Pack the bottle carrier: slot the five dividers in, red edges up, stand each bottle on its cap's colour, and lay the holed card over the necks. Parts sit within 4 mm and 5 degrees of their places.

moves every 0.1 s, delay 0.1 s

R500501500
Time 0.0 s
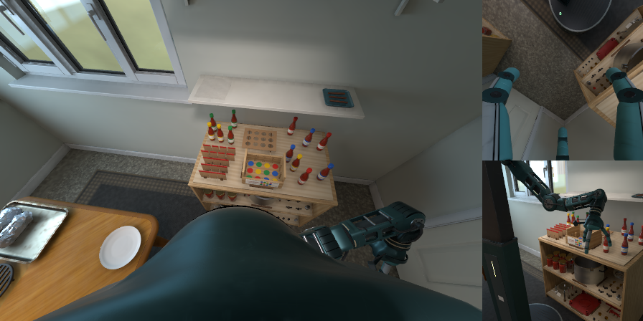C557 R619677264500600500491500600148t500416653i573542653m427542653e555627263

R495503505500497500500t500506500i495497500m505497500
R487505514500491501500t500512500i490494500m510494500
R476509525501485502500t500511500i490494500m510494500
R466511536501481503500t500509500i491495500m509495500
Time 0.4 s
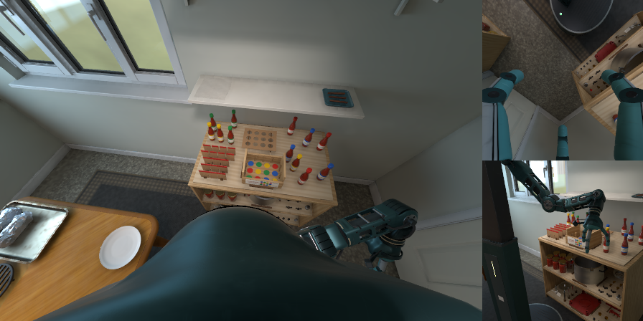C557 R616678268499600500483500599133t500425653i565537653m435537653e552629264

R458512542500479503500t500506500i491495500m509495500
R455511544500479501500t500505500i491495500m509495500
R453510542500479500500t500505500i491495500m509495500
R452509540500478500500t500507500i491495500m509495500
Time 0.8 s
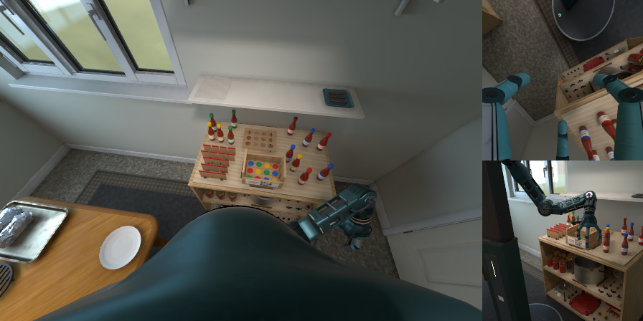C557 R599682284497600500455499590111t500434653i554531653m446531653e539637267

R450508539501478500500t500508500i490494500m510494500
R449507537501478500500t500508500i490494500m510494500
R447507535502478501500t500508500i490494500m510494500
R446507533502479502500t500508500i490494500m510494500
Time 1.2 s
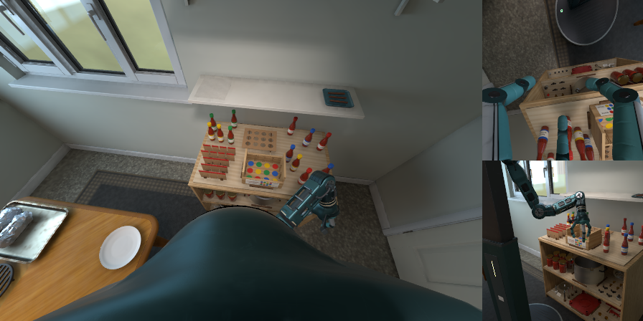C557 R578685300498600499430499571087t500443653i542524653m458524653e523643268

R447507531502480502500t500508500i489494500m511494500
R449506529502481502500t500510500i489494500m511494500
R458505524502485502500t500512500i489493500m511493500
R469504517501490502500t500512500i489493500m511493500
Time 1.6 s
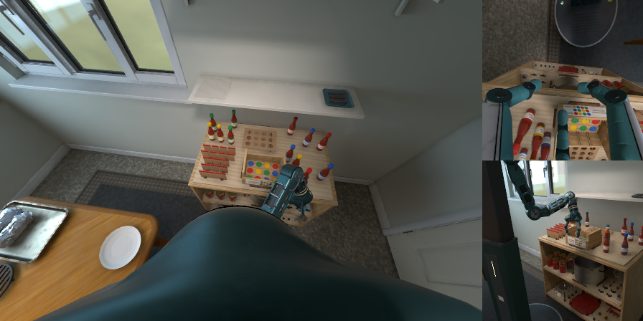C557 R556687312496600500413496548059t500455653i530517653m470517653e512646265

R483503510501494502500t500513499i493496499m507496499
R494502504t500513499i494497499m506497499
Rt500513500
Rt500503499i494497498m506497498
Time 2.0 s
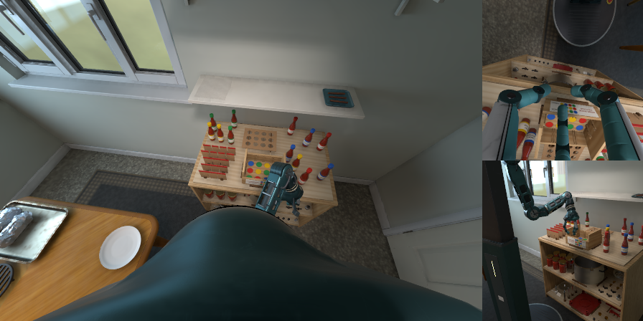C557 R550688316494600501409495542034t500471652i520512652m480512652e509646265

R500501500t500512494i480489490m520489490
Rt500504500i500500501m500500501
Rt500509498i493496497m507496497
R500502501t500495503i510506505m491505505
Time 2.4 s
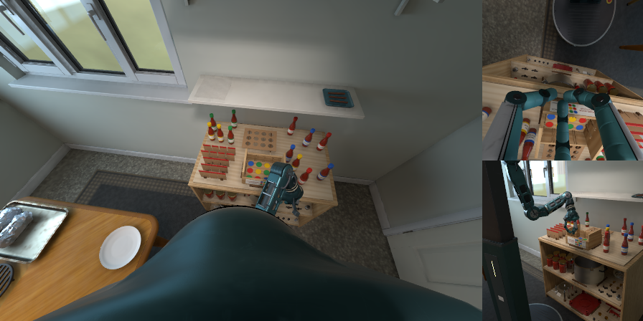C557 R550688316494600501409494542014t500481650i511506649m489506649e509646265

Rt500499501i502501501m498501501
Rt500497502i507504503m493504503
hold
hold
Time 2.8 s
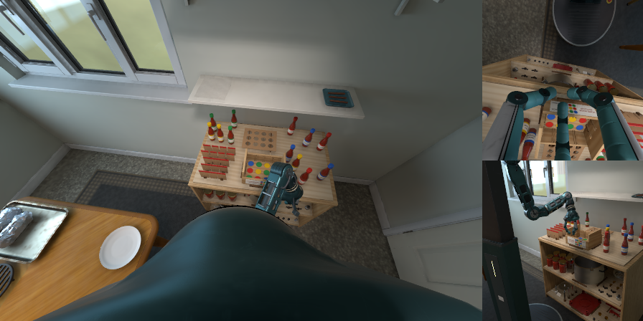C557 R550688316494600501409494542022t500479652i516509652m484509652e509646265

B500500501
B500500509
B500500522
B500500539
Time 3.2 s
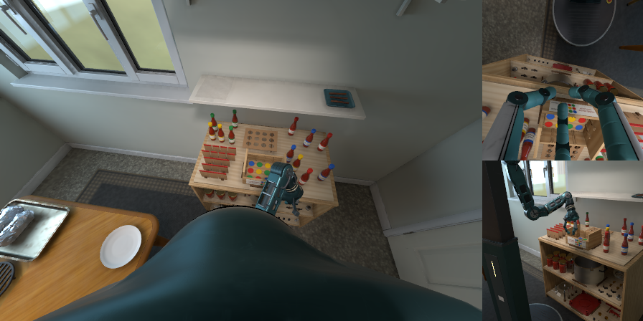C557 R549688316494600501409494542025t500479652i518510652m482510652e509646265

R499501500 B500500552
R498501500 B500500563
B500500571
B500500576
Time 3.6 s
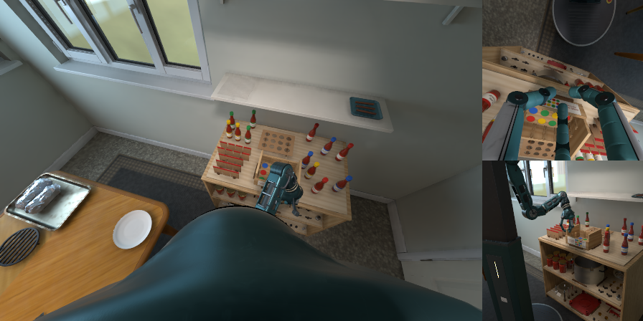C557 R549688316494600501409494542025t500479652i518510652m482510652e510646265

R500501500 B500500577
B500500574
B500500568
B500500560
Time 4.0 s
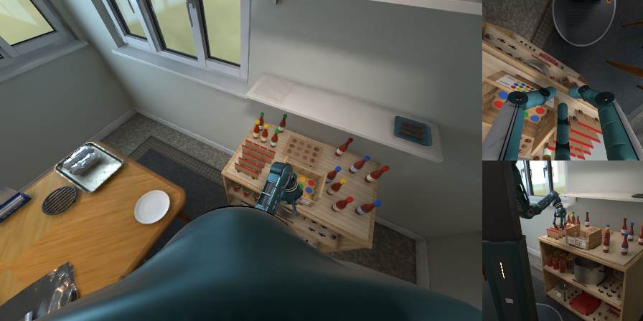C557 R549688316494600501409494542025t500479652i518510652m482510652e510646265

B500500548
B500500534
R501501500 B500500518
B503500506
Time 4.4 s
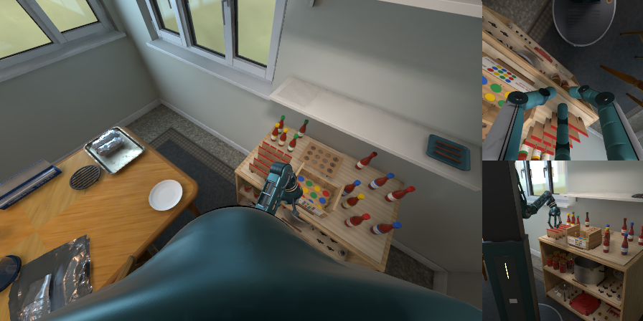C557 R549688316494600501409494542025t500479652i518510652m482510652e509646265

B513500499
R501502500 B527500498
B542500499
B553500500
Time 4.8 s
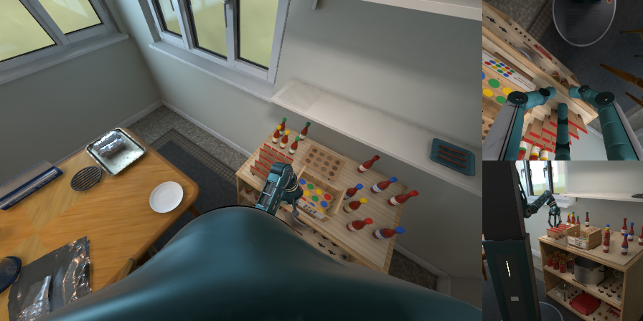C557 R549688317494600502409494542025t500479652i518510652m482510652e509647265

B560500500
B563500499
B563500499
B559500500
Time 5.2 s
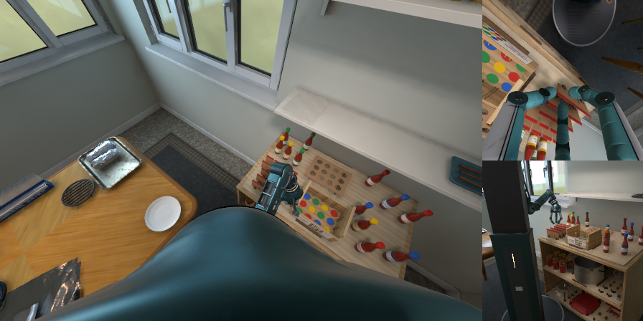C558 R550688315494600501409494542025t500479652i518510652m482510652e509646260

B550500500
B539500500
B526500500
B511500499
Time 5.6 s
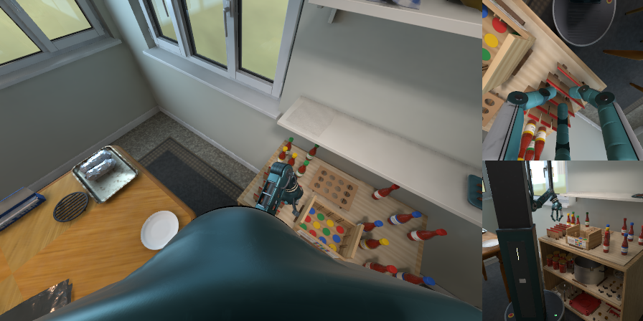C558 R550689315494600500409495542025t500479652i518510652m482510652e509646262

B502500494
B498500483
B499500470
R501501501 B500500457
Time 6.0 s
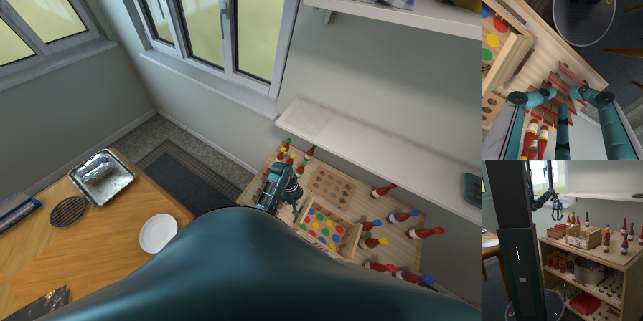C557 R550688316494600501409494542025t500479652i518510652m482510652e509646266

B501500446
B501500437
B500500430
R501501498 B500500424
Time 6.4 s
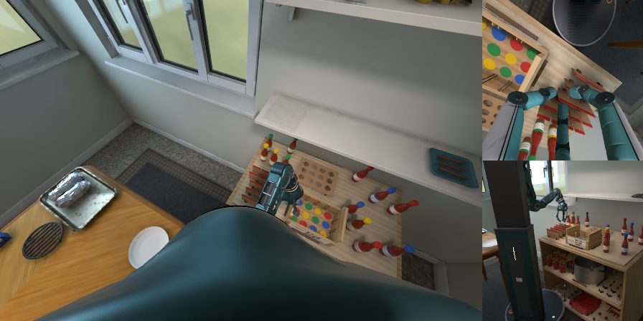C558 R550688315494600501409494542025t500479652i518510652m482510652e508646264

B500500420
B500500418
B500500419
R500501501500501499500 B500500421
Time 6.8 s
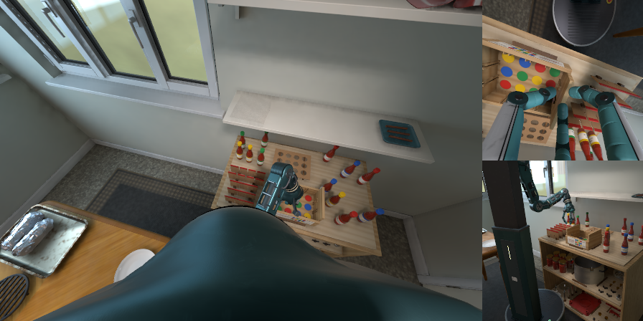C557 R550688316494600501409494542025t500479652i518510652m482510652e508646265

B500500426
R500501499500500500500 B500500432
B500500440
B500500450
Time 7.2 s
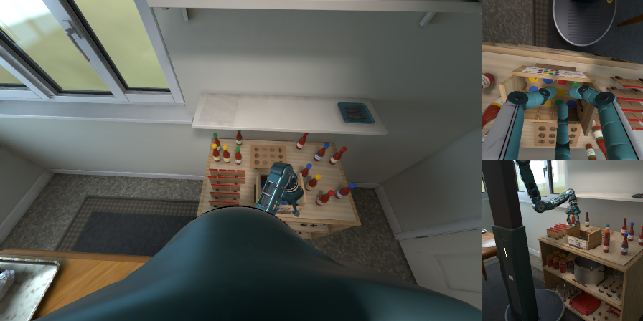C557 R550688315494600501410494542025t500479652i518510652m482510652e508646265

R499501501 B500500461
B500500474
B500500486
R499501500
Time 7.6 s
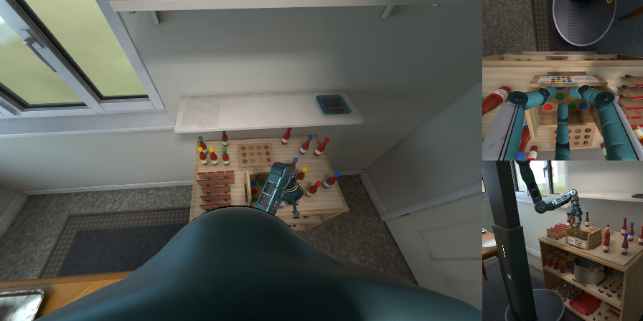C557 R550688316494600501410494542025t500479652i518510652m482510652e509646265

R499501500
hold
hold
hold
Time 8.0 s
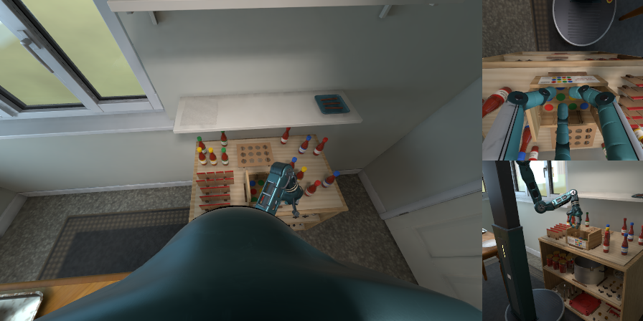C557 R550688316494600501410495542025t500479652i518510652m482510652e509646265

R500502500
R500506500e500505501
R500514500e500513501
R500523500e500520500
R500528500e500522500
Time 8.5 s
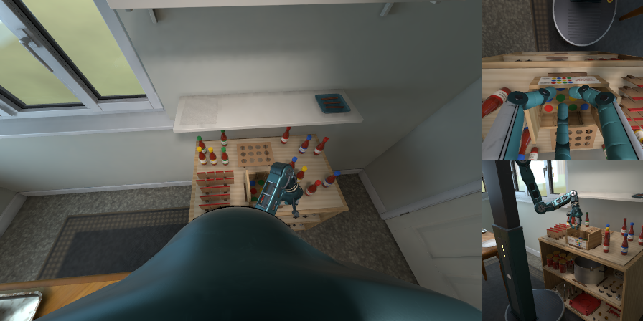C557 R550688316494600501410495542025t500479652i518510652m482510652e509646265

R500527500e500522500
R500524500e500522500
R500523500e500522501
R500521500e501522501
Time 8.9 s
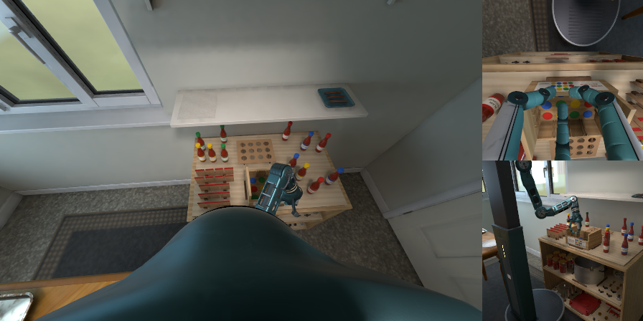C557 R550690316494600501410494542025t500479652i518510652m482510652e509647264

R500516500e501521502
hold
hold
hold
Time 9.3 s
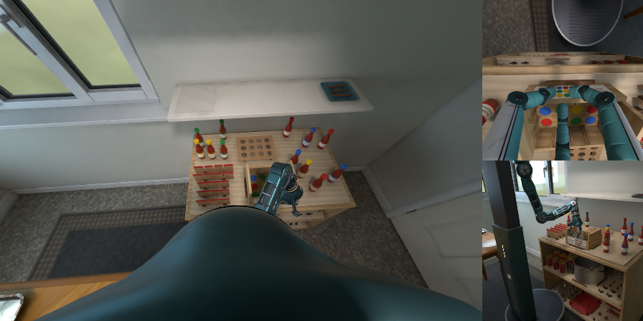C557 R550688315494600501409495542025t500479652i518510652m482510652e509646265

R500502500
hold
hold
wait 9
R495500510500496500500
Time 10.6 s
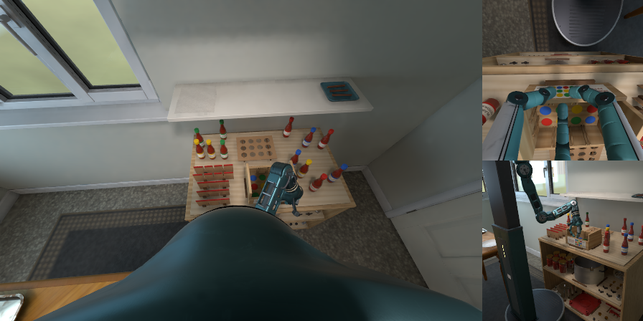C557 R550688316494600501410495542025t500479652i518510652m482510652e509646265

R488498522500492499500
R480494537499489498500
R475491547499488496500
R471487553500488496500
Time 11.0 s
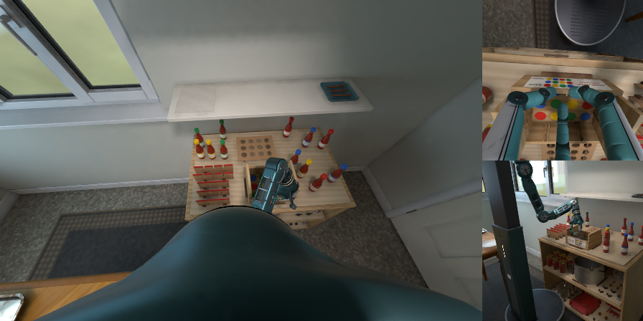C557 R545687324496600500406496534025t500479652i518510652m482510652e508645270

R470484553500487497500
R468481551501486499500
R466480549502485501500
R461483544503483503500
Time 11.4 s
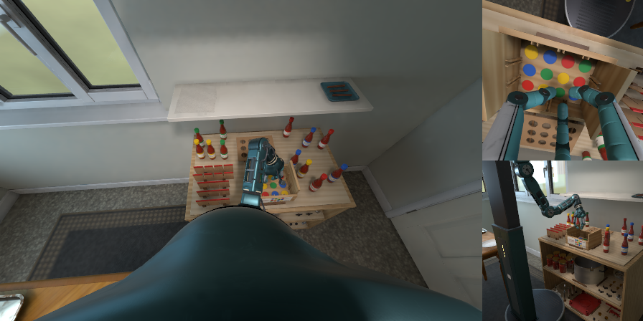C557 R533680345501600499401501515025t500479652i518510652m482510652e506640285

R455488540503481504500
R448497532502480504500
R444504526501480503500
R442511519500481503500
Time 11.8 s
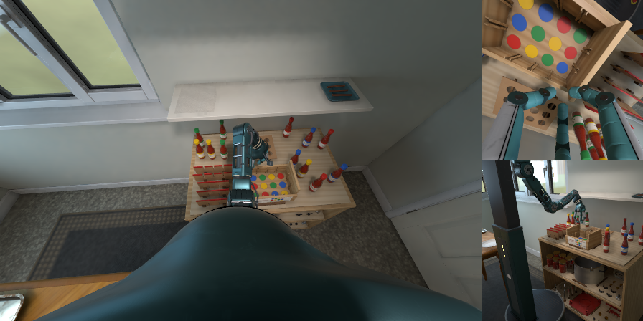C557 R514675361496600501401496489025t500479652i518510652m482510652e499634295

R441516515499481503500
R441520511499482502500
R442522509498483502500
R444523507498484502500
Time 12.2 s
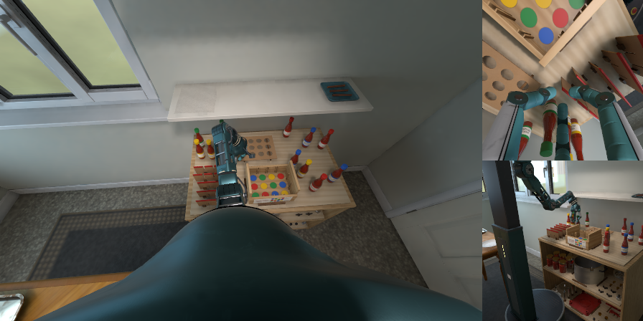C557 R490680368493600498407493463025t500479652i518510652m482510652e490631298

R449523505499485502500
R462520503499489501500
R476515502500493501500
R490509501
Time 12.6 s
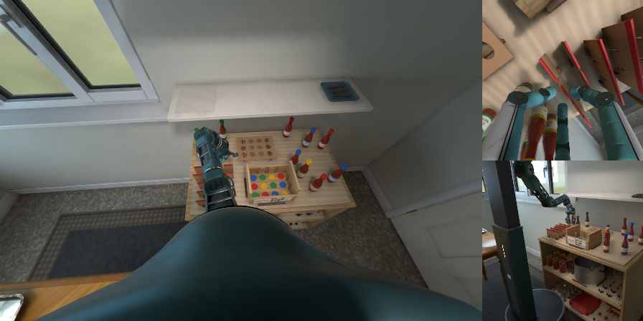C557 R469689370492600494417490445025t500479652i518510652m482510652e481626301

hold
hold
hold
R500501500
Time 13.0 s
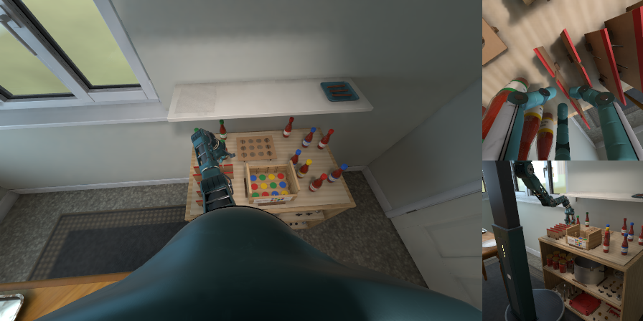C557 R466691370492599494419490443025t500479652i518510652m482510652e480625302

hold
hold
R500515500t500504500i496498500m504498500
R500528501
R500527500t500504500i496498500m504498500
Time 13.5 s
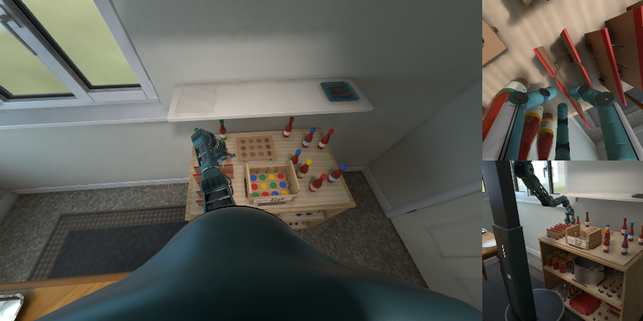C557 R466693370492599494419490443023t500480652i517510652m483510652e480625302

R500517501t500504500i496498500m504498500
R500509500500500500500t500504500i496498500m504498500
R500504500t500504500i496497500m504497500
Rt500504500i496497500m504497500
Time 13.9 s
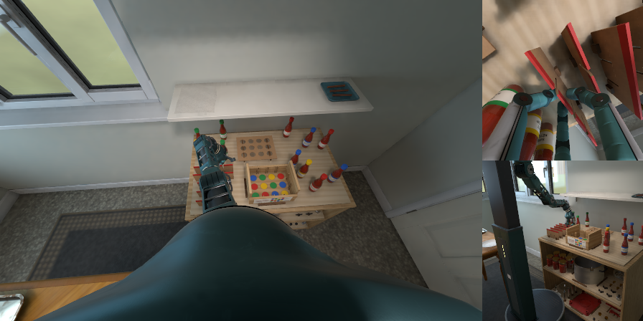C557 R467701370492599494419489443012t500486652i512507653m488507653e479623304

Rt500504500i495497500m505497500
Rt500505500i499500500m503498500
Rt500505500i500500499m500500499
Rt500506500
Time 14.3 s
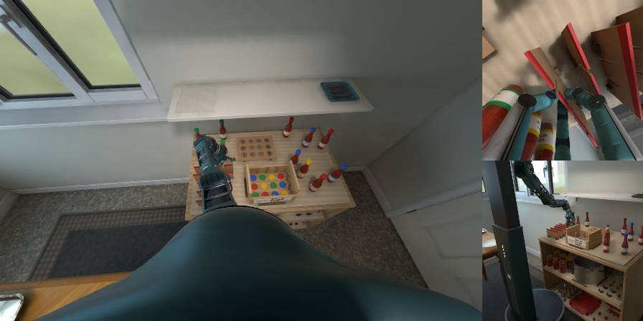C557 R466701370492599494419490443005t500490653i510506654m491505653e479623304

Rt500504497i491495496m507496496
Rt500511493i481489489m517490490
Rt500518487i473484481m525485482
Rt500520487i472484479m525485481
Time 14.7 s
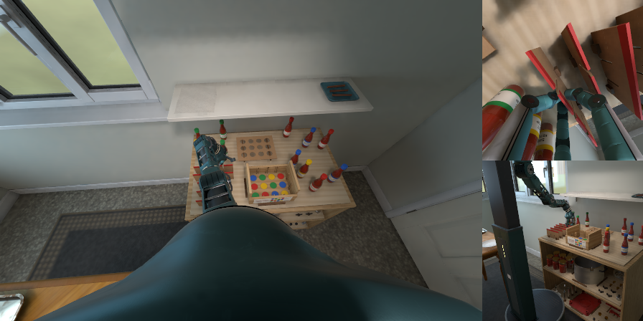C557 R466701370492599494419489443001t500493652i510506653m493504652e479623304

Rm525486481
hold
Rt500518488
R500501501
hold
R500501502
hold
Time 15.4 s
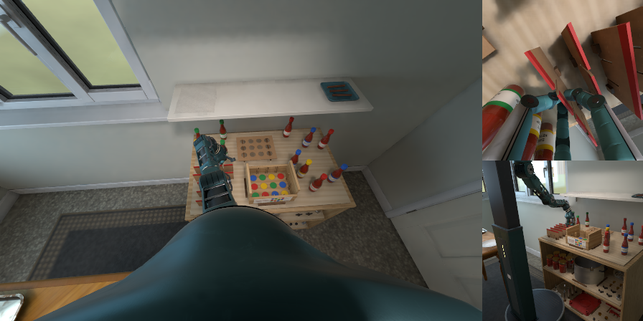C557 R466701370492599494419489443000t500494651i509505653m494503651e479623304

R500501501
hold
R500497500
R500490500
R501479501
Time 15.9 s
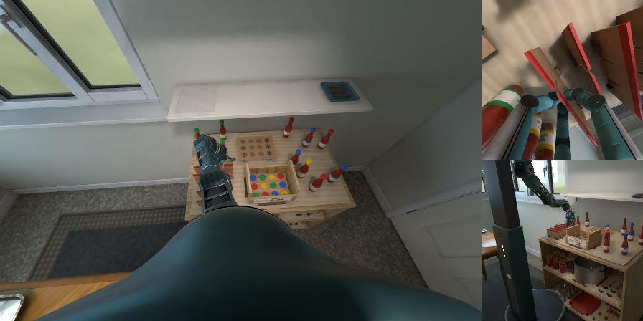C557 R467700370492599494419489443000t500494651i509505653m494503651e479623304

R504468501
R512459502500501500500
R525455503500501501500
R536455504500501502500
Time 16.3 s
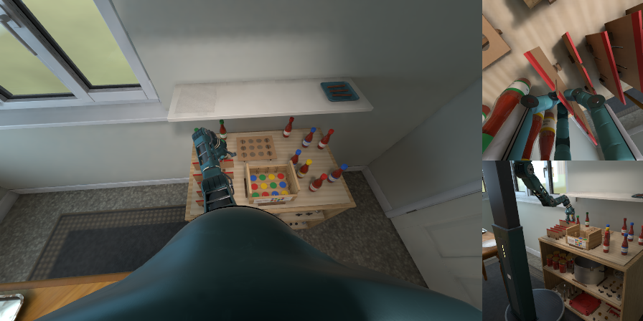C557 R469688371492599494418490443000t500494651i509505653m494503651e481626302

R545458503500502503500
R550462501500502503500
R553466498500501503500
R555470494500501502500
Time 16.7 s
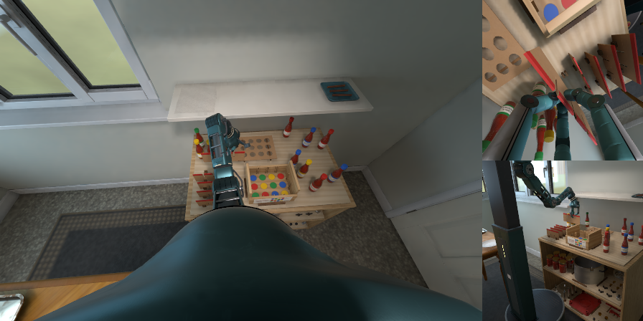C557 R486670372488599495417487445000t500494651i509505653m494503651e490628302

R555474489499501501500
R556479485499500501500
R557484481
R558492478499499500500
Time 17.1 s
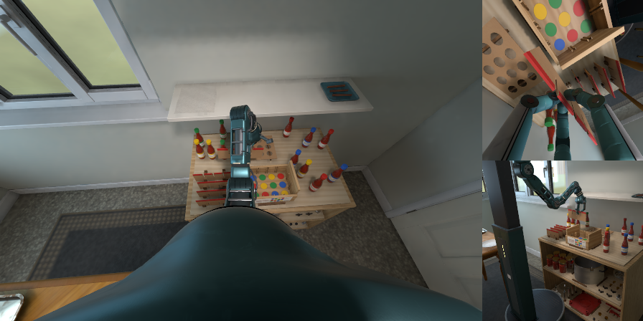C557 R509658368485599495417485446000t500494651i509505653m494503651e501628302

R558499477
R557507479499498499500
R553515482
R543519487500498499500
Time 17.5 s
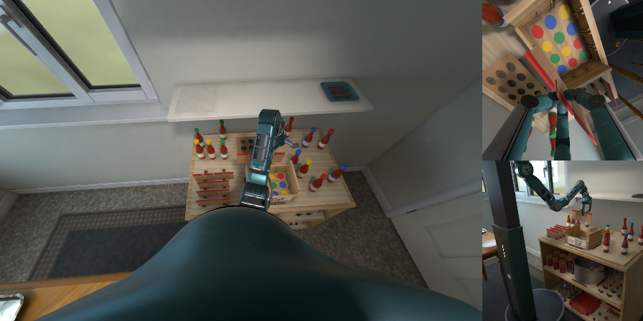C557 R532656359485599493418484445000t500494651i509505653m494503651e513631298

R530518492
R516513496500499499500
R506507498
hold
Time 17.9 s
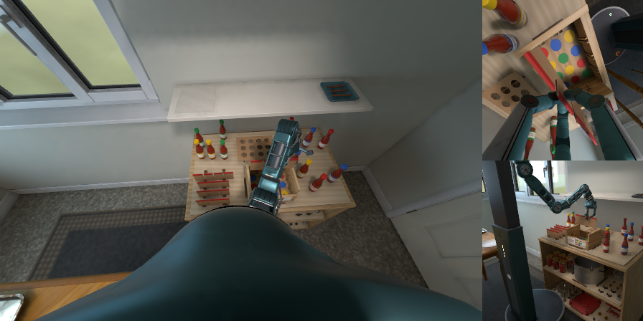C557 R546663355486599493419484443000t500494651i509505653m494503651e518632294

hold
hold
hold
hold
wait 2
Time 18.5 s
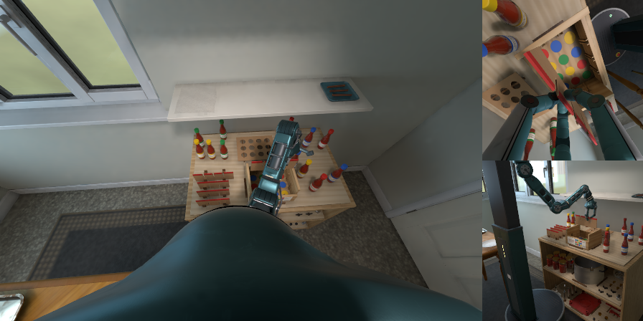C557 R546663355486599493419485443000t500494651i509505653m494503651e518633293

hold
hold
R500501499
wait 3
R499503500500500502500
R499505500500500503500
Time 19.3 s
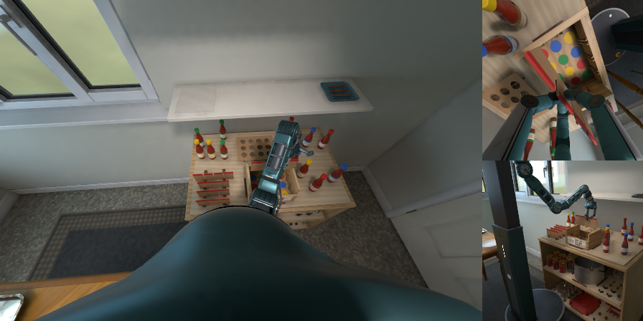C557 R546663355486599493419485443000t500494651i509505653m494503651e518633293

R499505500
R499505500
R499508500
R500510500
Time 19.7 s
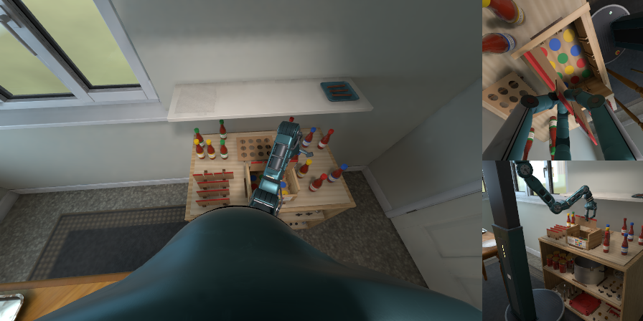C557 R546665355484598493420483443000t500494651i509505653m494503651e518633293

R501508500
R503505500
R503504500
R502504500
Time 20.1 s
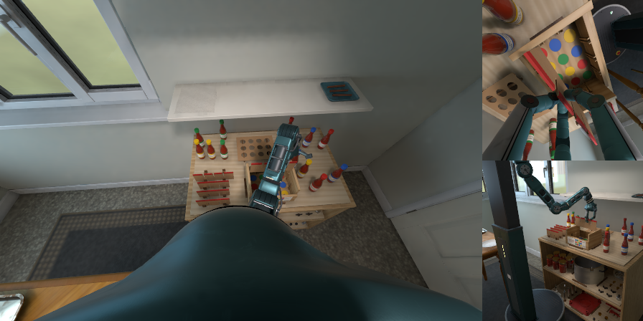C557 R546668355484598493420483443000t500494651i509505653m494503651e519633292

R500506500
R499510500
R497514500500500497500
R495517500500500495500
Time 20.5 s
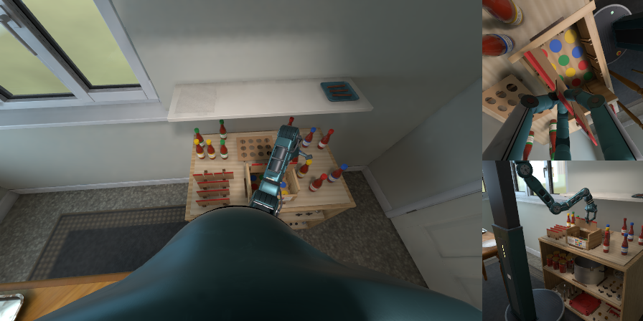C557 R547670355484598493420483443000t500494651i509505653m494503651e518634291

R496521500501500496500
R498526500
R499530499500501499500
R500532500
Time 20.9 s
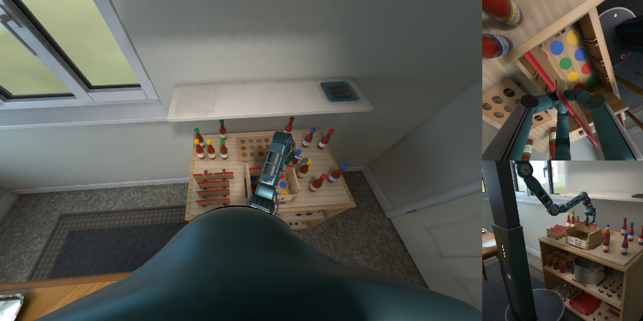C557 R546678355489599494419487443000t500494651i509505653m494503651e516636288

R500533500500500500500
R500532500
R500528500
R500524500
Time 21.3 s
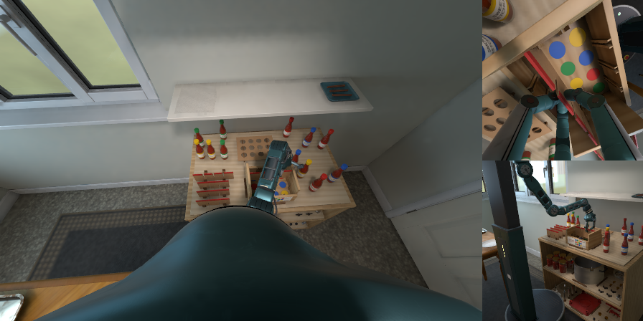C557 R545691355489599493419487443000t500494651i509505653m494503651e515637287

R500518500
R499512500
R500506500
hold
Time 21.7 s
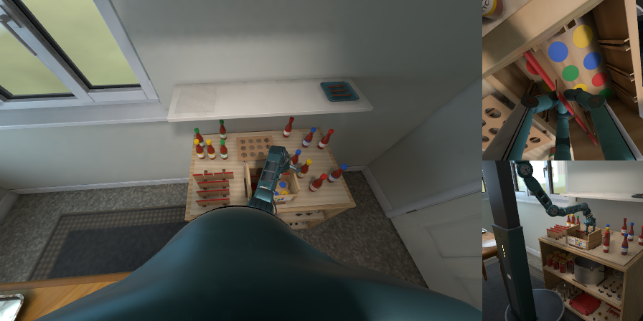C557 R545698355489599493419487443000t500494651i509505653m494503651e515637287

hold
R500502500
Rm524486481
Rt500511492i480489486m517490487
Rt500498498i495497495m502499497
Rt500490501i505503500m491505501
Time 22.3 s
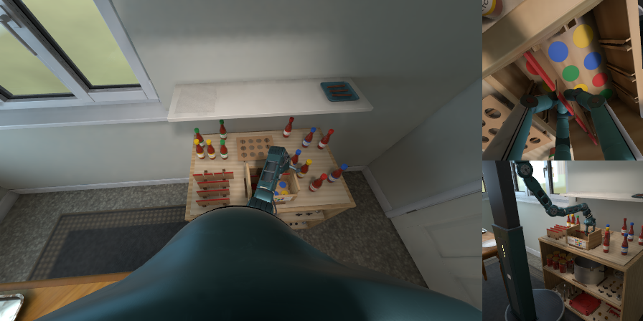C557 R545699355489599493419487443000t500493651i509505653m494503651e515637287

Rt500489502i507504500m489506502
Rt500490502i507504500m489507502
Rt500496501i504502501m495503501
hold
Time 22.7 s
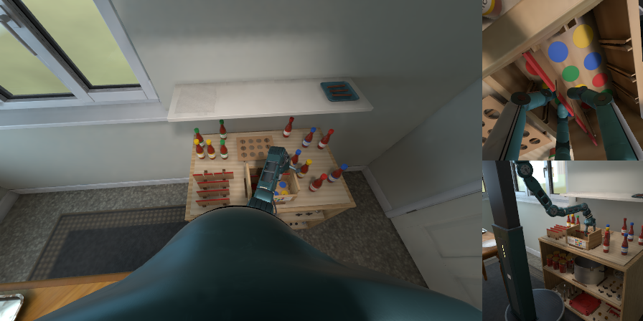C557 R545699355489599493419487443021t500481653i516509652m484509652e515638286

R500500500t500501500i499500500m501500500
R500499500
R500498500
hold
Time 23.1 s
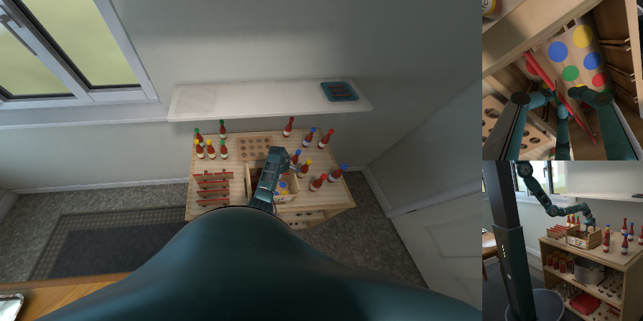C557 R545698355489599493419487443021t500481653i516509652m484509652e515638286

hold
hold
R500489501t500497500i502501500m498501500
R499479501
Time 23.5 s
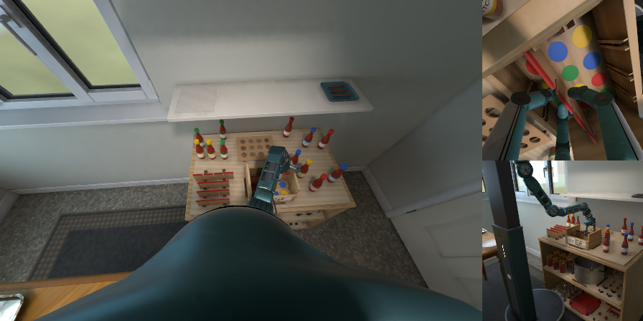C557 R545698355489599493419487443021t500481653i516509652m484509652e515638286

R494475501i502501500m498501500
R485477500499500499500
R470476502498501499500
R455475503497502499500
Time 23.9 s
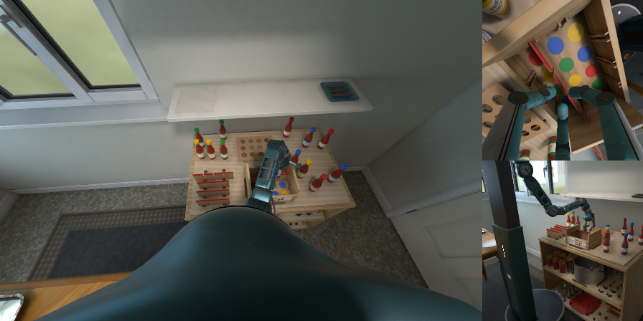C557 R541687355490599493418488443025t500479653i518510652m482510652e513638287

R445477505497502498500
R441479505498501498500
R439483506499500498500
R438488507499500498500
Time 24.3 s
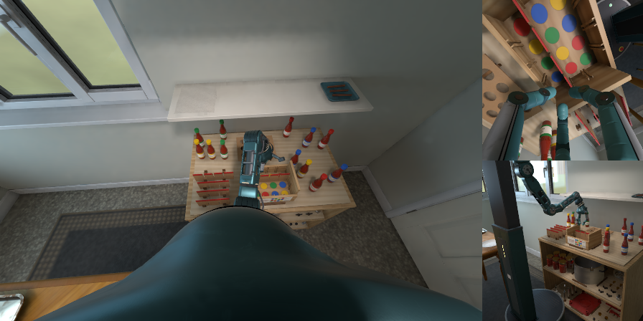C557 R519677356493599491417489446026t500479653i518510652m482511652e505638289

R438496507500500497500
R437503506501499497500
R438510504501499498500
R438514502501499498500
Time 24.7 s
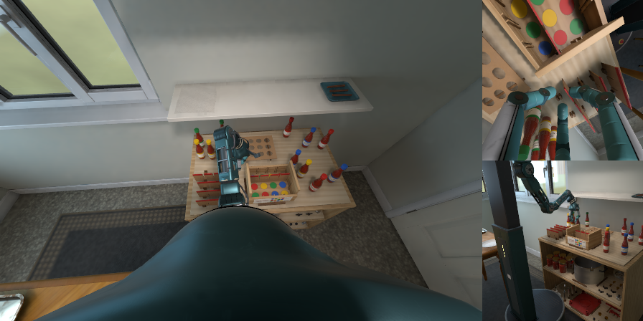C557 R493676358497600491417493445026t500479653i518510652m482511652e493636291

R439518499501499499500
R441522497502498499500
R444523496
R449524495501499499500
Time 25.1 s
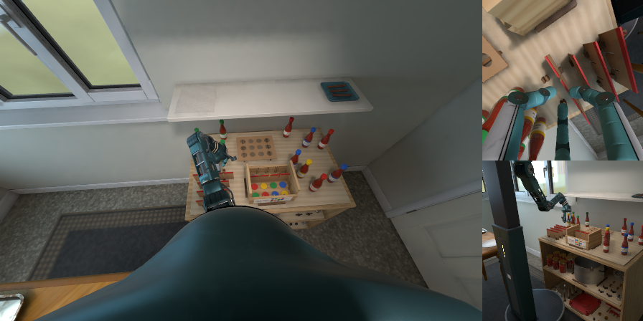C557 R468683358500600493418496443026t500479653i518510652m482511652e482634292

R462521495
R477517497
R490509499501500501500
hold
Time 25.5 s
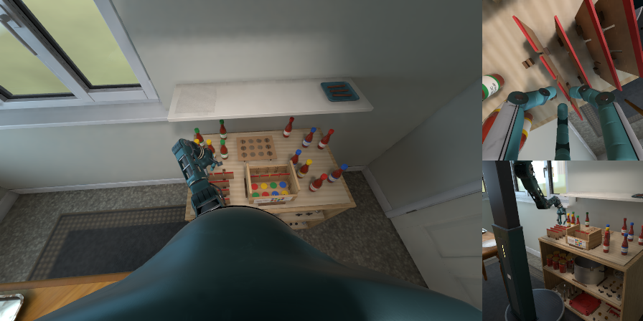C557 R455691356501600494418497443026t500479653i518510652m482511652e474630292

hold
hold
hold
hold
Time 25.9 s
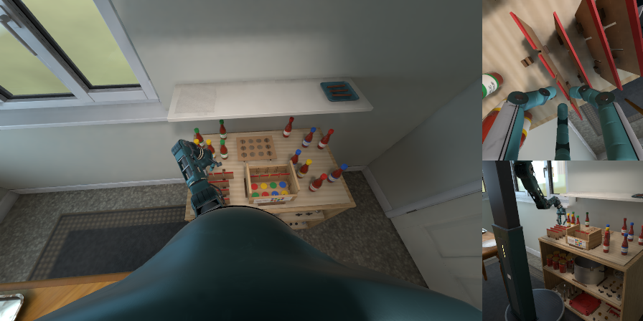C557 R454691356500600495418497443026t500479653i518510652m482511652e473630292

hold
R500516500t500506500i496498500m504498500
R499528501
R499528501t500506500i496498500m504498500
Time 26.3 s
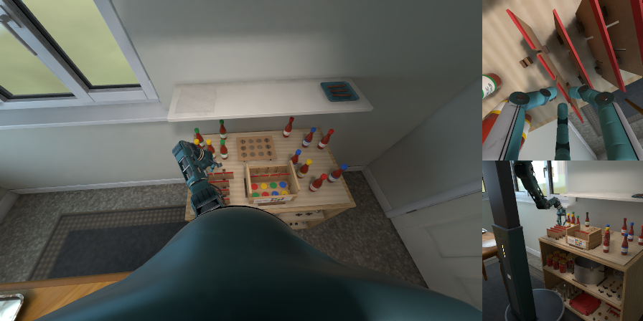C557 R454695356500600494418497443021t500482653i516510652m483510653e473630292

R499517501t500506500i496498500m504497500
R500509500t500505500i496498500m504497500
R500503500500500500500t500506500i496498500m505497500
Rt500506500i496498500m505497500
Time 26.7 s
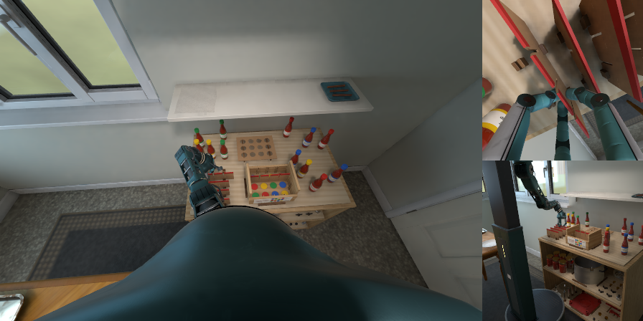C557 R454701356500600494418497443009t500489653i512507652m488507653e472629294

Rt500506500i496497500m505497500
Rt500500499i500500499m505497499
Rt500503498i497498498m502499499
Rt500511494i487493493m511494493
Rt500519489i478487485m520489485
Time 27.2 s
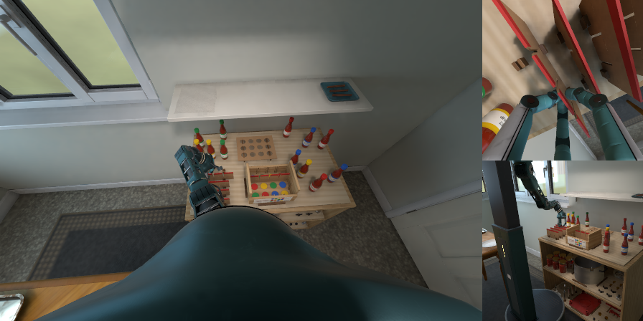C557 R454701356500600494418497443004t500491653i512507653m493504653e472629294

Rt500523486i473484480m525485480
hold
hold
R500491501
R500480501
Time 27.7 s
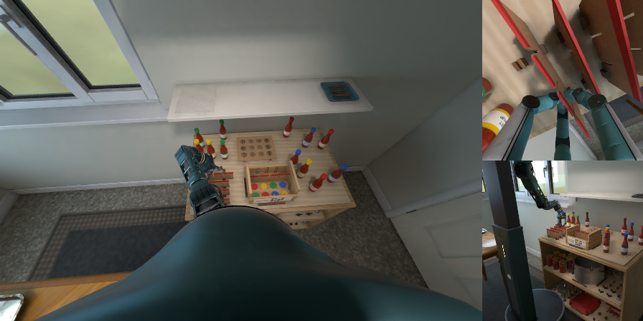C557 R454701356500600494418497443000t500494652i509505652m494503651e472629294

R504472503501499500500
R509468506503499501500
R519460511506498502500
R529454514508498503500
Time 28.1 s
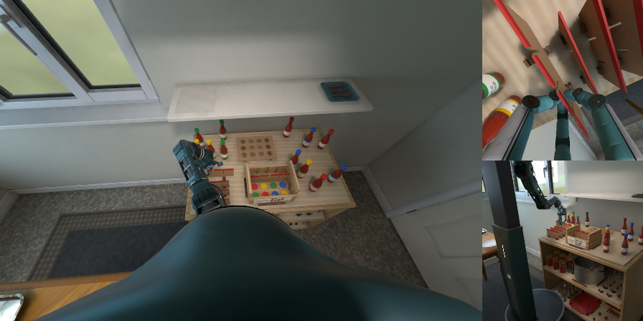C557 R456690357500600496419498442000t500494652i509505652m494503651e474631292

R538453514507497502500
R544455513506497501500
R550462509503497500500
R555469503500497498500
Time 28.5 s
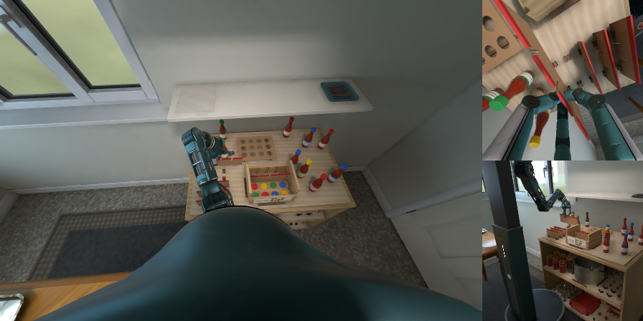C557 R470671363496600506421501439000t500494652i509505652m494503651e482634291

R558477497496497497500
R560483491495499497500
R561490484494500497500
R561496477494501498500
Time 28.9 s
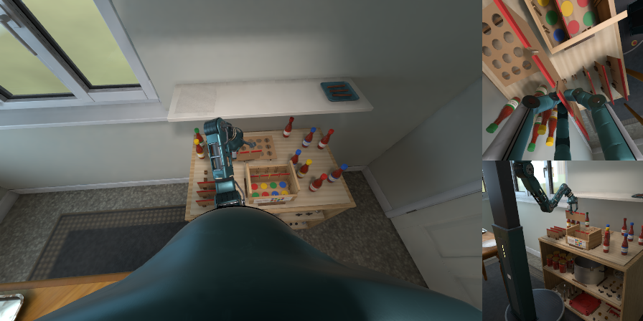C557 R493660363499600503423501436000t500494652i509505652m494503651e491635293

R559500471495502500500
R556503468496503501500
R552506465497504502500
R547508466498504503500
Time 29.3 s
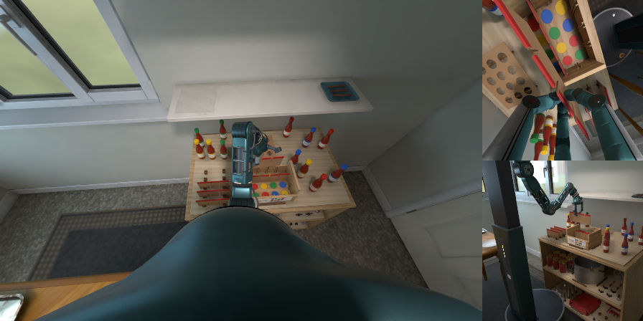C557 R518659352499600496422497438000t500494652i509505652m494503651e502638288

R534509473498504503500
R522509482
R510507491
hold
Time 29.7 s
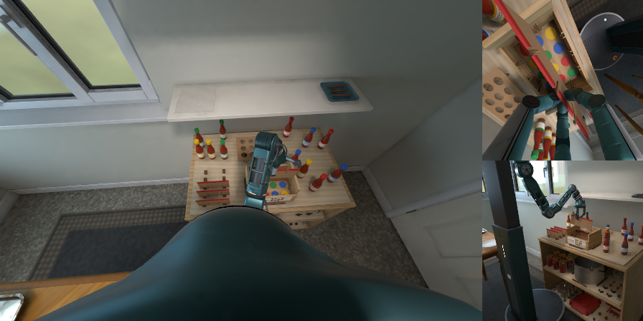C557 R533662341495600494419492442000t500494652i509505652m494503651e508641281

hold
hold
hold
hold
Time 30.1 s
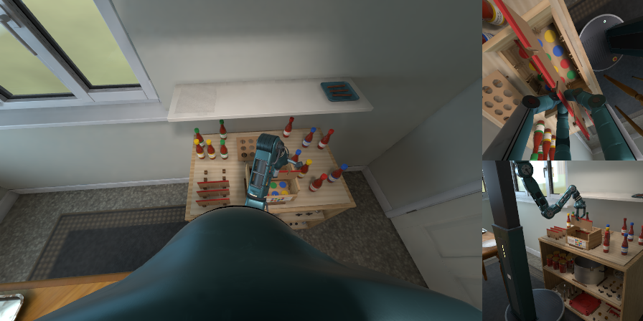C557 R534662340495600494419492442000t500494652i509505652m494503651e509641280

hold
R500503501
R500506501501500499500
R500507501501500498500
R500506500
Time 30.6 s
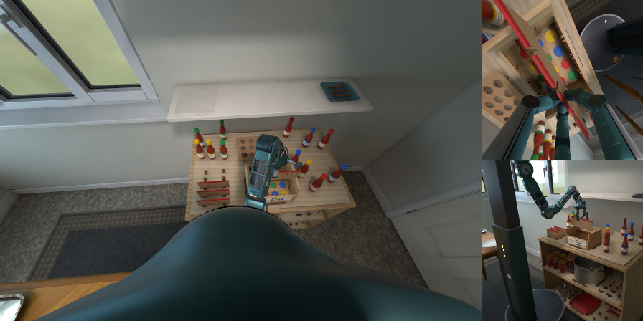C557 R534664340496600494419493442000t500494652i509505652m494503651e508642280

R500507500
R500510500
R501509500
R503505501
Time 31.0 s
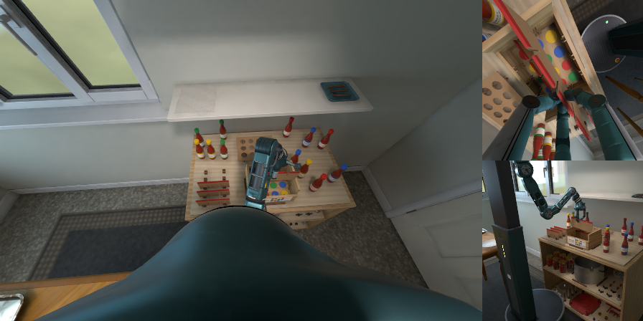C557 R534667340497600494419494442000t500494652i509505652m494503651e508642278

R503503500
R501504500
R500507500
R500511500500500499500
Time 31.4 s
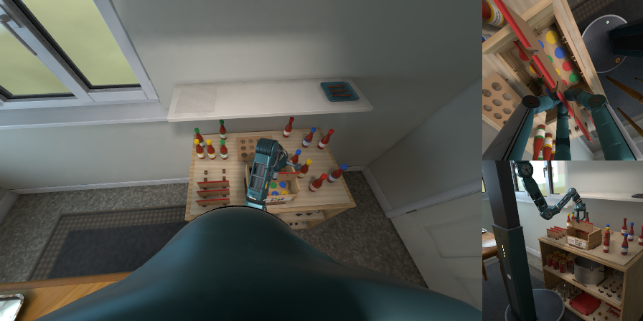C557 R535668340497600494419494442000t500494652i509505652m494503651e508643278

R498515500500500497500
R496519499500500494500
R496524500
R498528500
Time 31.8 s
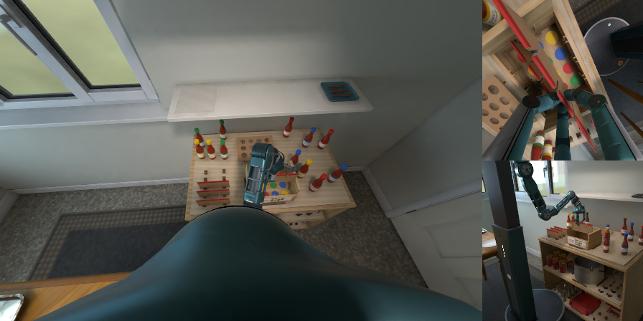C557 R534674340502600494419499442000t500494652i509505652m494503651e506644275

R500530500
R500531500
R500532500
R500531500
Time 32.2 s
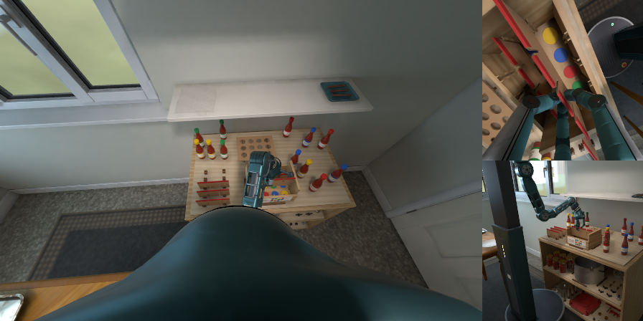C557 R533686340502600494419499442000t500494652i509505652m494503651e505645271

R500529500
R500525500
R500518500501500500500
R500511500
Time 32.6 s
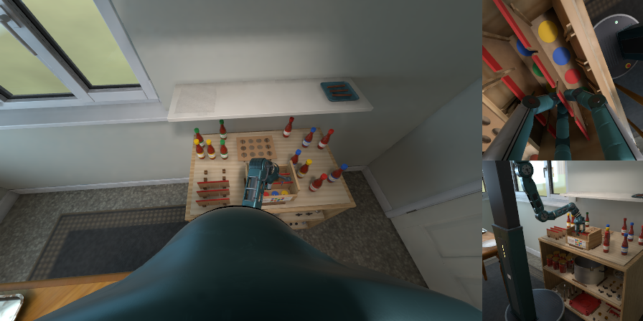C557 R533697340502600494419499442000t500494652i509505652m494503651e505646269

hold
R500502500
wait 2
Rt500511494i486492492m513493492
Rt500499500i499500500m501500500
Ri501500500m499500500
Rt500499500i501501500m499501500
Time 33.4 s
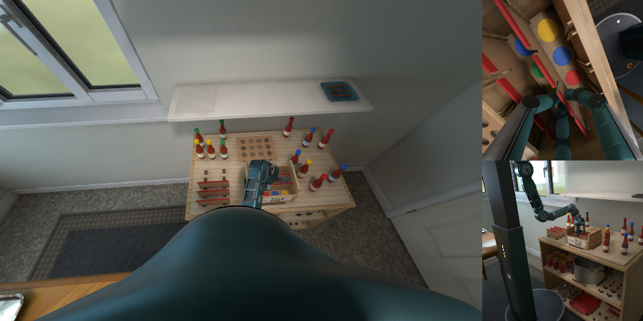C557 R533698340502600495419499442002t500492653i511506653m493504652e505646268

Rt500499499i501501499m498501499
Rt500498499i501501499m498501499
Rt500489499i507504499m493504500
Rt500488500i507504500
Rt500493501i504503501
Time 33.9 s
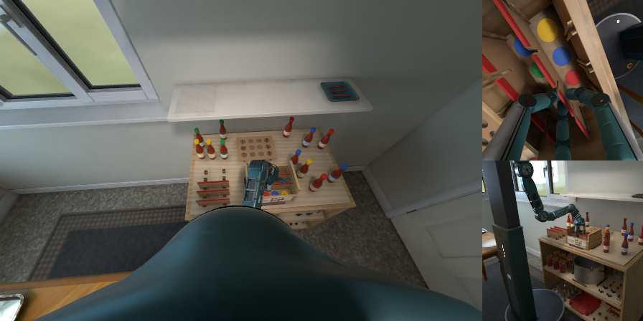C557 R533699340502600495419499442009t500488652i514508652m490506651e504646268

Ri500500501m497502501
R500500500i498499500
R500498500t500501500
hold
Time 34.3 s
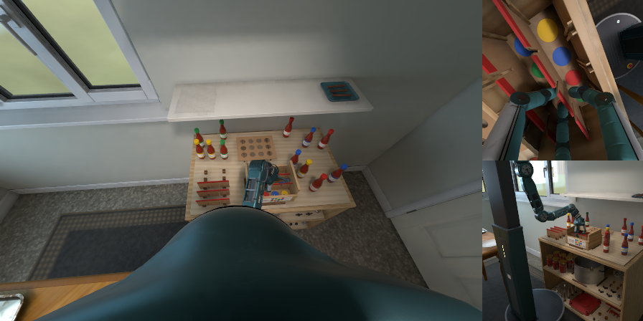C557 R533699340502600495419499442021t500481653i517510653m485509652e504646268

hold
hold
R500499501t500499500
R500490500t500497500i502501500m497502500
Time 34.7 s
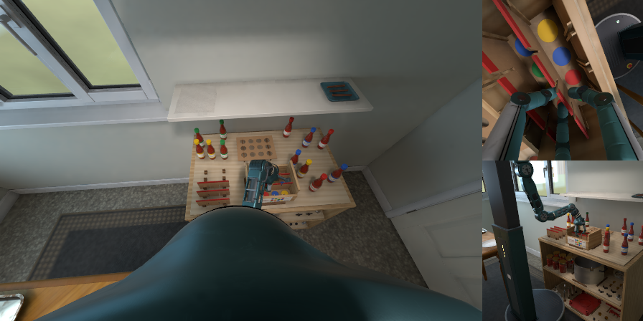C557 R533698340502600495419499442020t500482653i516509652m484509652e504646268

R499480500
R494473501500497500500m498501500
R488470503500493500500
R476467506501487501500
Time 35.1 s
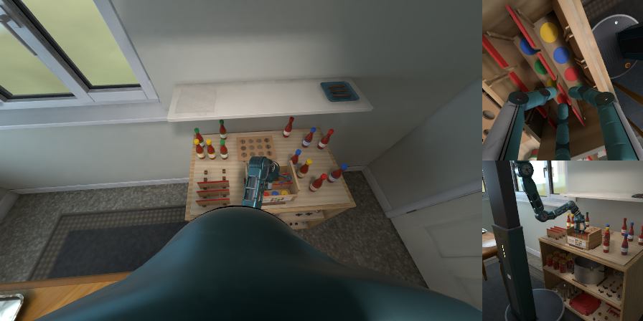C557 R532691340503600495419499441025t500479653i518510652m482511653e504646269

R464465508502481501500
R454468508502477501500
R449474506501476502500
R445485505501477502500
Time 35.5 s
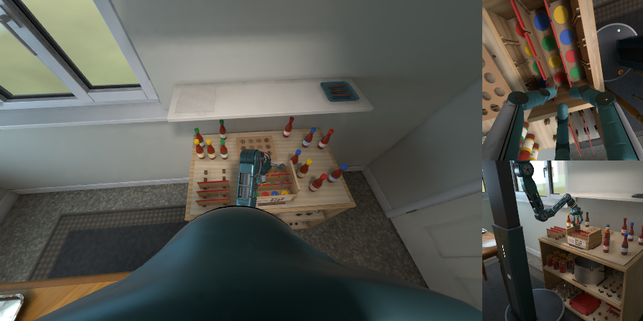C557 R519677343503600498436500423026t500479653i518510652m482511653e502646270

R443497503502478502500
R441509500502478502500
R442516499502479502500
R443522498502479501500
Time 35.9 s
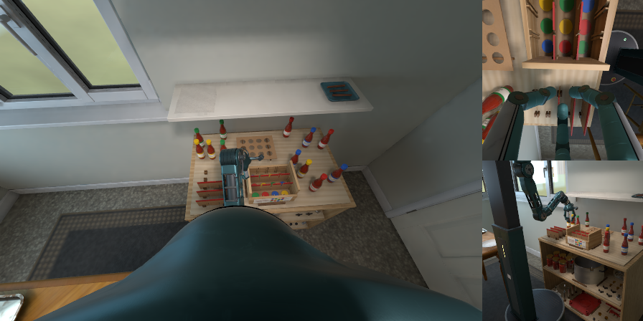C557 R496673344501600501464501407026t500479653i518510652m482511653e497646268

R444525498502478501500
R447527498502479500500
R453527498502481500500
R466523498502486500500
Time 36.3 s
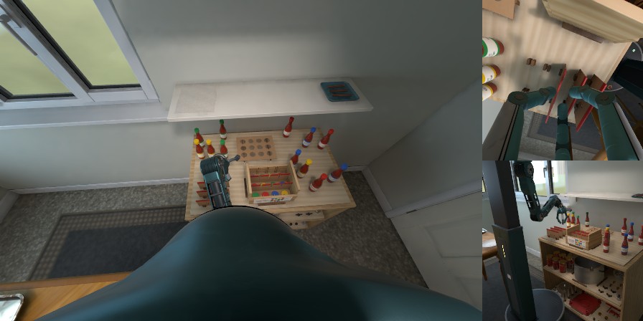C557 R472683343500600504494504400026t500479653i518510652m482511653e493647264

R479517499501491501500
R491510499501496501500
hold
hold
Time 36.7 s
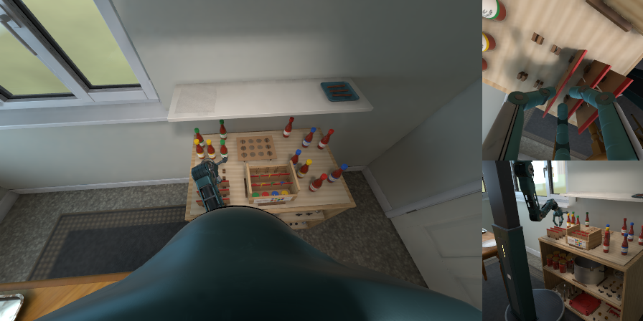C557 R462690342500600505509505401026t500479653i518510652m482511653e492647263

hold
hold
hold
hold
R500513501t500505500i496498500m504497500
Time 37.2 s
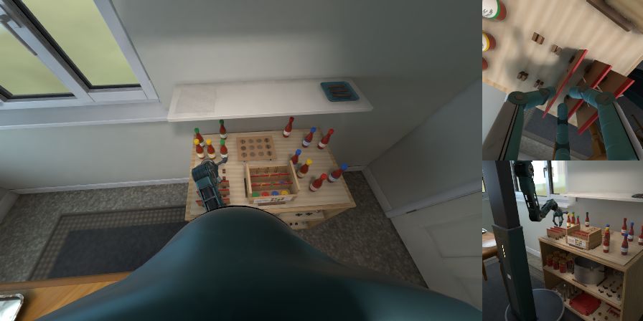C557 R462690342499600506509506401026t500479653i518510652m482511653e492647263

R499523502
R499523501t500505500i496498500m505497500
R499514501t500505500i496497500m505497500
R500507500t500505500i496498500m505497500
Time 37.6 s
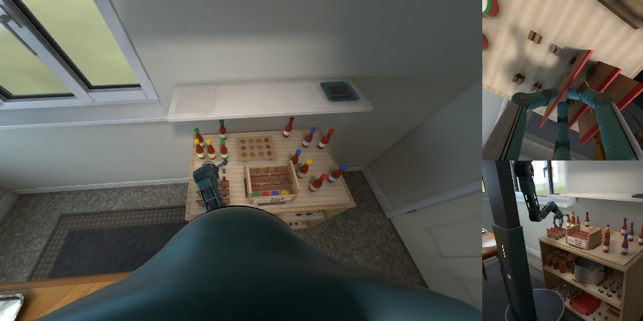C557 R462696343499600506509506401017t500484653i515509652m486508653e492647263

Rt500505500i496497500m505497500
R500501500t500505500i495497500m505497500
Rt500501500i495497500m501500500
Rt500500499i495497499m500500499
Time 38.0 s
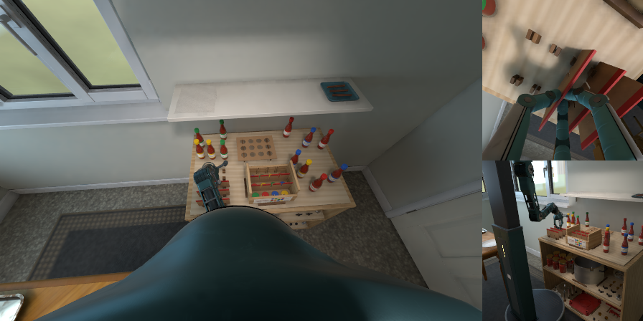C557 R462698343499600506509506401007t500489653i511506653m490506653e492647262

Rt500502499m503499499
Rt500511495i489494493m513493493
Rt500519490i481489486m522487486
Rt500524486i474485479m527485479
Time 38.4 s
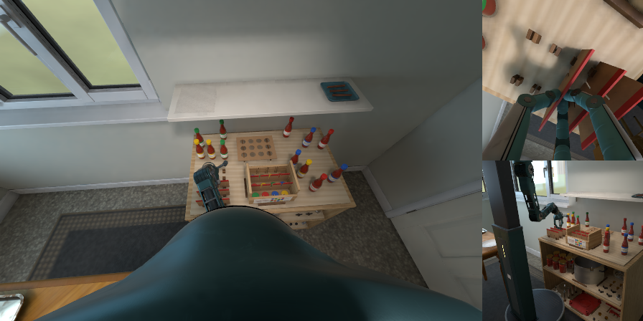C557 R462698343499600506509506401003t500489653i507504653m492504653e492647262

hold
Ri476486481
hold
R500499501
R500490501
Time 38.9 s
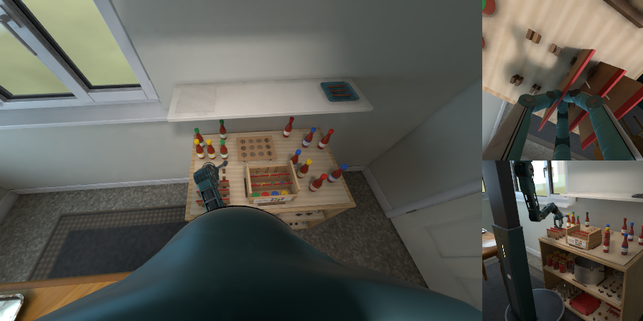C557 R462698343499600506509506401000t500490653i506503651m494503652e492647262

R501480500500501500500
R506471501499505500500
R512465502499510500500
R522460503499518500500
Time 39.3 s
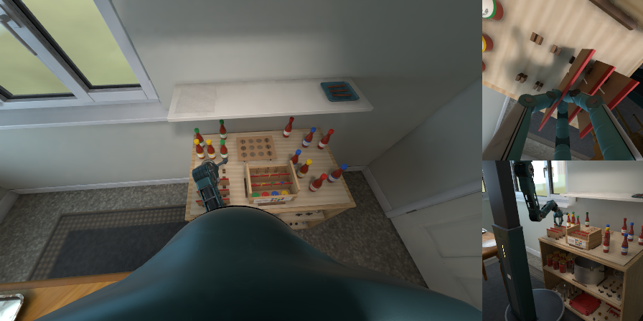C557 R463690343499600505506505400000t500490653i506503651m494503652e492647263

R530457503499525500500
R536456505498528500500
R539458505498528500500
R543461505498528499500
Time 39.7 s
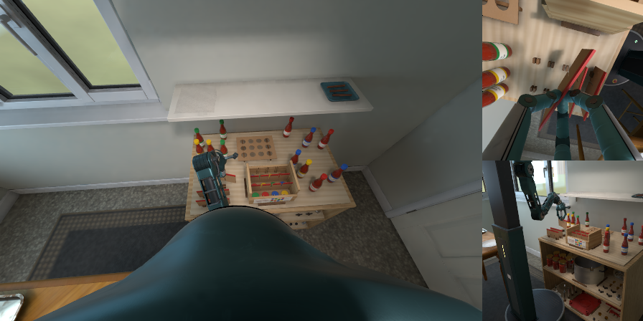C557 R474672344500600504475504403000t500490653i506503651m494503652e491645269

R547464504499528499500
R553472504499526499500
R557481504499523499500
R560493503500522498500
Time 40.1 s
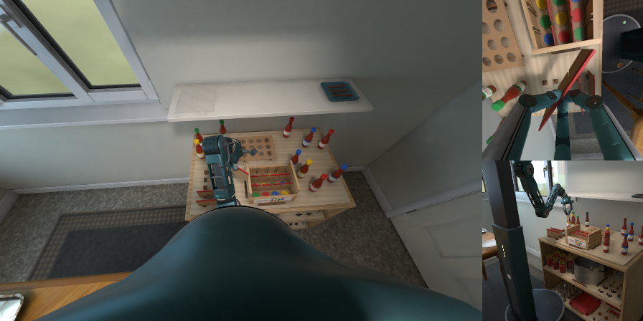C557 R493657346501600503441503420000t500490653i506503651m494503652e493642279

R561502502501521498500
R560509500502522499500
R559513500502523499500
R558518499502524499500
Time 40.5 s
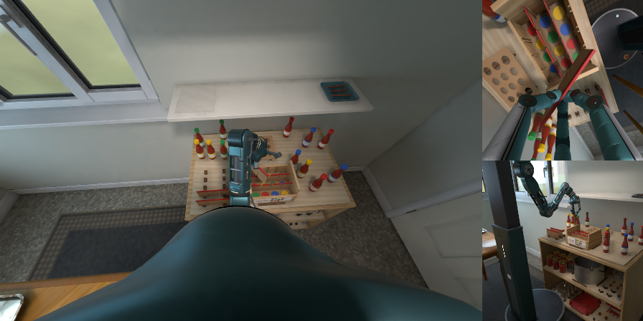C557 R518656347503600503419504442000t500490653i506503651m494503652e501641283

R557520499503524499500
R554521499503524500500
R549521499503523500500
R537518499502517500500
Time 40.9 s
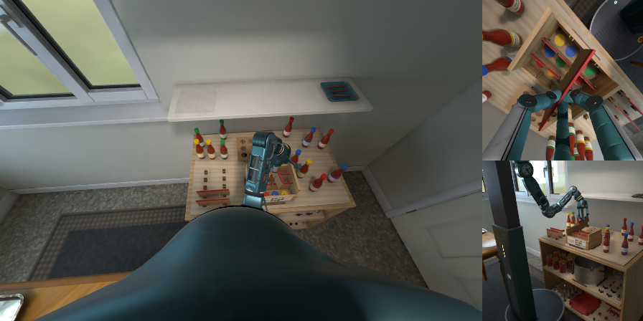C557 R541664347504600505404505473000t500490653i506503651m494503652e509640283

R523514499501511499500
R510508499
hold
R499501500500500500500
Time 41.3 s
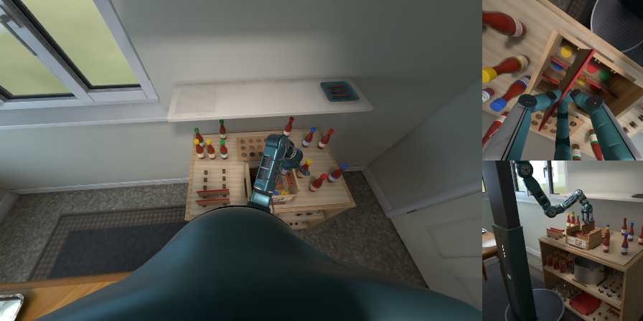C557 R552670347505600506401506491000t500490653i506503651m494503652e512639284

hold
hold
hold
hold
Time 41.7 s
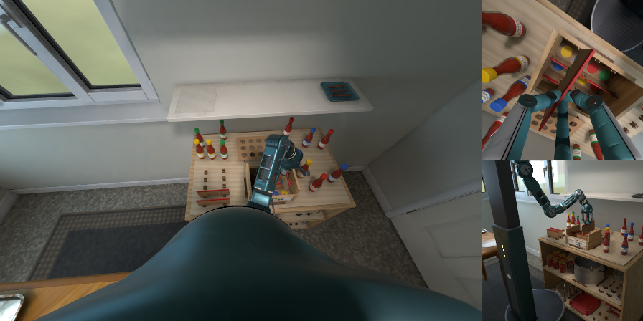C557 R553670347505600506401506491000t500490653i506503651m494503652e513639284

R499505501501500500500
R499509501502501500500
R499509500
R500508500501500500500
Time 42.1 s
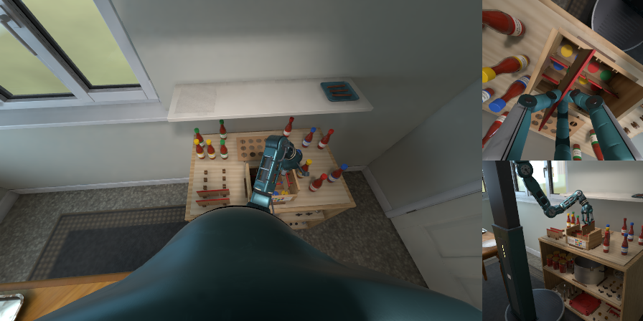C557 R552671347505600507401506492000t500490653i506503651m494503652e512640283

R500512501
R500518500
R500516500
R500510499
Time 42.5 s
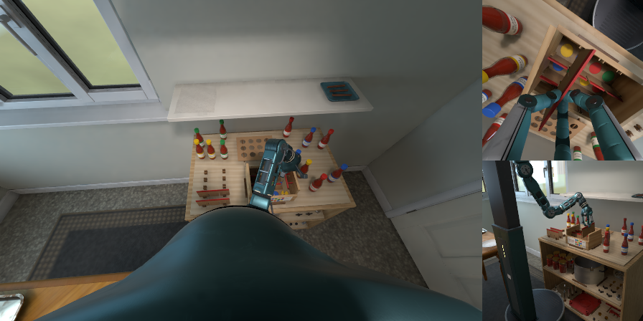C557 R552676347505600508401506492000t500490653i506503651m494503652e512640282

R500505499
R500503497
R500503497
R500504498
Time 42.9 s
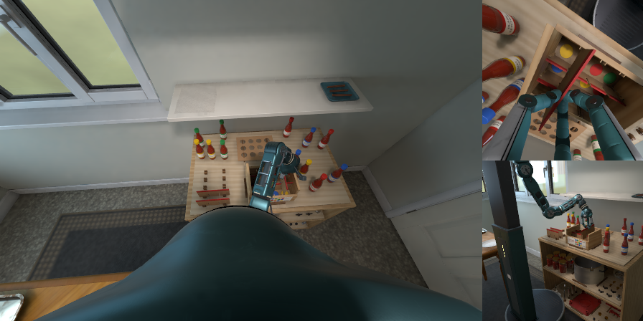C557 R552678347505600508401506492000t500490653i506503651m494503652e511641280

R500506500
R500509501499500500500
R500514504497500500500
R500518506495500500500
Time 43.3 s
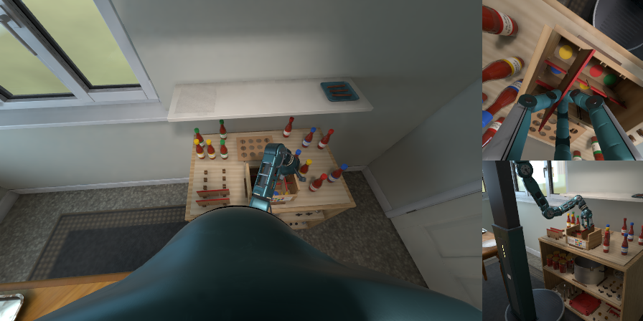C557 R552681346505600507401506492000t500490653i506503651m494503652e511641280

R500521505496500500500
R500523502
R500522500
R500520500
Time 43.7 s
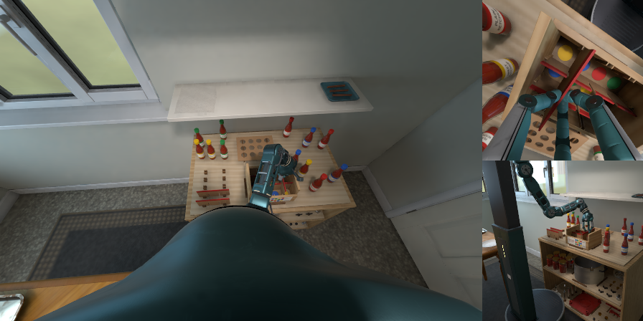C557 R552689348505600502401505491000t500490653i506503651m494503652e512640282

R500515500
R500510500
R500505500
R500503500
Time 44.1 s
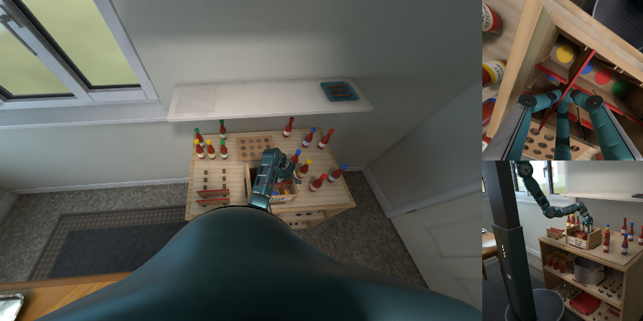C557 R552695348505600503401505491000t500490653i506503651m494503652e511640282

hold
hold
Rt500517490i482489486m519489486
Rt500506497i493496496m507496496
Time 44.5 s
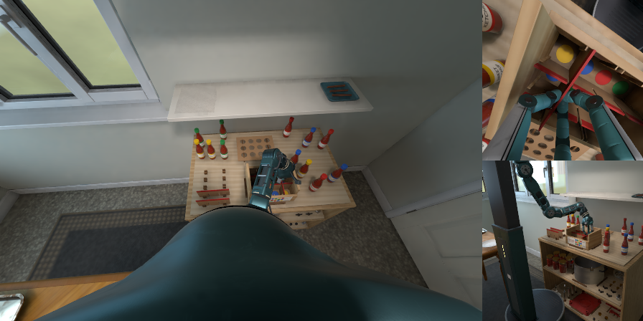C557 R552695348505600503401505491000t500490653i506503651m494503652e511640282

Rt500499500i501500500m499500500
Rt500499500
Rt500499500i501501500m498501500
Rt500499500i502501500m498501500
Rt500496499i505503500m494503500
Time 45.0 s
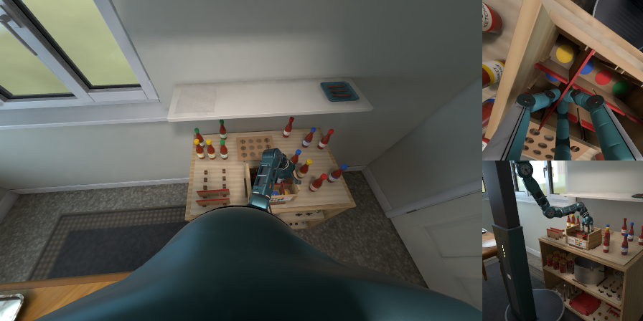C557 R552695348505600503401505491003t500487653i507504652m493504652e512640282

Ri507504500m493504500
R500502500t500498499i508505501m492505501
Rt500501500i509505502m492505502
R500502500i509505503m491505503
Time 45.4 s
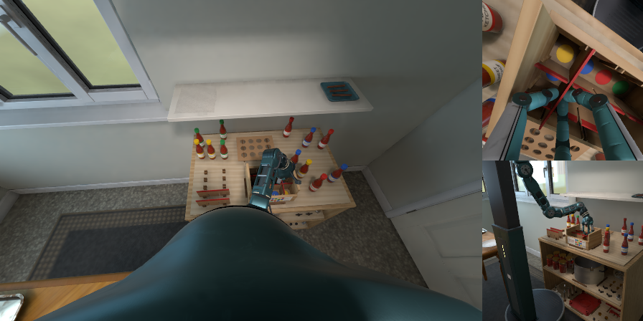C557 R552695348505600503401505491008t500483652i509505650m491505650e512640282

R499501500i509505503m491505503
R499500500i508505504m491505504
Ri508505504
Rm492504504
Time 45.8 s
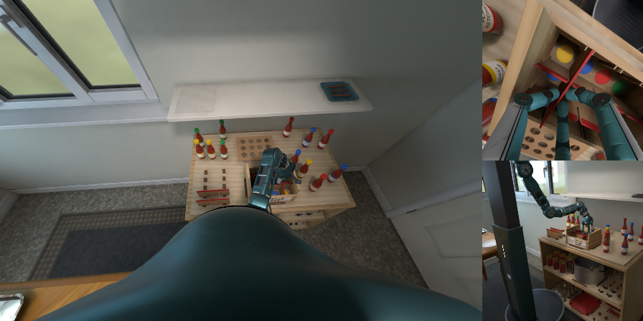C557 R552694348505600503401505491013t500485653i513507651m488507651e511640282

hold
Ri506504503
R500501500t500497500i509505503m490506503
R500493500t500494500i512507503m487508503
R498483500i513507503m487508503
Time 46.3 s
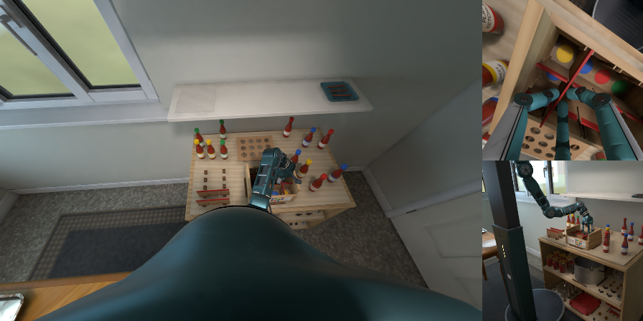C557 R552693348505600503401505491016t500484653i514508652m486508652e511640282

R490480501499496500500i510506501m490506501
R479480501499490499500i502501500m500500499
R463482500499483499500i495497498m506497498
R450481499499477499500i493496498m507496498
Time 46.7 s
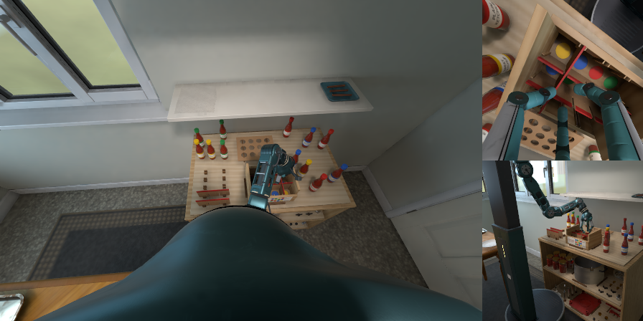C557 R548686348505600502401506485037t500479653i526515654m474515654e510641281

R442482497499473500500
R440484496498471500500
R440488494498471501500
R441492491499471502500
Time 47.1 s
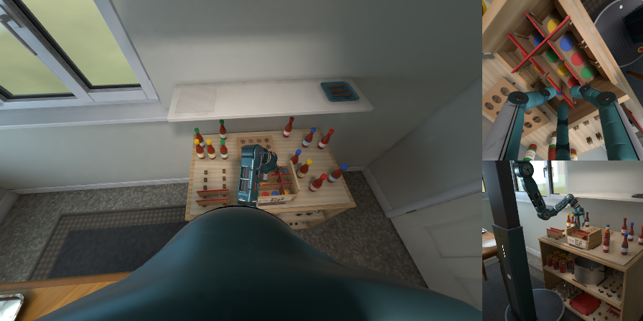C557 R526678347506600503413506451027t500479653i520511653m481511652e502644274

R443498487500471502500
R445503485500471502500
R445509484500471502500
R445514484500470502500
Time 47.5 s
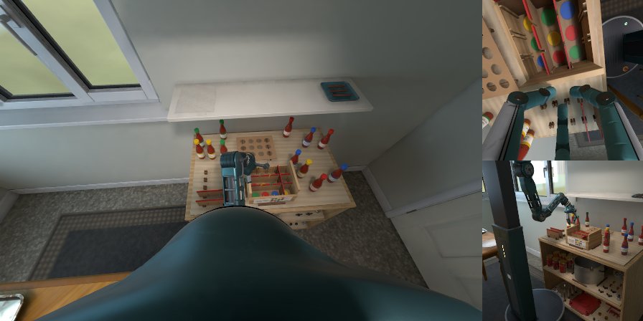C557 R502676341503600504440505420027t500479653i519511653m481511652e498647265

R446517484500470501500
R446519485501471501500
R448521486501472501500
R453522486500474500500
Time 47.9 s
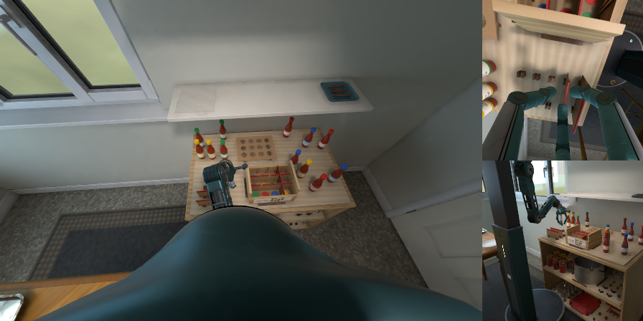C557 R480682335501600505479505402027t500479653i519511653m481511652e497648256

R464519490500481500500
R476515494500488501500
R489509498500494501500
R497505499
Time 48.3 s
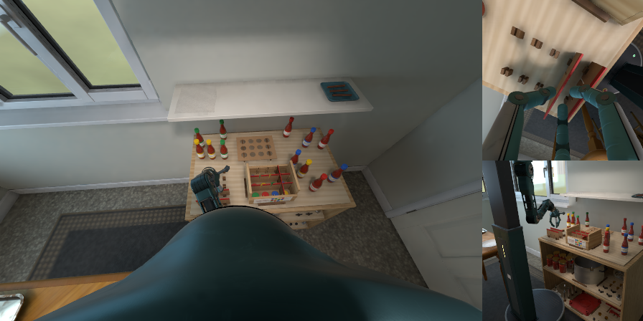C557 R464689330500600505507505400027t500479653i519511653m481511652e497649253

R500502500
hold
hold
hold
hold
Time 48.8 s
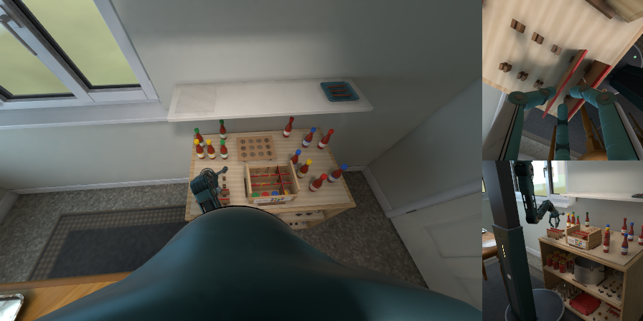C557 R463690330500600505509505401027t500479653i519511653m481511652e496649253

R500512501t500506500i495497500m504498500
R500522501501500500500
R500523500t500506500i495497500m504498500
R499515500t500506500i495497500m504498500
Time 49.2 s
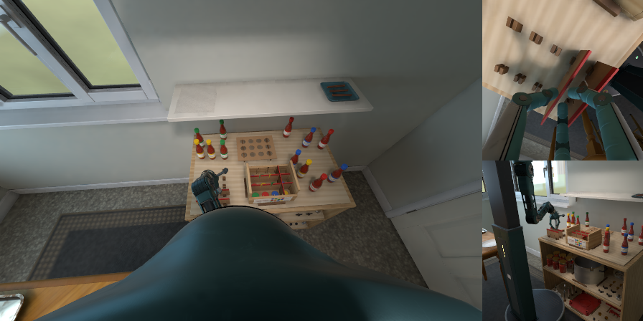C557 R463695330500600506509506401018t500484653i515509653m484509652e497649252

Rt500506500i495497500m504498500
R500503500t500506500i495497500m504498500
Rt500506500i495497500m504497500
Rt500500499i499500499m505497500
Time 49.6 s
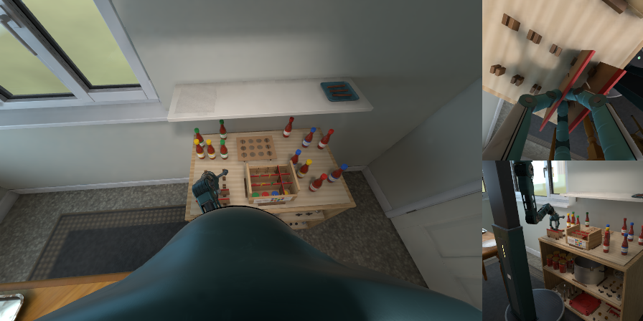C557 R463697330500600506509506401008t500490653i511506654m488507653e497649252

Rm505497500
Rm506497499
Rt500502499i499499499m502499499
Rt500511495i489494494m510494493
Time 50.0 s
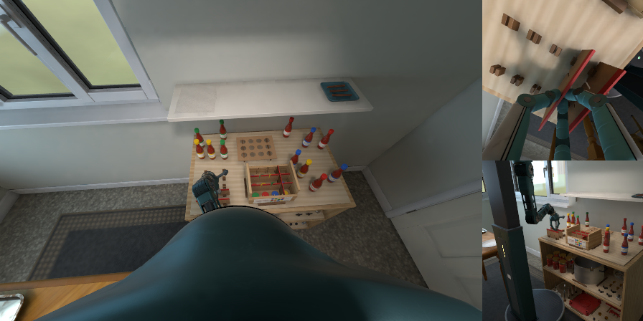C557 R463697330500600506509506401006t500488653i511506652m491505654e497649252

Rt500518490i480488487m519489486
Rt500523486i475486482m525485480
Ri478487484
Ri479488484m523486482
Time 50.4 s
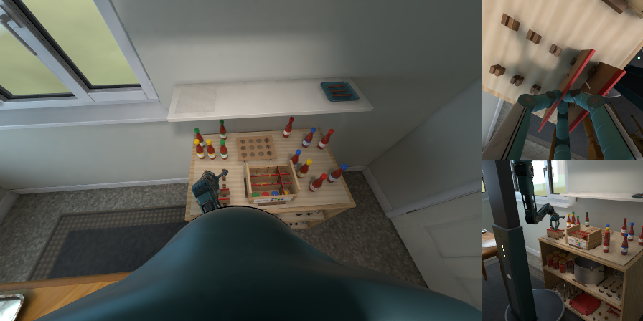C557 R463698330500600506509506401000t500490652i506504650m494503651e497649252

R500499500t500522487m522486483
R500490500m522486483
R500480501500501500500
R504471505500505500500i478487483m524486481
R511466510499511500500
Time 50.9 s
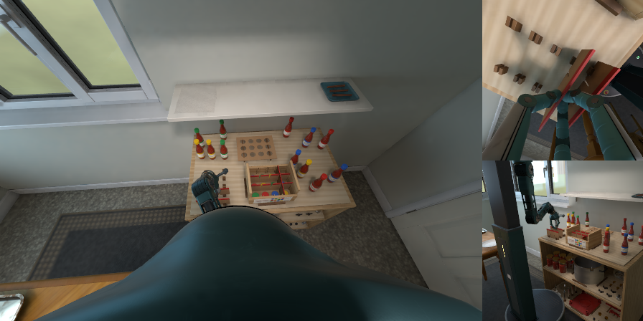C557 R463693330500600506509506401000t500490652i506503650m494503651e497649252

R520460516499519500500
R527456519498525499500
R533456519498528499500
R538458517499529499500
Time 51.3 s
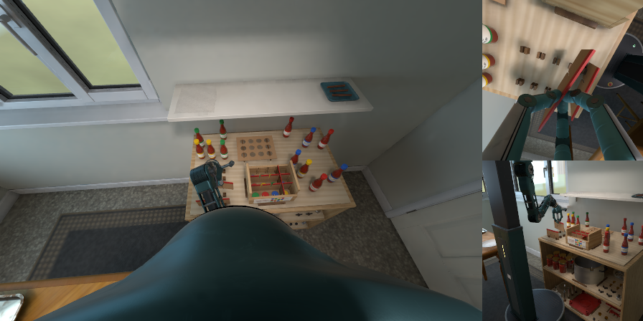C557 R470677336501600505485505401000t500490652i506503650m494503651e493647261

R543462514500529500500
R548467510500529500500
R554476506500529500500
R557484504501529500500
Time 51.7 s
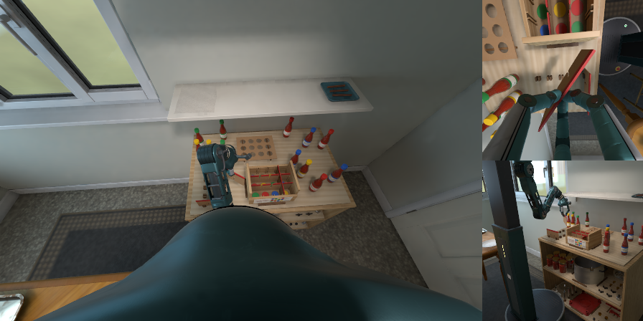C557 R488661342502600504446504416000t500490652i506503650m494503651e492644274

R558494503502529500500
R558503503502529500500
R557512503501529500500
R556518504501528499500
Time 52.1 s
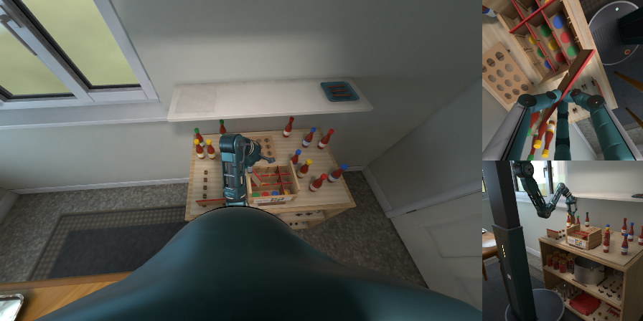C557 R511657343502600505417504445000t500490652i506503650m494503651e498642279

R553522504502527499500
R547525503502525499500
R535523503502518499500
R521518502501511499500
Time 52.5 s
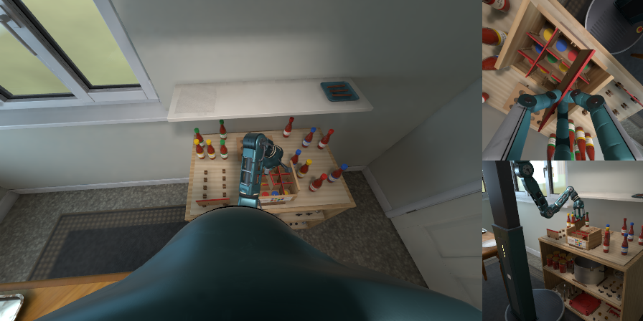C557 R533665345504600506402505481000t500490652i506503650m494503651e505641281

R509510501501505499500
hold
R500501500
R500501500500500500500
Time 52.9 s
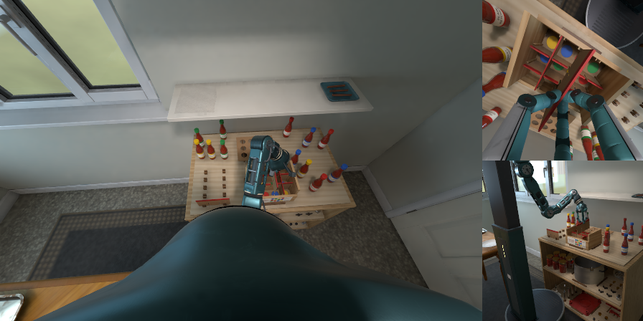C557 R539670346505600506401506491000t500490652i506503650m494503651e507641281

R500501500
hold
hold
R499504501
R499508501499500501500
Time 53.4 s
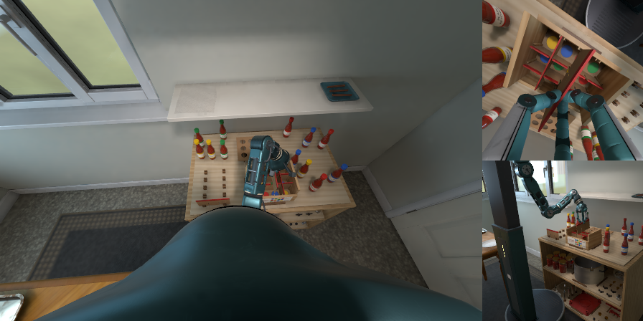C557 R539670346505600506401506491000t500490652i506503650m494503651e507641281

R499509500
R500508500
R500512500
R500517500
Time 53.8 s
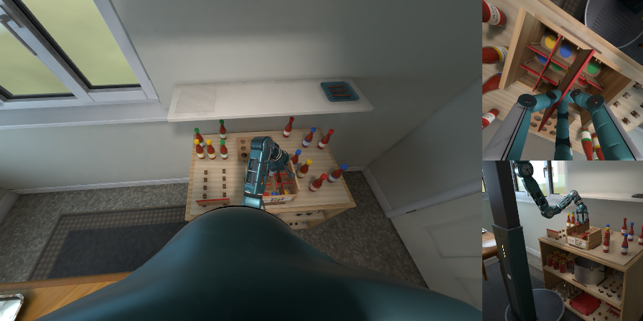C557 R539672346504600505401505491000t500490652i506503650m494503651e507641281

R500516500
R500510500
R500505499
R500503497
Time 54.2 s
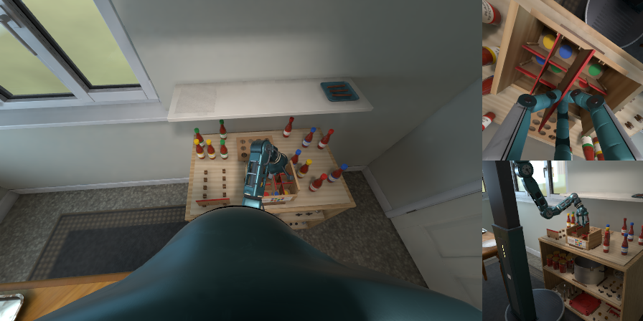C557 R539678346504600505401505491000t500490652i506503650m494503651e507642280

R500503497
R500504498
R500507500
R500509501499500500500
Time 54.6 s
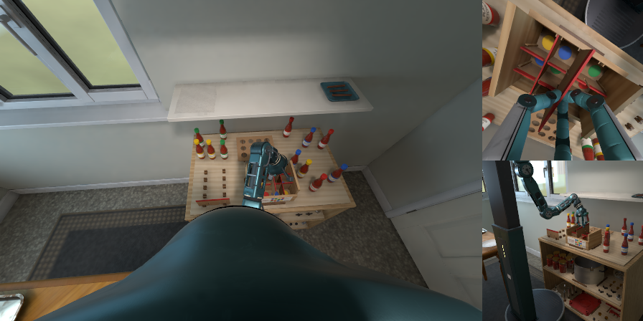C557 R539679345504600506401505491000t500490652i506503650m494503651e506642278

R500514503497500500500
R499518505495500500500
R499522505496500499500
R500523503
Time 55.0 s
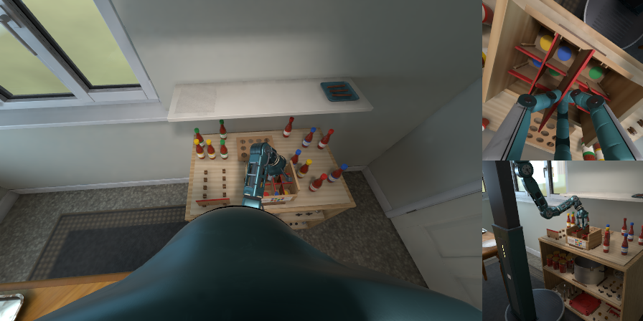C557 R538684346504600502401504491000t500490652i506503650m494503651e506642280

R500522500500500500500
R500520499
R500515500
R500511500
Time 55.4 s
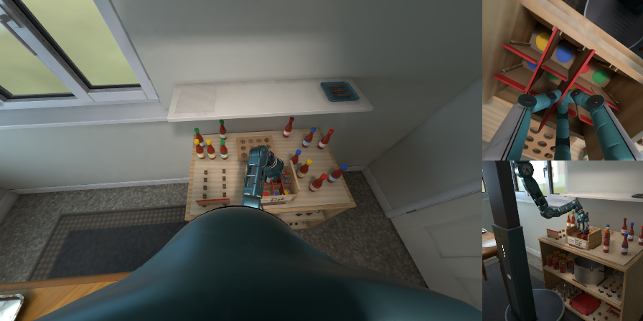C557 R538692347505600500401505491000t500490652i506503650m494503651e506642280

hold
hold
hold
Rt500517491i483490488m518490487
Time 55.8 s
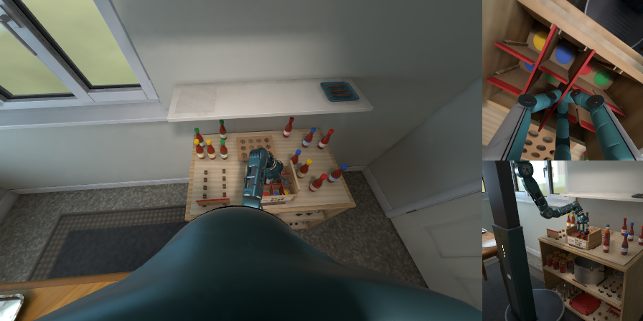C557 R538695347505600500401505491000t500490652i506503650m494503651e506642280

Rt500506497i494496496m506496496
Rt500499500i501500500m499500500
Rt500499500
Rt500499500i501501500m499501500
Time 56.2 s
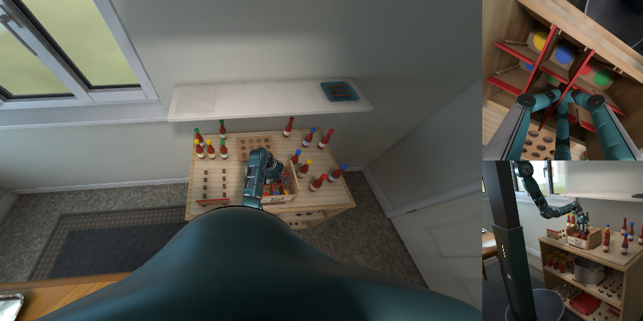C557 R538695347505600500401505491002t500487653i507504651m493504652e506642280

Rt500499500i502501500m498501500
Rt500498499i503502500m497502500
Rt500498499m496502500
Ri504502500
Rm496502501
Rm496502501
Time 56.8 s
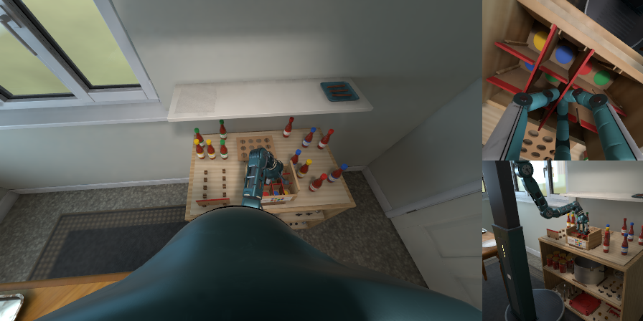C557 R538695347505600500401505491007t500485652i509505650m492505651e506642280

R500500500t500501500i503502501m496502501
R500499500
Rm497502501
Ri499500501m498501501
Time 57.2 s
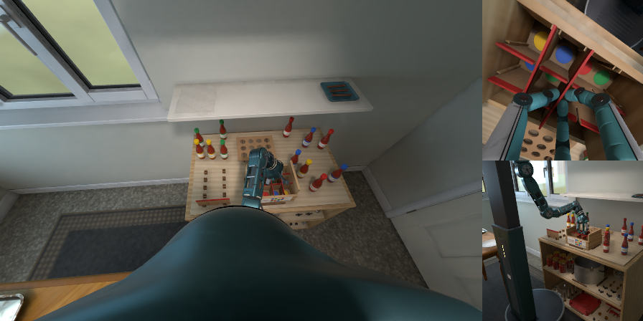C557 R538694346505600500401505491011t500485652i512507650m489506651e506642280

hold
Ri498499500
R500499501t500497500i502501500m495503501
R500490501t500494500i506503501m491505501
R499480500500499500500t500494500i507504501m490506501
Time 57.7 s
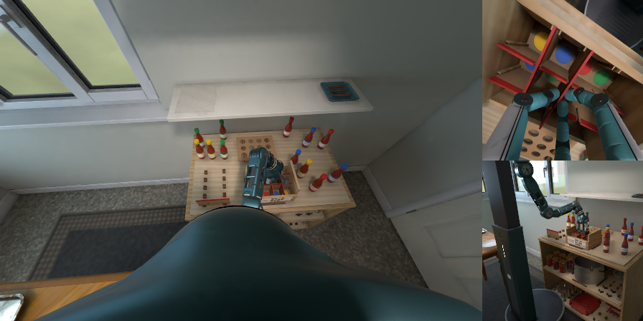C557 R538694346505600500401505491012t500485652i511506651m488507652e506642280

R492473499500495500500i505503501m495503501
R483471497500490500500m500500501
R470473495500482501500m502499500
R460476492500475501500
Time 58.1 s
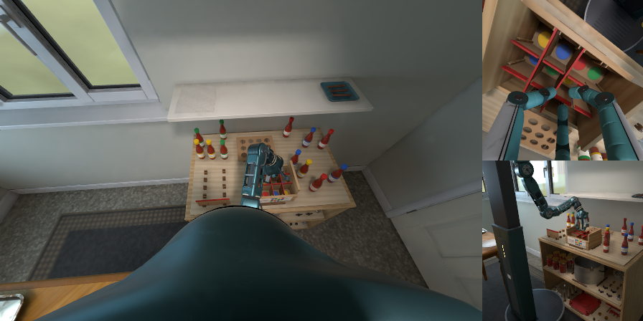C557 R535683346505600501401505484027t500479652i517510652m479512653e505642279

R453480490501472501500
R452485487501471502500
R451491484501471503500
R450496481501471503500
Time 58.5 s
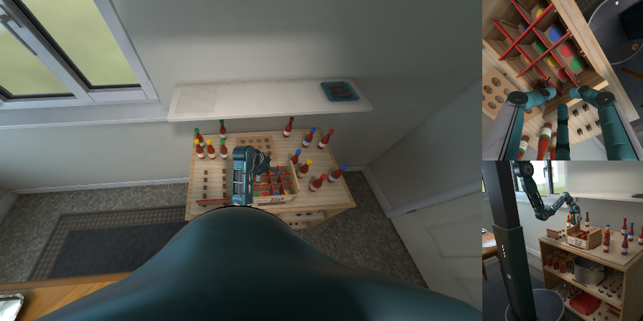C557 R517674342503600504414504449026t500479652i518510652m481511653e500645271

R449503478501472503500
R450509476501472503500
R451515476501472503500
R453518477501471503500
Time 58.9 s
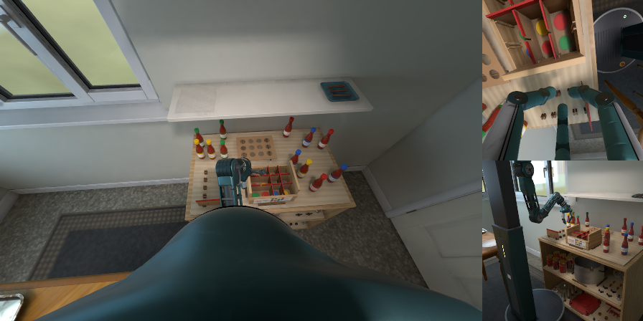C557 R496674333498600505442503419026t500479652i518510652m481511653e498648258

R455520478502471503500
R456521479502472502500
R459522481502473501500
R463522483502475501500
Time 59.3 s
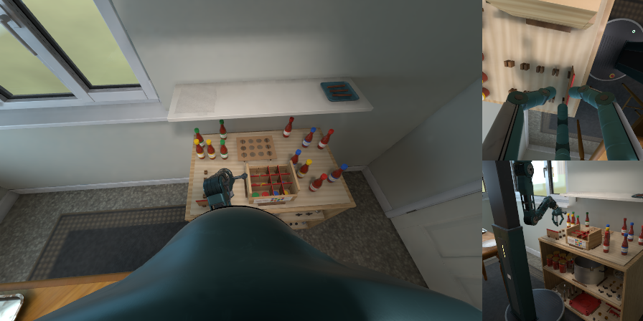C557 R477681324493600505479504402026t500479652i518510652m481511653e500649246

R472520487501481501500
R481516492500487501500
R491509497
R497504499500498501500
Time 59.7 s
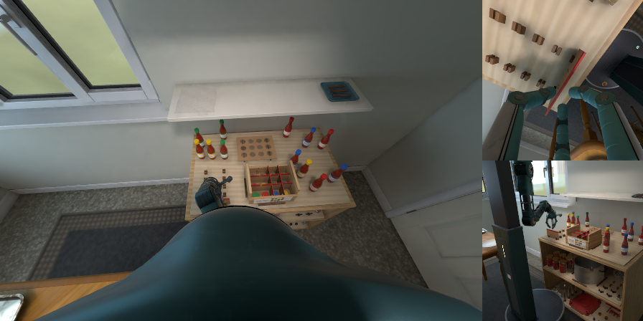C557 R465689318492600505507505400026t500479652i518510652m481511653e503649241

hold
hold
hold
hold
hold
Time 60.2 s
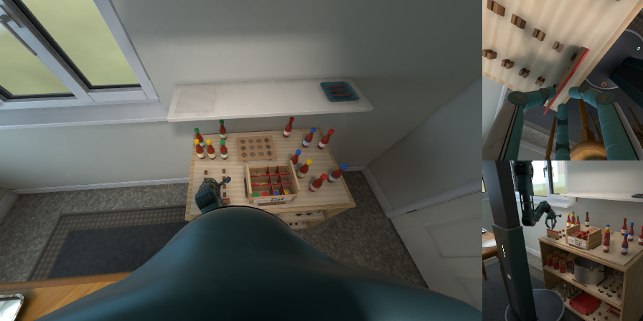C557 R465690317491599505509505401026t500479652i518510652m481511653e503649241

R500513501t500505500i496498500m505497500
R499523501
R499523500t500505500i496498500m505497500
R499515500501500500500t500505500i496498500m505497500
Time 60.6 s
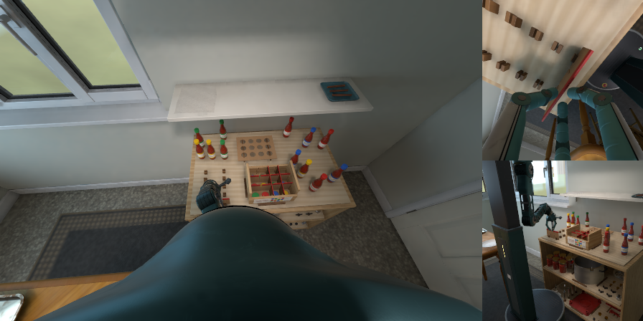C557 R464695318491599504509505401018t500483652i515509652m485509653e503649241

R500508500t500505500i496498500m505497500
Rt500505500i496498500m505497499
Rt500505500i496498500m505497499
Rt500500499i496497500m501499500
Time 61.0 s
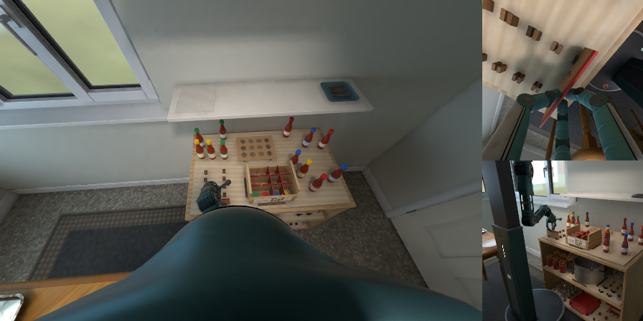C557 R464698318491599505509506401007t500488653i511506653m490506653e504649240

Rt500499500i495497500
Ri494497499
Rt500504498i495497497m505497497
Rt500513493i486492490m515491490
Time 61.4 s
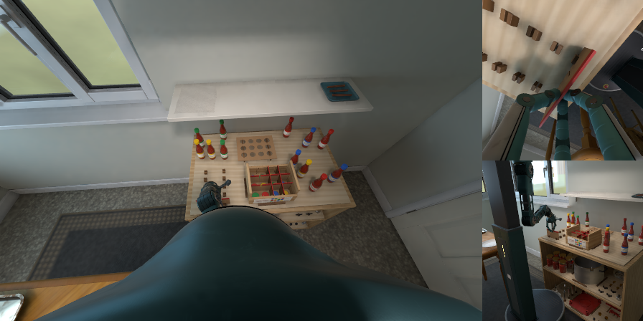C557 R464698318491599505509506401005t500487653i507504653m491505653e504649240

Rt500520488i478487482m523487483
Rt500521487i476486480m524486481
hold
Rt500520488
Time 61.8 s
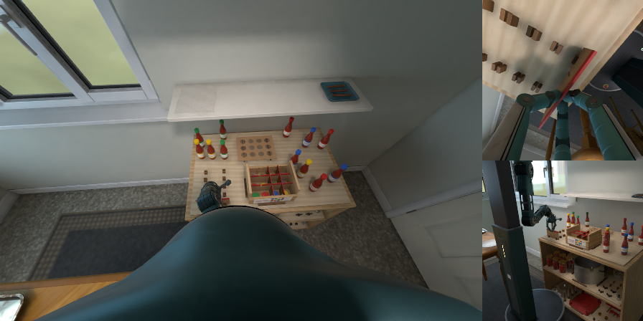C557 R464698318491599505509506401000t500489652i506503651m494503651e504649240

R500499501
R500490501
R501480501500501500500
R505473503500506501500
R511470506501512501500
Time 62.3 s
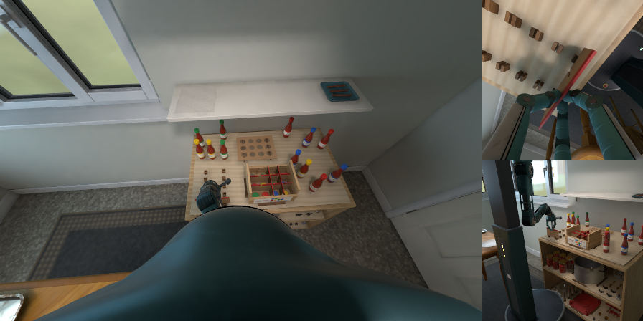C557 R464693318491599505509506401000t500489652i506503651m494503651e503649240

R519466510501520501500
R524464513501525501500
R528464514501528501500
R531465515501529501500
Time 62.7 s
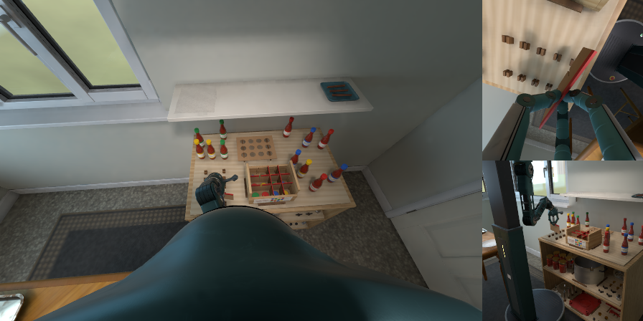C557 R471679322491599509483507402000t500489652i506503651m494503651e501649244

R534465516501529501500
R536466517501528501500
R540469519501528501500
R544474520500529500500
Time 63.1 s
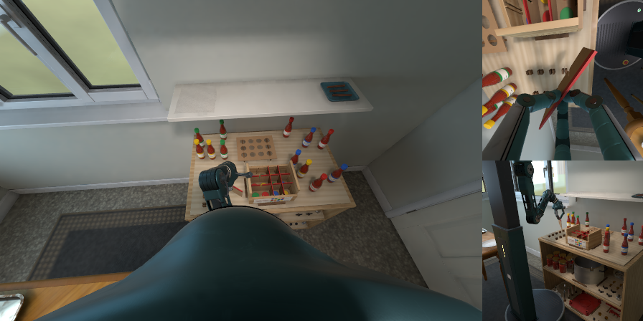C557 R485664328493599514446508416000t500489652i506503651m494503651e497648255

R547482520500529500500
R549491520500529500500
R549503519500528500500
R546514517499528500500
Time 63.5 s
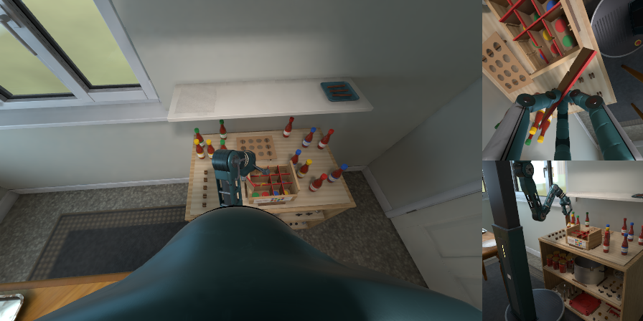C557 R504656336498599517417507445000t500489652i506503651m494503651e497646269

R541524515499527500500
R535529513500525500500
R525528508500518500500
R515522505500511500500
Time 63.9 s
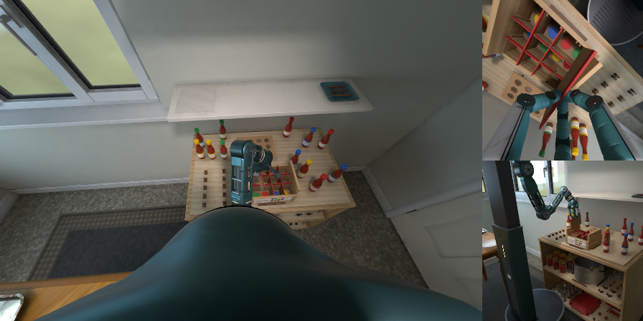C557 R521664343503599515402506481000t500489651i506503651m494503651e501644275

R506512502500505500500
hold
R500501500
hold
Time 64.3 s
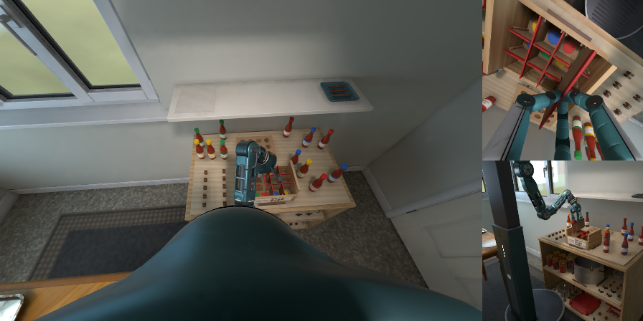C557 R525670344504599515401505491000t500489651i506503651m494503651e502644275

hold
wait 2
R499505500500501500500
R499509500499501501500
R499509500
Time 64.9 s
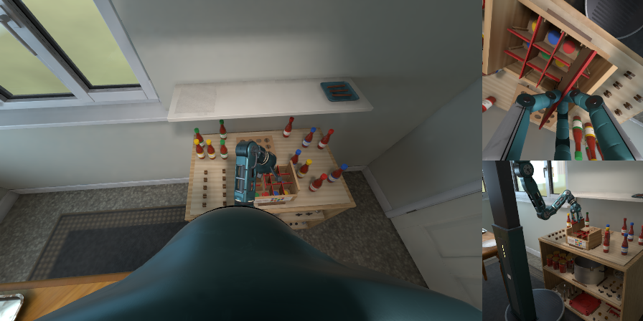C557 R525671344504599515400505492000t500489651i506503651m494503651e502644275

R499508501
R499513500
R500517500
R500515500
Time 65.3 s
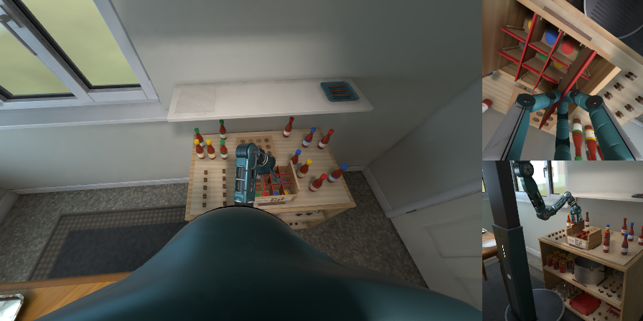C557 R525675344503599514400504492000t500489651i506503651m494503651e502644274

R500510500
R500506498
R500504497
R500503498
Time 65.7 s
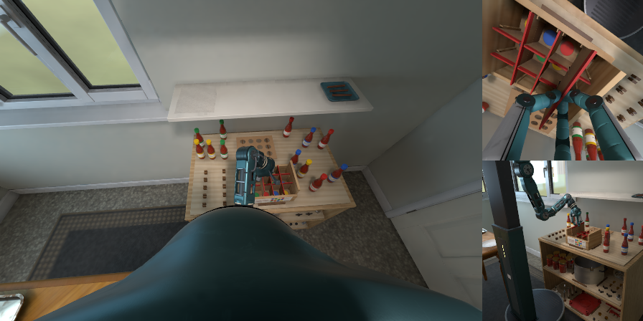C557 R525678344503599514400504492000t500489651i506503651m494503651e502645273

R500504499
R500506500499500500500
R500509500
R500513503497500500500
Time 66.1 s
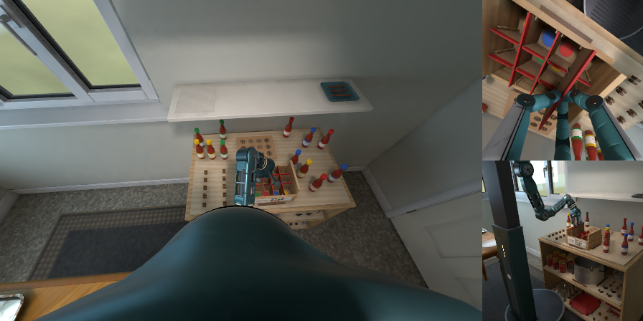C557 R525680344503599513400504492000t500489651i506503651m494503651e502645272

R500518505495500499500
R500521505496500499500
R499523502498500500500
R500522500
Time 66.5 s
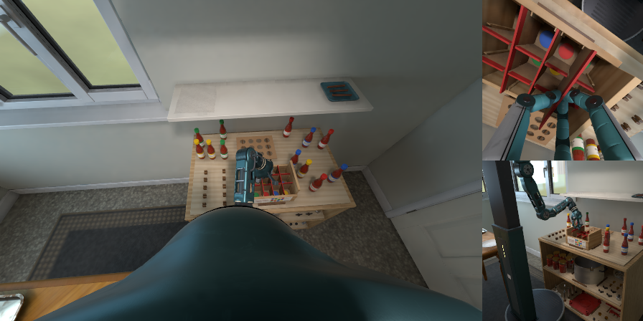C557 R525687345504600508400505491000t500489651i506503651m494503651e501644274

R500520500
R500515500
R500510500
R500506500
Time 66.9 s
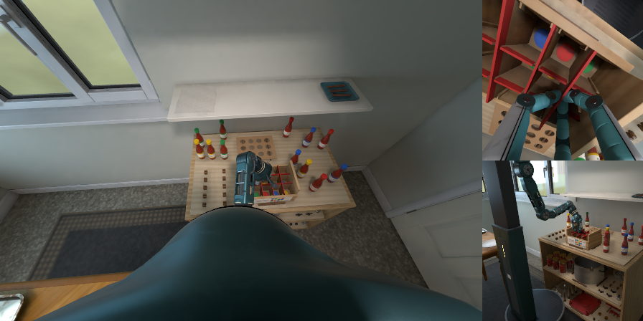C557 R525694345504600508400504491000t500489652i506503651m494503651e501644274

hold
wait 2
Rt500514493i484491489m516491490
R500502499t500503499i496498498m504498498
Rt500499500i501500500m499500500
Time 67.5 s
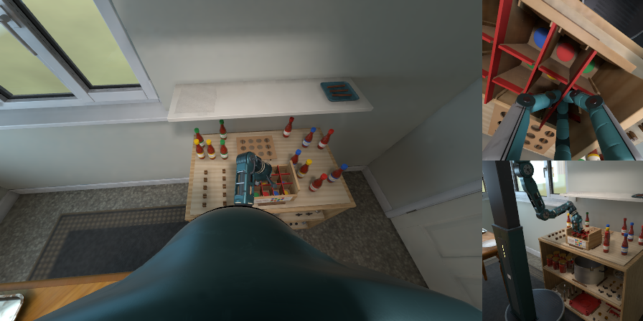C557 R525695345504600508400504491000t500489652i506503651m494503651e502644274

Rt500499500i501501500
Rt500499499i502501499m499501499
Rt500498499i503501499m498501499
Ri503502500
hold
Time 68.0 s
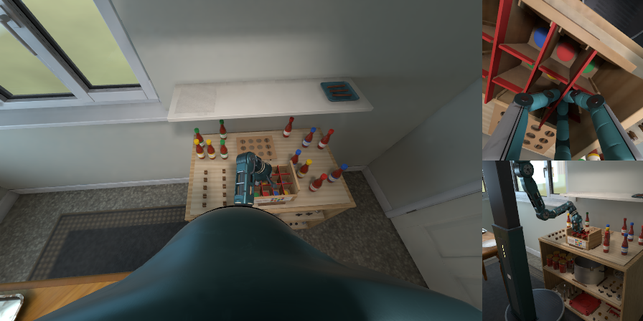C557 R525695345504600508400504491004t500486652i506504650m491505651e501644273

R500501499t500501500i504502501
R500500499t500502500i505503502
R500499499
R500499498i505503502
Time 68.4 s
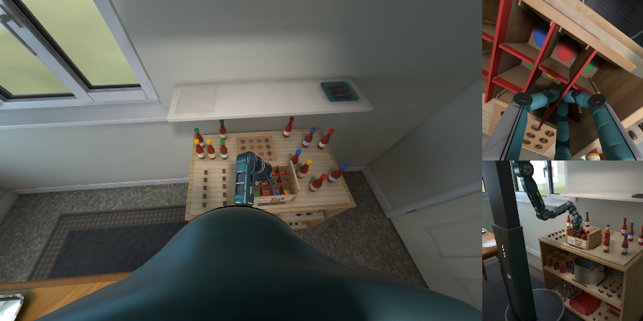C557 R525694345504600508400504491006t500486652i507504650m491505650e502644274

hold
hold
hold
R500491500t500496500i508505502m496502501
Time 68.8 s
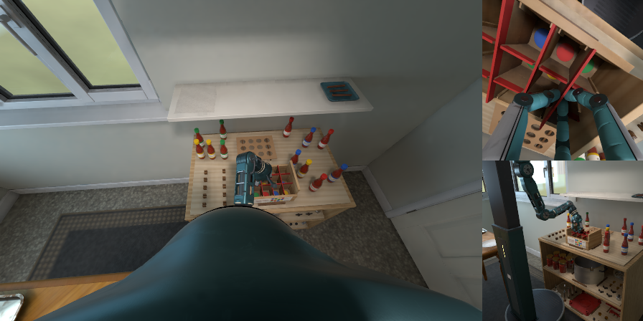C557 R525694345504600508400504491007t500487652i510506651m491505650e501645273

R501479501500500499500t500490501i516509502m490506502
R508472507501498495500t500485501i517510501m485509502
R516471514502495490500t500483501i515508500m483510501
R526469523503492484500t500487500m487507500
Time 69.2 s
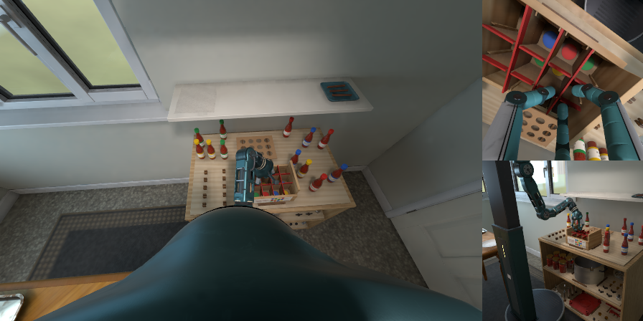C557 R527685347508599509401509490036t500474653i525514653m479512652e501644275

R534468530504489479500t500493500i504502500
R541471534504489477500
R545476534504489477500
R549484533505489477500
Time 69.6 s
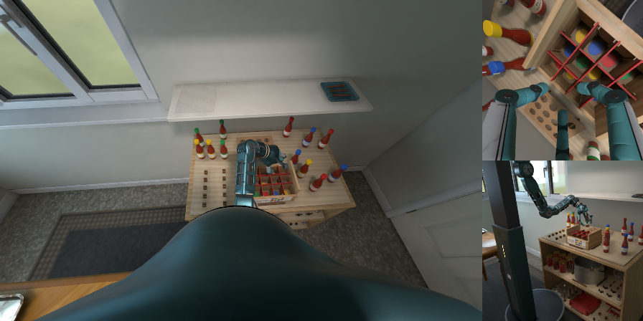C557 R542672359534593517410537477054t500464653i531518653m469518652e502642280

R552493531505489478500
R554501529505489479500
R550507526504489482500
R538510519503491487500
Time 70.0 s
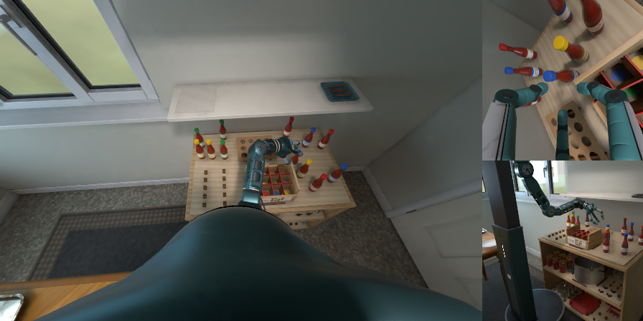C557 R564669372556577529430563467055t500464653i531518653m469518652e506640285

R524510512503494492500
R512507506
hold
hold
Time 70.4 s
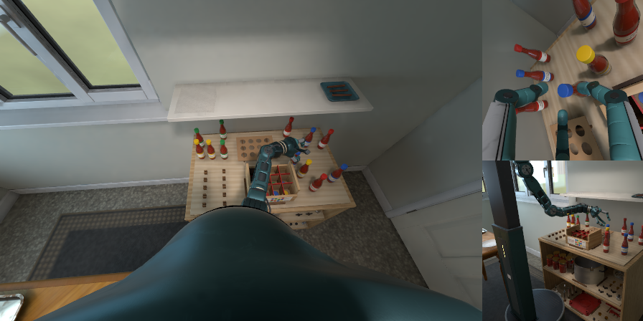C557 R573671377561571535439571465055t500464653i531518653m469518652e510638287

hold
hold
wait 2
R504509502t500506500i495497500m504498500
R508517505500499500500
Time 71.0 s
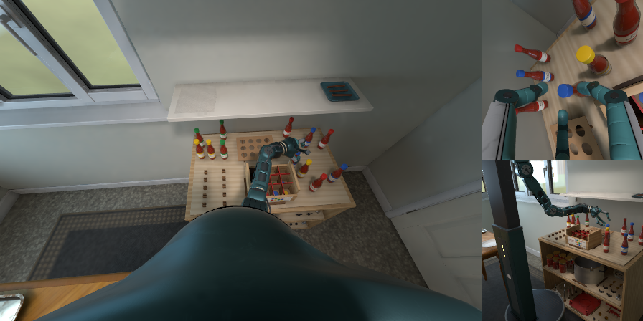C557 R573671377561571535439571465055t500464653i531518653m469518652e510638287

R509519506t500506500i495497500
R508516505t500506500i495497500m504498501
R505511503t500506500i495497500m504498501
R503506502t500506500i495497500m504497500
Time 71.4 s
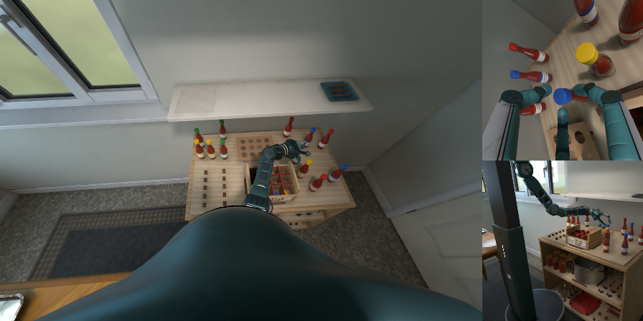C557 R576678379561571536439571464042t500472653i525514653m473515652e512636290

Rt500501500i495497500m506497500
Ri495497500m505497500
Ri495497500m505497500
Ri499499499m506497499
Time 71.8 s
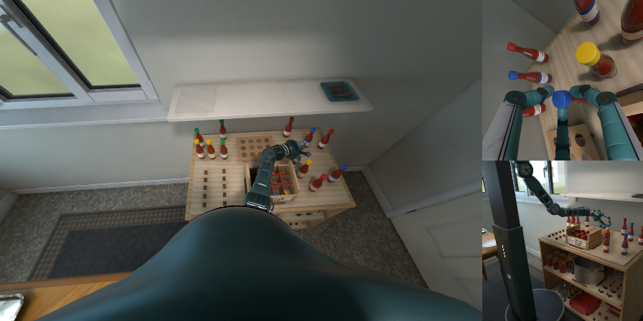C557 R577679380561571536439571464031t500475653i519511653m479512653e513635291

Rm505497499
Rt500504499i495497498m503498499
Rt500508497i489494496m507496496
Rt500510496i487492494m510495495
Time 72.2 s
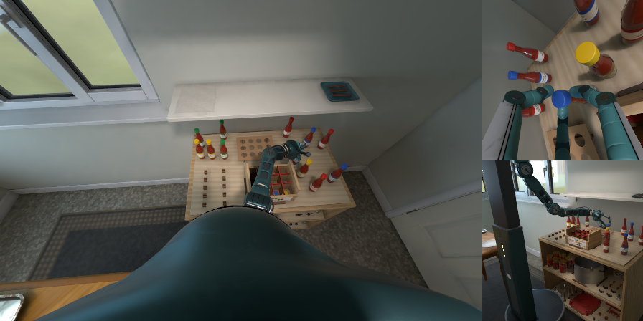C557 R577679380561571536439571464028t500475653i519511653m482510653e513635291

Ri488493495
Rt500508497
hold
hold
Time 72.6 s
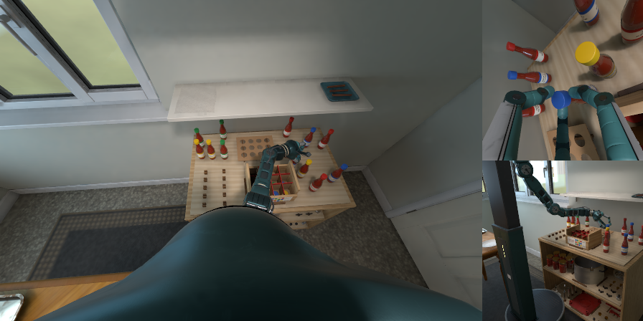C557 R577679379561571536439571464026t500476652i517510653m483510652e513635291

R500490500
R500478500500501499500
R499460500502502498500
R498447499504504497500t500510496i487492493m512494494
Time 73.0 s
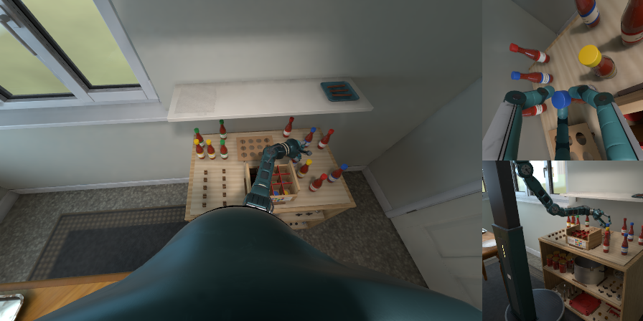C557 R577675379561571536439571464026t500476652i517510653m483510652e513636290

R495439495506508496500t500511496i485491492m513493493
R491440491507512495500i485491492m514493493
R484446485506513496500i485491492
R479455478502514499500i485491492m513493493
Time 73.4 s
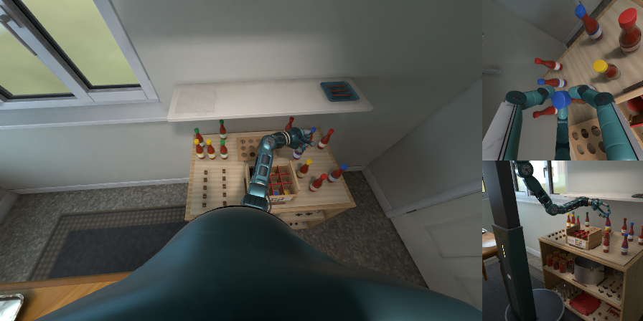C557 R575652378568565534439576476025t500476652i517510653m483510652e510636290

R473469468497513503500i485491492m513493493
R471481461494512505500
R473497457494512505500
R478510457496512504500
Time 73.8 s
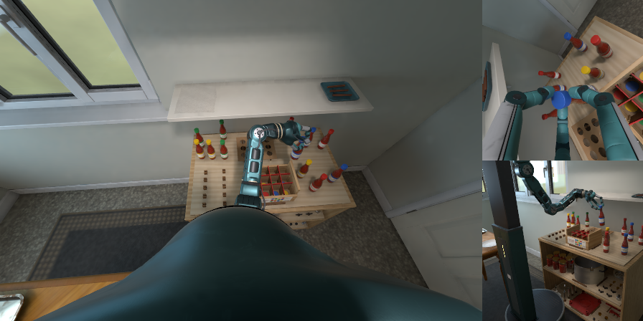C557 R565637365571567521434574486025t500476652i517510653m483510652e505637289

R485517466497509502500
R492517478498506501500
R497511490
R499505496500502500500
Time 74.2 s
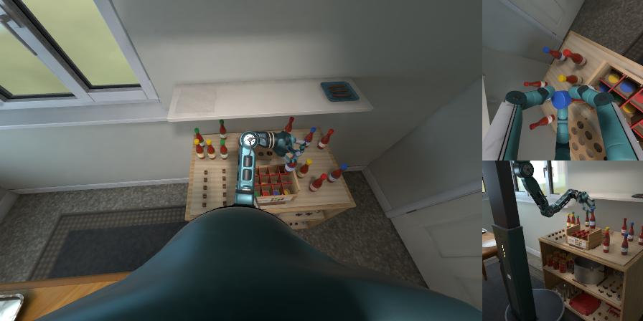C557 R559642351570571509430571491025t500476652i517510653m483510652e502640283

hold
hold
hold
R500500500
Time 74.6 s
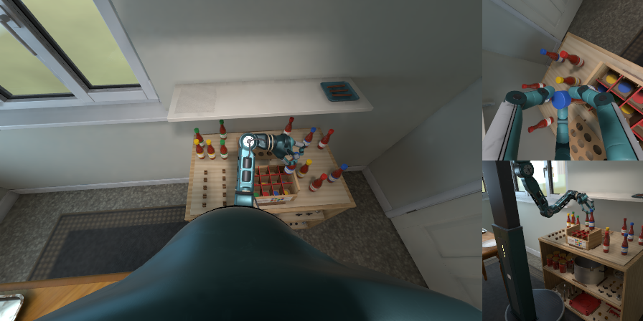C557 R558643350570571508430571493025t500476652i517510653m483510652e502641283

hold
Rm513494494
hold
Ri485491492m513494494
R499501499i485491492m513494494
R499508497499501501500i485491492m513494494
R499515495499501502500t500511495i485491492m513494494
R499519495499501500500i485491492m513494494
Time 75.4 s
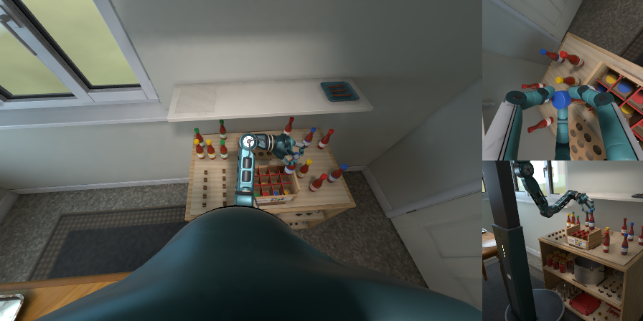C557 R558644349570571507429570493025t500477652i517510653m483510652e502641283

R499519497500501498500i485491492m513494493
R499519499i485491492m514494494
R499517500i485491492m514494494
R499519500i485491492m513494494
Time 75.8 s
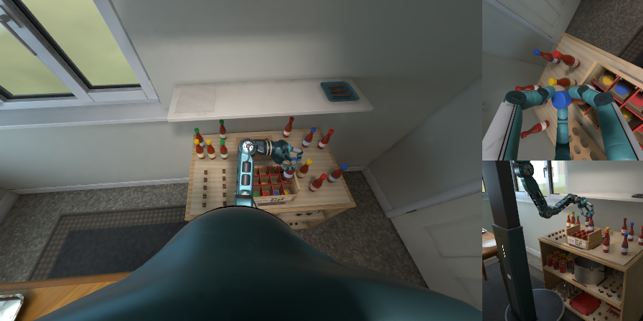C557 R558652348571570505430571493025t500477652i517510653m483510652e502642280

R500522500i485491492m514494494
R500527500i485491492m514494494
R500531500i485491492m514494494
R500533499i485491492m514494493
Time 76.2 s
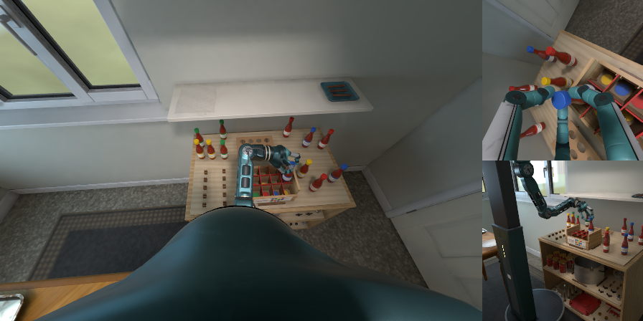C557 R558661348571570506430571493025t500477652i517510653m483510652e502643278

R500531499i485491492m514494493
R500525500i485491492m514494493
R499517500i485491492m514494493
R499509500i485491492m514494493
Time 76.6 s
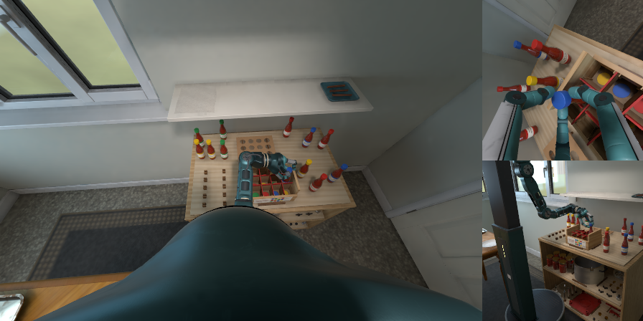C557 R558674348571570505430571493025t500477652i517510653m483510652e502643278

R499504500i485491492m514495494
Ri485491492m514495494
Ri485491492m514495493
Ri485491492m514495493
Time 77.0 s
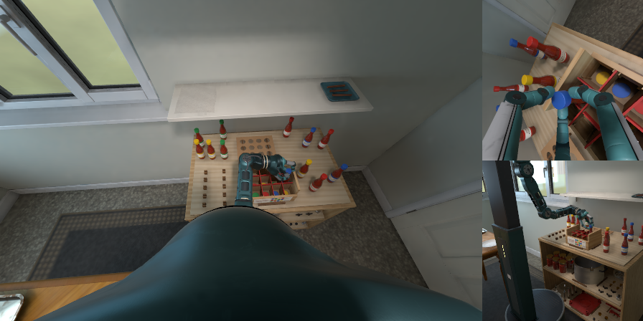C557 R558676348571570506430571493025t500477652i517510653m483510652e502643278

Ri485491492m514495493
R500501500t500508497i489493494m511496495
R500504500t500503499i496497498m504499499
R500506500t500499500i501500500m499500500
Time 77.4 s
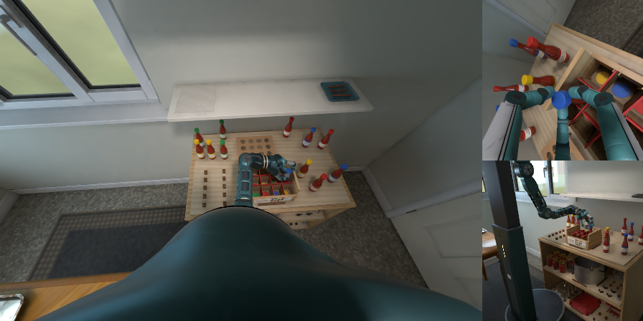C557 R558676348571570506430571493025t500477652i517510653m483510652e502643278

Rt500499500
Rt500499500i502501500m498501500
Rt500499500i502501500m498501500
Rt500495500i507504500m493504500
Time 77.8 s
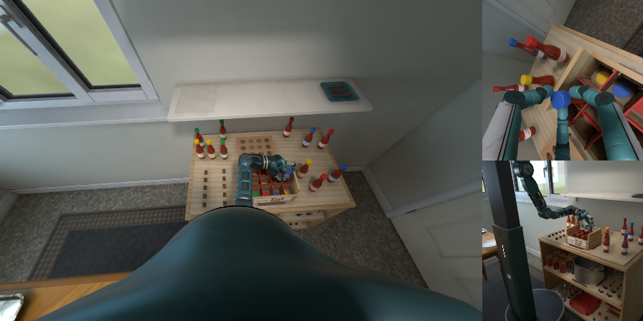C557 R558677348571570506430571493029t500474653i518511653m482511652e502643278

Rt500491500i509505500m492505500
Rt500491499
Rt500497500
Ri502501500m497502500
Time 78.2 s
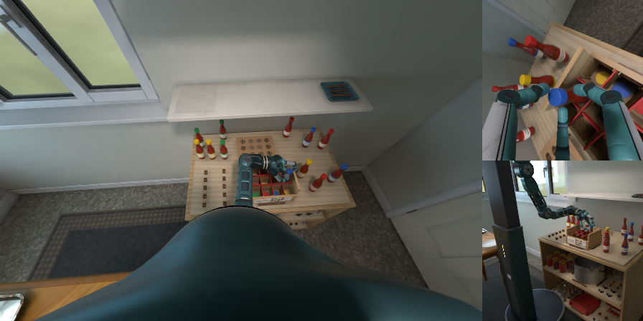C557 R558677348571570506430571493047t500465652i526515653m474515652e502643278

R496495500t500499500i504502500m496502500
R491486499t500499500m496502500
R491477499
R497472500
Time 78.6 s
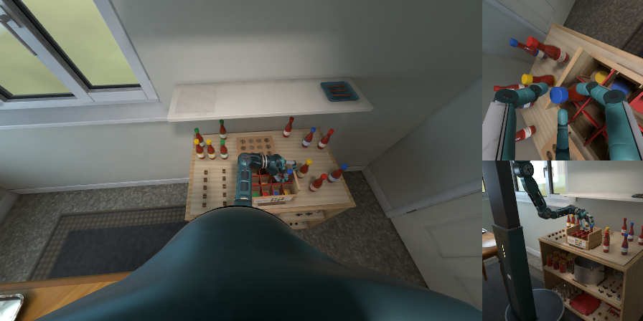C557 R557675348571570506430571493053t500464652i530517653m470517652e501643277

R510470500500501499500
R524469500500502499500
R536477498500502499500
R544490495500502499500
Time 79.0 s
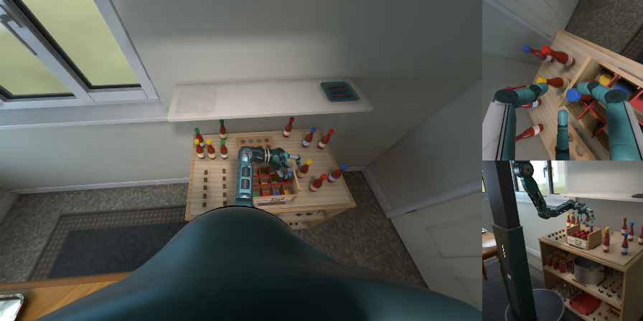C557 R560662348571570505430571494055t500464653i531518653m469518652e502643279

R550506492500501499500
R553516490
R552522490501498500500
R548524492501498501500
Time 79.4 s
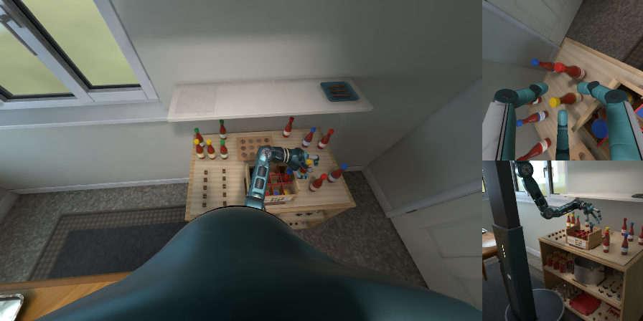C557 R580662345572570503431572495055t500464653i531518653m469518652e509642279

R538522494501498501500
R526518497501498501500
R513512498
hold
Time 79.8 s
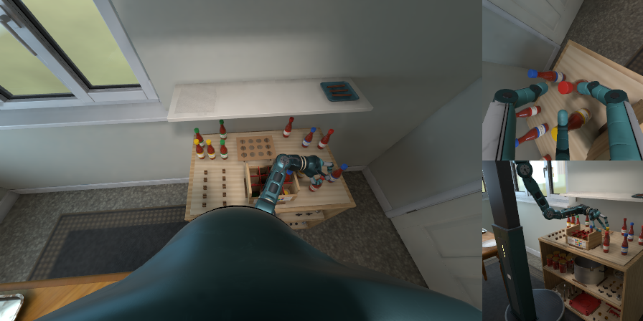C557 R596670343570571506429571494055t500464653i531518653m469518652e515641278

hold
hold
hold
hold
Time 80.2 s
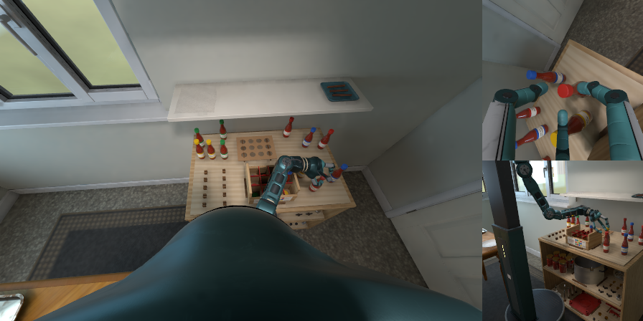C557 R597671343570571507429571493055t500464653i531518653m469518652e515641278

hold
R505509501t500504500i496498500m503498500
R509517501t500505500i495497500m504498500
R511519501t500505500i495497500m504498500
R509515501t500505500i495497500m504498500
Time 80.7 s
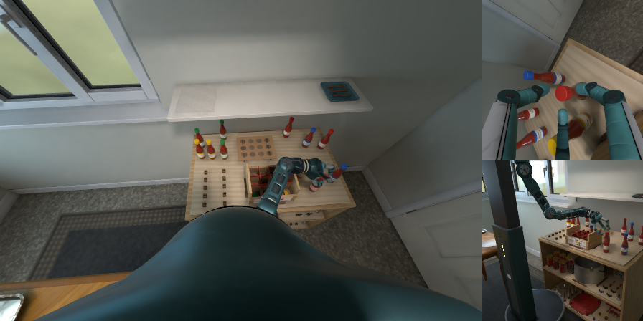C557 R599675343570571507429571493048t500468653i528516653m472516652e516641279

R506510501t500505500i495497500m504498500
R503506501t500505500i495497500m504498500
Rt500505500i495497500m504498500
Rt500505500i495497500m504498500
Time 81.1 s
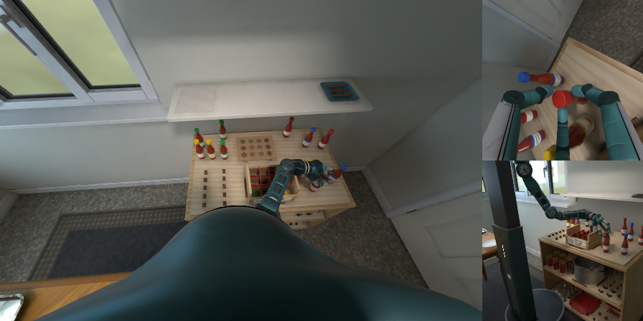C557 R601679343570571507429571493036t500474653i522513653m476514652e518640281

Rt500501500i495497500m504498500
Ri499499500m504498500
Ri499500499m504497500
Rm504497500
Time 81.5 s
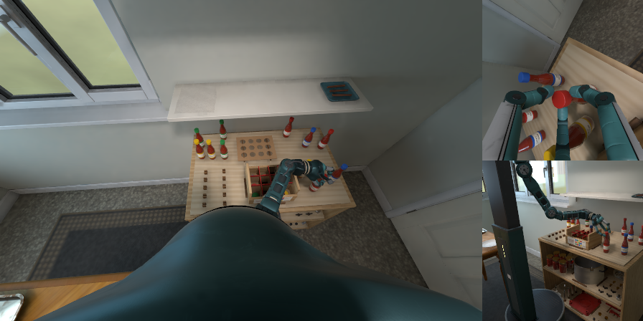C557 R601679343570571507429571493030t500475653i519511653m481511653e518640281

Rm505497500
Rt500504498i495497498m503498498
Rt500508497i489494496m507496496
Rt500509497i488493495m509495495
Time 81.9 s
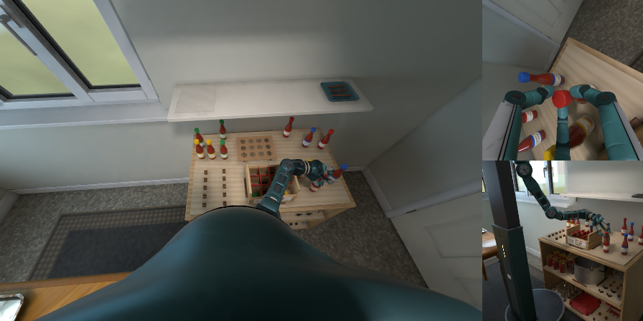C557 R601679343570571507429571493028t500476652i519511653m483510653e518640281

hold
Rt500508497
R500499500
R500491500m509495495
R499481501500501499500
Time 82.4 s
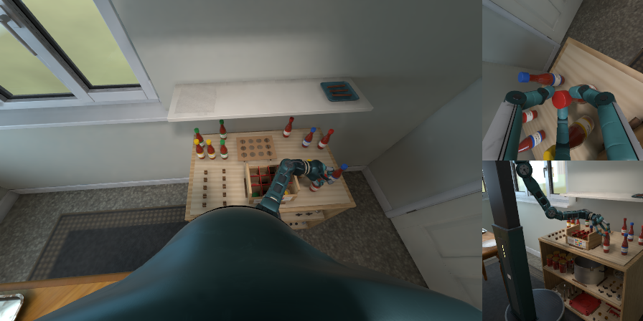C557 R601679343570571507429570493026t500477652i518510653m483510652e518640281

R492472503499502499500t500509497i488492494m511494495
R484465505497502498500t500510496i487492493m512493494
R476459508496503498500t500511496i485491493m513493494
R470454511496504498500
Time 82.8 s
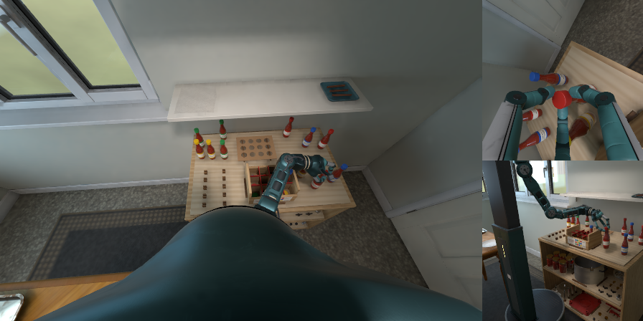C557 R598668344571570504430571494026t500477652i518510653m483510652e516640281

R466454514497505498500
R465456516498505498500
R465460518501504499500
R466466518504502500500
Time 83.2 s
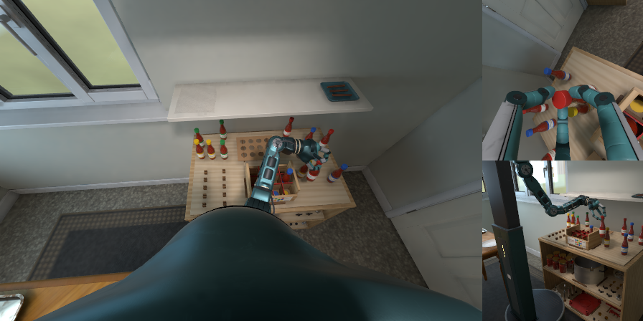C557 R585649349573568497432573495025t500477652i518510653m483510652e512637288

R473477515504501500500
R481487511504501501500
R491495506
R497499502
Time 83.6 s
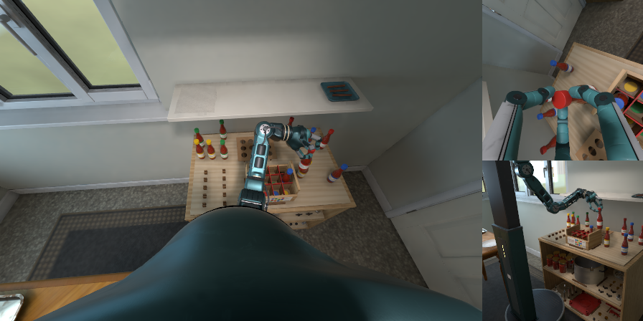C557 R574639355573568498432573500025t500477652i518510653m483510652e509634294

R500501500
hold
hold
hold
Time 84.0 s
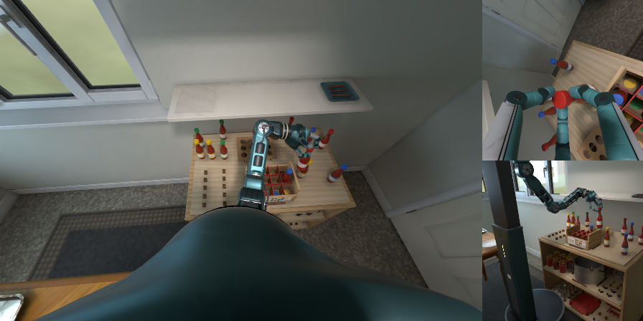C557 R573639356572569499431572501025t500477652i518510653m483510652e508633295

hold
R490499505500499499500
R479499510501498498500
R468502513501499499500
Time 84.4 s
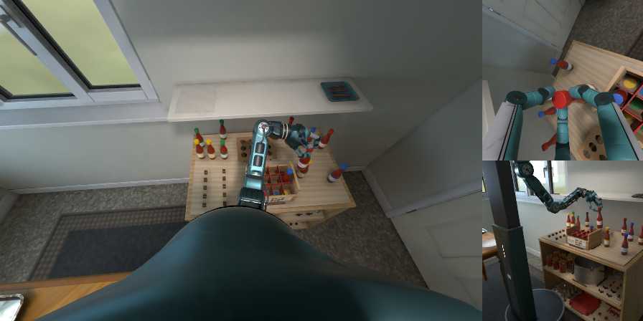C557 R572638356573569499431573501025t500477652i518510653m483510652e508633295

R465507513501500501500
R471514509500500503500
R482521505499500502500
R492526501498500501500
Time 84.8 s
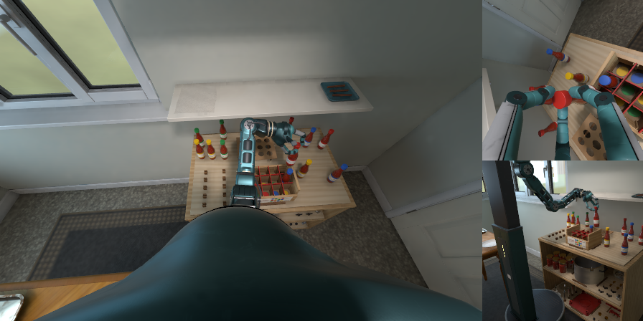C557 R560641361572569501431572501025t500477652i518510653m483510652e503632297

R496528500
R498524500
R499519500
R500518500
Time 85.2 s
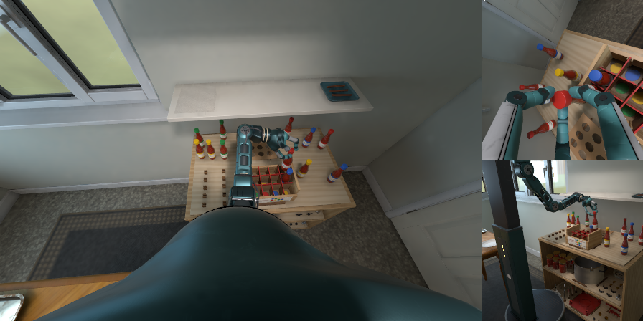C557 R557652362572570499430572499025t500477652i518510653m483510652e501633296

R500521500
R500523500
R500522500
R500517500
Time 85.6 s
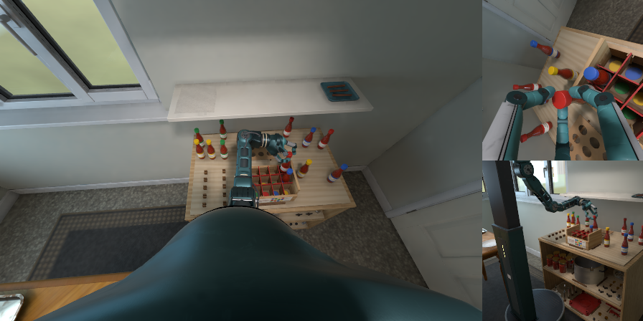C557 R557660362572570499430572499025t500477652i518510653m483510652e501633296

R500511500
R499505500
hold
hold
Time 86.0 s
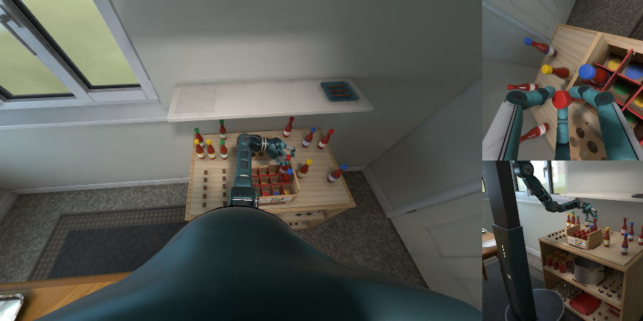C557 R557665362572570500430572499025t500477652i518510653m483510652e501633296

R500500500
hold
hold
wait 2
R500504500500500501500
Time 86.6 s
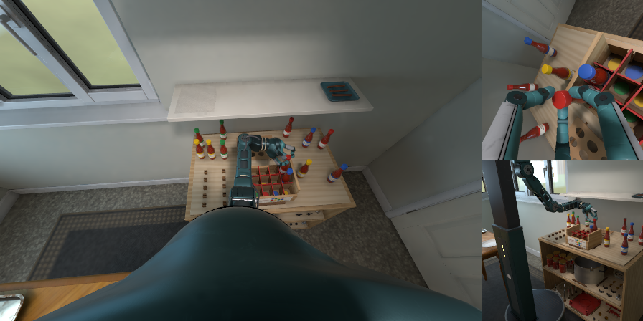C557 R557665362572570500430572499025t500477652i518510653m483510652e501633296

R500508500500500502500
R501516500
R500522500500500501500
R500522500
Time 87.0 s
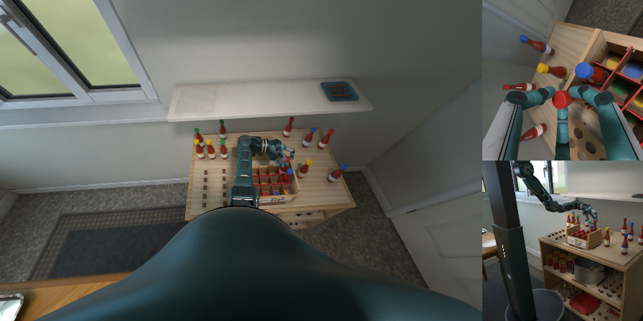C557 R557670362570571499429570499025t500477652i518510653m483510652e502633296

R499516500
R499509500
R499505500i485491492m513494493
Rm513494493
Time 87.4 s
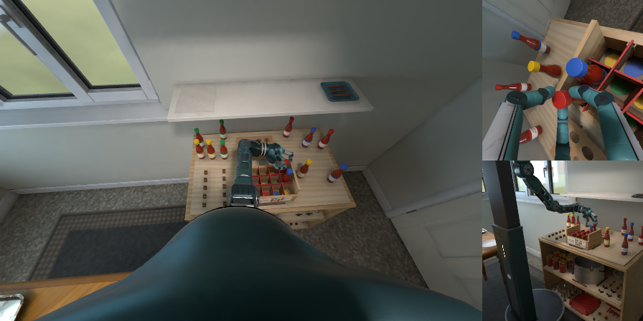C557 R557675362570571499429570499025t500477652i518510653m483510652e502632297

Rm513494494
Rm513494494
R500500500m513494494
R500501500t500508497i489494494m510495495
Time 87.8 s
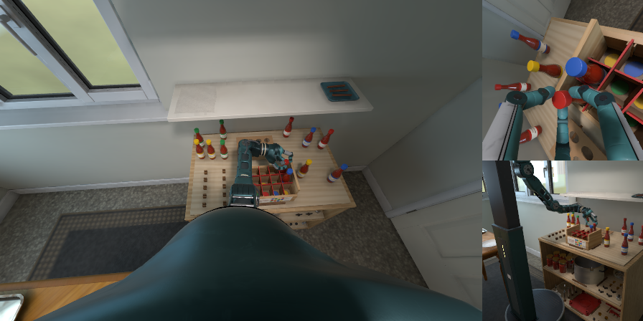C557 R557676362570571499429570499025t500477652i518510653m483510652e502632298

R500503500t500503499i496498498m504498498
R500505500t500499500i501500500m499500500
R500504500t500499500
Rt500498500i501501500m498501500
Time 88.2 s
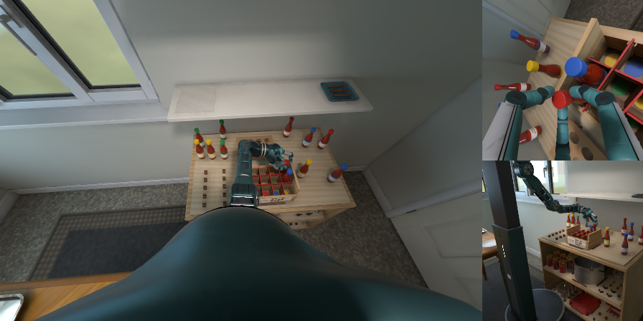C557 R557676362570571500429570499028t500475653i519511653m482510652e502631298

Rt500498500i502501500m498501500
Rt500495500i506504500m494503500
Rt500492499i508505500m492505500
Rt500492499
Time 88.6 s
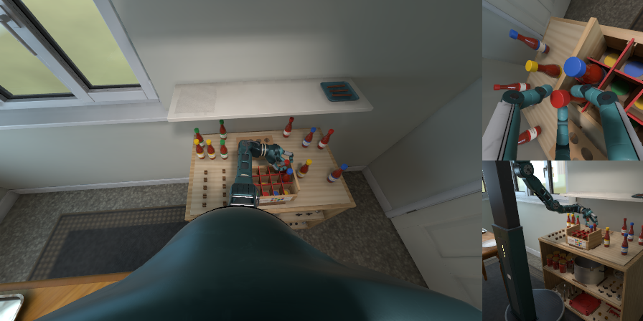C557 R557677362570571499429570499037t500471653i523513653m478512652e502631298

Rt500497499
R499500500t500499500i503502499m497502500
R495493501t500499500i504502499m495503500
R491485501i503502500
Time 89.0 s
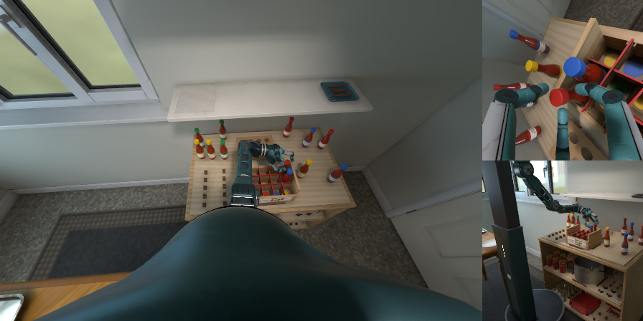C557 R557676362570571499429570499049t500465652i528516652m472516652e502632298

R493479500
R500476500499500500500
R515468501
R530461502
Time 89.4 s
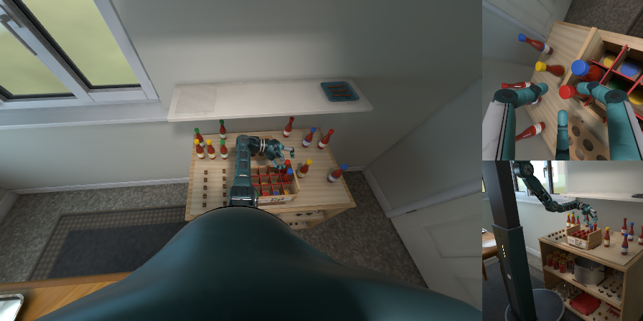C557 R556667362570572499428570499055t500464652i531518653m469518652e501633296

R541458502499500500500
R546459501
R551463501499498501500
R555469501500496502500
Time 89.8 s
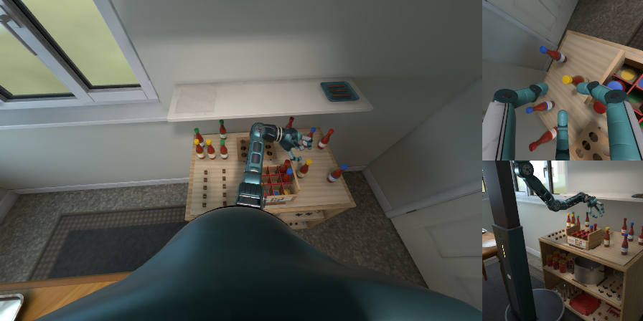C557 R572650363569572498428569498055t500464652i531518653m469518652e507631298

R558475500501494503500
R560478499502494503500
R558478498502494502500
R553478497502494502500
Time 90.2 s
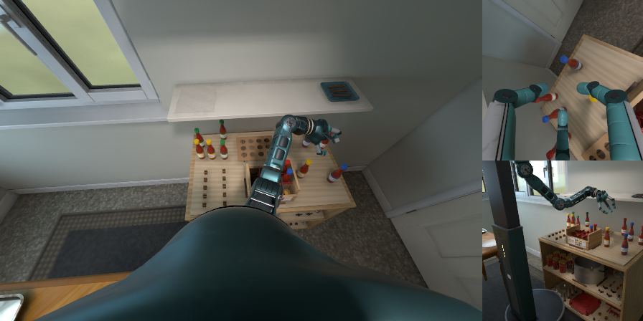C557 R596639363566575504425566493055t500464652i531518653m469518652e520627300

R540482497501495502500
R527487498501497501500
R513493499
hold
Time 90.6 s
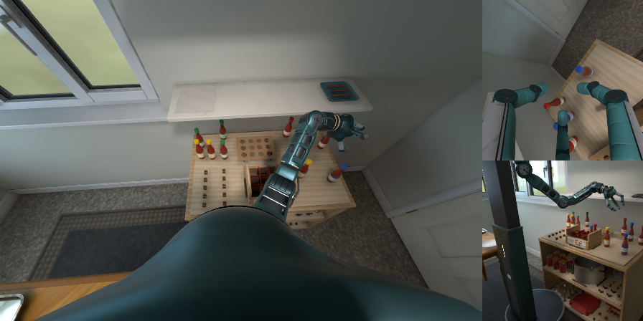C557 R611632362564577509424564490055t500464652i531518653m469518652e530622301

hold
hold
hold
hold
R500503500
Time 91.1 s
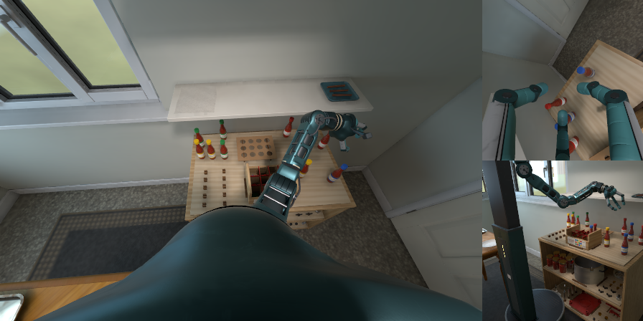C557 R612631362564576509424565490055t500464652i531518653m469518652e531622301

R500507500e500506500
R500513500e500513500
R500520500e500519500
R500525501e500521500
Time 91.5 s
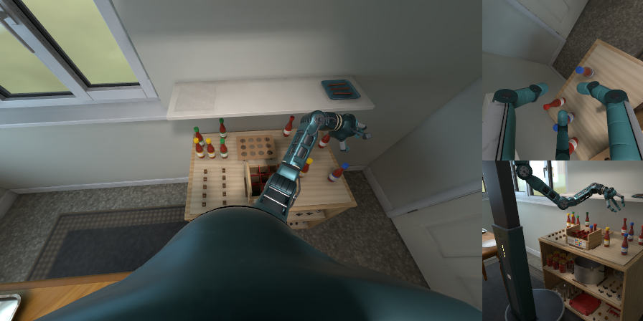C557 R612631362564576509424565490055t500464652i531518653m469518652e531621301

R500529501e500523499
R500528500e500523499
R500524500e500522499
R500522500e500522500
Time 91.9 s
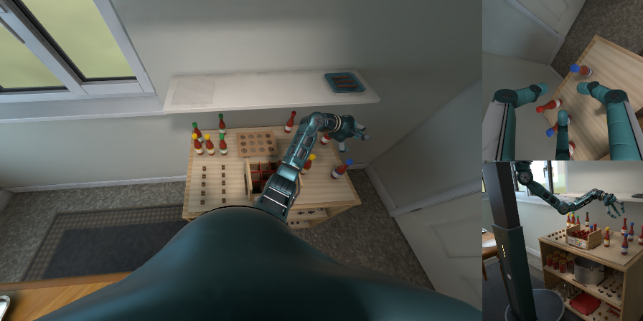C557 R612633362564576509424565490055t500464652i531518653m469518652e531621301

R500522500e500522500
R500522500e500522500
R500523500e500522500
R500524500e500522500
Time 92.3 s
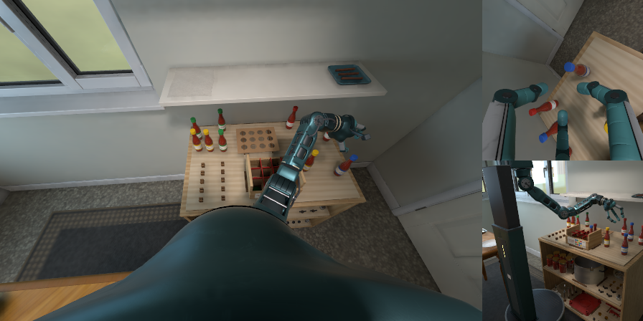C557 R612633362564576509424565490055t500464652i531518653m469518652e531621301

R500524500e500522500
R500524500e500522500
R500523500e500522500
R500519500500499500500e501521501
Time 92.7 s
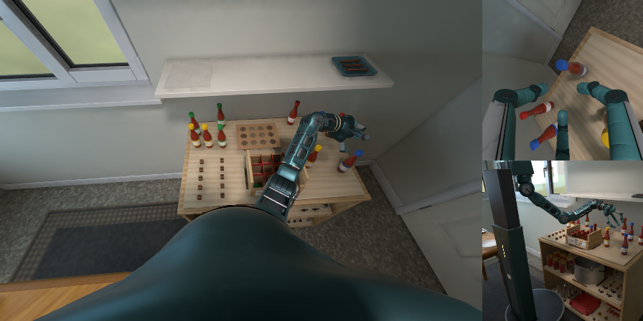C557 R612633362564576509424565490055t500464652i531518653m469518652e531621301

R500513500e501517502
hold
hold
hold
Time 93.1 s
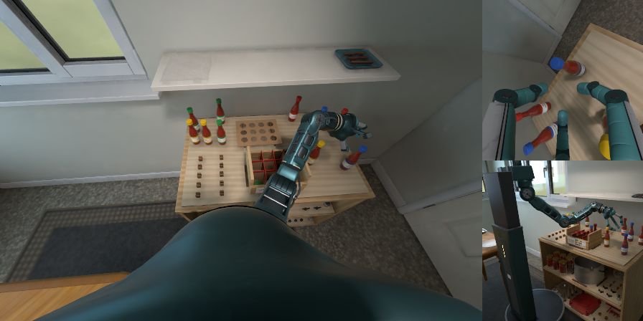C557 R612631362564576510425565489055t500464652i531518653m469518652e531622301

hold
hold
R507501496500501498500
R516501491499500496500
R527503487500499494500
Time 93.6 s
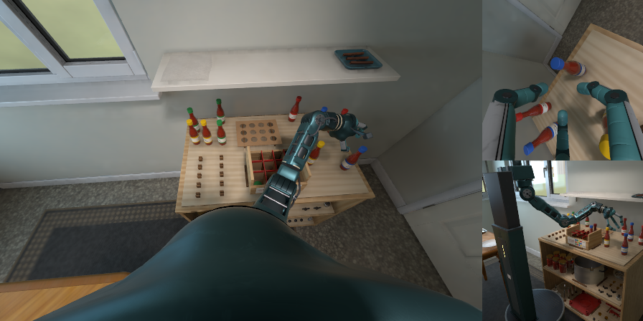C557 R613631362565576509425565489055t500464652i531518653m469518652e531622300

R532505486501498494500
R527509490501498496500
R518510495501498499500
R508507499
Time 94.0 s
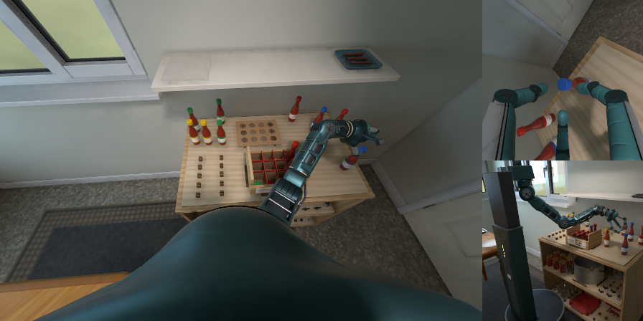C557 R624632357570571511430570488055t500464652i531518653m469518652e535623297

R503503500
hold
hold
hold
hold
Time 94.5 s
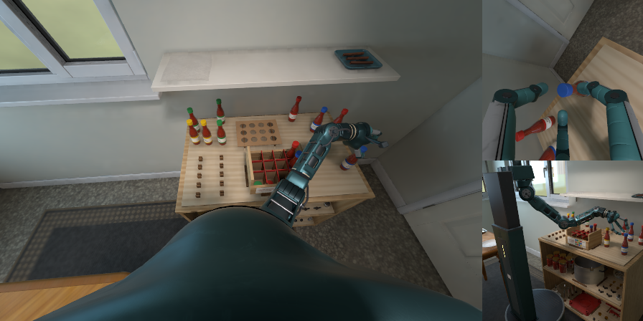C557 R627634357569571512430570488055t500464652i531518653m469518652e536623296

hold
R504509501t500504500i495497500m504498500
R509516501
R511518501500500499500t500504500i495497500m504498500
R510514501t500504500i495497500m504498500
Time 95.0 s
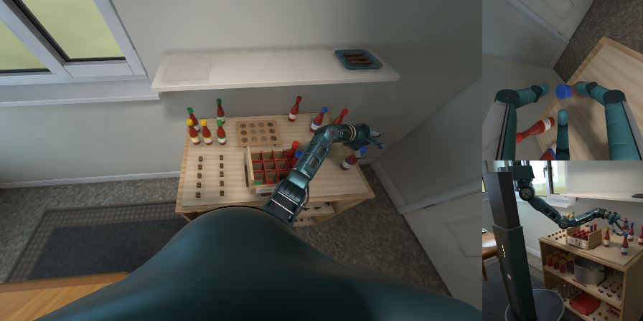C557 R628637357569571512430570488049t500467652i527516653m471517652e537623296

R506510501t500504500i495497500m504498500
R503505500t500504500i495497499m504498500
R501503500t500504500i495497499m504498500
Rt500504500i496497500m504498500
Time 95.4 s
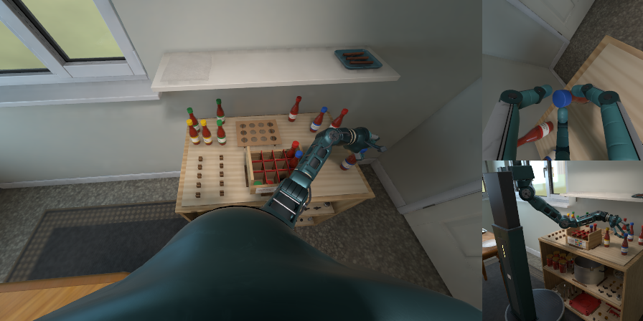C557 R631641357570570512431571488038t500472652i522513652m475514652e538622296

Rt500504500i496498500m504498500
Rt500504500i501500500m504498500
Rt500499500m504498500
Rm504498500
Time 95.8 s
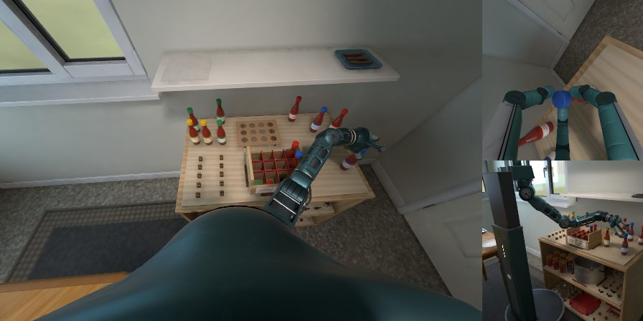C557 R631641357570570512431571488030t500476652i519511653m480512652e538621296

Rt500503499i496498499m502499499
Rt500507498i491495497m506496497
Ri492496497m505497497
Rt500506498i492495497m507496497
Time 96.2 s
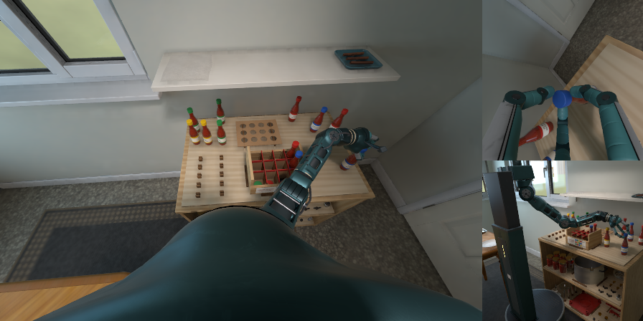C557 R631641357570570512431571488028t500477652i519511652m482511652e538622296

Rt500507498i491495496m508495496
Ri490494496m509495496
Rt500508497i489494495
Ri489494495
Rm509495496
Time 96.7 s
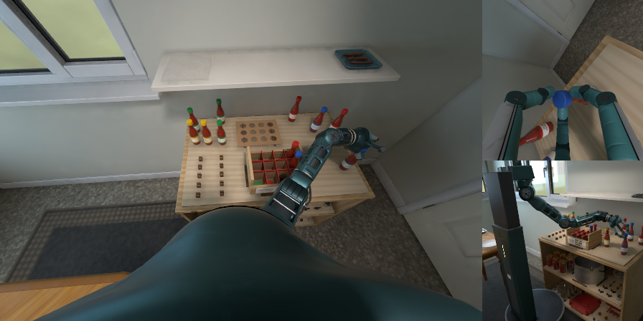C557 R631641357570570512431571488027t500477652i519511652m482510652e538622296

Rt500508497i489494495
Ri488494495m510494496
Rm510494495
Rt500509496i488494494
Rt500507497i491495496m508496496
Rt500502499i497498499m503499499
Rt500499500i501500500m499500500
Rt500499500i501501500m499501500
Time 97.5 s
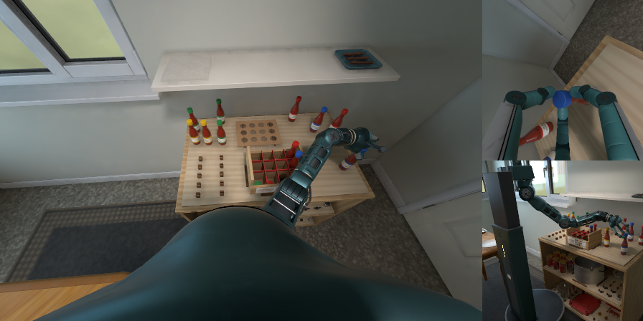C557 R631641357570570512431571488028t500476652i519511652m482511652e538622296

Rt500498500i501501500m498501500
Rt500498500i502501500m498501500
Rt500495500i505503500m494503500
Rt500490500i510506500m489506500
Rm489506500
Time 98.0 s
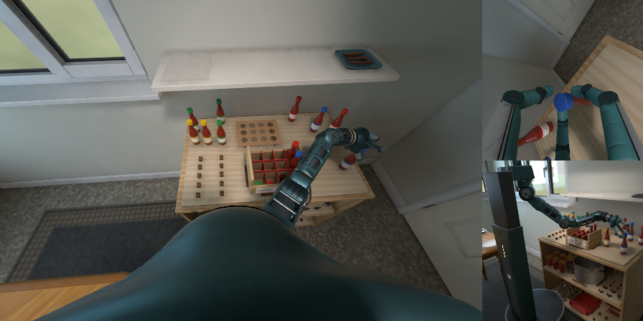C557 R631641357570570512431571488035t500473652i522513652m478513652e538622296

Rm493504500
Rm498501500
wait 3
R499500500
R496496500
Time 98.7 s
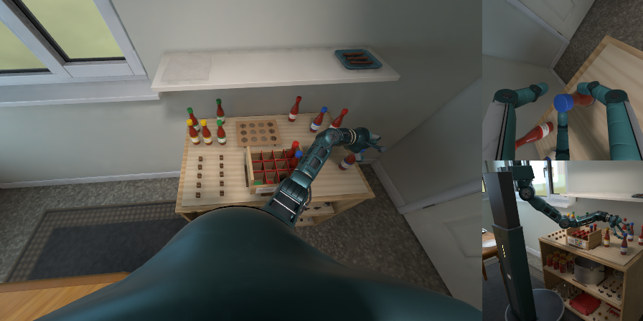C557 R631641357570570512431571488055t500464652i531518653m469518652e538622296

R493491500
R492489499
R493490499
R495495500
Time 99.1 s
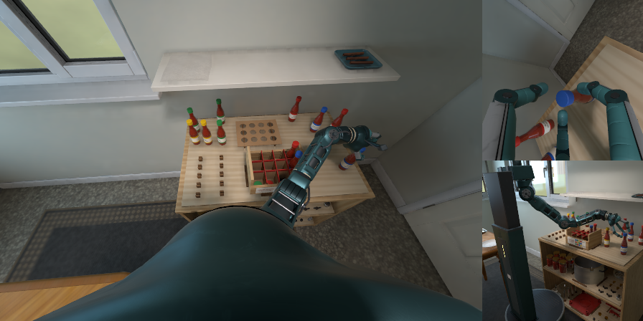C557 R629638357570570512431571488055t500464652i531518653m469518652e537623296

hold
R500502500500500501500
hold
hold
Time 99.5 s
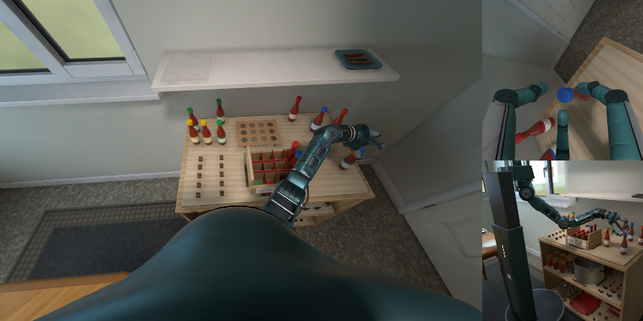C557 R628636357570571512430571488055t500464652i531518653m469518652e537623296

hold
hold
R502506501t500505500i496497500m504498500
R504512502
R505514502t500505500i496497500m504498500
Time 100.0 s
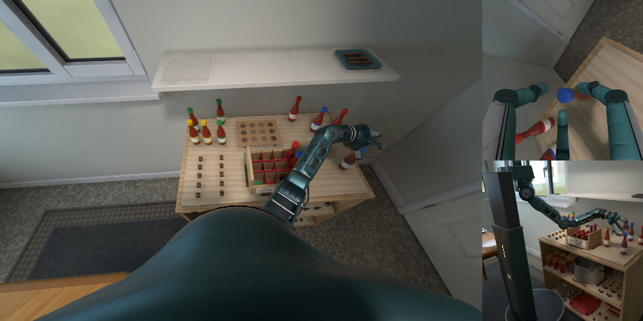C557 R628637357570571512430571488053t500466652i530517653m470518652e537623296

R504511502500499499500t500504500i495497500m504498500
R503507501t500504500m504498500
R502504500t500504500i495497500m504498500
Rt500504500i495497500m504498500
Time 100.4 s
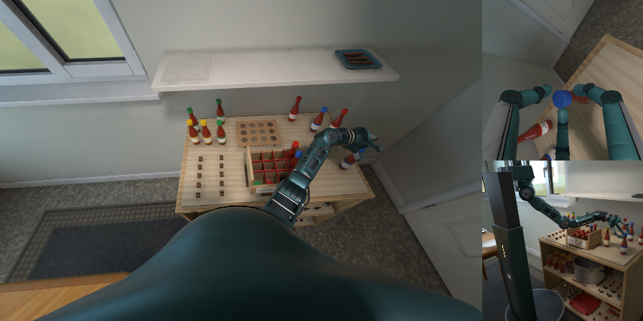C557 R630641358570570513431571487040t500472652i524514653m475515652e537622296

Rt500504500i495497500m504498500
Rt500504500i495497500m504498500
Rt500504500i495497500m504498500
Rt500499500i499500499m504498500
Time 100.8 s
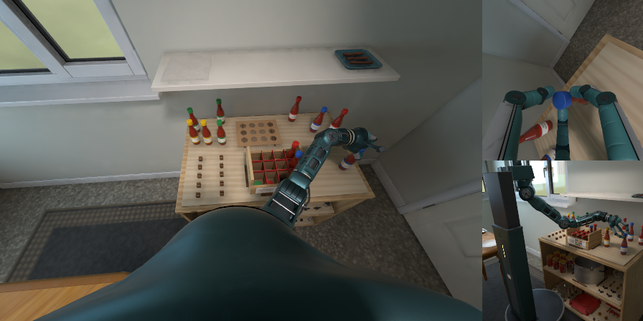C557 R630641357570570513431571487030t500476652i519511653m479512652e538622296

Ri500500499m501499500
Rt500505498i493496497m504498498
Rt500510497i487493495m509495496
Rm509495496
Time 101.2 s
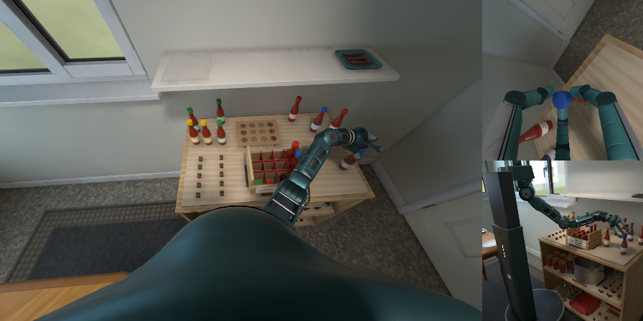C557 R630641357570570513431571487028t500476652i519511653m481511652e538622296

Rm509495496
hold
hold
R500490500
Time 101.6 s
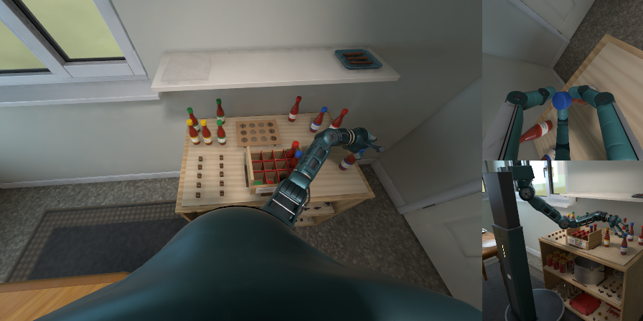C557 R630641357570570513431571487026t500478652i517510653m482511652e538622296

R498478500500501500500
R490467500500502500500t500508497i488494494m510495495
R479462498500504501500t500509496i486493493m511494495
R466461495499505501500t500510496i485492492m512493494
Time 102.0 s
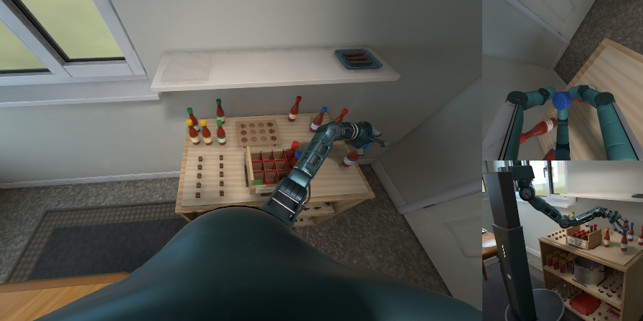C557 R627632357570571511430571489025t500478652i518510653m482511652e537622297

R456461492499506501500i484492492m513493494
R450465490498506500500t500510496i484492492
R449466487497505500500i485492492
R449469484495504500500i485493493
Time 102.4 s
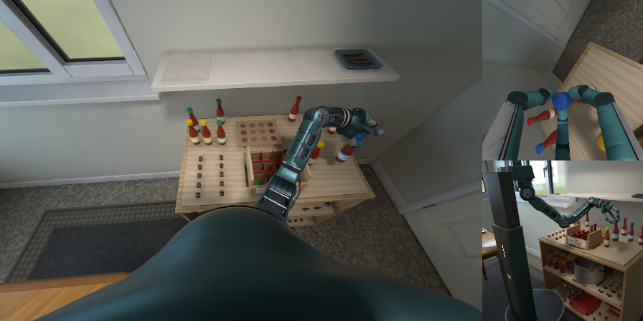C557 R610617353570571505429570493025t500479652i517510652m482511652e531623300

R448471482495503500500i485493492
R447474481495503499500i484493493
R445476480496503499500i484493492
R444482480497503499500i484493492
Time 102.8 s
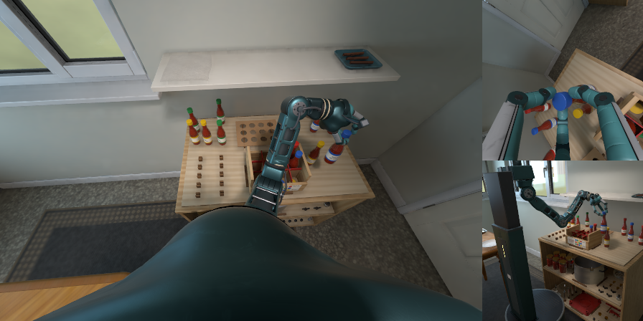C557 R588605346571571498429570491025t500479652i517510652m482511652e521625302

R442488480498502499500i484493492
R442498481499502499500i484493492
R442507483502502500500i484493492m513493494
R446518486504502500500i484494492m513493494
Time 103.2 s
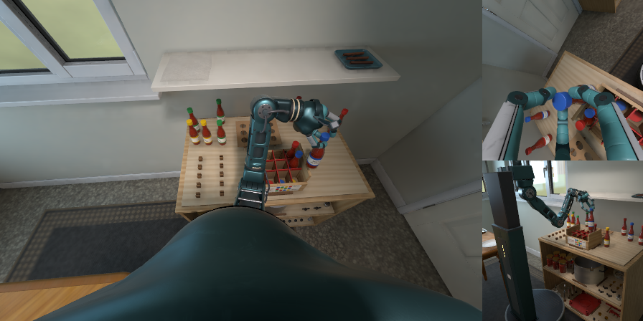C557 R565601338571570496430571492024t500479652i517510652m482511652e509628302

R452524489506502500500i484494492m513493494
R466524492505502500500i484494492m513493494
R480519496503502501500i484494492m513493494
R492511498i484494493m513494494
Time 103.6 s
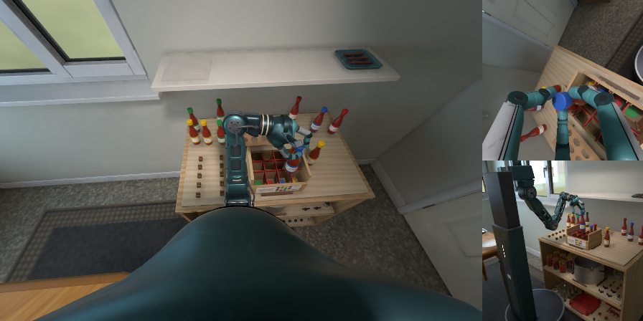C557 R548610333571570500430571499024t500479652i517510652m482511652e498634294

Ri484494493m513494494
R500501500500500500500i484494492m513494494
Ri484494492m513494494
Ri483495492m513494494
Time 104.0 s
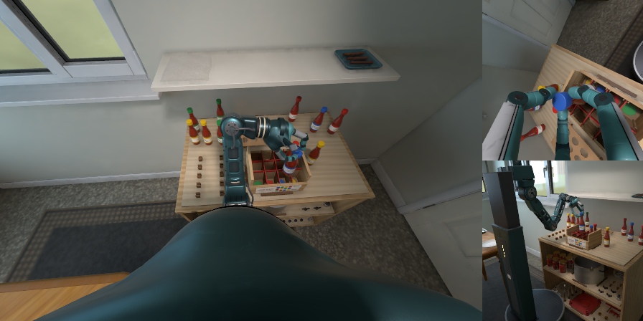C557 R547612333570571500429570500024t500479652i517510652m482511652e497636292

Ri483495492m513494494
Ri483495492m514494494
Ri483495492m514494493
Ri483495492m514494493
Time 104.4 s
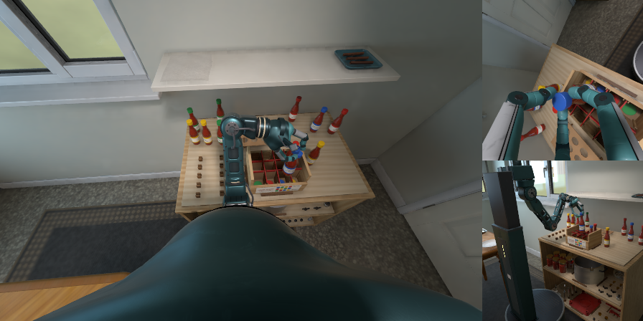C557 R547612333571571500429571500024t500479652i517510652m482511652e497636292

Ri483495492m514494493
Ri483495492m514494494
R499504499501500501500i483495492m513494494
R498508498502500503500i483495492m513494494
R498511498i483495492m514494493
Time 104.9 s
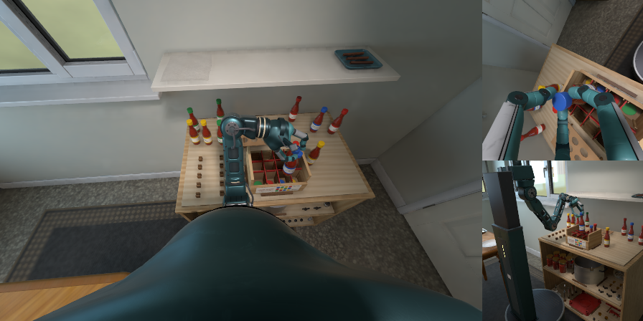C557 R547612333570571500429570500024t500479652i517510652m482511652e497636292

R499513499t500509496i483495492m514494493
R499518500i483496492m514494493
R499522500i483496492m513494494
R499524500i483496492m513494494
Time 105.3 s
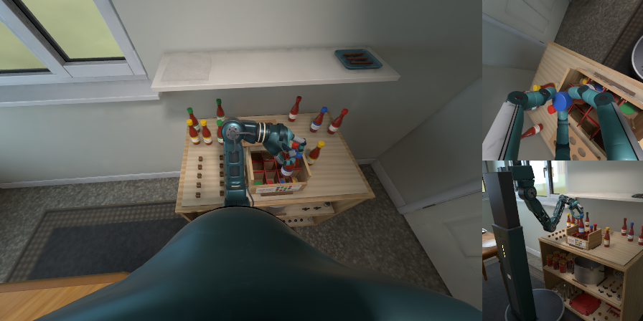C557 R546618333569573501427569501024t500479652i517510652m482511652e497638288

R499524500i483496492m513494494
R499519500i483496492m514494494
R499513500i483496492m514494494
Ri483496492m514494493
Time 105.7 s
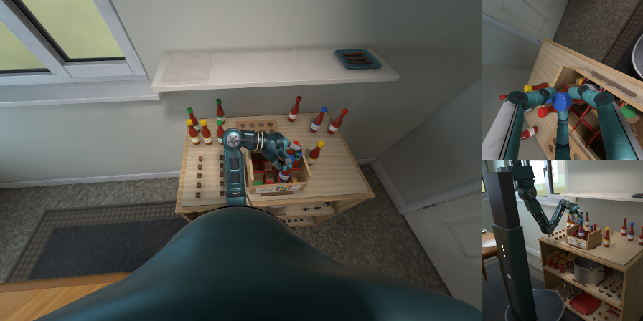C557 R546627333569573501427569501024t500479652i517510652m482511652e497641282

Ri483496492m514494493
Ri483496492m514494493
Rt499508497i483496492m514494494
Ri483496492m513494494
Ri483496492m513494494
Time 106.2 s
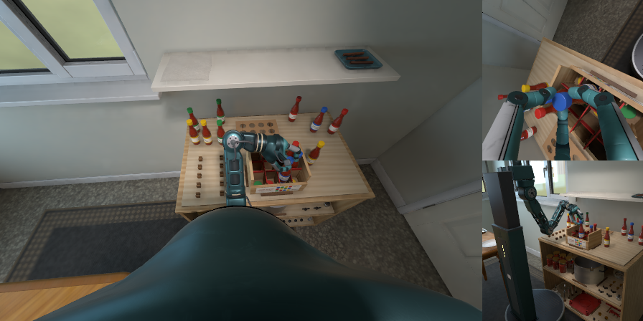C557 R546628333569573501427569501024t500479652i517510652m482511652e497641282

Ri483496492m514494493
Ri483497492m514494493
Ri483497492m514494493
Ri483497492m513494494
Ri483497492m513495494
R500501500i483497492m513494494
R500504500500500501500t499508497i483497493m514494494
R500508500t499508497i483497493m514494494
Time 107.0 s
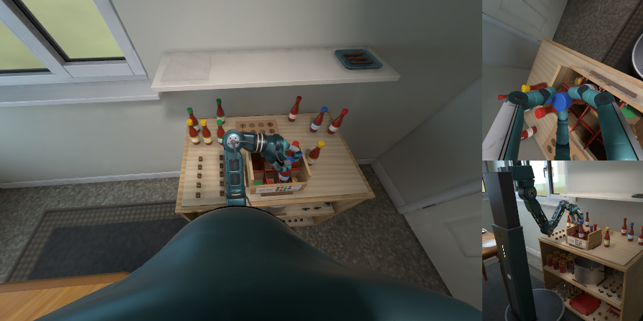C557 R546628333569573501427569501024t500479652i517510652m482511652e497641282

R499516499t499508497i483497493m514494494
R499522499i483497492m514494493
R499521500i483497492m514494493
R500516500500500501500t499508497i483497493m514494494
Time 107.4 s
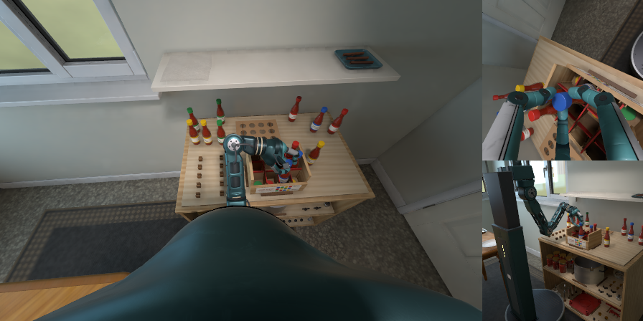C557 R546634333568573501427568501024t500479652i517510652m482511652e498643278

R500509500t499508497i483497493m514495494
R500504500t499508497i483497493m514495494
R499501500t499507497i483497493m514494494
Rt499507497i483497493m514494494
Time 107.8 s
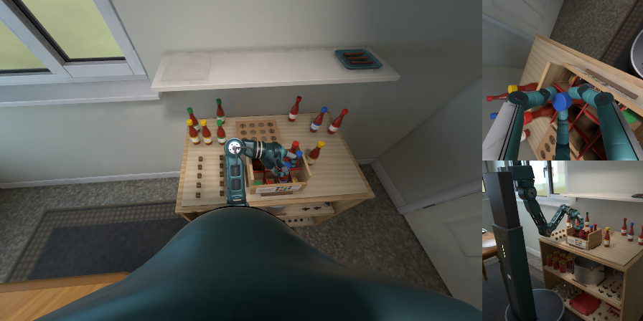C557 R546638333567574501426567501024t500480652i517510652m482511652e498643277

Rt499508497i483497493m515494494
Ri483497492m515494493
Rt499507497i485495493m514495494
R500502500t500503498i492499497m507497497
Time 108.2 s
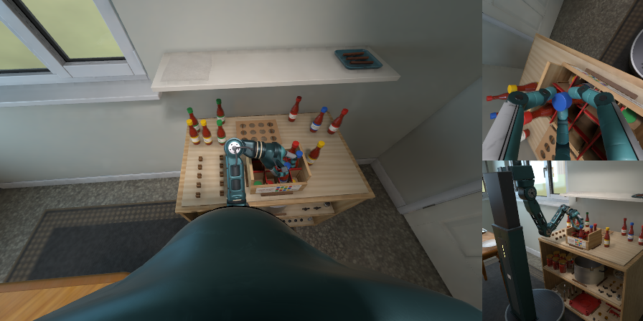C557 R546638333567574501426567501024t500480652i517510652m482511652e498643277

R500505500t500499500i500500501m500500501
R500505500i501500500m499500500
Rt500499500i501501500m499501500
Rt500499499i502501499m498501499
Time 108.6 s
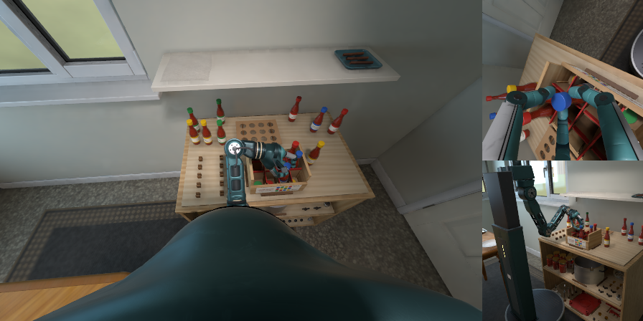C557 R546639333567574501426567501027t500477652i518510653m481511653e498644276

Rt500497500i503502500m497502500
Rt500491500i509505500m492505500
Rt500490500m494504500
Rt500494500
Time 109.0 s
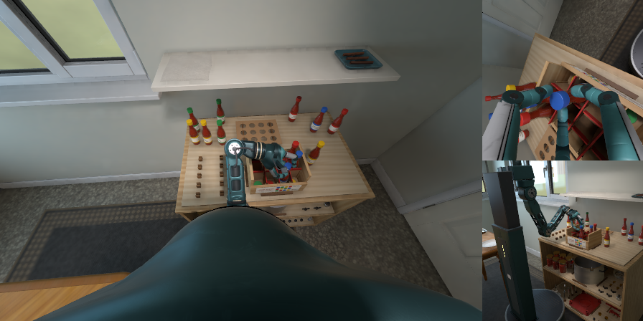C557 R546640333567574501426567501040t500471652i523513652m475514652e498644276

hold
R497497500t500497500i505503500m496503500
R492488500
R489478502i503502500
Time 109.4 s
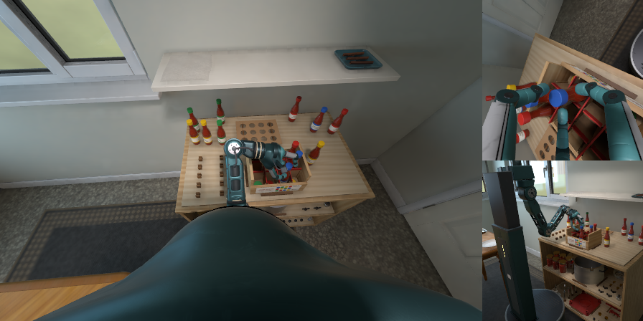C557 R545638333567574501426567501051t500465652i529517652m471517652e498643276

R492473506499500499500
R503472513499498499500
R520472523498496499500
R535477530498494498500
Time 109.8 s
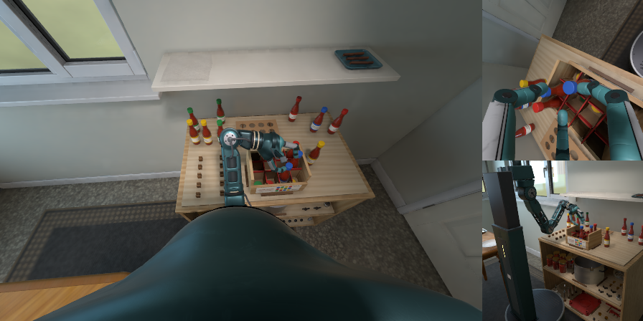C557 R544627337568573502427568499055t500464652i531518652m469518652e496640284

R544487534499493497500
R548501534501492497500
R551512532502491498500
R550520529502490499500
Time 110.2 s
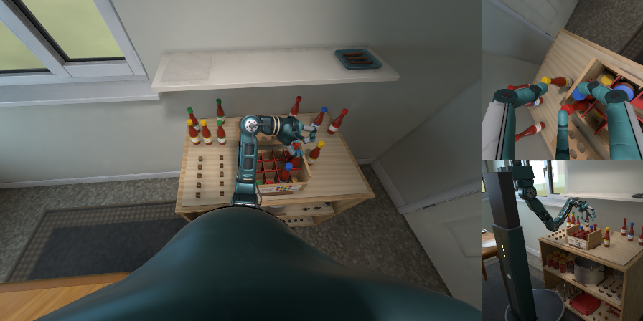C557 R562623351570571507429570491055t500464652i531518652m469518652e503635292

R548524527502490499500
R541524522501491500500
R530521515501493500500
R517515508
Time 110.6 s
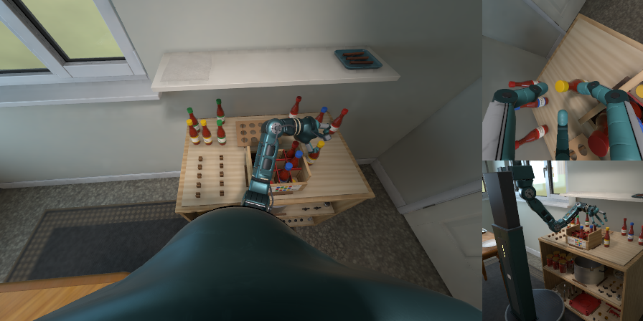C557 R580631361569571516431570483055t500464652i531518652m469518652e512634292

R507509503
hold
hold
hold
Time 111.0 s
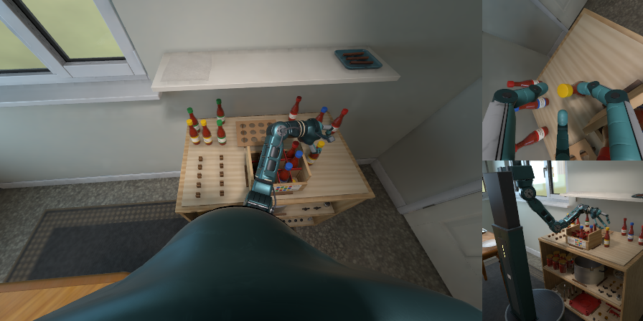C557 R583634363568571518432571482055t500464652i531518652m469518652e514635292

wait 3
R504508501t500504500i496498500m504498500
R509516502
R511518502t500504500i496498500
R509515502500499500500t500504500i496498500m504498500
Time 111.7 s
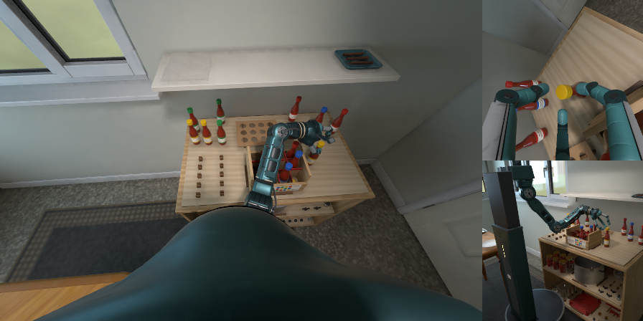C557 R585637363568571518432571482049t500467652i528516652m472516652e515635291

R505510502t500504500i496498500m504498500
R502506501t500504500i496498500m504498500
Rt500504500i496498500m504498500
Rt500504500i496498500m504498500
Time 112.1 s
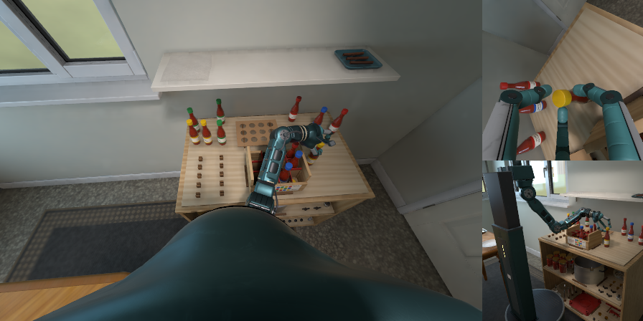C557 R587641364568571519432571481039t500472652i524514652m476514652e515635291

Rt500504500i496498500m504498500
Rt500501500i496498500m504498500
Rt500499500i496498500m504498500
Ri496497500m504498500
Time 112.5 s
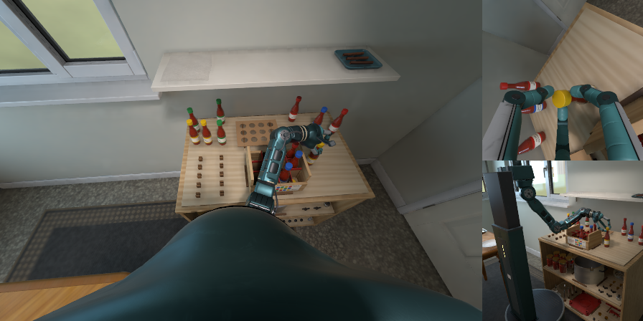C557 R587641364568571519432571481030t500475652i520511653m480511652e515635291

Rt500502499i498499499m502499499
Rt500507498i493496496m506496497
R501501500t500511496i488493493m511493494
Rt500511496i486492493m513492493
hold
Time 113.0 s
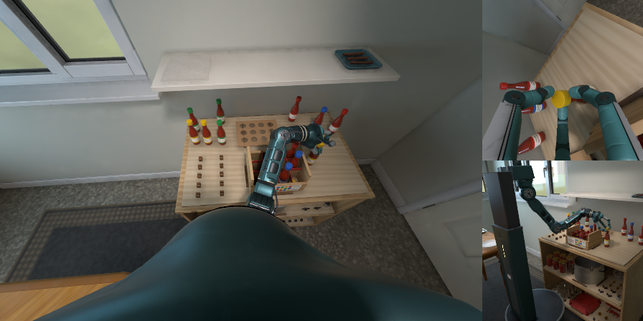C557 R587641364568571519432571481027t500476652i518510652m482510652e515635291

hold
R500490500
R499478499
R497465492500502498500
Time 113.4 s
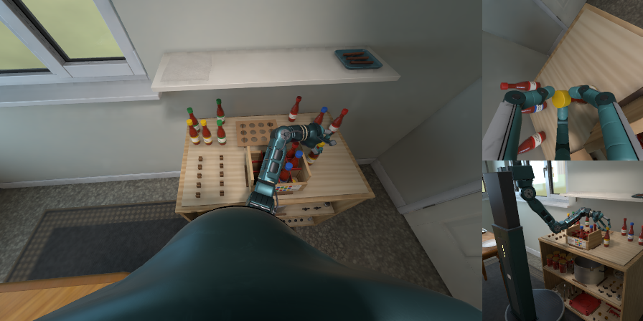C557 R587639364568571519432571481026t500476652i518510652m482510652e515635291

R492458484500503497500
R488452477500504496500
R485449473500504496500
R482450470498505496500
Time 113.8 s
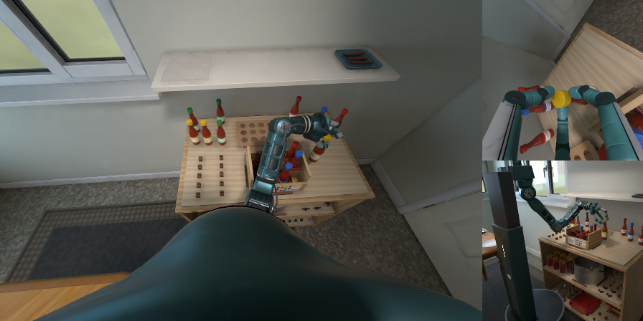C557 R584621357572568516434573484026t500476652i518510652m482510652e515634293

R477453469496506496500
R469461468496505498500
R462471469497504500500
R460488472499502503500i486494493m513494493
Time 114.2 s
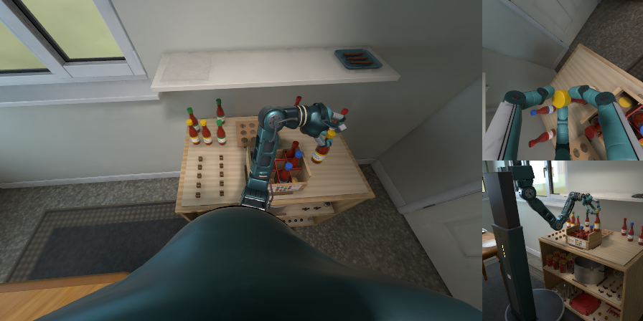C557 R574603343575566509436575486026t500476652i518510652m482510652e511632296

R463501478502500505500i486494494m513494494
R473512485503499505500i486494494m513494494
R484516492503499504500i486494494m513494494
R493512496i486494494m513494494
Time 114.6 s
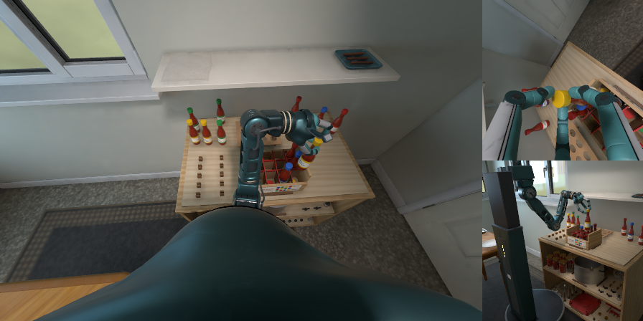C557 R561604335571570511432572487026t500476652i518510652m482510652e505634295

R498505499i486494493m513494494
Ri486494493m513494494
Ri486494493m513494494
Ri486494494m513494494
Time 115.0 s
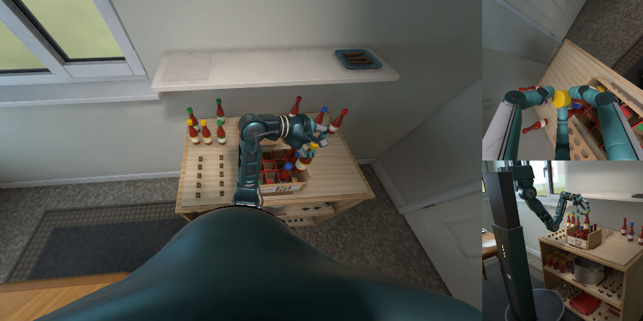C557 R560606335570570511431571488026t500476652i518510652m482510652e504636292

Ri486494494m513494494
Ri486495494m513495494
Ri486495493m514495494
Ri486495493m514495494
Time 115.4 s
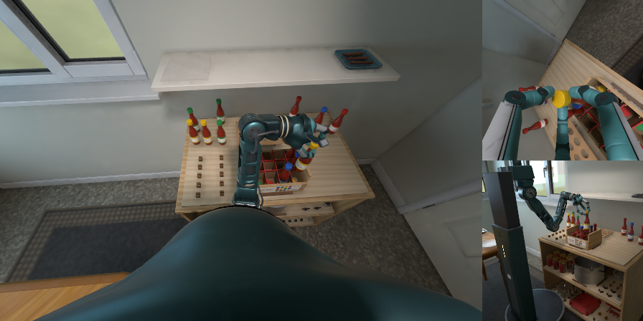C557 R560606335570570511431571488026t500476652i518510652m482510652e504635292

Ri486495493m514495494
R500501499i486495494m514495494
R499507499500500498500i486495494m514495494
R497514498500500497500i486495494m514495494
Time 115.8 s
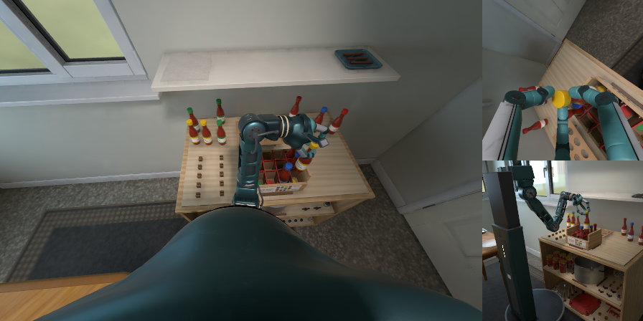C557 R560606335570570511431571488026t500476652i518510652m482510652e504636292

R497519498500499496500t500510496i486495494m514495494
R498519499i486495494m514495494
R499518499i486495494m514495494
R499517500i486495494m514495494
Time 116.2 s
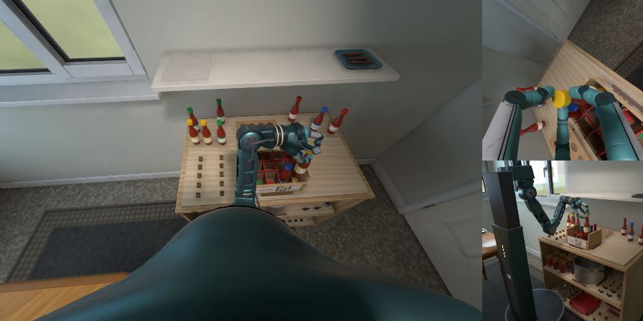C557 R559613334573567512434574487026t500476652i518510652m482510652e503640285

R500520500i486495494m514495494
R500522500i486496494m514495494
R500528499i485496494m514495494
R500531500i485496494m514495494
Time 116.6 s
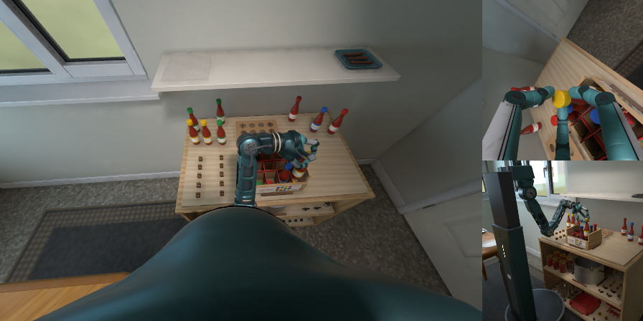C557 R559622334573567512434574487026t500476652i518510652m482510652e502643279

R500533500i485496494m514495494
R500531500i485496494m514496494
R500525499i485496493m514496494
R500517499i485496493m514496494
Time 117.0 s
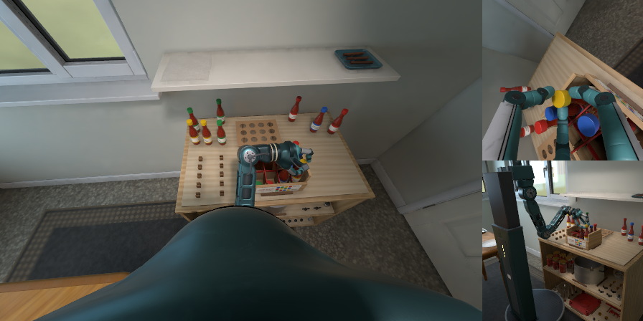C557 R559635334573567512434574487026t500476652i518510652m482510652e502645270

R499509500501499500500i485496493m514496494
R499504500i485496494m514496494
Ri485496494m515496494
Ri485496493m515496493
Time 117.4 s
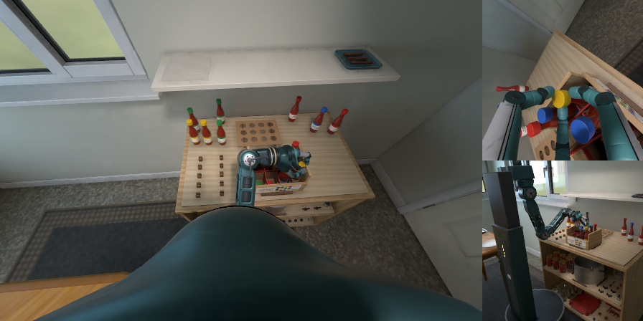C557 R559638334573567513434574487026t500476652i518510652m482510652e501646267

Ri485496493m515496493
Ri485496493m515496493
R500501500t500507497i489497495m511497495
R500504500t500503499i496499499m504499499
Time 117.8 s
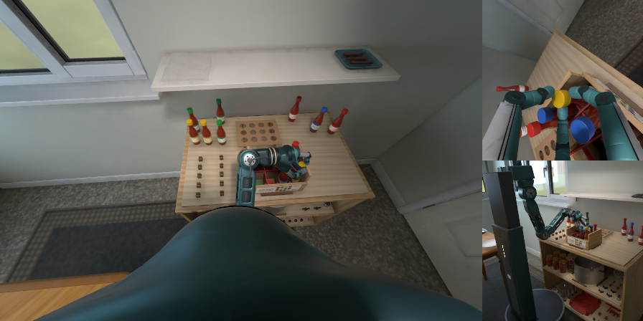C557 R559638334573567513434574487026t500476652i518510652m482510652e501646267

R500506500t500499500i501500500m499500500
Rt500499500m499501500
Rt500499500i502501500m498501500
Rt500499500i502501500m498501500
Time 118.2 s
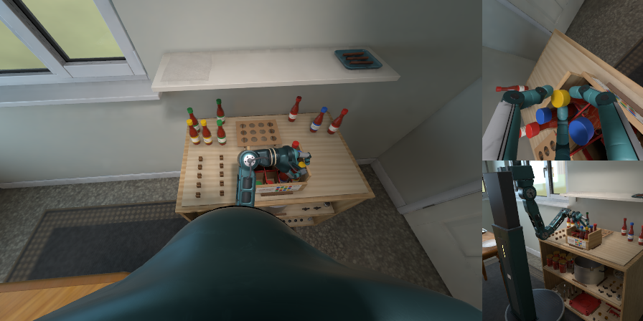C557 R559639334573567513434574487030t500473652i519511652m481511652e502646267

Rt500495499i507504500m494504500
Rt500493499i508504500m493504500
hold
R499500500t500497500i504502500m496502500
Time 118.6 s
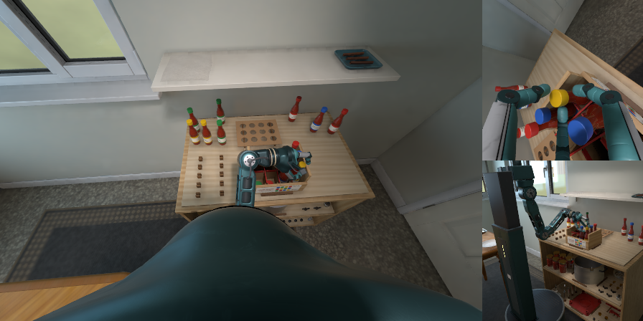C557 R559639334573567513434574487044t500467652i525515652m475514652e501646267

R494492499t500497501i505503500m495503501
R488482498t500499501
R481472498m497502500
R475467501500498500500
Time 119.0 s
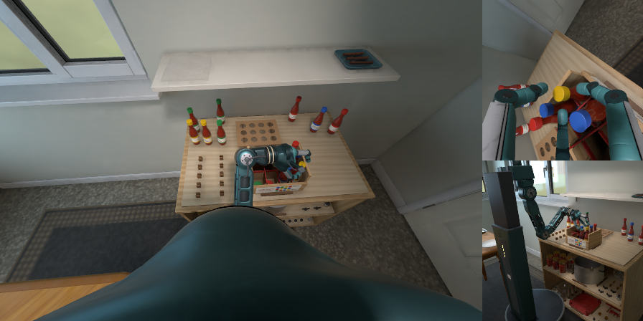C557 R556634334573567513434574487053t500464653i530517652m470517653e501646268

R467468507499494500500
R461473514499489500500
R456482522499485500500
R454490529499481501500
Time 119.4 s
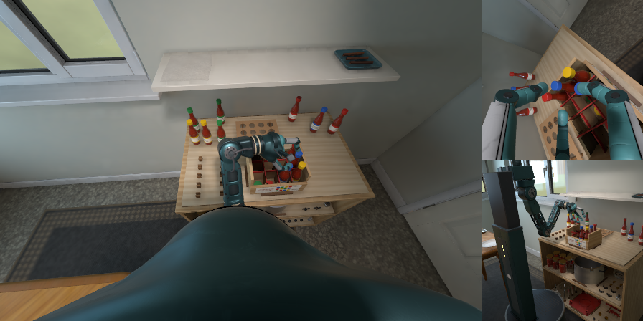C557 R542622338571567521436574480054t500465653i531518652m469518652e497644275

R453498534499478501500
R453502537499477501500
R453504537499478500500
R453504536500479500500
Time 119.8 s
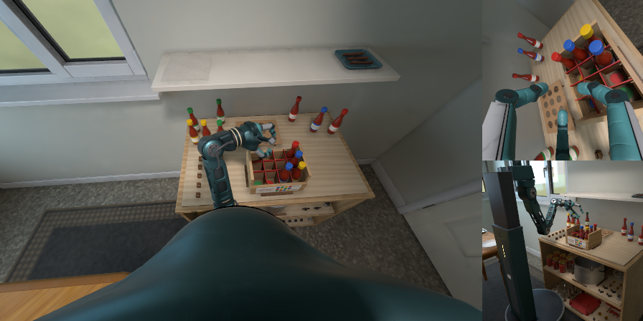C557 R522620352562568539445573460055t500465653i531518652m469518652e491642278

R452505535500480500500
R452506534500481500500
R452509534499481501500
R453512535499481502500
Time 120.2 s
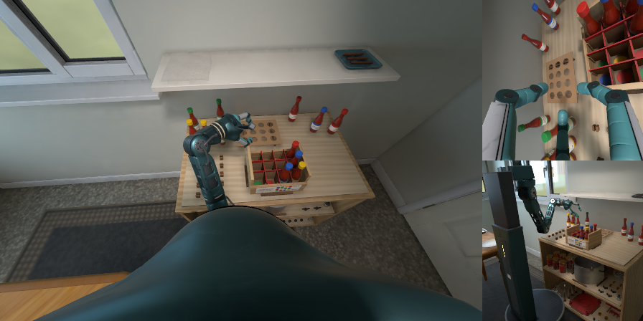C557 R501622367549568554459573446055t500465653i531518652m469518652e486641280

R455515535500481502500
R456517535500481502500
R459519534500482503500
R463519533500483503500
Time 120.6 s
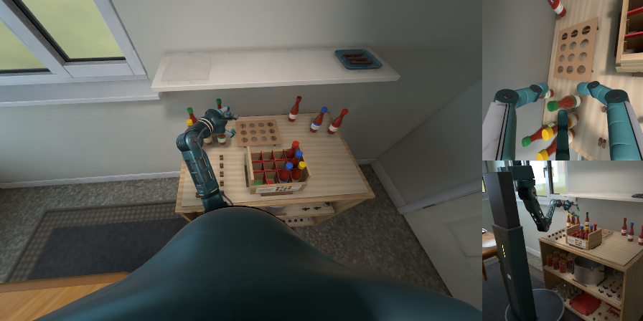C557 R482628381532570564473571436055t500465653i531518652m469518652e483639283

R474517525500487502500
R485513517500492502500
R494507509500496502500
hold
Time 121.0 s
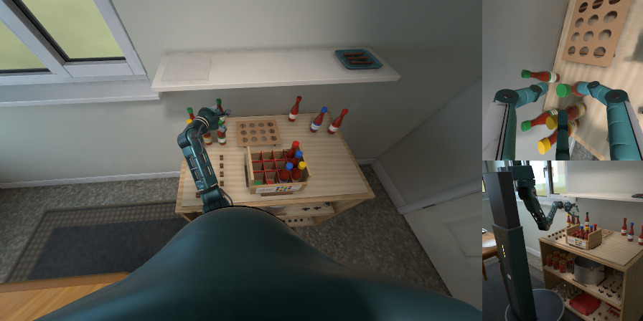C557 R471634390519571568481570432055t500465653i531518652m469518652e482637286

R501502500
hold
hold
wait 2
R501509505501500499500t500505500i496498500m504498500
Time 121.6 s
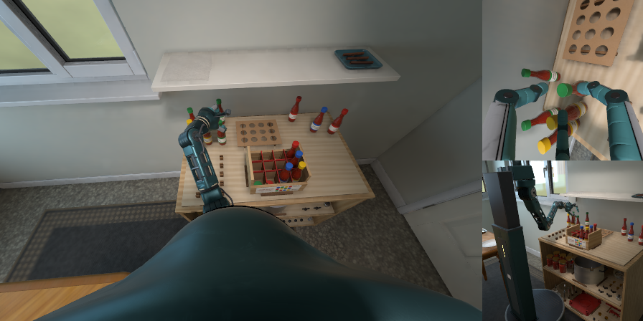C557 R471634391518571568481570431055t500465653i531518652m469518652e482637286

R503516510
R503518511t500505500i496498500m504498500
R503514509t500505500i496498500m504498500
R502510506t500505500i496498500m504498500
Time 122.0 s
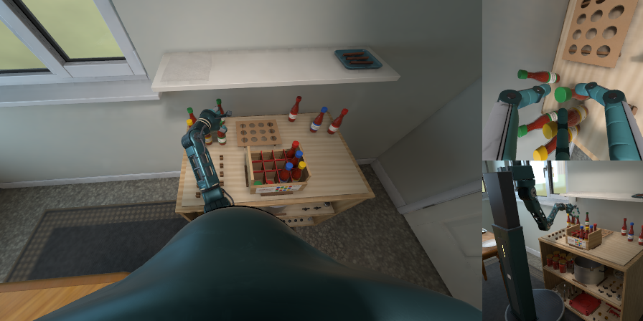C557 R472639394519570568482571432046t500470653i528516652m473516652e483637286

R501506503500499500500t500505500i496498500m504498500
Rt500505500i496498500m504498500
Rt500505500i496498500m504498500
Rt500500499i496498500m504498500
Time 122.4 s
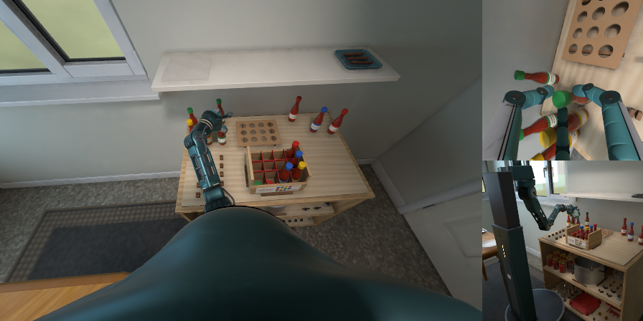C557 R473641395518570569482571432035t500475653i523513652m477513652e483637287

Rt500499499i496498500m504498500
Ri496498500m504498500
Ri496498500m504498500
Rt500502500i497498499m502499499
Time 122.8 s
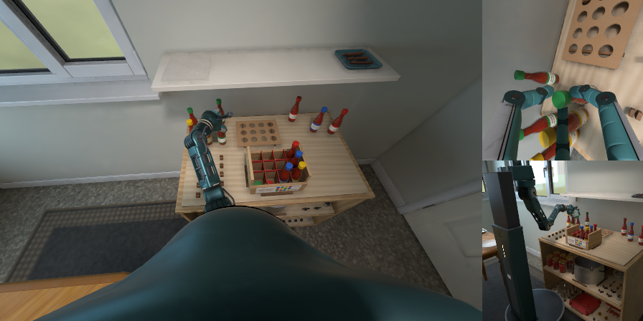C557 R473641395518570569482571432029t500475652i519511653m481511653e483637287

Rt500507498i493496496m507496496
Rt500511496i488493493m512493493
Rt500511495i487492493m513492493
Rt500510496i488493494
hold
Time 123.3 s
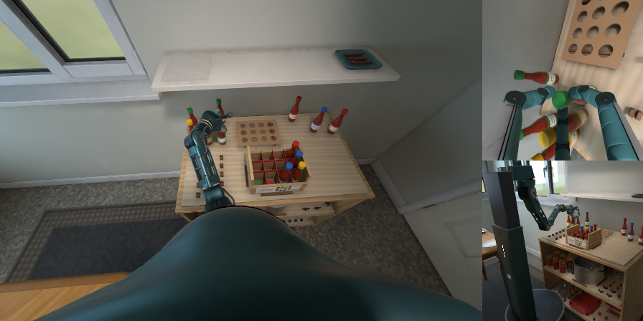C557 R473641395518570569482571432026t500477652i518510652m482510652e483637287

R500499500
R500491500
R502481499500501500500
R510474495501506500500
R521473489501512499500
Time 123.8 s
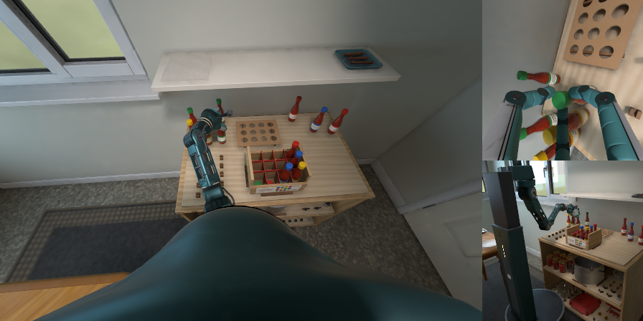C557 R473638395519571568482571432026t500477652i518510652m482510652e483636287

R533470483501519499500
R541468479501524499500
R546467477501526499500
R547466476501527499500
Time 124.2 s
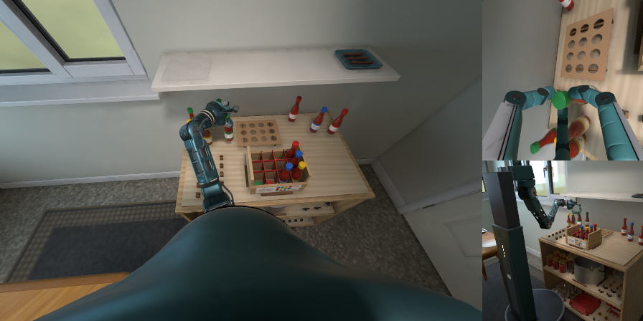C557 R486626389535569563467572439026t500477652i518510652m482510652e481634290

R548467475501526499500
R548468473501526500500
R548473470500525500500
R549478467500525500500
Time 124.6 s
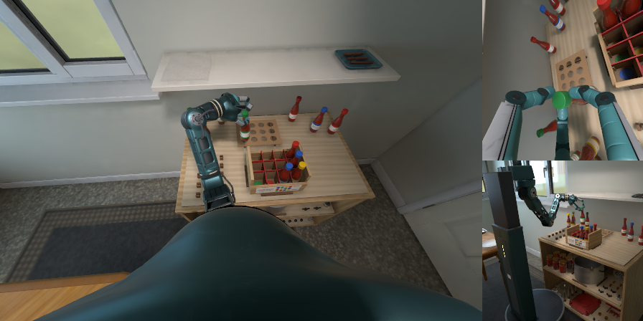C557 R506612379555568547448573456026t500477652i518510652m482510652e482630297

R549487464500525500500
R549495462499526501500
R546502462499525501500
R542505464499523501500
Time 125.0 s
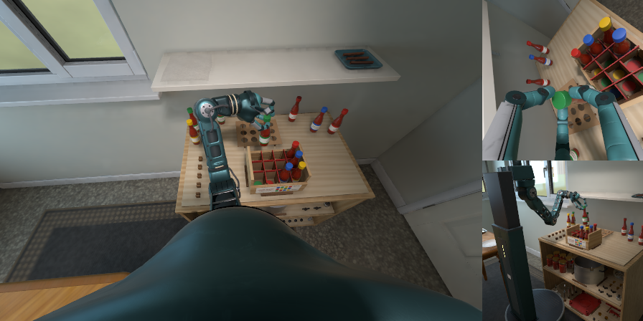C557 R526606364567569525435572476026t500477652i518510652m482510652e487628301

R532507472499517501500
R521506481500512500500
R510504490
hold
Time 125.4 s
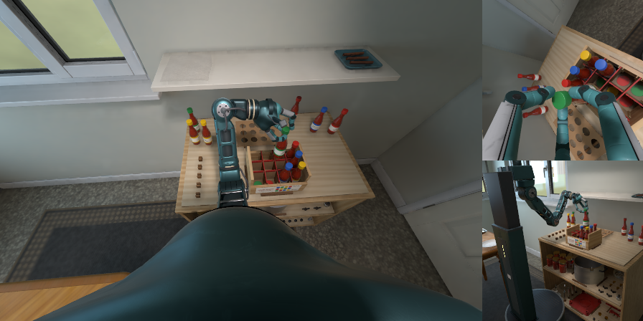C557 R540608352570571507430571493026t500477652i518510652m482510652e493629301

hold
hold
hold
hold
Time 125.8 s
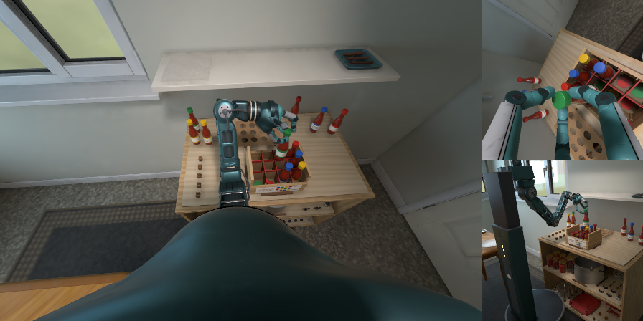C557 R541609351571570506430571495026t500477652i518510652m482510652e493629301

hold
R506509493499504500500
R512517487499508500500i488492494m512492494
R511519489499507500500
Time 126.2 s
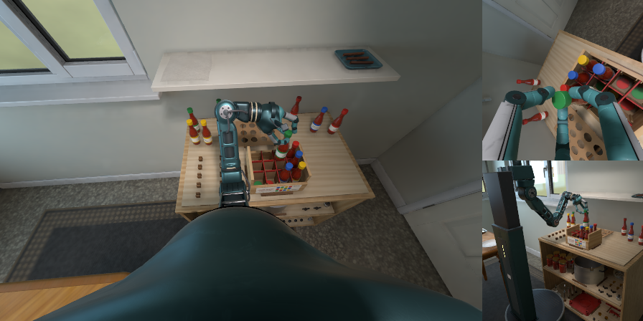C557 R543611349571570503430571497026t500477652i518510652m482510652e494630300

R505517495
R501519498500501500500i488492494m512492494
R499523499i488492494m512492494
R499529500i488492494m512492494
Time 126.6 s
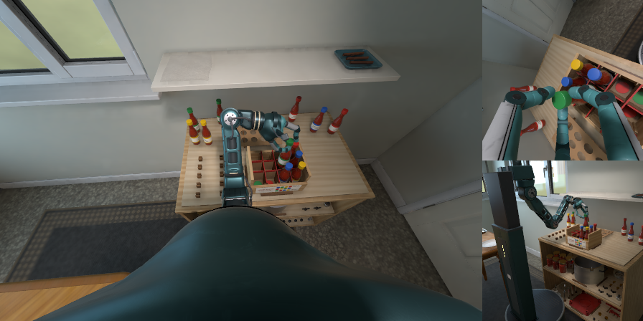C557 R545619347571570500430571500026t500477652i518510652m482510652e496633296

R500533500i488492494m511492494
R500534500i488492494m511492494
R500532499i488492494m511492494
R499525500i488492494m511492494
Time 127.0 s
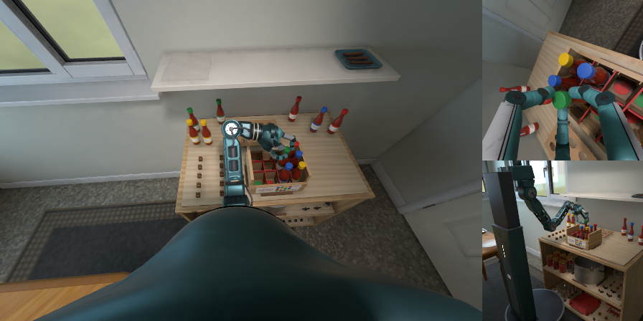C557 R545632347571570499430571500026t500477652i518510652m482510652e496637290

R499517500i488492494m511492494
R500509500i488492494m511492494
R500504500i488492494m511492494
R500501500i488492494m511492494
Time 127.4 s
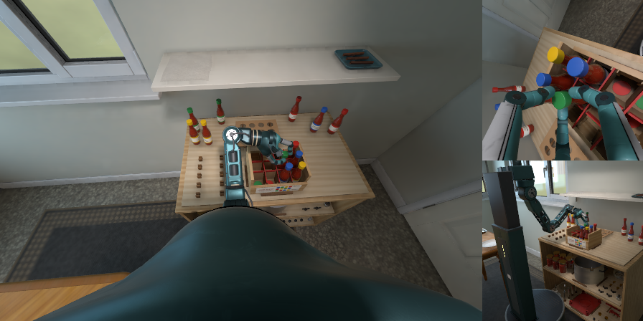C557 R545638347571570500430571500026t500477652i518510652m482510652e497638287

Ri488492494m511492494
Ri488492494m511492494
Ri488492494m511492494
R500501500t500507497i491494496m509494496
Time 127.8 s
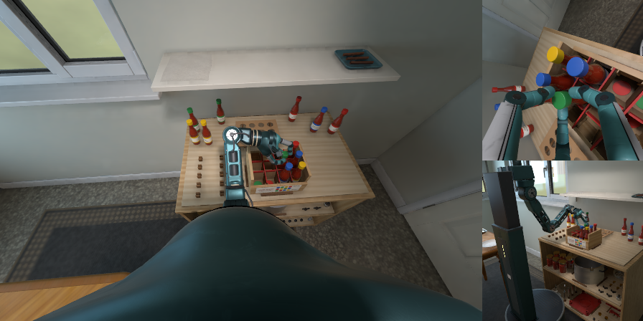C557 R545638347571570500430571500026t500477652i518510652m482510652e497638287

R500503500t500503499i497498499m503498499
R500505499t500499500i501500500m499500500
Rt500499500m499501500
Rt500499500i502501500m498501500
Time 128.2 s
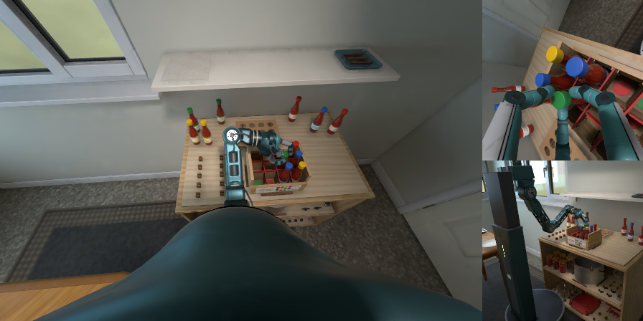C557 R545639347571570500430571500029t500475652i518511652m481511652e497639287

Rt500498500i502501500m498501500
Rt500495500i507504500m494503500
Rt500492500i507504500m493504500
Ri506504500
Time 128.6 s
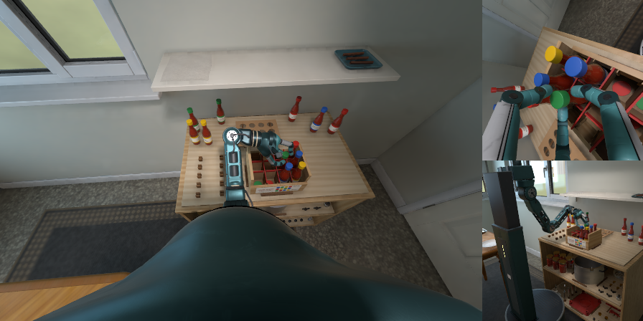C557 R545639347571570500430571500038t500471652i523513652m477513652e497639287

Rt500497500
R499499501t500498500i504502500m496502500
R494491501t500498500i504502500m496503500
R487482501
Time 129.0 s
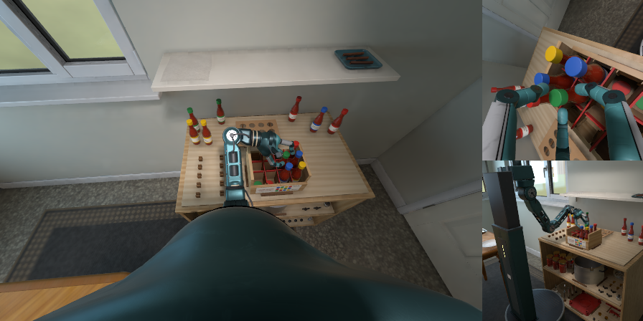C557 R545639347571570500430571500050t500465652i528516652m472516652e497639287

R479478503500497500500i502501500
R472479507500492500500
R461482515500485500500
R452485521500478499500
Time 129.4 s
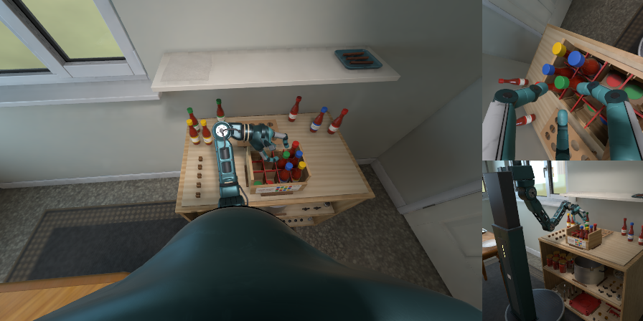C557 R535630349571570505430571494054t500464652i531518652m469518652e493637289

R446488525500474499500
R444491526500473500500
R444493527500473500500
R445495527500473500500
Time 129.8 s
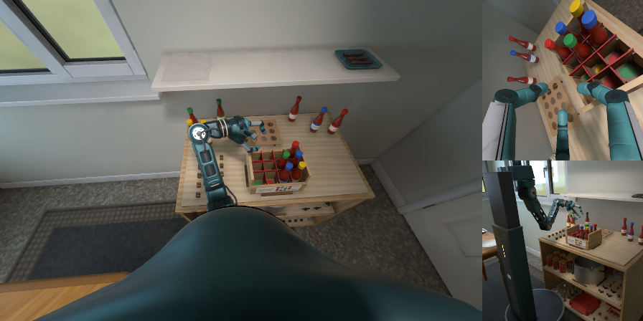C557 R513625360565570530437572470055t500464652i531518652m469518652e485637288

R444497527500474500500
R444499526499475501500
R444503526499475501500
R444507527500474501500
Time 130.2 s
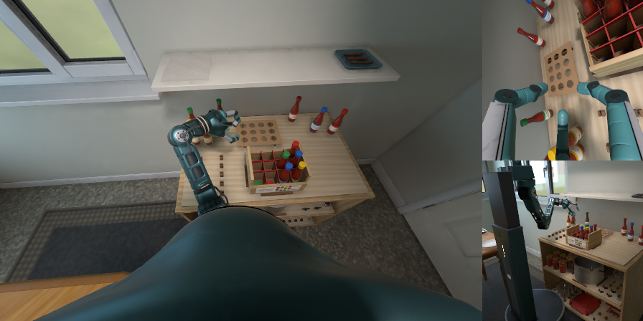C557 R489623371550570550452571449055t500464652i531518652m469518652e478636287

R445512527500474501500
R447515527500474501500
R450517527500475501500
R455519526501477502500
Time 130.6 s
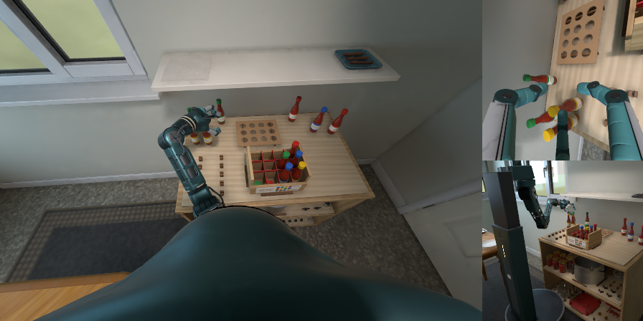C557 R465628382529571564474571434055t500464652i531518652m469518652e475635286

R468517521501483502500
R480514515500489501500
R492508508500494501500
R498504503
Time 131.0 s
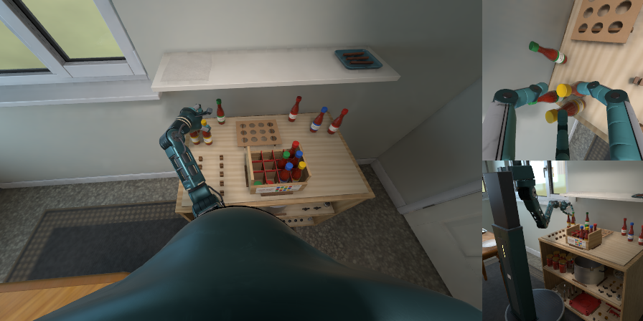C557 R452634390513571569487570430055t500464652i531518652m469518652e474634287

hold
hold
hold
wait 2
R501509505t500505500i496498500m504498500
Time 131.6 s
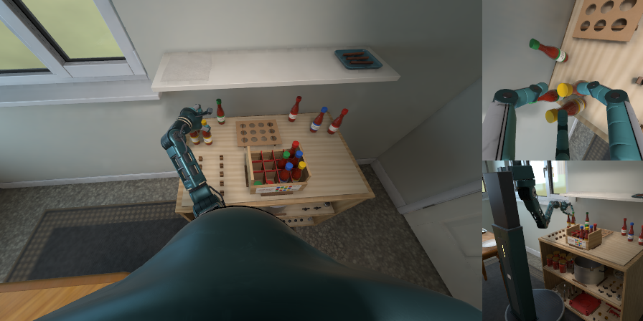C557 R452634390512571569488570430055t500464652i531518652m469518652e475634287

R503517510
R503519512t500505500i496498500
R502515510501500500500t500505500i496498500m504498500
R501510506t500505500i496498500m504498500
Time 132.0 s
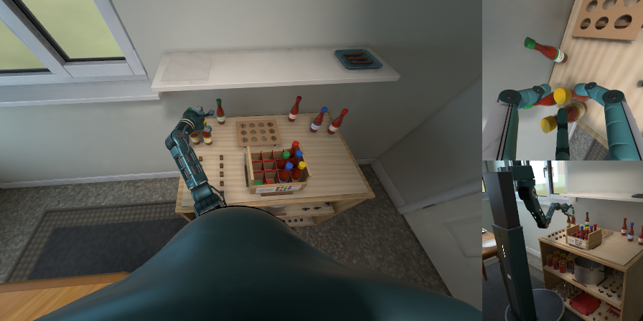C557 R453639394512571569488570430045t500470652i527515652m473516652e475634288

R501506503t500505500i496498500m504498500
Rt500505500i496498500m504498500
Rt500505500i496498500m504498500
Rt500499500i496498500m504498500
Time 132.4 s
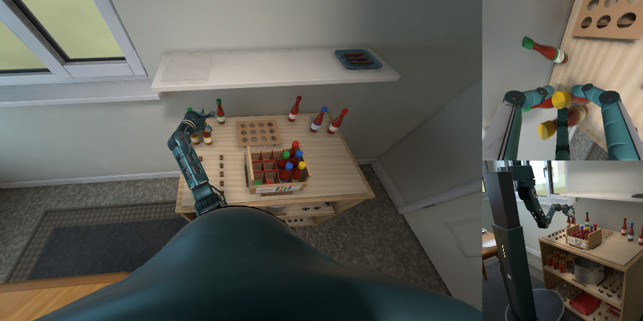C557 R453641395512570570488571431034t500476653i522513652m478513652e476634288

Rt500499500i496498500m504498500
Ri496498500m504498500
Ri496498500m504498500
Rt500502499i499499499m501499499
Rt500507498i494497497m506497497
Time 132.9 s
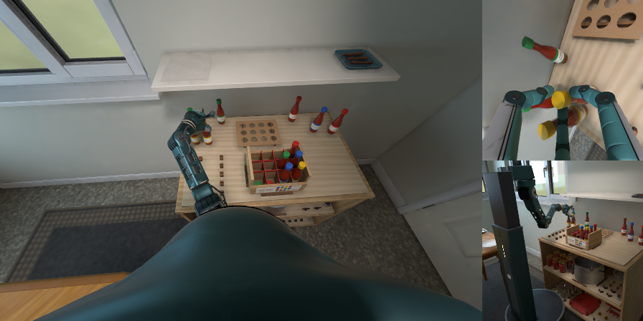C557 R453641395512570570488571431029t500475653i518511653m481511653e476634288

Rt500511496i489494494m511494494
Rt500512495i487492493m513492493
Rt500510496
hold
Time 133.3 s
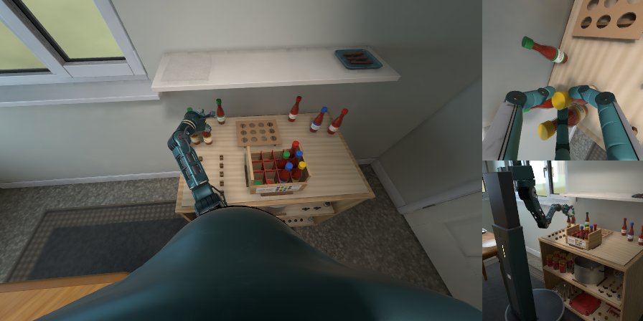C557 R453641395512570570488571431025t500477652i517510652m482510651e476634288

R500499500
R500491500
R501481499500501500500
R509476494500505500500
R519476488500509500500
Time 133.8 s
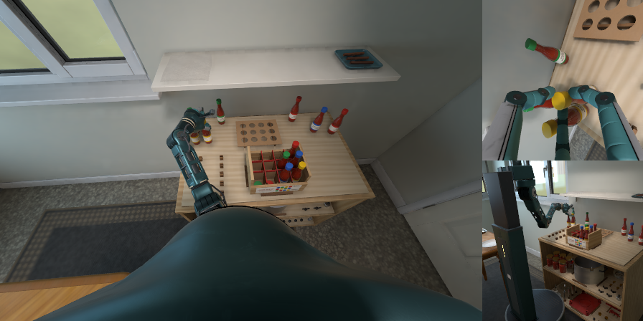C557 R454638395513571570487571431025t500478652i517510652m482510651e475633289

R532475483500515501500
R542473479500521501500
R548473479500524501500
R550473480499524501500
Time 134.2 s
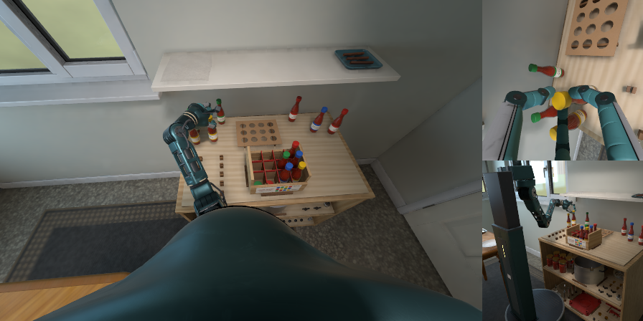C557 R466628389525571566473571434025t500478652i517510651m482510651e475633290

R552474483499525500500
R554475486498525499500
R555477488498526499500
R556479489498526499500
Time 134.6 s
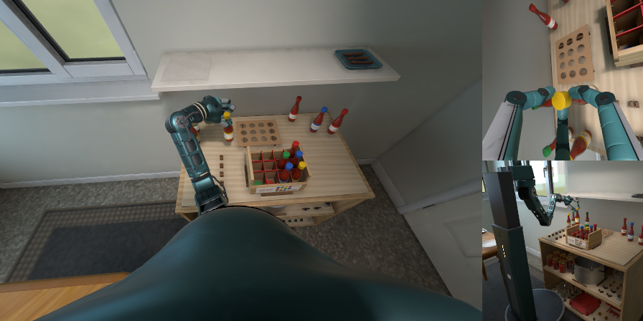C557 R487617382545572553452570447025t500478652i517510651m482510651e476629295

R557481489499525499500
R557483488499525498500
R556486484499525498500
R555488480500525498500
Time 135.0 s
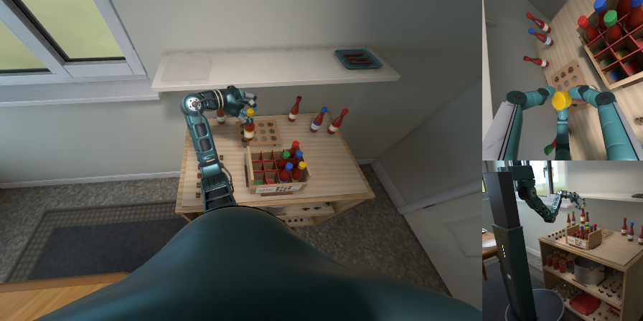C557 R511609377561572532437569465025t500478652i517510651m482510651e481623304

R552493477500523499500
R547497476501520499500
R535500480501515499500
R523502486501510499500
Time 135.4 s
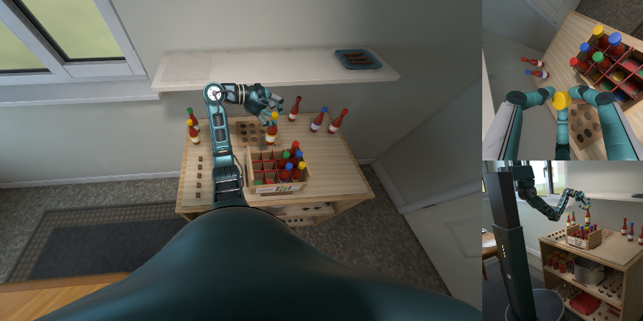C557 R533606367569571510430570488025t500478652i517510651m482510651e489620309

R511503493500506500500
hold
R499500500i487494494m513494494
Ri487494494m513494494
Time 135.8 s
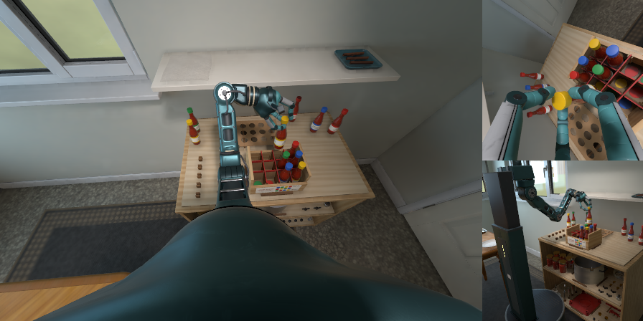C557 R540606364570571504429570495025t500478652i517510651m482510651e493620310

Ri487494494m513494494
Ri487494494m513494494
Ri487494494m513494494
Ri487494494m513494494
Ri487494494m513494494
Ri487494494m513494494
R501501499i487494494m513494494
R505506496500502499500i487494494m513494494
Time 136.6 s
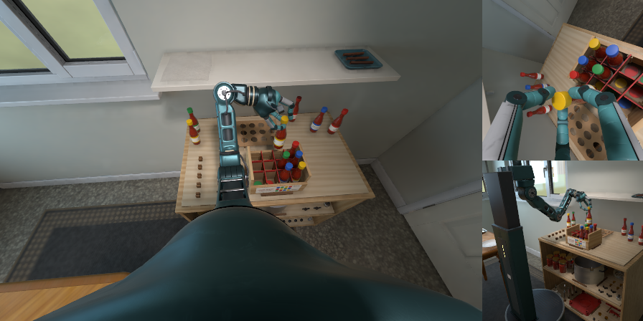C557 R540606364570571504429570495025t500478652i517510651m482510651e493620310

R509513492501505499500i486494494m513494494
R510519491500505501500i486495494m513494494
R508521493500503502500i487495494m514494494
R504519496i486495494m514494494
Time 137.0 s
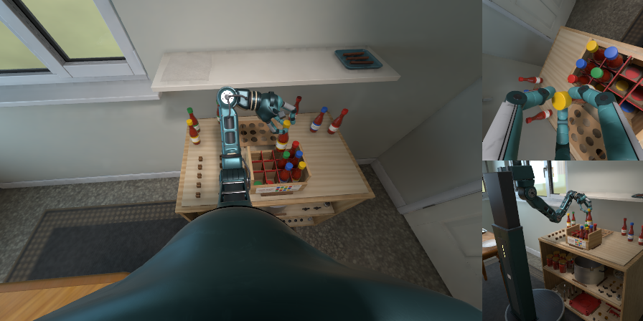C557 R543611361571571501429571499025t500478652i517510652m482510651e494623308

R501518499i486495494m514494494
R499519500i486495494m514494494
R499522500i486495494m514494494
R499527500i486495494m514494494
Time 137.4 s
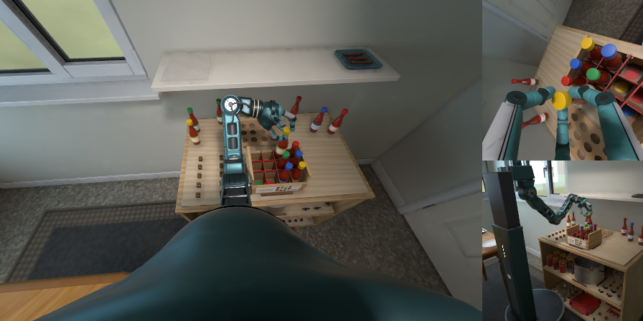C557 R544619360570572500428570499025t500478652i517510652m482510652e495626305

R500531500i486495493m514494493
R499533500i486495493m514495493
R499531500i486495493m514495493
R499524500i486495494m514495494
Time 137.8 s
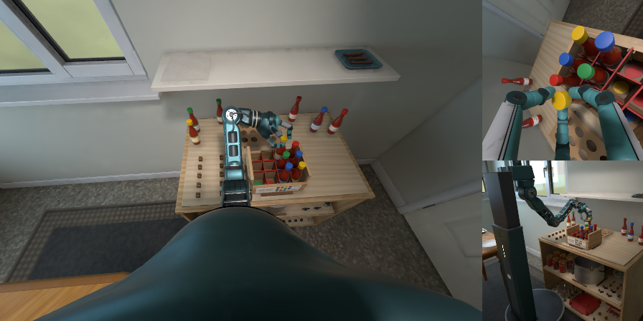C557 R544631361570572500428570499025t500478652i517510652m482510652e496630300

R500517499i486495494m514495494
R500509499i486495494m514495494
R500504500i486495493m514495493
Ri486495493m514495493
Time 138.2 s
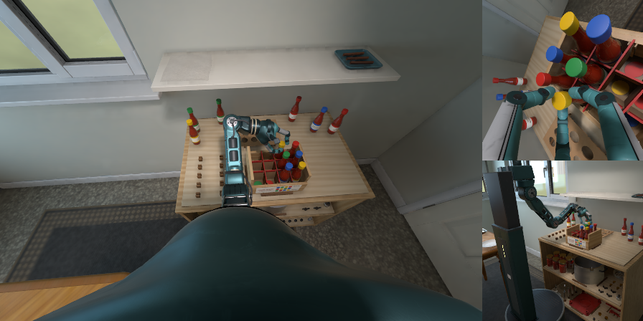C557 R544638360570572500428570499025t500478652i517510652m482510652e496632298

Ri486495493m514495493
Ri486495494m514495494
Ri486495494m514495494
R500501499t500507497i489497495m511496495
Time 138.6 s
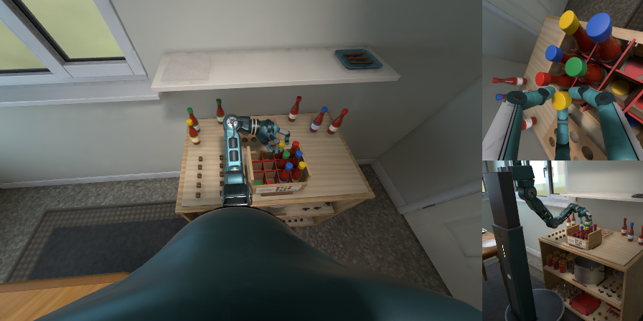C557 R544639361570572500428570499025t500478652i517510652m482510652e496632298

R500504499t500502499i496499498m504499498
R500506500t500499500i501500500m499500500
Rt500499500
R499504500t500499500i502501500m498501500
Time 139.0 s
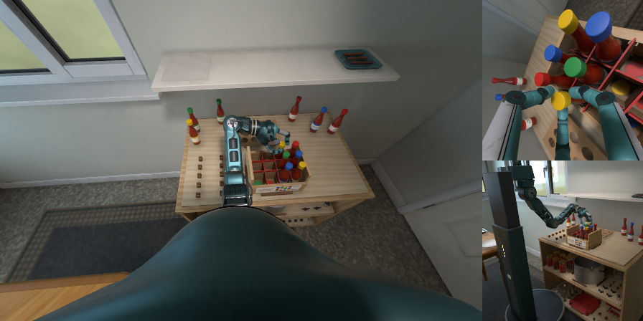C557 R544639361570572500428570500027t500476652i518510652m482511652e496632298

Rt500498500i502501500m498501500
Rt500495500i507504500m494503500
R500501500t500492500i508504501m493504501
Rt500493500m494504501
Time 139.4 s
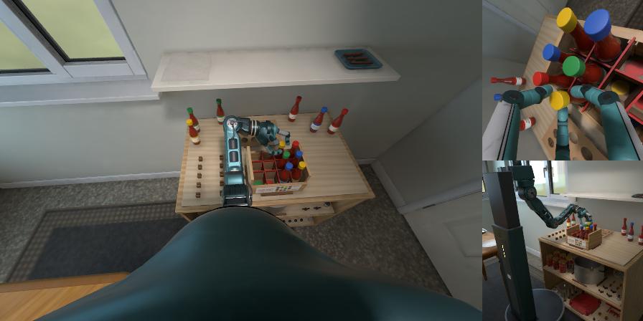C557 R544640361570572500428570499037t500471652i522513652m478513652e496632297

Rt500497500
Rt500501500i502501500
R497496500t500497500i505503500m495503500
R491486500t500497500
R483480503500497500500
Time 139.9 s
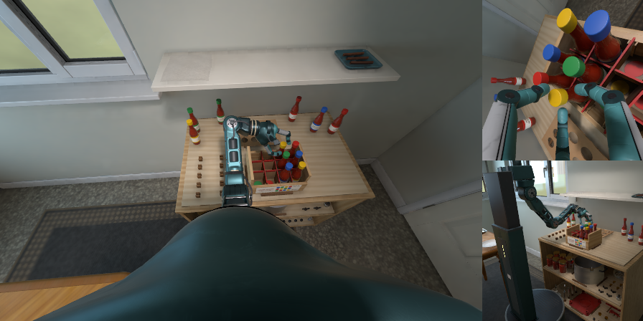C557 R543639360570572500428570499048t500467653i528516652m472516653e496632298

R475482507500493500500
R467491515500485500500
R459499523499477500500
R453506531499472500500
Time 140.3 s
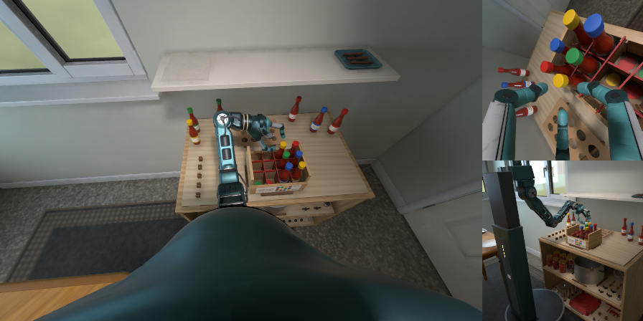C557 R534632364569572508429570492055t500464653i531518653m469518653e491631298

R452510537500471500500
R455513542501471501500
R459515547501472501500
R461514550501473500500
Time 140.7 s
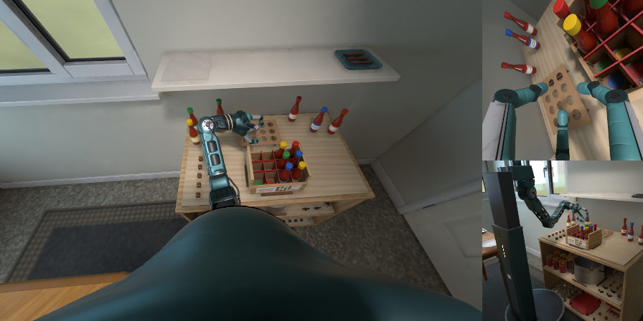C557 R514635379561572533438570464055t500464653i531518653m469518653e486632295

R462513551501474500500
R463509552501474500500
R462504552501474501500
R461498550501474501500
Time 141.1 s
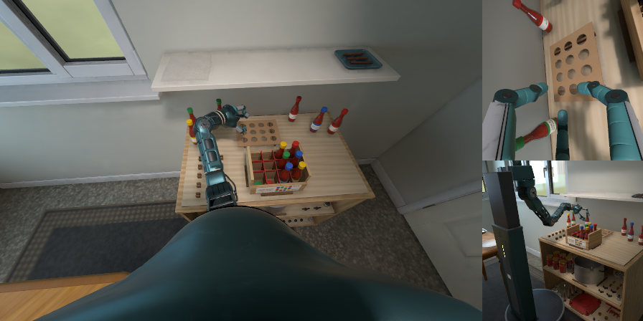C557 R497640400545572553455570444055t500464653i531518653m469518653e483629298

R459492548501474501500
R458488545502474500500
R459486542502475500500
R466489535501479501500
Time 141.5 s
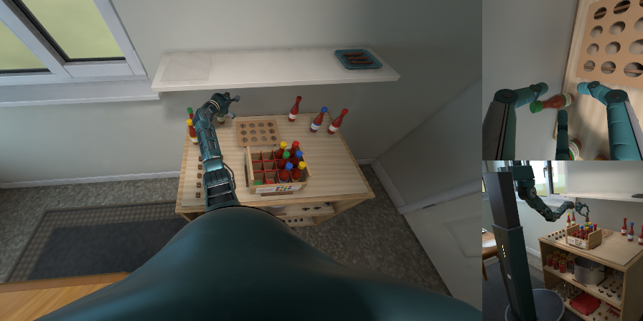C557 R479637420523571566478570432055t500464653i531518653m469518653e481621307

R477493526500485501500
R488498515500491501500
hold
R500502502
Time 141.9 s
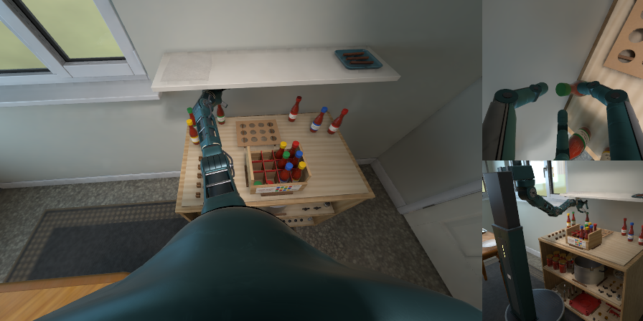C557 R468634430507571570494570429055t500464653i531518653m469518653e481612314

R501501501
hold
hold
hold
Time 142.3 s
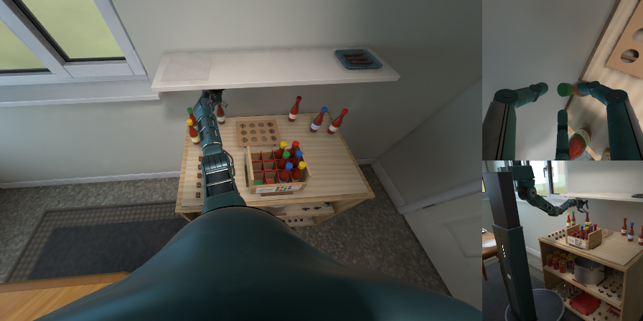C557 R468634431506571570494571429055t500464653i531518653m469518653e481612314

hold
R500506504
R500511507
R501513508
R501512507
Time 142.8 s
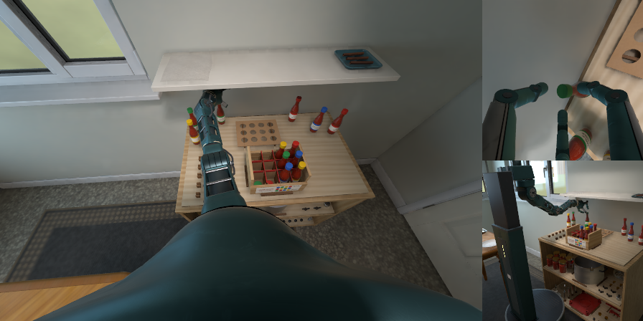C557 R468636432506571570494571429055t500464653i531518653m469518653e481610316

R501510507
R500508505
R500505503
hold
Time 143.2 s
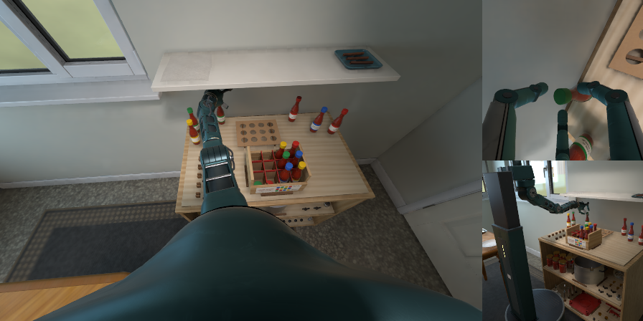C557 R468639435506571570494571429055t500464653i531518653m469518653e481606318

hold
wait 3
R500502501
hold
hold
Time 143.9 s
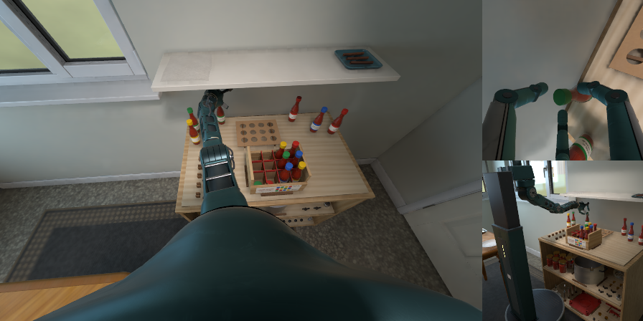C557 R468640435506571570494571429055t500464653i531518653m469518653e481606318

hold
R500503502t500505500i496497500m505497500
R500505503
R500505504t500505500i496497500
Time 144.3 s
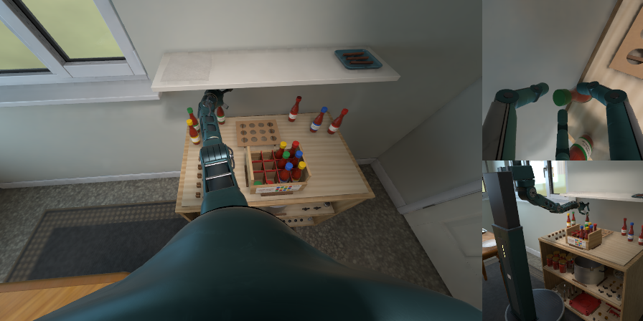C557 R468640435506571570494571429051t500467653i529517653m471517653e481605319

R500505503t500505500i496497500m505497500
Rt500505500i496497500m505497500
Rt500505500i496497500m505497500
Rt500505500i496497500m505497500
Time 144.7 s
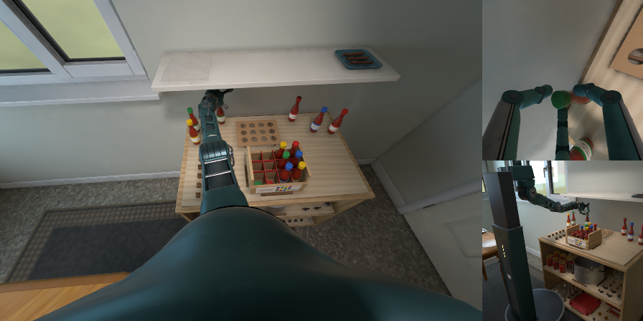C557 R468641436506571570494571429038t500473652i524514653m477513653e481603320

Rt500505500i496497500m505497500
Rt500499500i495497500m505497500
Rt500498500i495497500m505497500
Ri495497500m500500499
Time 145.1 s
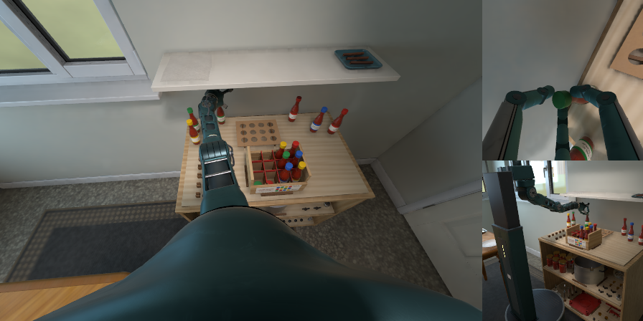C557 R468641436506571570494571430029t500475653i519511653m481511653e481603320

Rt500505499i496498498m505497498
R500501501t500510497i492495495m510494495
Rt500510497i491495495m511493495
Ri491495495
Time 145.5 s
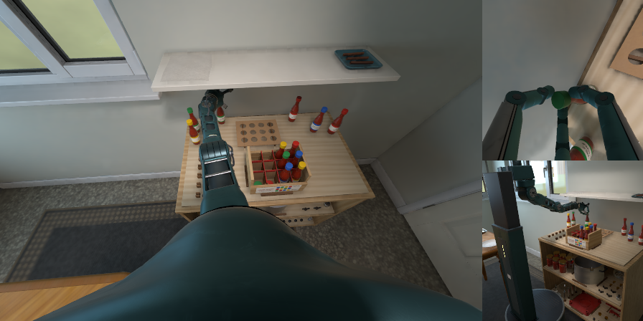C557 R468641436506571570494571429026t500476653i517510652m482510653e481603320

Rt500508497
Rm511494495
Rm511494495
hold
hold
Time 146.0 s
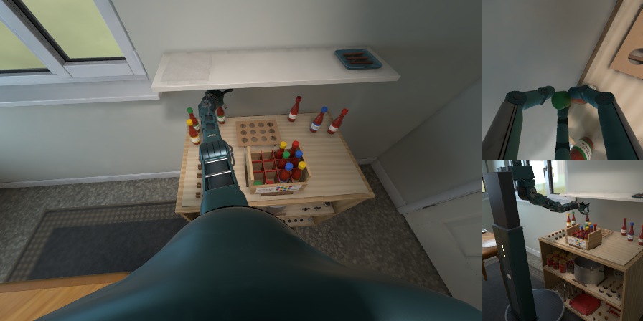C557 R468641436506571570494571429026t500477653i517510652m482510653e481603320

hold
R500500501
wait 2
R500494501i491496497m512495495
R500489501i491496497m512495495
R500486499501501499500i491496497m512495495
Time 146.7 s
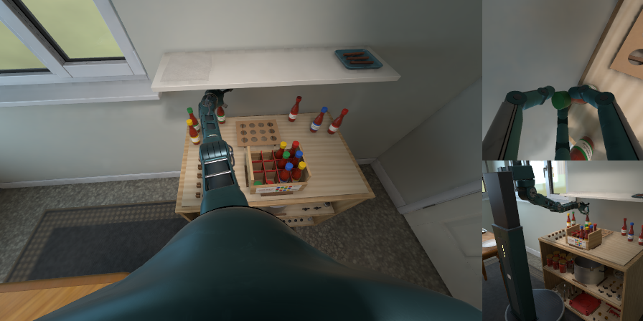C557 R469640436506571570494571429026t500477653i517510652m482510653e481603320

R501488495501502499500t500509496i490496495m512495494
R502492485501506500500t500510496i489495494m514494493
R504496473502512500500t500511496i487494494m515493493
R507499459503518500500i487494494m516493492
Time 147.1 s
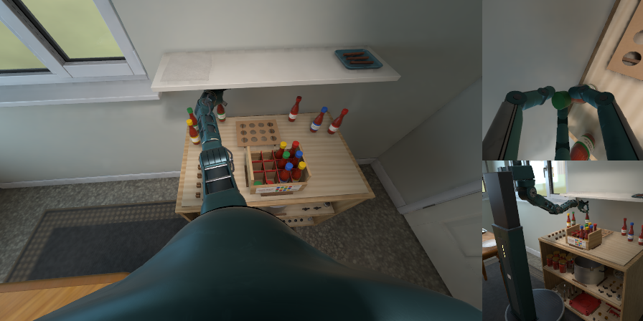C557 R470635432511570571490571431025t500477652i517510652m483510652e480608317

R511497448504523500500i487494494m516493492
R513495441504527501500i487494494m516493492
R515492439503528501500i487495494m516494492
R518487441503527501500t500511495i487495494m516494492
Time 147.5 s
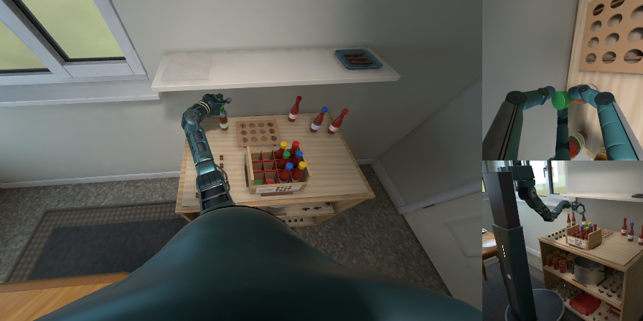C557 R475634411532567567468574441025t500477652i517510652m483510652e477622304

R520481444502526501500i487495494m516494492
R522472449502525501500i487495494m516494492
R524464455501522501500i487495494m516494492
R528458462499519501500i487495494m516495492
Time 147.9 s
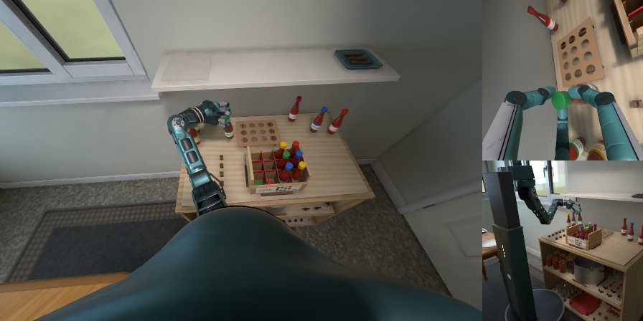C557 R484625388552566554448575458025t500477652i517510652m483510652e474628296

R531454468498517501500i487495494m516495492
R536455472497515501500i487495494m516495492
R540459475497514501500i487495494m516495492
R545472476497515500500t500510496i487495494m516495492
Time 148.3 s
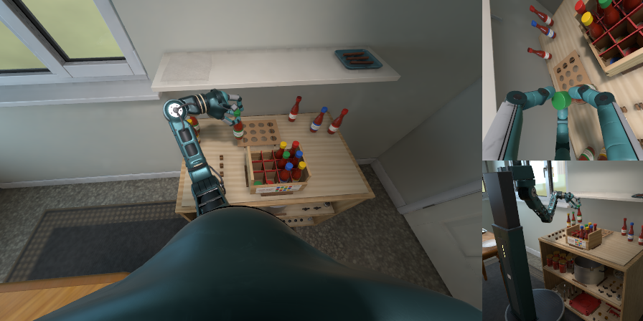C557 R497608375560569540439572468025t500478652i517510652m483510652e473624300

R548485477497515500500i487496494m517495492
R549501478497515500500i487496494m517495493
R547510479498515500500i486496494m517495493
R537514483499512499500i486496494m517495492
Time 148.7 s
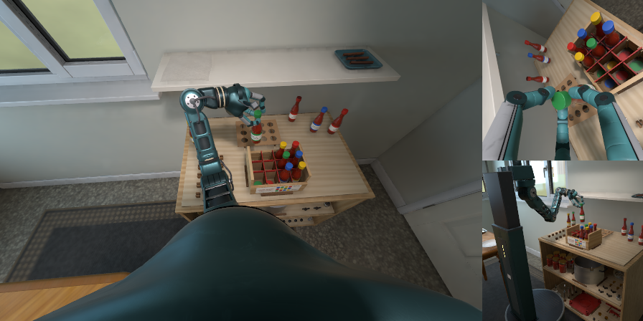C557 R517603366566571524432570478025t500478652i517510652m483510652e480623305

R524512489499508499500i486496494m517495492
R511507495i486496494m517495492
R503503498500502500500i486496494m517495492
Ri486496494m517495492
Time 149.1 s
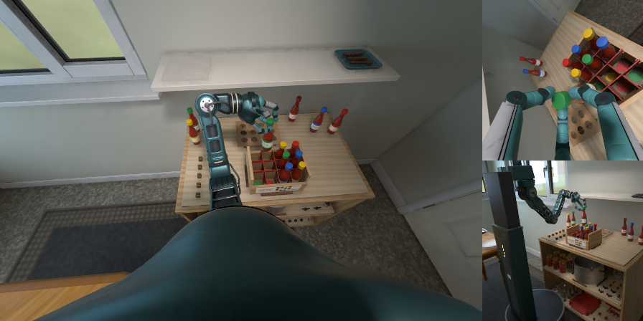C557 R526607362569571516431571484025t500478652i517510652m483510652e486626303

Ri486496494m517495492
Ri486496494m517496492
Ri486496494m517496492
Ri486496494m517496492
Rt500509496i486496494m517496492
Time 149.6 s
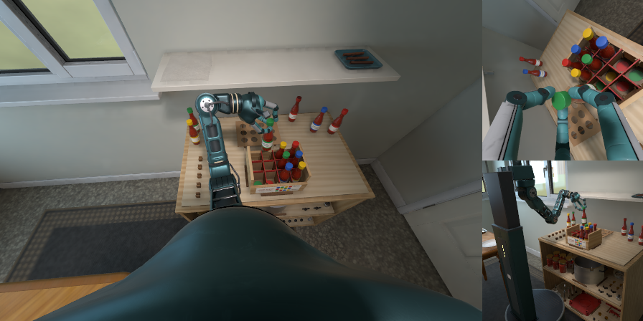C557 R526607362569571516431571485025t500478652i517510652m483510652e486625303

Ri486496494m517496492
Ri486496494m517496492
Ri486496494m517496492
Ri486496494m518496492
R500500499i486496494m518496492
Ri486496494m518496492
Ri486496494m518496492
Ri486496494m518496492
Ri486497494m518496492
R499500499i486497494m518496492
R502503497500501501500t500509497i486497494m518496492
R507508494500503502500i486497494m518496492
R510513493500504502500i486497494m518496492
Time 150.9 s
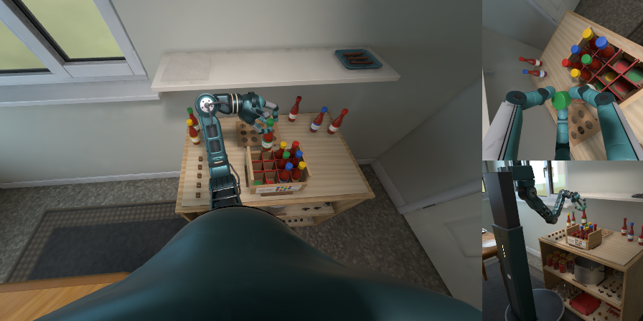C557 R526607361569571516430570485025t500477652i517510652m483510652e486626303

R508517494i486497494m518496492
R505519496500501500500i486497494m518496492
R502518498i485497494m518496492
R500517500i485497494m518496492
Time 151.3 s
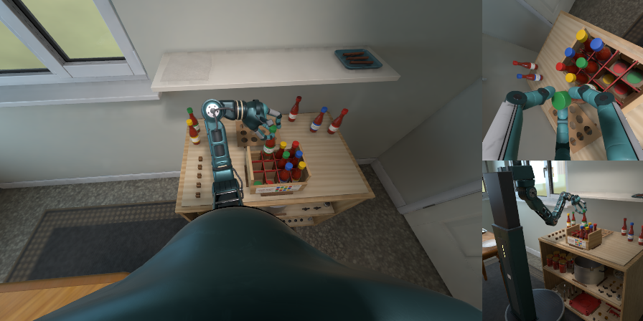C557 R530614359568572513429569488025t500477652i517510652m483510652e488629300

R499520500i486497494m518496492
R499522500i486497494m518496492
R499523500i485497494m518496492
R499519500i485497494m518496492
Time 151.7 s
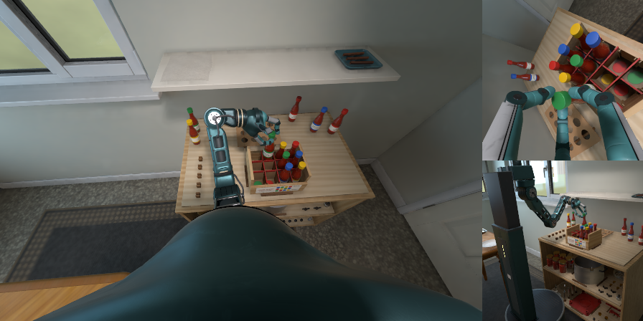C557 R530622359568572513429569488025t500477652i517510652m483510652e489632296

R499515499i486497494m518496492
R500508499i486497494m518496492
R500504500i485497494m518496492
Ri485497494m518496492
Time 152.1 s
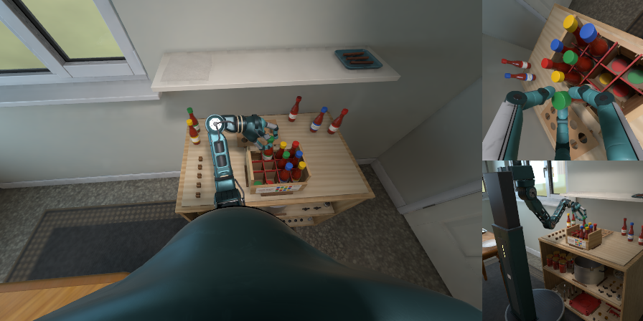C557 R530628359568572513429569488025t500477652i517510652m483510652e490634294

Ri485497494m518496492
Ri485497494m518496492
Ri486497494m518496492
Ri485497494m518496492
Ri485497494m518496492
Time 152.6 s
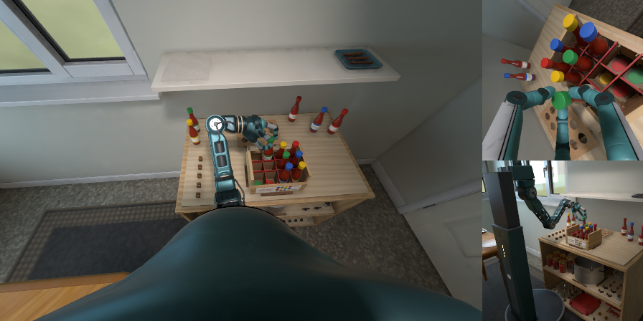C557 R530628359568572513429569488025t500477652i517510652m483510652e490634294

Ri485497494m518496492
Ri485497494m518496492
Ri485497494m518496492
Ri485497494m518496492
R500502500i485497494m518496492
R500505500500500499500i485497494m518496492
R500512500i485497494m518496492
R500519500i485497494m518496492
R500522500i485497494m518496492
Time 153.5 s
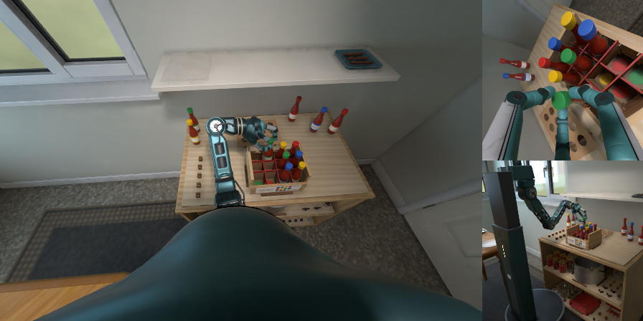C557 R530632359568572513429570488025t500477652i517510652m483510652e490635293

R500519500i485497494m518496492
R499513500i485497494m518496492
R499507500i485497494m518496492
Ri485497494m518496492
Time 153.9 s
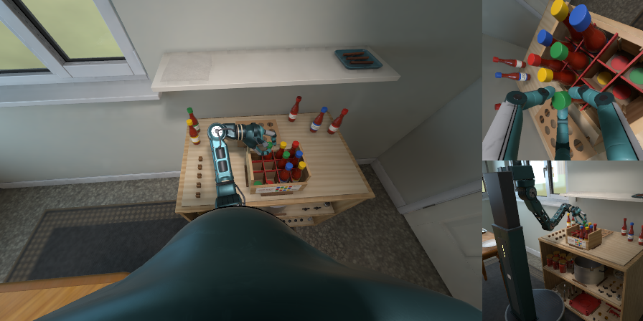C557 R530639359569572513429570488025t500477652i517510652m483510652e491636290

Ri485497494m518496492
Ri485497494m518496492
Ri485497494m518496492
Ri485497494m518496492
R500502500t500505498i492499497m509498496
R500504500t500501500i499500500m501500500
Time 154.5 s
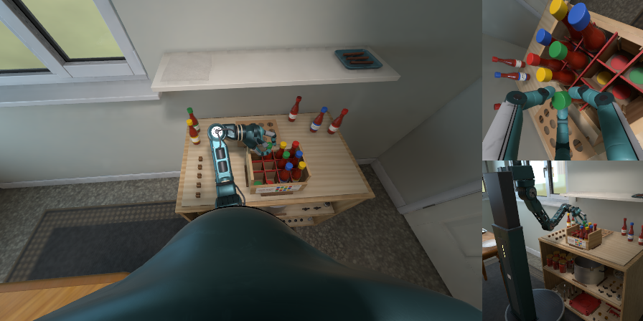C557 R530639359568572513429570488025t500477652i517510652m483510652e491636290

R500505499t500499500i501500500m499500500
Rt500499500i502501500m499501500
Rt500498500i502501500m498501500
Rt500498500i503502500m498501500
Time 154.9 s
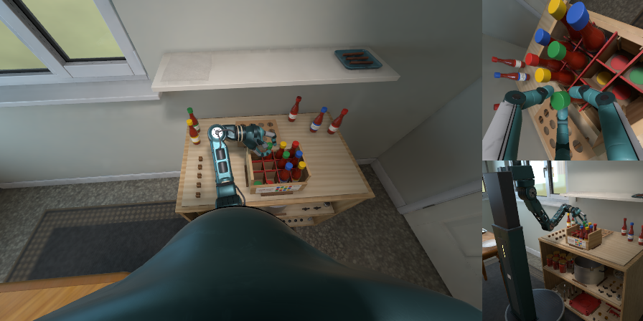C557 R530640359569572513429570488029t500475653i519511652m481511653e491637290

Rt500492499i508505500m491505500
R500501500t500491499
Rt500494499m494503500
Rt500499500
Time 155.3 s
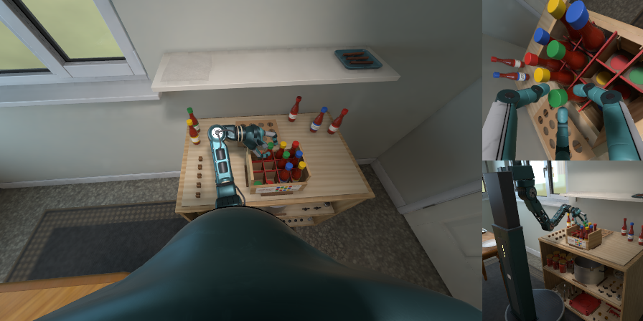C557 R530640359568572513429570488046t500466652i526515652m474515653e491637289

R497497500t500498500i505503500m496502500
R492488499t500499500
R485482500500499500500
R479482502500496500500
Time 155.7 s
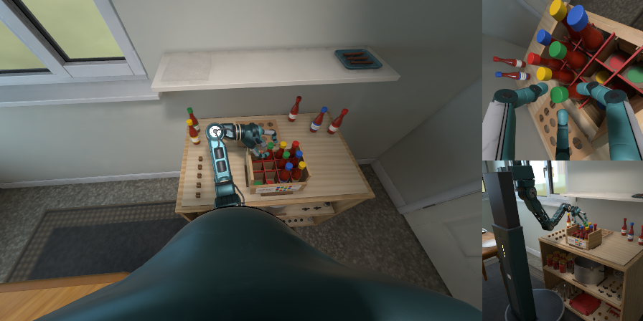C557 R528637359568572513429570488054t500464652i530518652m470517653e490636290

R470485507500491499500
R458487512500485499500
R448488516500480499500
R443489518500477499500
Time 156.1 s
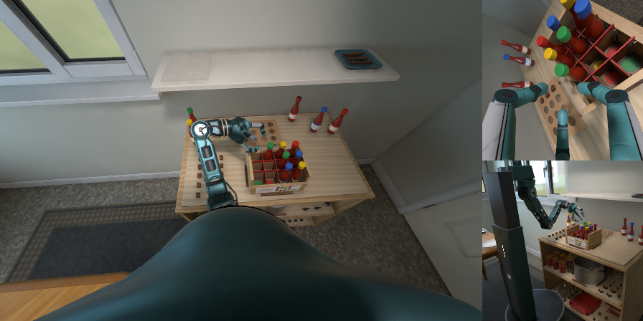C557 R513630362566571524433570477055t500464652i531518652m469518653e484635291

R441489518500477500500
R441490518500477500500
R441491517500477500500
R441494516500477500500
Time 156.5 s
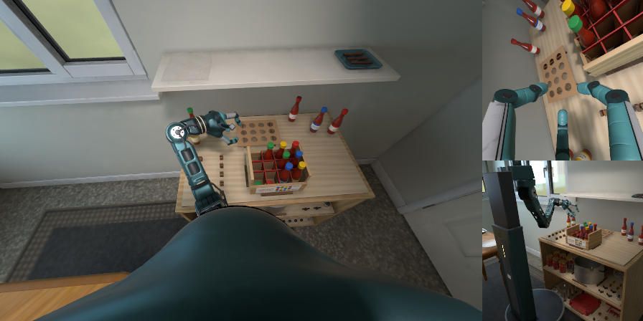C557 R489625370556571544445571456055t500464652i531518652m469518653e476633289

R441497516500477500500
R441502518500477500500
R442507520500477500500
R443511522500477501500
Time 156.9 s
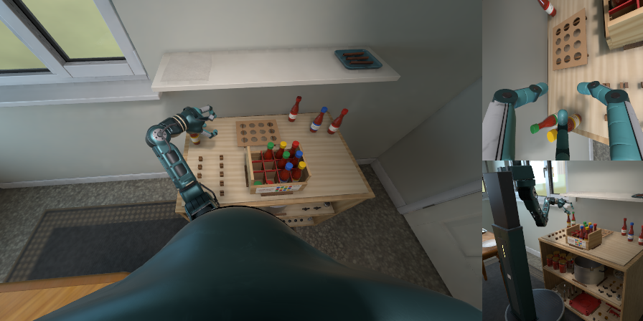C557 R464624377540570559462571441055t500464652i531518652m469518653e469632288

R446515524500478501500
R451518525500479501500
R459519523500481501500
R472517518500486501500
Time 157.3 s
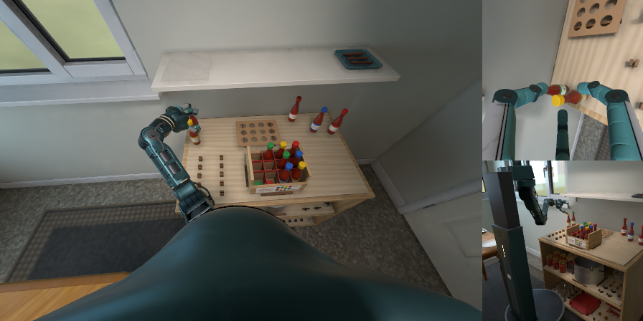C557 R441630387520571568481571432055t500464652i531518652m469518653e465629289

R485512511501492501500
R495506505
hold
hold
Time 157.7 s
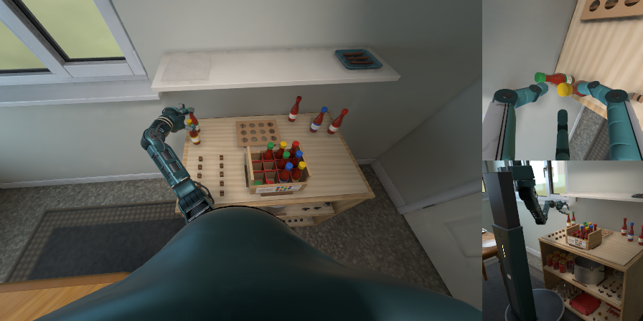C557 R435634391513571570488571431055t500464652i531518652m469518653e465628290

hold
hold
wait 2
R501509506t500504500i496498500m505497500
R502516511
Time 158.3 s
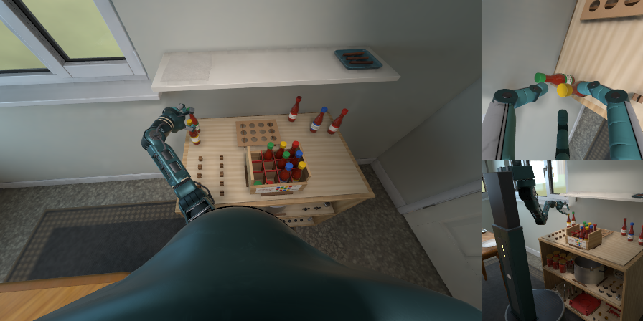C557 R435634391512570570488571431055t500464652i531518652m469518653e465628290

R502518512t500504500i496498500m505497500
R502515510t500504500i496498500m505497500
R501510507t500504500i496498500m505497500
R501506503t500504500i496498500m505497500
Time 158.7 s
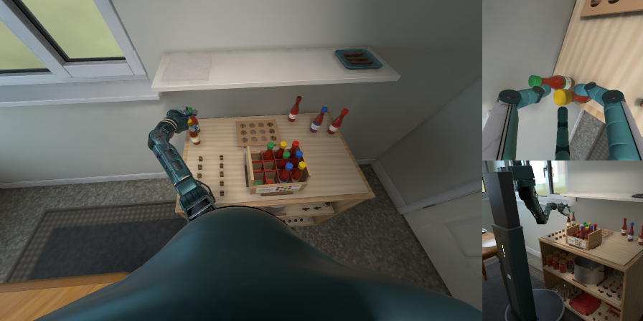C557 R436640395513571570488571431042t500470652i526515652m476514653e466627291

Rt500504500i496498500m505497499
Rt500504500i496498500m505497499
Rt500504500i496498500m504497500
Rt500504500i496498500m499500500
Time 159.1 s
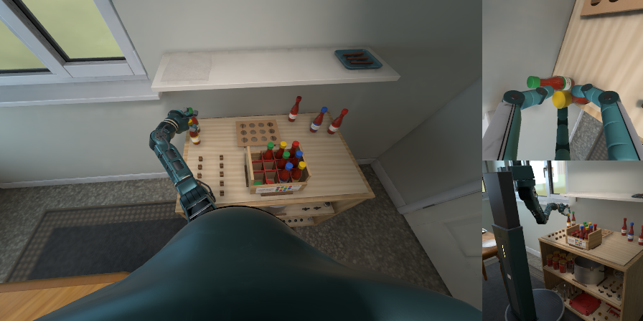C557 R436641396512571570488571431031t500475652i522512652m481511652e466627292

Rt500499500i496498500
Ri498499500
Rt500504498i496498498m508496497
Rt500509497i492495495m512493495
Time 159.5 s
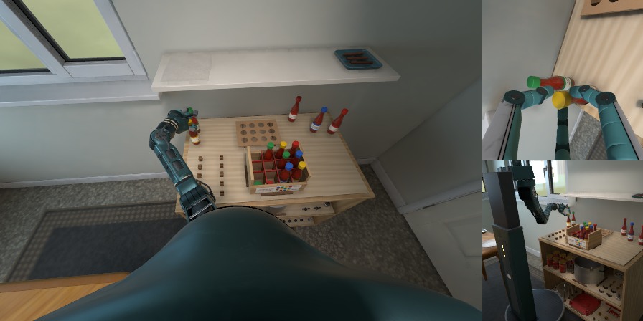C557 R436641396512571570488571431030t500475652i519511653m480512652e466627292

Rt500508498i493496496m510494496
Ri491495496m510494496
hold
hold
R500491500t500507497
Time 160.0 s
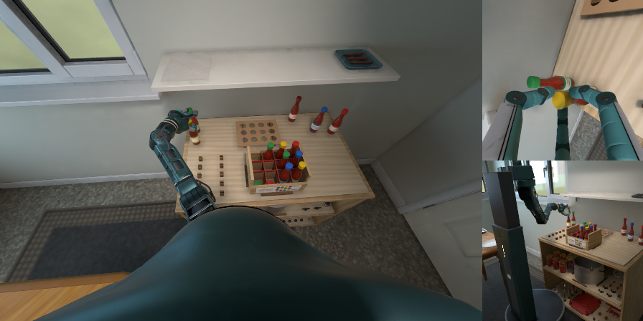C557 R436641396512571570488571431027t500477652i518510652m482511652e466627292

R501482499
R506475494500503500500m512494495
R514474485500508498500t500508497i490494495m513493494
R523471474500512497500t500509496i488493494m515492493
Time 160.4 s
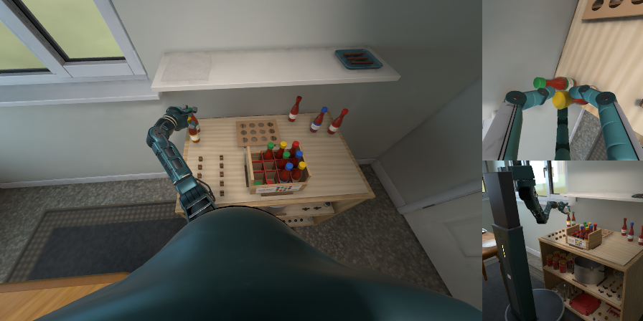C557 R437635395514571569487571431027t500477652i518511652m481511652e465627292

R530469467500516496500t500510496i487493494
R534468463500518496500m515492493
R534468462499518497500m515492493
R536470461498517497500m515492493
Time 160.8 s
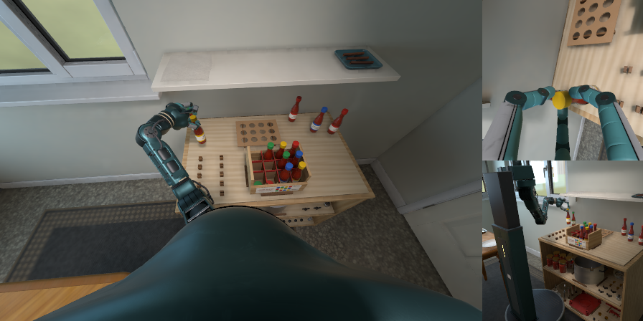C557 R449623383530569565476572435026t500477652i518510652m482511652e464628289

R537473461497517497500
R539475461496517497500
R541477462496517498500
R545480466496516499500
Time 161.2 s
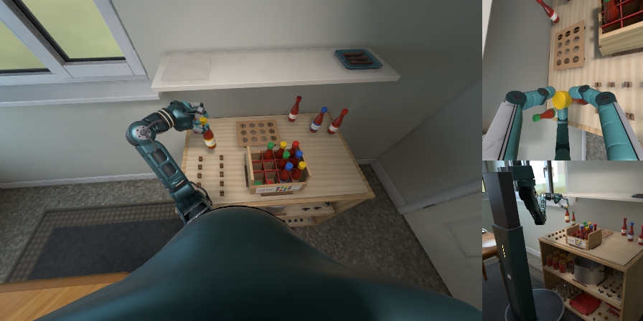C557 R464611367546570554464570439026t500477652i518510652m482511652e464629288

R550483470497516499500m515493493
R554486475499516499500m516493492
R557489479501515500500m516493492
R559492483502515500500m516493492
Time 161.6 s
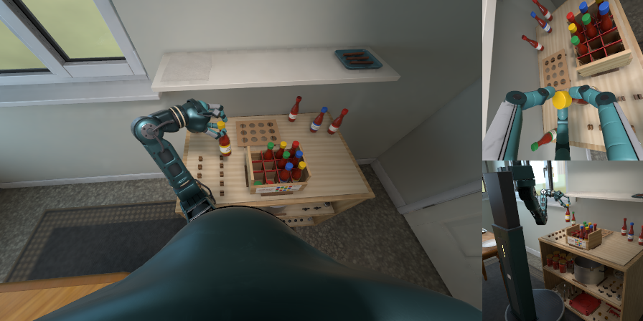C557 R485604354557572540451569446026t500477652i518510652m482511652e467629290

R559495486503515500500i488494494m516493493
R556498489504514500500m516493493
R552501492504512501500m516493493
R540502494503509501500m516493492
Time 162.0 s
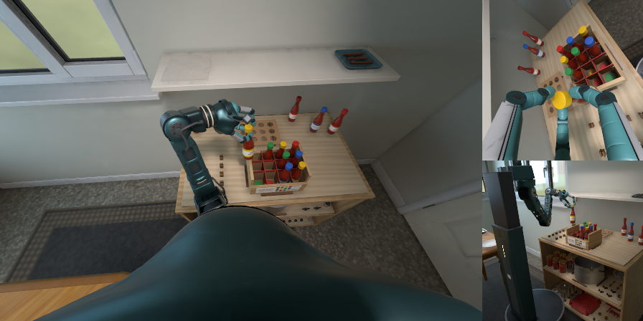C557 R509602348563571531441570460026t500477652i518510652m482510652e477631293

R526503496502506500500m516493492
R512502498m516493492
Rm516493492
Rm516493492
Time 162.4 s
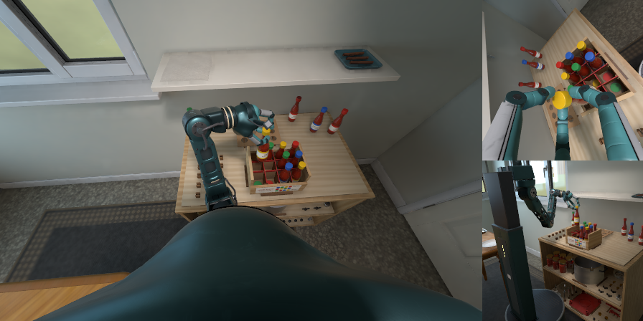C557 R521603346565571527437570468026t500477652i518510652m482510652e483632294

Rm516493492
Rm516494492
Rm516494492
Rm516494492
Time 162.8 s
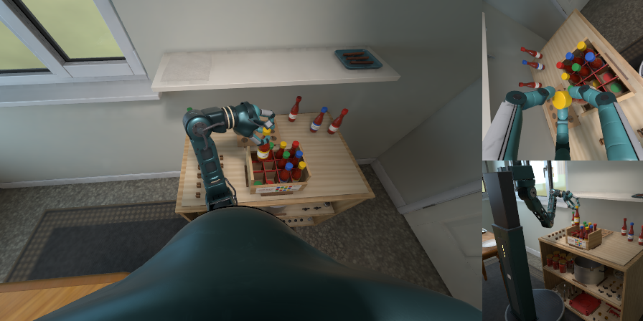C557 R521603346565571527437571468026t500477652i518510652m482510652e483632294

Rm516494492
Rm516494492
Rm516494492
R501501500501501500500m516494493
R506505499501503500500m516494493
R513509498501504499500m516494493
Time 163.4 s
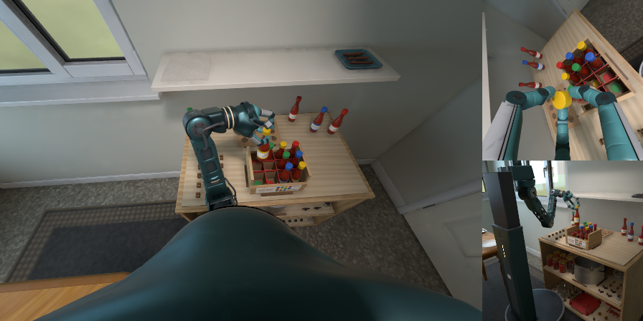C557 R521603346565571527437571468026t500477652i518510652m482510652e483632294

R519516497502504499500m516494493
R522521497503504499500m517494492
R518522497503504499500i488494495m517494492
R511520498i488494495m517494492
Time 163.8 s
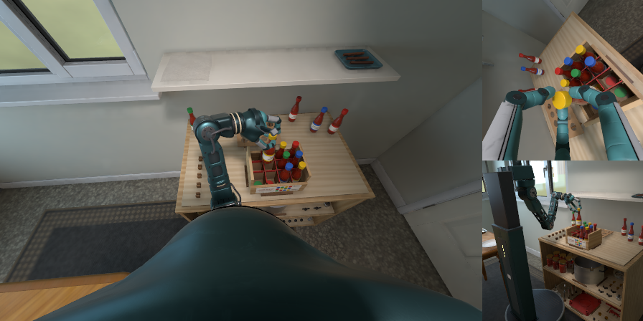C557 R528608346568569525436572474026t500477652i518510652m482510652e488636290

R504518499i488494495m517494492
R501517500i488494494m517494492
R500519500i488494494m517494492
R500522500i488494494m517494492
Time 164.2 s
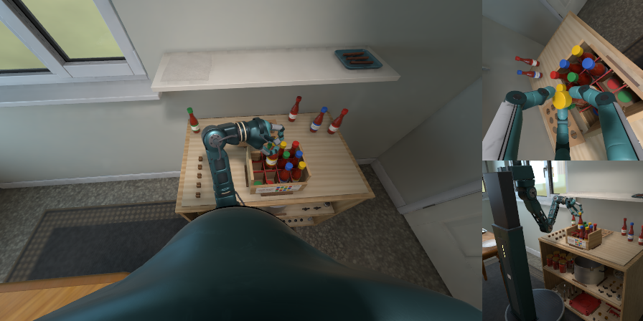C557 R531616345569568525436573476026t500477652i518510652m482510652e491640284

R500527500i488494494m517494492
R500531500i488494494m517495492
R500533499i488494494m517495492
R500532499i488494494m517495492
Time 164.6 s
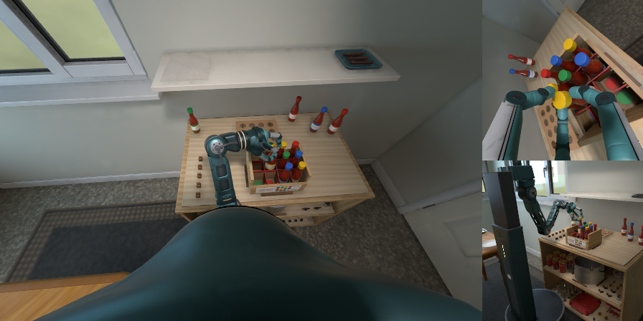C557 R531627345569568525436573476026t500477652i518510652m482510652e493643277

R499525500i488494494m517495492
R499517500i488494494m517495492
R499509500i488494494m517495492
Ri488494494m517495492
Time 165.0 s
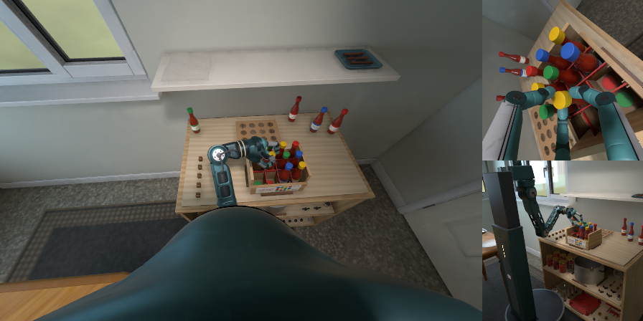C557 R531637345569568525436573476026t500477652i518510652m482510652e494645271

R500501500i488494494m517495492
Ri488494494m517495492
Ri488494494m517495492
Ri488494494m517495492
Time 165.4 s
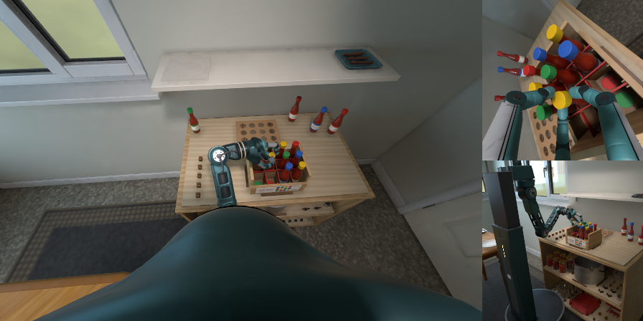C557 R531638345569569525436573476026t500477652i518510652m482510652e494645271

R500501499t500507497i491495496m513496495
R500503499t500503499i497498499m504499498
R500504500t500499500i501500500m499500500
R500504500500501500500t500499500i501501500
Rt500499500i502501500m499501500
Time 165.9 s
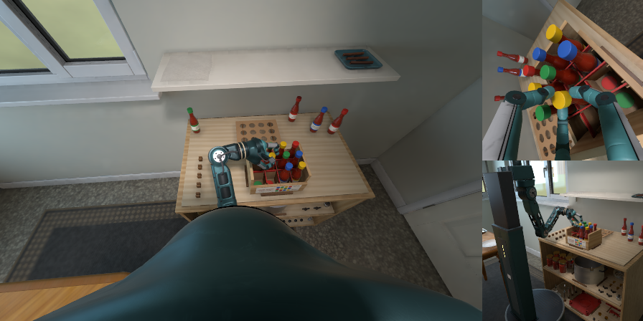C557 R532639345569568525436573476028t500476652i519511652m481511652e494645271

R499503500500500500500t500499500i502501500m498501500
Rt500495500i506503500m494504500
Rt500492500i507504500m493504500
Rt500492499
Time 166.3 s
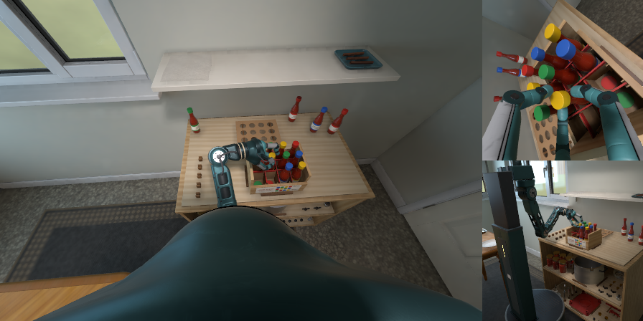C557 R531639345569568524436573477035t500473653i521512652m479512652e494645270

Rt500496500
Rt500500501i503501500m497502500
R497495499t500499500i504503500m495503500
R491486497
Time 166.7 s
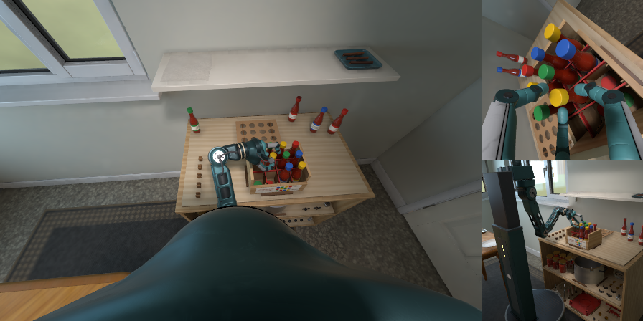C557 R531639345569568525436573477048t500466653i527516652m473516652e494645271

R485482498500498500500
R480484501500496500500t500499500
R470491508500491501500
R459497516499485501500
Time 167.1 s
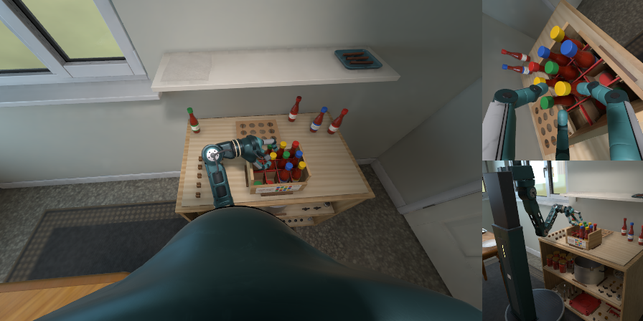C557 R526633345568568527437573475055t500464652i531518652m469518652e492644273

R451502523499481501500
R449505527499479500500
R449509530499478501500
R451510533499479501500
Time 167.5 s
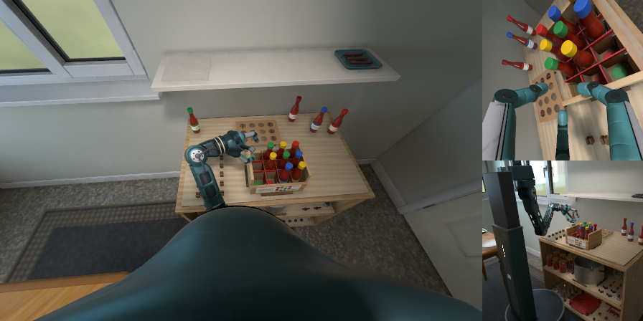C557 R507633353559569541444572459055t500464652i531518652m469518652e487643273

R454511536500480501500
R456512539500480501500
R457512541500480501500
R458510542500481501500
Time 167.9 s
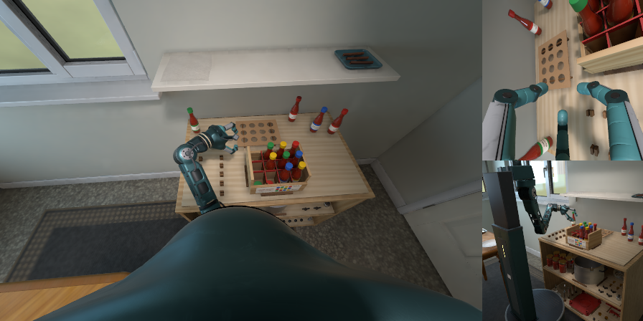C557 R487637368545570555458571444055t500464652i531518652m469518652e483642276

R458507542501482501500
R458505542501481501500
R457501541500481501500
R457498540500481501500
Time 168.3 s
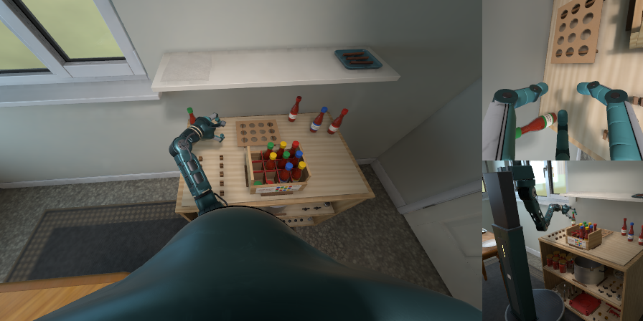C557 R468639385529570565474571435055t500464652i531518652m469518652e478637283

R455494539500481501500
R454491537500480501500
R455489534501481501500
R458490532501482501500
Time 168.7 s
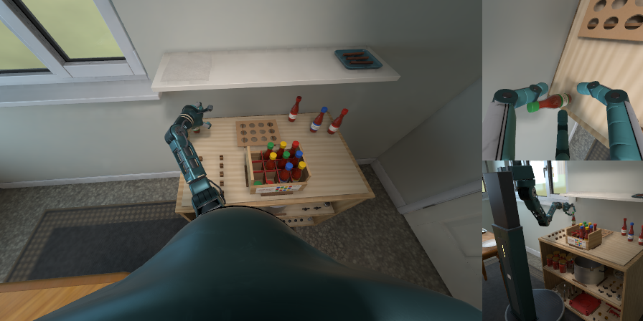C557 R449637401510571570492570430055t500464652i531518652m469518652e473629294

R467493526500486501500
R478497519500491501500
R489500510500495501500
hold
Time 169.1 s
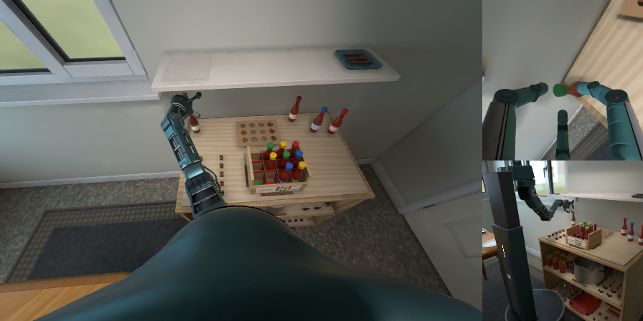C557 R434634411496571570505570429055t500464652i531518652m469518652e469621302

R500500501
hold
hold
hold
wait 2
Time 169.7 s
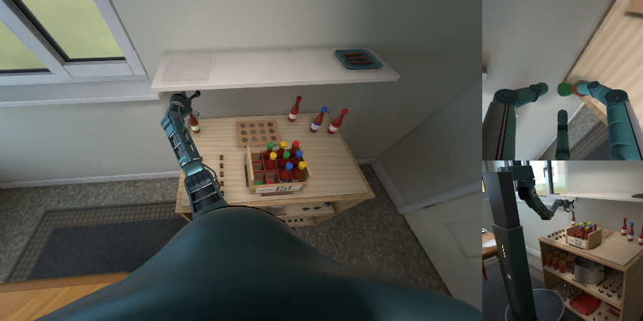C557 R433634412494571570506571429055t500464652i531518652m469518652e469620303

R500509506t500501500i499500500m501499500
R500517511t500504500i496498500m504498500
R500519512
R500515510500499500500t500504500i496498500m504498500
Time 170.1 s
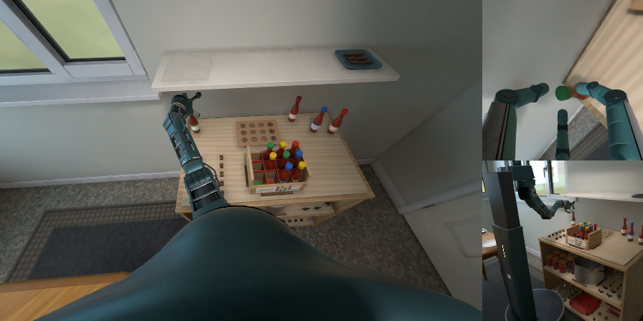C557 R433638415494571570506571429050t500467652i529517652m471517652e469618304

R500510507t500504500i496498500m504498500
R500506503t500504500i496498500m504498500
R499503501t500504500i496498500m504498500
Rt500504500i496498500m504498500
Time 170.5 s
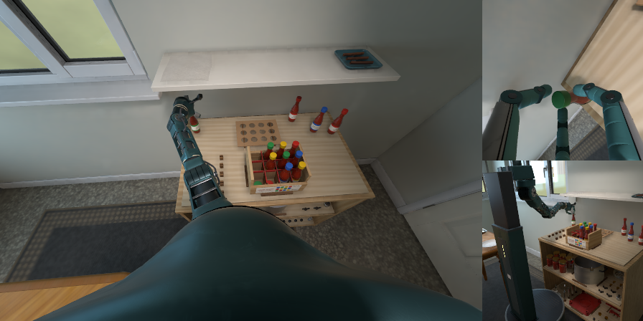C557 R433641417493571570507571429040t500472652i524514652m475514652e469616306

Rt500504500i496498500m504498500
Rt500504500i496498500m504498500
Rt500499500i496498500m504498500
Rt500499500i496498500m504498500
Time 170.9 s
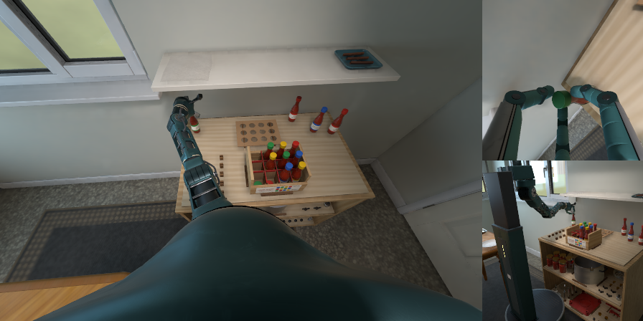C557 R433641417493571570507571430031t500476652i520511652m480512652e469616306

Ri496498500m504497500
Rt500503499i497498498m503498498
Rt500507498i492496496m508496496
Rt500511496i488493493m512493493
Rt500511496i487492493m513492493
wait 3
R500500501
hold
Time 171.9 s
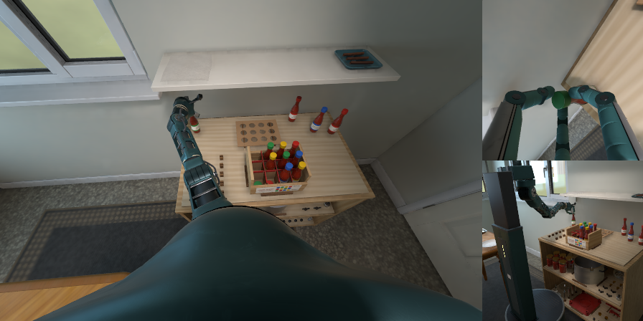C557 R433641417493571570507571429026t500476652i517510652m482510652e469616306

hold
hold
R500490500
R500482499500501500500
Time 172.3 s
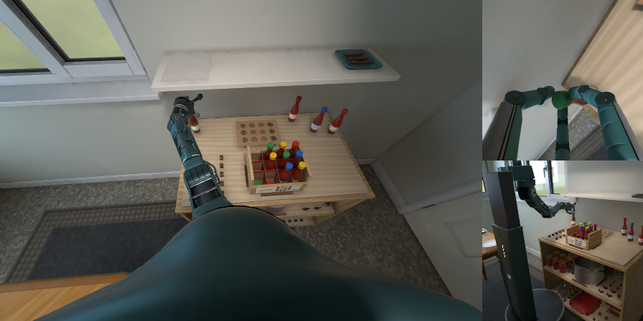C557 R433641417493571570507570429026t500476652i517510652m482510652e469616306

R505481492501504500500
R511488482501507499500
R520492468501513499500
R528491457501519499500
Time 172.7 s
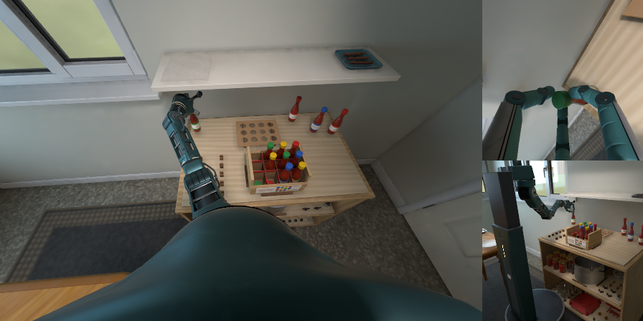C557 R436635413499570571502571430026t500476652i517510652m482510652e469619303

R534491450501523499500
R537490448502524498500
R538489448502524498500
R539488448502524498500i487494494m513494494
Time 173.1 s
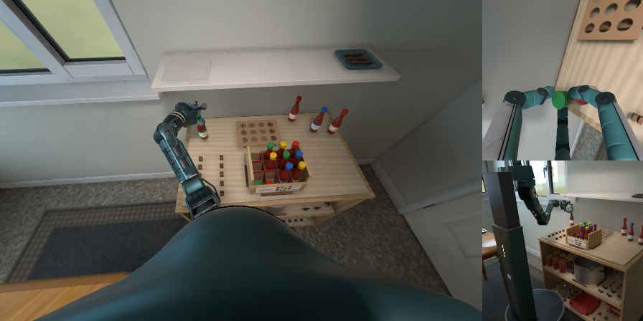C557 R451631393521568570482573434026t500477652i517510652m482510652e470629292

R539486450502523499500
R540483452502523499500
R542478455501522499500
R543473459501520499500t500510496i487494494m513494494
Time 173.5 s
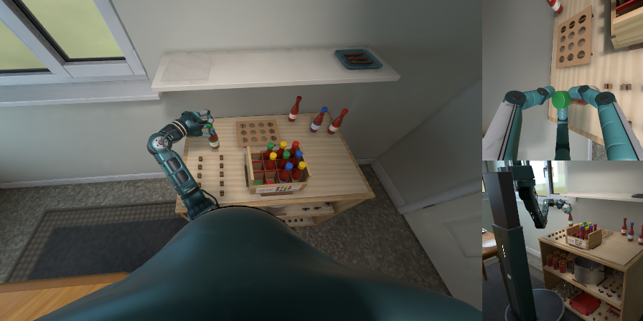C557 R467624373542566562463575445026t500476652i517510652m482510652e471635284

R544468465501518500500i487494494m513494494
R545464469501517500500i487494494m513494494
R547463471501517501500i487494494m513494494
R548466470500517501500i487494494m513494494
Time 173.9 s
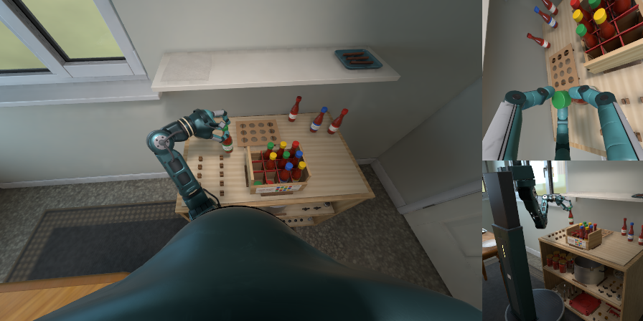C557 R486611358555566551450575457026t500477652i517510652m482510652e472635284

R549472467499518502500i487494494m513494494
R549480463498519502500i487494494m513495494
R548490461498519501500i487494494m513495494
R545500461498519501500i487494494m513495494
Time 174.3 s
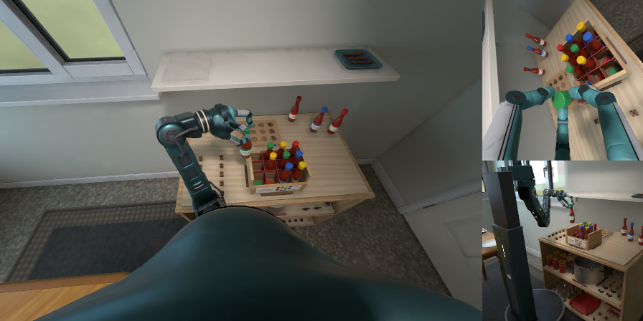C557 R506601344563569535438572469026t500477652i517510652m482510652e474632290

R536512467498516501500i487495494m513495494
R526521476498513501500i487495494m513495494
R515526486498508500500i487495494m513495494
R507524494i487495494m513495494
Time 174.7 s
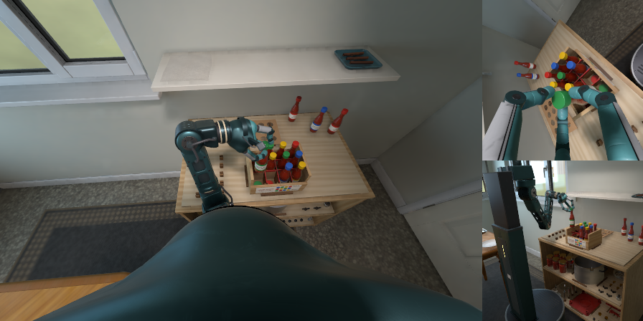C557 R520606332567571520431570481026t500477652i517510652m482510652e481635288

R501515498i487495494m513495494
Ri487495494m513495494
Ri487495494m513495494
R500500500i487495494m513495494
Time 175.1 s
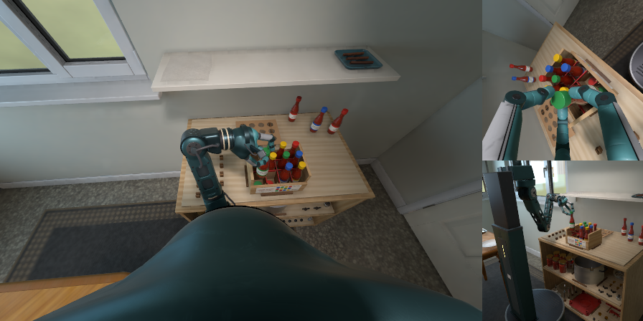C557 R521611331568571518432571481026t500477652i517510652m482510652e484639283

Ri487495494m513495494
Ri487495494m513495494
Ri487495494m513495494
Rt500511495i487495494m513496494
Ri487495494m513496494
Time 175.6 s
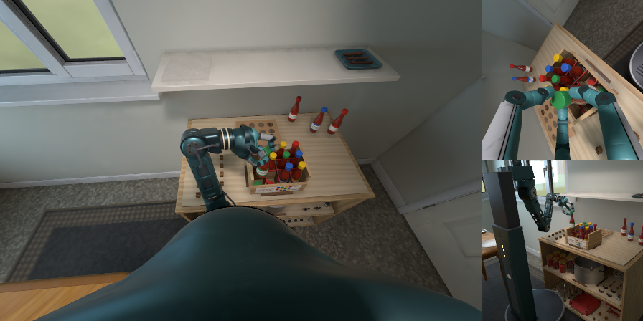C557 R521611331568571518432571481026t500477652i517510652m482510652e484639283

Ri487495494m513496494
R499501500i487495494m513496494
R496505499501501499500t500510496i487495495m513496495
R493509498502501497500i487496495m513496495
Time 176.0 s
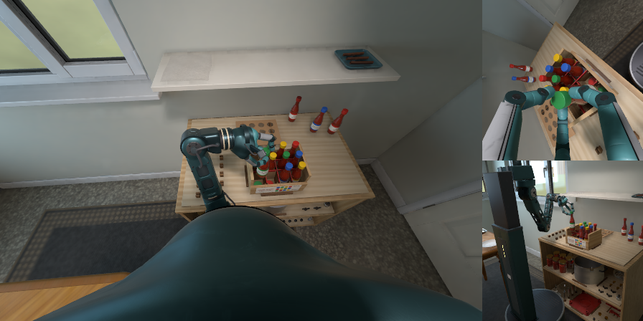C557 R521611331568571518432571481026t500477652i517510652m482510652e484639283

R494512498i486496494m514496494
R497514499i486496494m514496494
R499518500i486496494m514496494
R500523500i486496494m514496494
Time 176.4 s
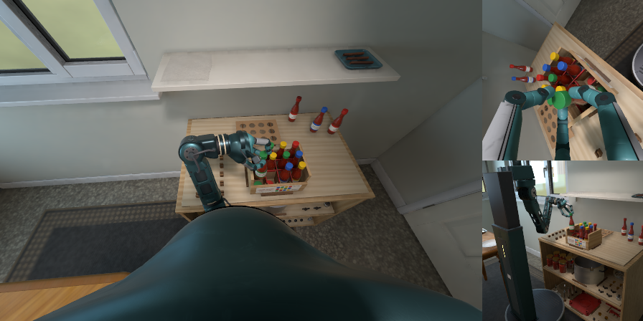C557 R519617330570569519433573483026t500477652i517510652m482510652e485641279

R500529500i486496494m514496494
R500533500i486496494m514496494
R500534500i486496494m514496494
R500532500i486496494m514496494
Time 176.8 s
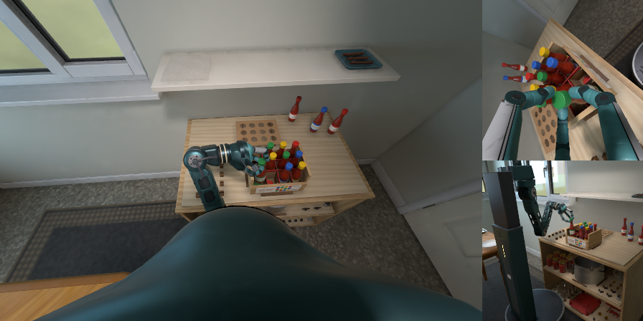C557 R519629331570569519433573483026t500477652i517510652m482510652e488644272

R500525500i486496494m514496494
R500517499i486496494m514496494
R500509499i486496494m514496494
Ri486496494m514496494
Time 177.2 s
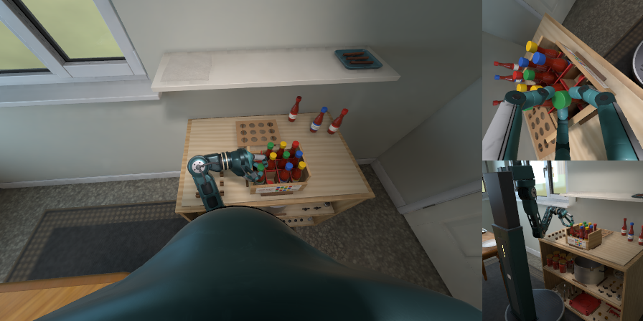C557 R519638330570569519433573483026t500477652i517510652m482510652e491646266

R499501500i486496494m514496494
Ri486496494m514496494
Ri486496494m514496494
R500500500i485496494m514496494
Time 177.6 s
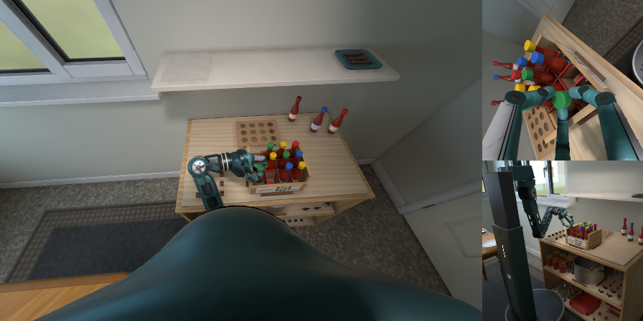C557 R519638330570569519433573483026t500477652i517510652m482510652e491646265

R500501500t500507497i489497496m511497496
R500503500t500502499i496499499m504499499
R500505500t500499500i501500500m499500500
R500505500t500499500i501501500m499501500
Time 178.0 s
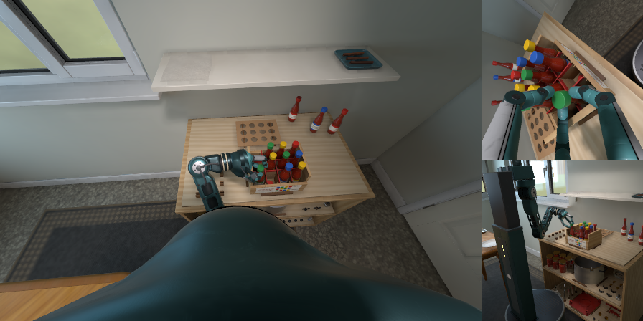C557 R519639331570569519433573483027t500476652i518510652m482510652e491646265

Rt500499500i502501500m498501500
Rt500499500i502501500m498501500
R500501500t500495500i506504500m494504500
Rt500492500i508504500m493504500
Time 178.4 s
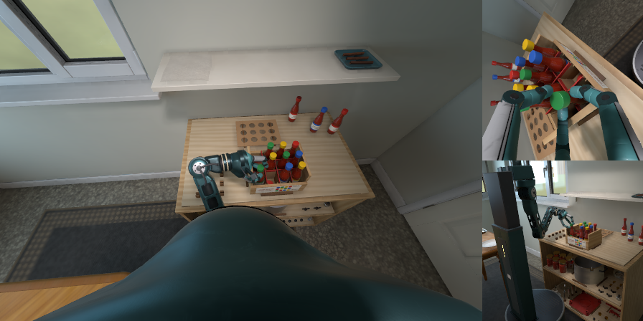C557 R519640331570569519433573483032t500473652i520511652m480512652e491646265

hold
Rt500497500
Rt500501500m498501500
R498498500t500498500i504503500m495503500
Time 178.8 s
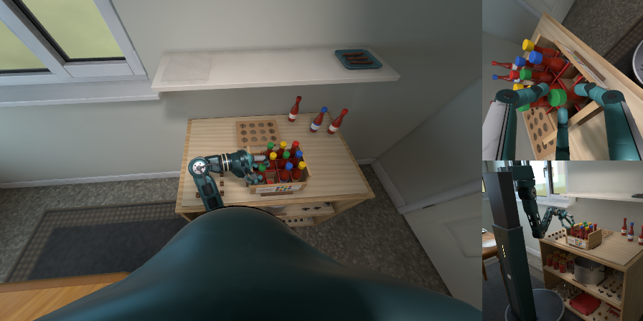C557 R519640331570569519433573483047t500466652i527515652m473515652e491646265

R494491498
R490482495m497502500
R488475491
R492472485
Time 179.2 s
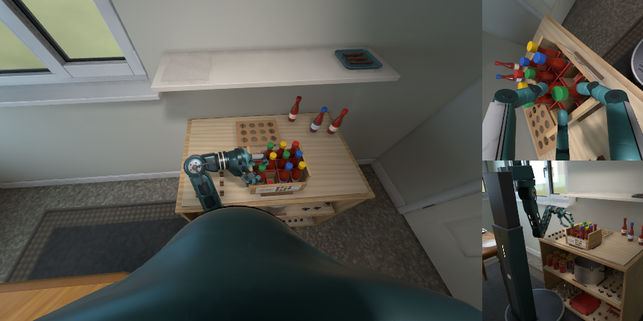C557 R516634329570569519433573483055t500464652i531518652m469518652e490646266

R499472477
R505476475
R506483479
R505491487
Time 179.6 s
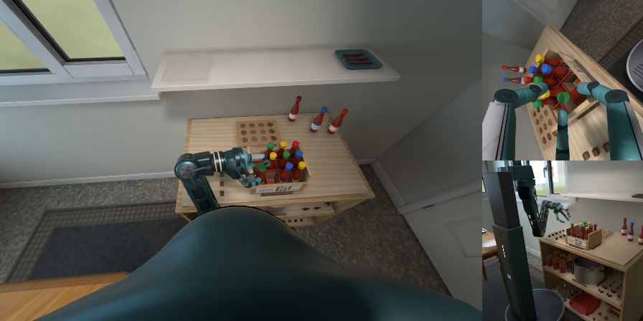C557 R516623321570569519433572483055t500464652i531518652m469518652e487645268

hold
hold
R500501501
hold
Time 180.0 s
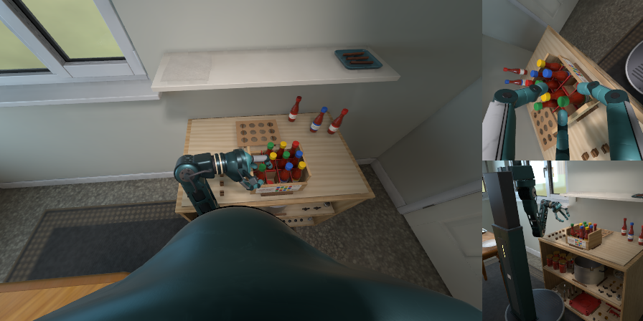C557 R517621318570569519433573483055t500464652i531518652m469518652e487645267

R499503503500499500500
R497507510499498501500
R495513519499496501500
R496519526499494502500
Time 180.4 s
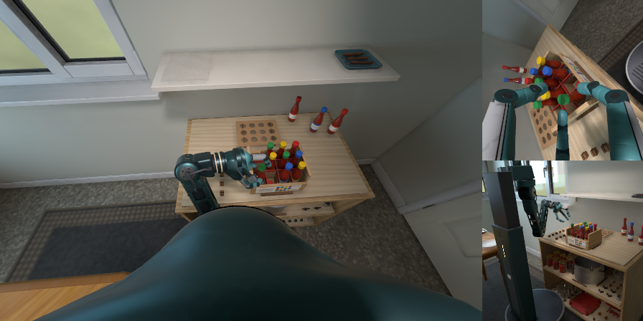C557 R516623321569569520433572481055t500464652i531518652m469518652e487645268

R499522525500494502500
R502519517500496501500
R503514508
R502507503
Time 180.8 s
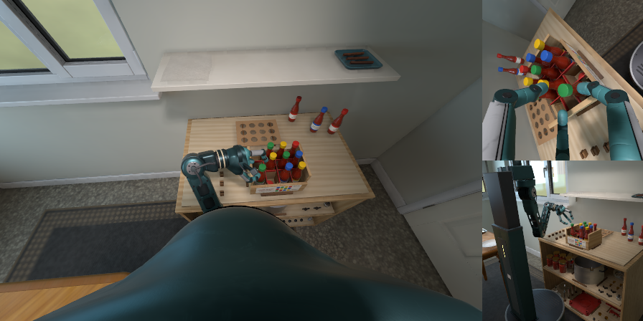C557 R516631329567571523433571476055t500464652i531518652m469518652e489646267

hold
hold
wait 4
R504508502500499500500t500505500i496498500m504498500
R509516503
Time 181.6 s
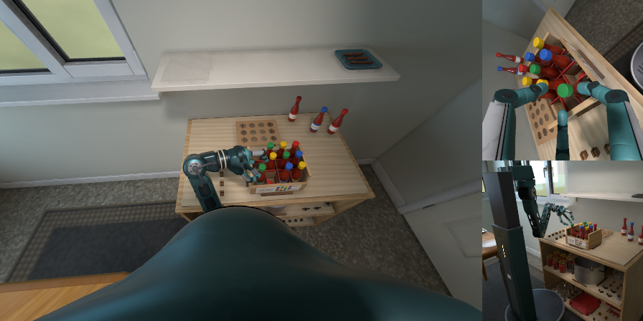C557 R516631330567571524434571476055t500464652i531518652m469518652e490646267

R510518503t500505500i496498500m504498500
R508514502t500505500i496498500m504498500
R505510502t500504500i496498500m504498500
R503506501t500504500i496498500m504498500
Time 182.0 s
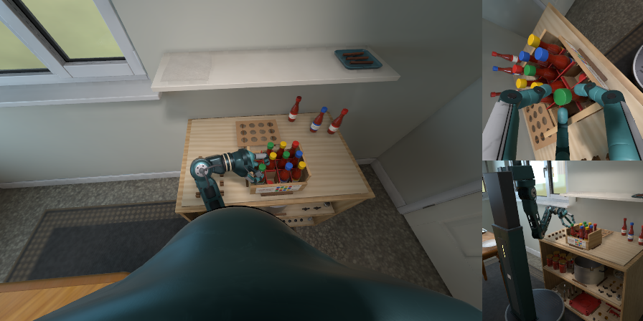C557 R520638331566571524434571476042t500471652i526515652m474515652e492647263

Rt500504500i496498500m504498500
Rt500504500i496498500m504498500
Rt500504500i496498500m504498500
Rt500499500i496498500m504498500
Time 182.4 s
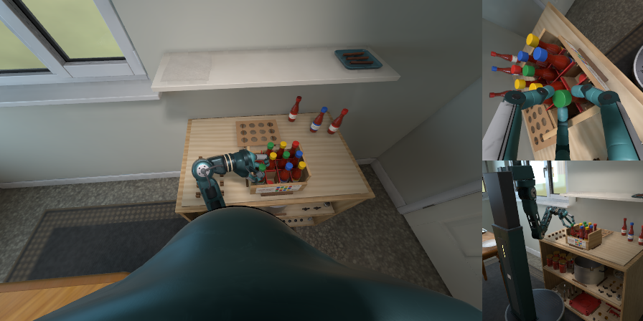C557 R520638331566571524434571476032t500476652i521512652m479512652e493647263

Rt500499500i496498500m504498500
Ri496497500m504498500
Rt500505499i495497498m504497498
Rt500509497i491495495m509495495
Rt500512495i486492492m514492492
hold
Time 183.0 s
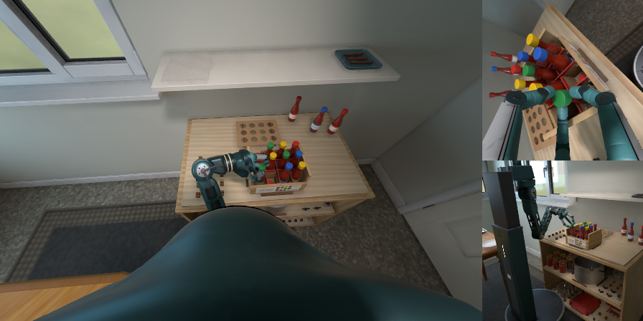C557 R520638331566571524434571476027t500477652i518510652m482511652e493647263

Rt500510496
R500501500
Ri487493493
R500497500
R500492500
R500484500
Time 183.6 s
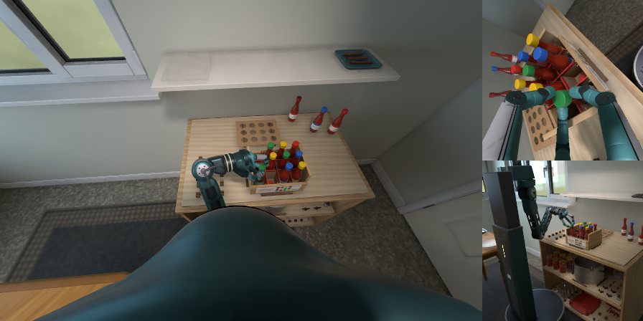C557 R520638331566571524434571476026t500477652i518510652m482510652e493647263

R500478500
R500478500
R500483500
R500491499
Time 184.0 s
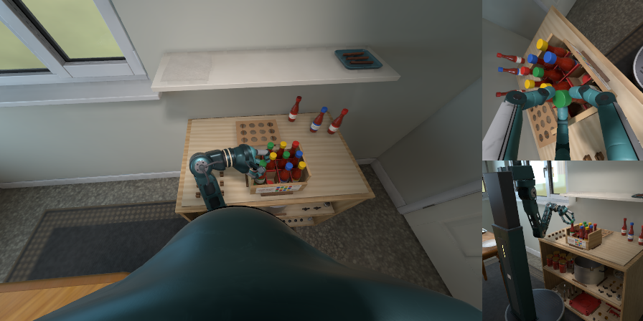C557 R520630332566571524434571476026t500477652i518510652m482510652e491646267

Ri486493493m513494493
Ri486494493m513494493
Ri486494493m514494493
Ri486494493m514494494
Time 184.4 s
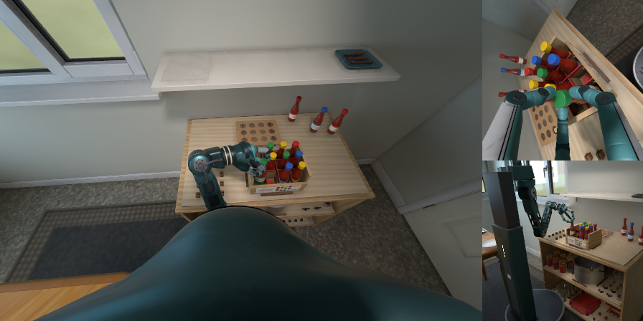C557 R520628331566571524434571476026t500477652i518510652m482511652e490645269

Ri486494493m514494494
Ri486494493m514494494
Ri486494493m514494493
Ri486494493m514494493
Ri486494493m514494493
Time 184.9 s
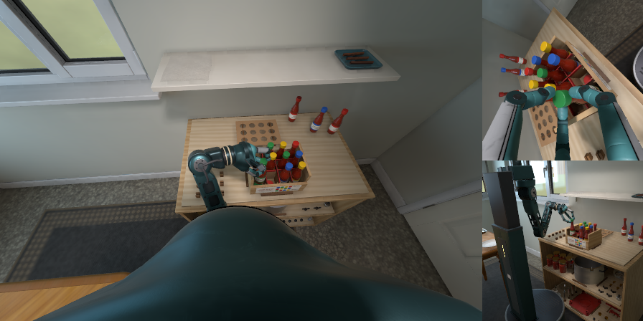C557 R520628331566571524434571476026t500478652i518510652m482511652e490645269

R499501500i486494493m514494494
R497504499501500498500i486494493m514495494
R495508497501500497500t500510496i486495494m514495494
R495516497i486495494m514495494
R497521498500500499500i486495494m514495494
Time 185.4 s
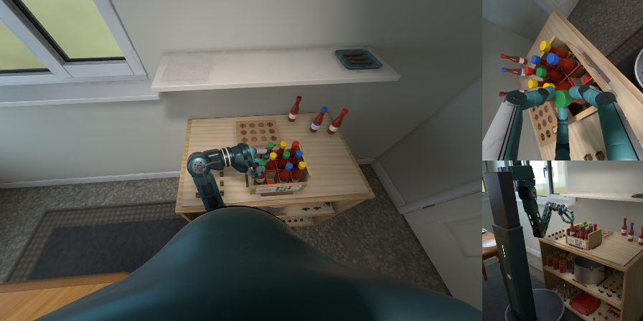C557 R519629331568569525435572476026t500478652i518510652m482511652e490646267

R499521500i486495493m514495494
R500517500i486495493m514495494
R500510500i485495493m514495494
R500504500i486495494m514495494
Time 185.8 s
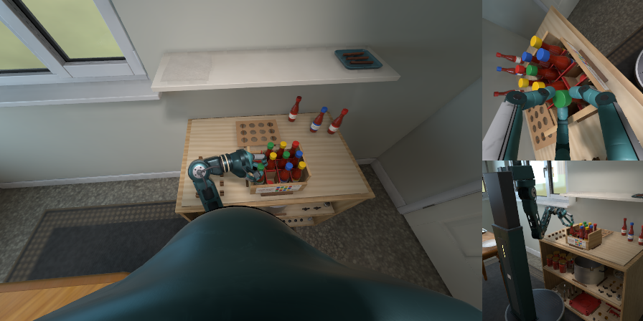C557 R519637331569568525436573476026t500478652i518510652m482511652e492647262

Ri486495494m514495494
Ri485495494m515495494
Ri485495493m515495494
Ri485495493m515495493
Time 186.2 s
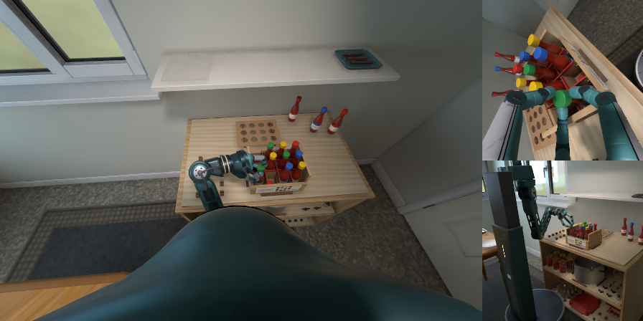C557 R519638331569568525436573476026t500478652i518510652m482511652e493647262

R500501500t500507497i489496495m511497495
R500504500t500503499i496499499m504499499
R500505499t500499500i501500500m499500500
R499505499t500499500i501501500m499501500
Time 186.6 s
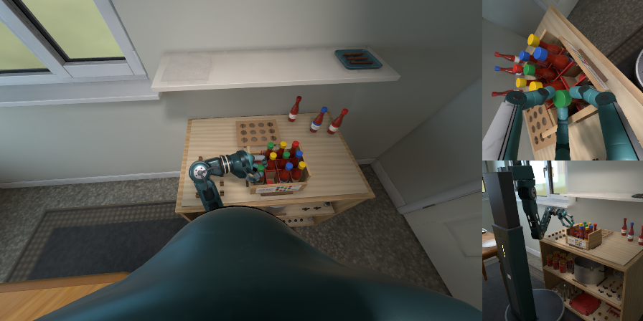C557 R519638331569568525436573476027t500477652i518511652m482511652e493647262

Rt500499500i502501500m498501500
Rt500499499i502501500m498501500
R500503500t500496499i506504500m494503500
Rt500494499i507504500m493504500
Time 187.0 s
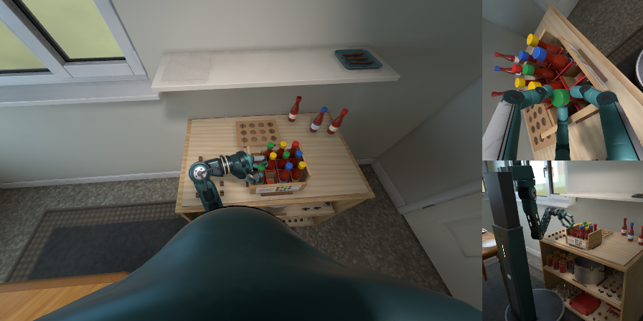C557 R519639331569568525436573476033t500473653i520512652m480512652e493647261

Rt500494500
Rt500497500
Rt500501500
R498497499t500498500i504503500m496502500
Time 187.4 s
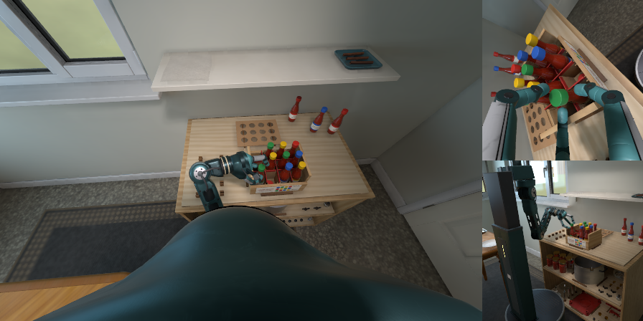C557 R519639331569568525436573476047t500466652i527515652m473515652e493647261

R493490498
R490481495m497502500
R489475490500500499500
R493472484
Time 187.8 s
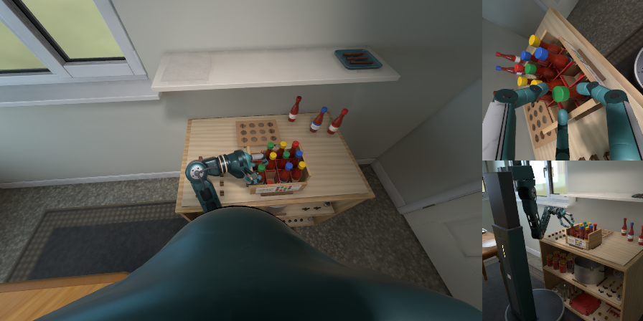C557 R516635330569568525436573476054t500465652i530518652m470517652e491647263

R499473477
R504477476
R506484480
R505492488500500500500
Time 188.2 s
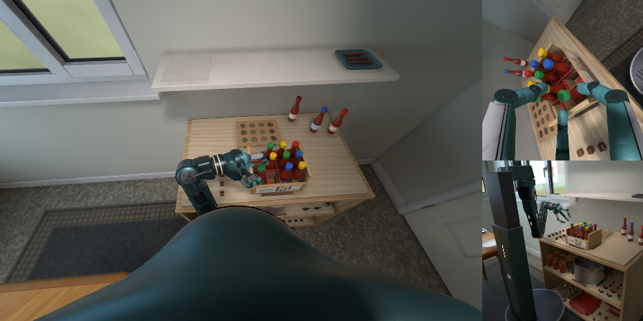C557 R515624321569568525436573476055t500464652i531518652m469518652e489646264

hold
R501500500
hold
R500501500
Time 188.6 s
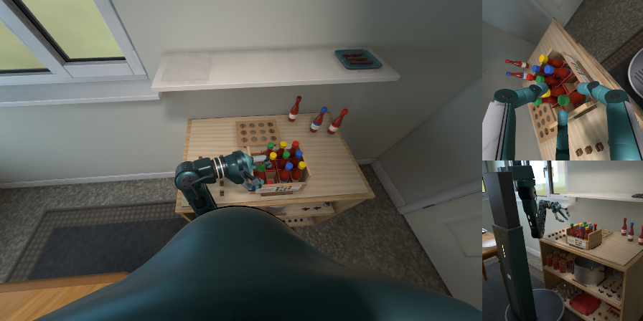C557 R517621318569568525436573476055t500464652i531518652m469518652e489646264

B500500501
B500500506
B500500513
B500500521
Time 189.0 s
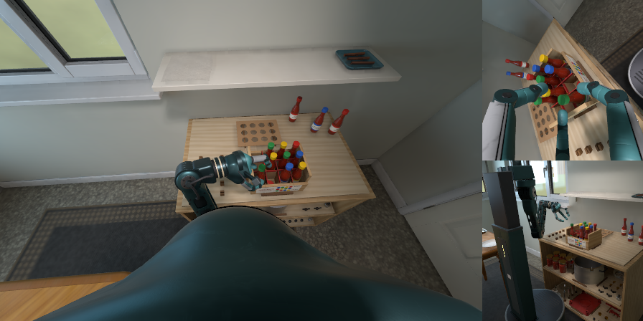C557 R517621318569568525436573476055t500464652i531518652m469518652e489646264

B500500528
B500500535
R499501500 B500500542
B500500548
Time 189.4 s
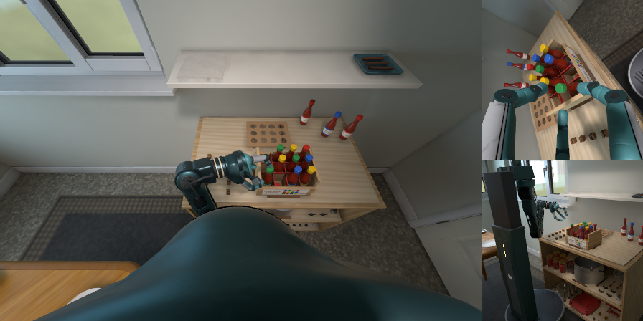C557 R517621318569568525436573476055t500464652i531518652m469518652e489646264

B500500554
B500500560
B500500565
B500500569
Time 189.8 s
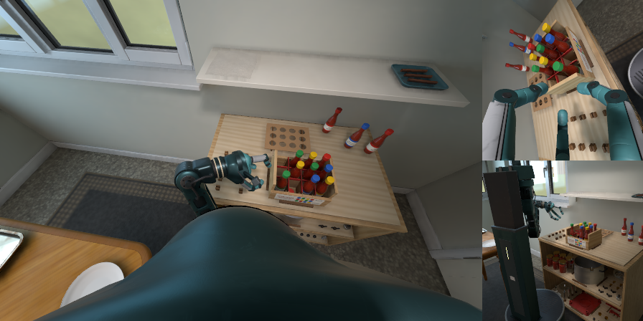C557 R516621318569568525436573476055t500464652i531518652m469518652e490646264

B500500573
B500500578
B500500582
R499501500 B500500584
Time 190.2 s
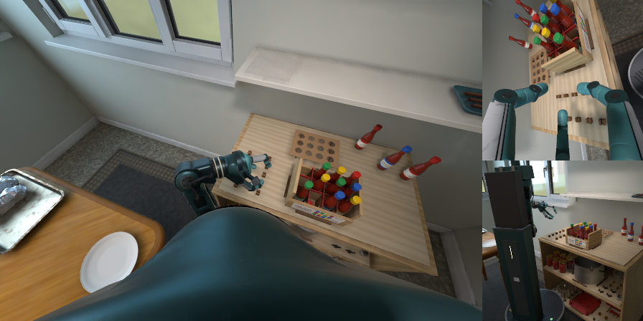C557 R516621318569568525436573476055t500464652i531518652m469518652e490646264

B500500586
B500500588
B500500589
B500500589
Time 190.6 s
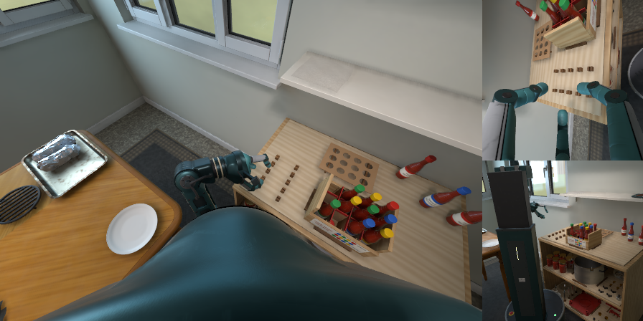C557 R516621318569568525436573476055t500464652i531518652m469518652e490646264

B500500589
B500500589
B500500588
B500500586
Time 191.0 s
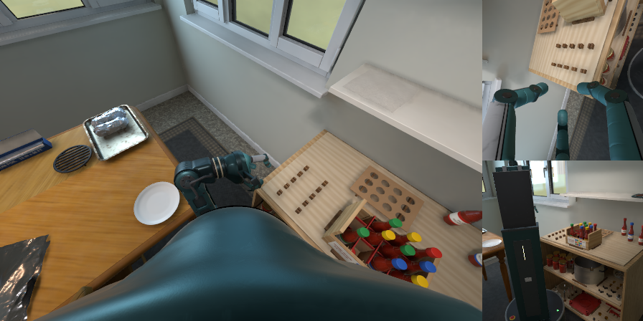C557 R516621318569568525436573476055t500464652i531518652m469518652e490646264

B500500583
B500500580
B500500577
B500500573
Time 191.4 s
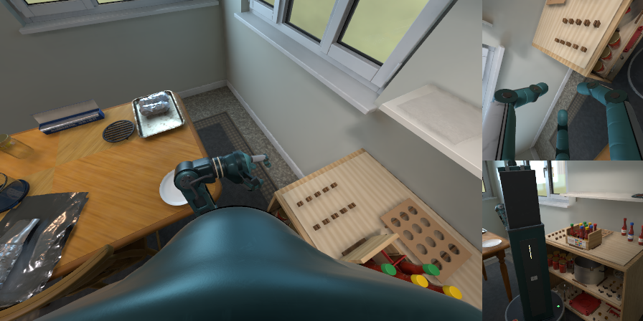C557 R516621318569568525436573476055t500464652i531518652m469518652e490646264

B500500568
B500500562
R501501500 B500500557
B500500552
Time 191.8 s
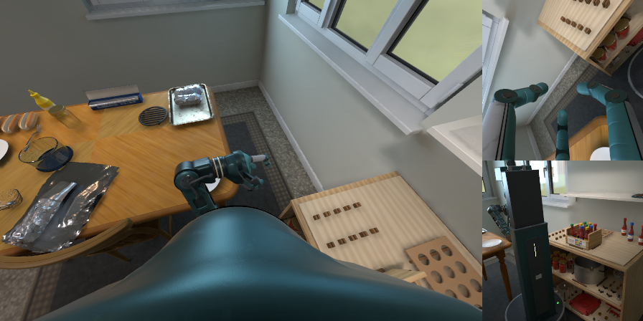C557 R516621318569568525436573476055t500464652i531518652m469518652e490646264

B500500545
B500500538
B500500532
B500500525
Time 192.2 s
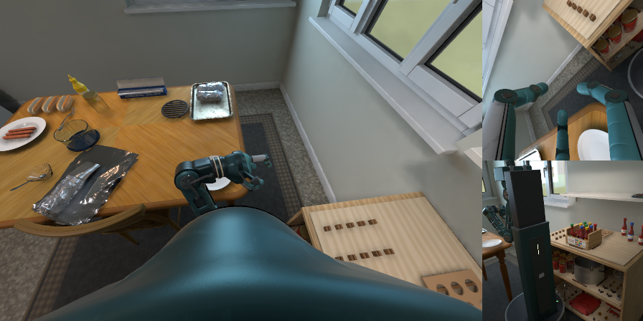C557 R516621318569568525436573476055t500464652i531518652m469518652e489646264

B500500518
R501502500 B500500511
B499500504
B494500500
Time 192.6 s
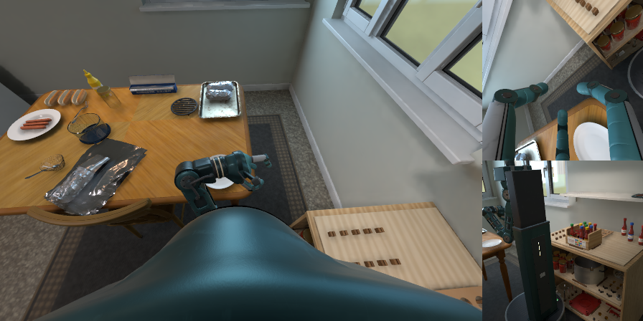C557 R517621318569568525436573476055t500464652i531518652m469518652e489646264

B485500499
B474500500
B464500500
B455500500
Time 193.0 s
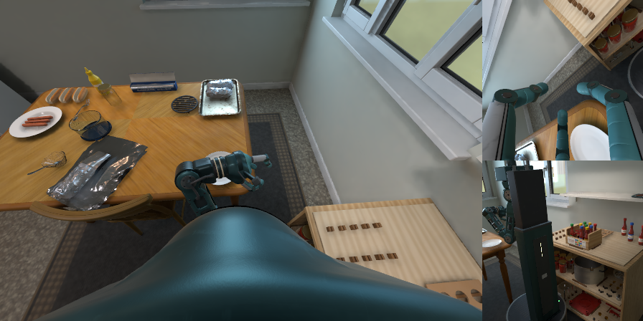C558 R517622318569568525436573476055t500464652i531518652m469518652e489646264

B448500500
B441500501
B436500501
B431500501
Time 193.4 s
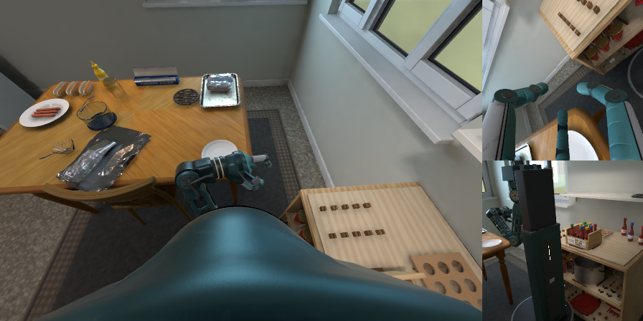C558 R517622318569568525436573476055t500464652i531518652m469518652e489646266

B428500501
B427500501
B428500501
R500501501 B430500501
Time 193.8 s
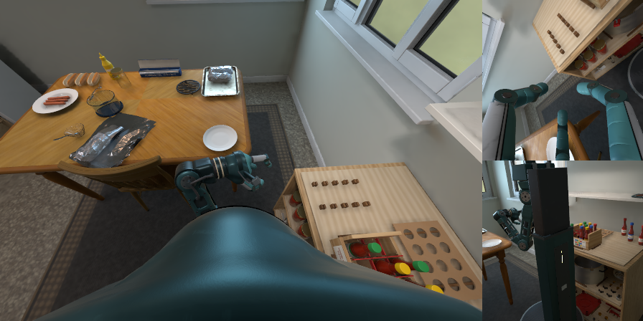C557 R517621318569568525436573476055t500464652i531518652m469518652e489646268

B434500501
B438500501
B444500500
B450500500
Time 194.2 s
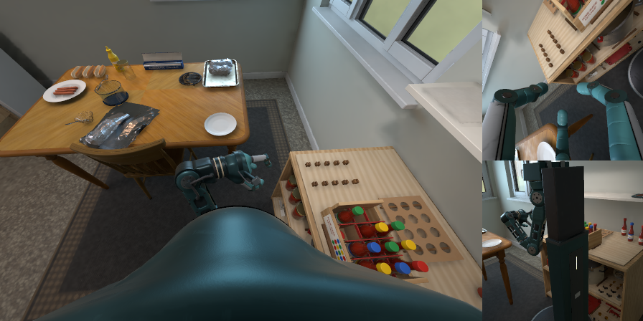C557 R517621319569568526436573476055t500464652i531518652m469518652e489646268

B459500500
B468500501
B478500500
B488500500
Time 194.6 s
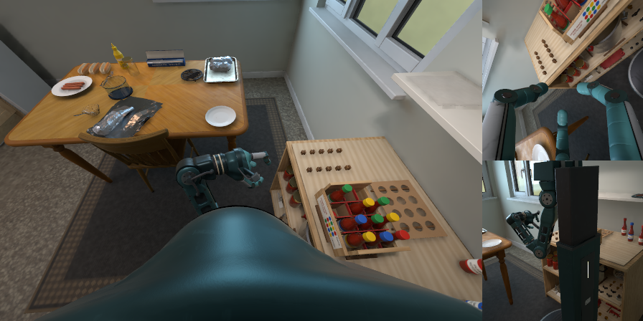C557 R516621322569568525436573476055t500464652i531518652m469518652e488646270

B496500498
B500500494
B501500487
B501500479
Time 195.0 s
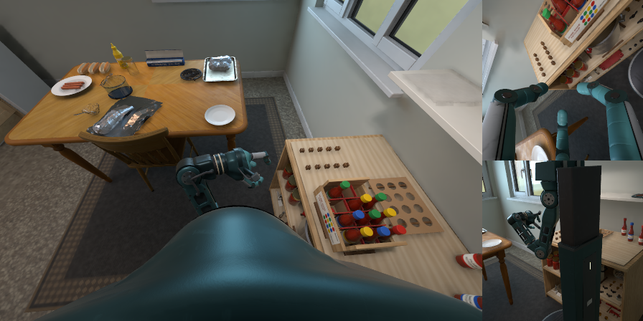C557 R516621322569568526436573476055t500464652i531518652m469518652e488646270

B500500472
R501501499 B500500465
B500500458
B500500452
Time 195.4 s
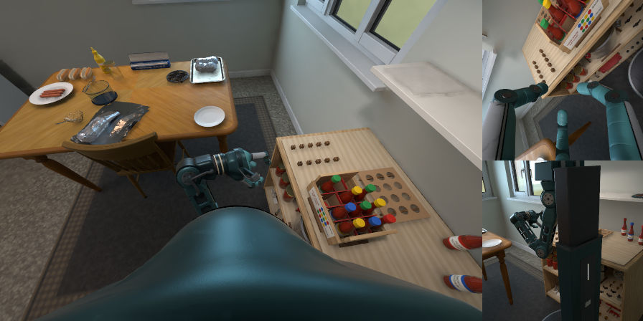C557 R516621322569568526436573476055t500464652i531518652m469518652e487646270

R500502503 B500500446
B500500441
B500500435
B500500431
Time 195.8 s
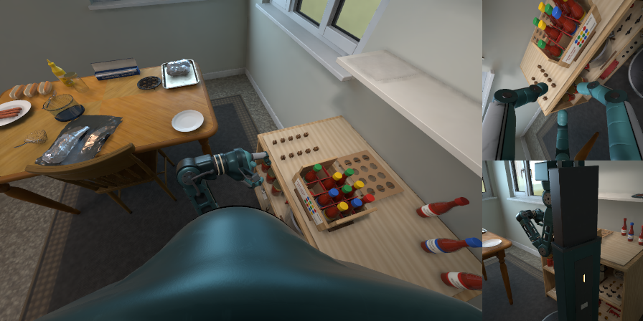C557 R517621322569568525436573476055t500464652i531518652m469518652e487646269

B500500427
R500501502500501500500 B500500423
B500500419
B500500417
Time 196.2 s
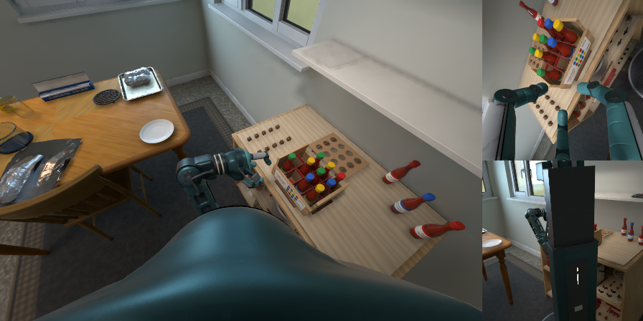C557 R517621322569568525436573477055t500464652i531518652m469518652e487646269

B501500416
B501500411
B501500408
R495500495 B500500410
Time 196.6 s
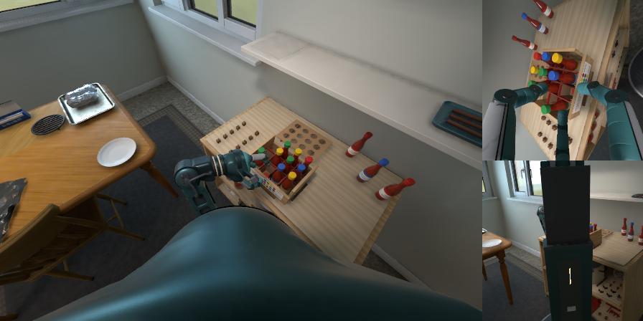C557 R515622319569569525436573476055t500464652i531518652m469518652e483646264

B499500410
B499500412
B499500412
B500500414
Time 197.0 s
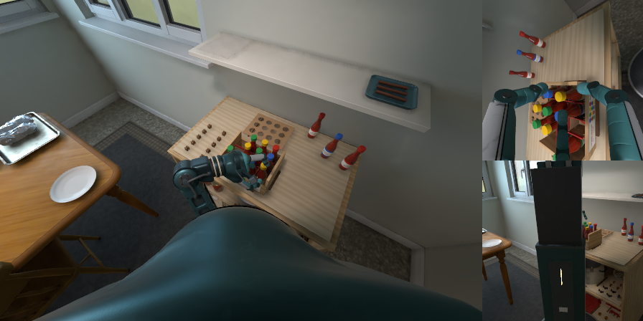C557 R514621320569568525436573477055t500464652i531518652m469518652e483646266

B500500417
B500500421
B500500424
B500500427
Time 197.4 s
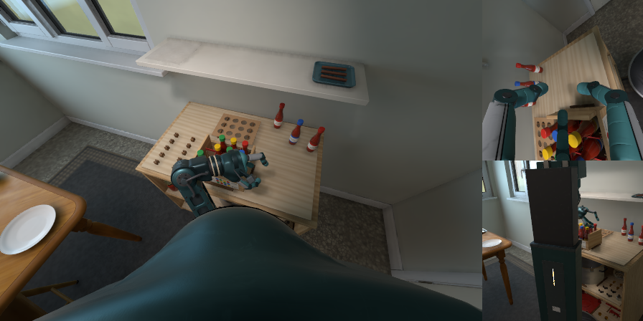C557 R512621321569568525436573477055t500464652i531518652m469518652e480646268

R495503504 B500500432
B500500437
B500500443
B500500448
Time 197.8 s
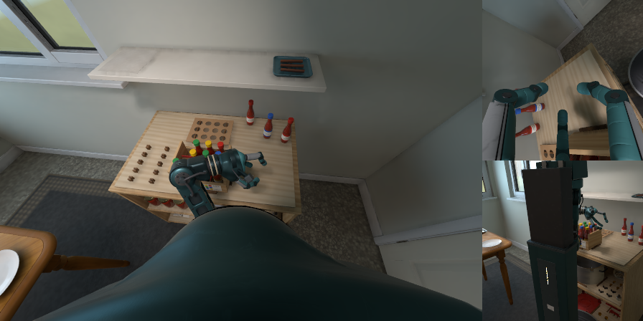C557 R511621321569568525436573477055t500464652i531518652m469518652e480646268

B500501455
B500501461
B501501469
R497498493 B500501475
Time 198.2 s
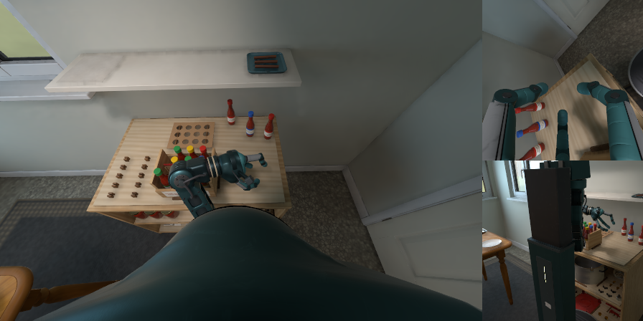C558 R511621318569568525436573476055t500464652i531518652m469518652e480645262

B500501481
B499501488
R498502503499499500500
R498502503
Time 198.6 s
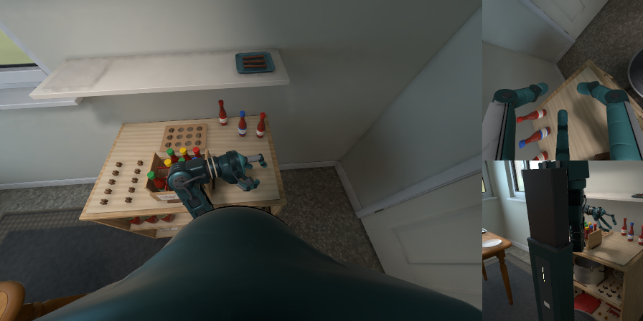C558 R511621318569568525436573477055t500464652i531518652m469518652e480645264

R498501500500500500500
hold
hold
R498502501
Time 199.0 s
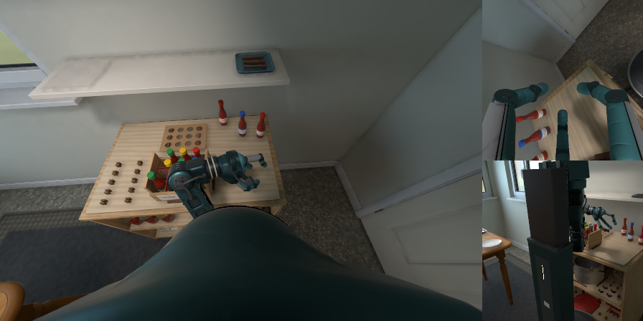C557 R511621318569568525436573476055t500464652i531518652m469518652e480645264

hold
hold
R498501499 B500500500
hold
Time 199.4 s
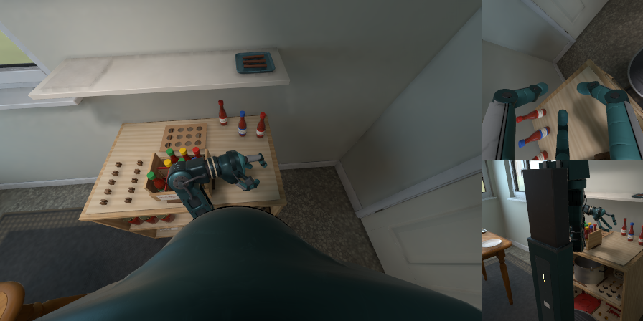C558 R511621318569568525436573476055t500464652i531518652m469518652e480645264

hold
R498501500
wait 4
R497502500
R496502500
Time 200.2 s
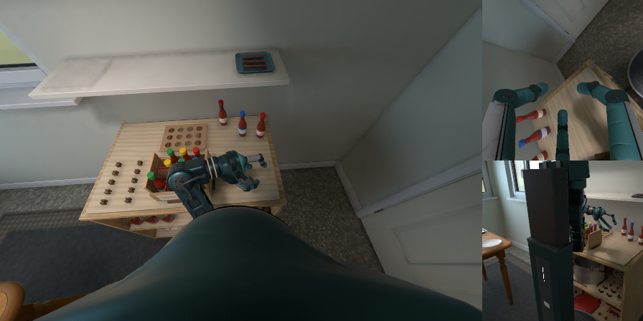C558 R510621317569568525436573476055t500464652i531518652m469518652e480645264

hold
hold
hold
R495503510500497500500
R492506522500493500500
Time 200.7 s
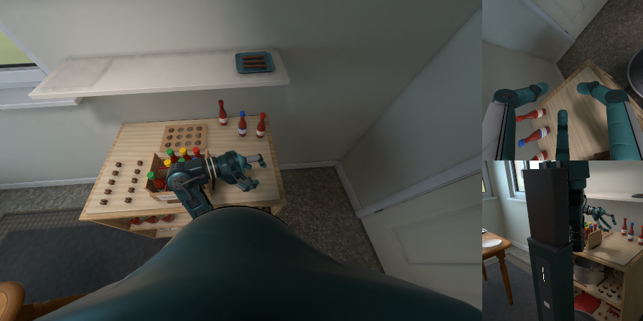C558 R510621317569568525436573476055t500464652i531518652m469518652e480645264

R489509535499489501500
R487511545499486501500
R487513552499486501500
R489515555499486501500
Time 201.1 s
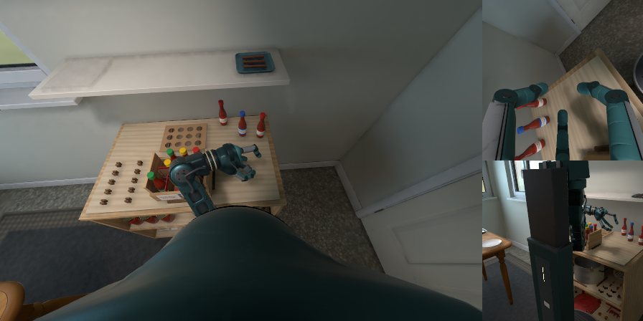C558 R506623331564569534439572467055t500464652i531518652m469518652e480645267

R492516557500487501500
R494516557500488501500
R494514557501489500500
R494513558501489500500
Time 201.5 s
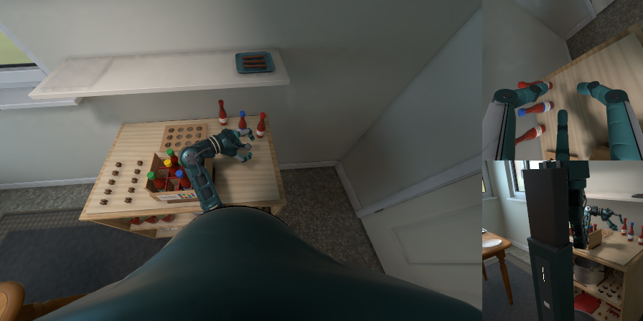C558 R503629354557570543446571456055t500464652i531518652m469518652e479642274

R493511558501489501500
R493507558501488501500
R492504558501487501500
R491501558500487501500
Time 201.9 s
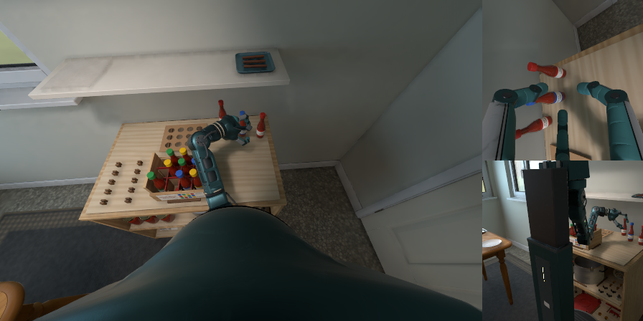C558 R500633377549570552452571448055t500464652i531518652m469518652e479638284

R491499555500488500500
R492499550501488500500
R494501538501491501500
R496502525501494501500
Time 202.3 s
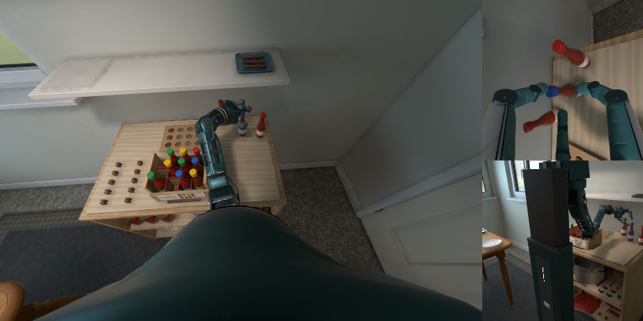C558 R496633400539571559462571441055t500464652i531518652m469518652e479631296

R497502513
hold
hold
hold
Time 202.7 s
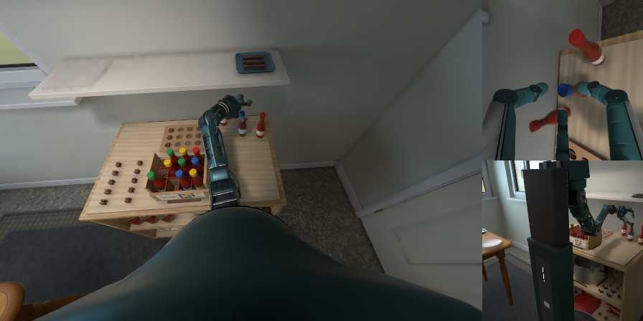C558 R495633407536570561464571440055t500464652i531518652m469518652e479628300

hold
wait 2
R501510505t500504500i496497500m504498500
R504517509499499499500
R505519510t500504500i496497500m504498500
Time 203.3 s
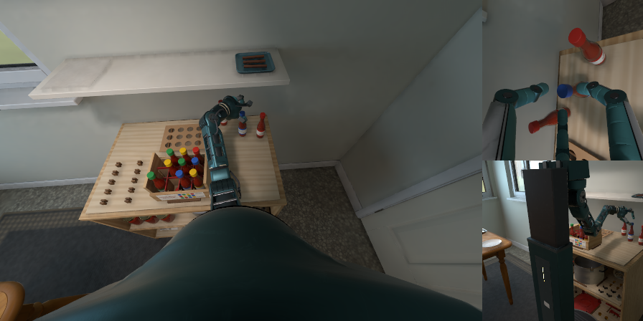C557 R496635408536570561464571439050t500466652i529517652m471517652e480628300

R503515509t500504500i496497500m504498500
R501511506t500504500i496498500m504498500
R500506503t500504500i496497500m504498500
Rt500504500i496497500m504498500
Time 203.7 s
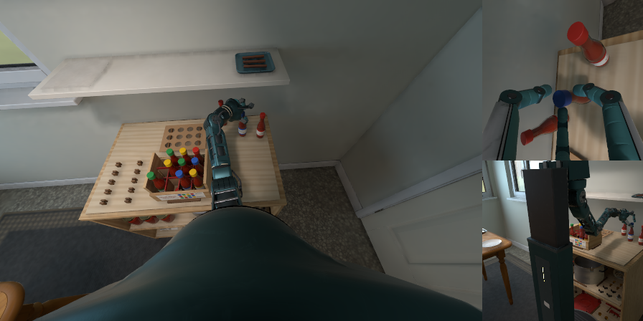C558 R498640411536571561465571439040t500472652i524514652m475514652e481627301

Rt500504500i496497500m504498500
R499502500t500504501i496497500m504498500
Rt500504501i496497500m504498500
Rt500499500i498499500m504498500
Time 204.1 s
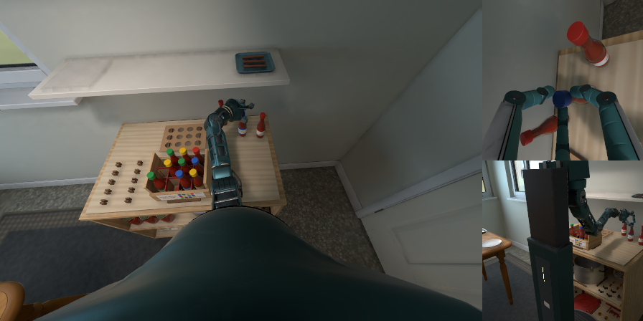C558 R498640411536570561465571439030t500476653i520511653m480512652e481627301

Rt500502499i498499499m501499499
Rt500507497i493496496m506497497
Rt500511496i489493494m510494495
Rt500509497i490494495
hold
R498502501m509495496
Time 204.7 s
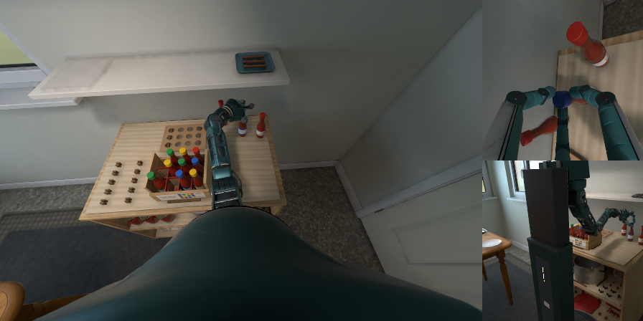C558 R498640411536571561465571439027t500477652i518511652m481511652e481627301

hold
R498500501
R499493501
R497485500
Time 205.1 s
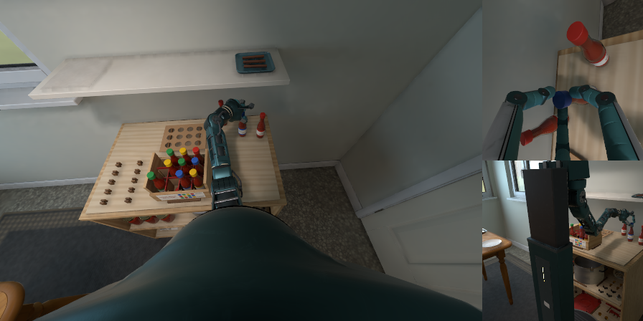C558 R498640411536571561465571439027t500478652i518511652m481511652e481627301

R492482493
R483485483501500500500t500509496i488493494m511493494
R472488472502501500500t500510496i487492494m513493494
R463488465503501500500t500511495i486492493
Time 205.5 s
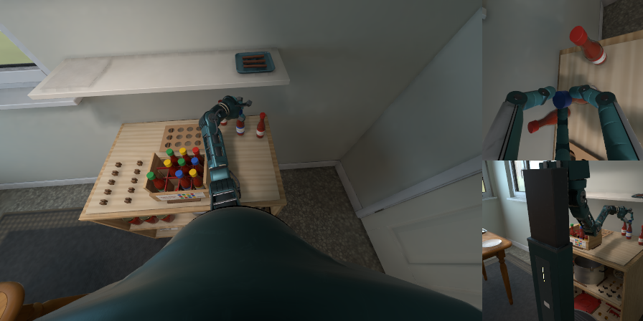C558 R494634406535570562465571439027t500478652i518511652m481511652e479628300

R456489462503500500500
R453488461503500500500m513492494
R451487463502500501500
R450485465502500501500
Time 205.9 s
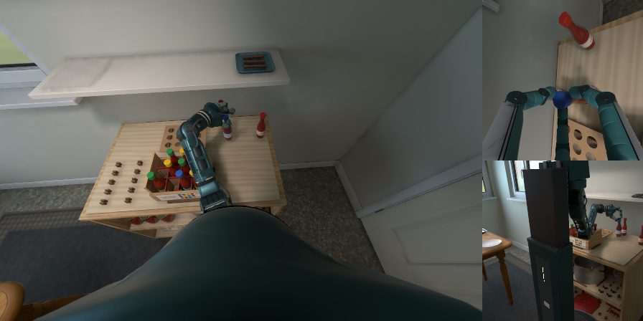C558 R477628390535567565464574443026t500478652i518511652m481511652e473633290

R449482469502500501500
R447480474501499502500
R446477479501499503500
R445475482501498503500
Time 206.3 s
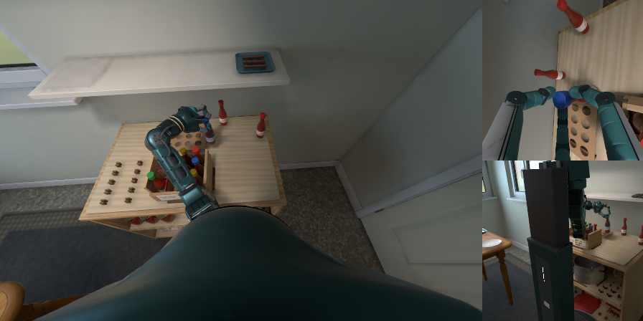C558 R456620378533567567463574444026t500478652i518511652m481511652e463632286

R445474485500498502500
R445474487499498502500
R445475486499499502500
R446477484498499502500
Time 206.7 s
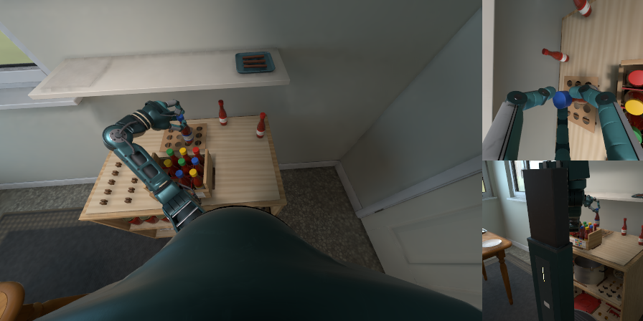C558 R434609371529567568462573443026t500478652i518511652m481511652e449624286

R451484479497499500500
R457493473497500499500
R465504467497502497500
R472511463496503496500
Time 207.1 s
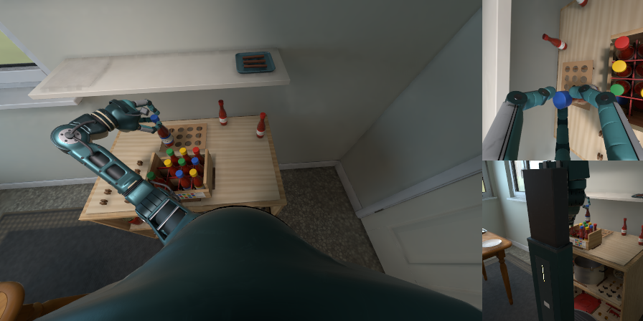C558 R416604361529570566463571441026t500478652i518511652m481511652e436614283

R481514469497503497500
R488513479498502498500
R494508490t500510496m514493493
R497504497499500499500
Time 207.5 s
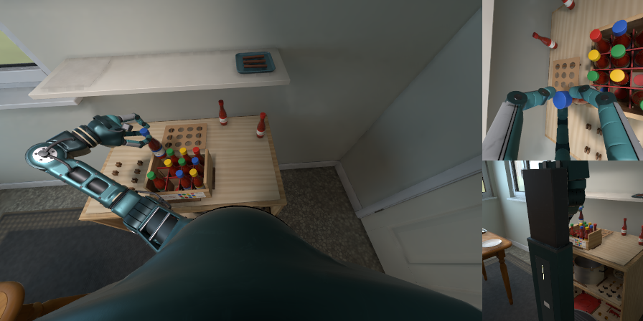C558 R410608350534570562464571440026t500478652i518511652m481511652e432613277

hold
hold
hold
hold
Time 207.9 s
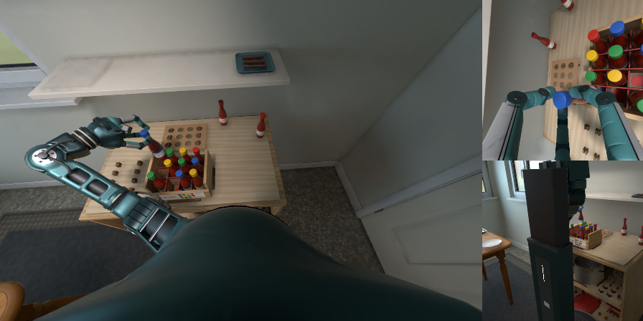C558 R410609349535570562464571439026t500478652i518511652m482511652e431613276

hold
R494508497500501499500m514493493
R490514494m514493493
R490517495501501499500m514493493
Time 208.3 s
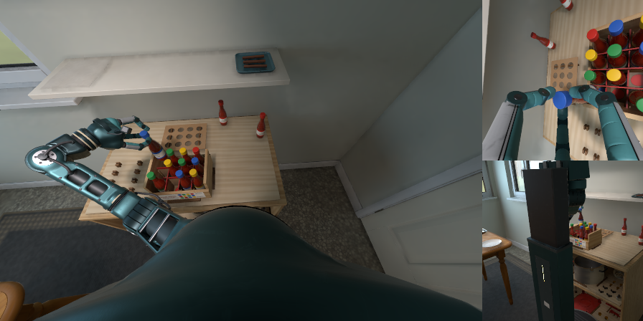C558 R409611348535570562465571439026t500478652i518511652m482511652e431613276

R493516498m514493493
R496519500m514494493
R498524501i485492493m514494493
R498530501499500500500i485492493m514494493
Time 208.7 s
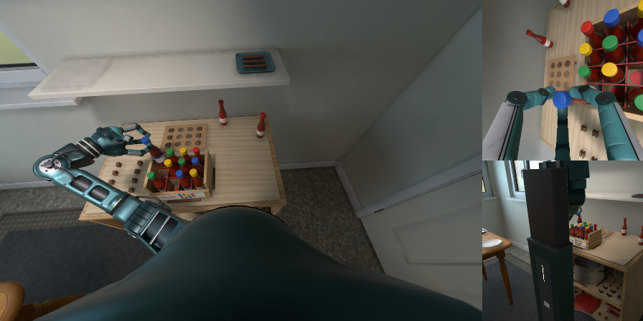C558 R408617347536569562464572440026t500478652i518511652m482511652e432615274

R497535501i485492493m514494493
R496535501i485492493m514494493
R497533501i485492493m514494493
R497526501i485492493m514494493
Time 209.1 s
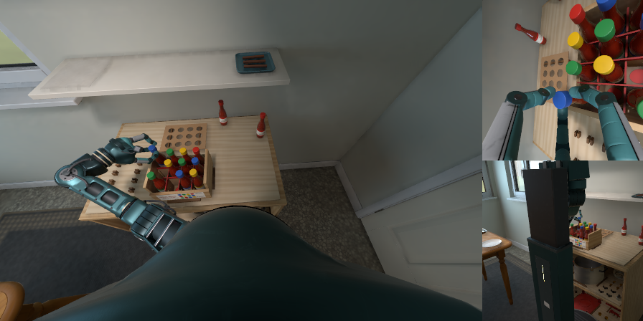C558 R408631348536570562465572440026t500478652i518511652m482511652e435618273

R497519500i485492493m514494493
R496510500i485492493m514494493
R496505500i485492493m514494493
Ri485492493m515494493
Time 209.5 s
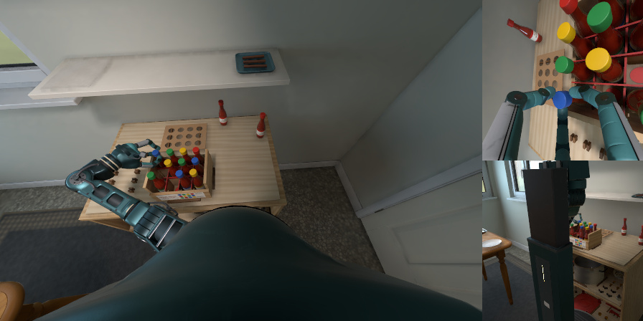C558 R408637347536570562465572440026t500478652i518511652m482511652e436620273

Ri485492493m515494493
Ri485492493m515494493
Ri485492493m515494493
R497502501t500508497i489494495m511495495
R497504501t500503499i496498498m504498498
R497506501t500499500i501500500m499500500
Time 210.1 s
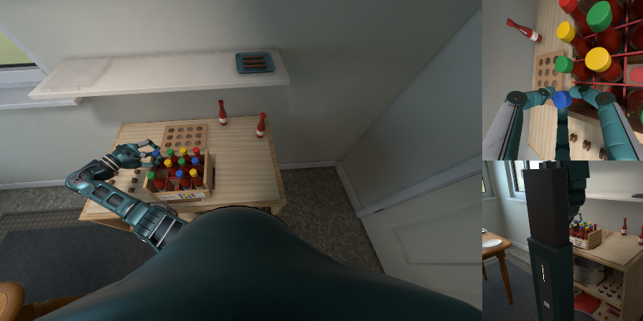C558 R408637347536570562464572440027t500478652i518511652m481511652e436620273

R496506501t500499500
Rt500498500i502501500m499501500
Ri502501500m498501500
Rt500495499i506503500m495503500
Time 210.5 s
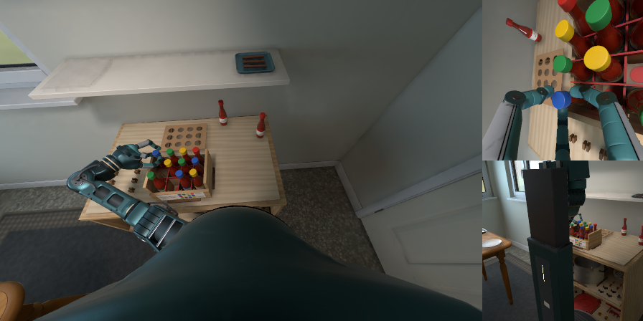C558 R408638348536570562464572440031t500475653i520512653m480512652e436620273

Rt500492499i507504500m493504500
Rt500493500
R497502501t500499500i502501500m498501500
R495496498t500497500i505503500m495503500
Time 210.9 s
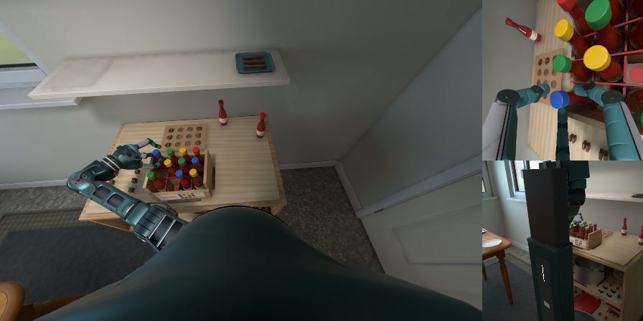C558 R408638347536570562464572440046t500467652i527515653m474515652e436620273

R492486493t500497500
R492478494
R495474500499499499500
R502472516498497498500
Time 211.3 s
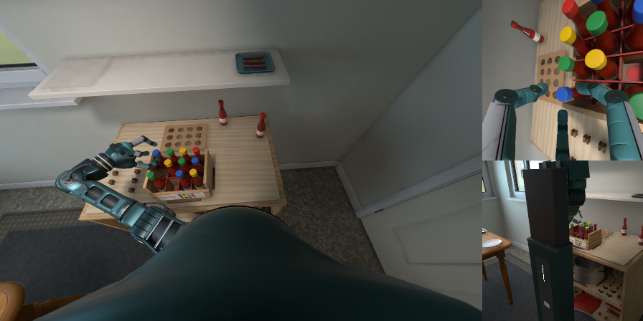C558 R406631345536570562464572440054t500465652i531518653m469518652e434619272

R511469534496495498500
R517477546496495498500
R519489550497496497500
R521506550498497497500
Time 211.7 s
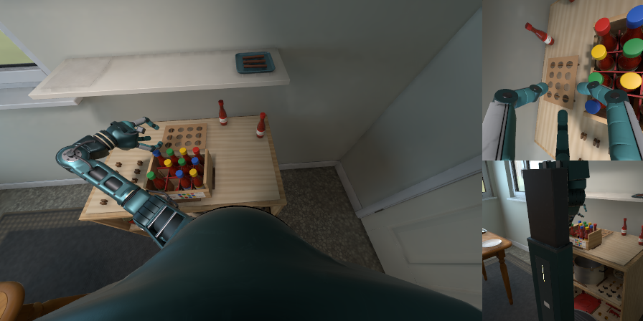C558 R412620359534572560471569434055t500464652i531518653m469518652e435616279

R523519550498498498500
R528527550499498499500
R533527550500497500500
R537523549501495500500
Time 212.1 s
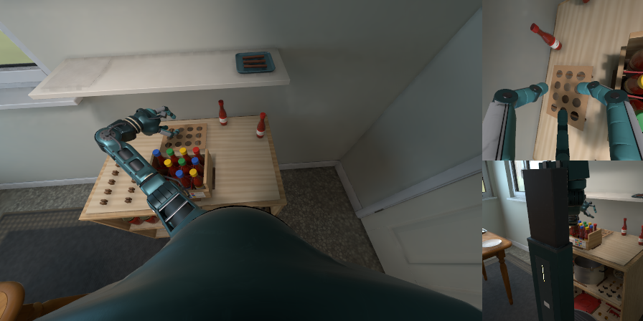C558 R423627379534572560475568432055t500464652i531518653m469518652e441615289

R540517549502494501500
R542511548502493502500
R544507547502493503500
R545504546502492503500
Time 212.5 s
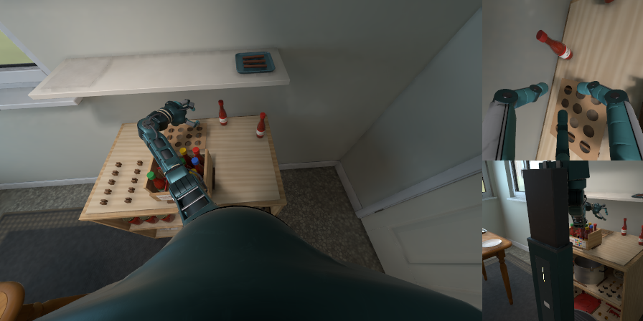C558 R440633399528572564480569431055t500464652i531518653m469518652e453618297

R546503546502492502500
R545501545502492503500
R543500544502492503500
R535501537502493502500
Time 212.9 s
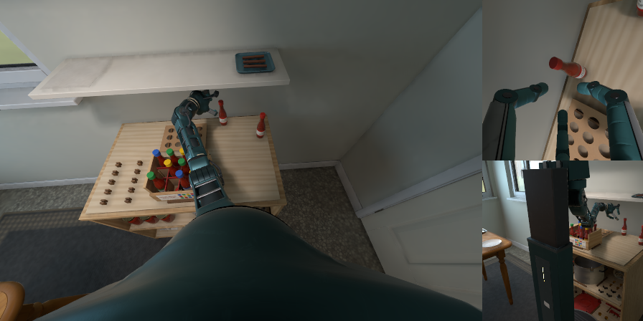C558 R459633418518571568485570430055t500464652i531518653m469518652e466617306

R524504527502495501500
R511504516
R503503507500499501500
hold
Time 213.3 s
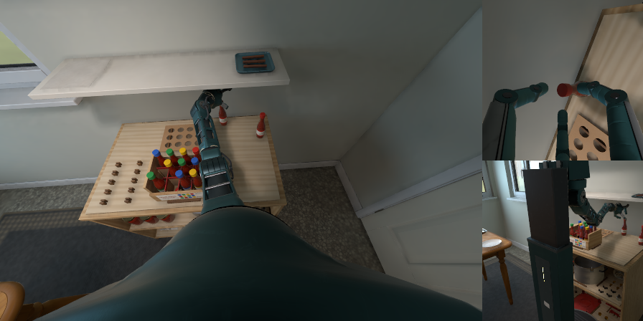C558 R468633428513570570488571431055t500464652i531518653m469518652e473613312

hold
hold
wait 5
R498503502
hold
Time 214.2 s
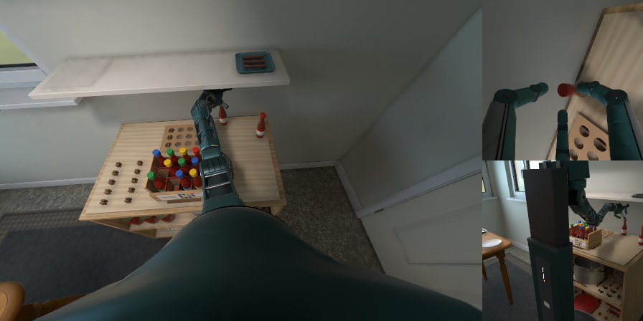C558 R468633428512571570487571431055t500464652i531518653m469518652e473613312

hold
R498503502
R499508505
R499513508
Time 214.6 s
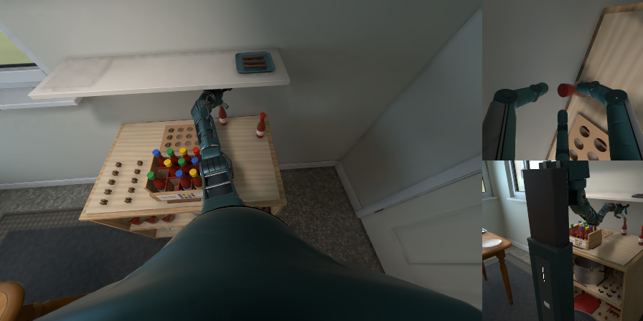C558 R468633428512571570487571431055t500464652i531518653m469518652e473613312

R500515509500501500500
R499513508
R499511507
R499510506
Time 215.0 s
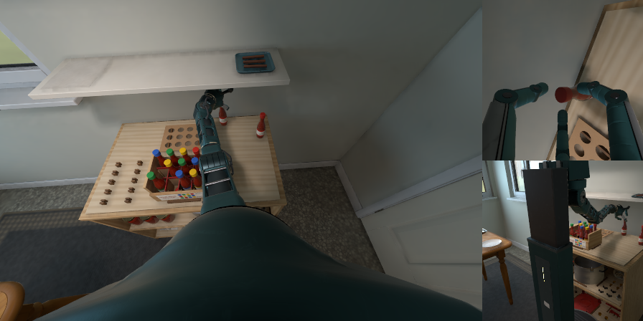C558 R468638431512571570487571431055t500464652i531518653m469518652e473610314

hold
R498504503
hold
hold
R498505503t500502500i497498500m502499500
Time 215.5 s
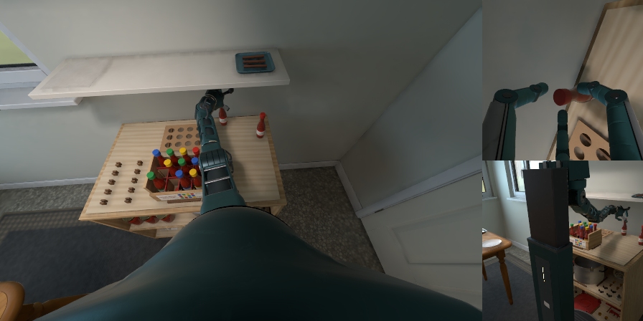C558 R469639432512570570487571431055t500464652i531518653m469518652e473608316

R499506505t500504500i495497500m504498500
R499507505500500499500t500504500
R499506504t500504500i495497500m504498500
Rt500504500i495497500m504498500
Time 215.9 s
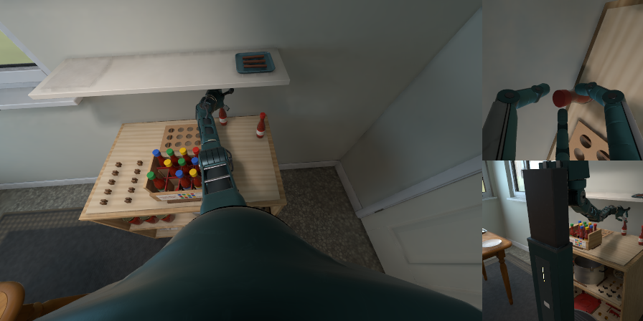C558 R469640433513570570487571431047t500468652i527516653m472516652e473607316

R498502503t500504500i495497500m504498500
Rt500504500i495497500m504498500
Rt500504500i495497499m504498500
Rt500504500i495497499m504498500
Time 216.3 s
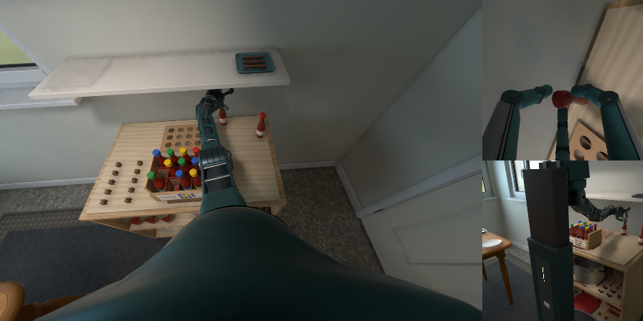C558 R469641433513570570487571431036t500473652i521512653m476514652e473606317

Rt500504500i496497500m504498500
Rt500499500i501500500m504498500
Rm504498500
Rm504498500
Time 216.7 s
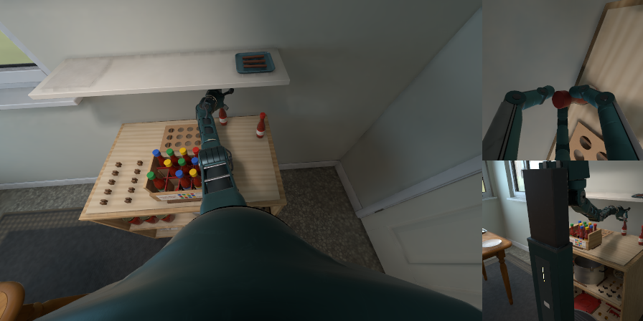C558 R469641433513570570487571431029t500475653i519511653m480511652e473606317

Rt500504499i495497498m503498498
Rt500508498i489494496m507496496
Rt500509497i488493495m508495495
hold
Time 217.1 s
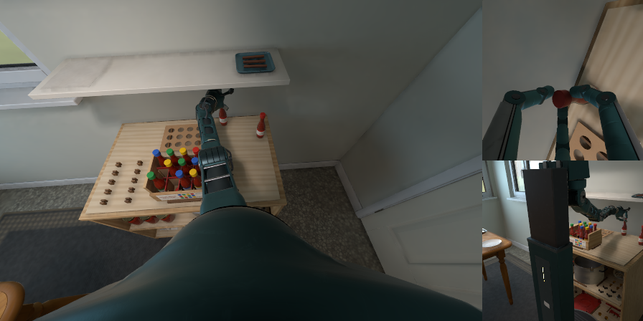C558 R469641433513570570487571431027t500476652i519511652m483510652e473606317

hold
hold
hold
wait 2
R499493502
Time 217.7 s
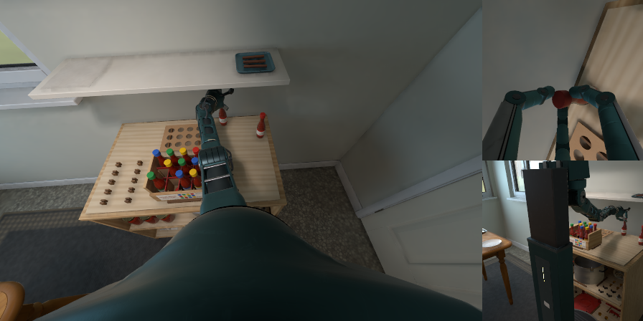C558 R469641433513570570487571431026t500476652i518511652m483510651e473606317

R498485501
R496484498
R493490492501498500500
R489494482502496500500t500509497i487494494m510495496
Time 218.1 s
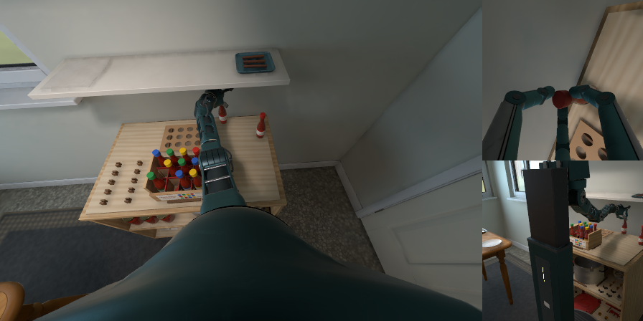C558 R469636432513570570487571431026t500477652i518511652m483510651e473608315

R485495473503495500500t500510496i486493493m511494495
R481496464504494500500i485493493m512493494
R477496457505493500500i485493493
R475494450505493501500i485493493
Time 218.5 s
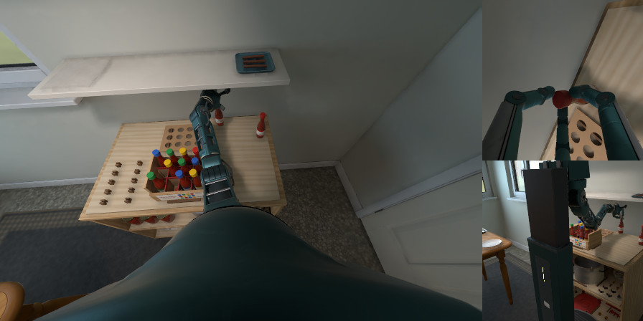C558 R464633422508568573492574433026t500477652i518511652m483510652e474621305

R472491446504493501500i485493493
R471486444502495501500i485493493
R471482444500498500500i485493493
R472474447498502500500i485493493
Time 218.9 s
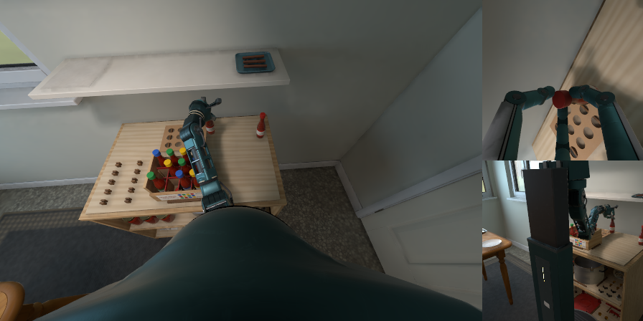C558 R454629400500564577497577436026t500477652i518510652m483510651e474634289

R473467450496505500500t500510496i485493493m511494495
R474460455495506500500i485493493
R473456459496506500500i484493493
R471454463499504501500i484494493
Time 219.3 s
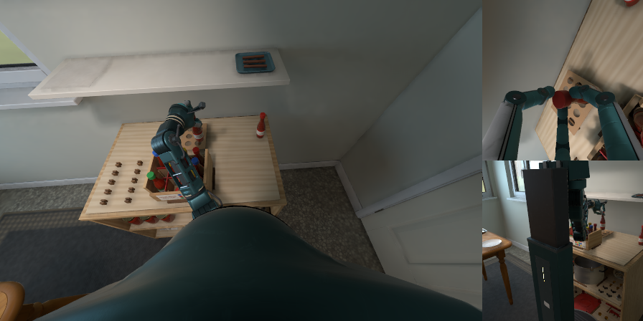C558 R444616379503567574494574433026t500477652i518510652m483510652e466635283

R468454464502502501500i484494493
R465457464503499500500i484494493
R463462462503497500500i484494493
R462471457499497501500i484494493
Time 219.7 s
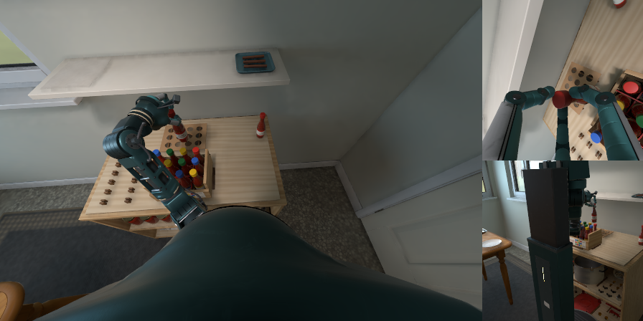C558 R432598363504566575492575435026t500477652i518510652m483510652e452628282

R462480453496499501500i484494493
R465494453493500500500i484494493
R470506458492501499500i484494493
R479514470494502499500i484494493
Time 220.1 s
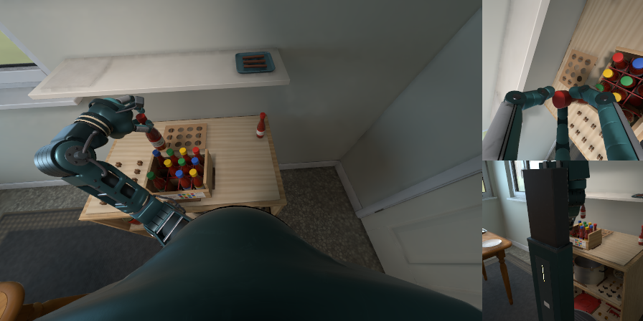C558 R418589344502569573494573432026t500477652i518510652m483510652e439622275

R487516483i484494493
R494512493499501499500i484495493
R497505498i484495493
Ri484495493
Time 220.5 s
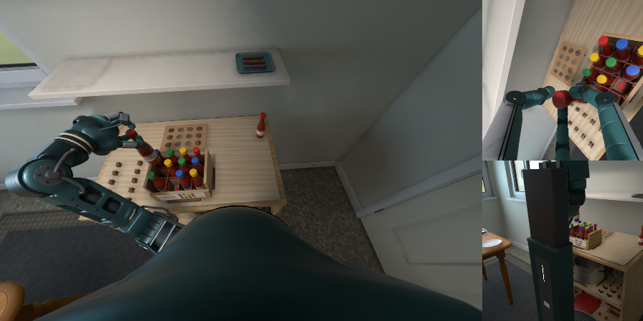C558 R412594335504572569493569428026t500477652i518510652m483510652e437622269

Ri484495493
Ri484495493
Ri484495493
Ri484495493
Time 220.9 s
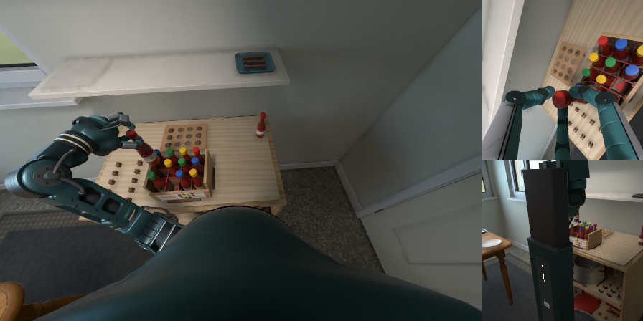C558 R412595335505572569493569428026t500477652i518510652m483510652e437622269

Ri484495493
Ri484495493
Ri484495493m512494495
Ri483495493
Ri483495493
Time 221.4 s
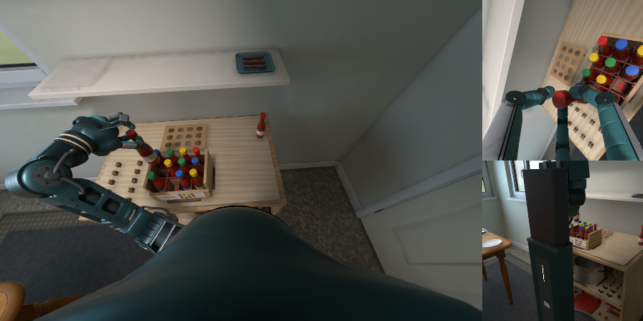C558 R412594335505572569493569428026t500477652i518510652m483510652e437622269

Ri483495492m512494494
R497501499i483495492m512494494
Ri483495492m512494494
Ri483495492m512494494
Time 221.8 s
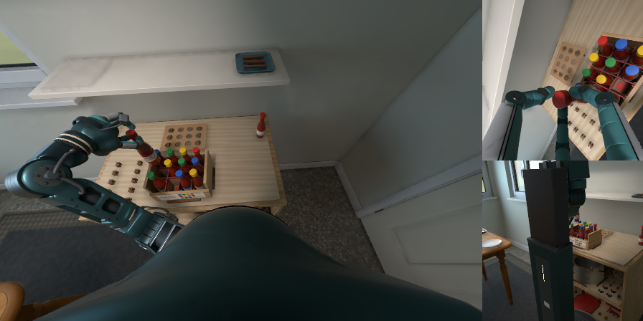C558 R412594335505572569493569428026t500477652i518510652m483510652e436622269

Ri483495492m512494494
Ri483495492m512494494
R496505500500501501500i483496492m512494494
R493514498501501501500i483496493m512494494
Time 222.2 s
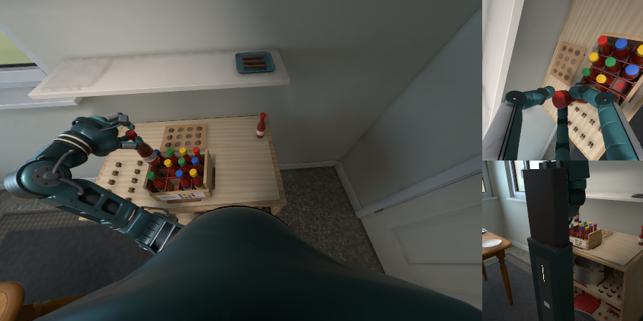C558 R412595335505572569493569428026t500477652i518510652m483510652e436622269

R491525496502501500500i484496493m512494494
R492536495502501499500i484496493m512494494
R493538496502500498500i483496493m512494494
R496534498501500499500i483496493m512494494
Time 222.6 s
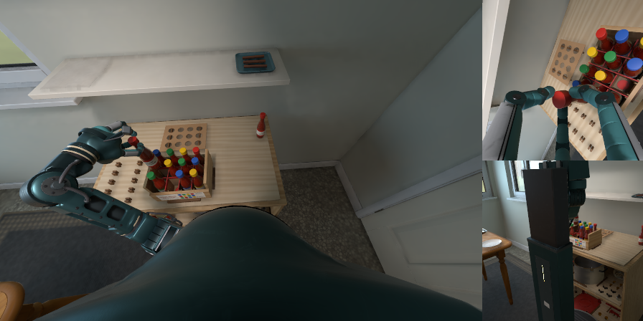C558 R410604334505571571492571430026t500477652i518510652m483510652e441627265

R498526500i483496493m512494494
R498520500i483496492m512494494
R498519500i483496492m512494494
R498521500i483496492m512494494
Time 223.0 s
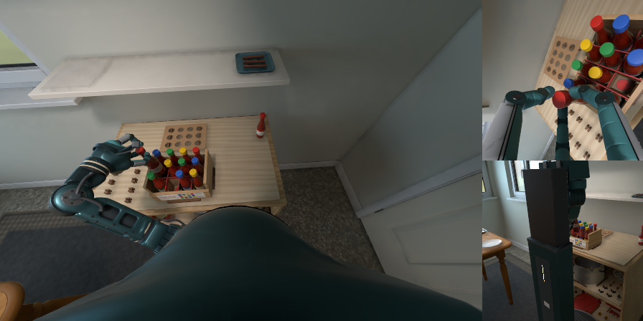C558 R409615333506570571493571430026t500477652i518510652m483510652e447632263

R498525500t499510496i483496493m513494494
R498530500t499510496i483496493
R498533500i483496493
R498534500i483496492
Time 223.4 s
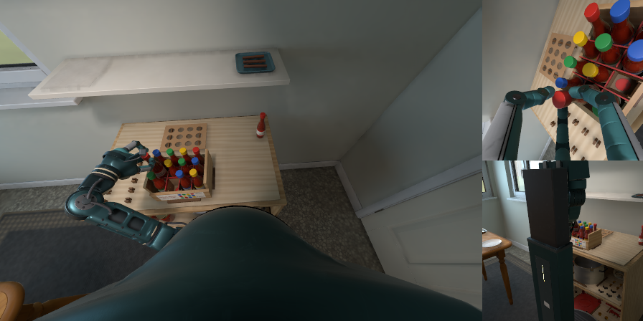C558 R409625333506570571493571430026t500477652i518510652m483510652e451636261

R498529500i483496492
R499522500i483496492
R499514500i483496493
R498507500i483496493
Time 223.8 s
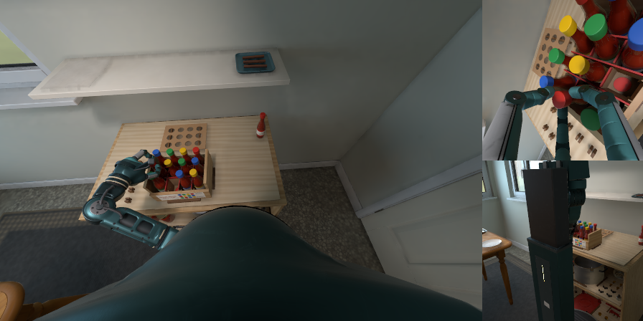C558 R409636333506570571493571430026t500477652i518510652m483510652e456638259

Rt499509496i483496493
Rt499509496i483496492
Rt499509496i483496492
Rt499509496i483497492
Ri483497493
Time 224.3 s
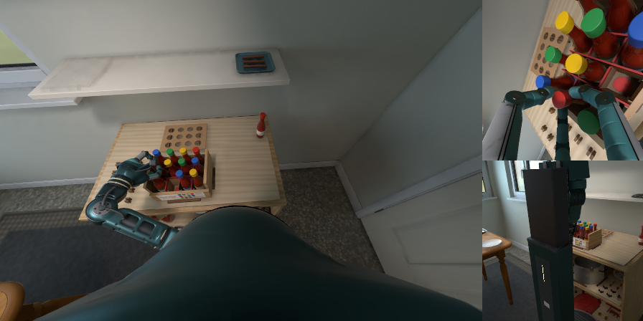C558 R409638334506570571493571430026t500477652i518510652m483510652e457639259

R499503500t500505498i491498497m507497497
R498506500t500500501i500500501m501500500
R498507500t500499500i501500500m499500500
Rt500499500i501501500m499501500
Rt500499499i502501499m498501500
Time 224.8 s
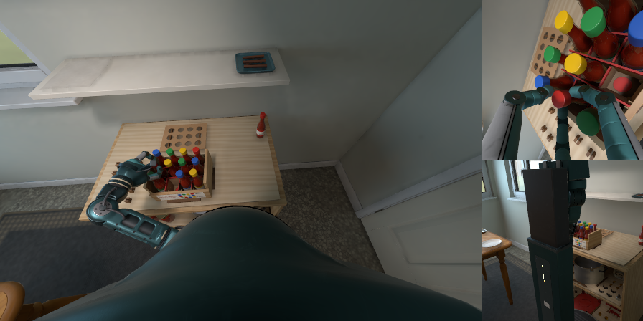C558 R409639334506570571493572431028t500475653i519511653m482510652e457639259

Rt500498500i503501500m497502500
Rt500492500i508504500m491505500
Rt500492500
hold
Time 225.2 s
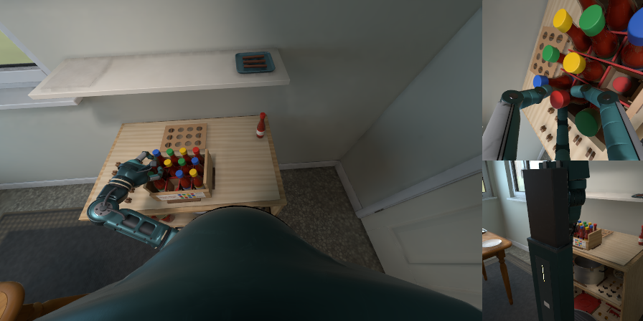C558 R409639333506570571493571430037t500471653i522513653m478512652e457639259

R498500499i503502500m497502500
R498492494t500497500i505503500m495503500
R498483490t500499500i504502500m496502500
R499477489500501500500
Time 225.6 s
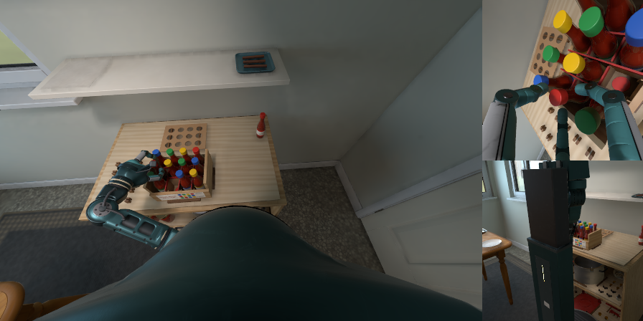C558 R409638332506570571493571430051t500464652i528516653m472516652e457639259

R504475493500502499500
R514472503501504497500
R525471514502506496500
R535474524502509496500
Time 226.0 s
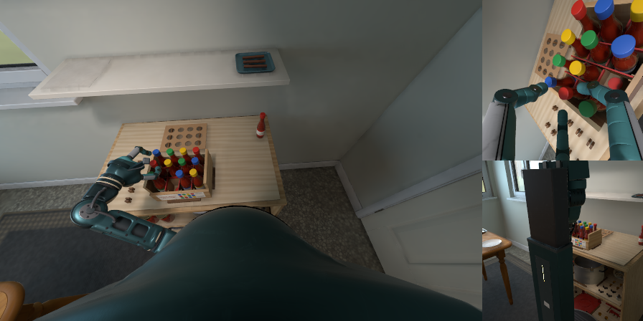C557 R412626330509569571492572431055t500464652i531518653m469518652e453637259

R541479531503510495500
R544485535503510495500
R544490536503510496500
R545496537504510497500
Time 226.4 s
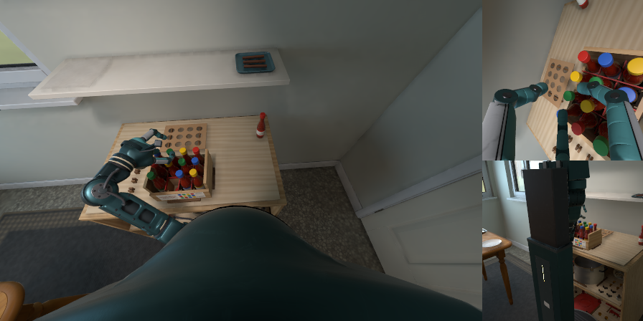C558 R429617342522566572488575435055t500464652i531518653m469518652e454636266

R546501538504510497500
R546506537504510498500
R545508537503509499500
R545511537503509500500
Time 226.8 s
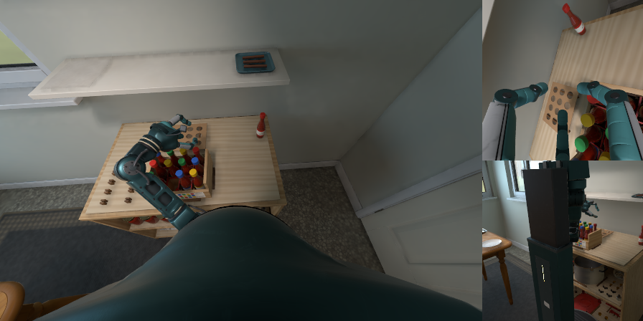C558 R449616357535562571482578441055t500464652i531518653m469518652e460637273

R546513536503509500500
R546515535503509500500
R546515535502508501500
R547515534501508502500
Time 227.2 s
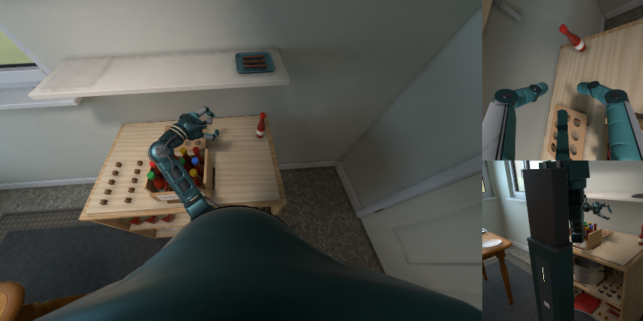C558 R468620372543559568475581446055t500464652i531518653m469518652e468637279

R548516533501507503500
R548515533500506503500
R549514532499506503500
R550513530498505504500
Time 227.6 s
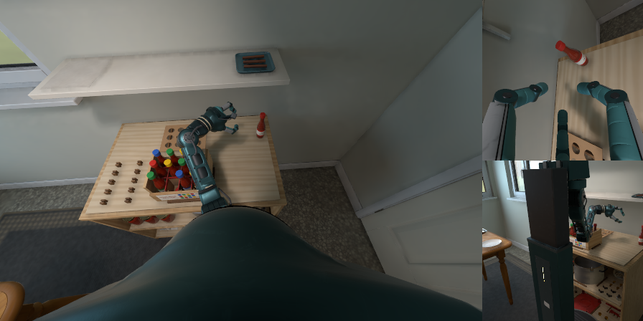C558 R489626386548560564466580450055t500464652i531518653m469518652e475636287

R550512529497504505500
R549510527496503505500
R545509524495502505500
R533509517496501504500
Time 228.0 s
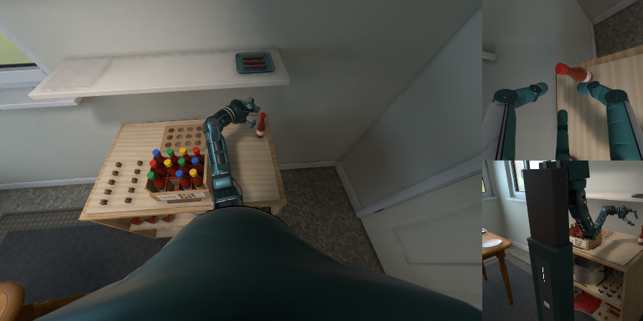C558 R510630399548566558458575449055t500464652i531518653m469518652e483631296

R520508511497501503500
R508505505
R501502502
hold
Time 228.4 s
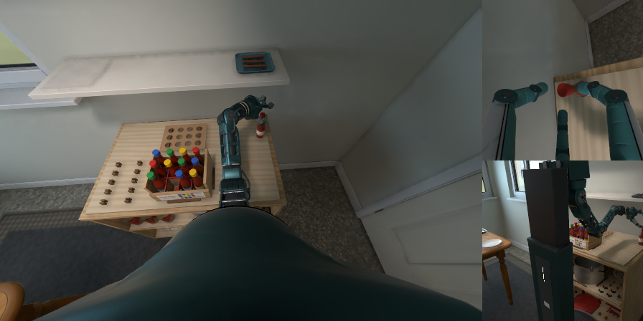C558 R520633404546571554454571446055t500464652i531518653m469518652e487628301

hold
hold
hold
hold
R502509504t500503500i497498500m503499500
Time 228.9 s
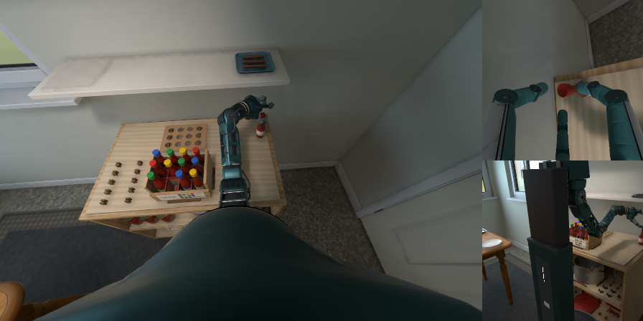C558 R520633404546571554454571446055t500464652i531518653m469518652e488628301

R505516508t500505500i495497500m504498500
R506519509t500505500m504498500
R505516507t500505500i495497500m504498500
R503510505t500505500i495497500m504498500
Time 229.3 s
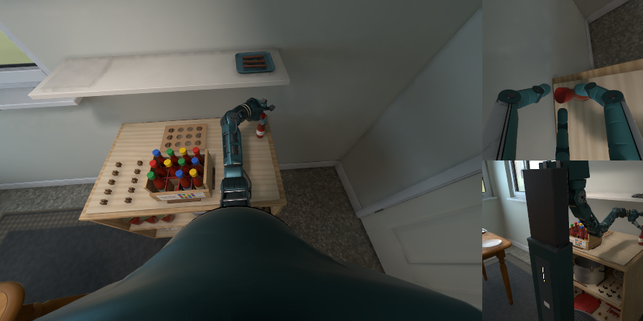C558 R522639407546571554454571446045t500469652i527515653m473516652e488627302

R500505503t500505500i495497500m504498500
R499502501t500505500i495497500m504498500
Rt500505500i495497500m504498500
Rt500505500i495497500m504498500
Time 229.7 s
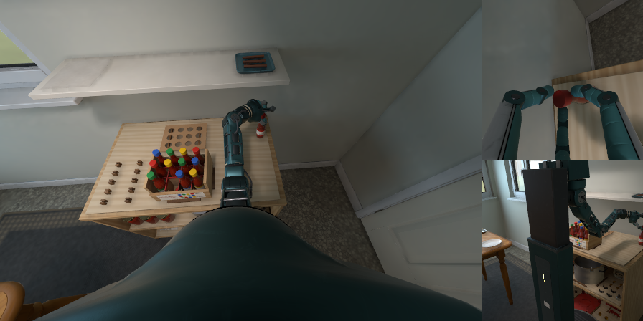C558 R523640408546571554454571446033t500475652i521512653m477513652e489627302

Rt500499500i495497500m504498500
Ri500500499m504498500
Rt500499499i500500499m504498500
R498502501t500504499i495497498m502499499
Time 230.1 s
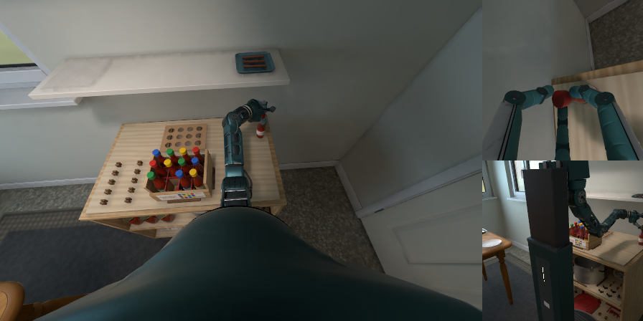C558 R523640408546571554454571446030t500475653i519511653m481511653e489627302

Rt500508498i489494496m507496497
Rt500510497i487493495m509495495
hold
hold
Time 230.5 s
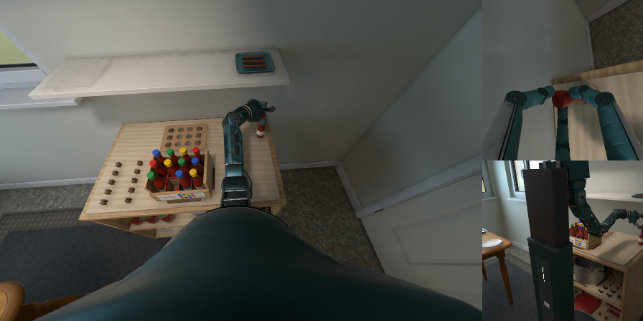C558 R523641408546571554454571446027t500476653i518510653m482510652e489627302

hold
hold
hold
R499492500
R497484499
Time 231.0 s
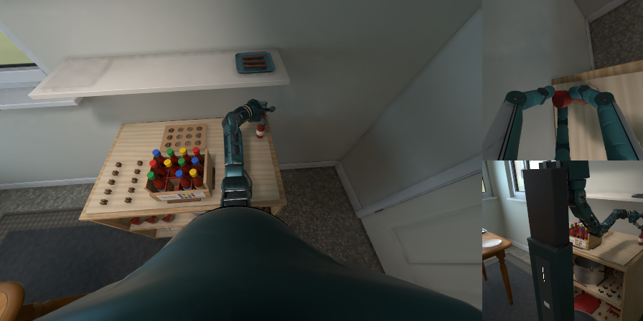C558 R523640408546571554454571446027t500477653i518510653m482510652e489627302

R491481495500500499500i487493494m509495496
R481485487500501499500t500510496i486492493m511494495
R468487477501502498500t500511495i484492492m512493494
R458487469501503498500i484491492
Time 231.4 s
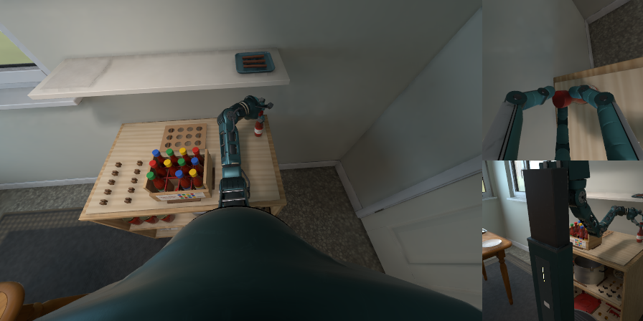C558 R518634404546570554454571447026t500477652i518510653m482510652e487627302

R451487465501503498500
R449484465501502498500i483492492m513493494
R449481467501500498500i483492492
R450478468501499498500i483492492
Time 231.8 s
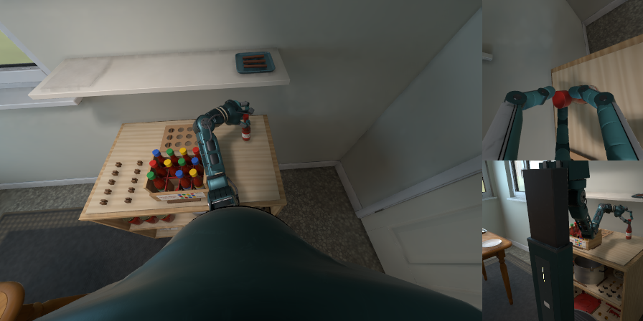C558 R500627390550568554455573450026t500477652i518510653m482510652e478632294

R450473471501497498500i483492492
R451468474501494498500i483492492
R454463477502492498500i483492492
R456460477502491499500i483492492
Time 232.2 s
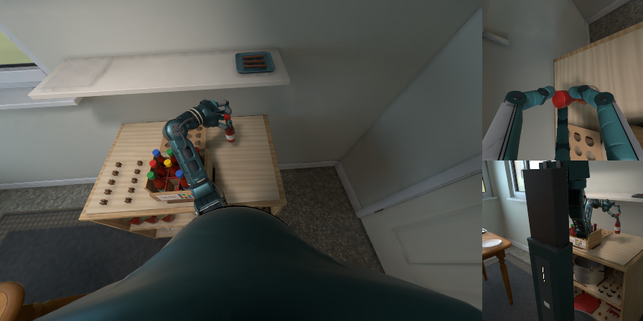C558 R480615378548566558460576448026t500477652i518510653m482510652e469632290

R458460476501489500500i483492492
R459460474500488501500i483492491m512493494
R461463469500489502500i483492491
R461467463500490504500i483493491
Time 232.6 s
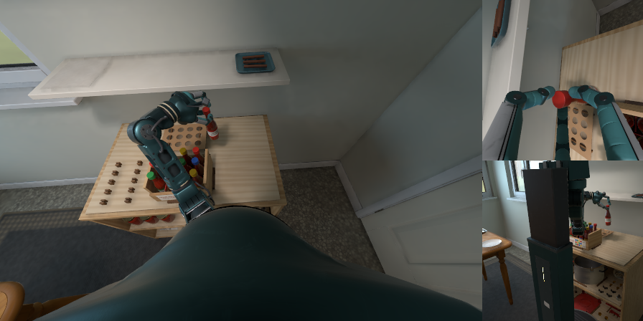C558 R463598367538565566468576444026t500477652i518510653m482510652e459629288

R463475457499492505500i483493491
R464481453498494506500i483493492
R465488450497494507500i483493492
R466494448497494507500i483493492
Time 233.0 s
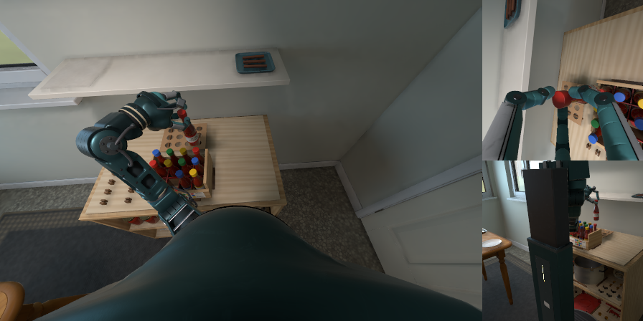C558 R449588349525568569469573439026t500477652i518510653m482510652e447624283

R466500448497493506500i483493492
R466506449497492505500i483493492
R469514457497488502500i483493492
R473520467498485499500i482493492
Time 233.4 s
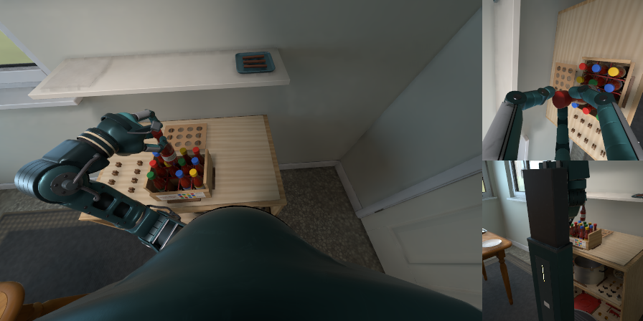C558 R435588328511572569471569433026t500477652i518510653m482510652e438623270

R480520481500486497500i482493492
R486516491500490497500i482493491
R492509498500494499500i482493491
Ri482494491
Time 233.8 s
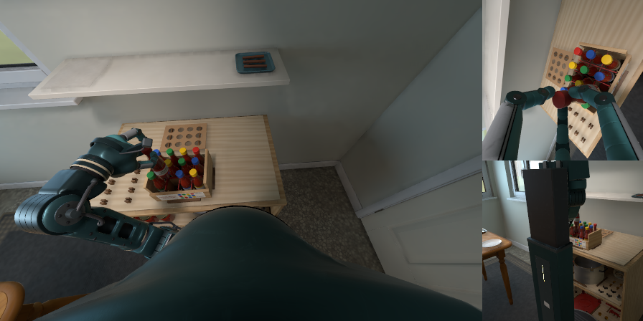C558 R428595320502572570486569429026t500477652i518510653m482510652e441629261

R498501500i482494491
Ri482494491
Ri482494491
Ri482494492
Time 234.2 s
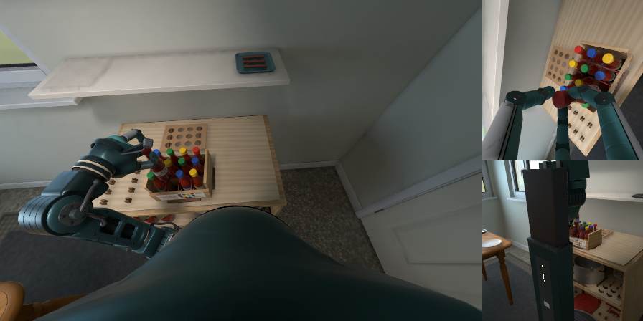C558 R428596321501572570486569429026t500477652i518510653m482510652e442630261

Ri482494492
Ri482494491
Ri482494491
Ri482494491
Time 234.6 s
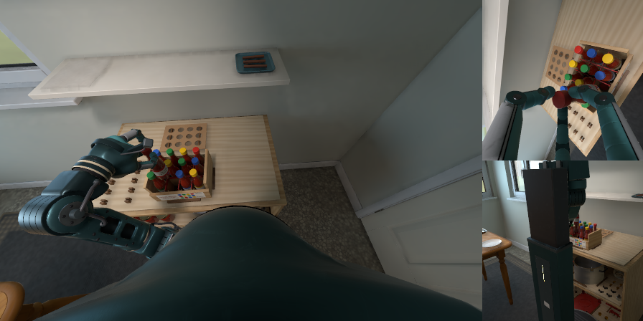C558 R428596321501572570486569429026t500477652i518510653m482510652e442630261

R498501500500500499500i482494491
R494506499501496497500i482494491
R489514498502492495500i482494491
R489526499502488494500i482494491
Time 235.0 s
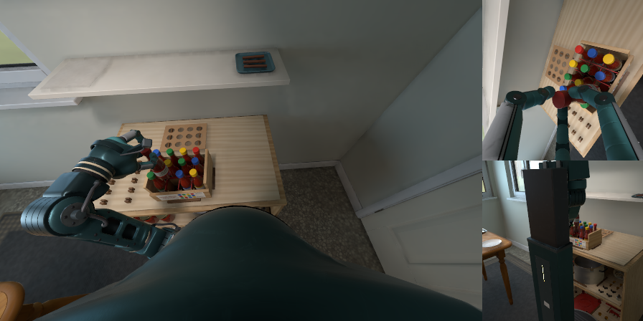C558 R427597320500571570491570429026t500477652i517510653m482510652e443630260

R492535501502487495500i482494491
R497536502502491498500i482494491
R498532501501496500500i482494491
R498525500i482495492
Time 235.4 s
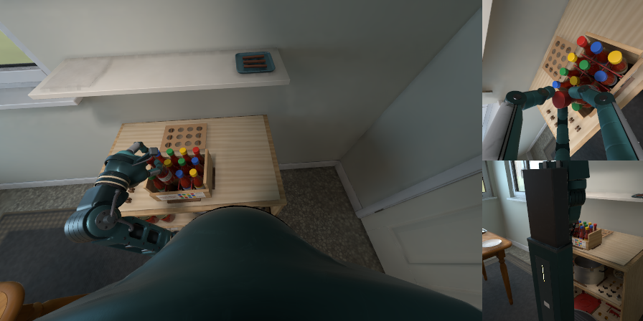C558 R424610321494569572504572431026t500477652i517510653m482510652e456639257

R498520500i482495492m513493494
R498520500i482495492
R499522500i482495492
R499523499t499511496i482495492
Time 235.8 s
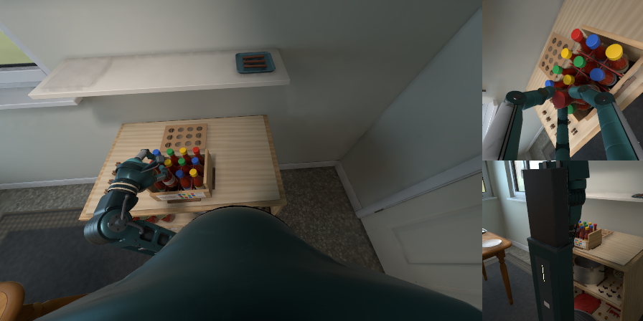C558 R424619321493569572505572431026t500477652i518510653m482510652e465643255

R498522500t499511496i482495492
R498518500t499511496i482495492
R498513500i482495492
Rt499511495i482495491
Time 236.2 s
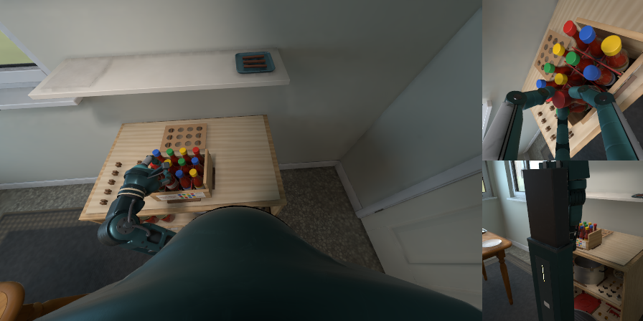C558 R424626321493569572505572431026t500477652i518510653m482510652e471645253

Ri482495492
R499501499i482495492
Rt499511496i482495492
Rt499511496i482495492
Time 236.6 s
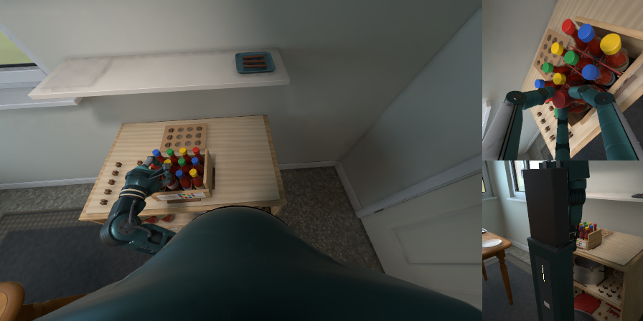C558 R424627321493569572505572431026t500477652i518510653m482510652e472645252

Rt499511496i482495492
Ri482495492
Rt499511495i482495491
Rt499511495i482495491
Rt499511495i482495491
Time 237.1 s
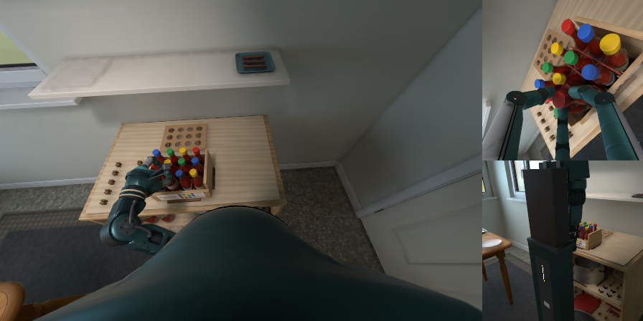C558 R424627321493569572505572431026t500477652i518510653m482510652e472645252

Rt499511496i482495492
R498502500t499511496i482495492
R499505500501500500500t499511496i482496492
R500509499501500501500t499511495i482496492
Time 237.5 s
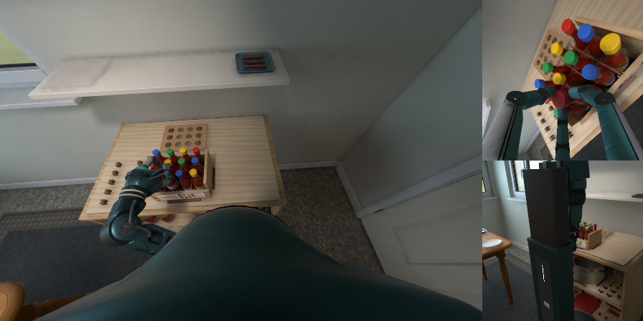C558 R424628321493569572505572431026t500477652i518510652m482510652e472645252

R501515499t499511495i482496492
R500519499t499511495i482496492
R499520500t499511496i482496492
R498517500t499511496i482496492
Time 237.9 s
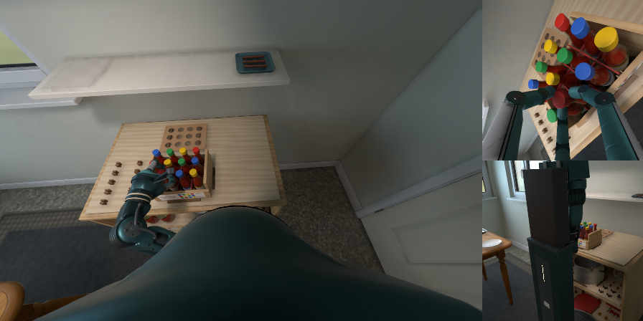C558 R425633321493568573504573432026t500477652i518510652m482510652e476646251

R498510500t499511496i482496492m513493494
R498505499t499511495i482496492m513493494
Rt499511495i482496492m513493494
Rt499511495i482496492m513493494
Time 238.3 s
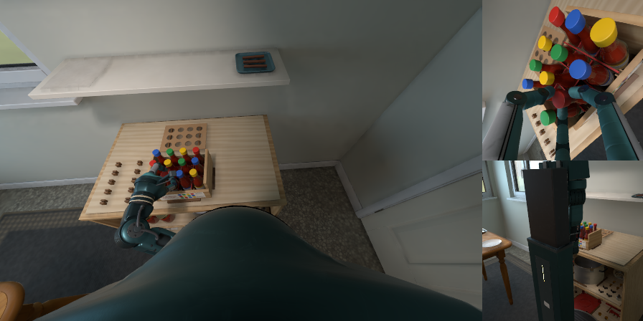C558 R425637321493568573504573432026t500477652i518510652m482510652e479647250

R499501500t499511495i482496492m512493494
Rt499511495i482496492
Rt499511495i482496492m513493494
Rt499511496i482496492m513493494
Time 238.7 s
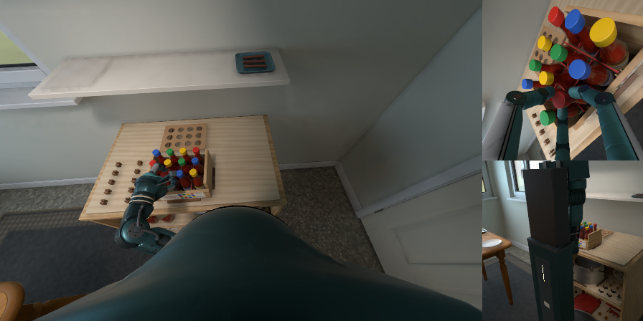C558 R425637321493568573504573432026t500477652i518510652m482510652e479647250

R498503500t500505498i491498496m507497497
R498505500t500501500i499500500m501500500
R499505500t500499500i501500500m499500500
Rt500498500i501500500m499501500
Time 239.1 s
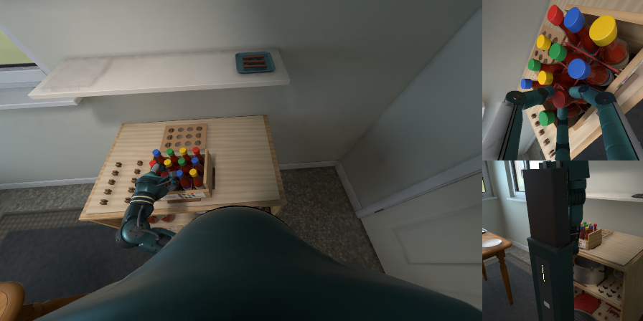C558 R425638321493568573504573432028t500476653i519511653m481511652e479647250

Rt500498499i501501499m498501499
Rt500498499i502501499m498501499
Rt500493500i508505500m493504500
R498503500t500493500
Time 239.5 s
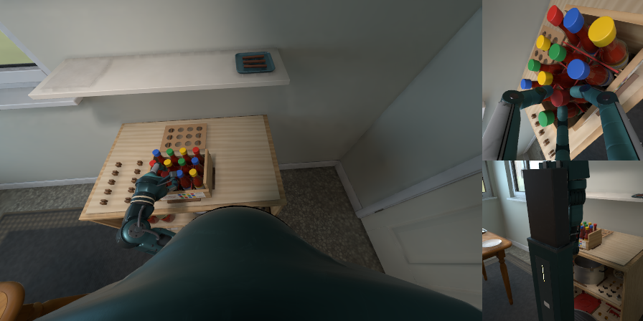C558 R425638321493568573504573432033t500473652i521512652m479512652e479647250

Rt500496500
R498500498m497502500
R499492493
R499482490
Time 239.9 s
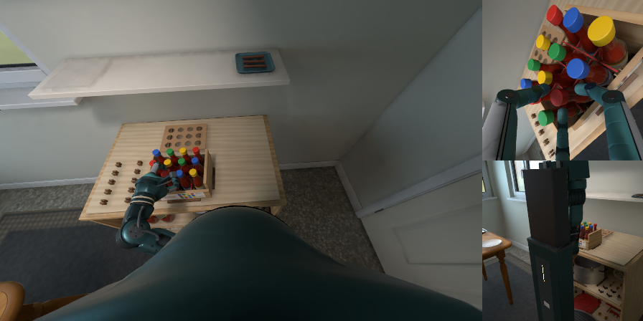C558 R425637320493568573504573432047t500467652i528516653m473516652e479647250

R498476495499501499500
R497473504498503498500
R496468520495506497500
R494465533492507497500
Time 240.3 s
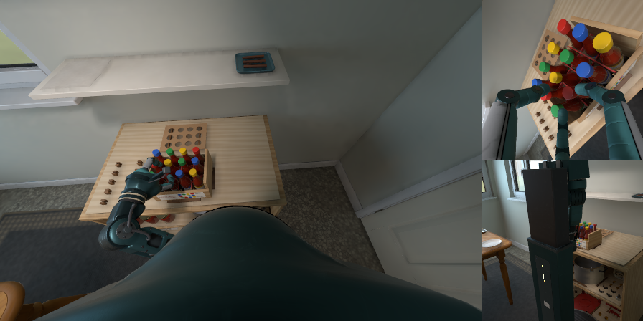C557 R425627320496570571503572430048t500467652i528516653m472516652e472645252

R493470543489506497500
R494481548488504497500
R495497554487502498500
R495511557485500499500
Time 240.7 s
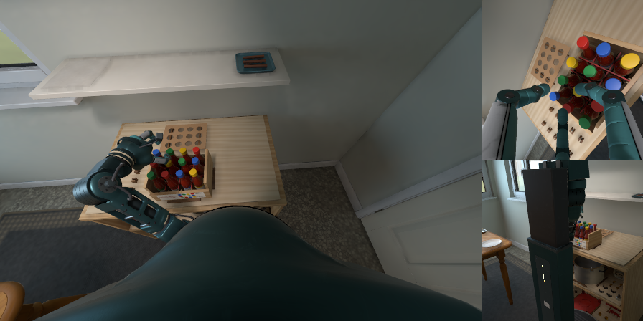C558 R423616337504580560501560420048t500467652i528516653m472516652e453635266

R496523558484499500500
R497532556483497501500
R498539553482497502500
R499543548481497502500
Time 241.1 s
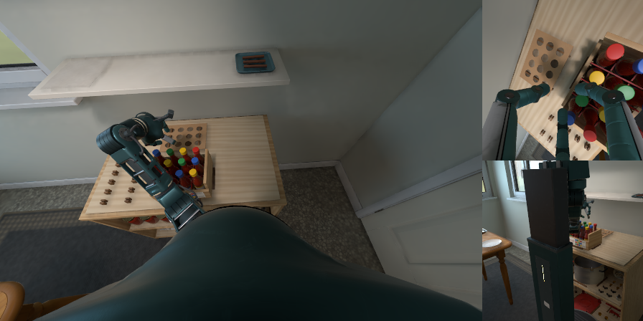C558 R422626360504592539503539408048t500467652i528516653m472516652e450626284

R500545542482497502500
R501546536484497503500
R500547530487498503500
R500549524489498502500
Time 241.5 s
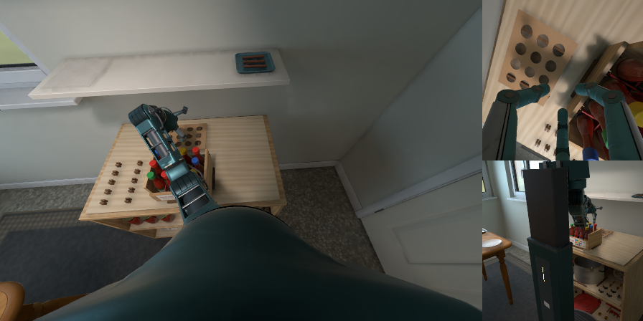C558 R423643375501599515506515401048t500467652i528516653m472516652e453617299

R499551518492498502500
R498550513494499502500
R497542507497500501500
R497530504
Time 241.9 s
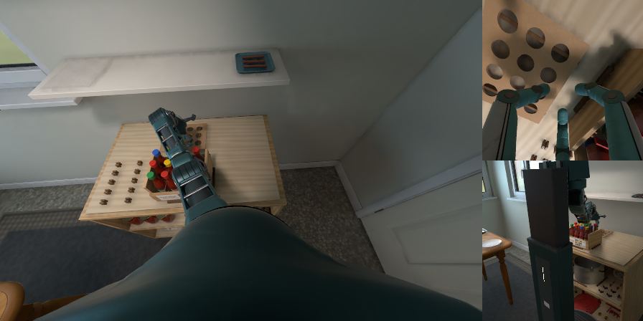C558 R423662382500600503508503400048t500467652i528516653m472516652e455611306

R498518502
hold
hold
hold
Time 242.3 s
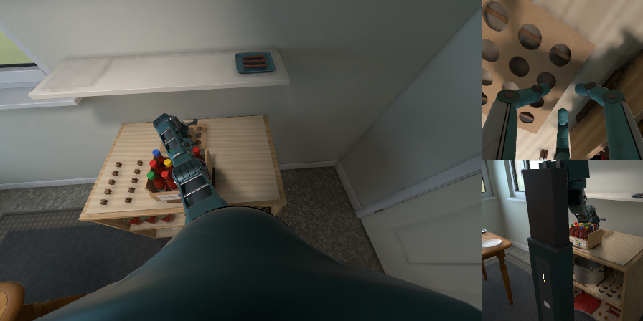C558 R423667382500600503508503400048t500467652i528516653m472516652e455610306

hold
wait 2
R497510502499500500500
R496517503
R496519503499500499500
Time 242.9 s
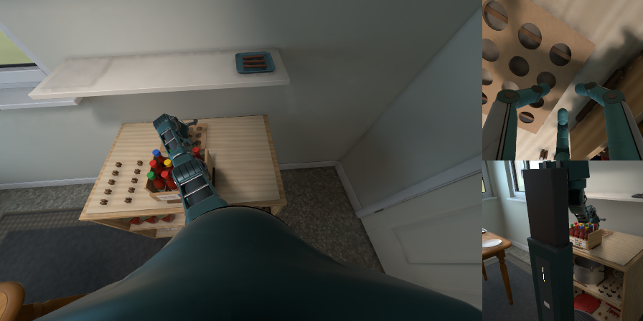C558 R423668382499600503508503400048t500467652i528516653m472516652e455610306

R497516503
R497511503
R498508503
R497505503
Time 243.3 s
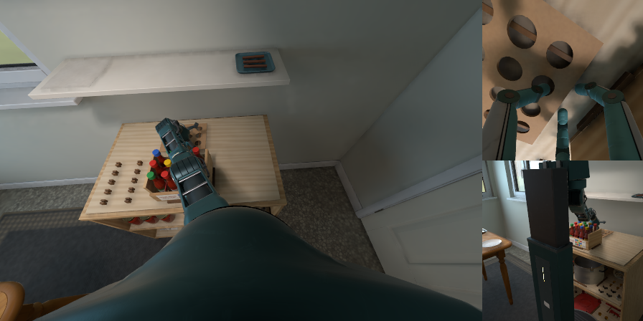C558 R423674382500600502509502400048t500467652i528516653m472516652e455608307

R497504503
hold
hold
hold
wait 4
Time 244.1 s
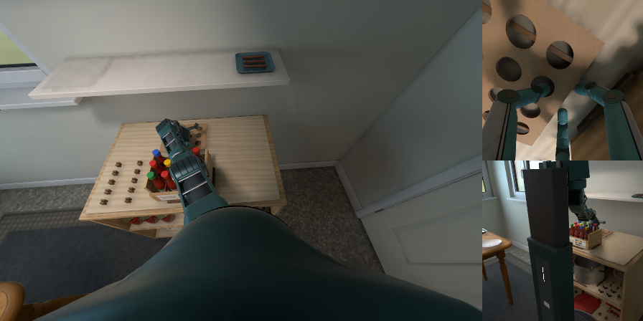C558 R423674382500600502509502400048t500467652i528516653m472516652e454607308

R498503503
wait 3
Rt500507503
hold
Rt500507503
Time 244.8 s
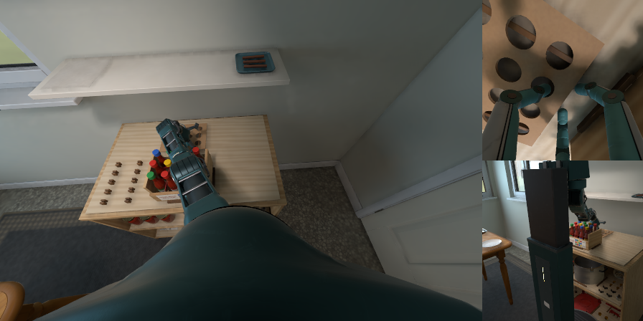C558 R423674382500600502509502400046t500471654i528516653m472516652e455608308

Rt500510500
Rt500512499
Rt500513497
Rt500514496
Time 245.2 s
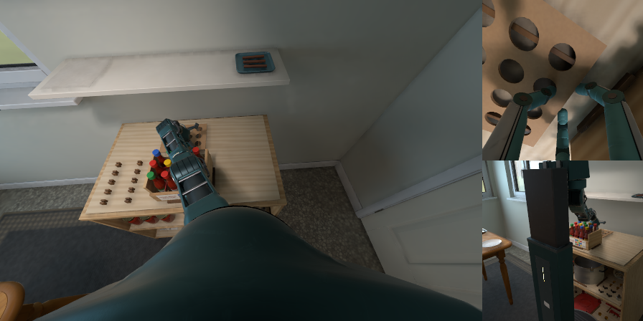C558 R423674382500600502509502400040t500480656i528516653m472516652e455608308

Rt500516494
Rt500518493i498499499m502499500
Rt500519492
Rt500521490i497499499m503499499
Rt500522488i496499499m504499499
hold
R498498503
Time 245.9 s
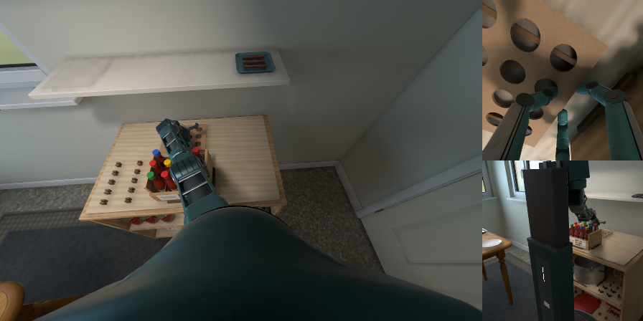C558 R423674382500600502509502400040t500483655i530517653m470517652e455608308

R498492501
R499489494
R499490486
R499491483
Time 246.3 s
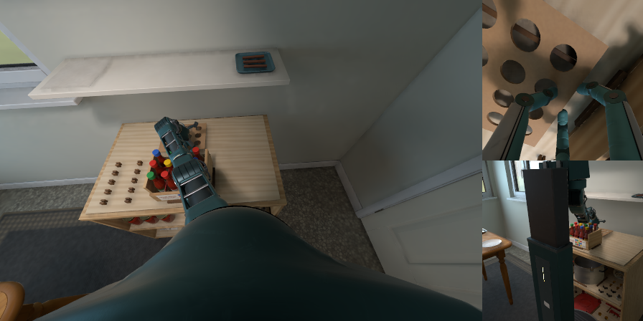C558 R423671380500600502508502400040t500483655i530517653m470517652e455610306

R499493484
R499497491
hold
hold
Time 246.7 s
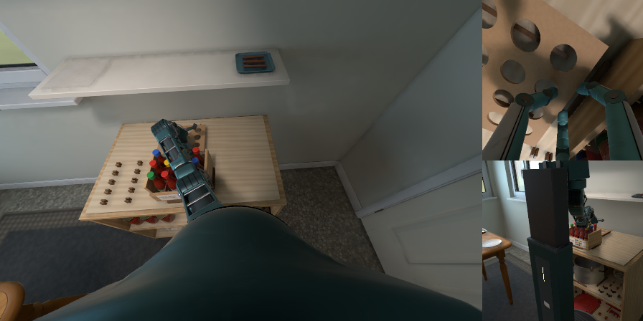C558 R424668374500600502508502400040t500483655i530517653m470517652e457618300

hold
hold
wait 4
R497502502
hold
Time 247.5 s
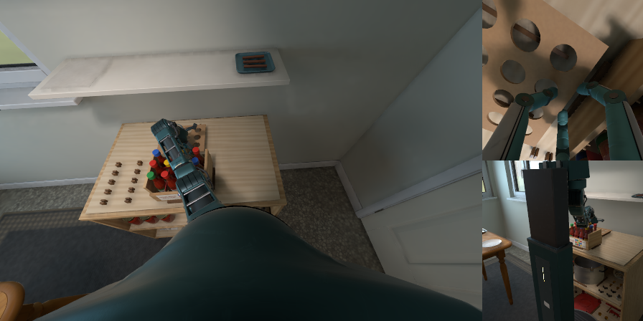C558 R424668374500600502508502400040t500483655i530517653m470517652e457618300

hold
hold
R499500502
R499495502e509500500
R498488501e509492500
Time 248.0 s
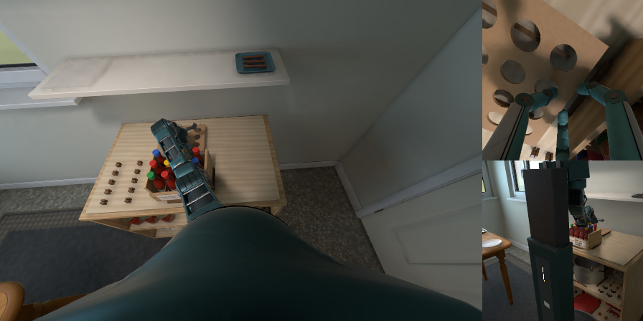C558 R423667375500600502508502400040t500483655i530517653m470517652e457617301

R498482501e509485499
R498477501e509483500
R498474501e509483500
R498476501e509484500
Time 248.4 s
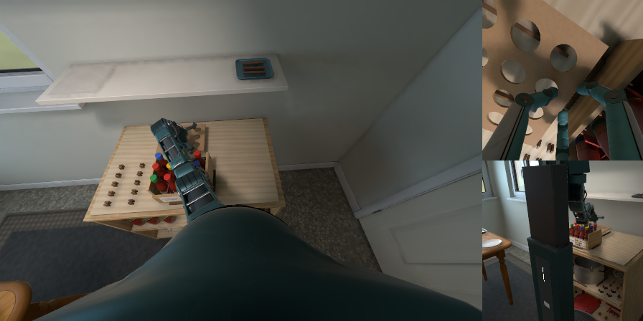C558 R423667375500600502508502400040t500483655i530517653m470517652e457617301

R498480501e510484500
R498482501e510484500
R498479502e510484500
R498479501e510485500
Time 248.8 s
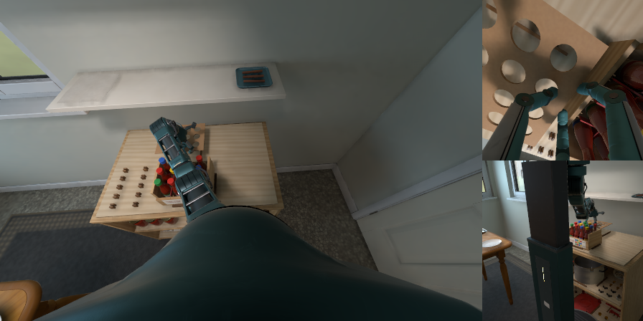C558 R423666375500600502508502400040t500483655i530517653m470517652e456617301

R498481501e510485500
R498482501e510485500
R498481502e510485500
R498481502e510486500
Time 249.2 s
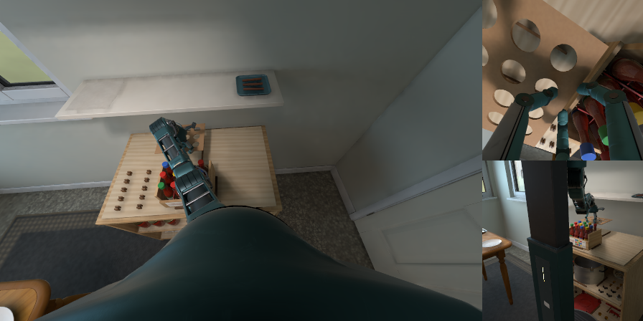C558 R423666375500600502508502400040t500483655i530517653m470517652e456617301

R498483501e511487500
R498487501e511487499
R498494501e511493499
hold
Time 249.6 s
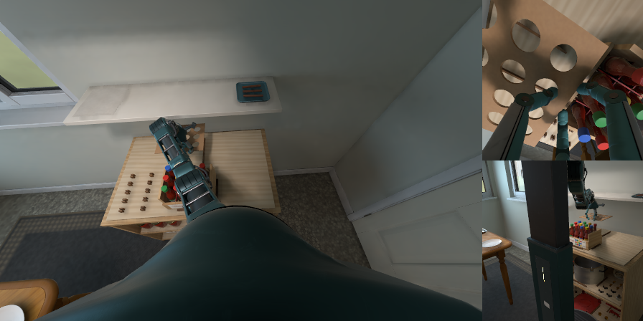C558 R423667375500600502508502400040t500483655i530517653m470517652e456617301

hold
hold
hold
R498501502
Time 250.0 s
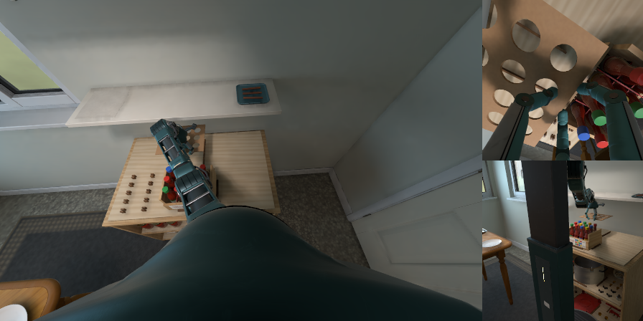C558 R423668374500600502508502400040t500483655i530517653m470517652e456617301

hold
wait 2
R496500494
R495498484500501501500
R494495471501503501500
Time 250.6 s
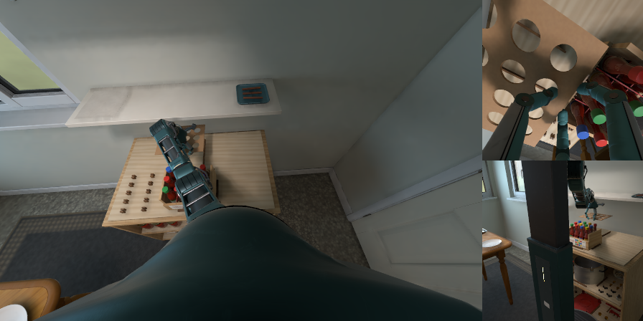C558 R422667373500600502508502400040t500483655i530517653m470517652e456618300

R494492462501504501500
R495489456501503501500
R499487454
R504486452501500499500
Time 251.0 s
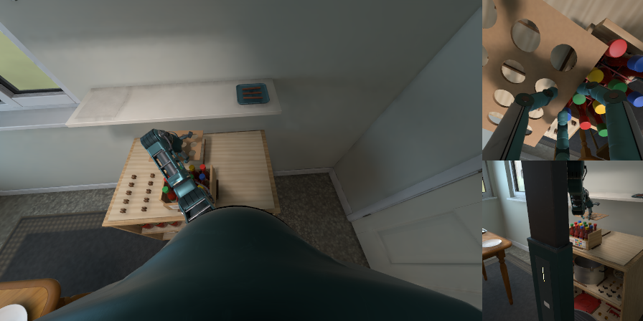C558 R421663357498600504504504400040t500483655i530517653m470517652e458627290

R507486450501498498500
R510489451501497497500
R511492454500496497500
R513498458
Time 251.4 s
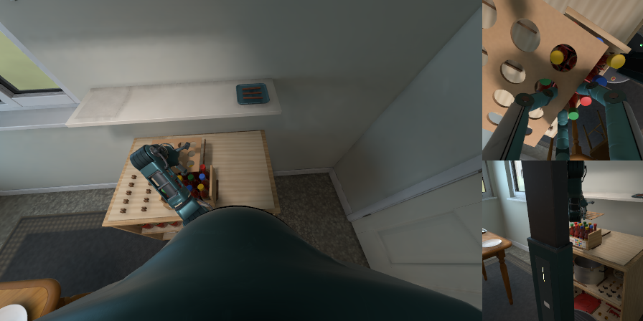C558 R425657337500600507507507400040t500483655i530517653m470517652e461636277

R513503461499498499500
R515509462498499499500
R517513463498500500500
R517517465498501501500
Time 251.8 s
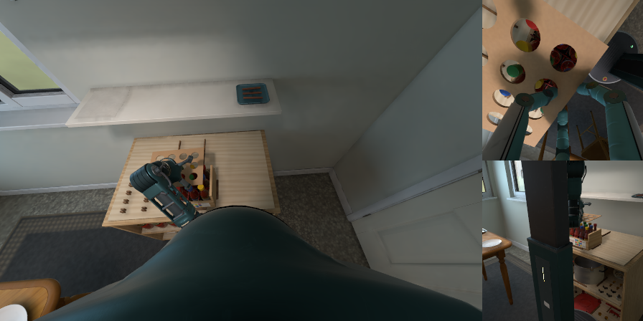C558 R432658320501600506510506401040t500483655i530517653m470517652e468642267

R515519470498501501500
R510517480498501501500
R505515490
R500512497
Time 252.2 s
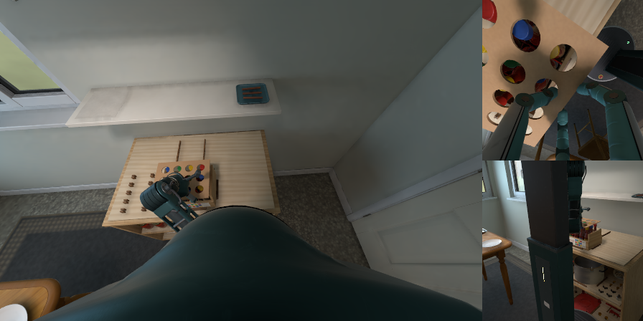C557 R438665310499600504508504400040t500483655i530517653m470517652e478646257

R498510500
R498509500
R499508500
R498505500
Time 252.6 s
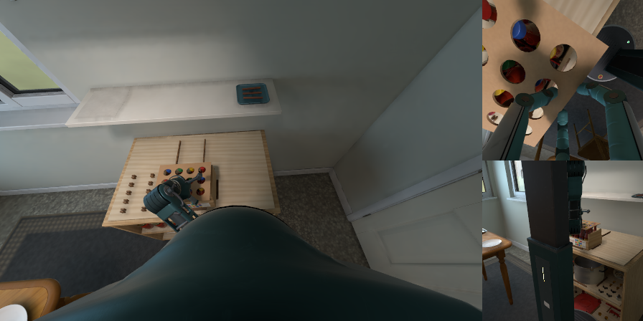C558 R439668309499600503508504400040t500483655i530517653m470517652e481647255

R498503501
hold
hold
hold
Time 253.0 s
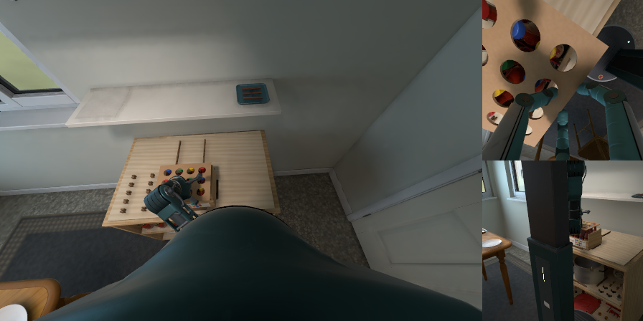C558 R439669309499600504508504400040t500483655i530517653m470517652e481647255

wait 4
R498501499
hold
hold
R499502500
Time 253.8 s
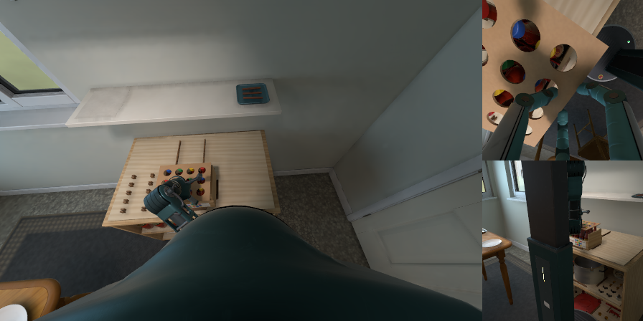C558 R439669309499600504508504400040t500483655i530517653m470517652e481647255

hold
hold
R498504500
R497505500
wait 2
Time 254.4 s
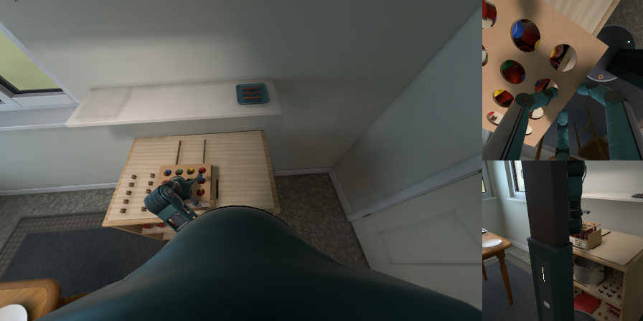C558 R438669309499600504508504400040t500483655i530517653m470517652e481647255

hold
Rt500493498
hold
Rt500493498
Rt500493498
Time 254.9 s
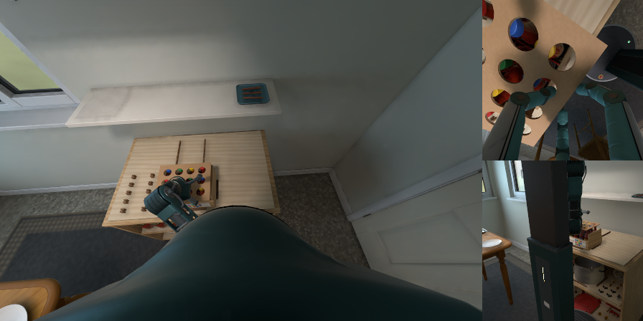C558 R438669309499600504508504400041t500477653i528516652m472516652e481647255

Rt500489500
Rt500491501
Rt500495502
Rt500499501
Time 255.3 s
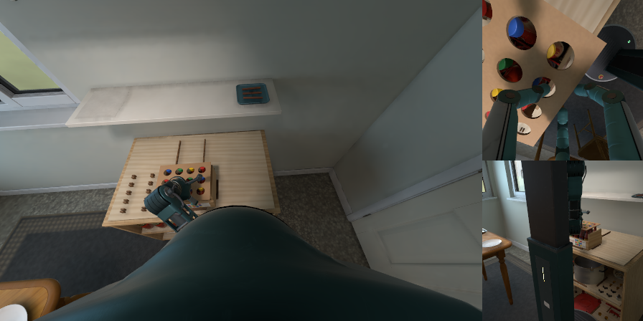C558 R438669309499600504508504400046t500467653i526515652m473515652e481647255

hold
hold
R498493500t500508499i497498501m503498501
R498484500501499499500m507496501
R497480499506497496500t500508499i496498500m503498500
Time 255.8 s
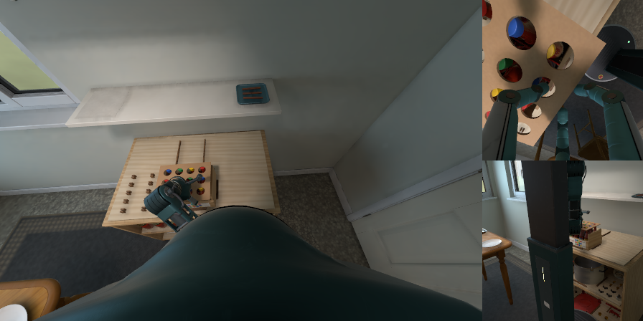C558 R438668309499600504508504400045t500467654i526515652m474515652e481647255

R496482497512495492500t500506500i495497500m505497500
R495483493517493489500t500504498i495497498m504498498
R494484491520491487500t500510496i487492494m513492494
R494486489521490486500t500502499i498499499m502499499
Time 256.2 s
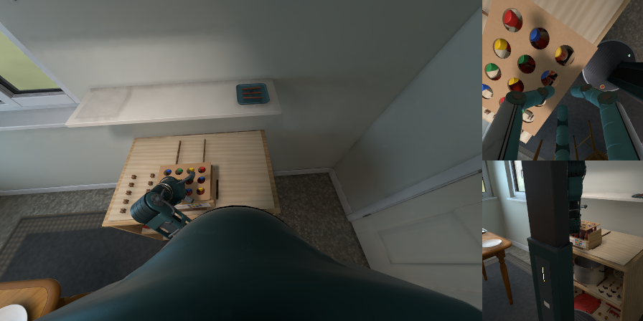C558 R438660308507598519516518403030t500477652i520512652m480512652e478647254

R493489487522490486500t500507498i492496497m507496497
R491492484522490486500t500496502i505503503m494503503
R490496481521490485500m495503503
R488502478521490486500
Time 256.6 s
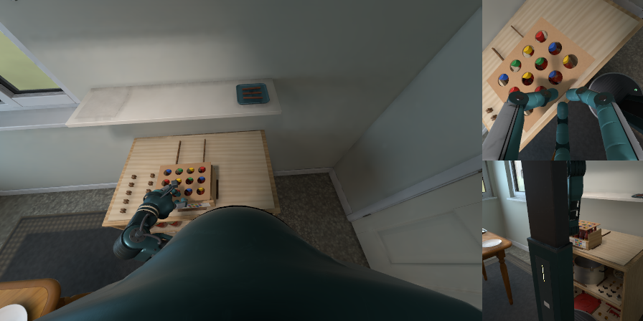C558 R436654303520584550535542416016t500482650i514508650m486508649e481647248

R488509477521489486500
R490515480521488487500
R492520485521488487500
R495523493521487487500
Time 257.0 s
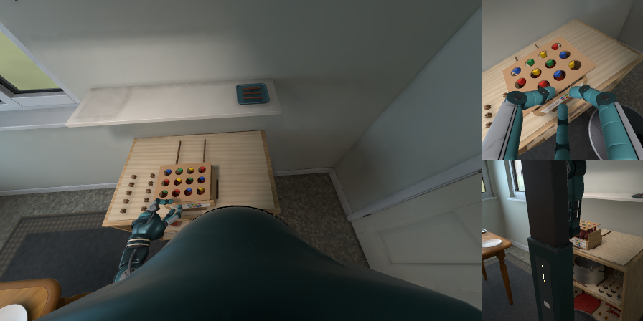C558 R432655295525560576556556439027t500478652i519511652m481511652e487648245

R497524499520486488500
R500524504520486488500
R501523507520487489500
R502523510520487489500
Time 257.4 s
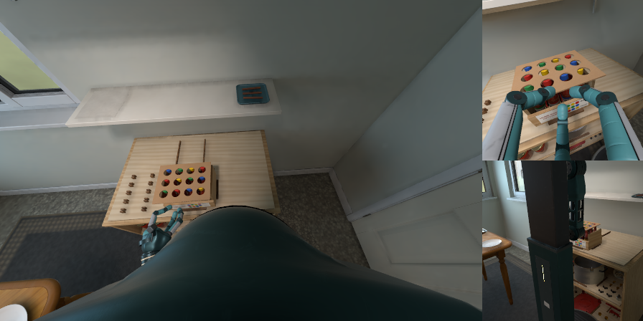C558 R431662294516530594575558469028t500478652i519511652m481511652e495648246

R502521512518488490500
R502516512513491493500
R501511510508494496500
R500507505504497498500
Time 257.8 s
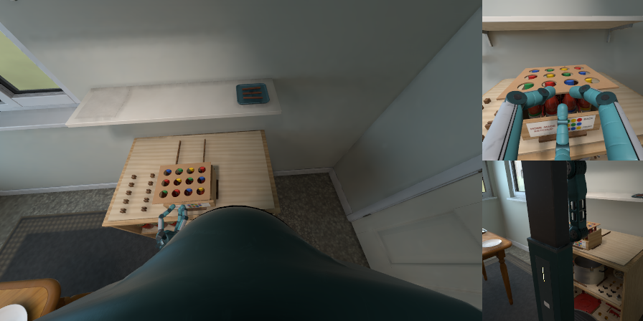C558 R432669299502503600585552496028t500478652i519511652m481511652e500648247

hold
R498502500
hold
hold
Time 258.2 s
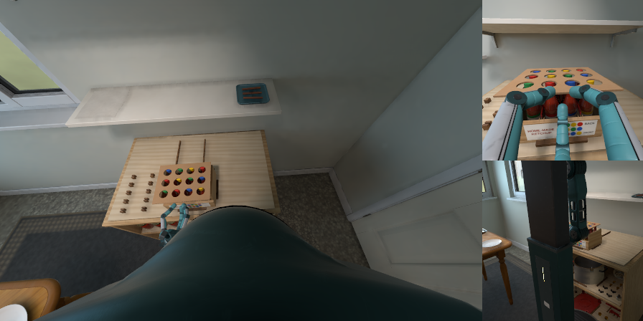C558 R432670300500500600586551500028t500478652i519511652m481511652e501648246

hold
hold
R499502509500500499500t500504500i496498500m504498500
R499503517
R499503519t500504500i496498500m504498500
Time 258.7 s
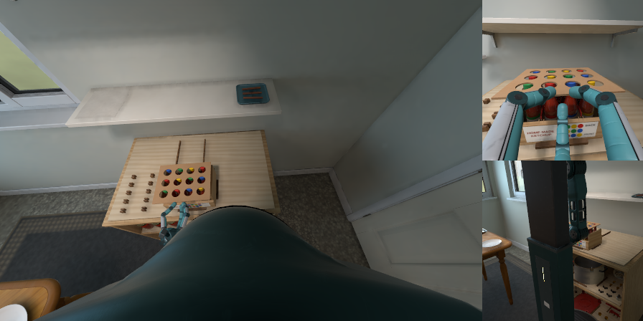C558 R432670303500500600587550500024t500480652i517510652m482510652e501648246

R498503515t500504500i496498500m504498500
R498502510t500504500i496498500m504498500
R498502505t500504500i496498500m504497500
Rt500504500i496498500m505497500
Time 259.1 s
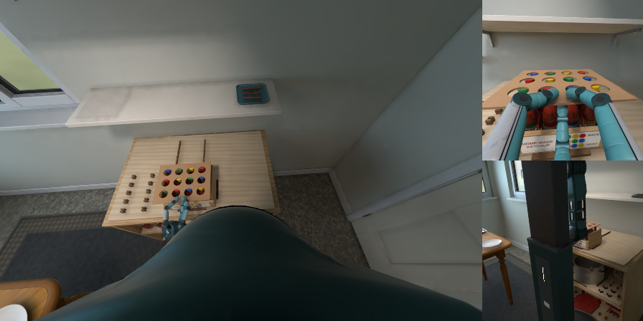C558 R432670308500500600587550500013t500485652i513507652m487507653e501648245

Rt500504500i496498500m505497500
Rt500504500i496497500m502499500
Rt500499500i495497500m500500499
Ri494497499
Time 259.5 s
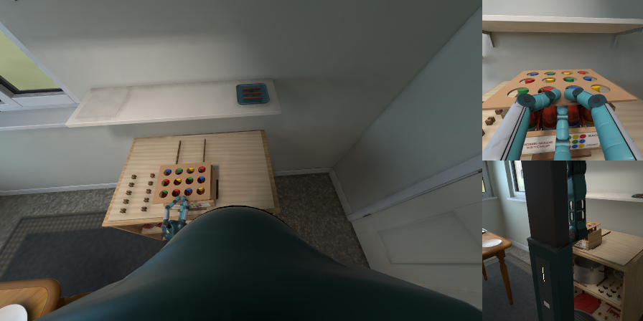C558 R432670308500500600587550500007t500488653i510506653m489506654e501648245

Rt500505498i493496496m509495496
Rt500514494i485491489m519489489
Rt500520489i477487481m527484481
Rt500518489i476486480m528484479
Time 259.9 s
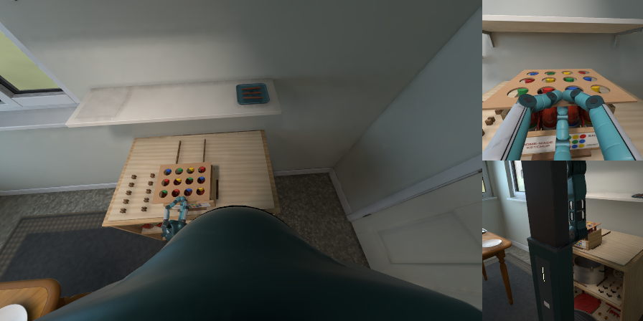C558 R432670308500500600587550500001t500492651i506504652m490506653e501648245

hold
R499500501
R499496502
R498495505
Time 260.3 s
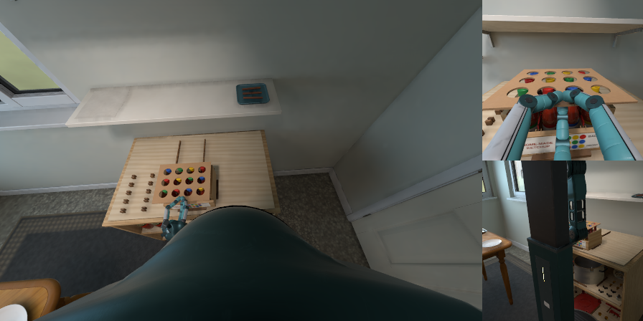C558 R432670309500500600587550500000t500493650i506503651m490506653e501648245

R497496509
R497499512
R498501511
R498503508500501500500
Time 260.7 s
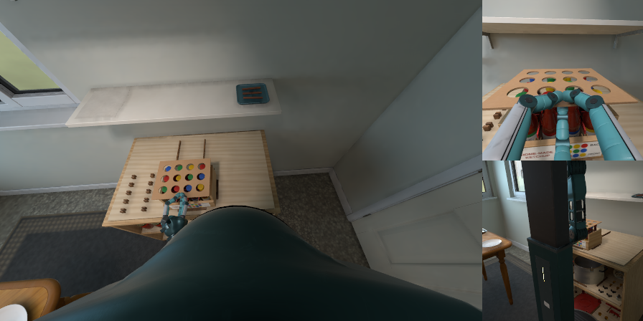C558 R431667313500500600587550500000t500493650i506503651m490506653e501648245

hold
hold
hold
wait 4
R499501500499499500500
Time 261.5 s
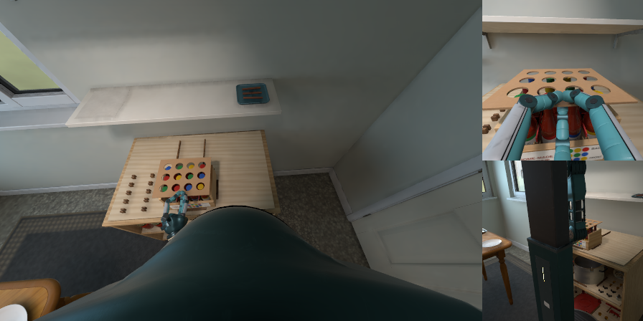C558 R431668314501500600587550499000t500493650i506503651m490506653e500648244

R499500501498498499500
hold
R499501500499499500500
hold
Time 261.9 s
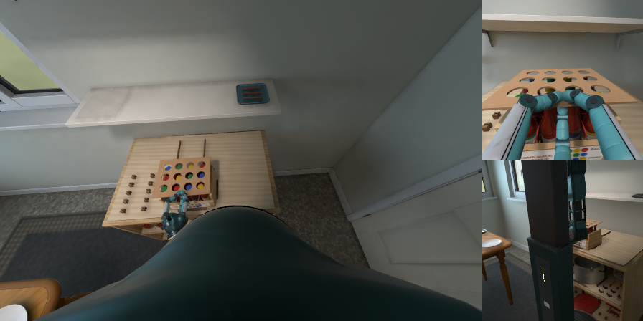C558 R431667314499502600587549500000t500493650i506503651m490506653e502648244

R498502500
hold
hold
hold
R499505500500501500500
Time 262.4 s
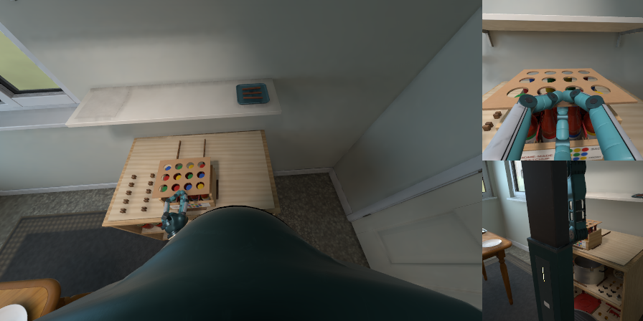C558 R431667315498503600587550500000t500493650i506503651m490506653e502648244

R498508500
R498511500
R498513500
R499517499
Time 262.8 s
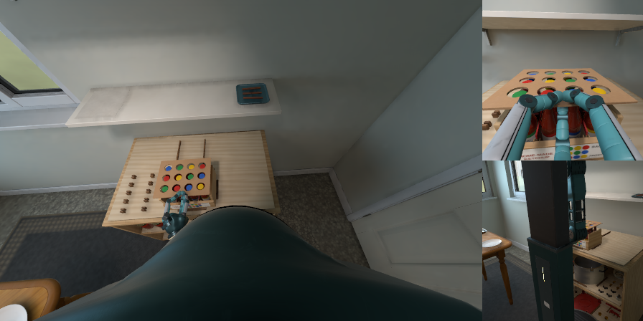C558 R431670315499503600587550499000t500493650i506503651m490506653e501648244

R499519499
R498520500
R498520500
R499517500
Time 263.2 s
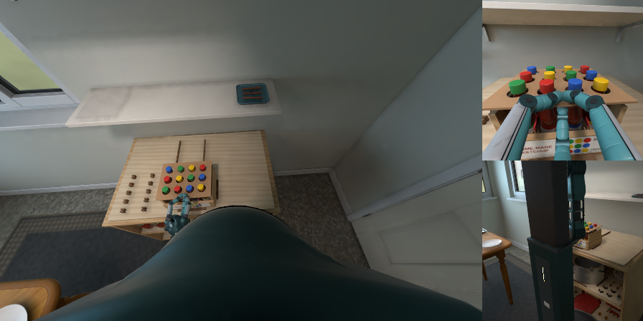C558 R431677315499503600587550499000t500493650i506503651m490506653e497648245

R498512499
R499507499
R499505499
hold
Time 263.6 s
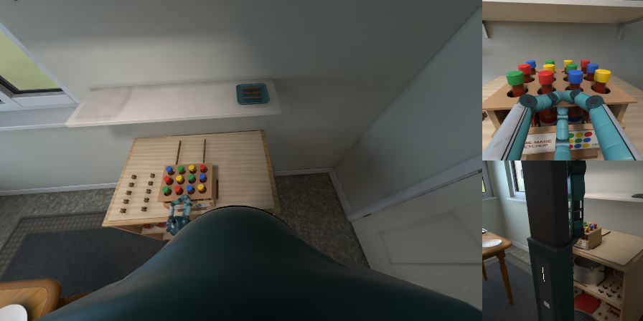C558 R431680314499503600587550499000t500493650i506503651m490506653e494648246

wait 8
R498503500
hold
hold
Rt500514491i480488484m525486482
R498504500t500504496i491495492m513492491
Rt500493501i505503499m499500498
Rt500489502i510506501m494504500
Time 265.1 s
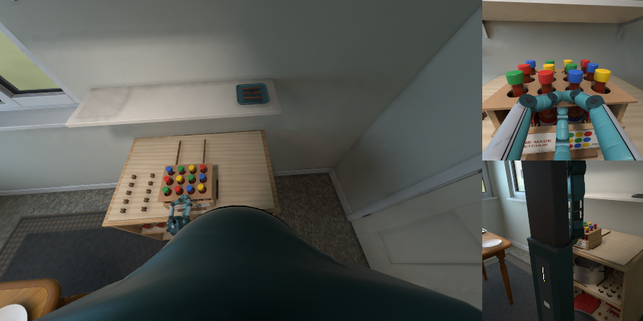C558 R431681314499503600587550499001t500492650i506504651m490506653e494648246

Rt500489503i510506502m493504500
Rt500492502i509505502
Rt500498500i504502501m498501500
Rt500501500i500500501
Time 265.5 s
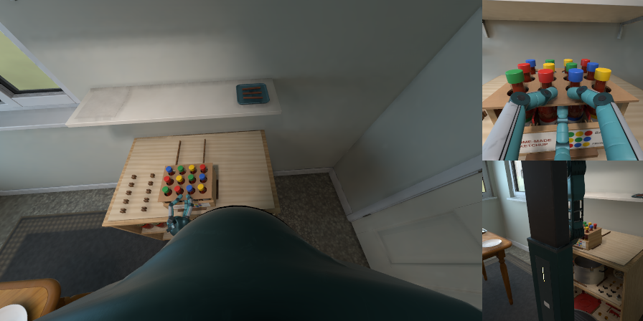C558 R431681314499503600587550499021t500481653i516510652m484509652e494648246

Ri498499500
hold
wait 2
R499502491t500494500i505503500m495503501
R499502482t500489500i510506500m491505501
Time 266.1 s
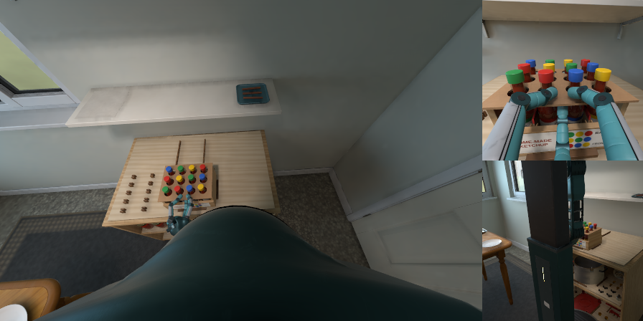C558 R431681314499503600587550499021t500481653i516509653m484510652e494648246

R499501478t500486500i512507500m488507500
R499498478t500491500
R500492476m495503500
R501487474
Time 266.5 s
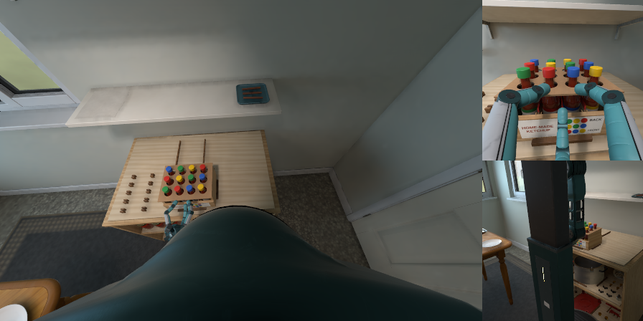C558 R431679305499503600587550500048t500467653i528516653m472516652e496648246

R501486476
R500489481
R499495489
R499500496
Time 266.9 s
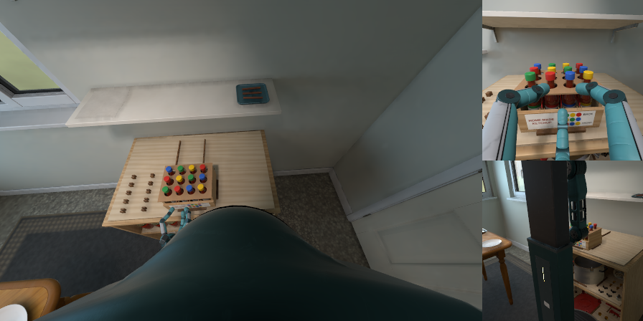C558 R432673296499503600587550499050t500467653i529517653m471517653e500648247

hold
hold
hold
hold
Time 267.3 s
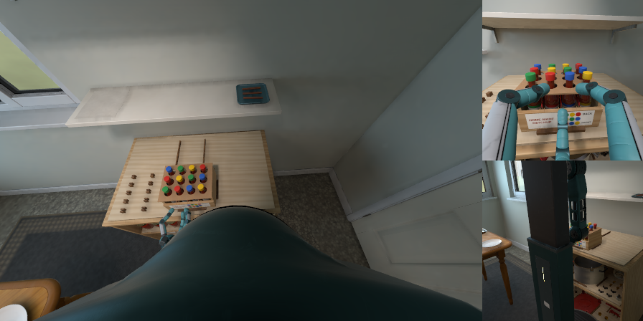C558 R432673296499503600587550499050t500467653i529517653m471517653e500648247

hold
hold
hold
hold
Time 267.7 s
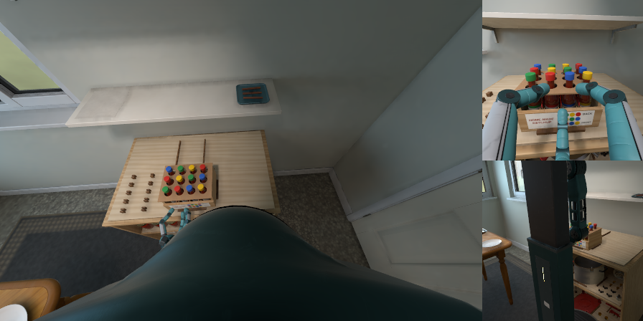C558 R432673296499503600587550499050t500467653i529517653m471517653e500648247

done
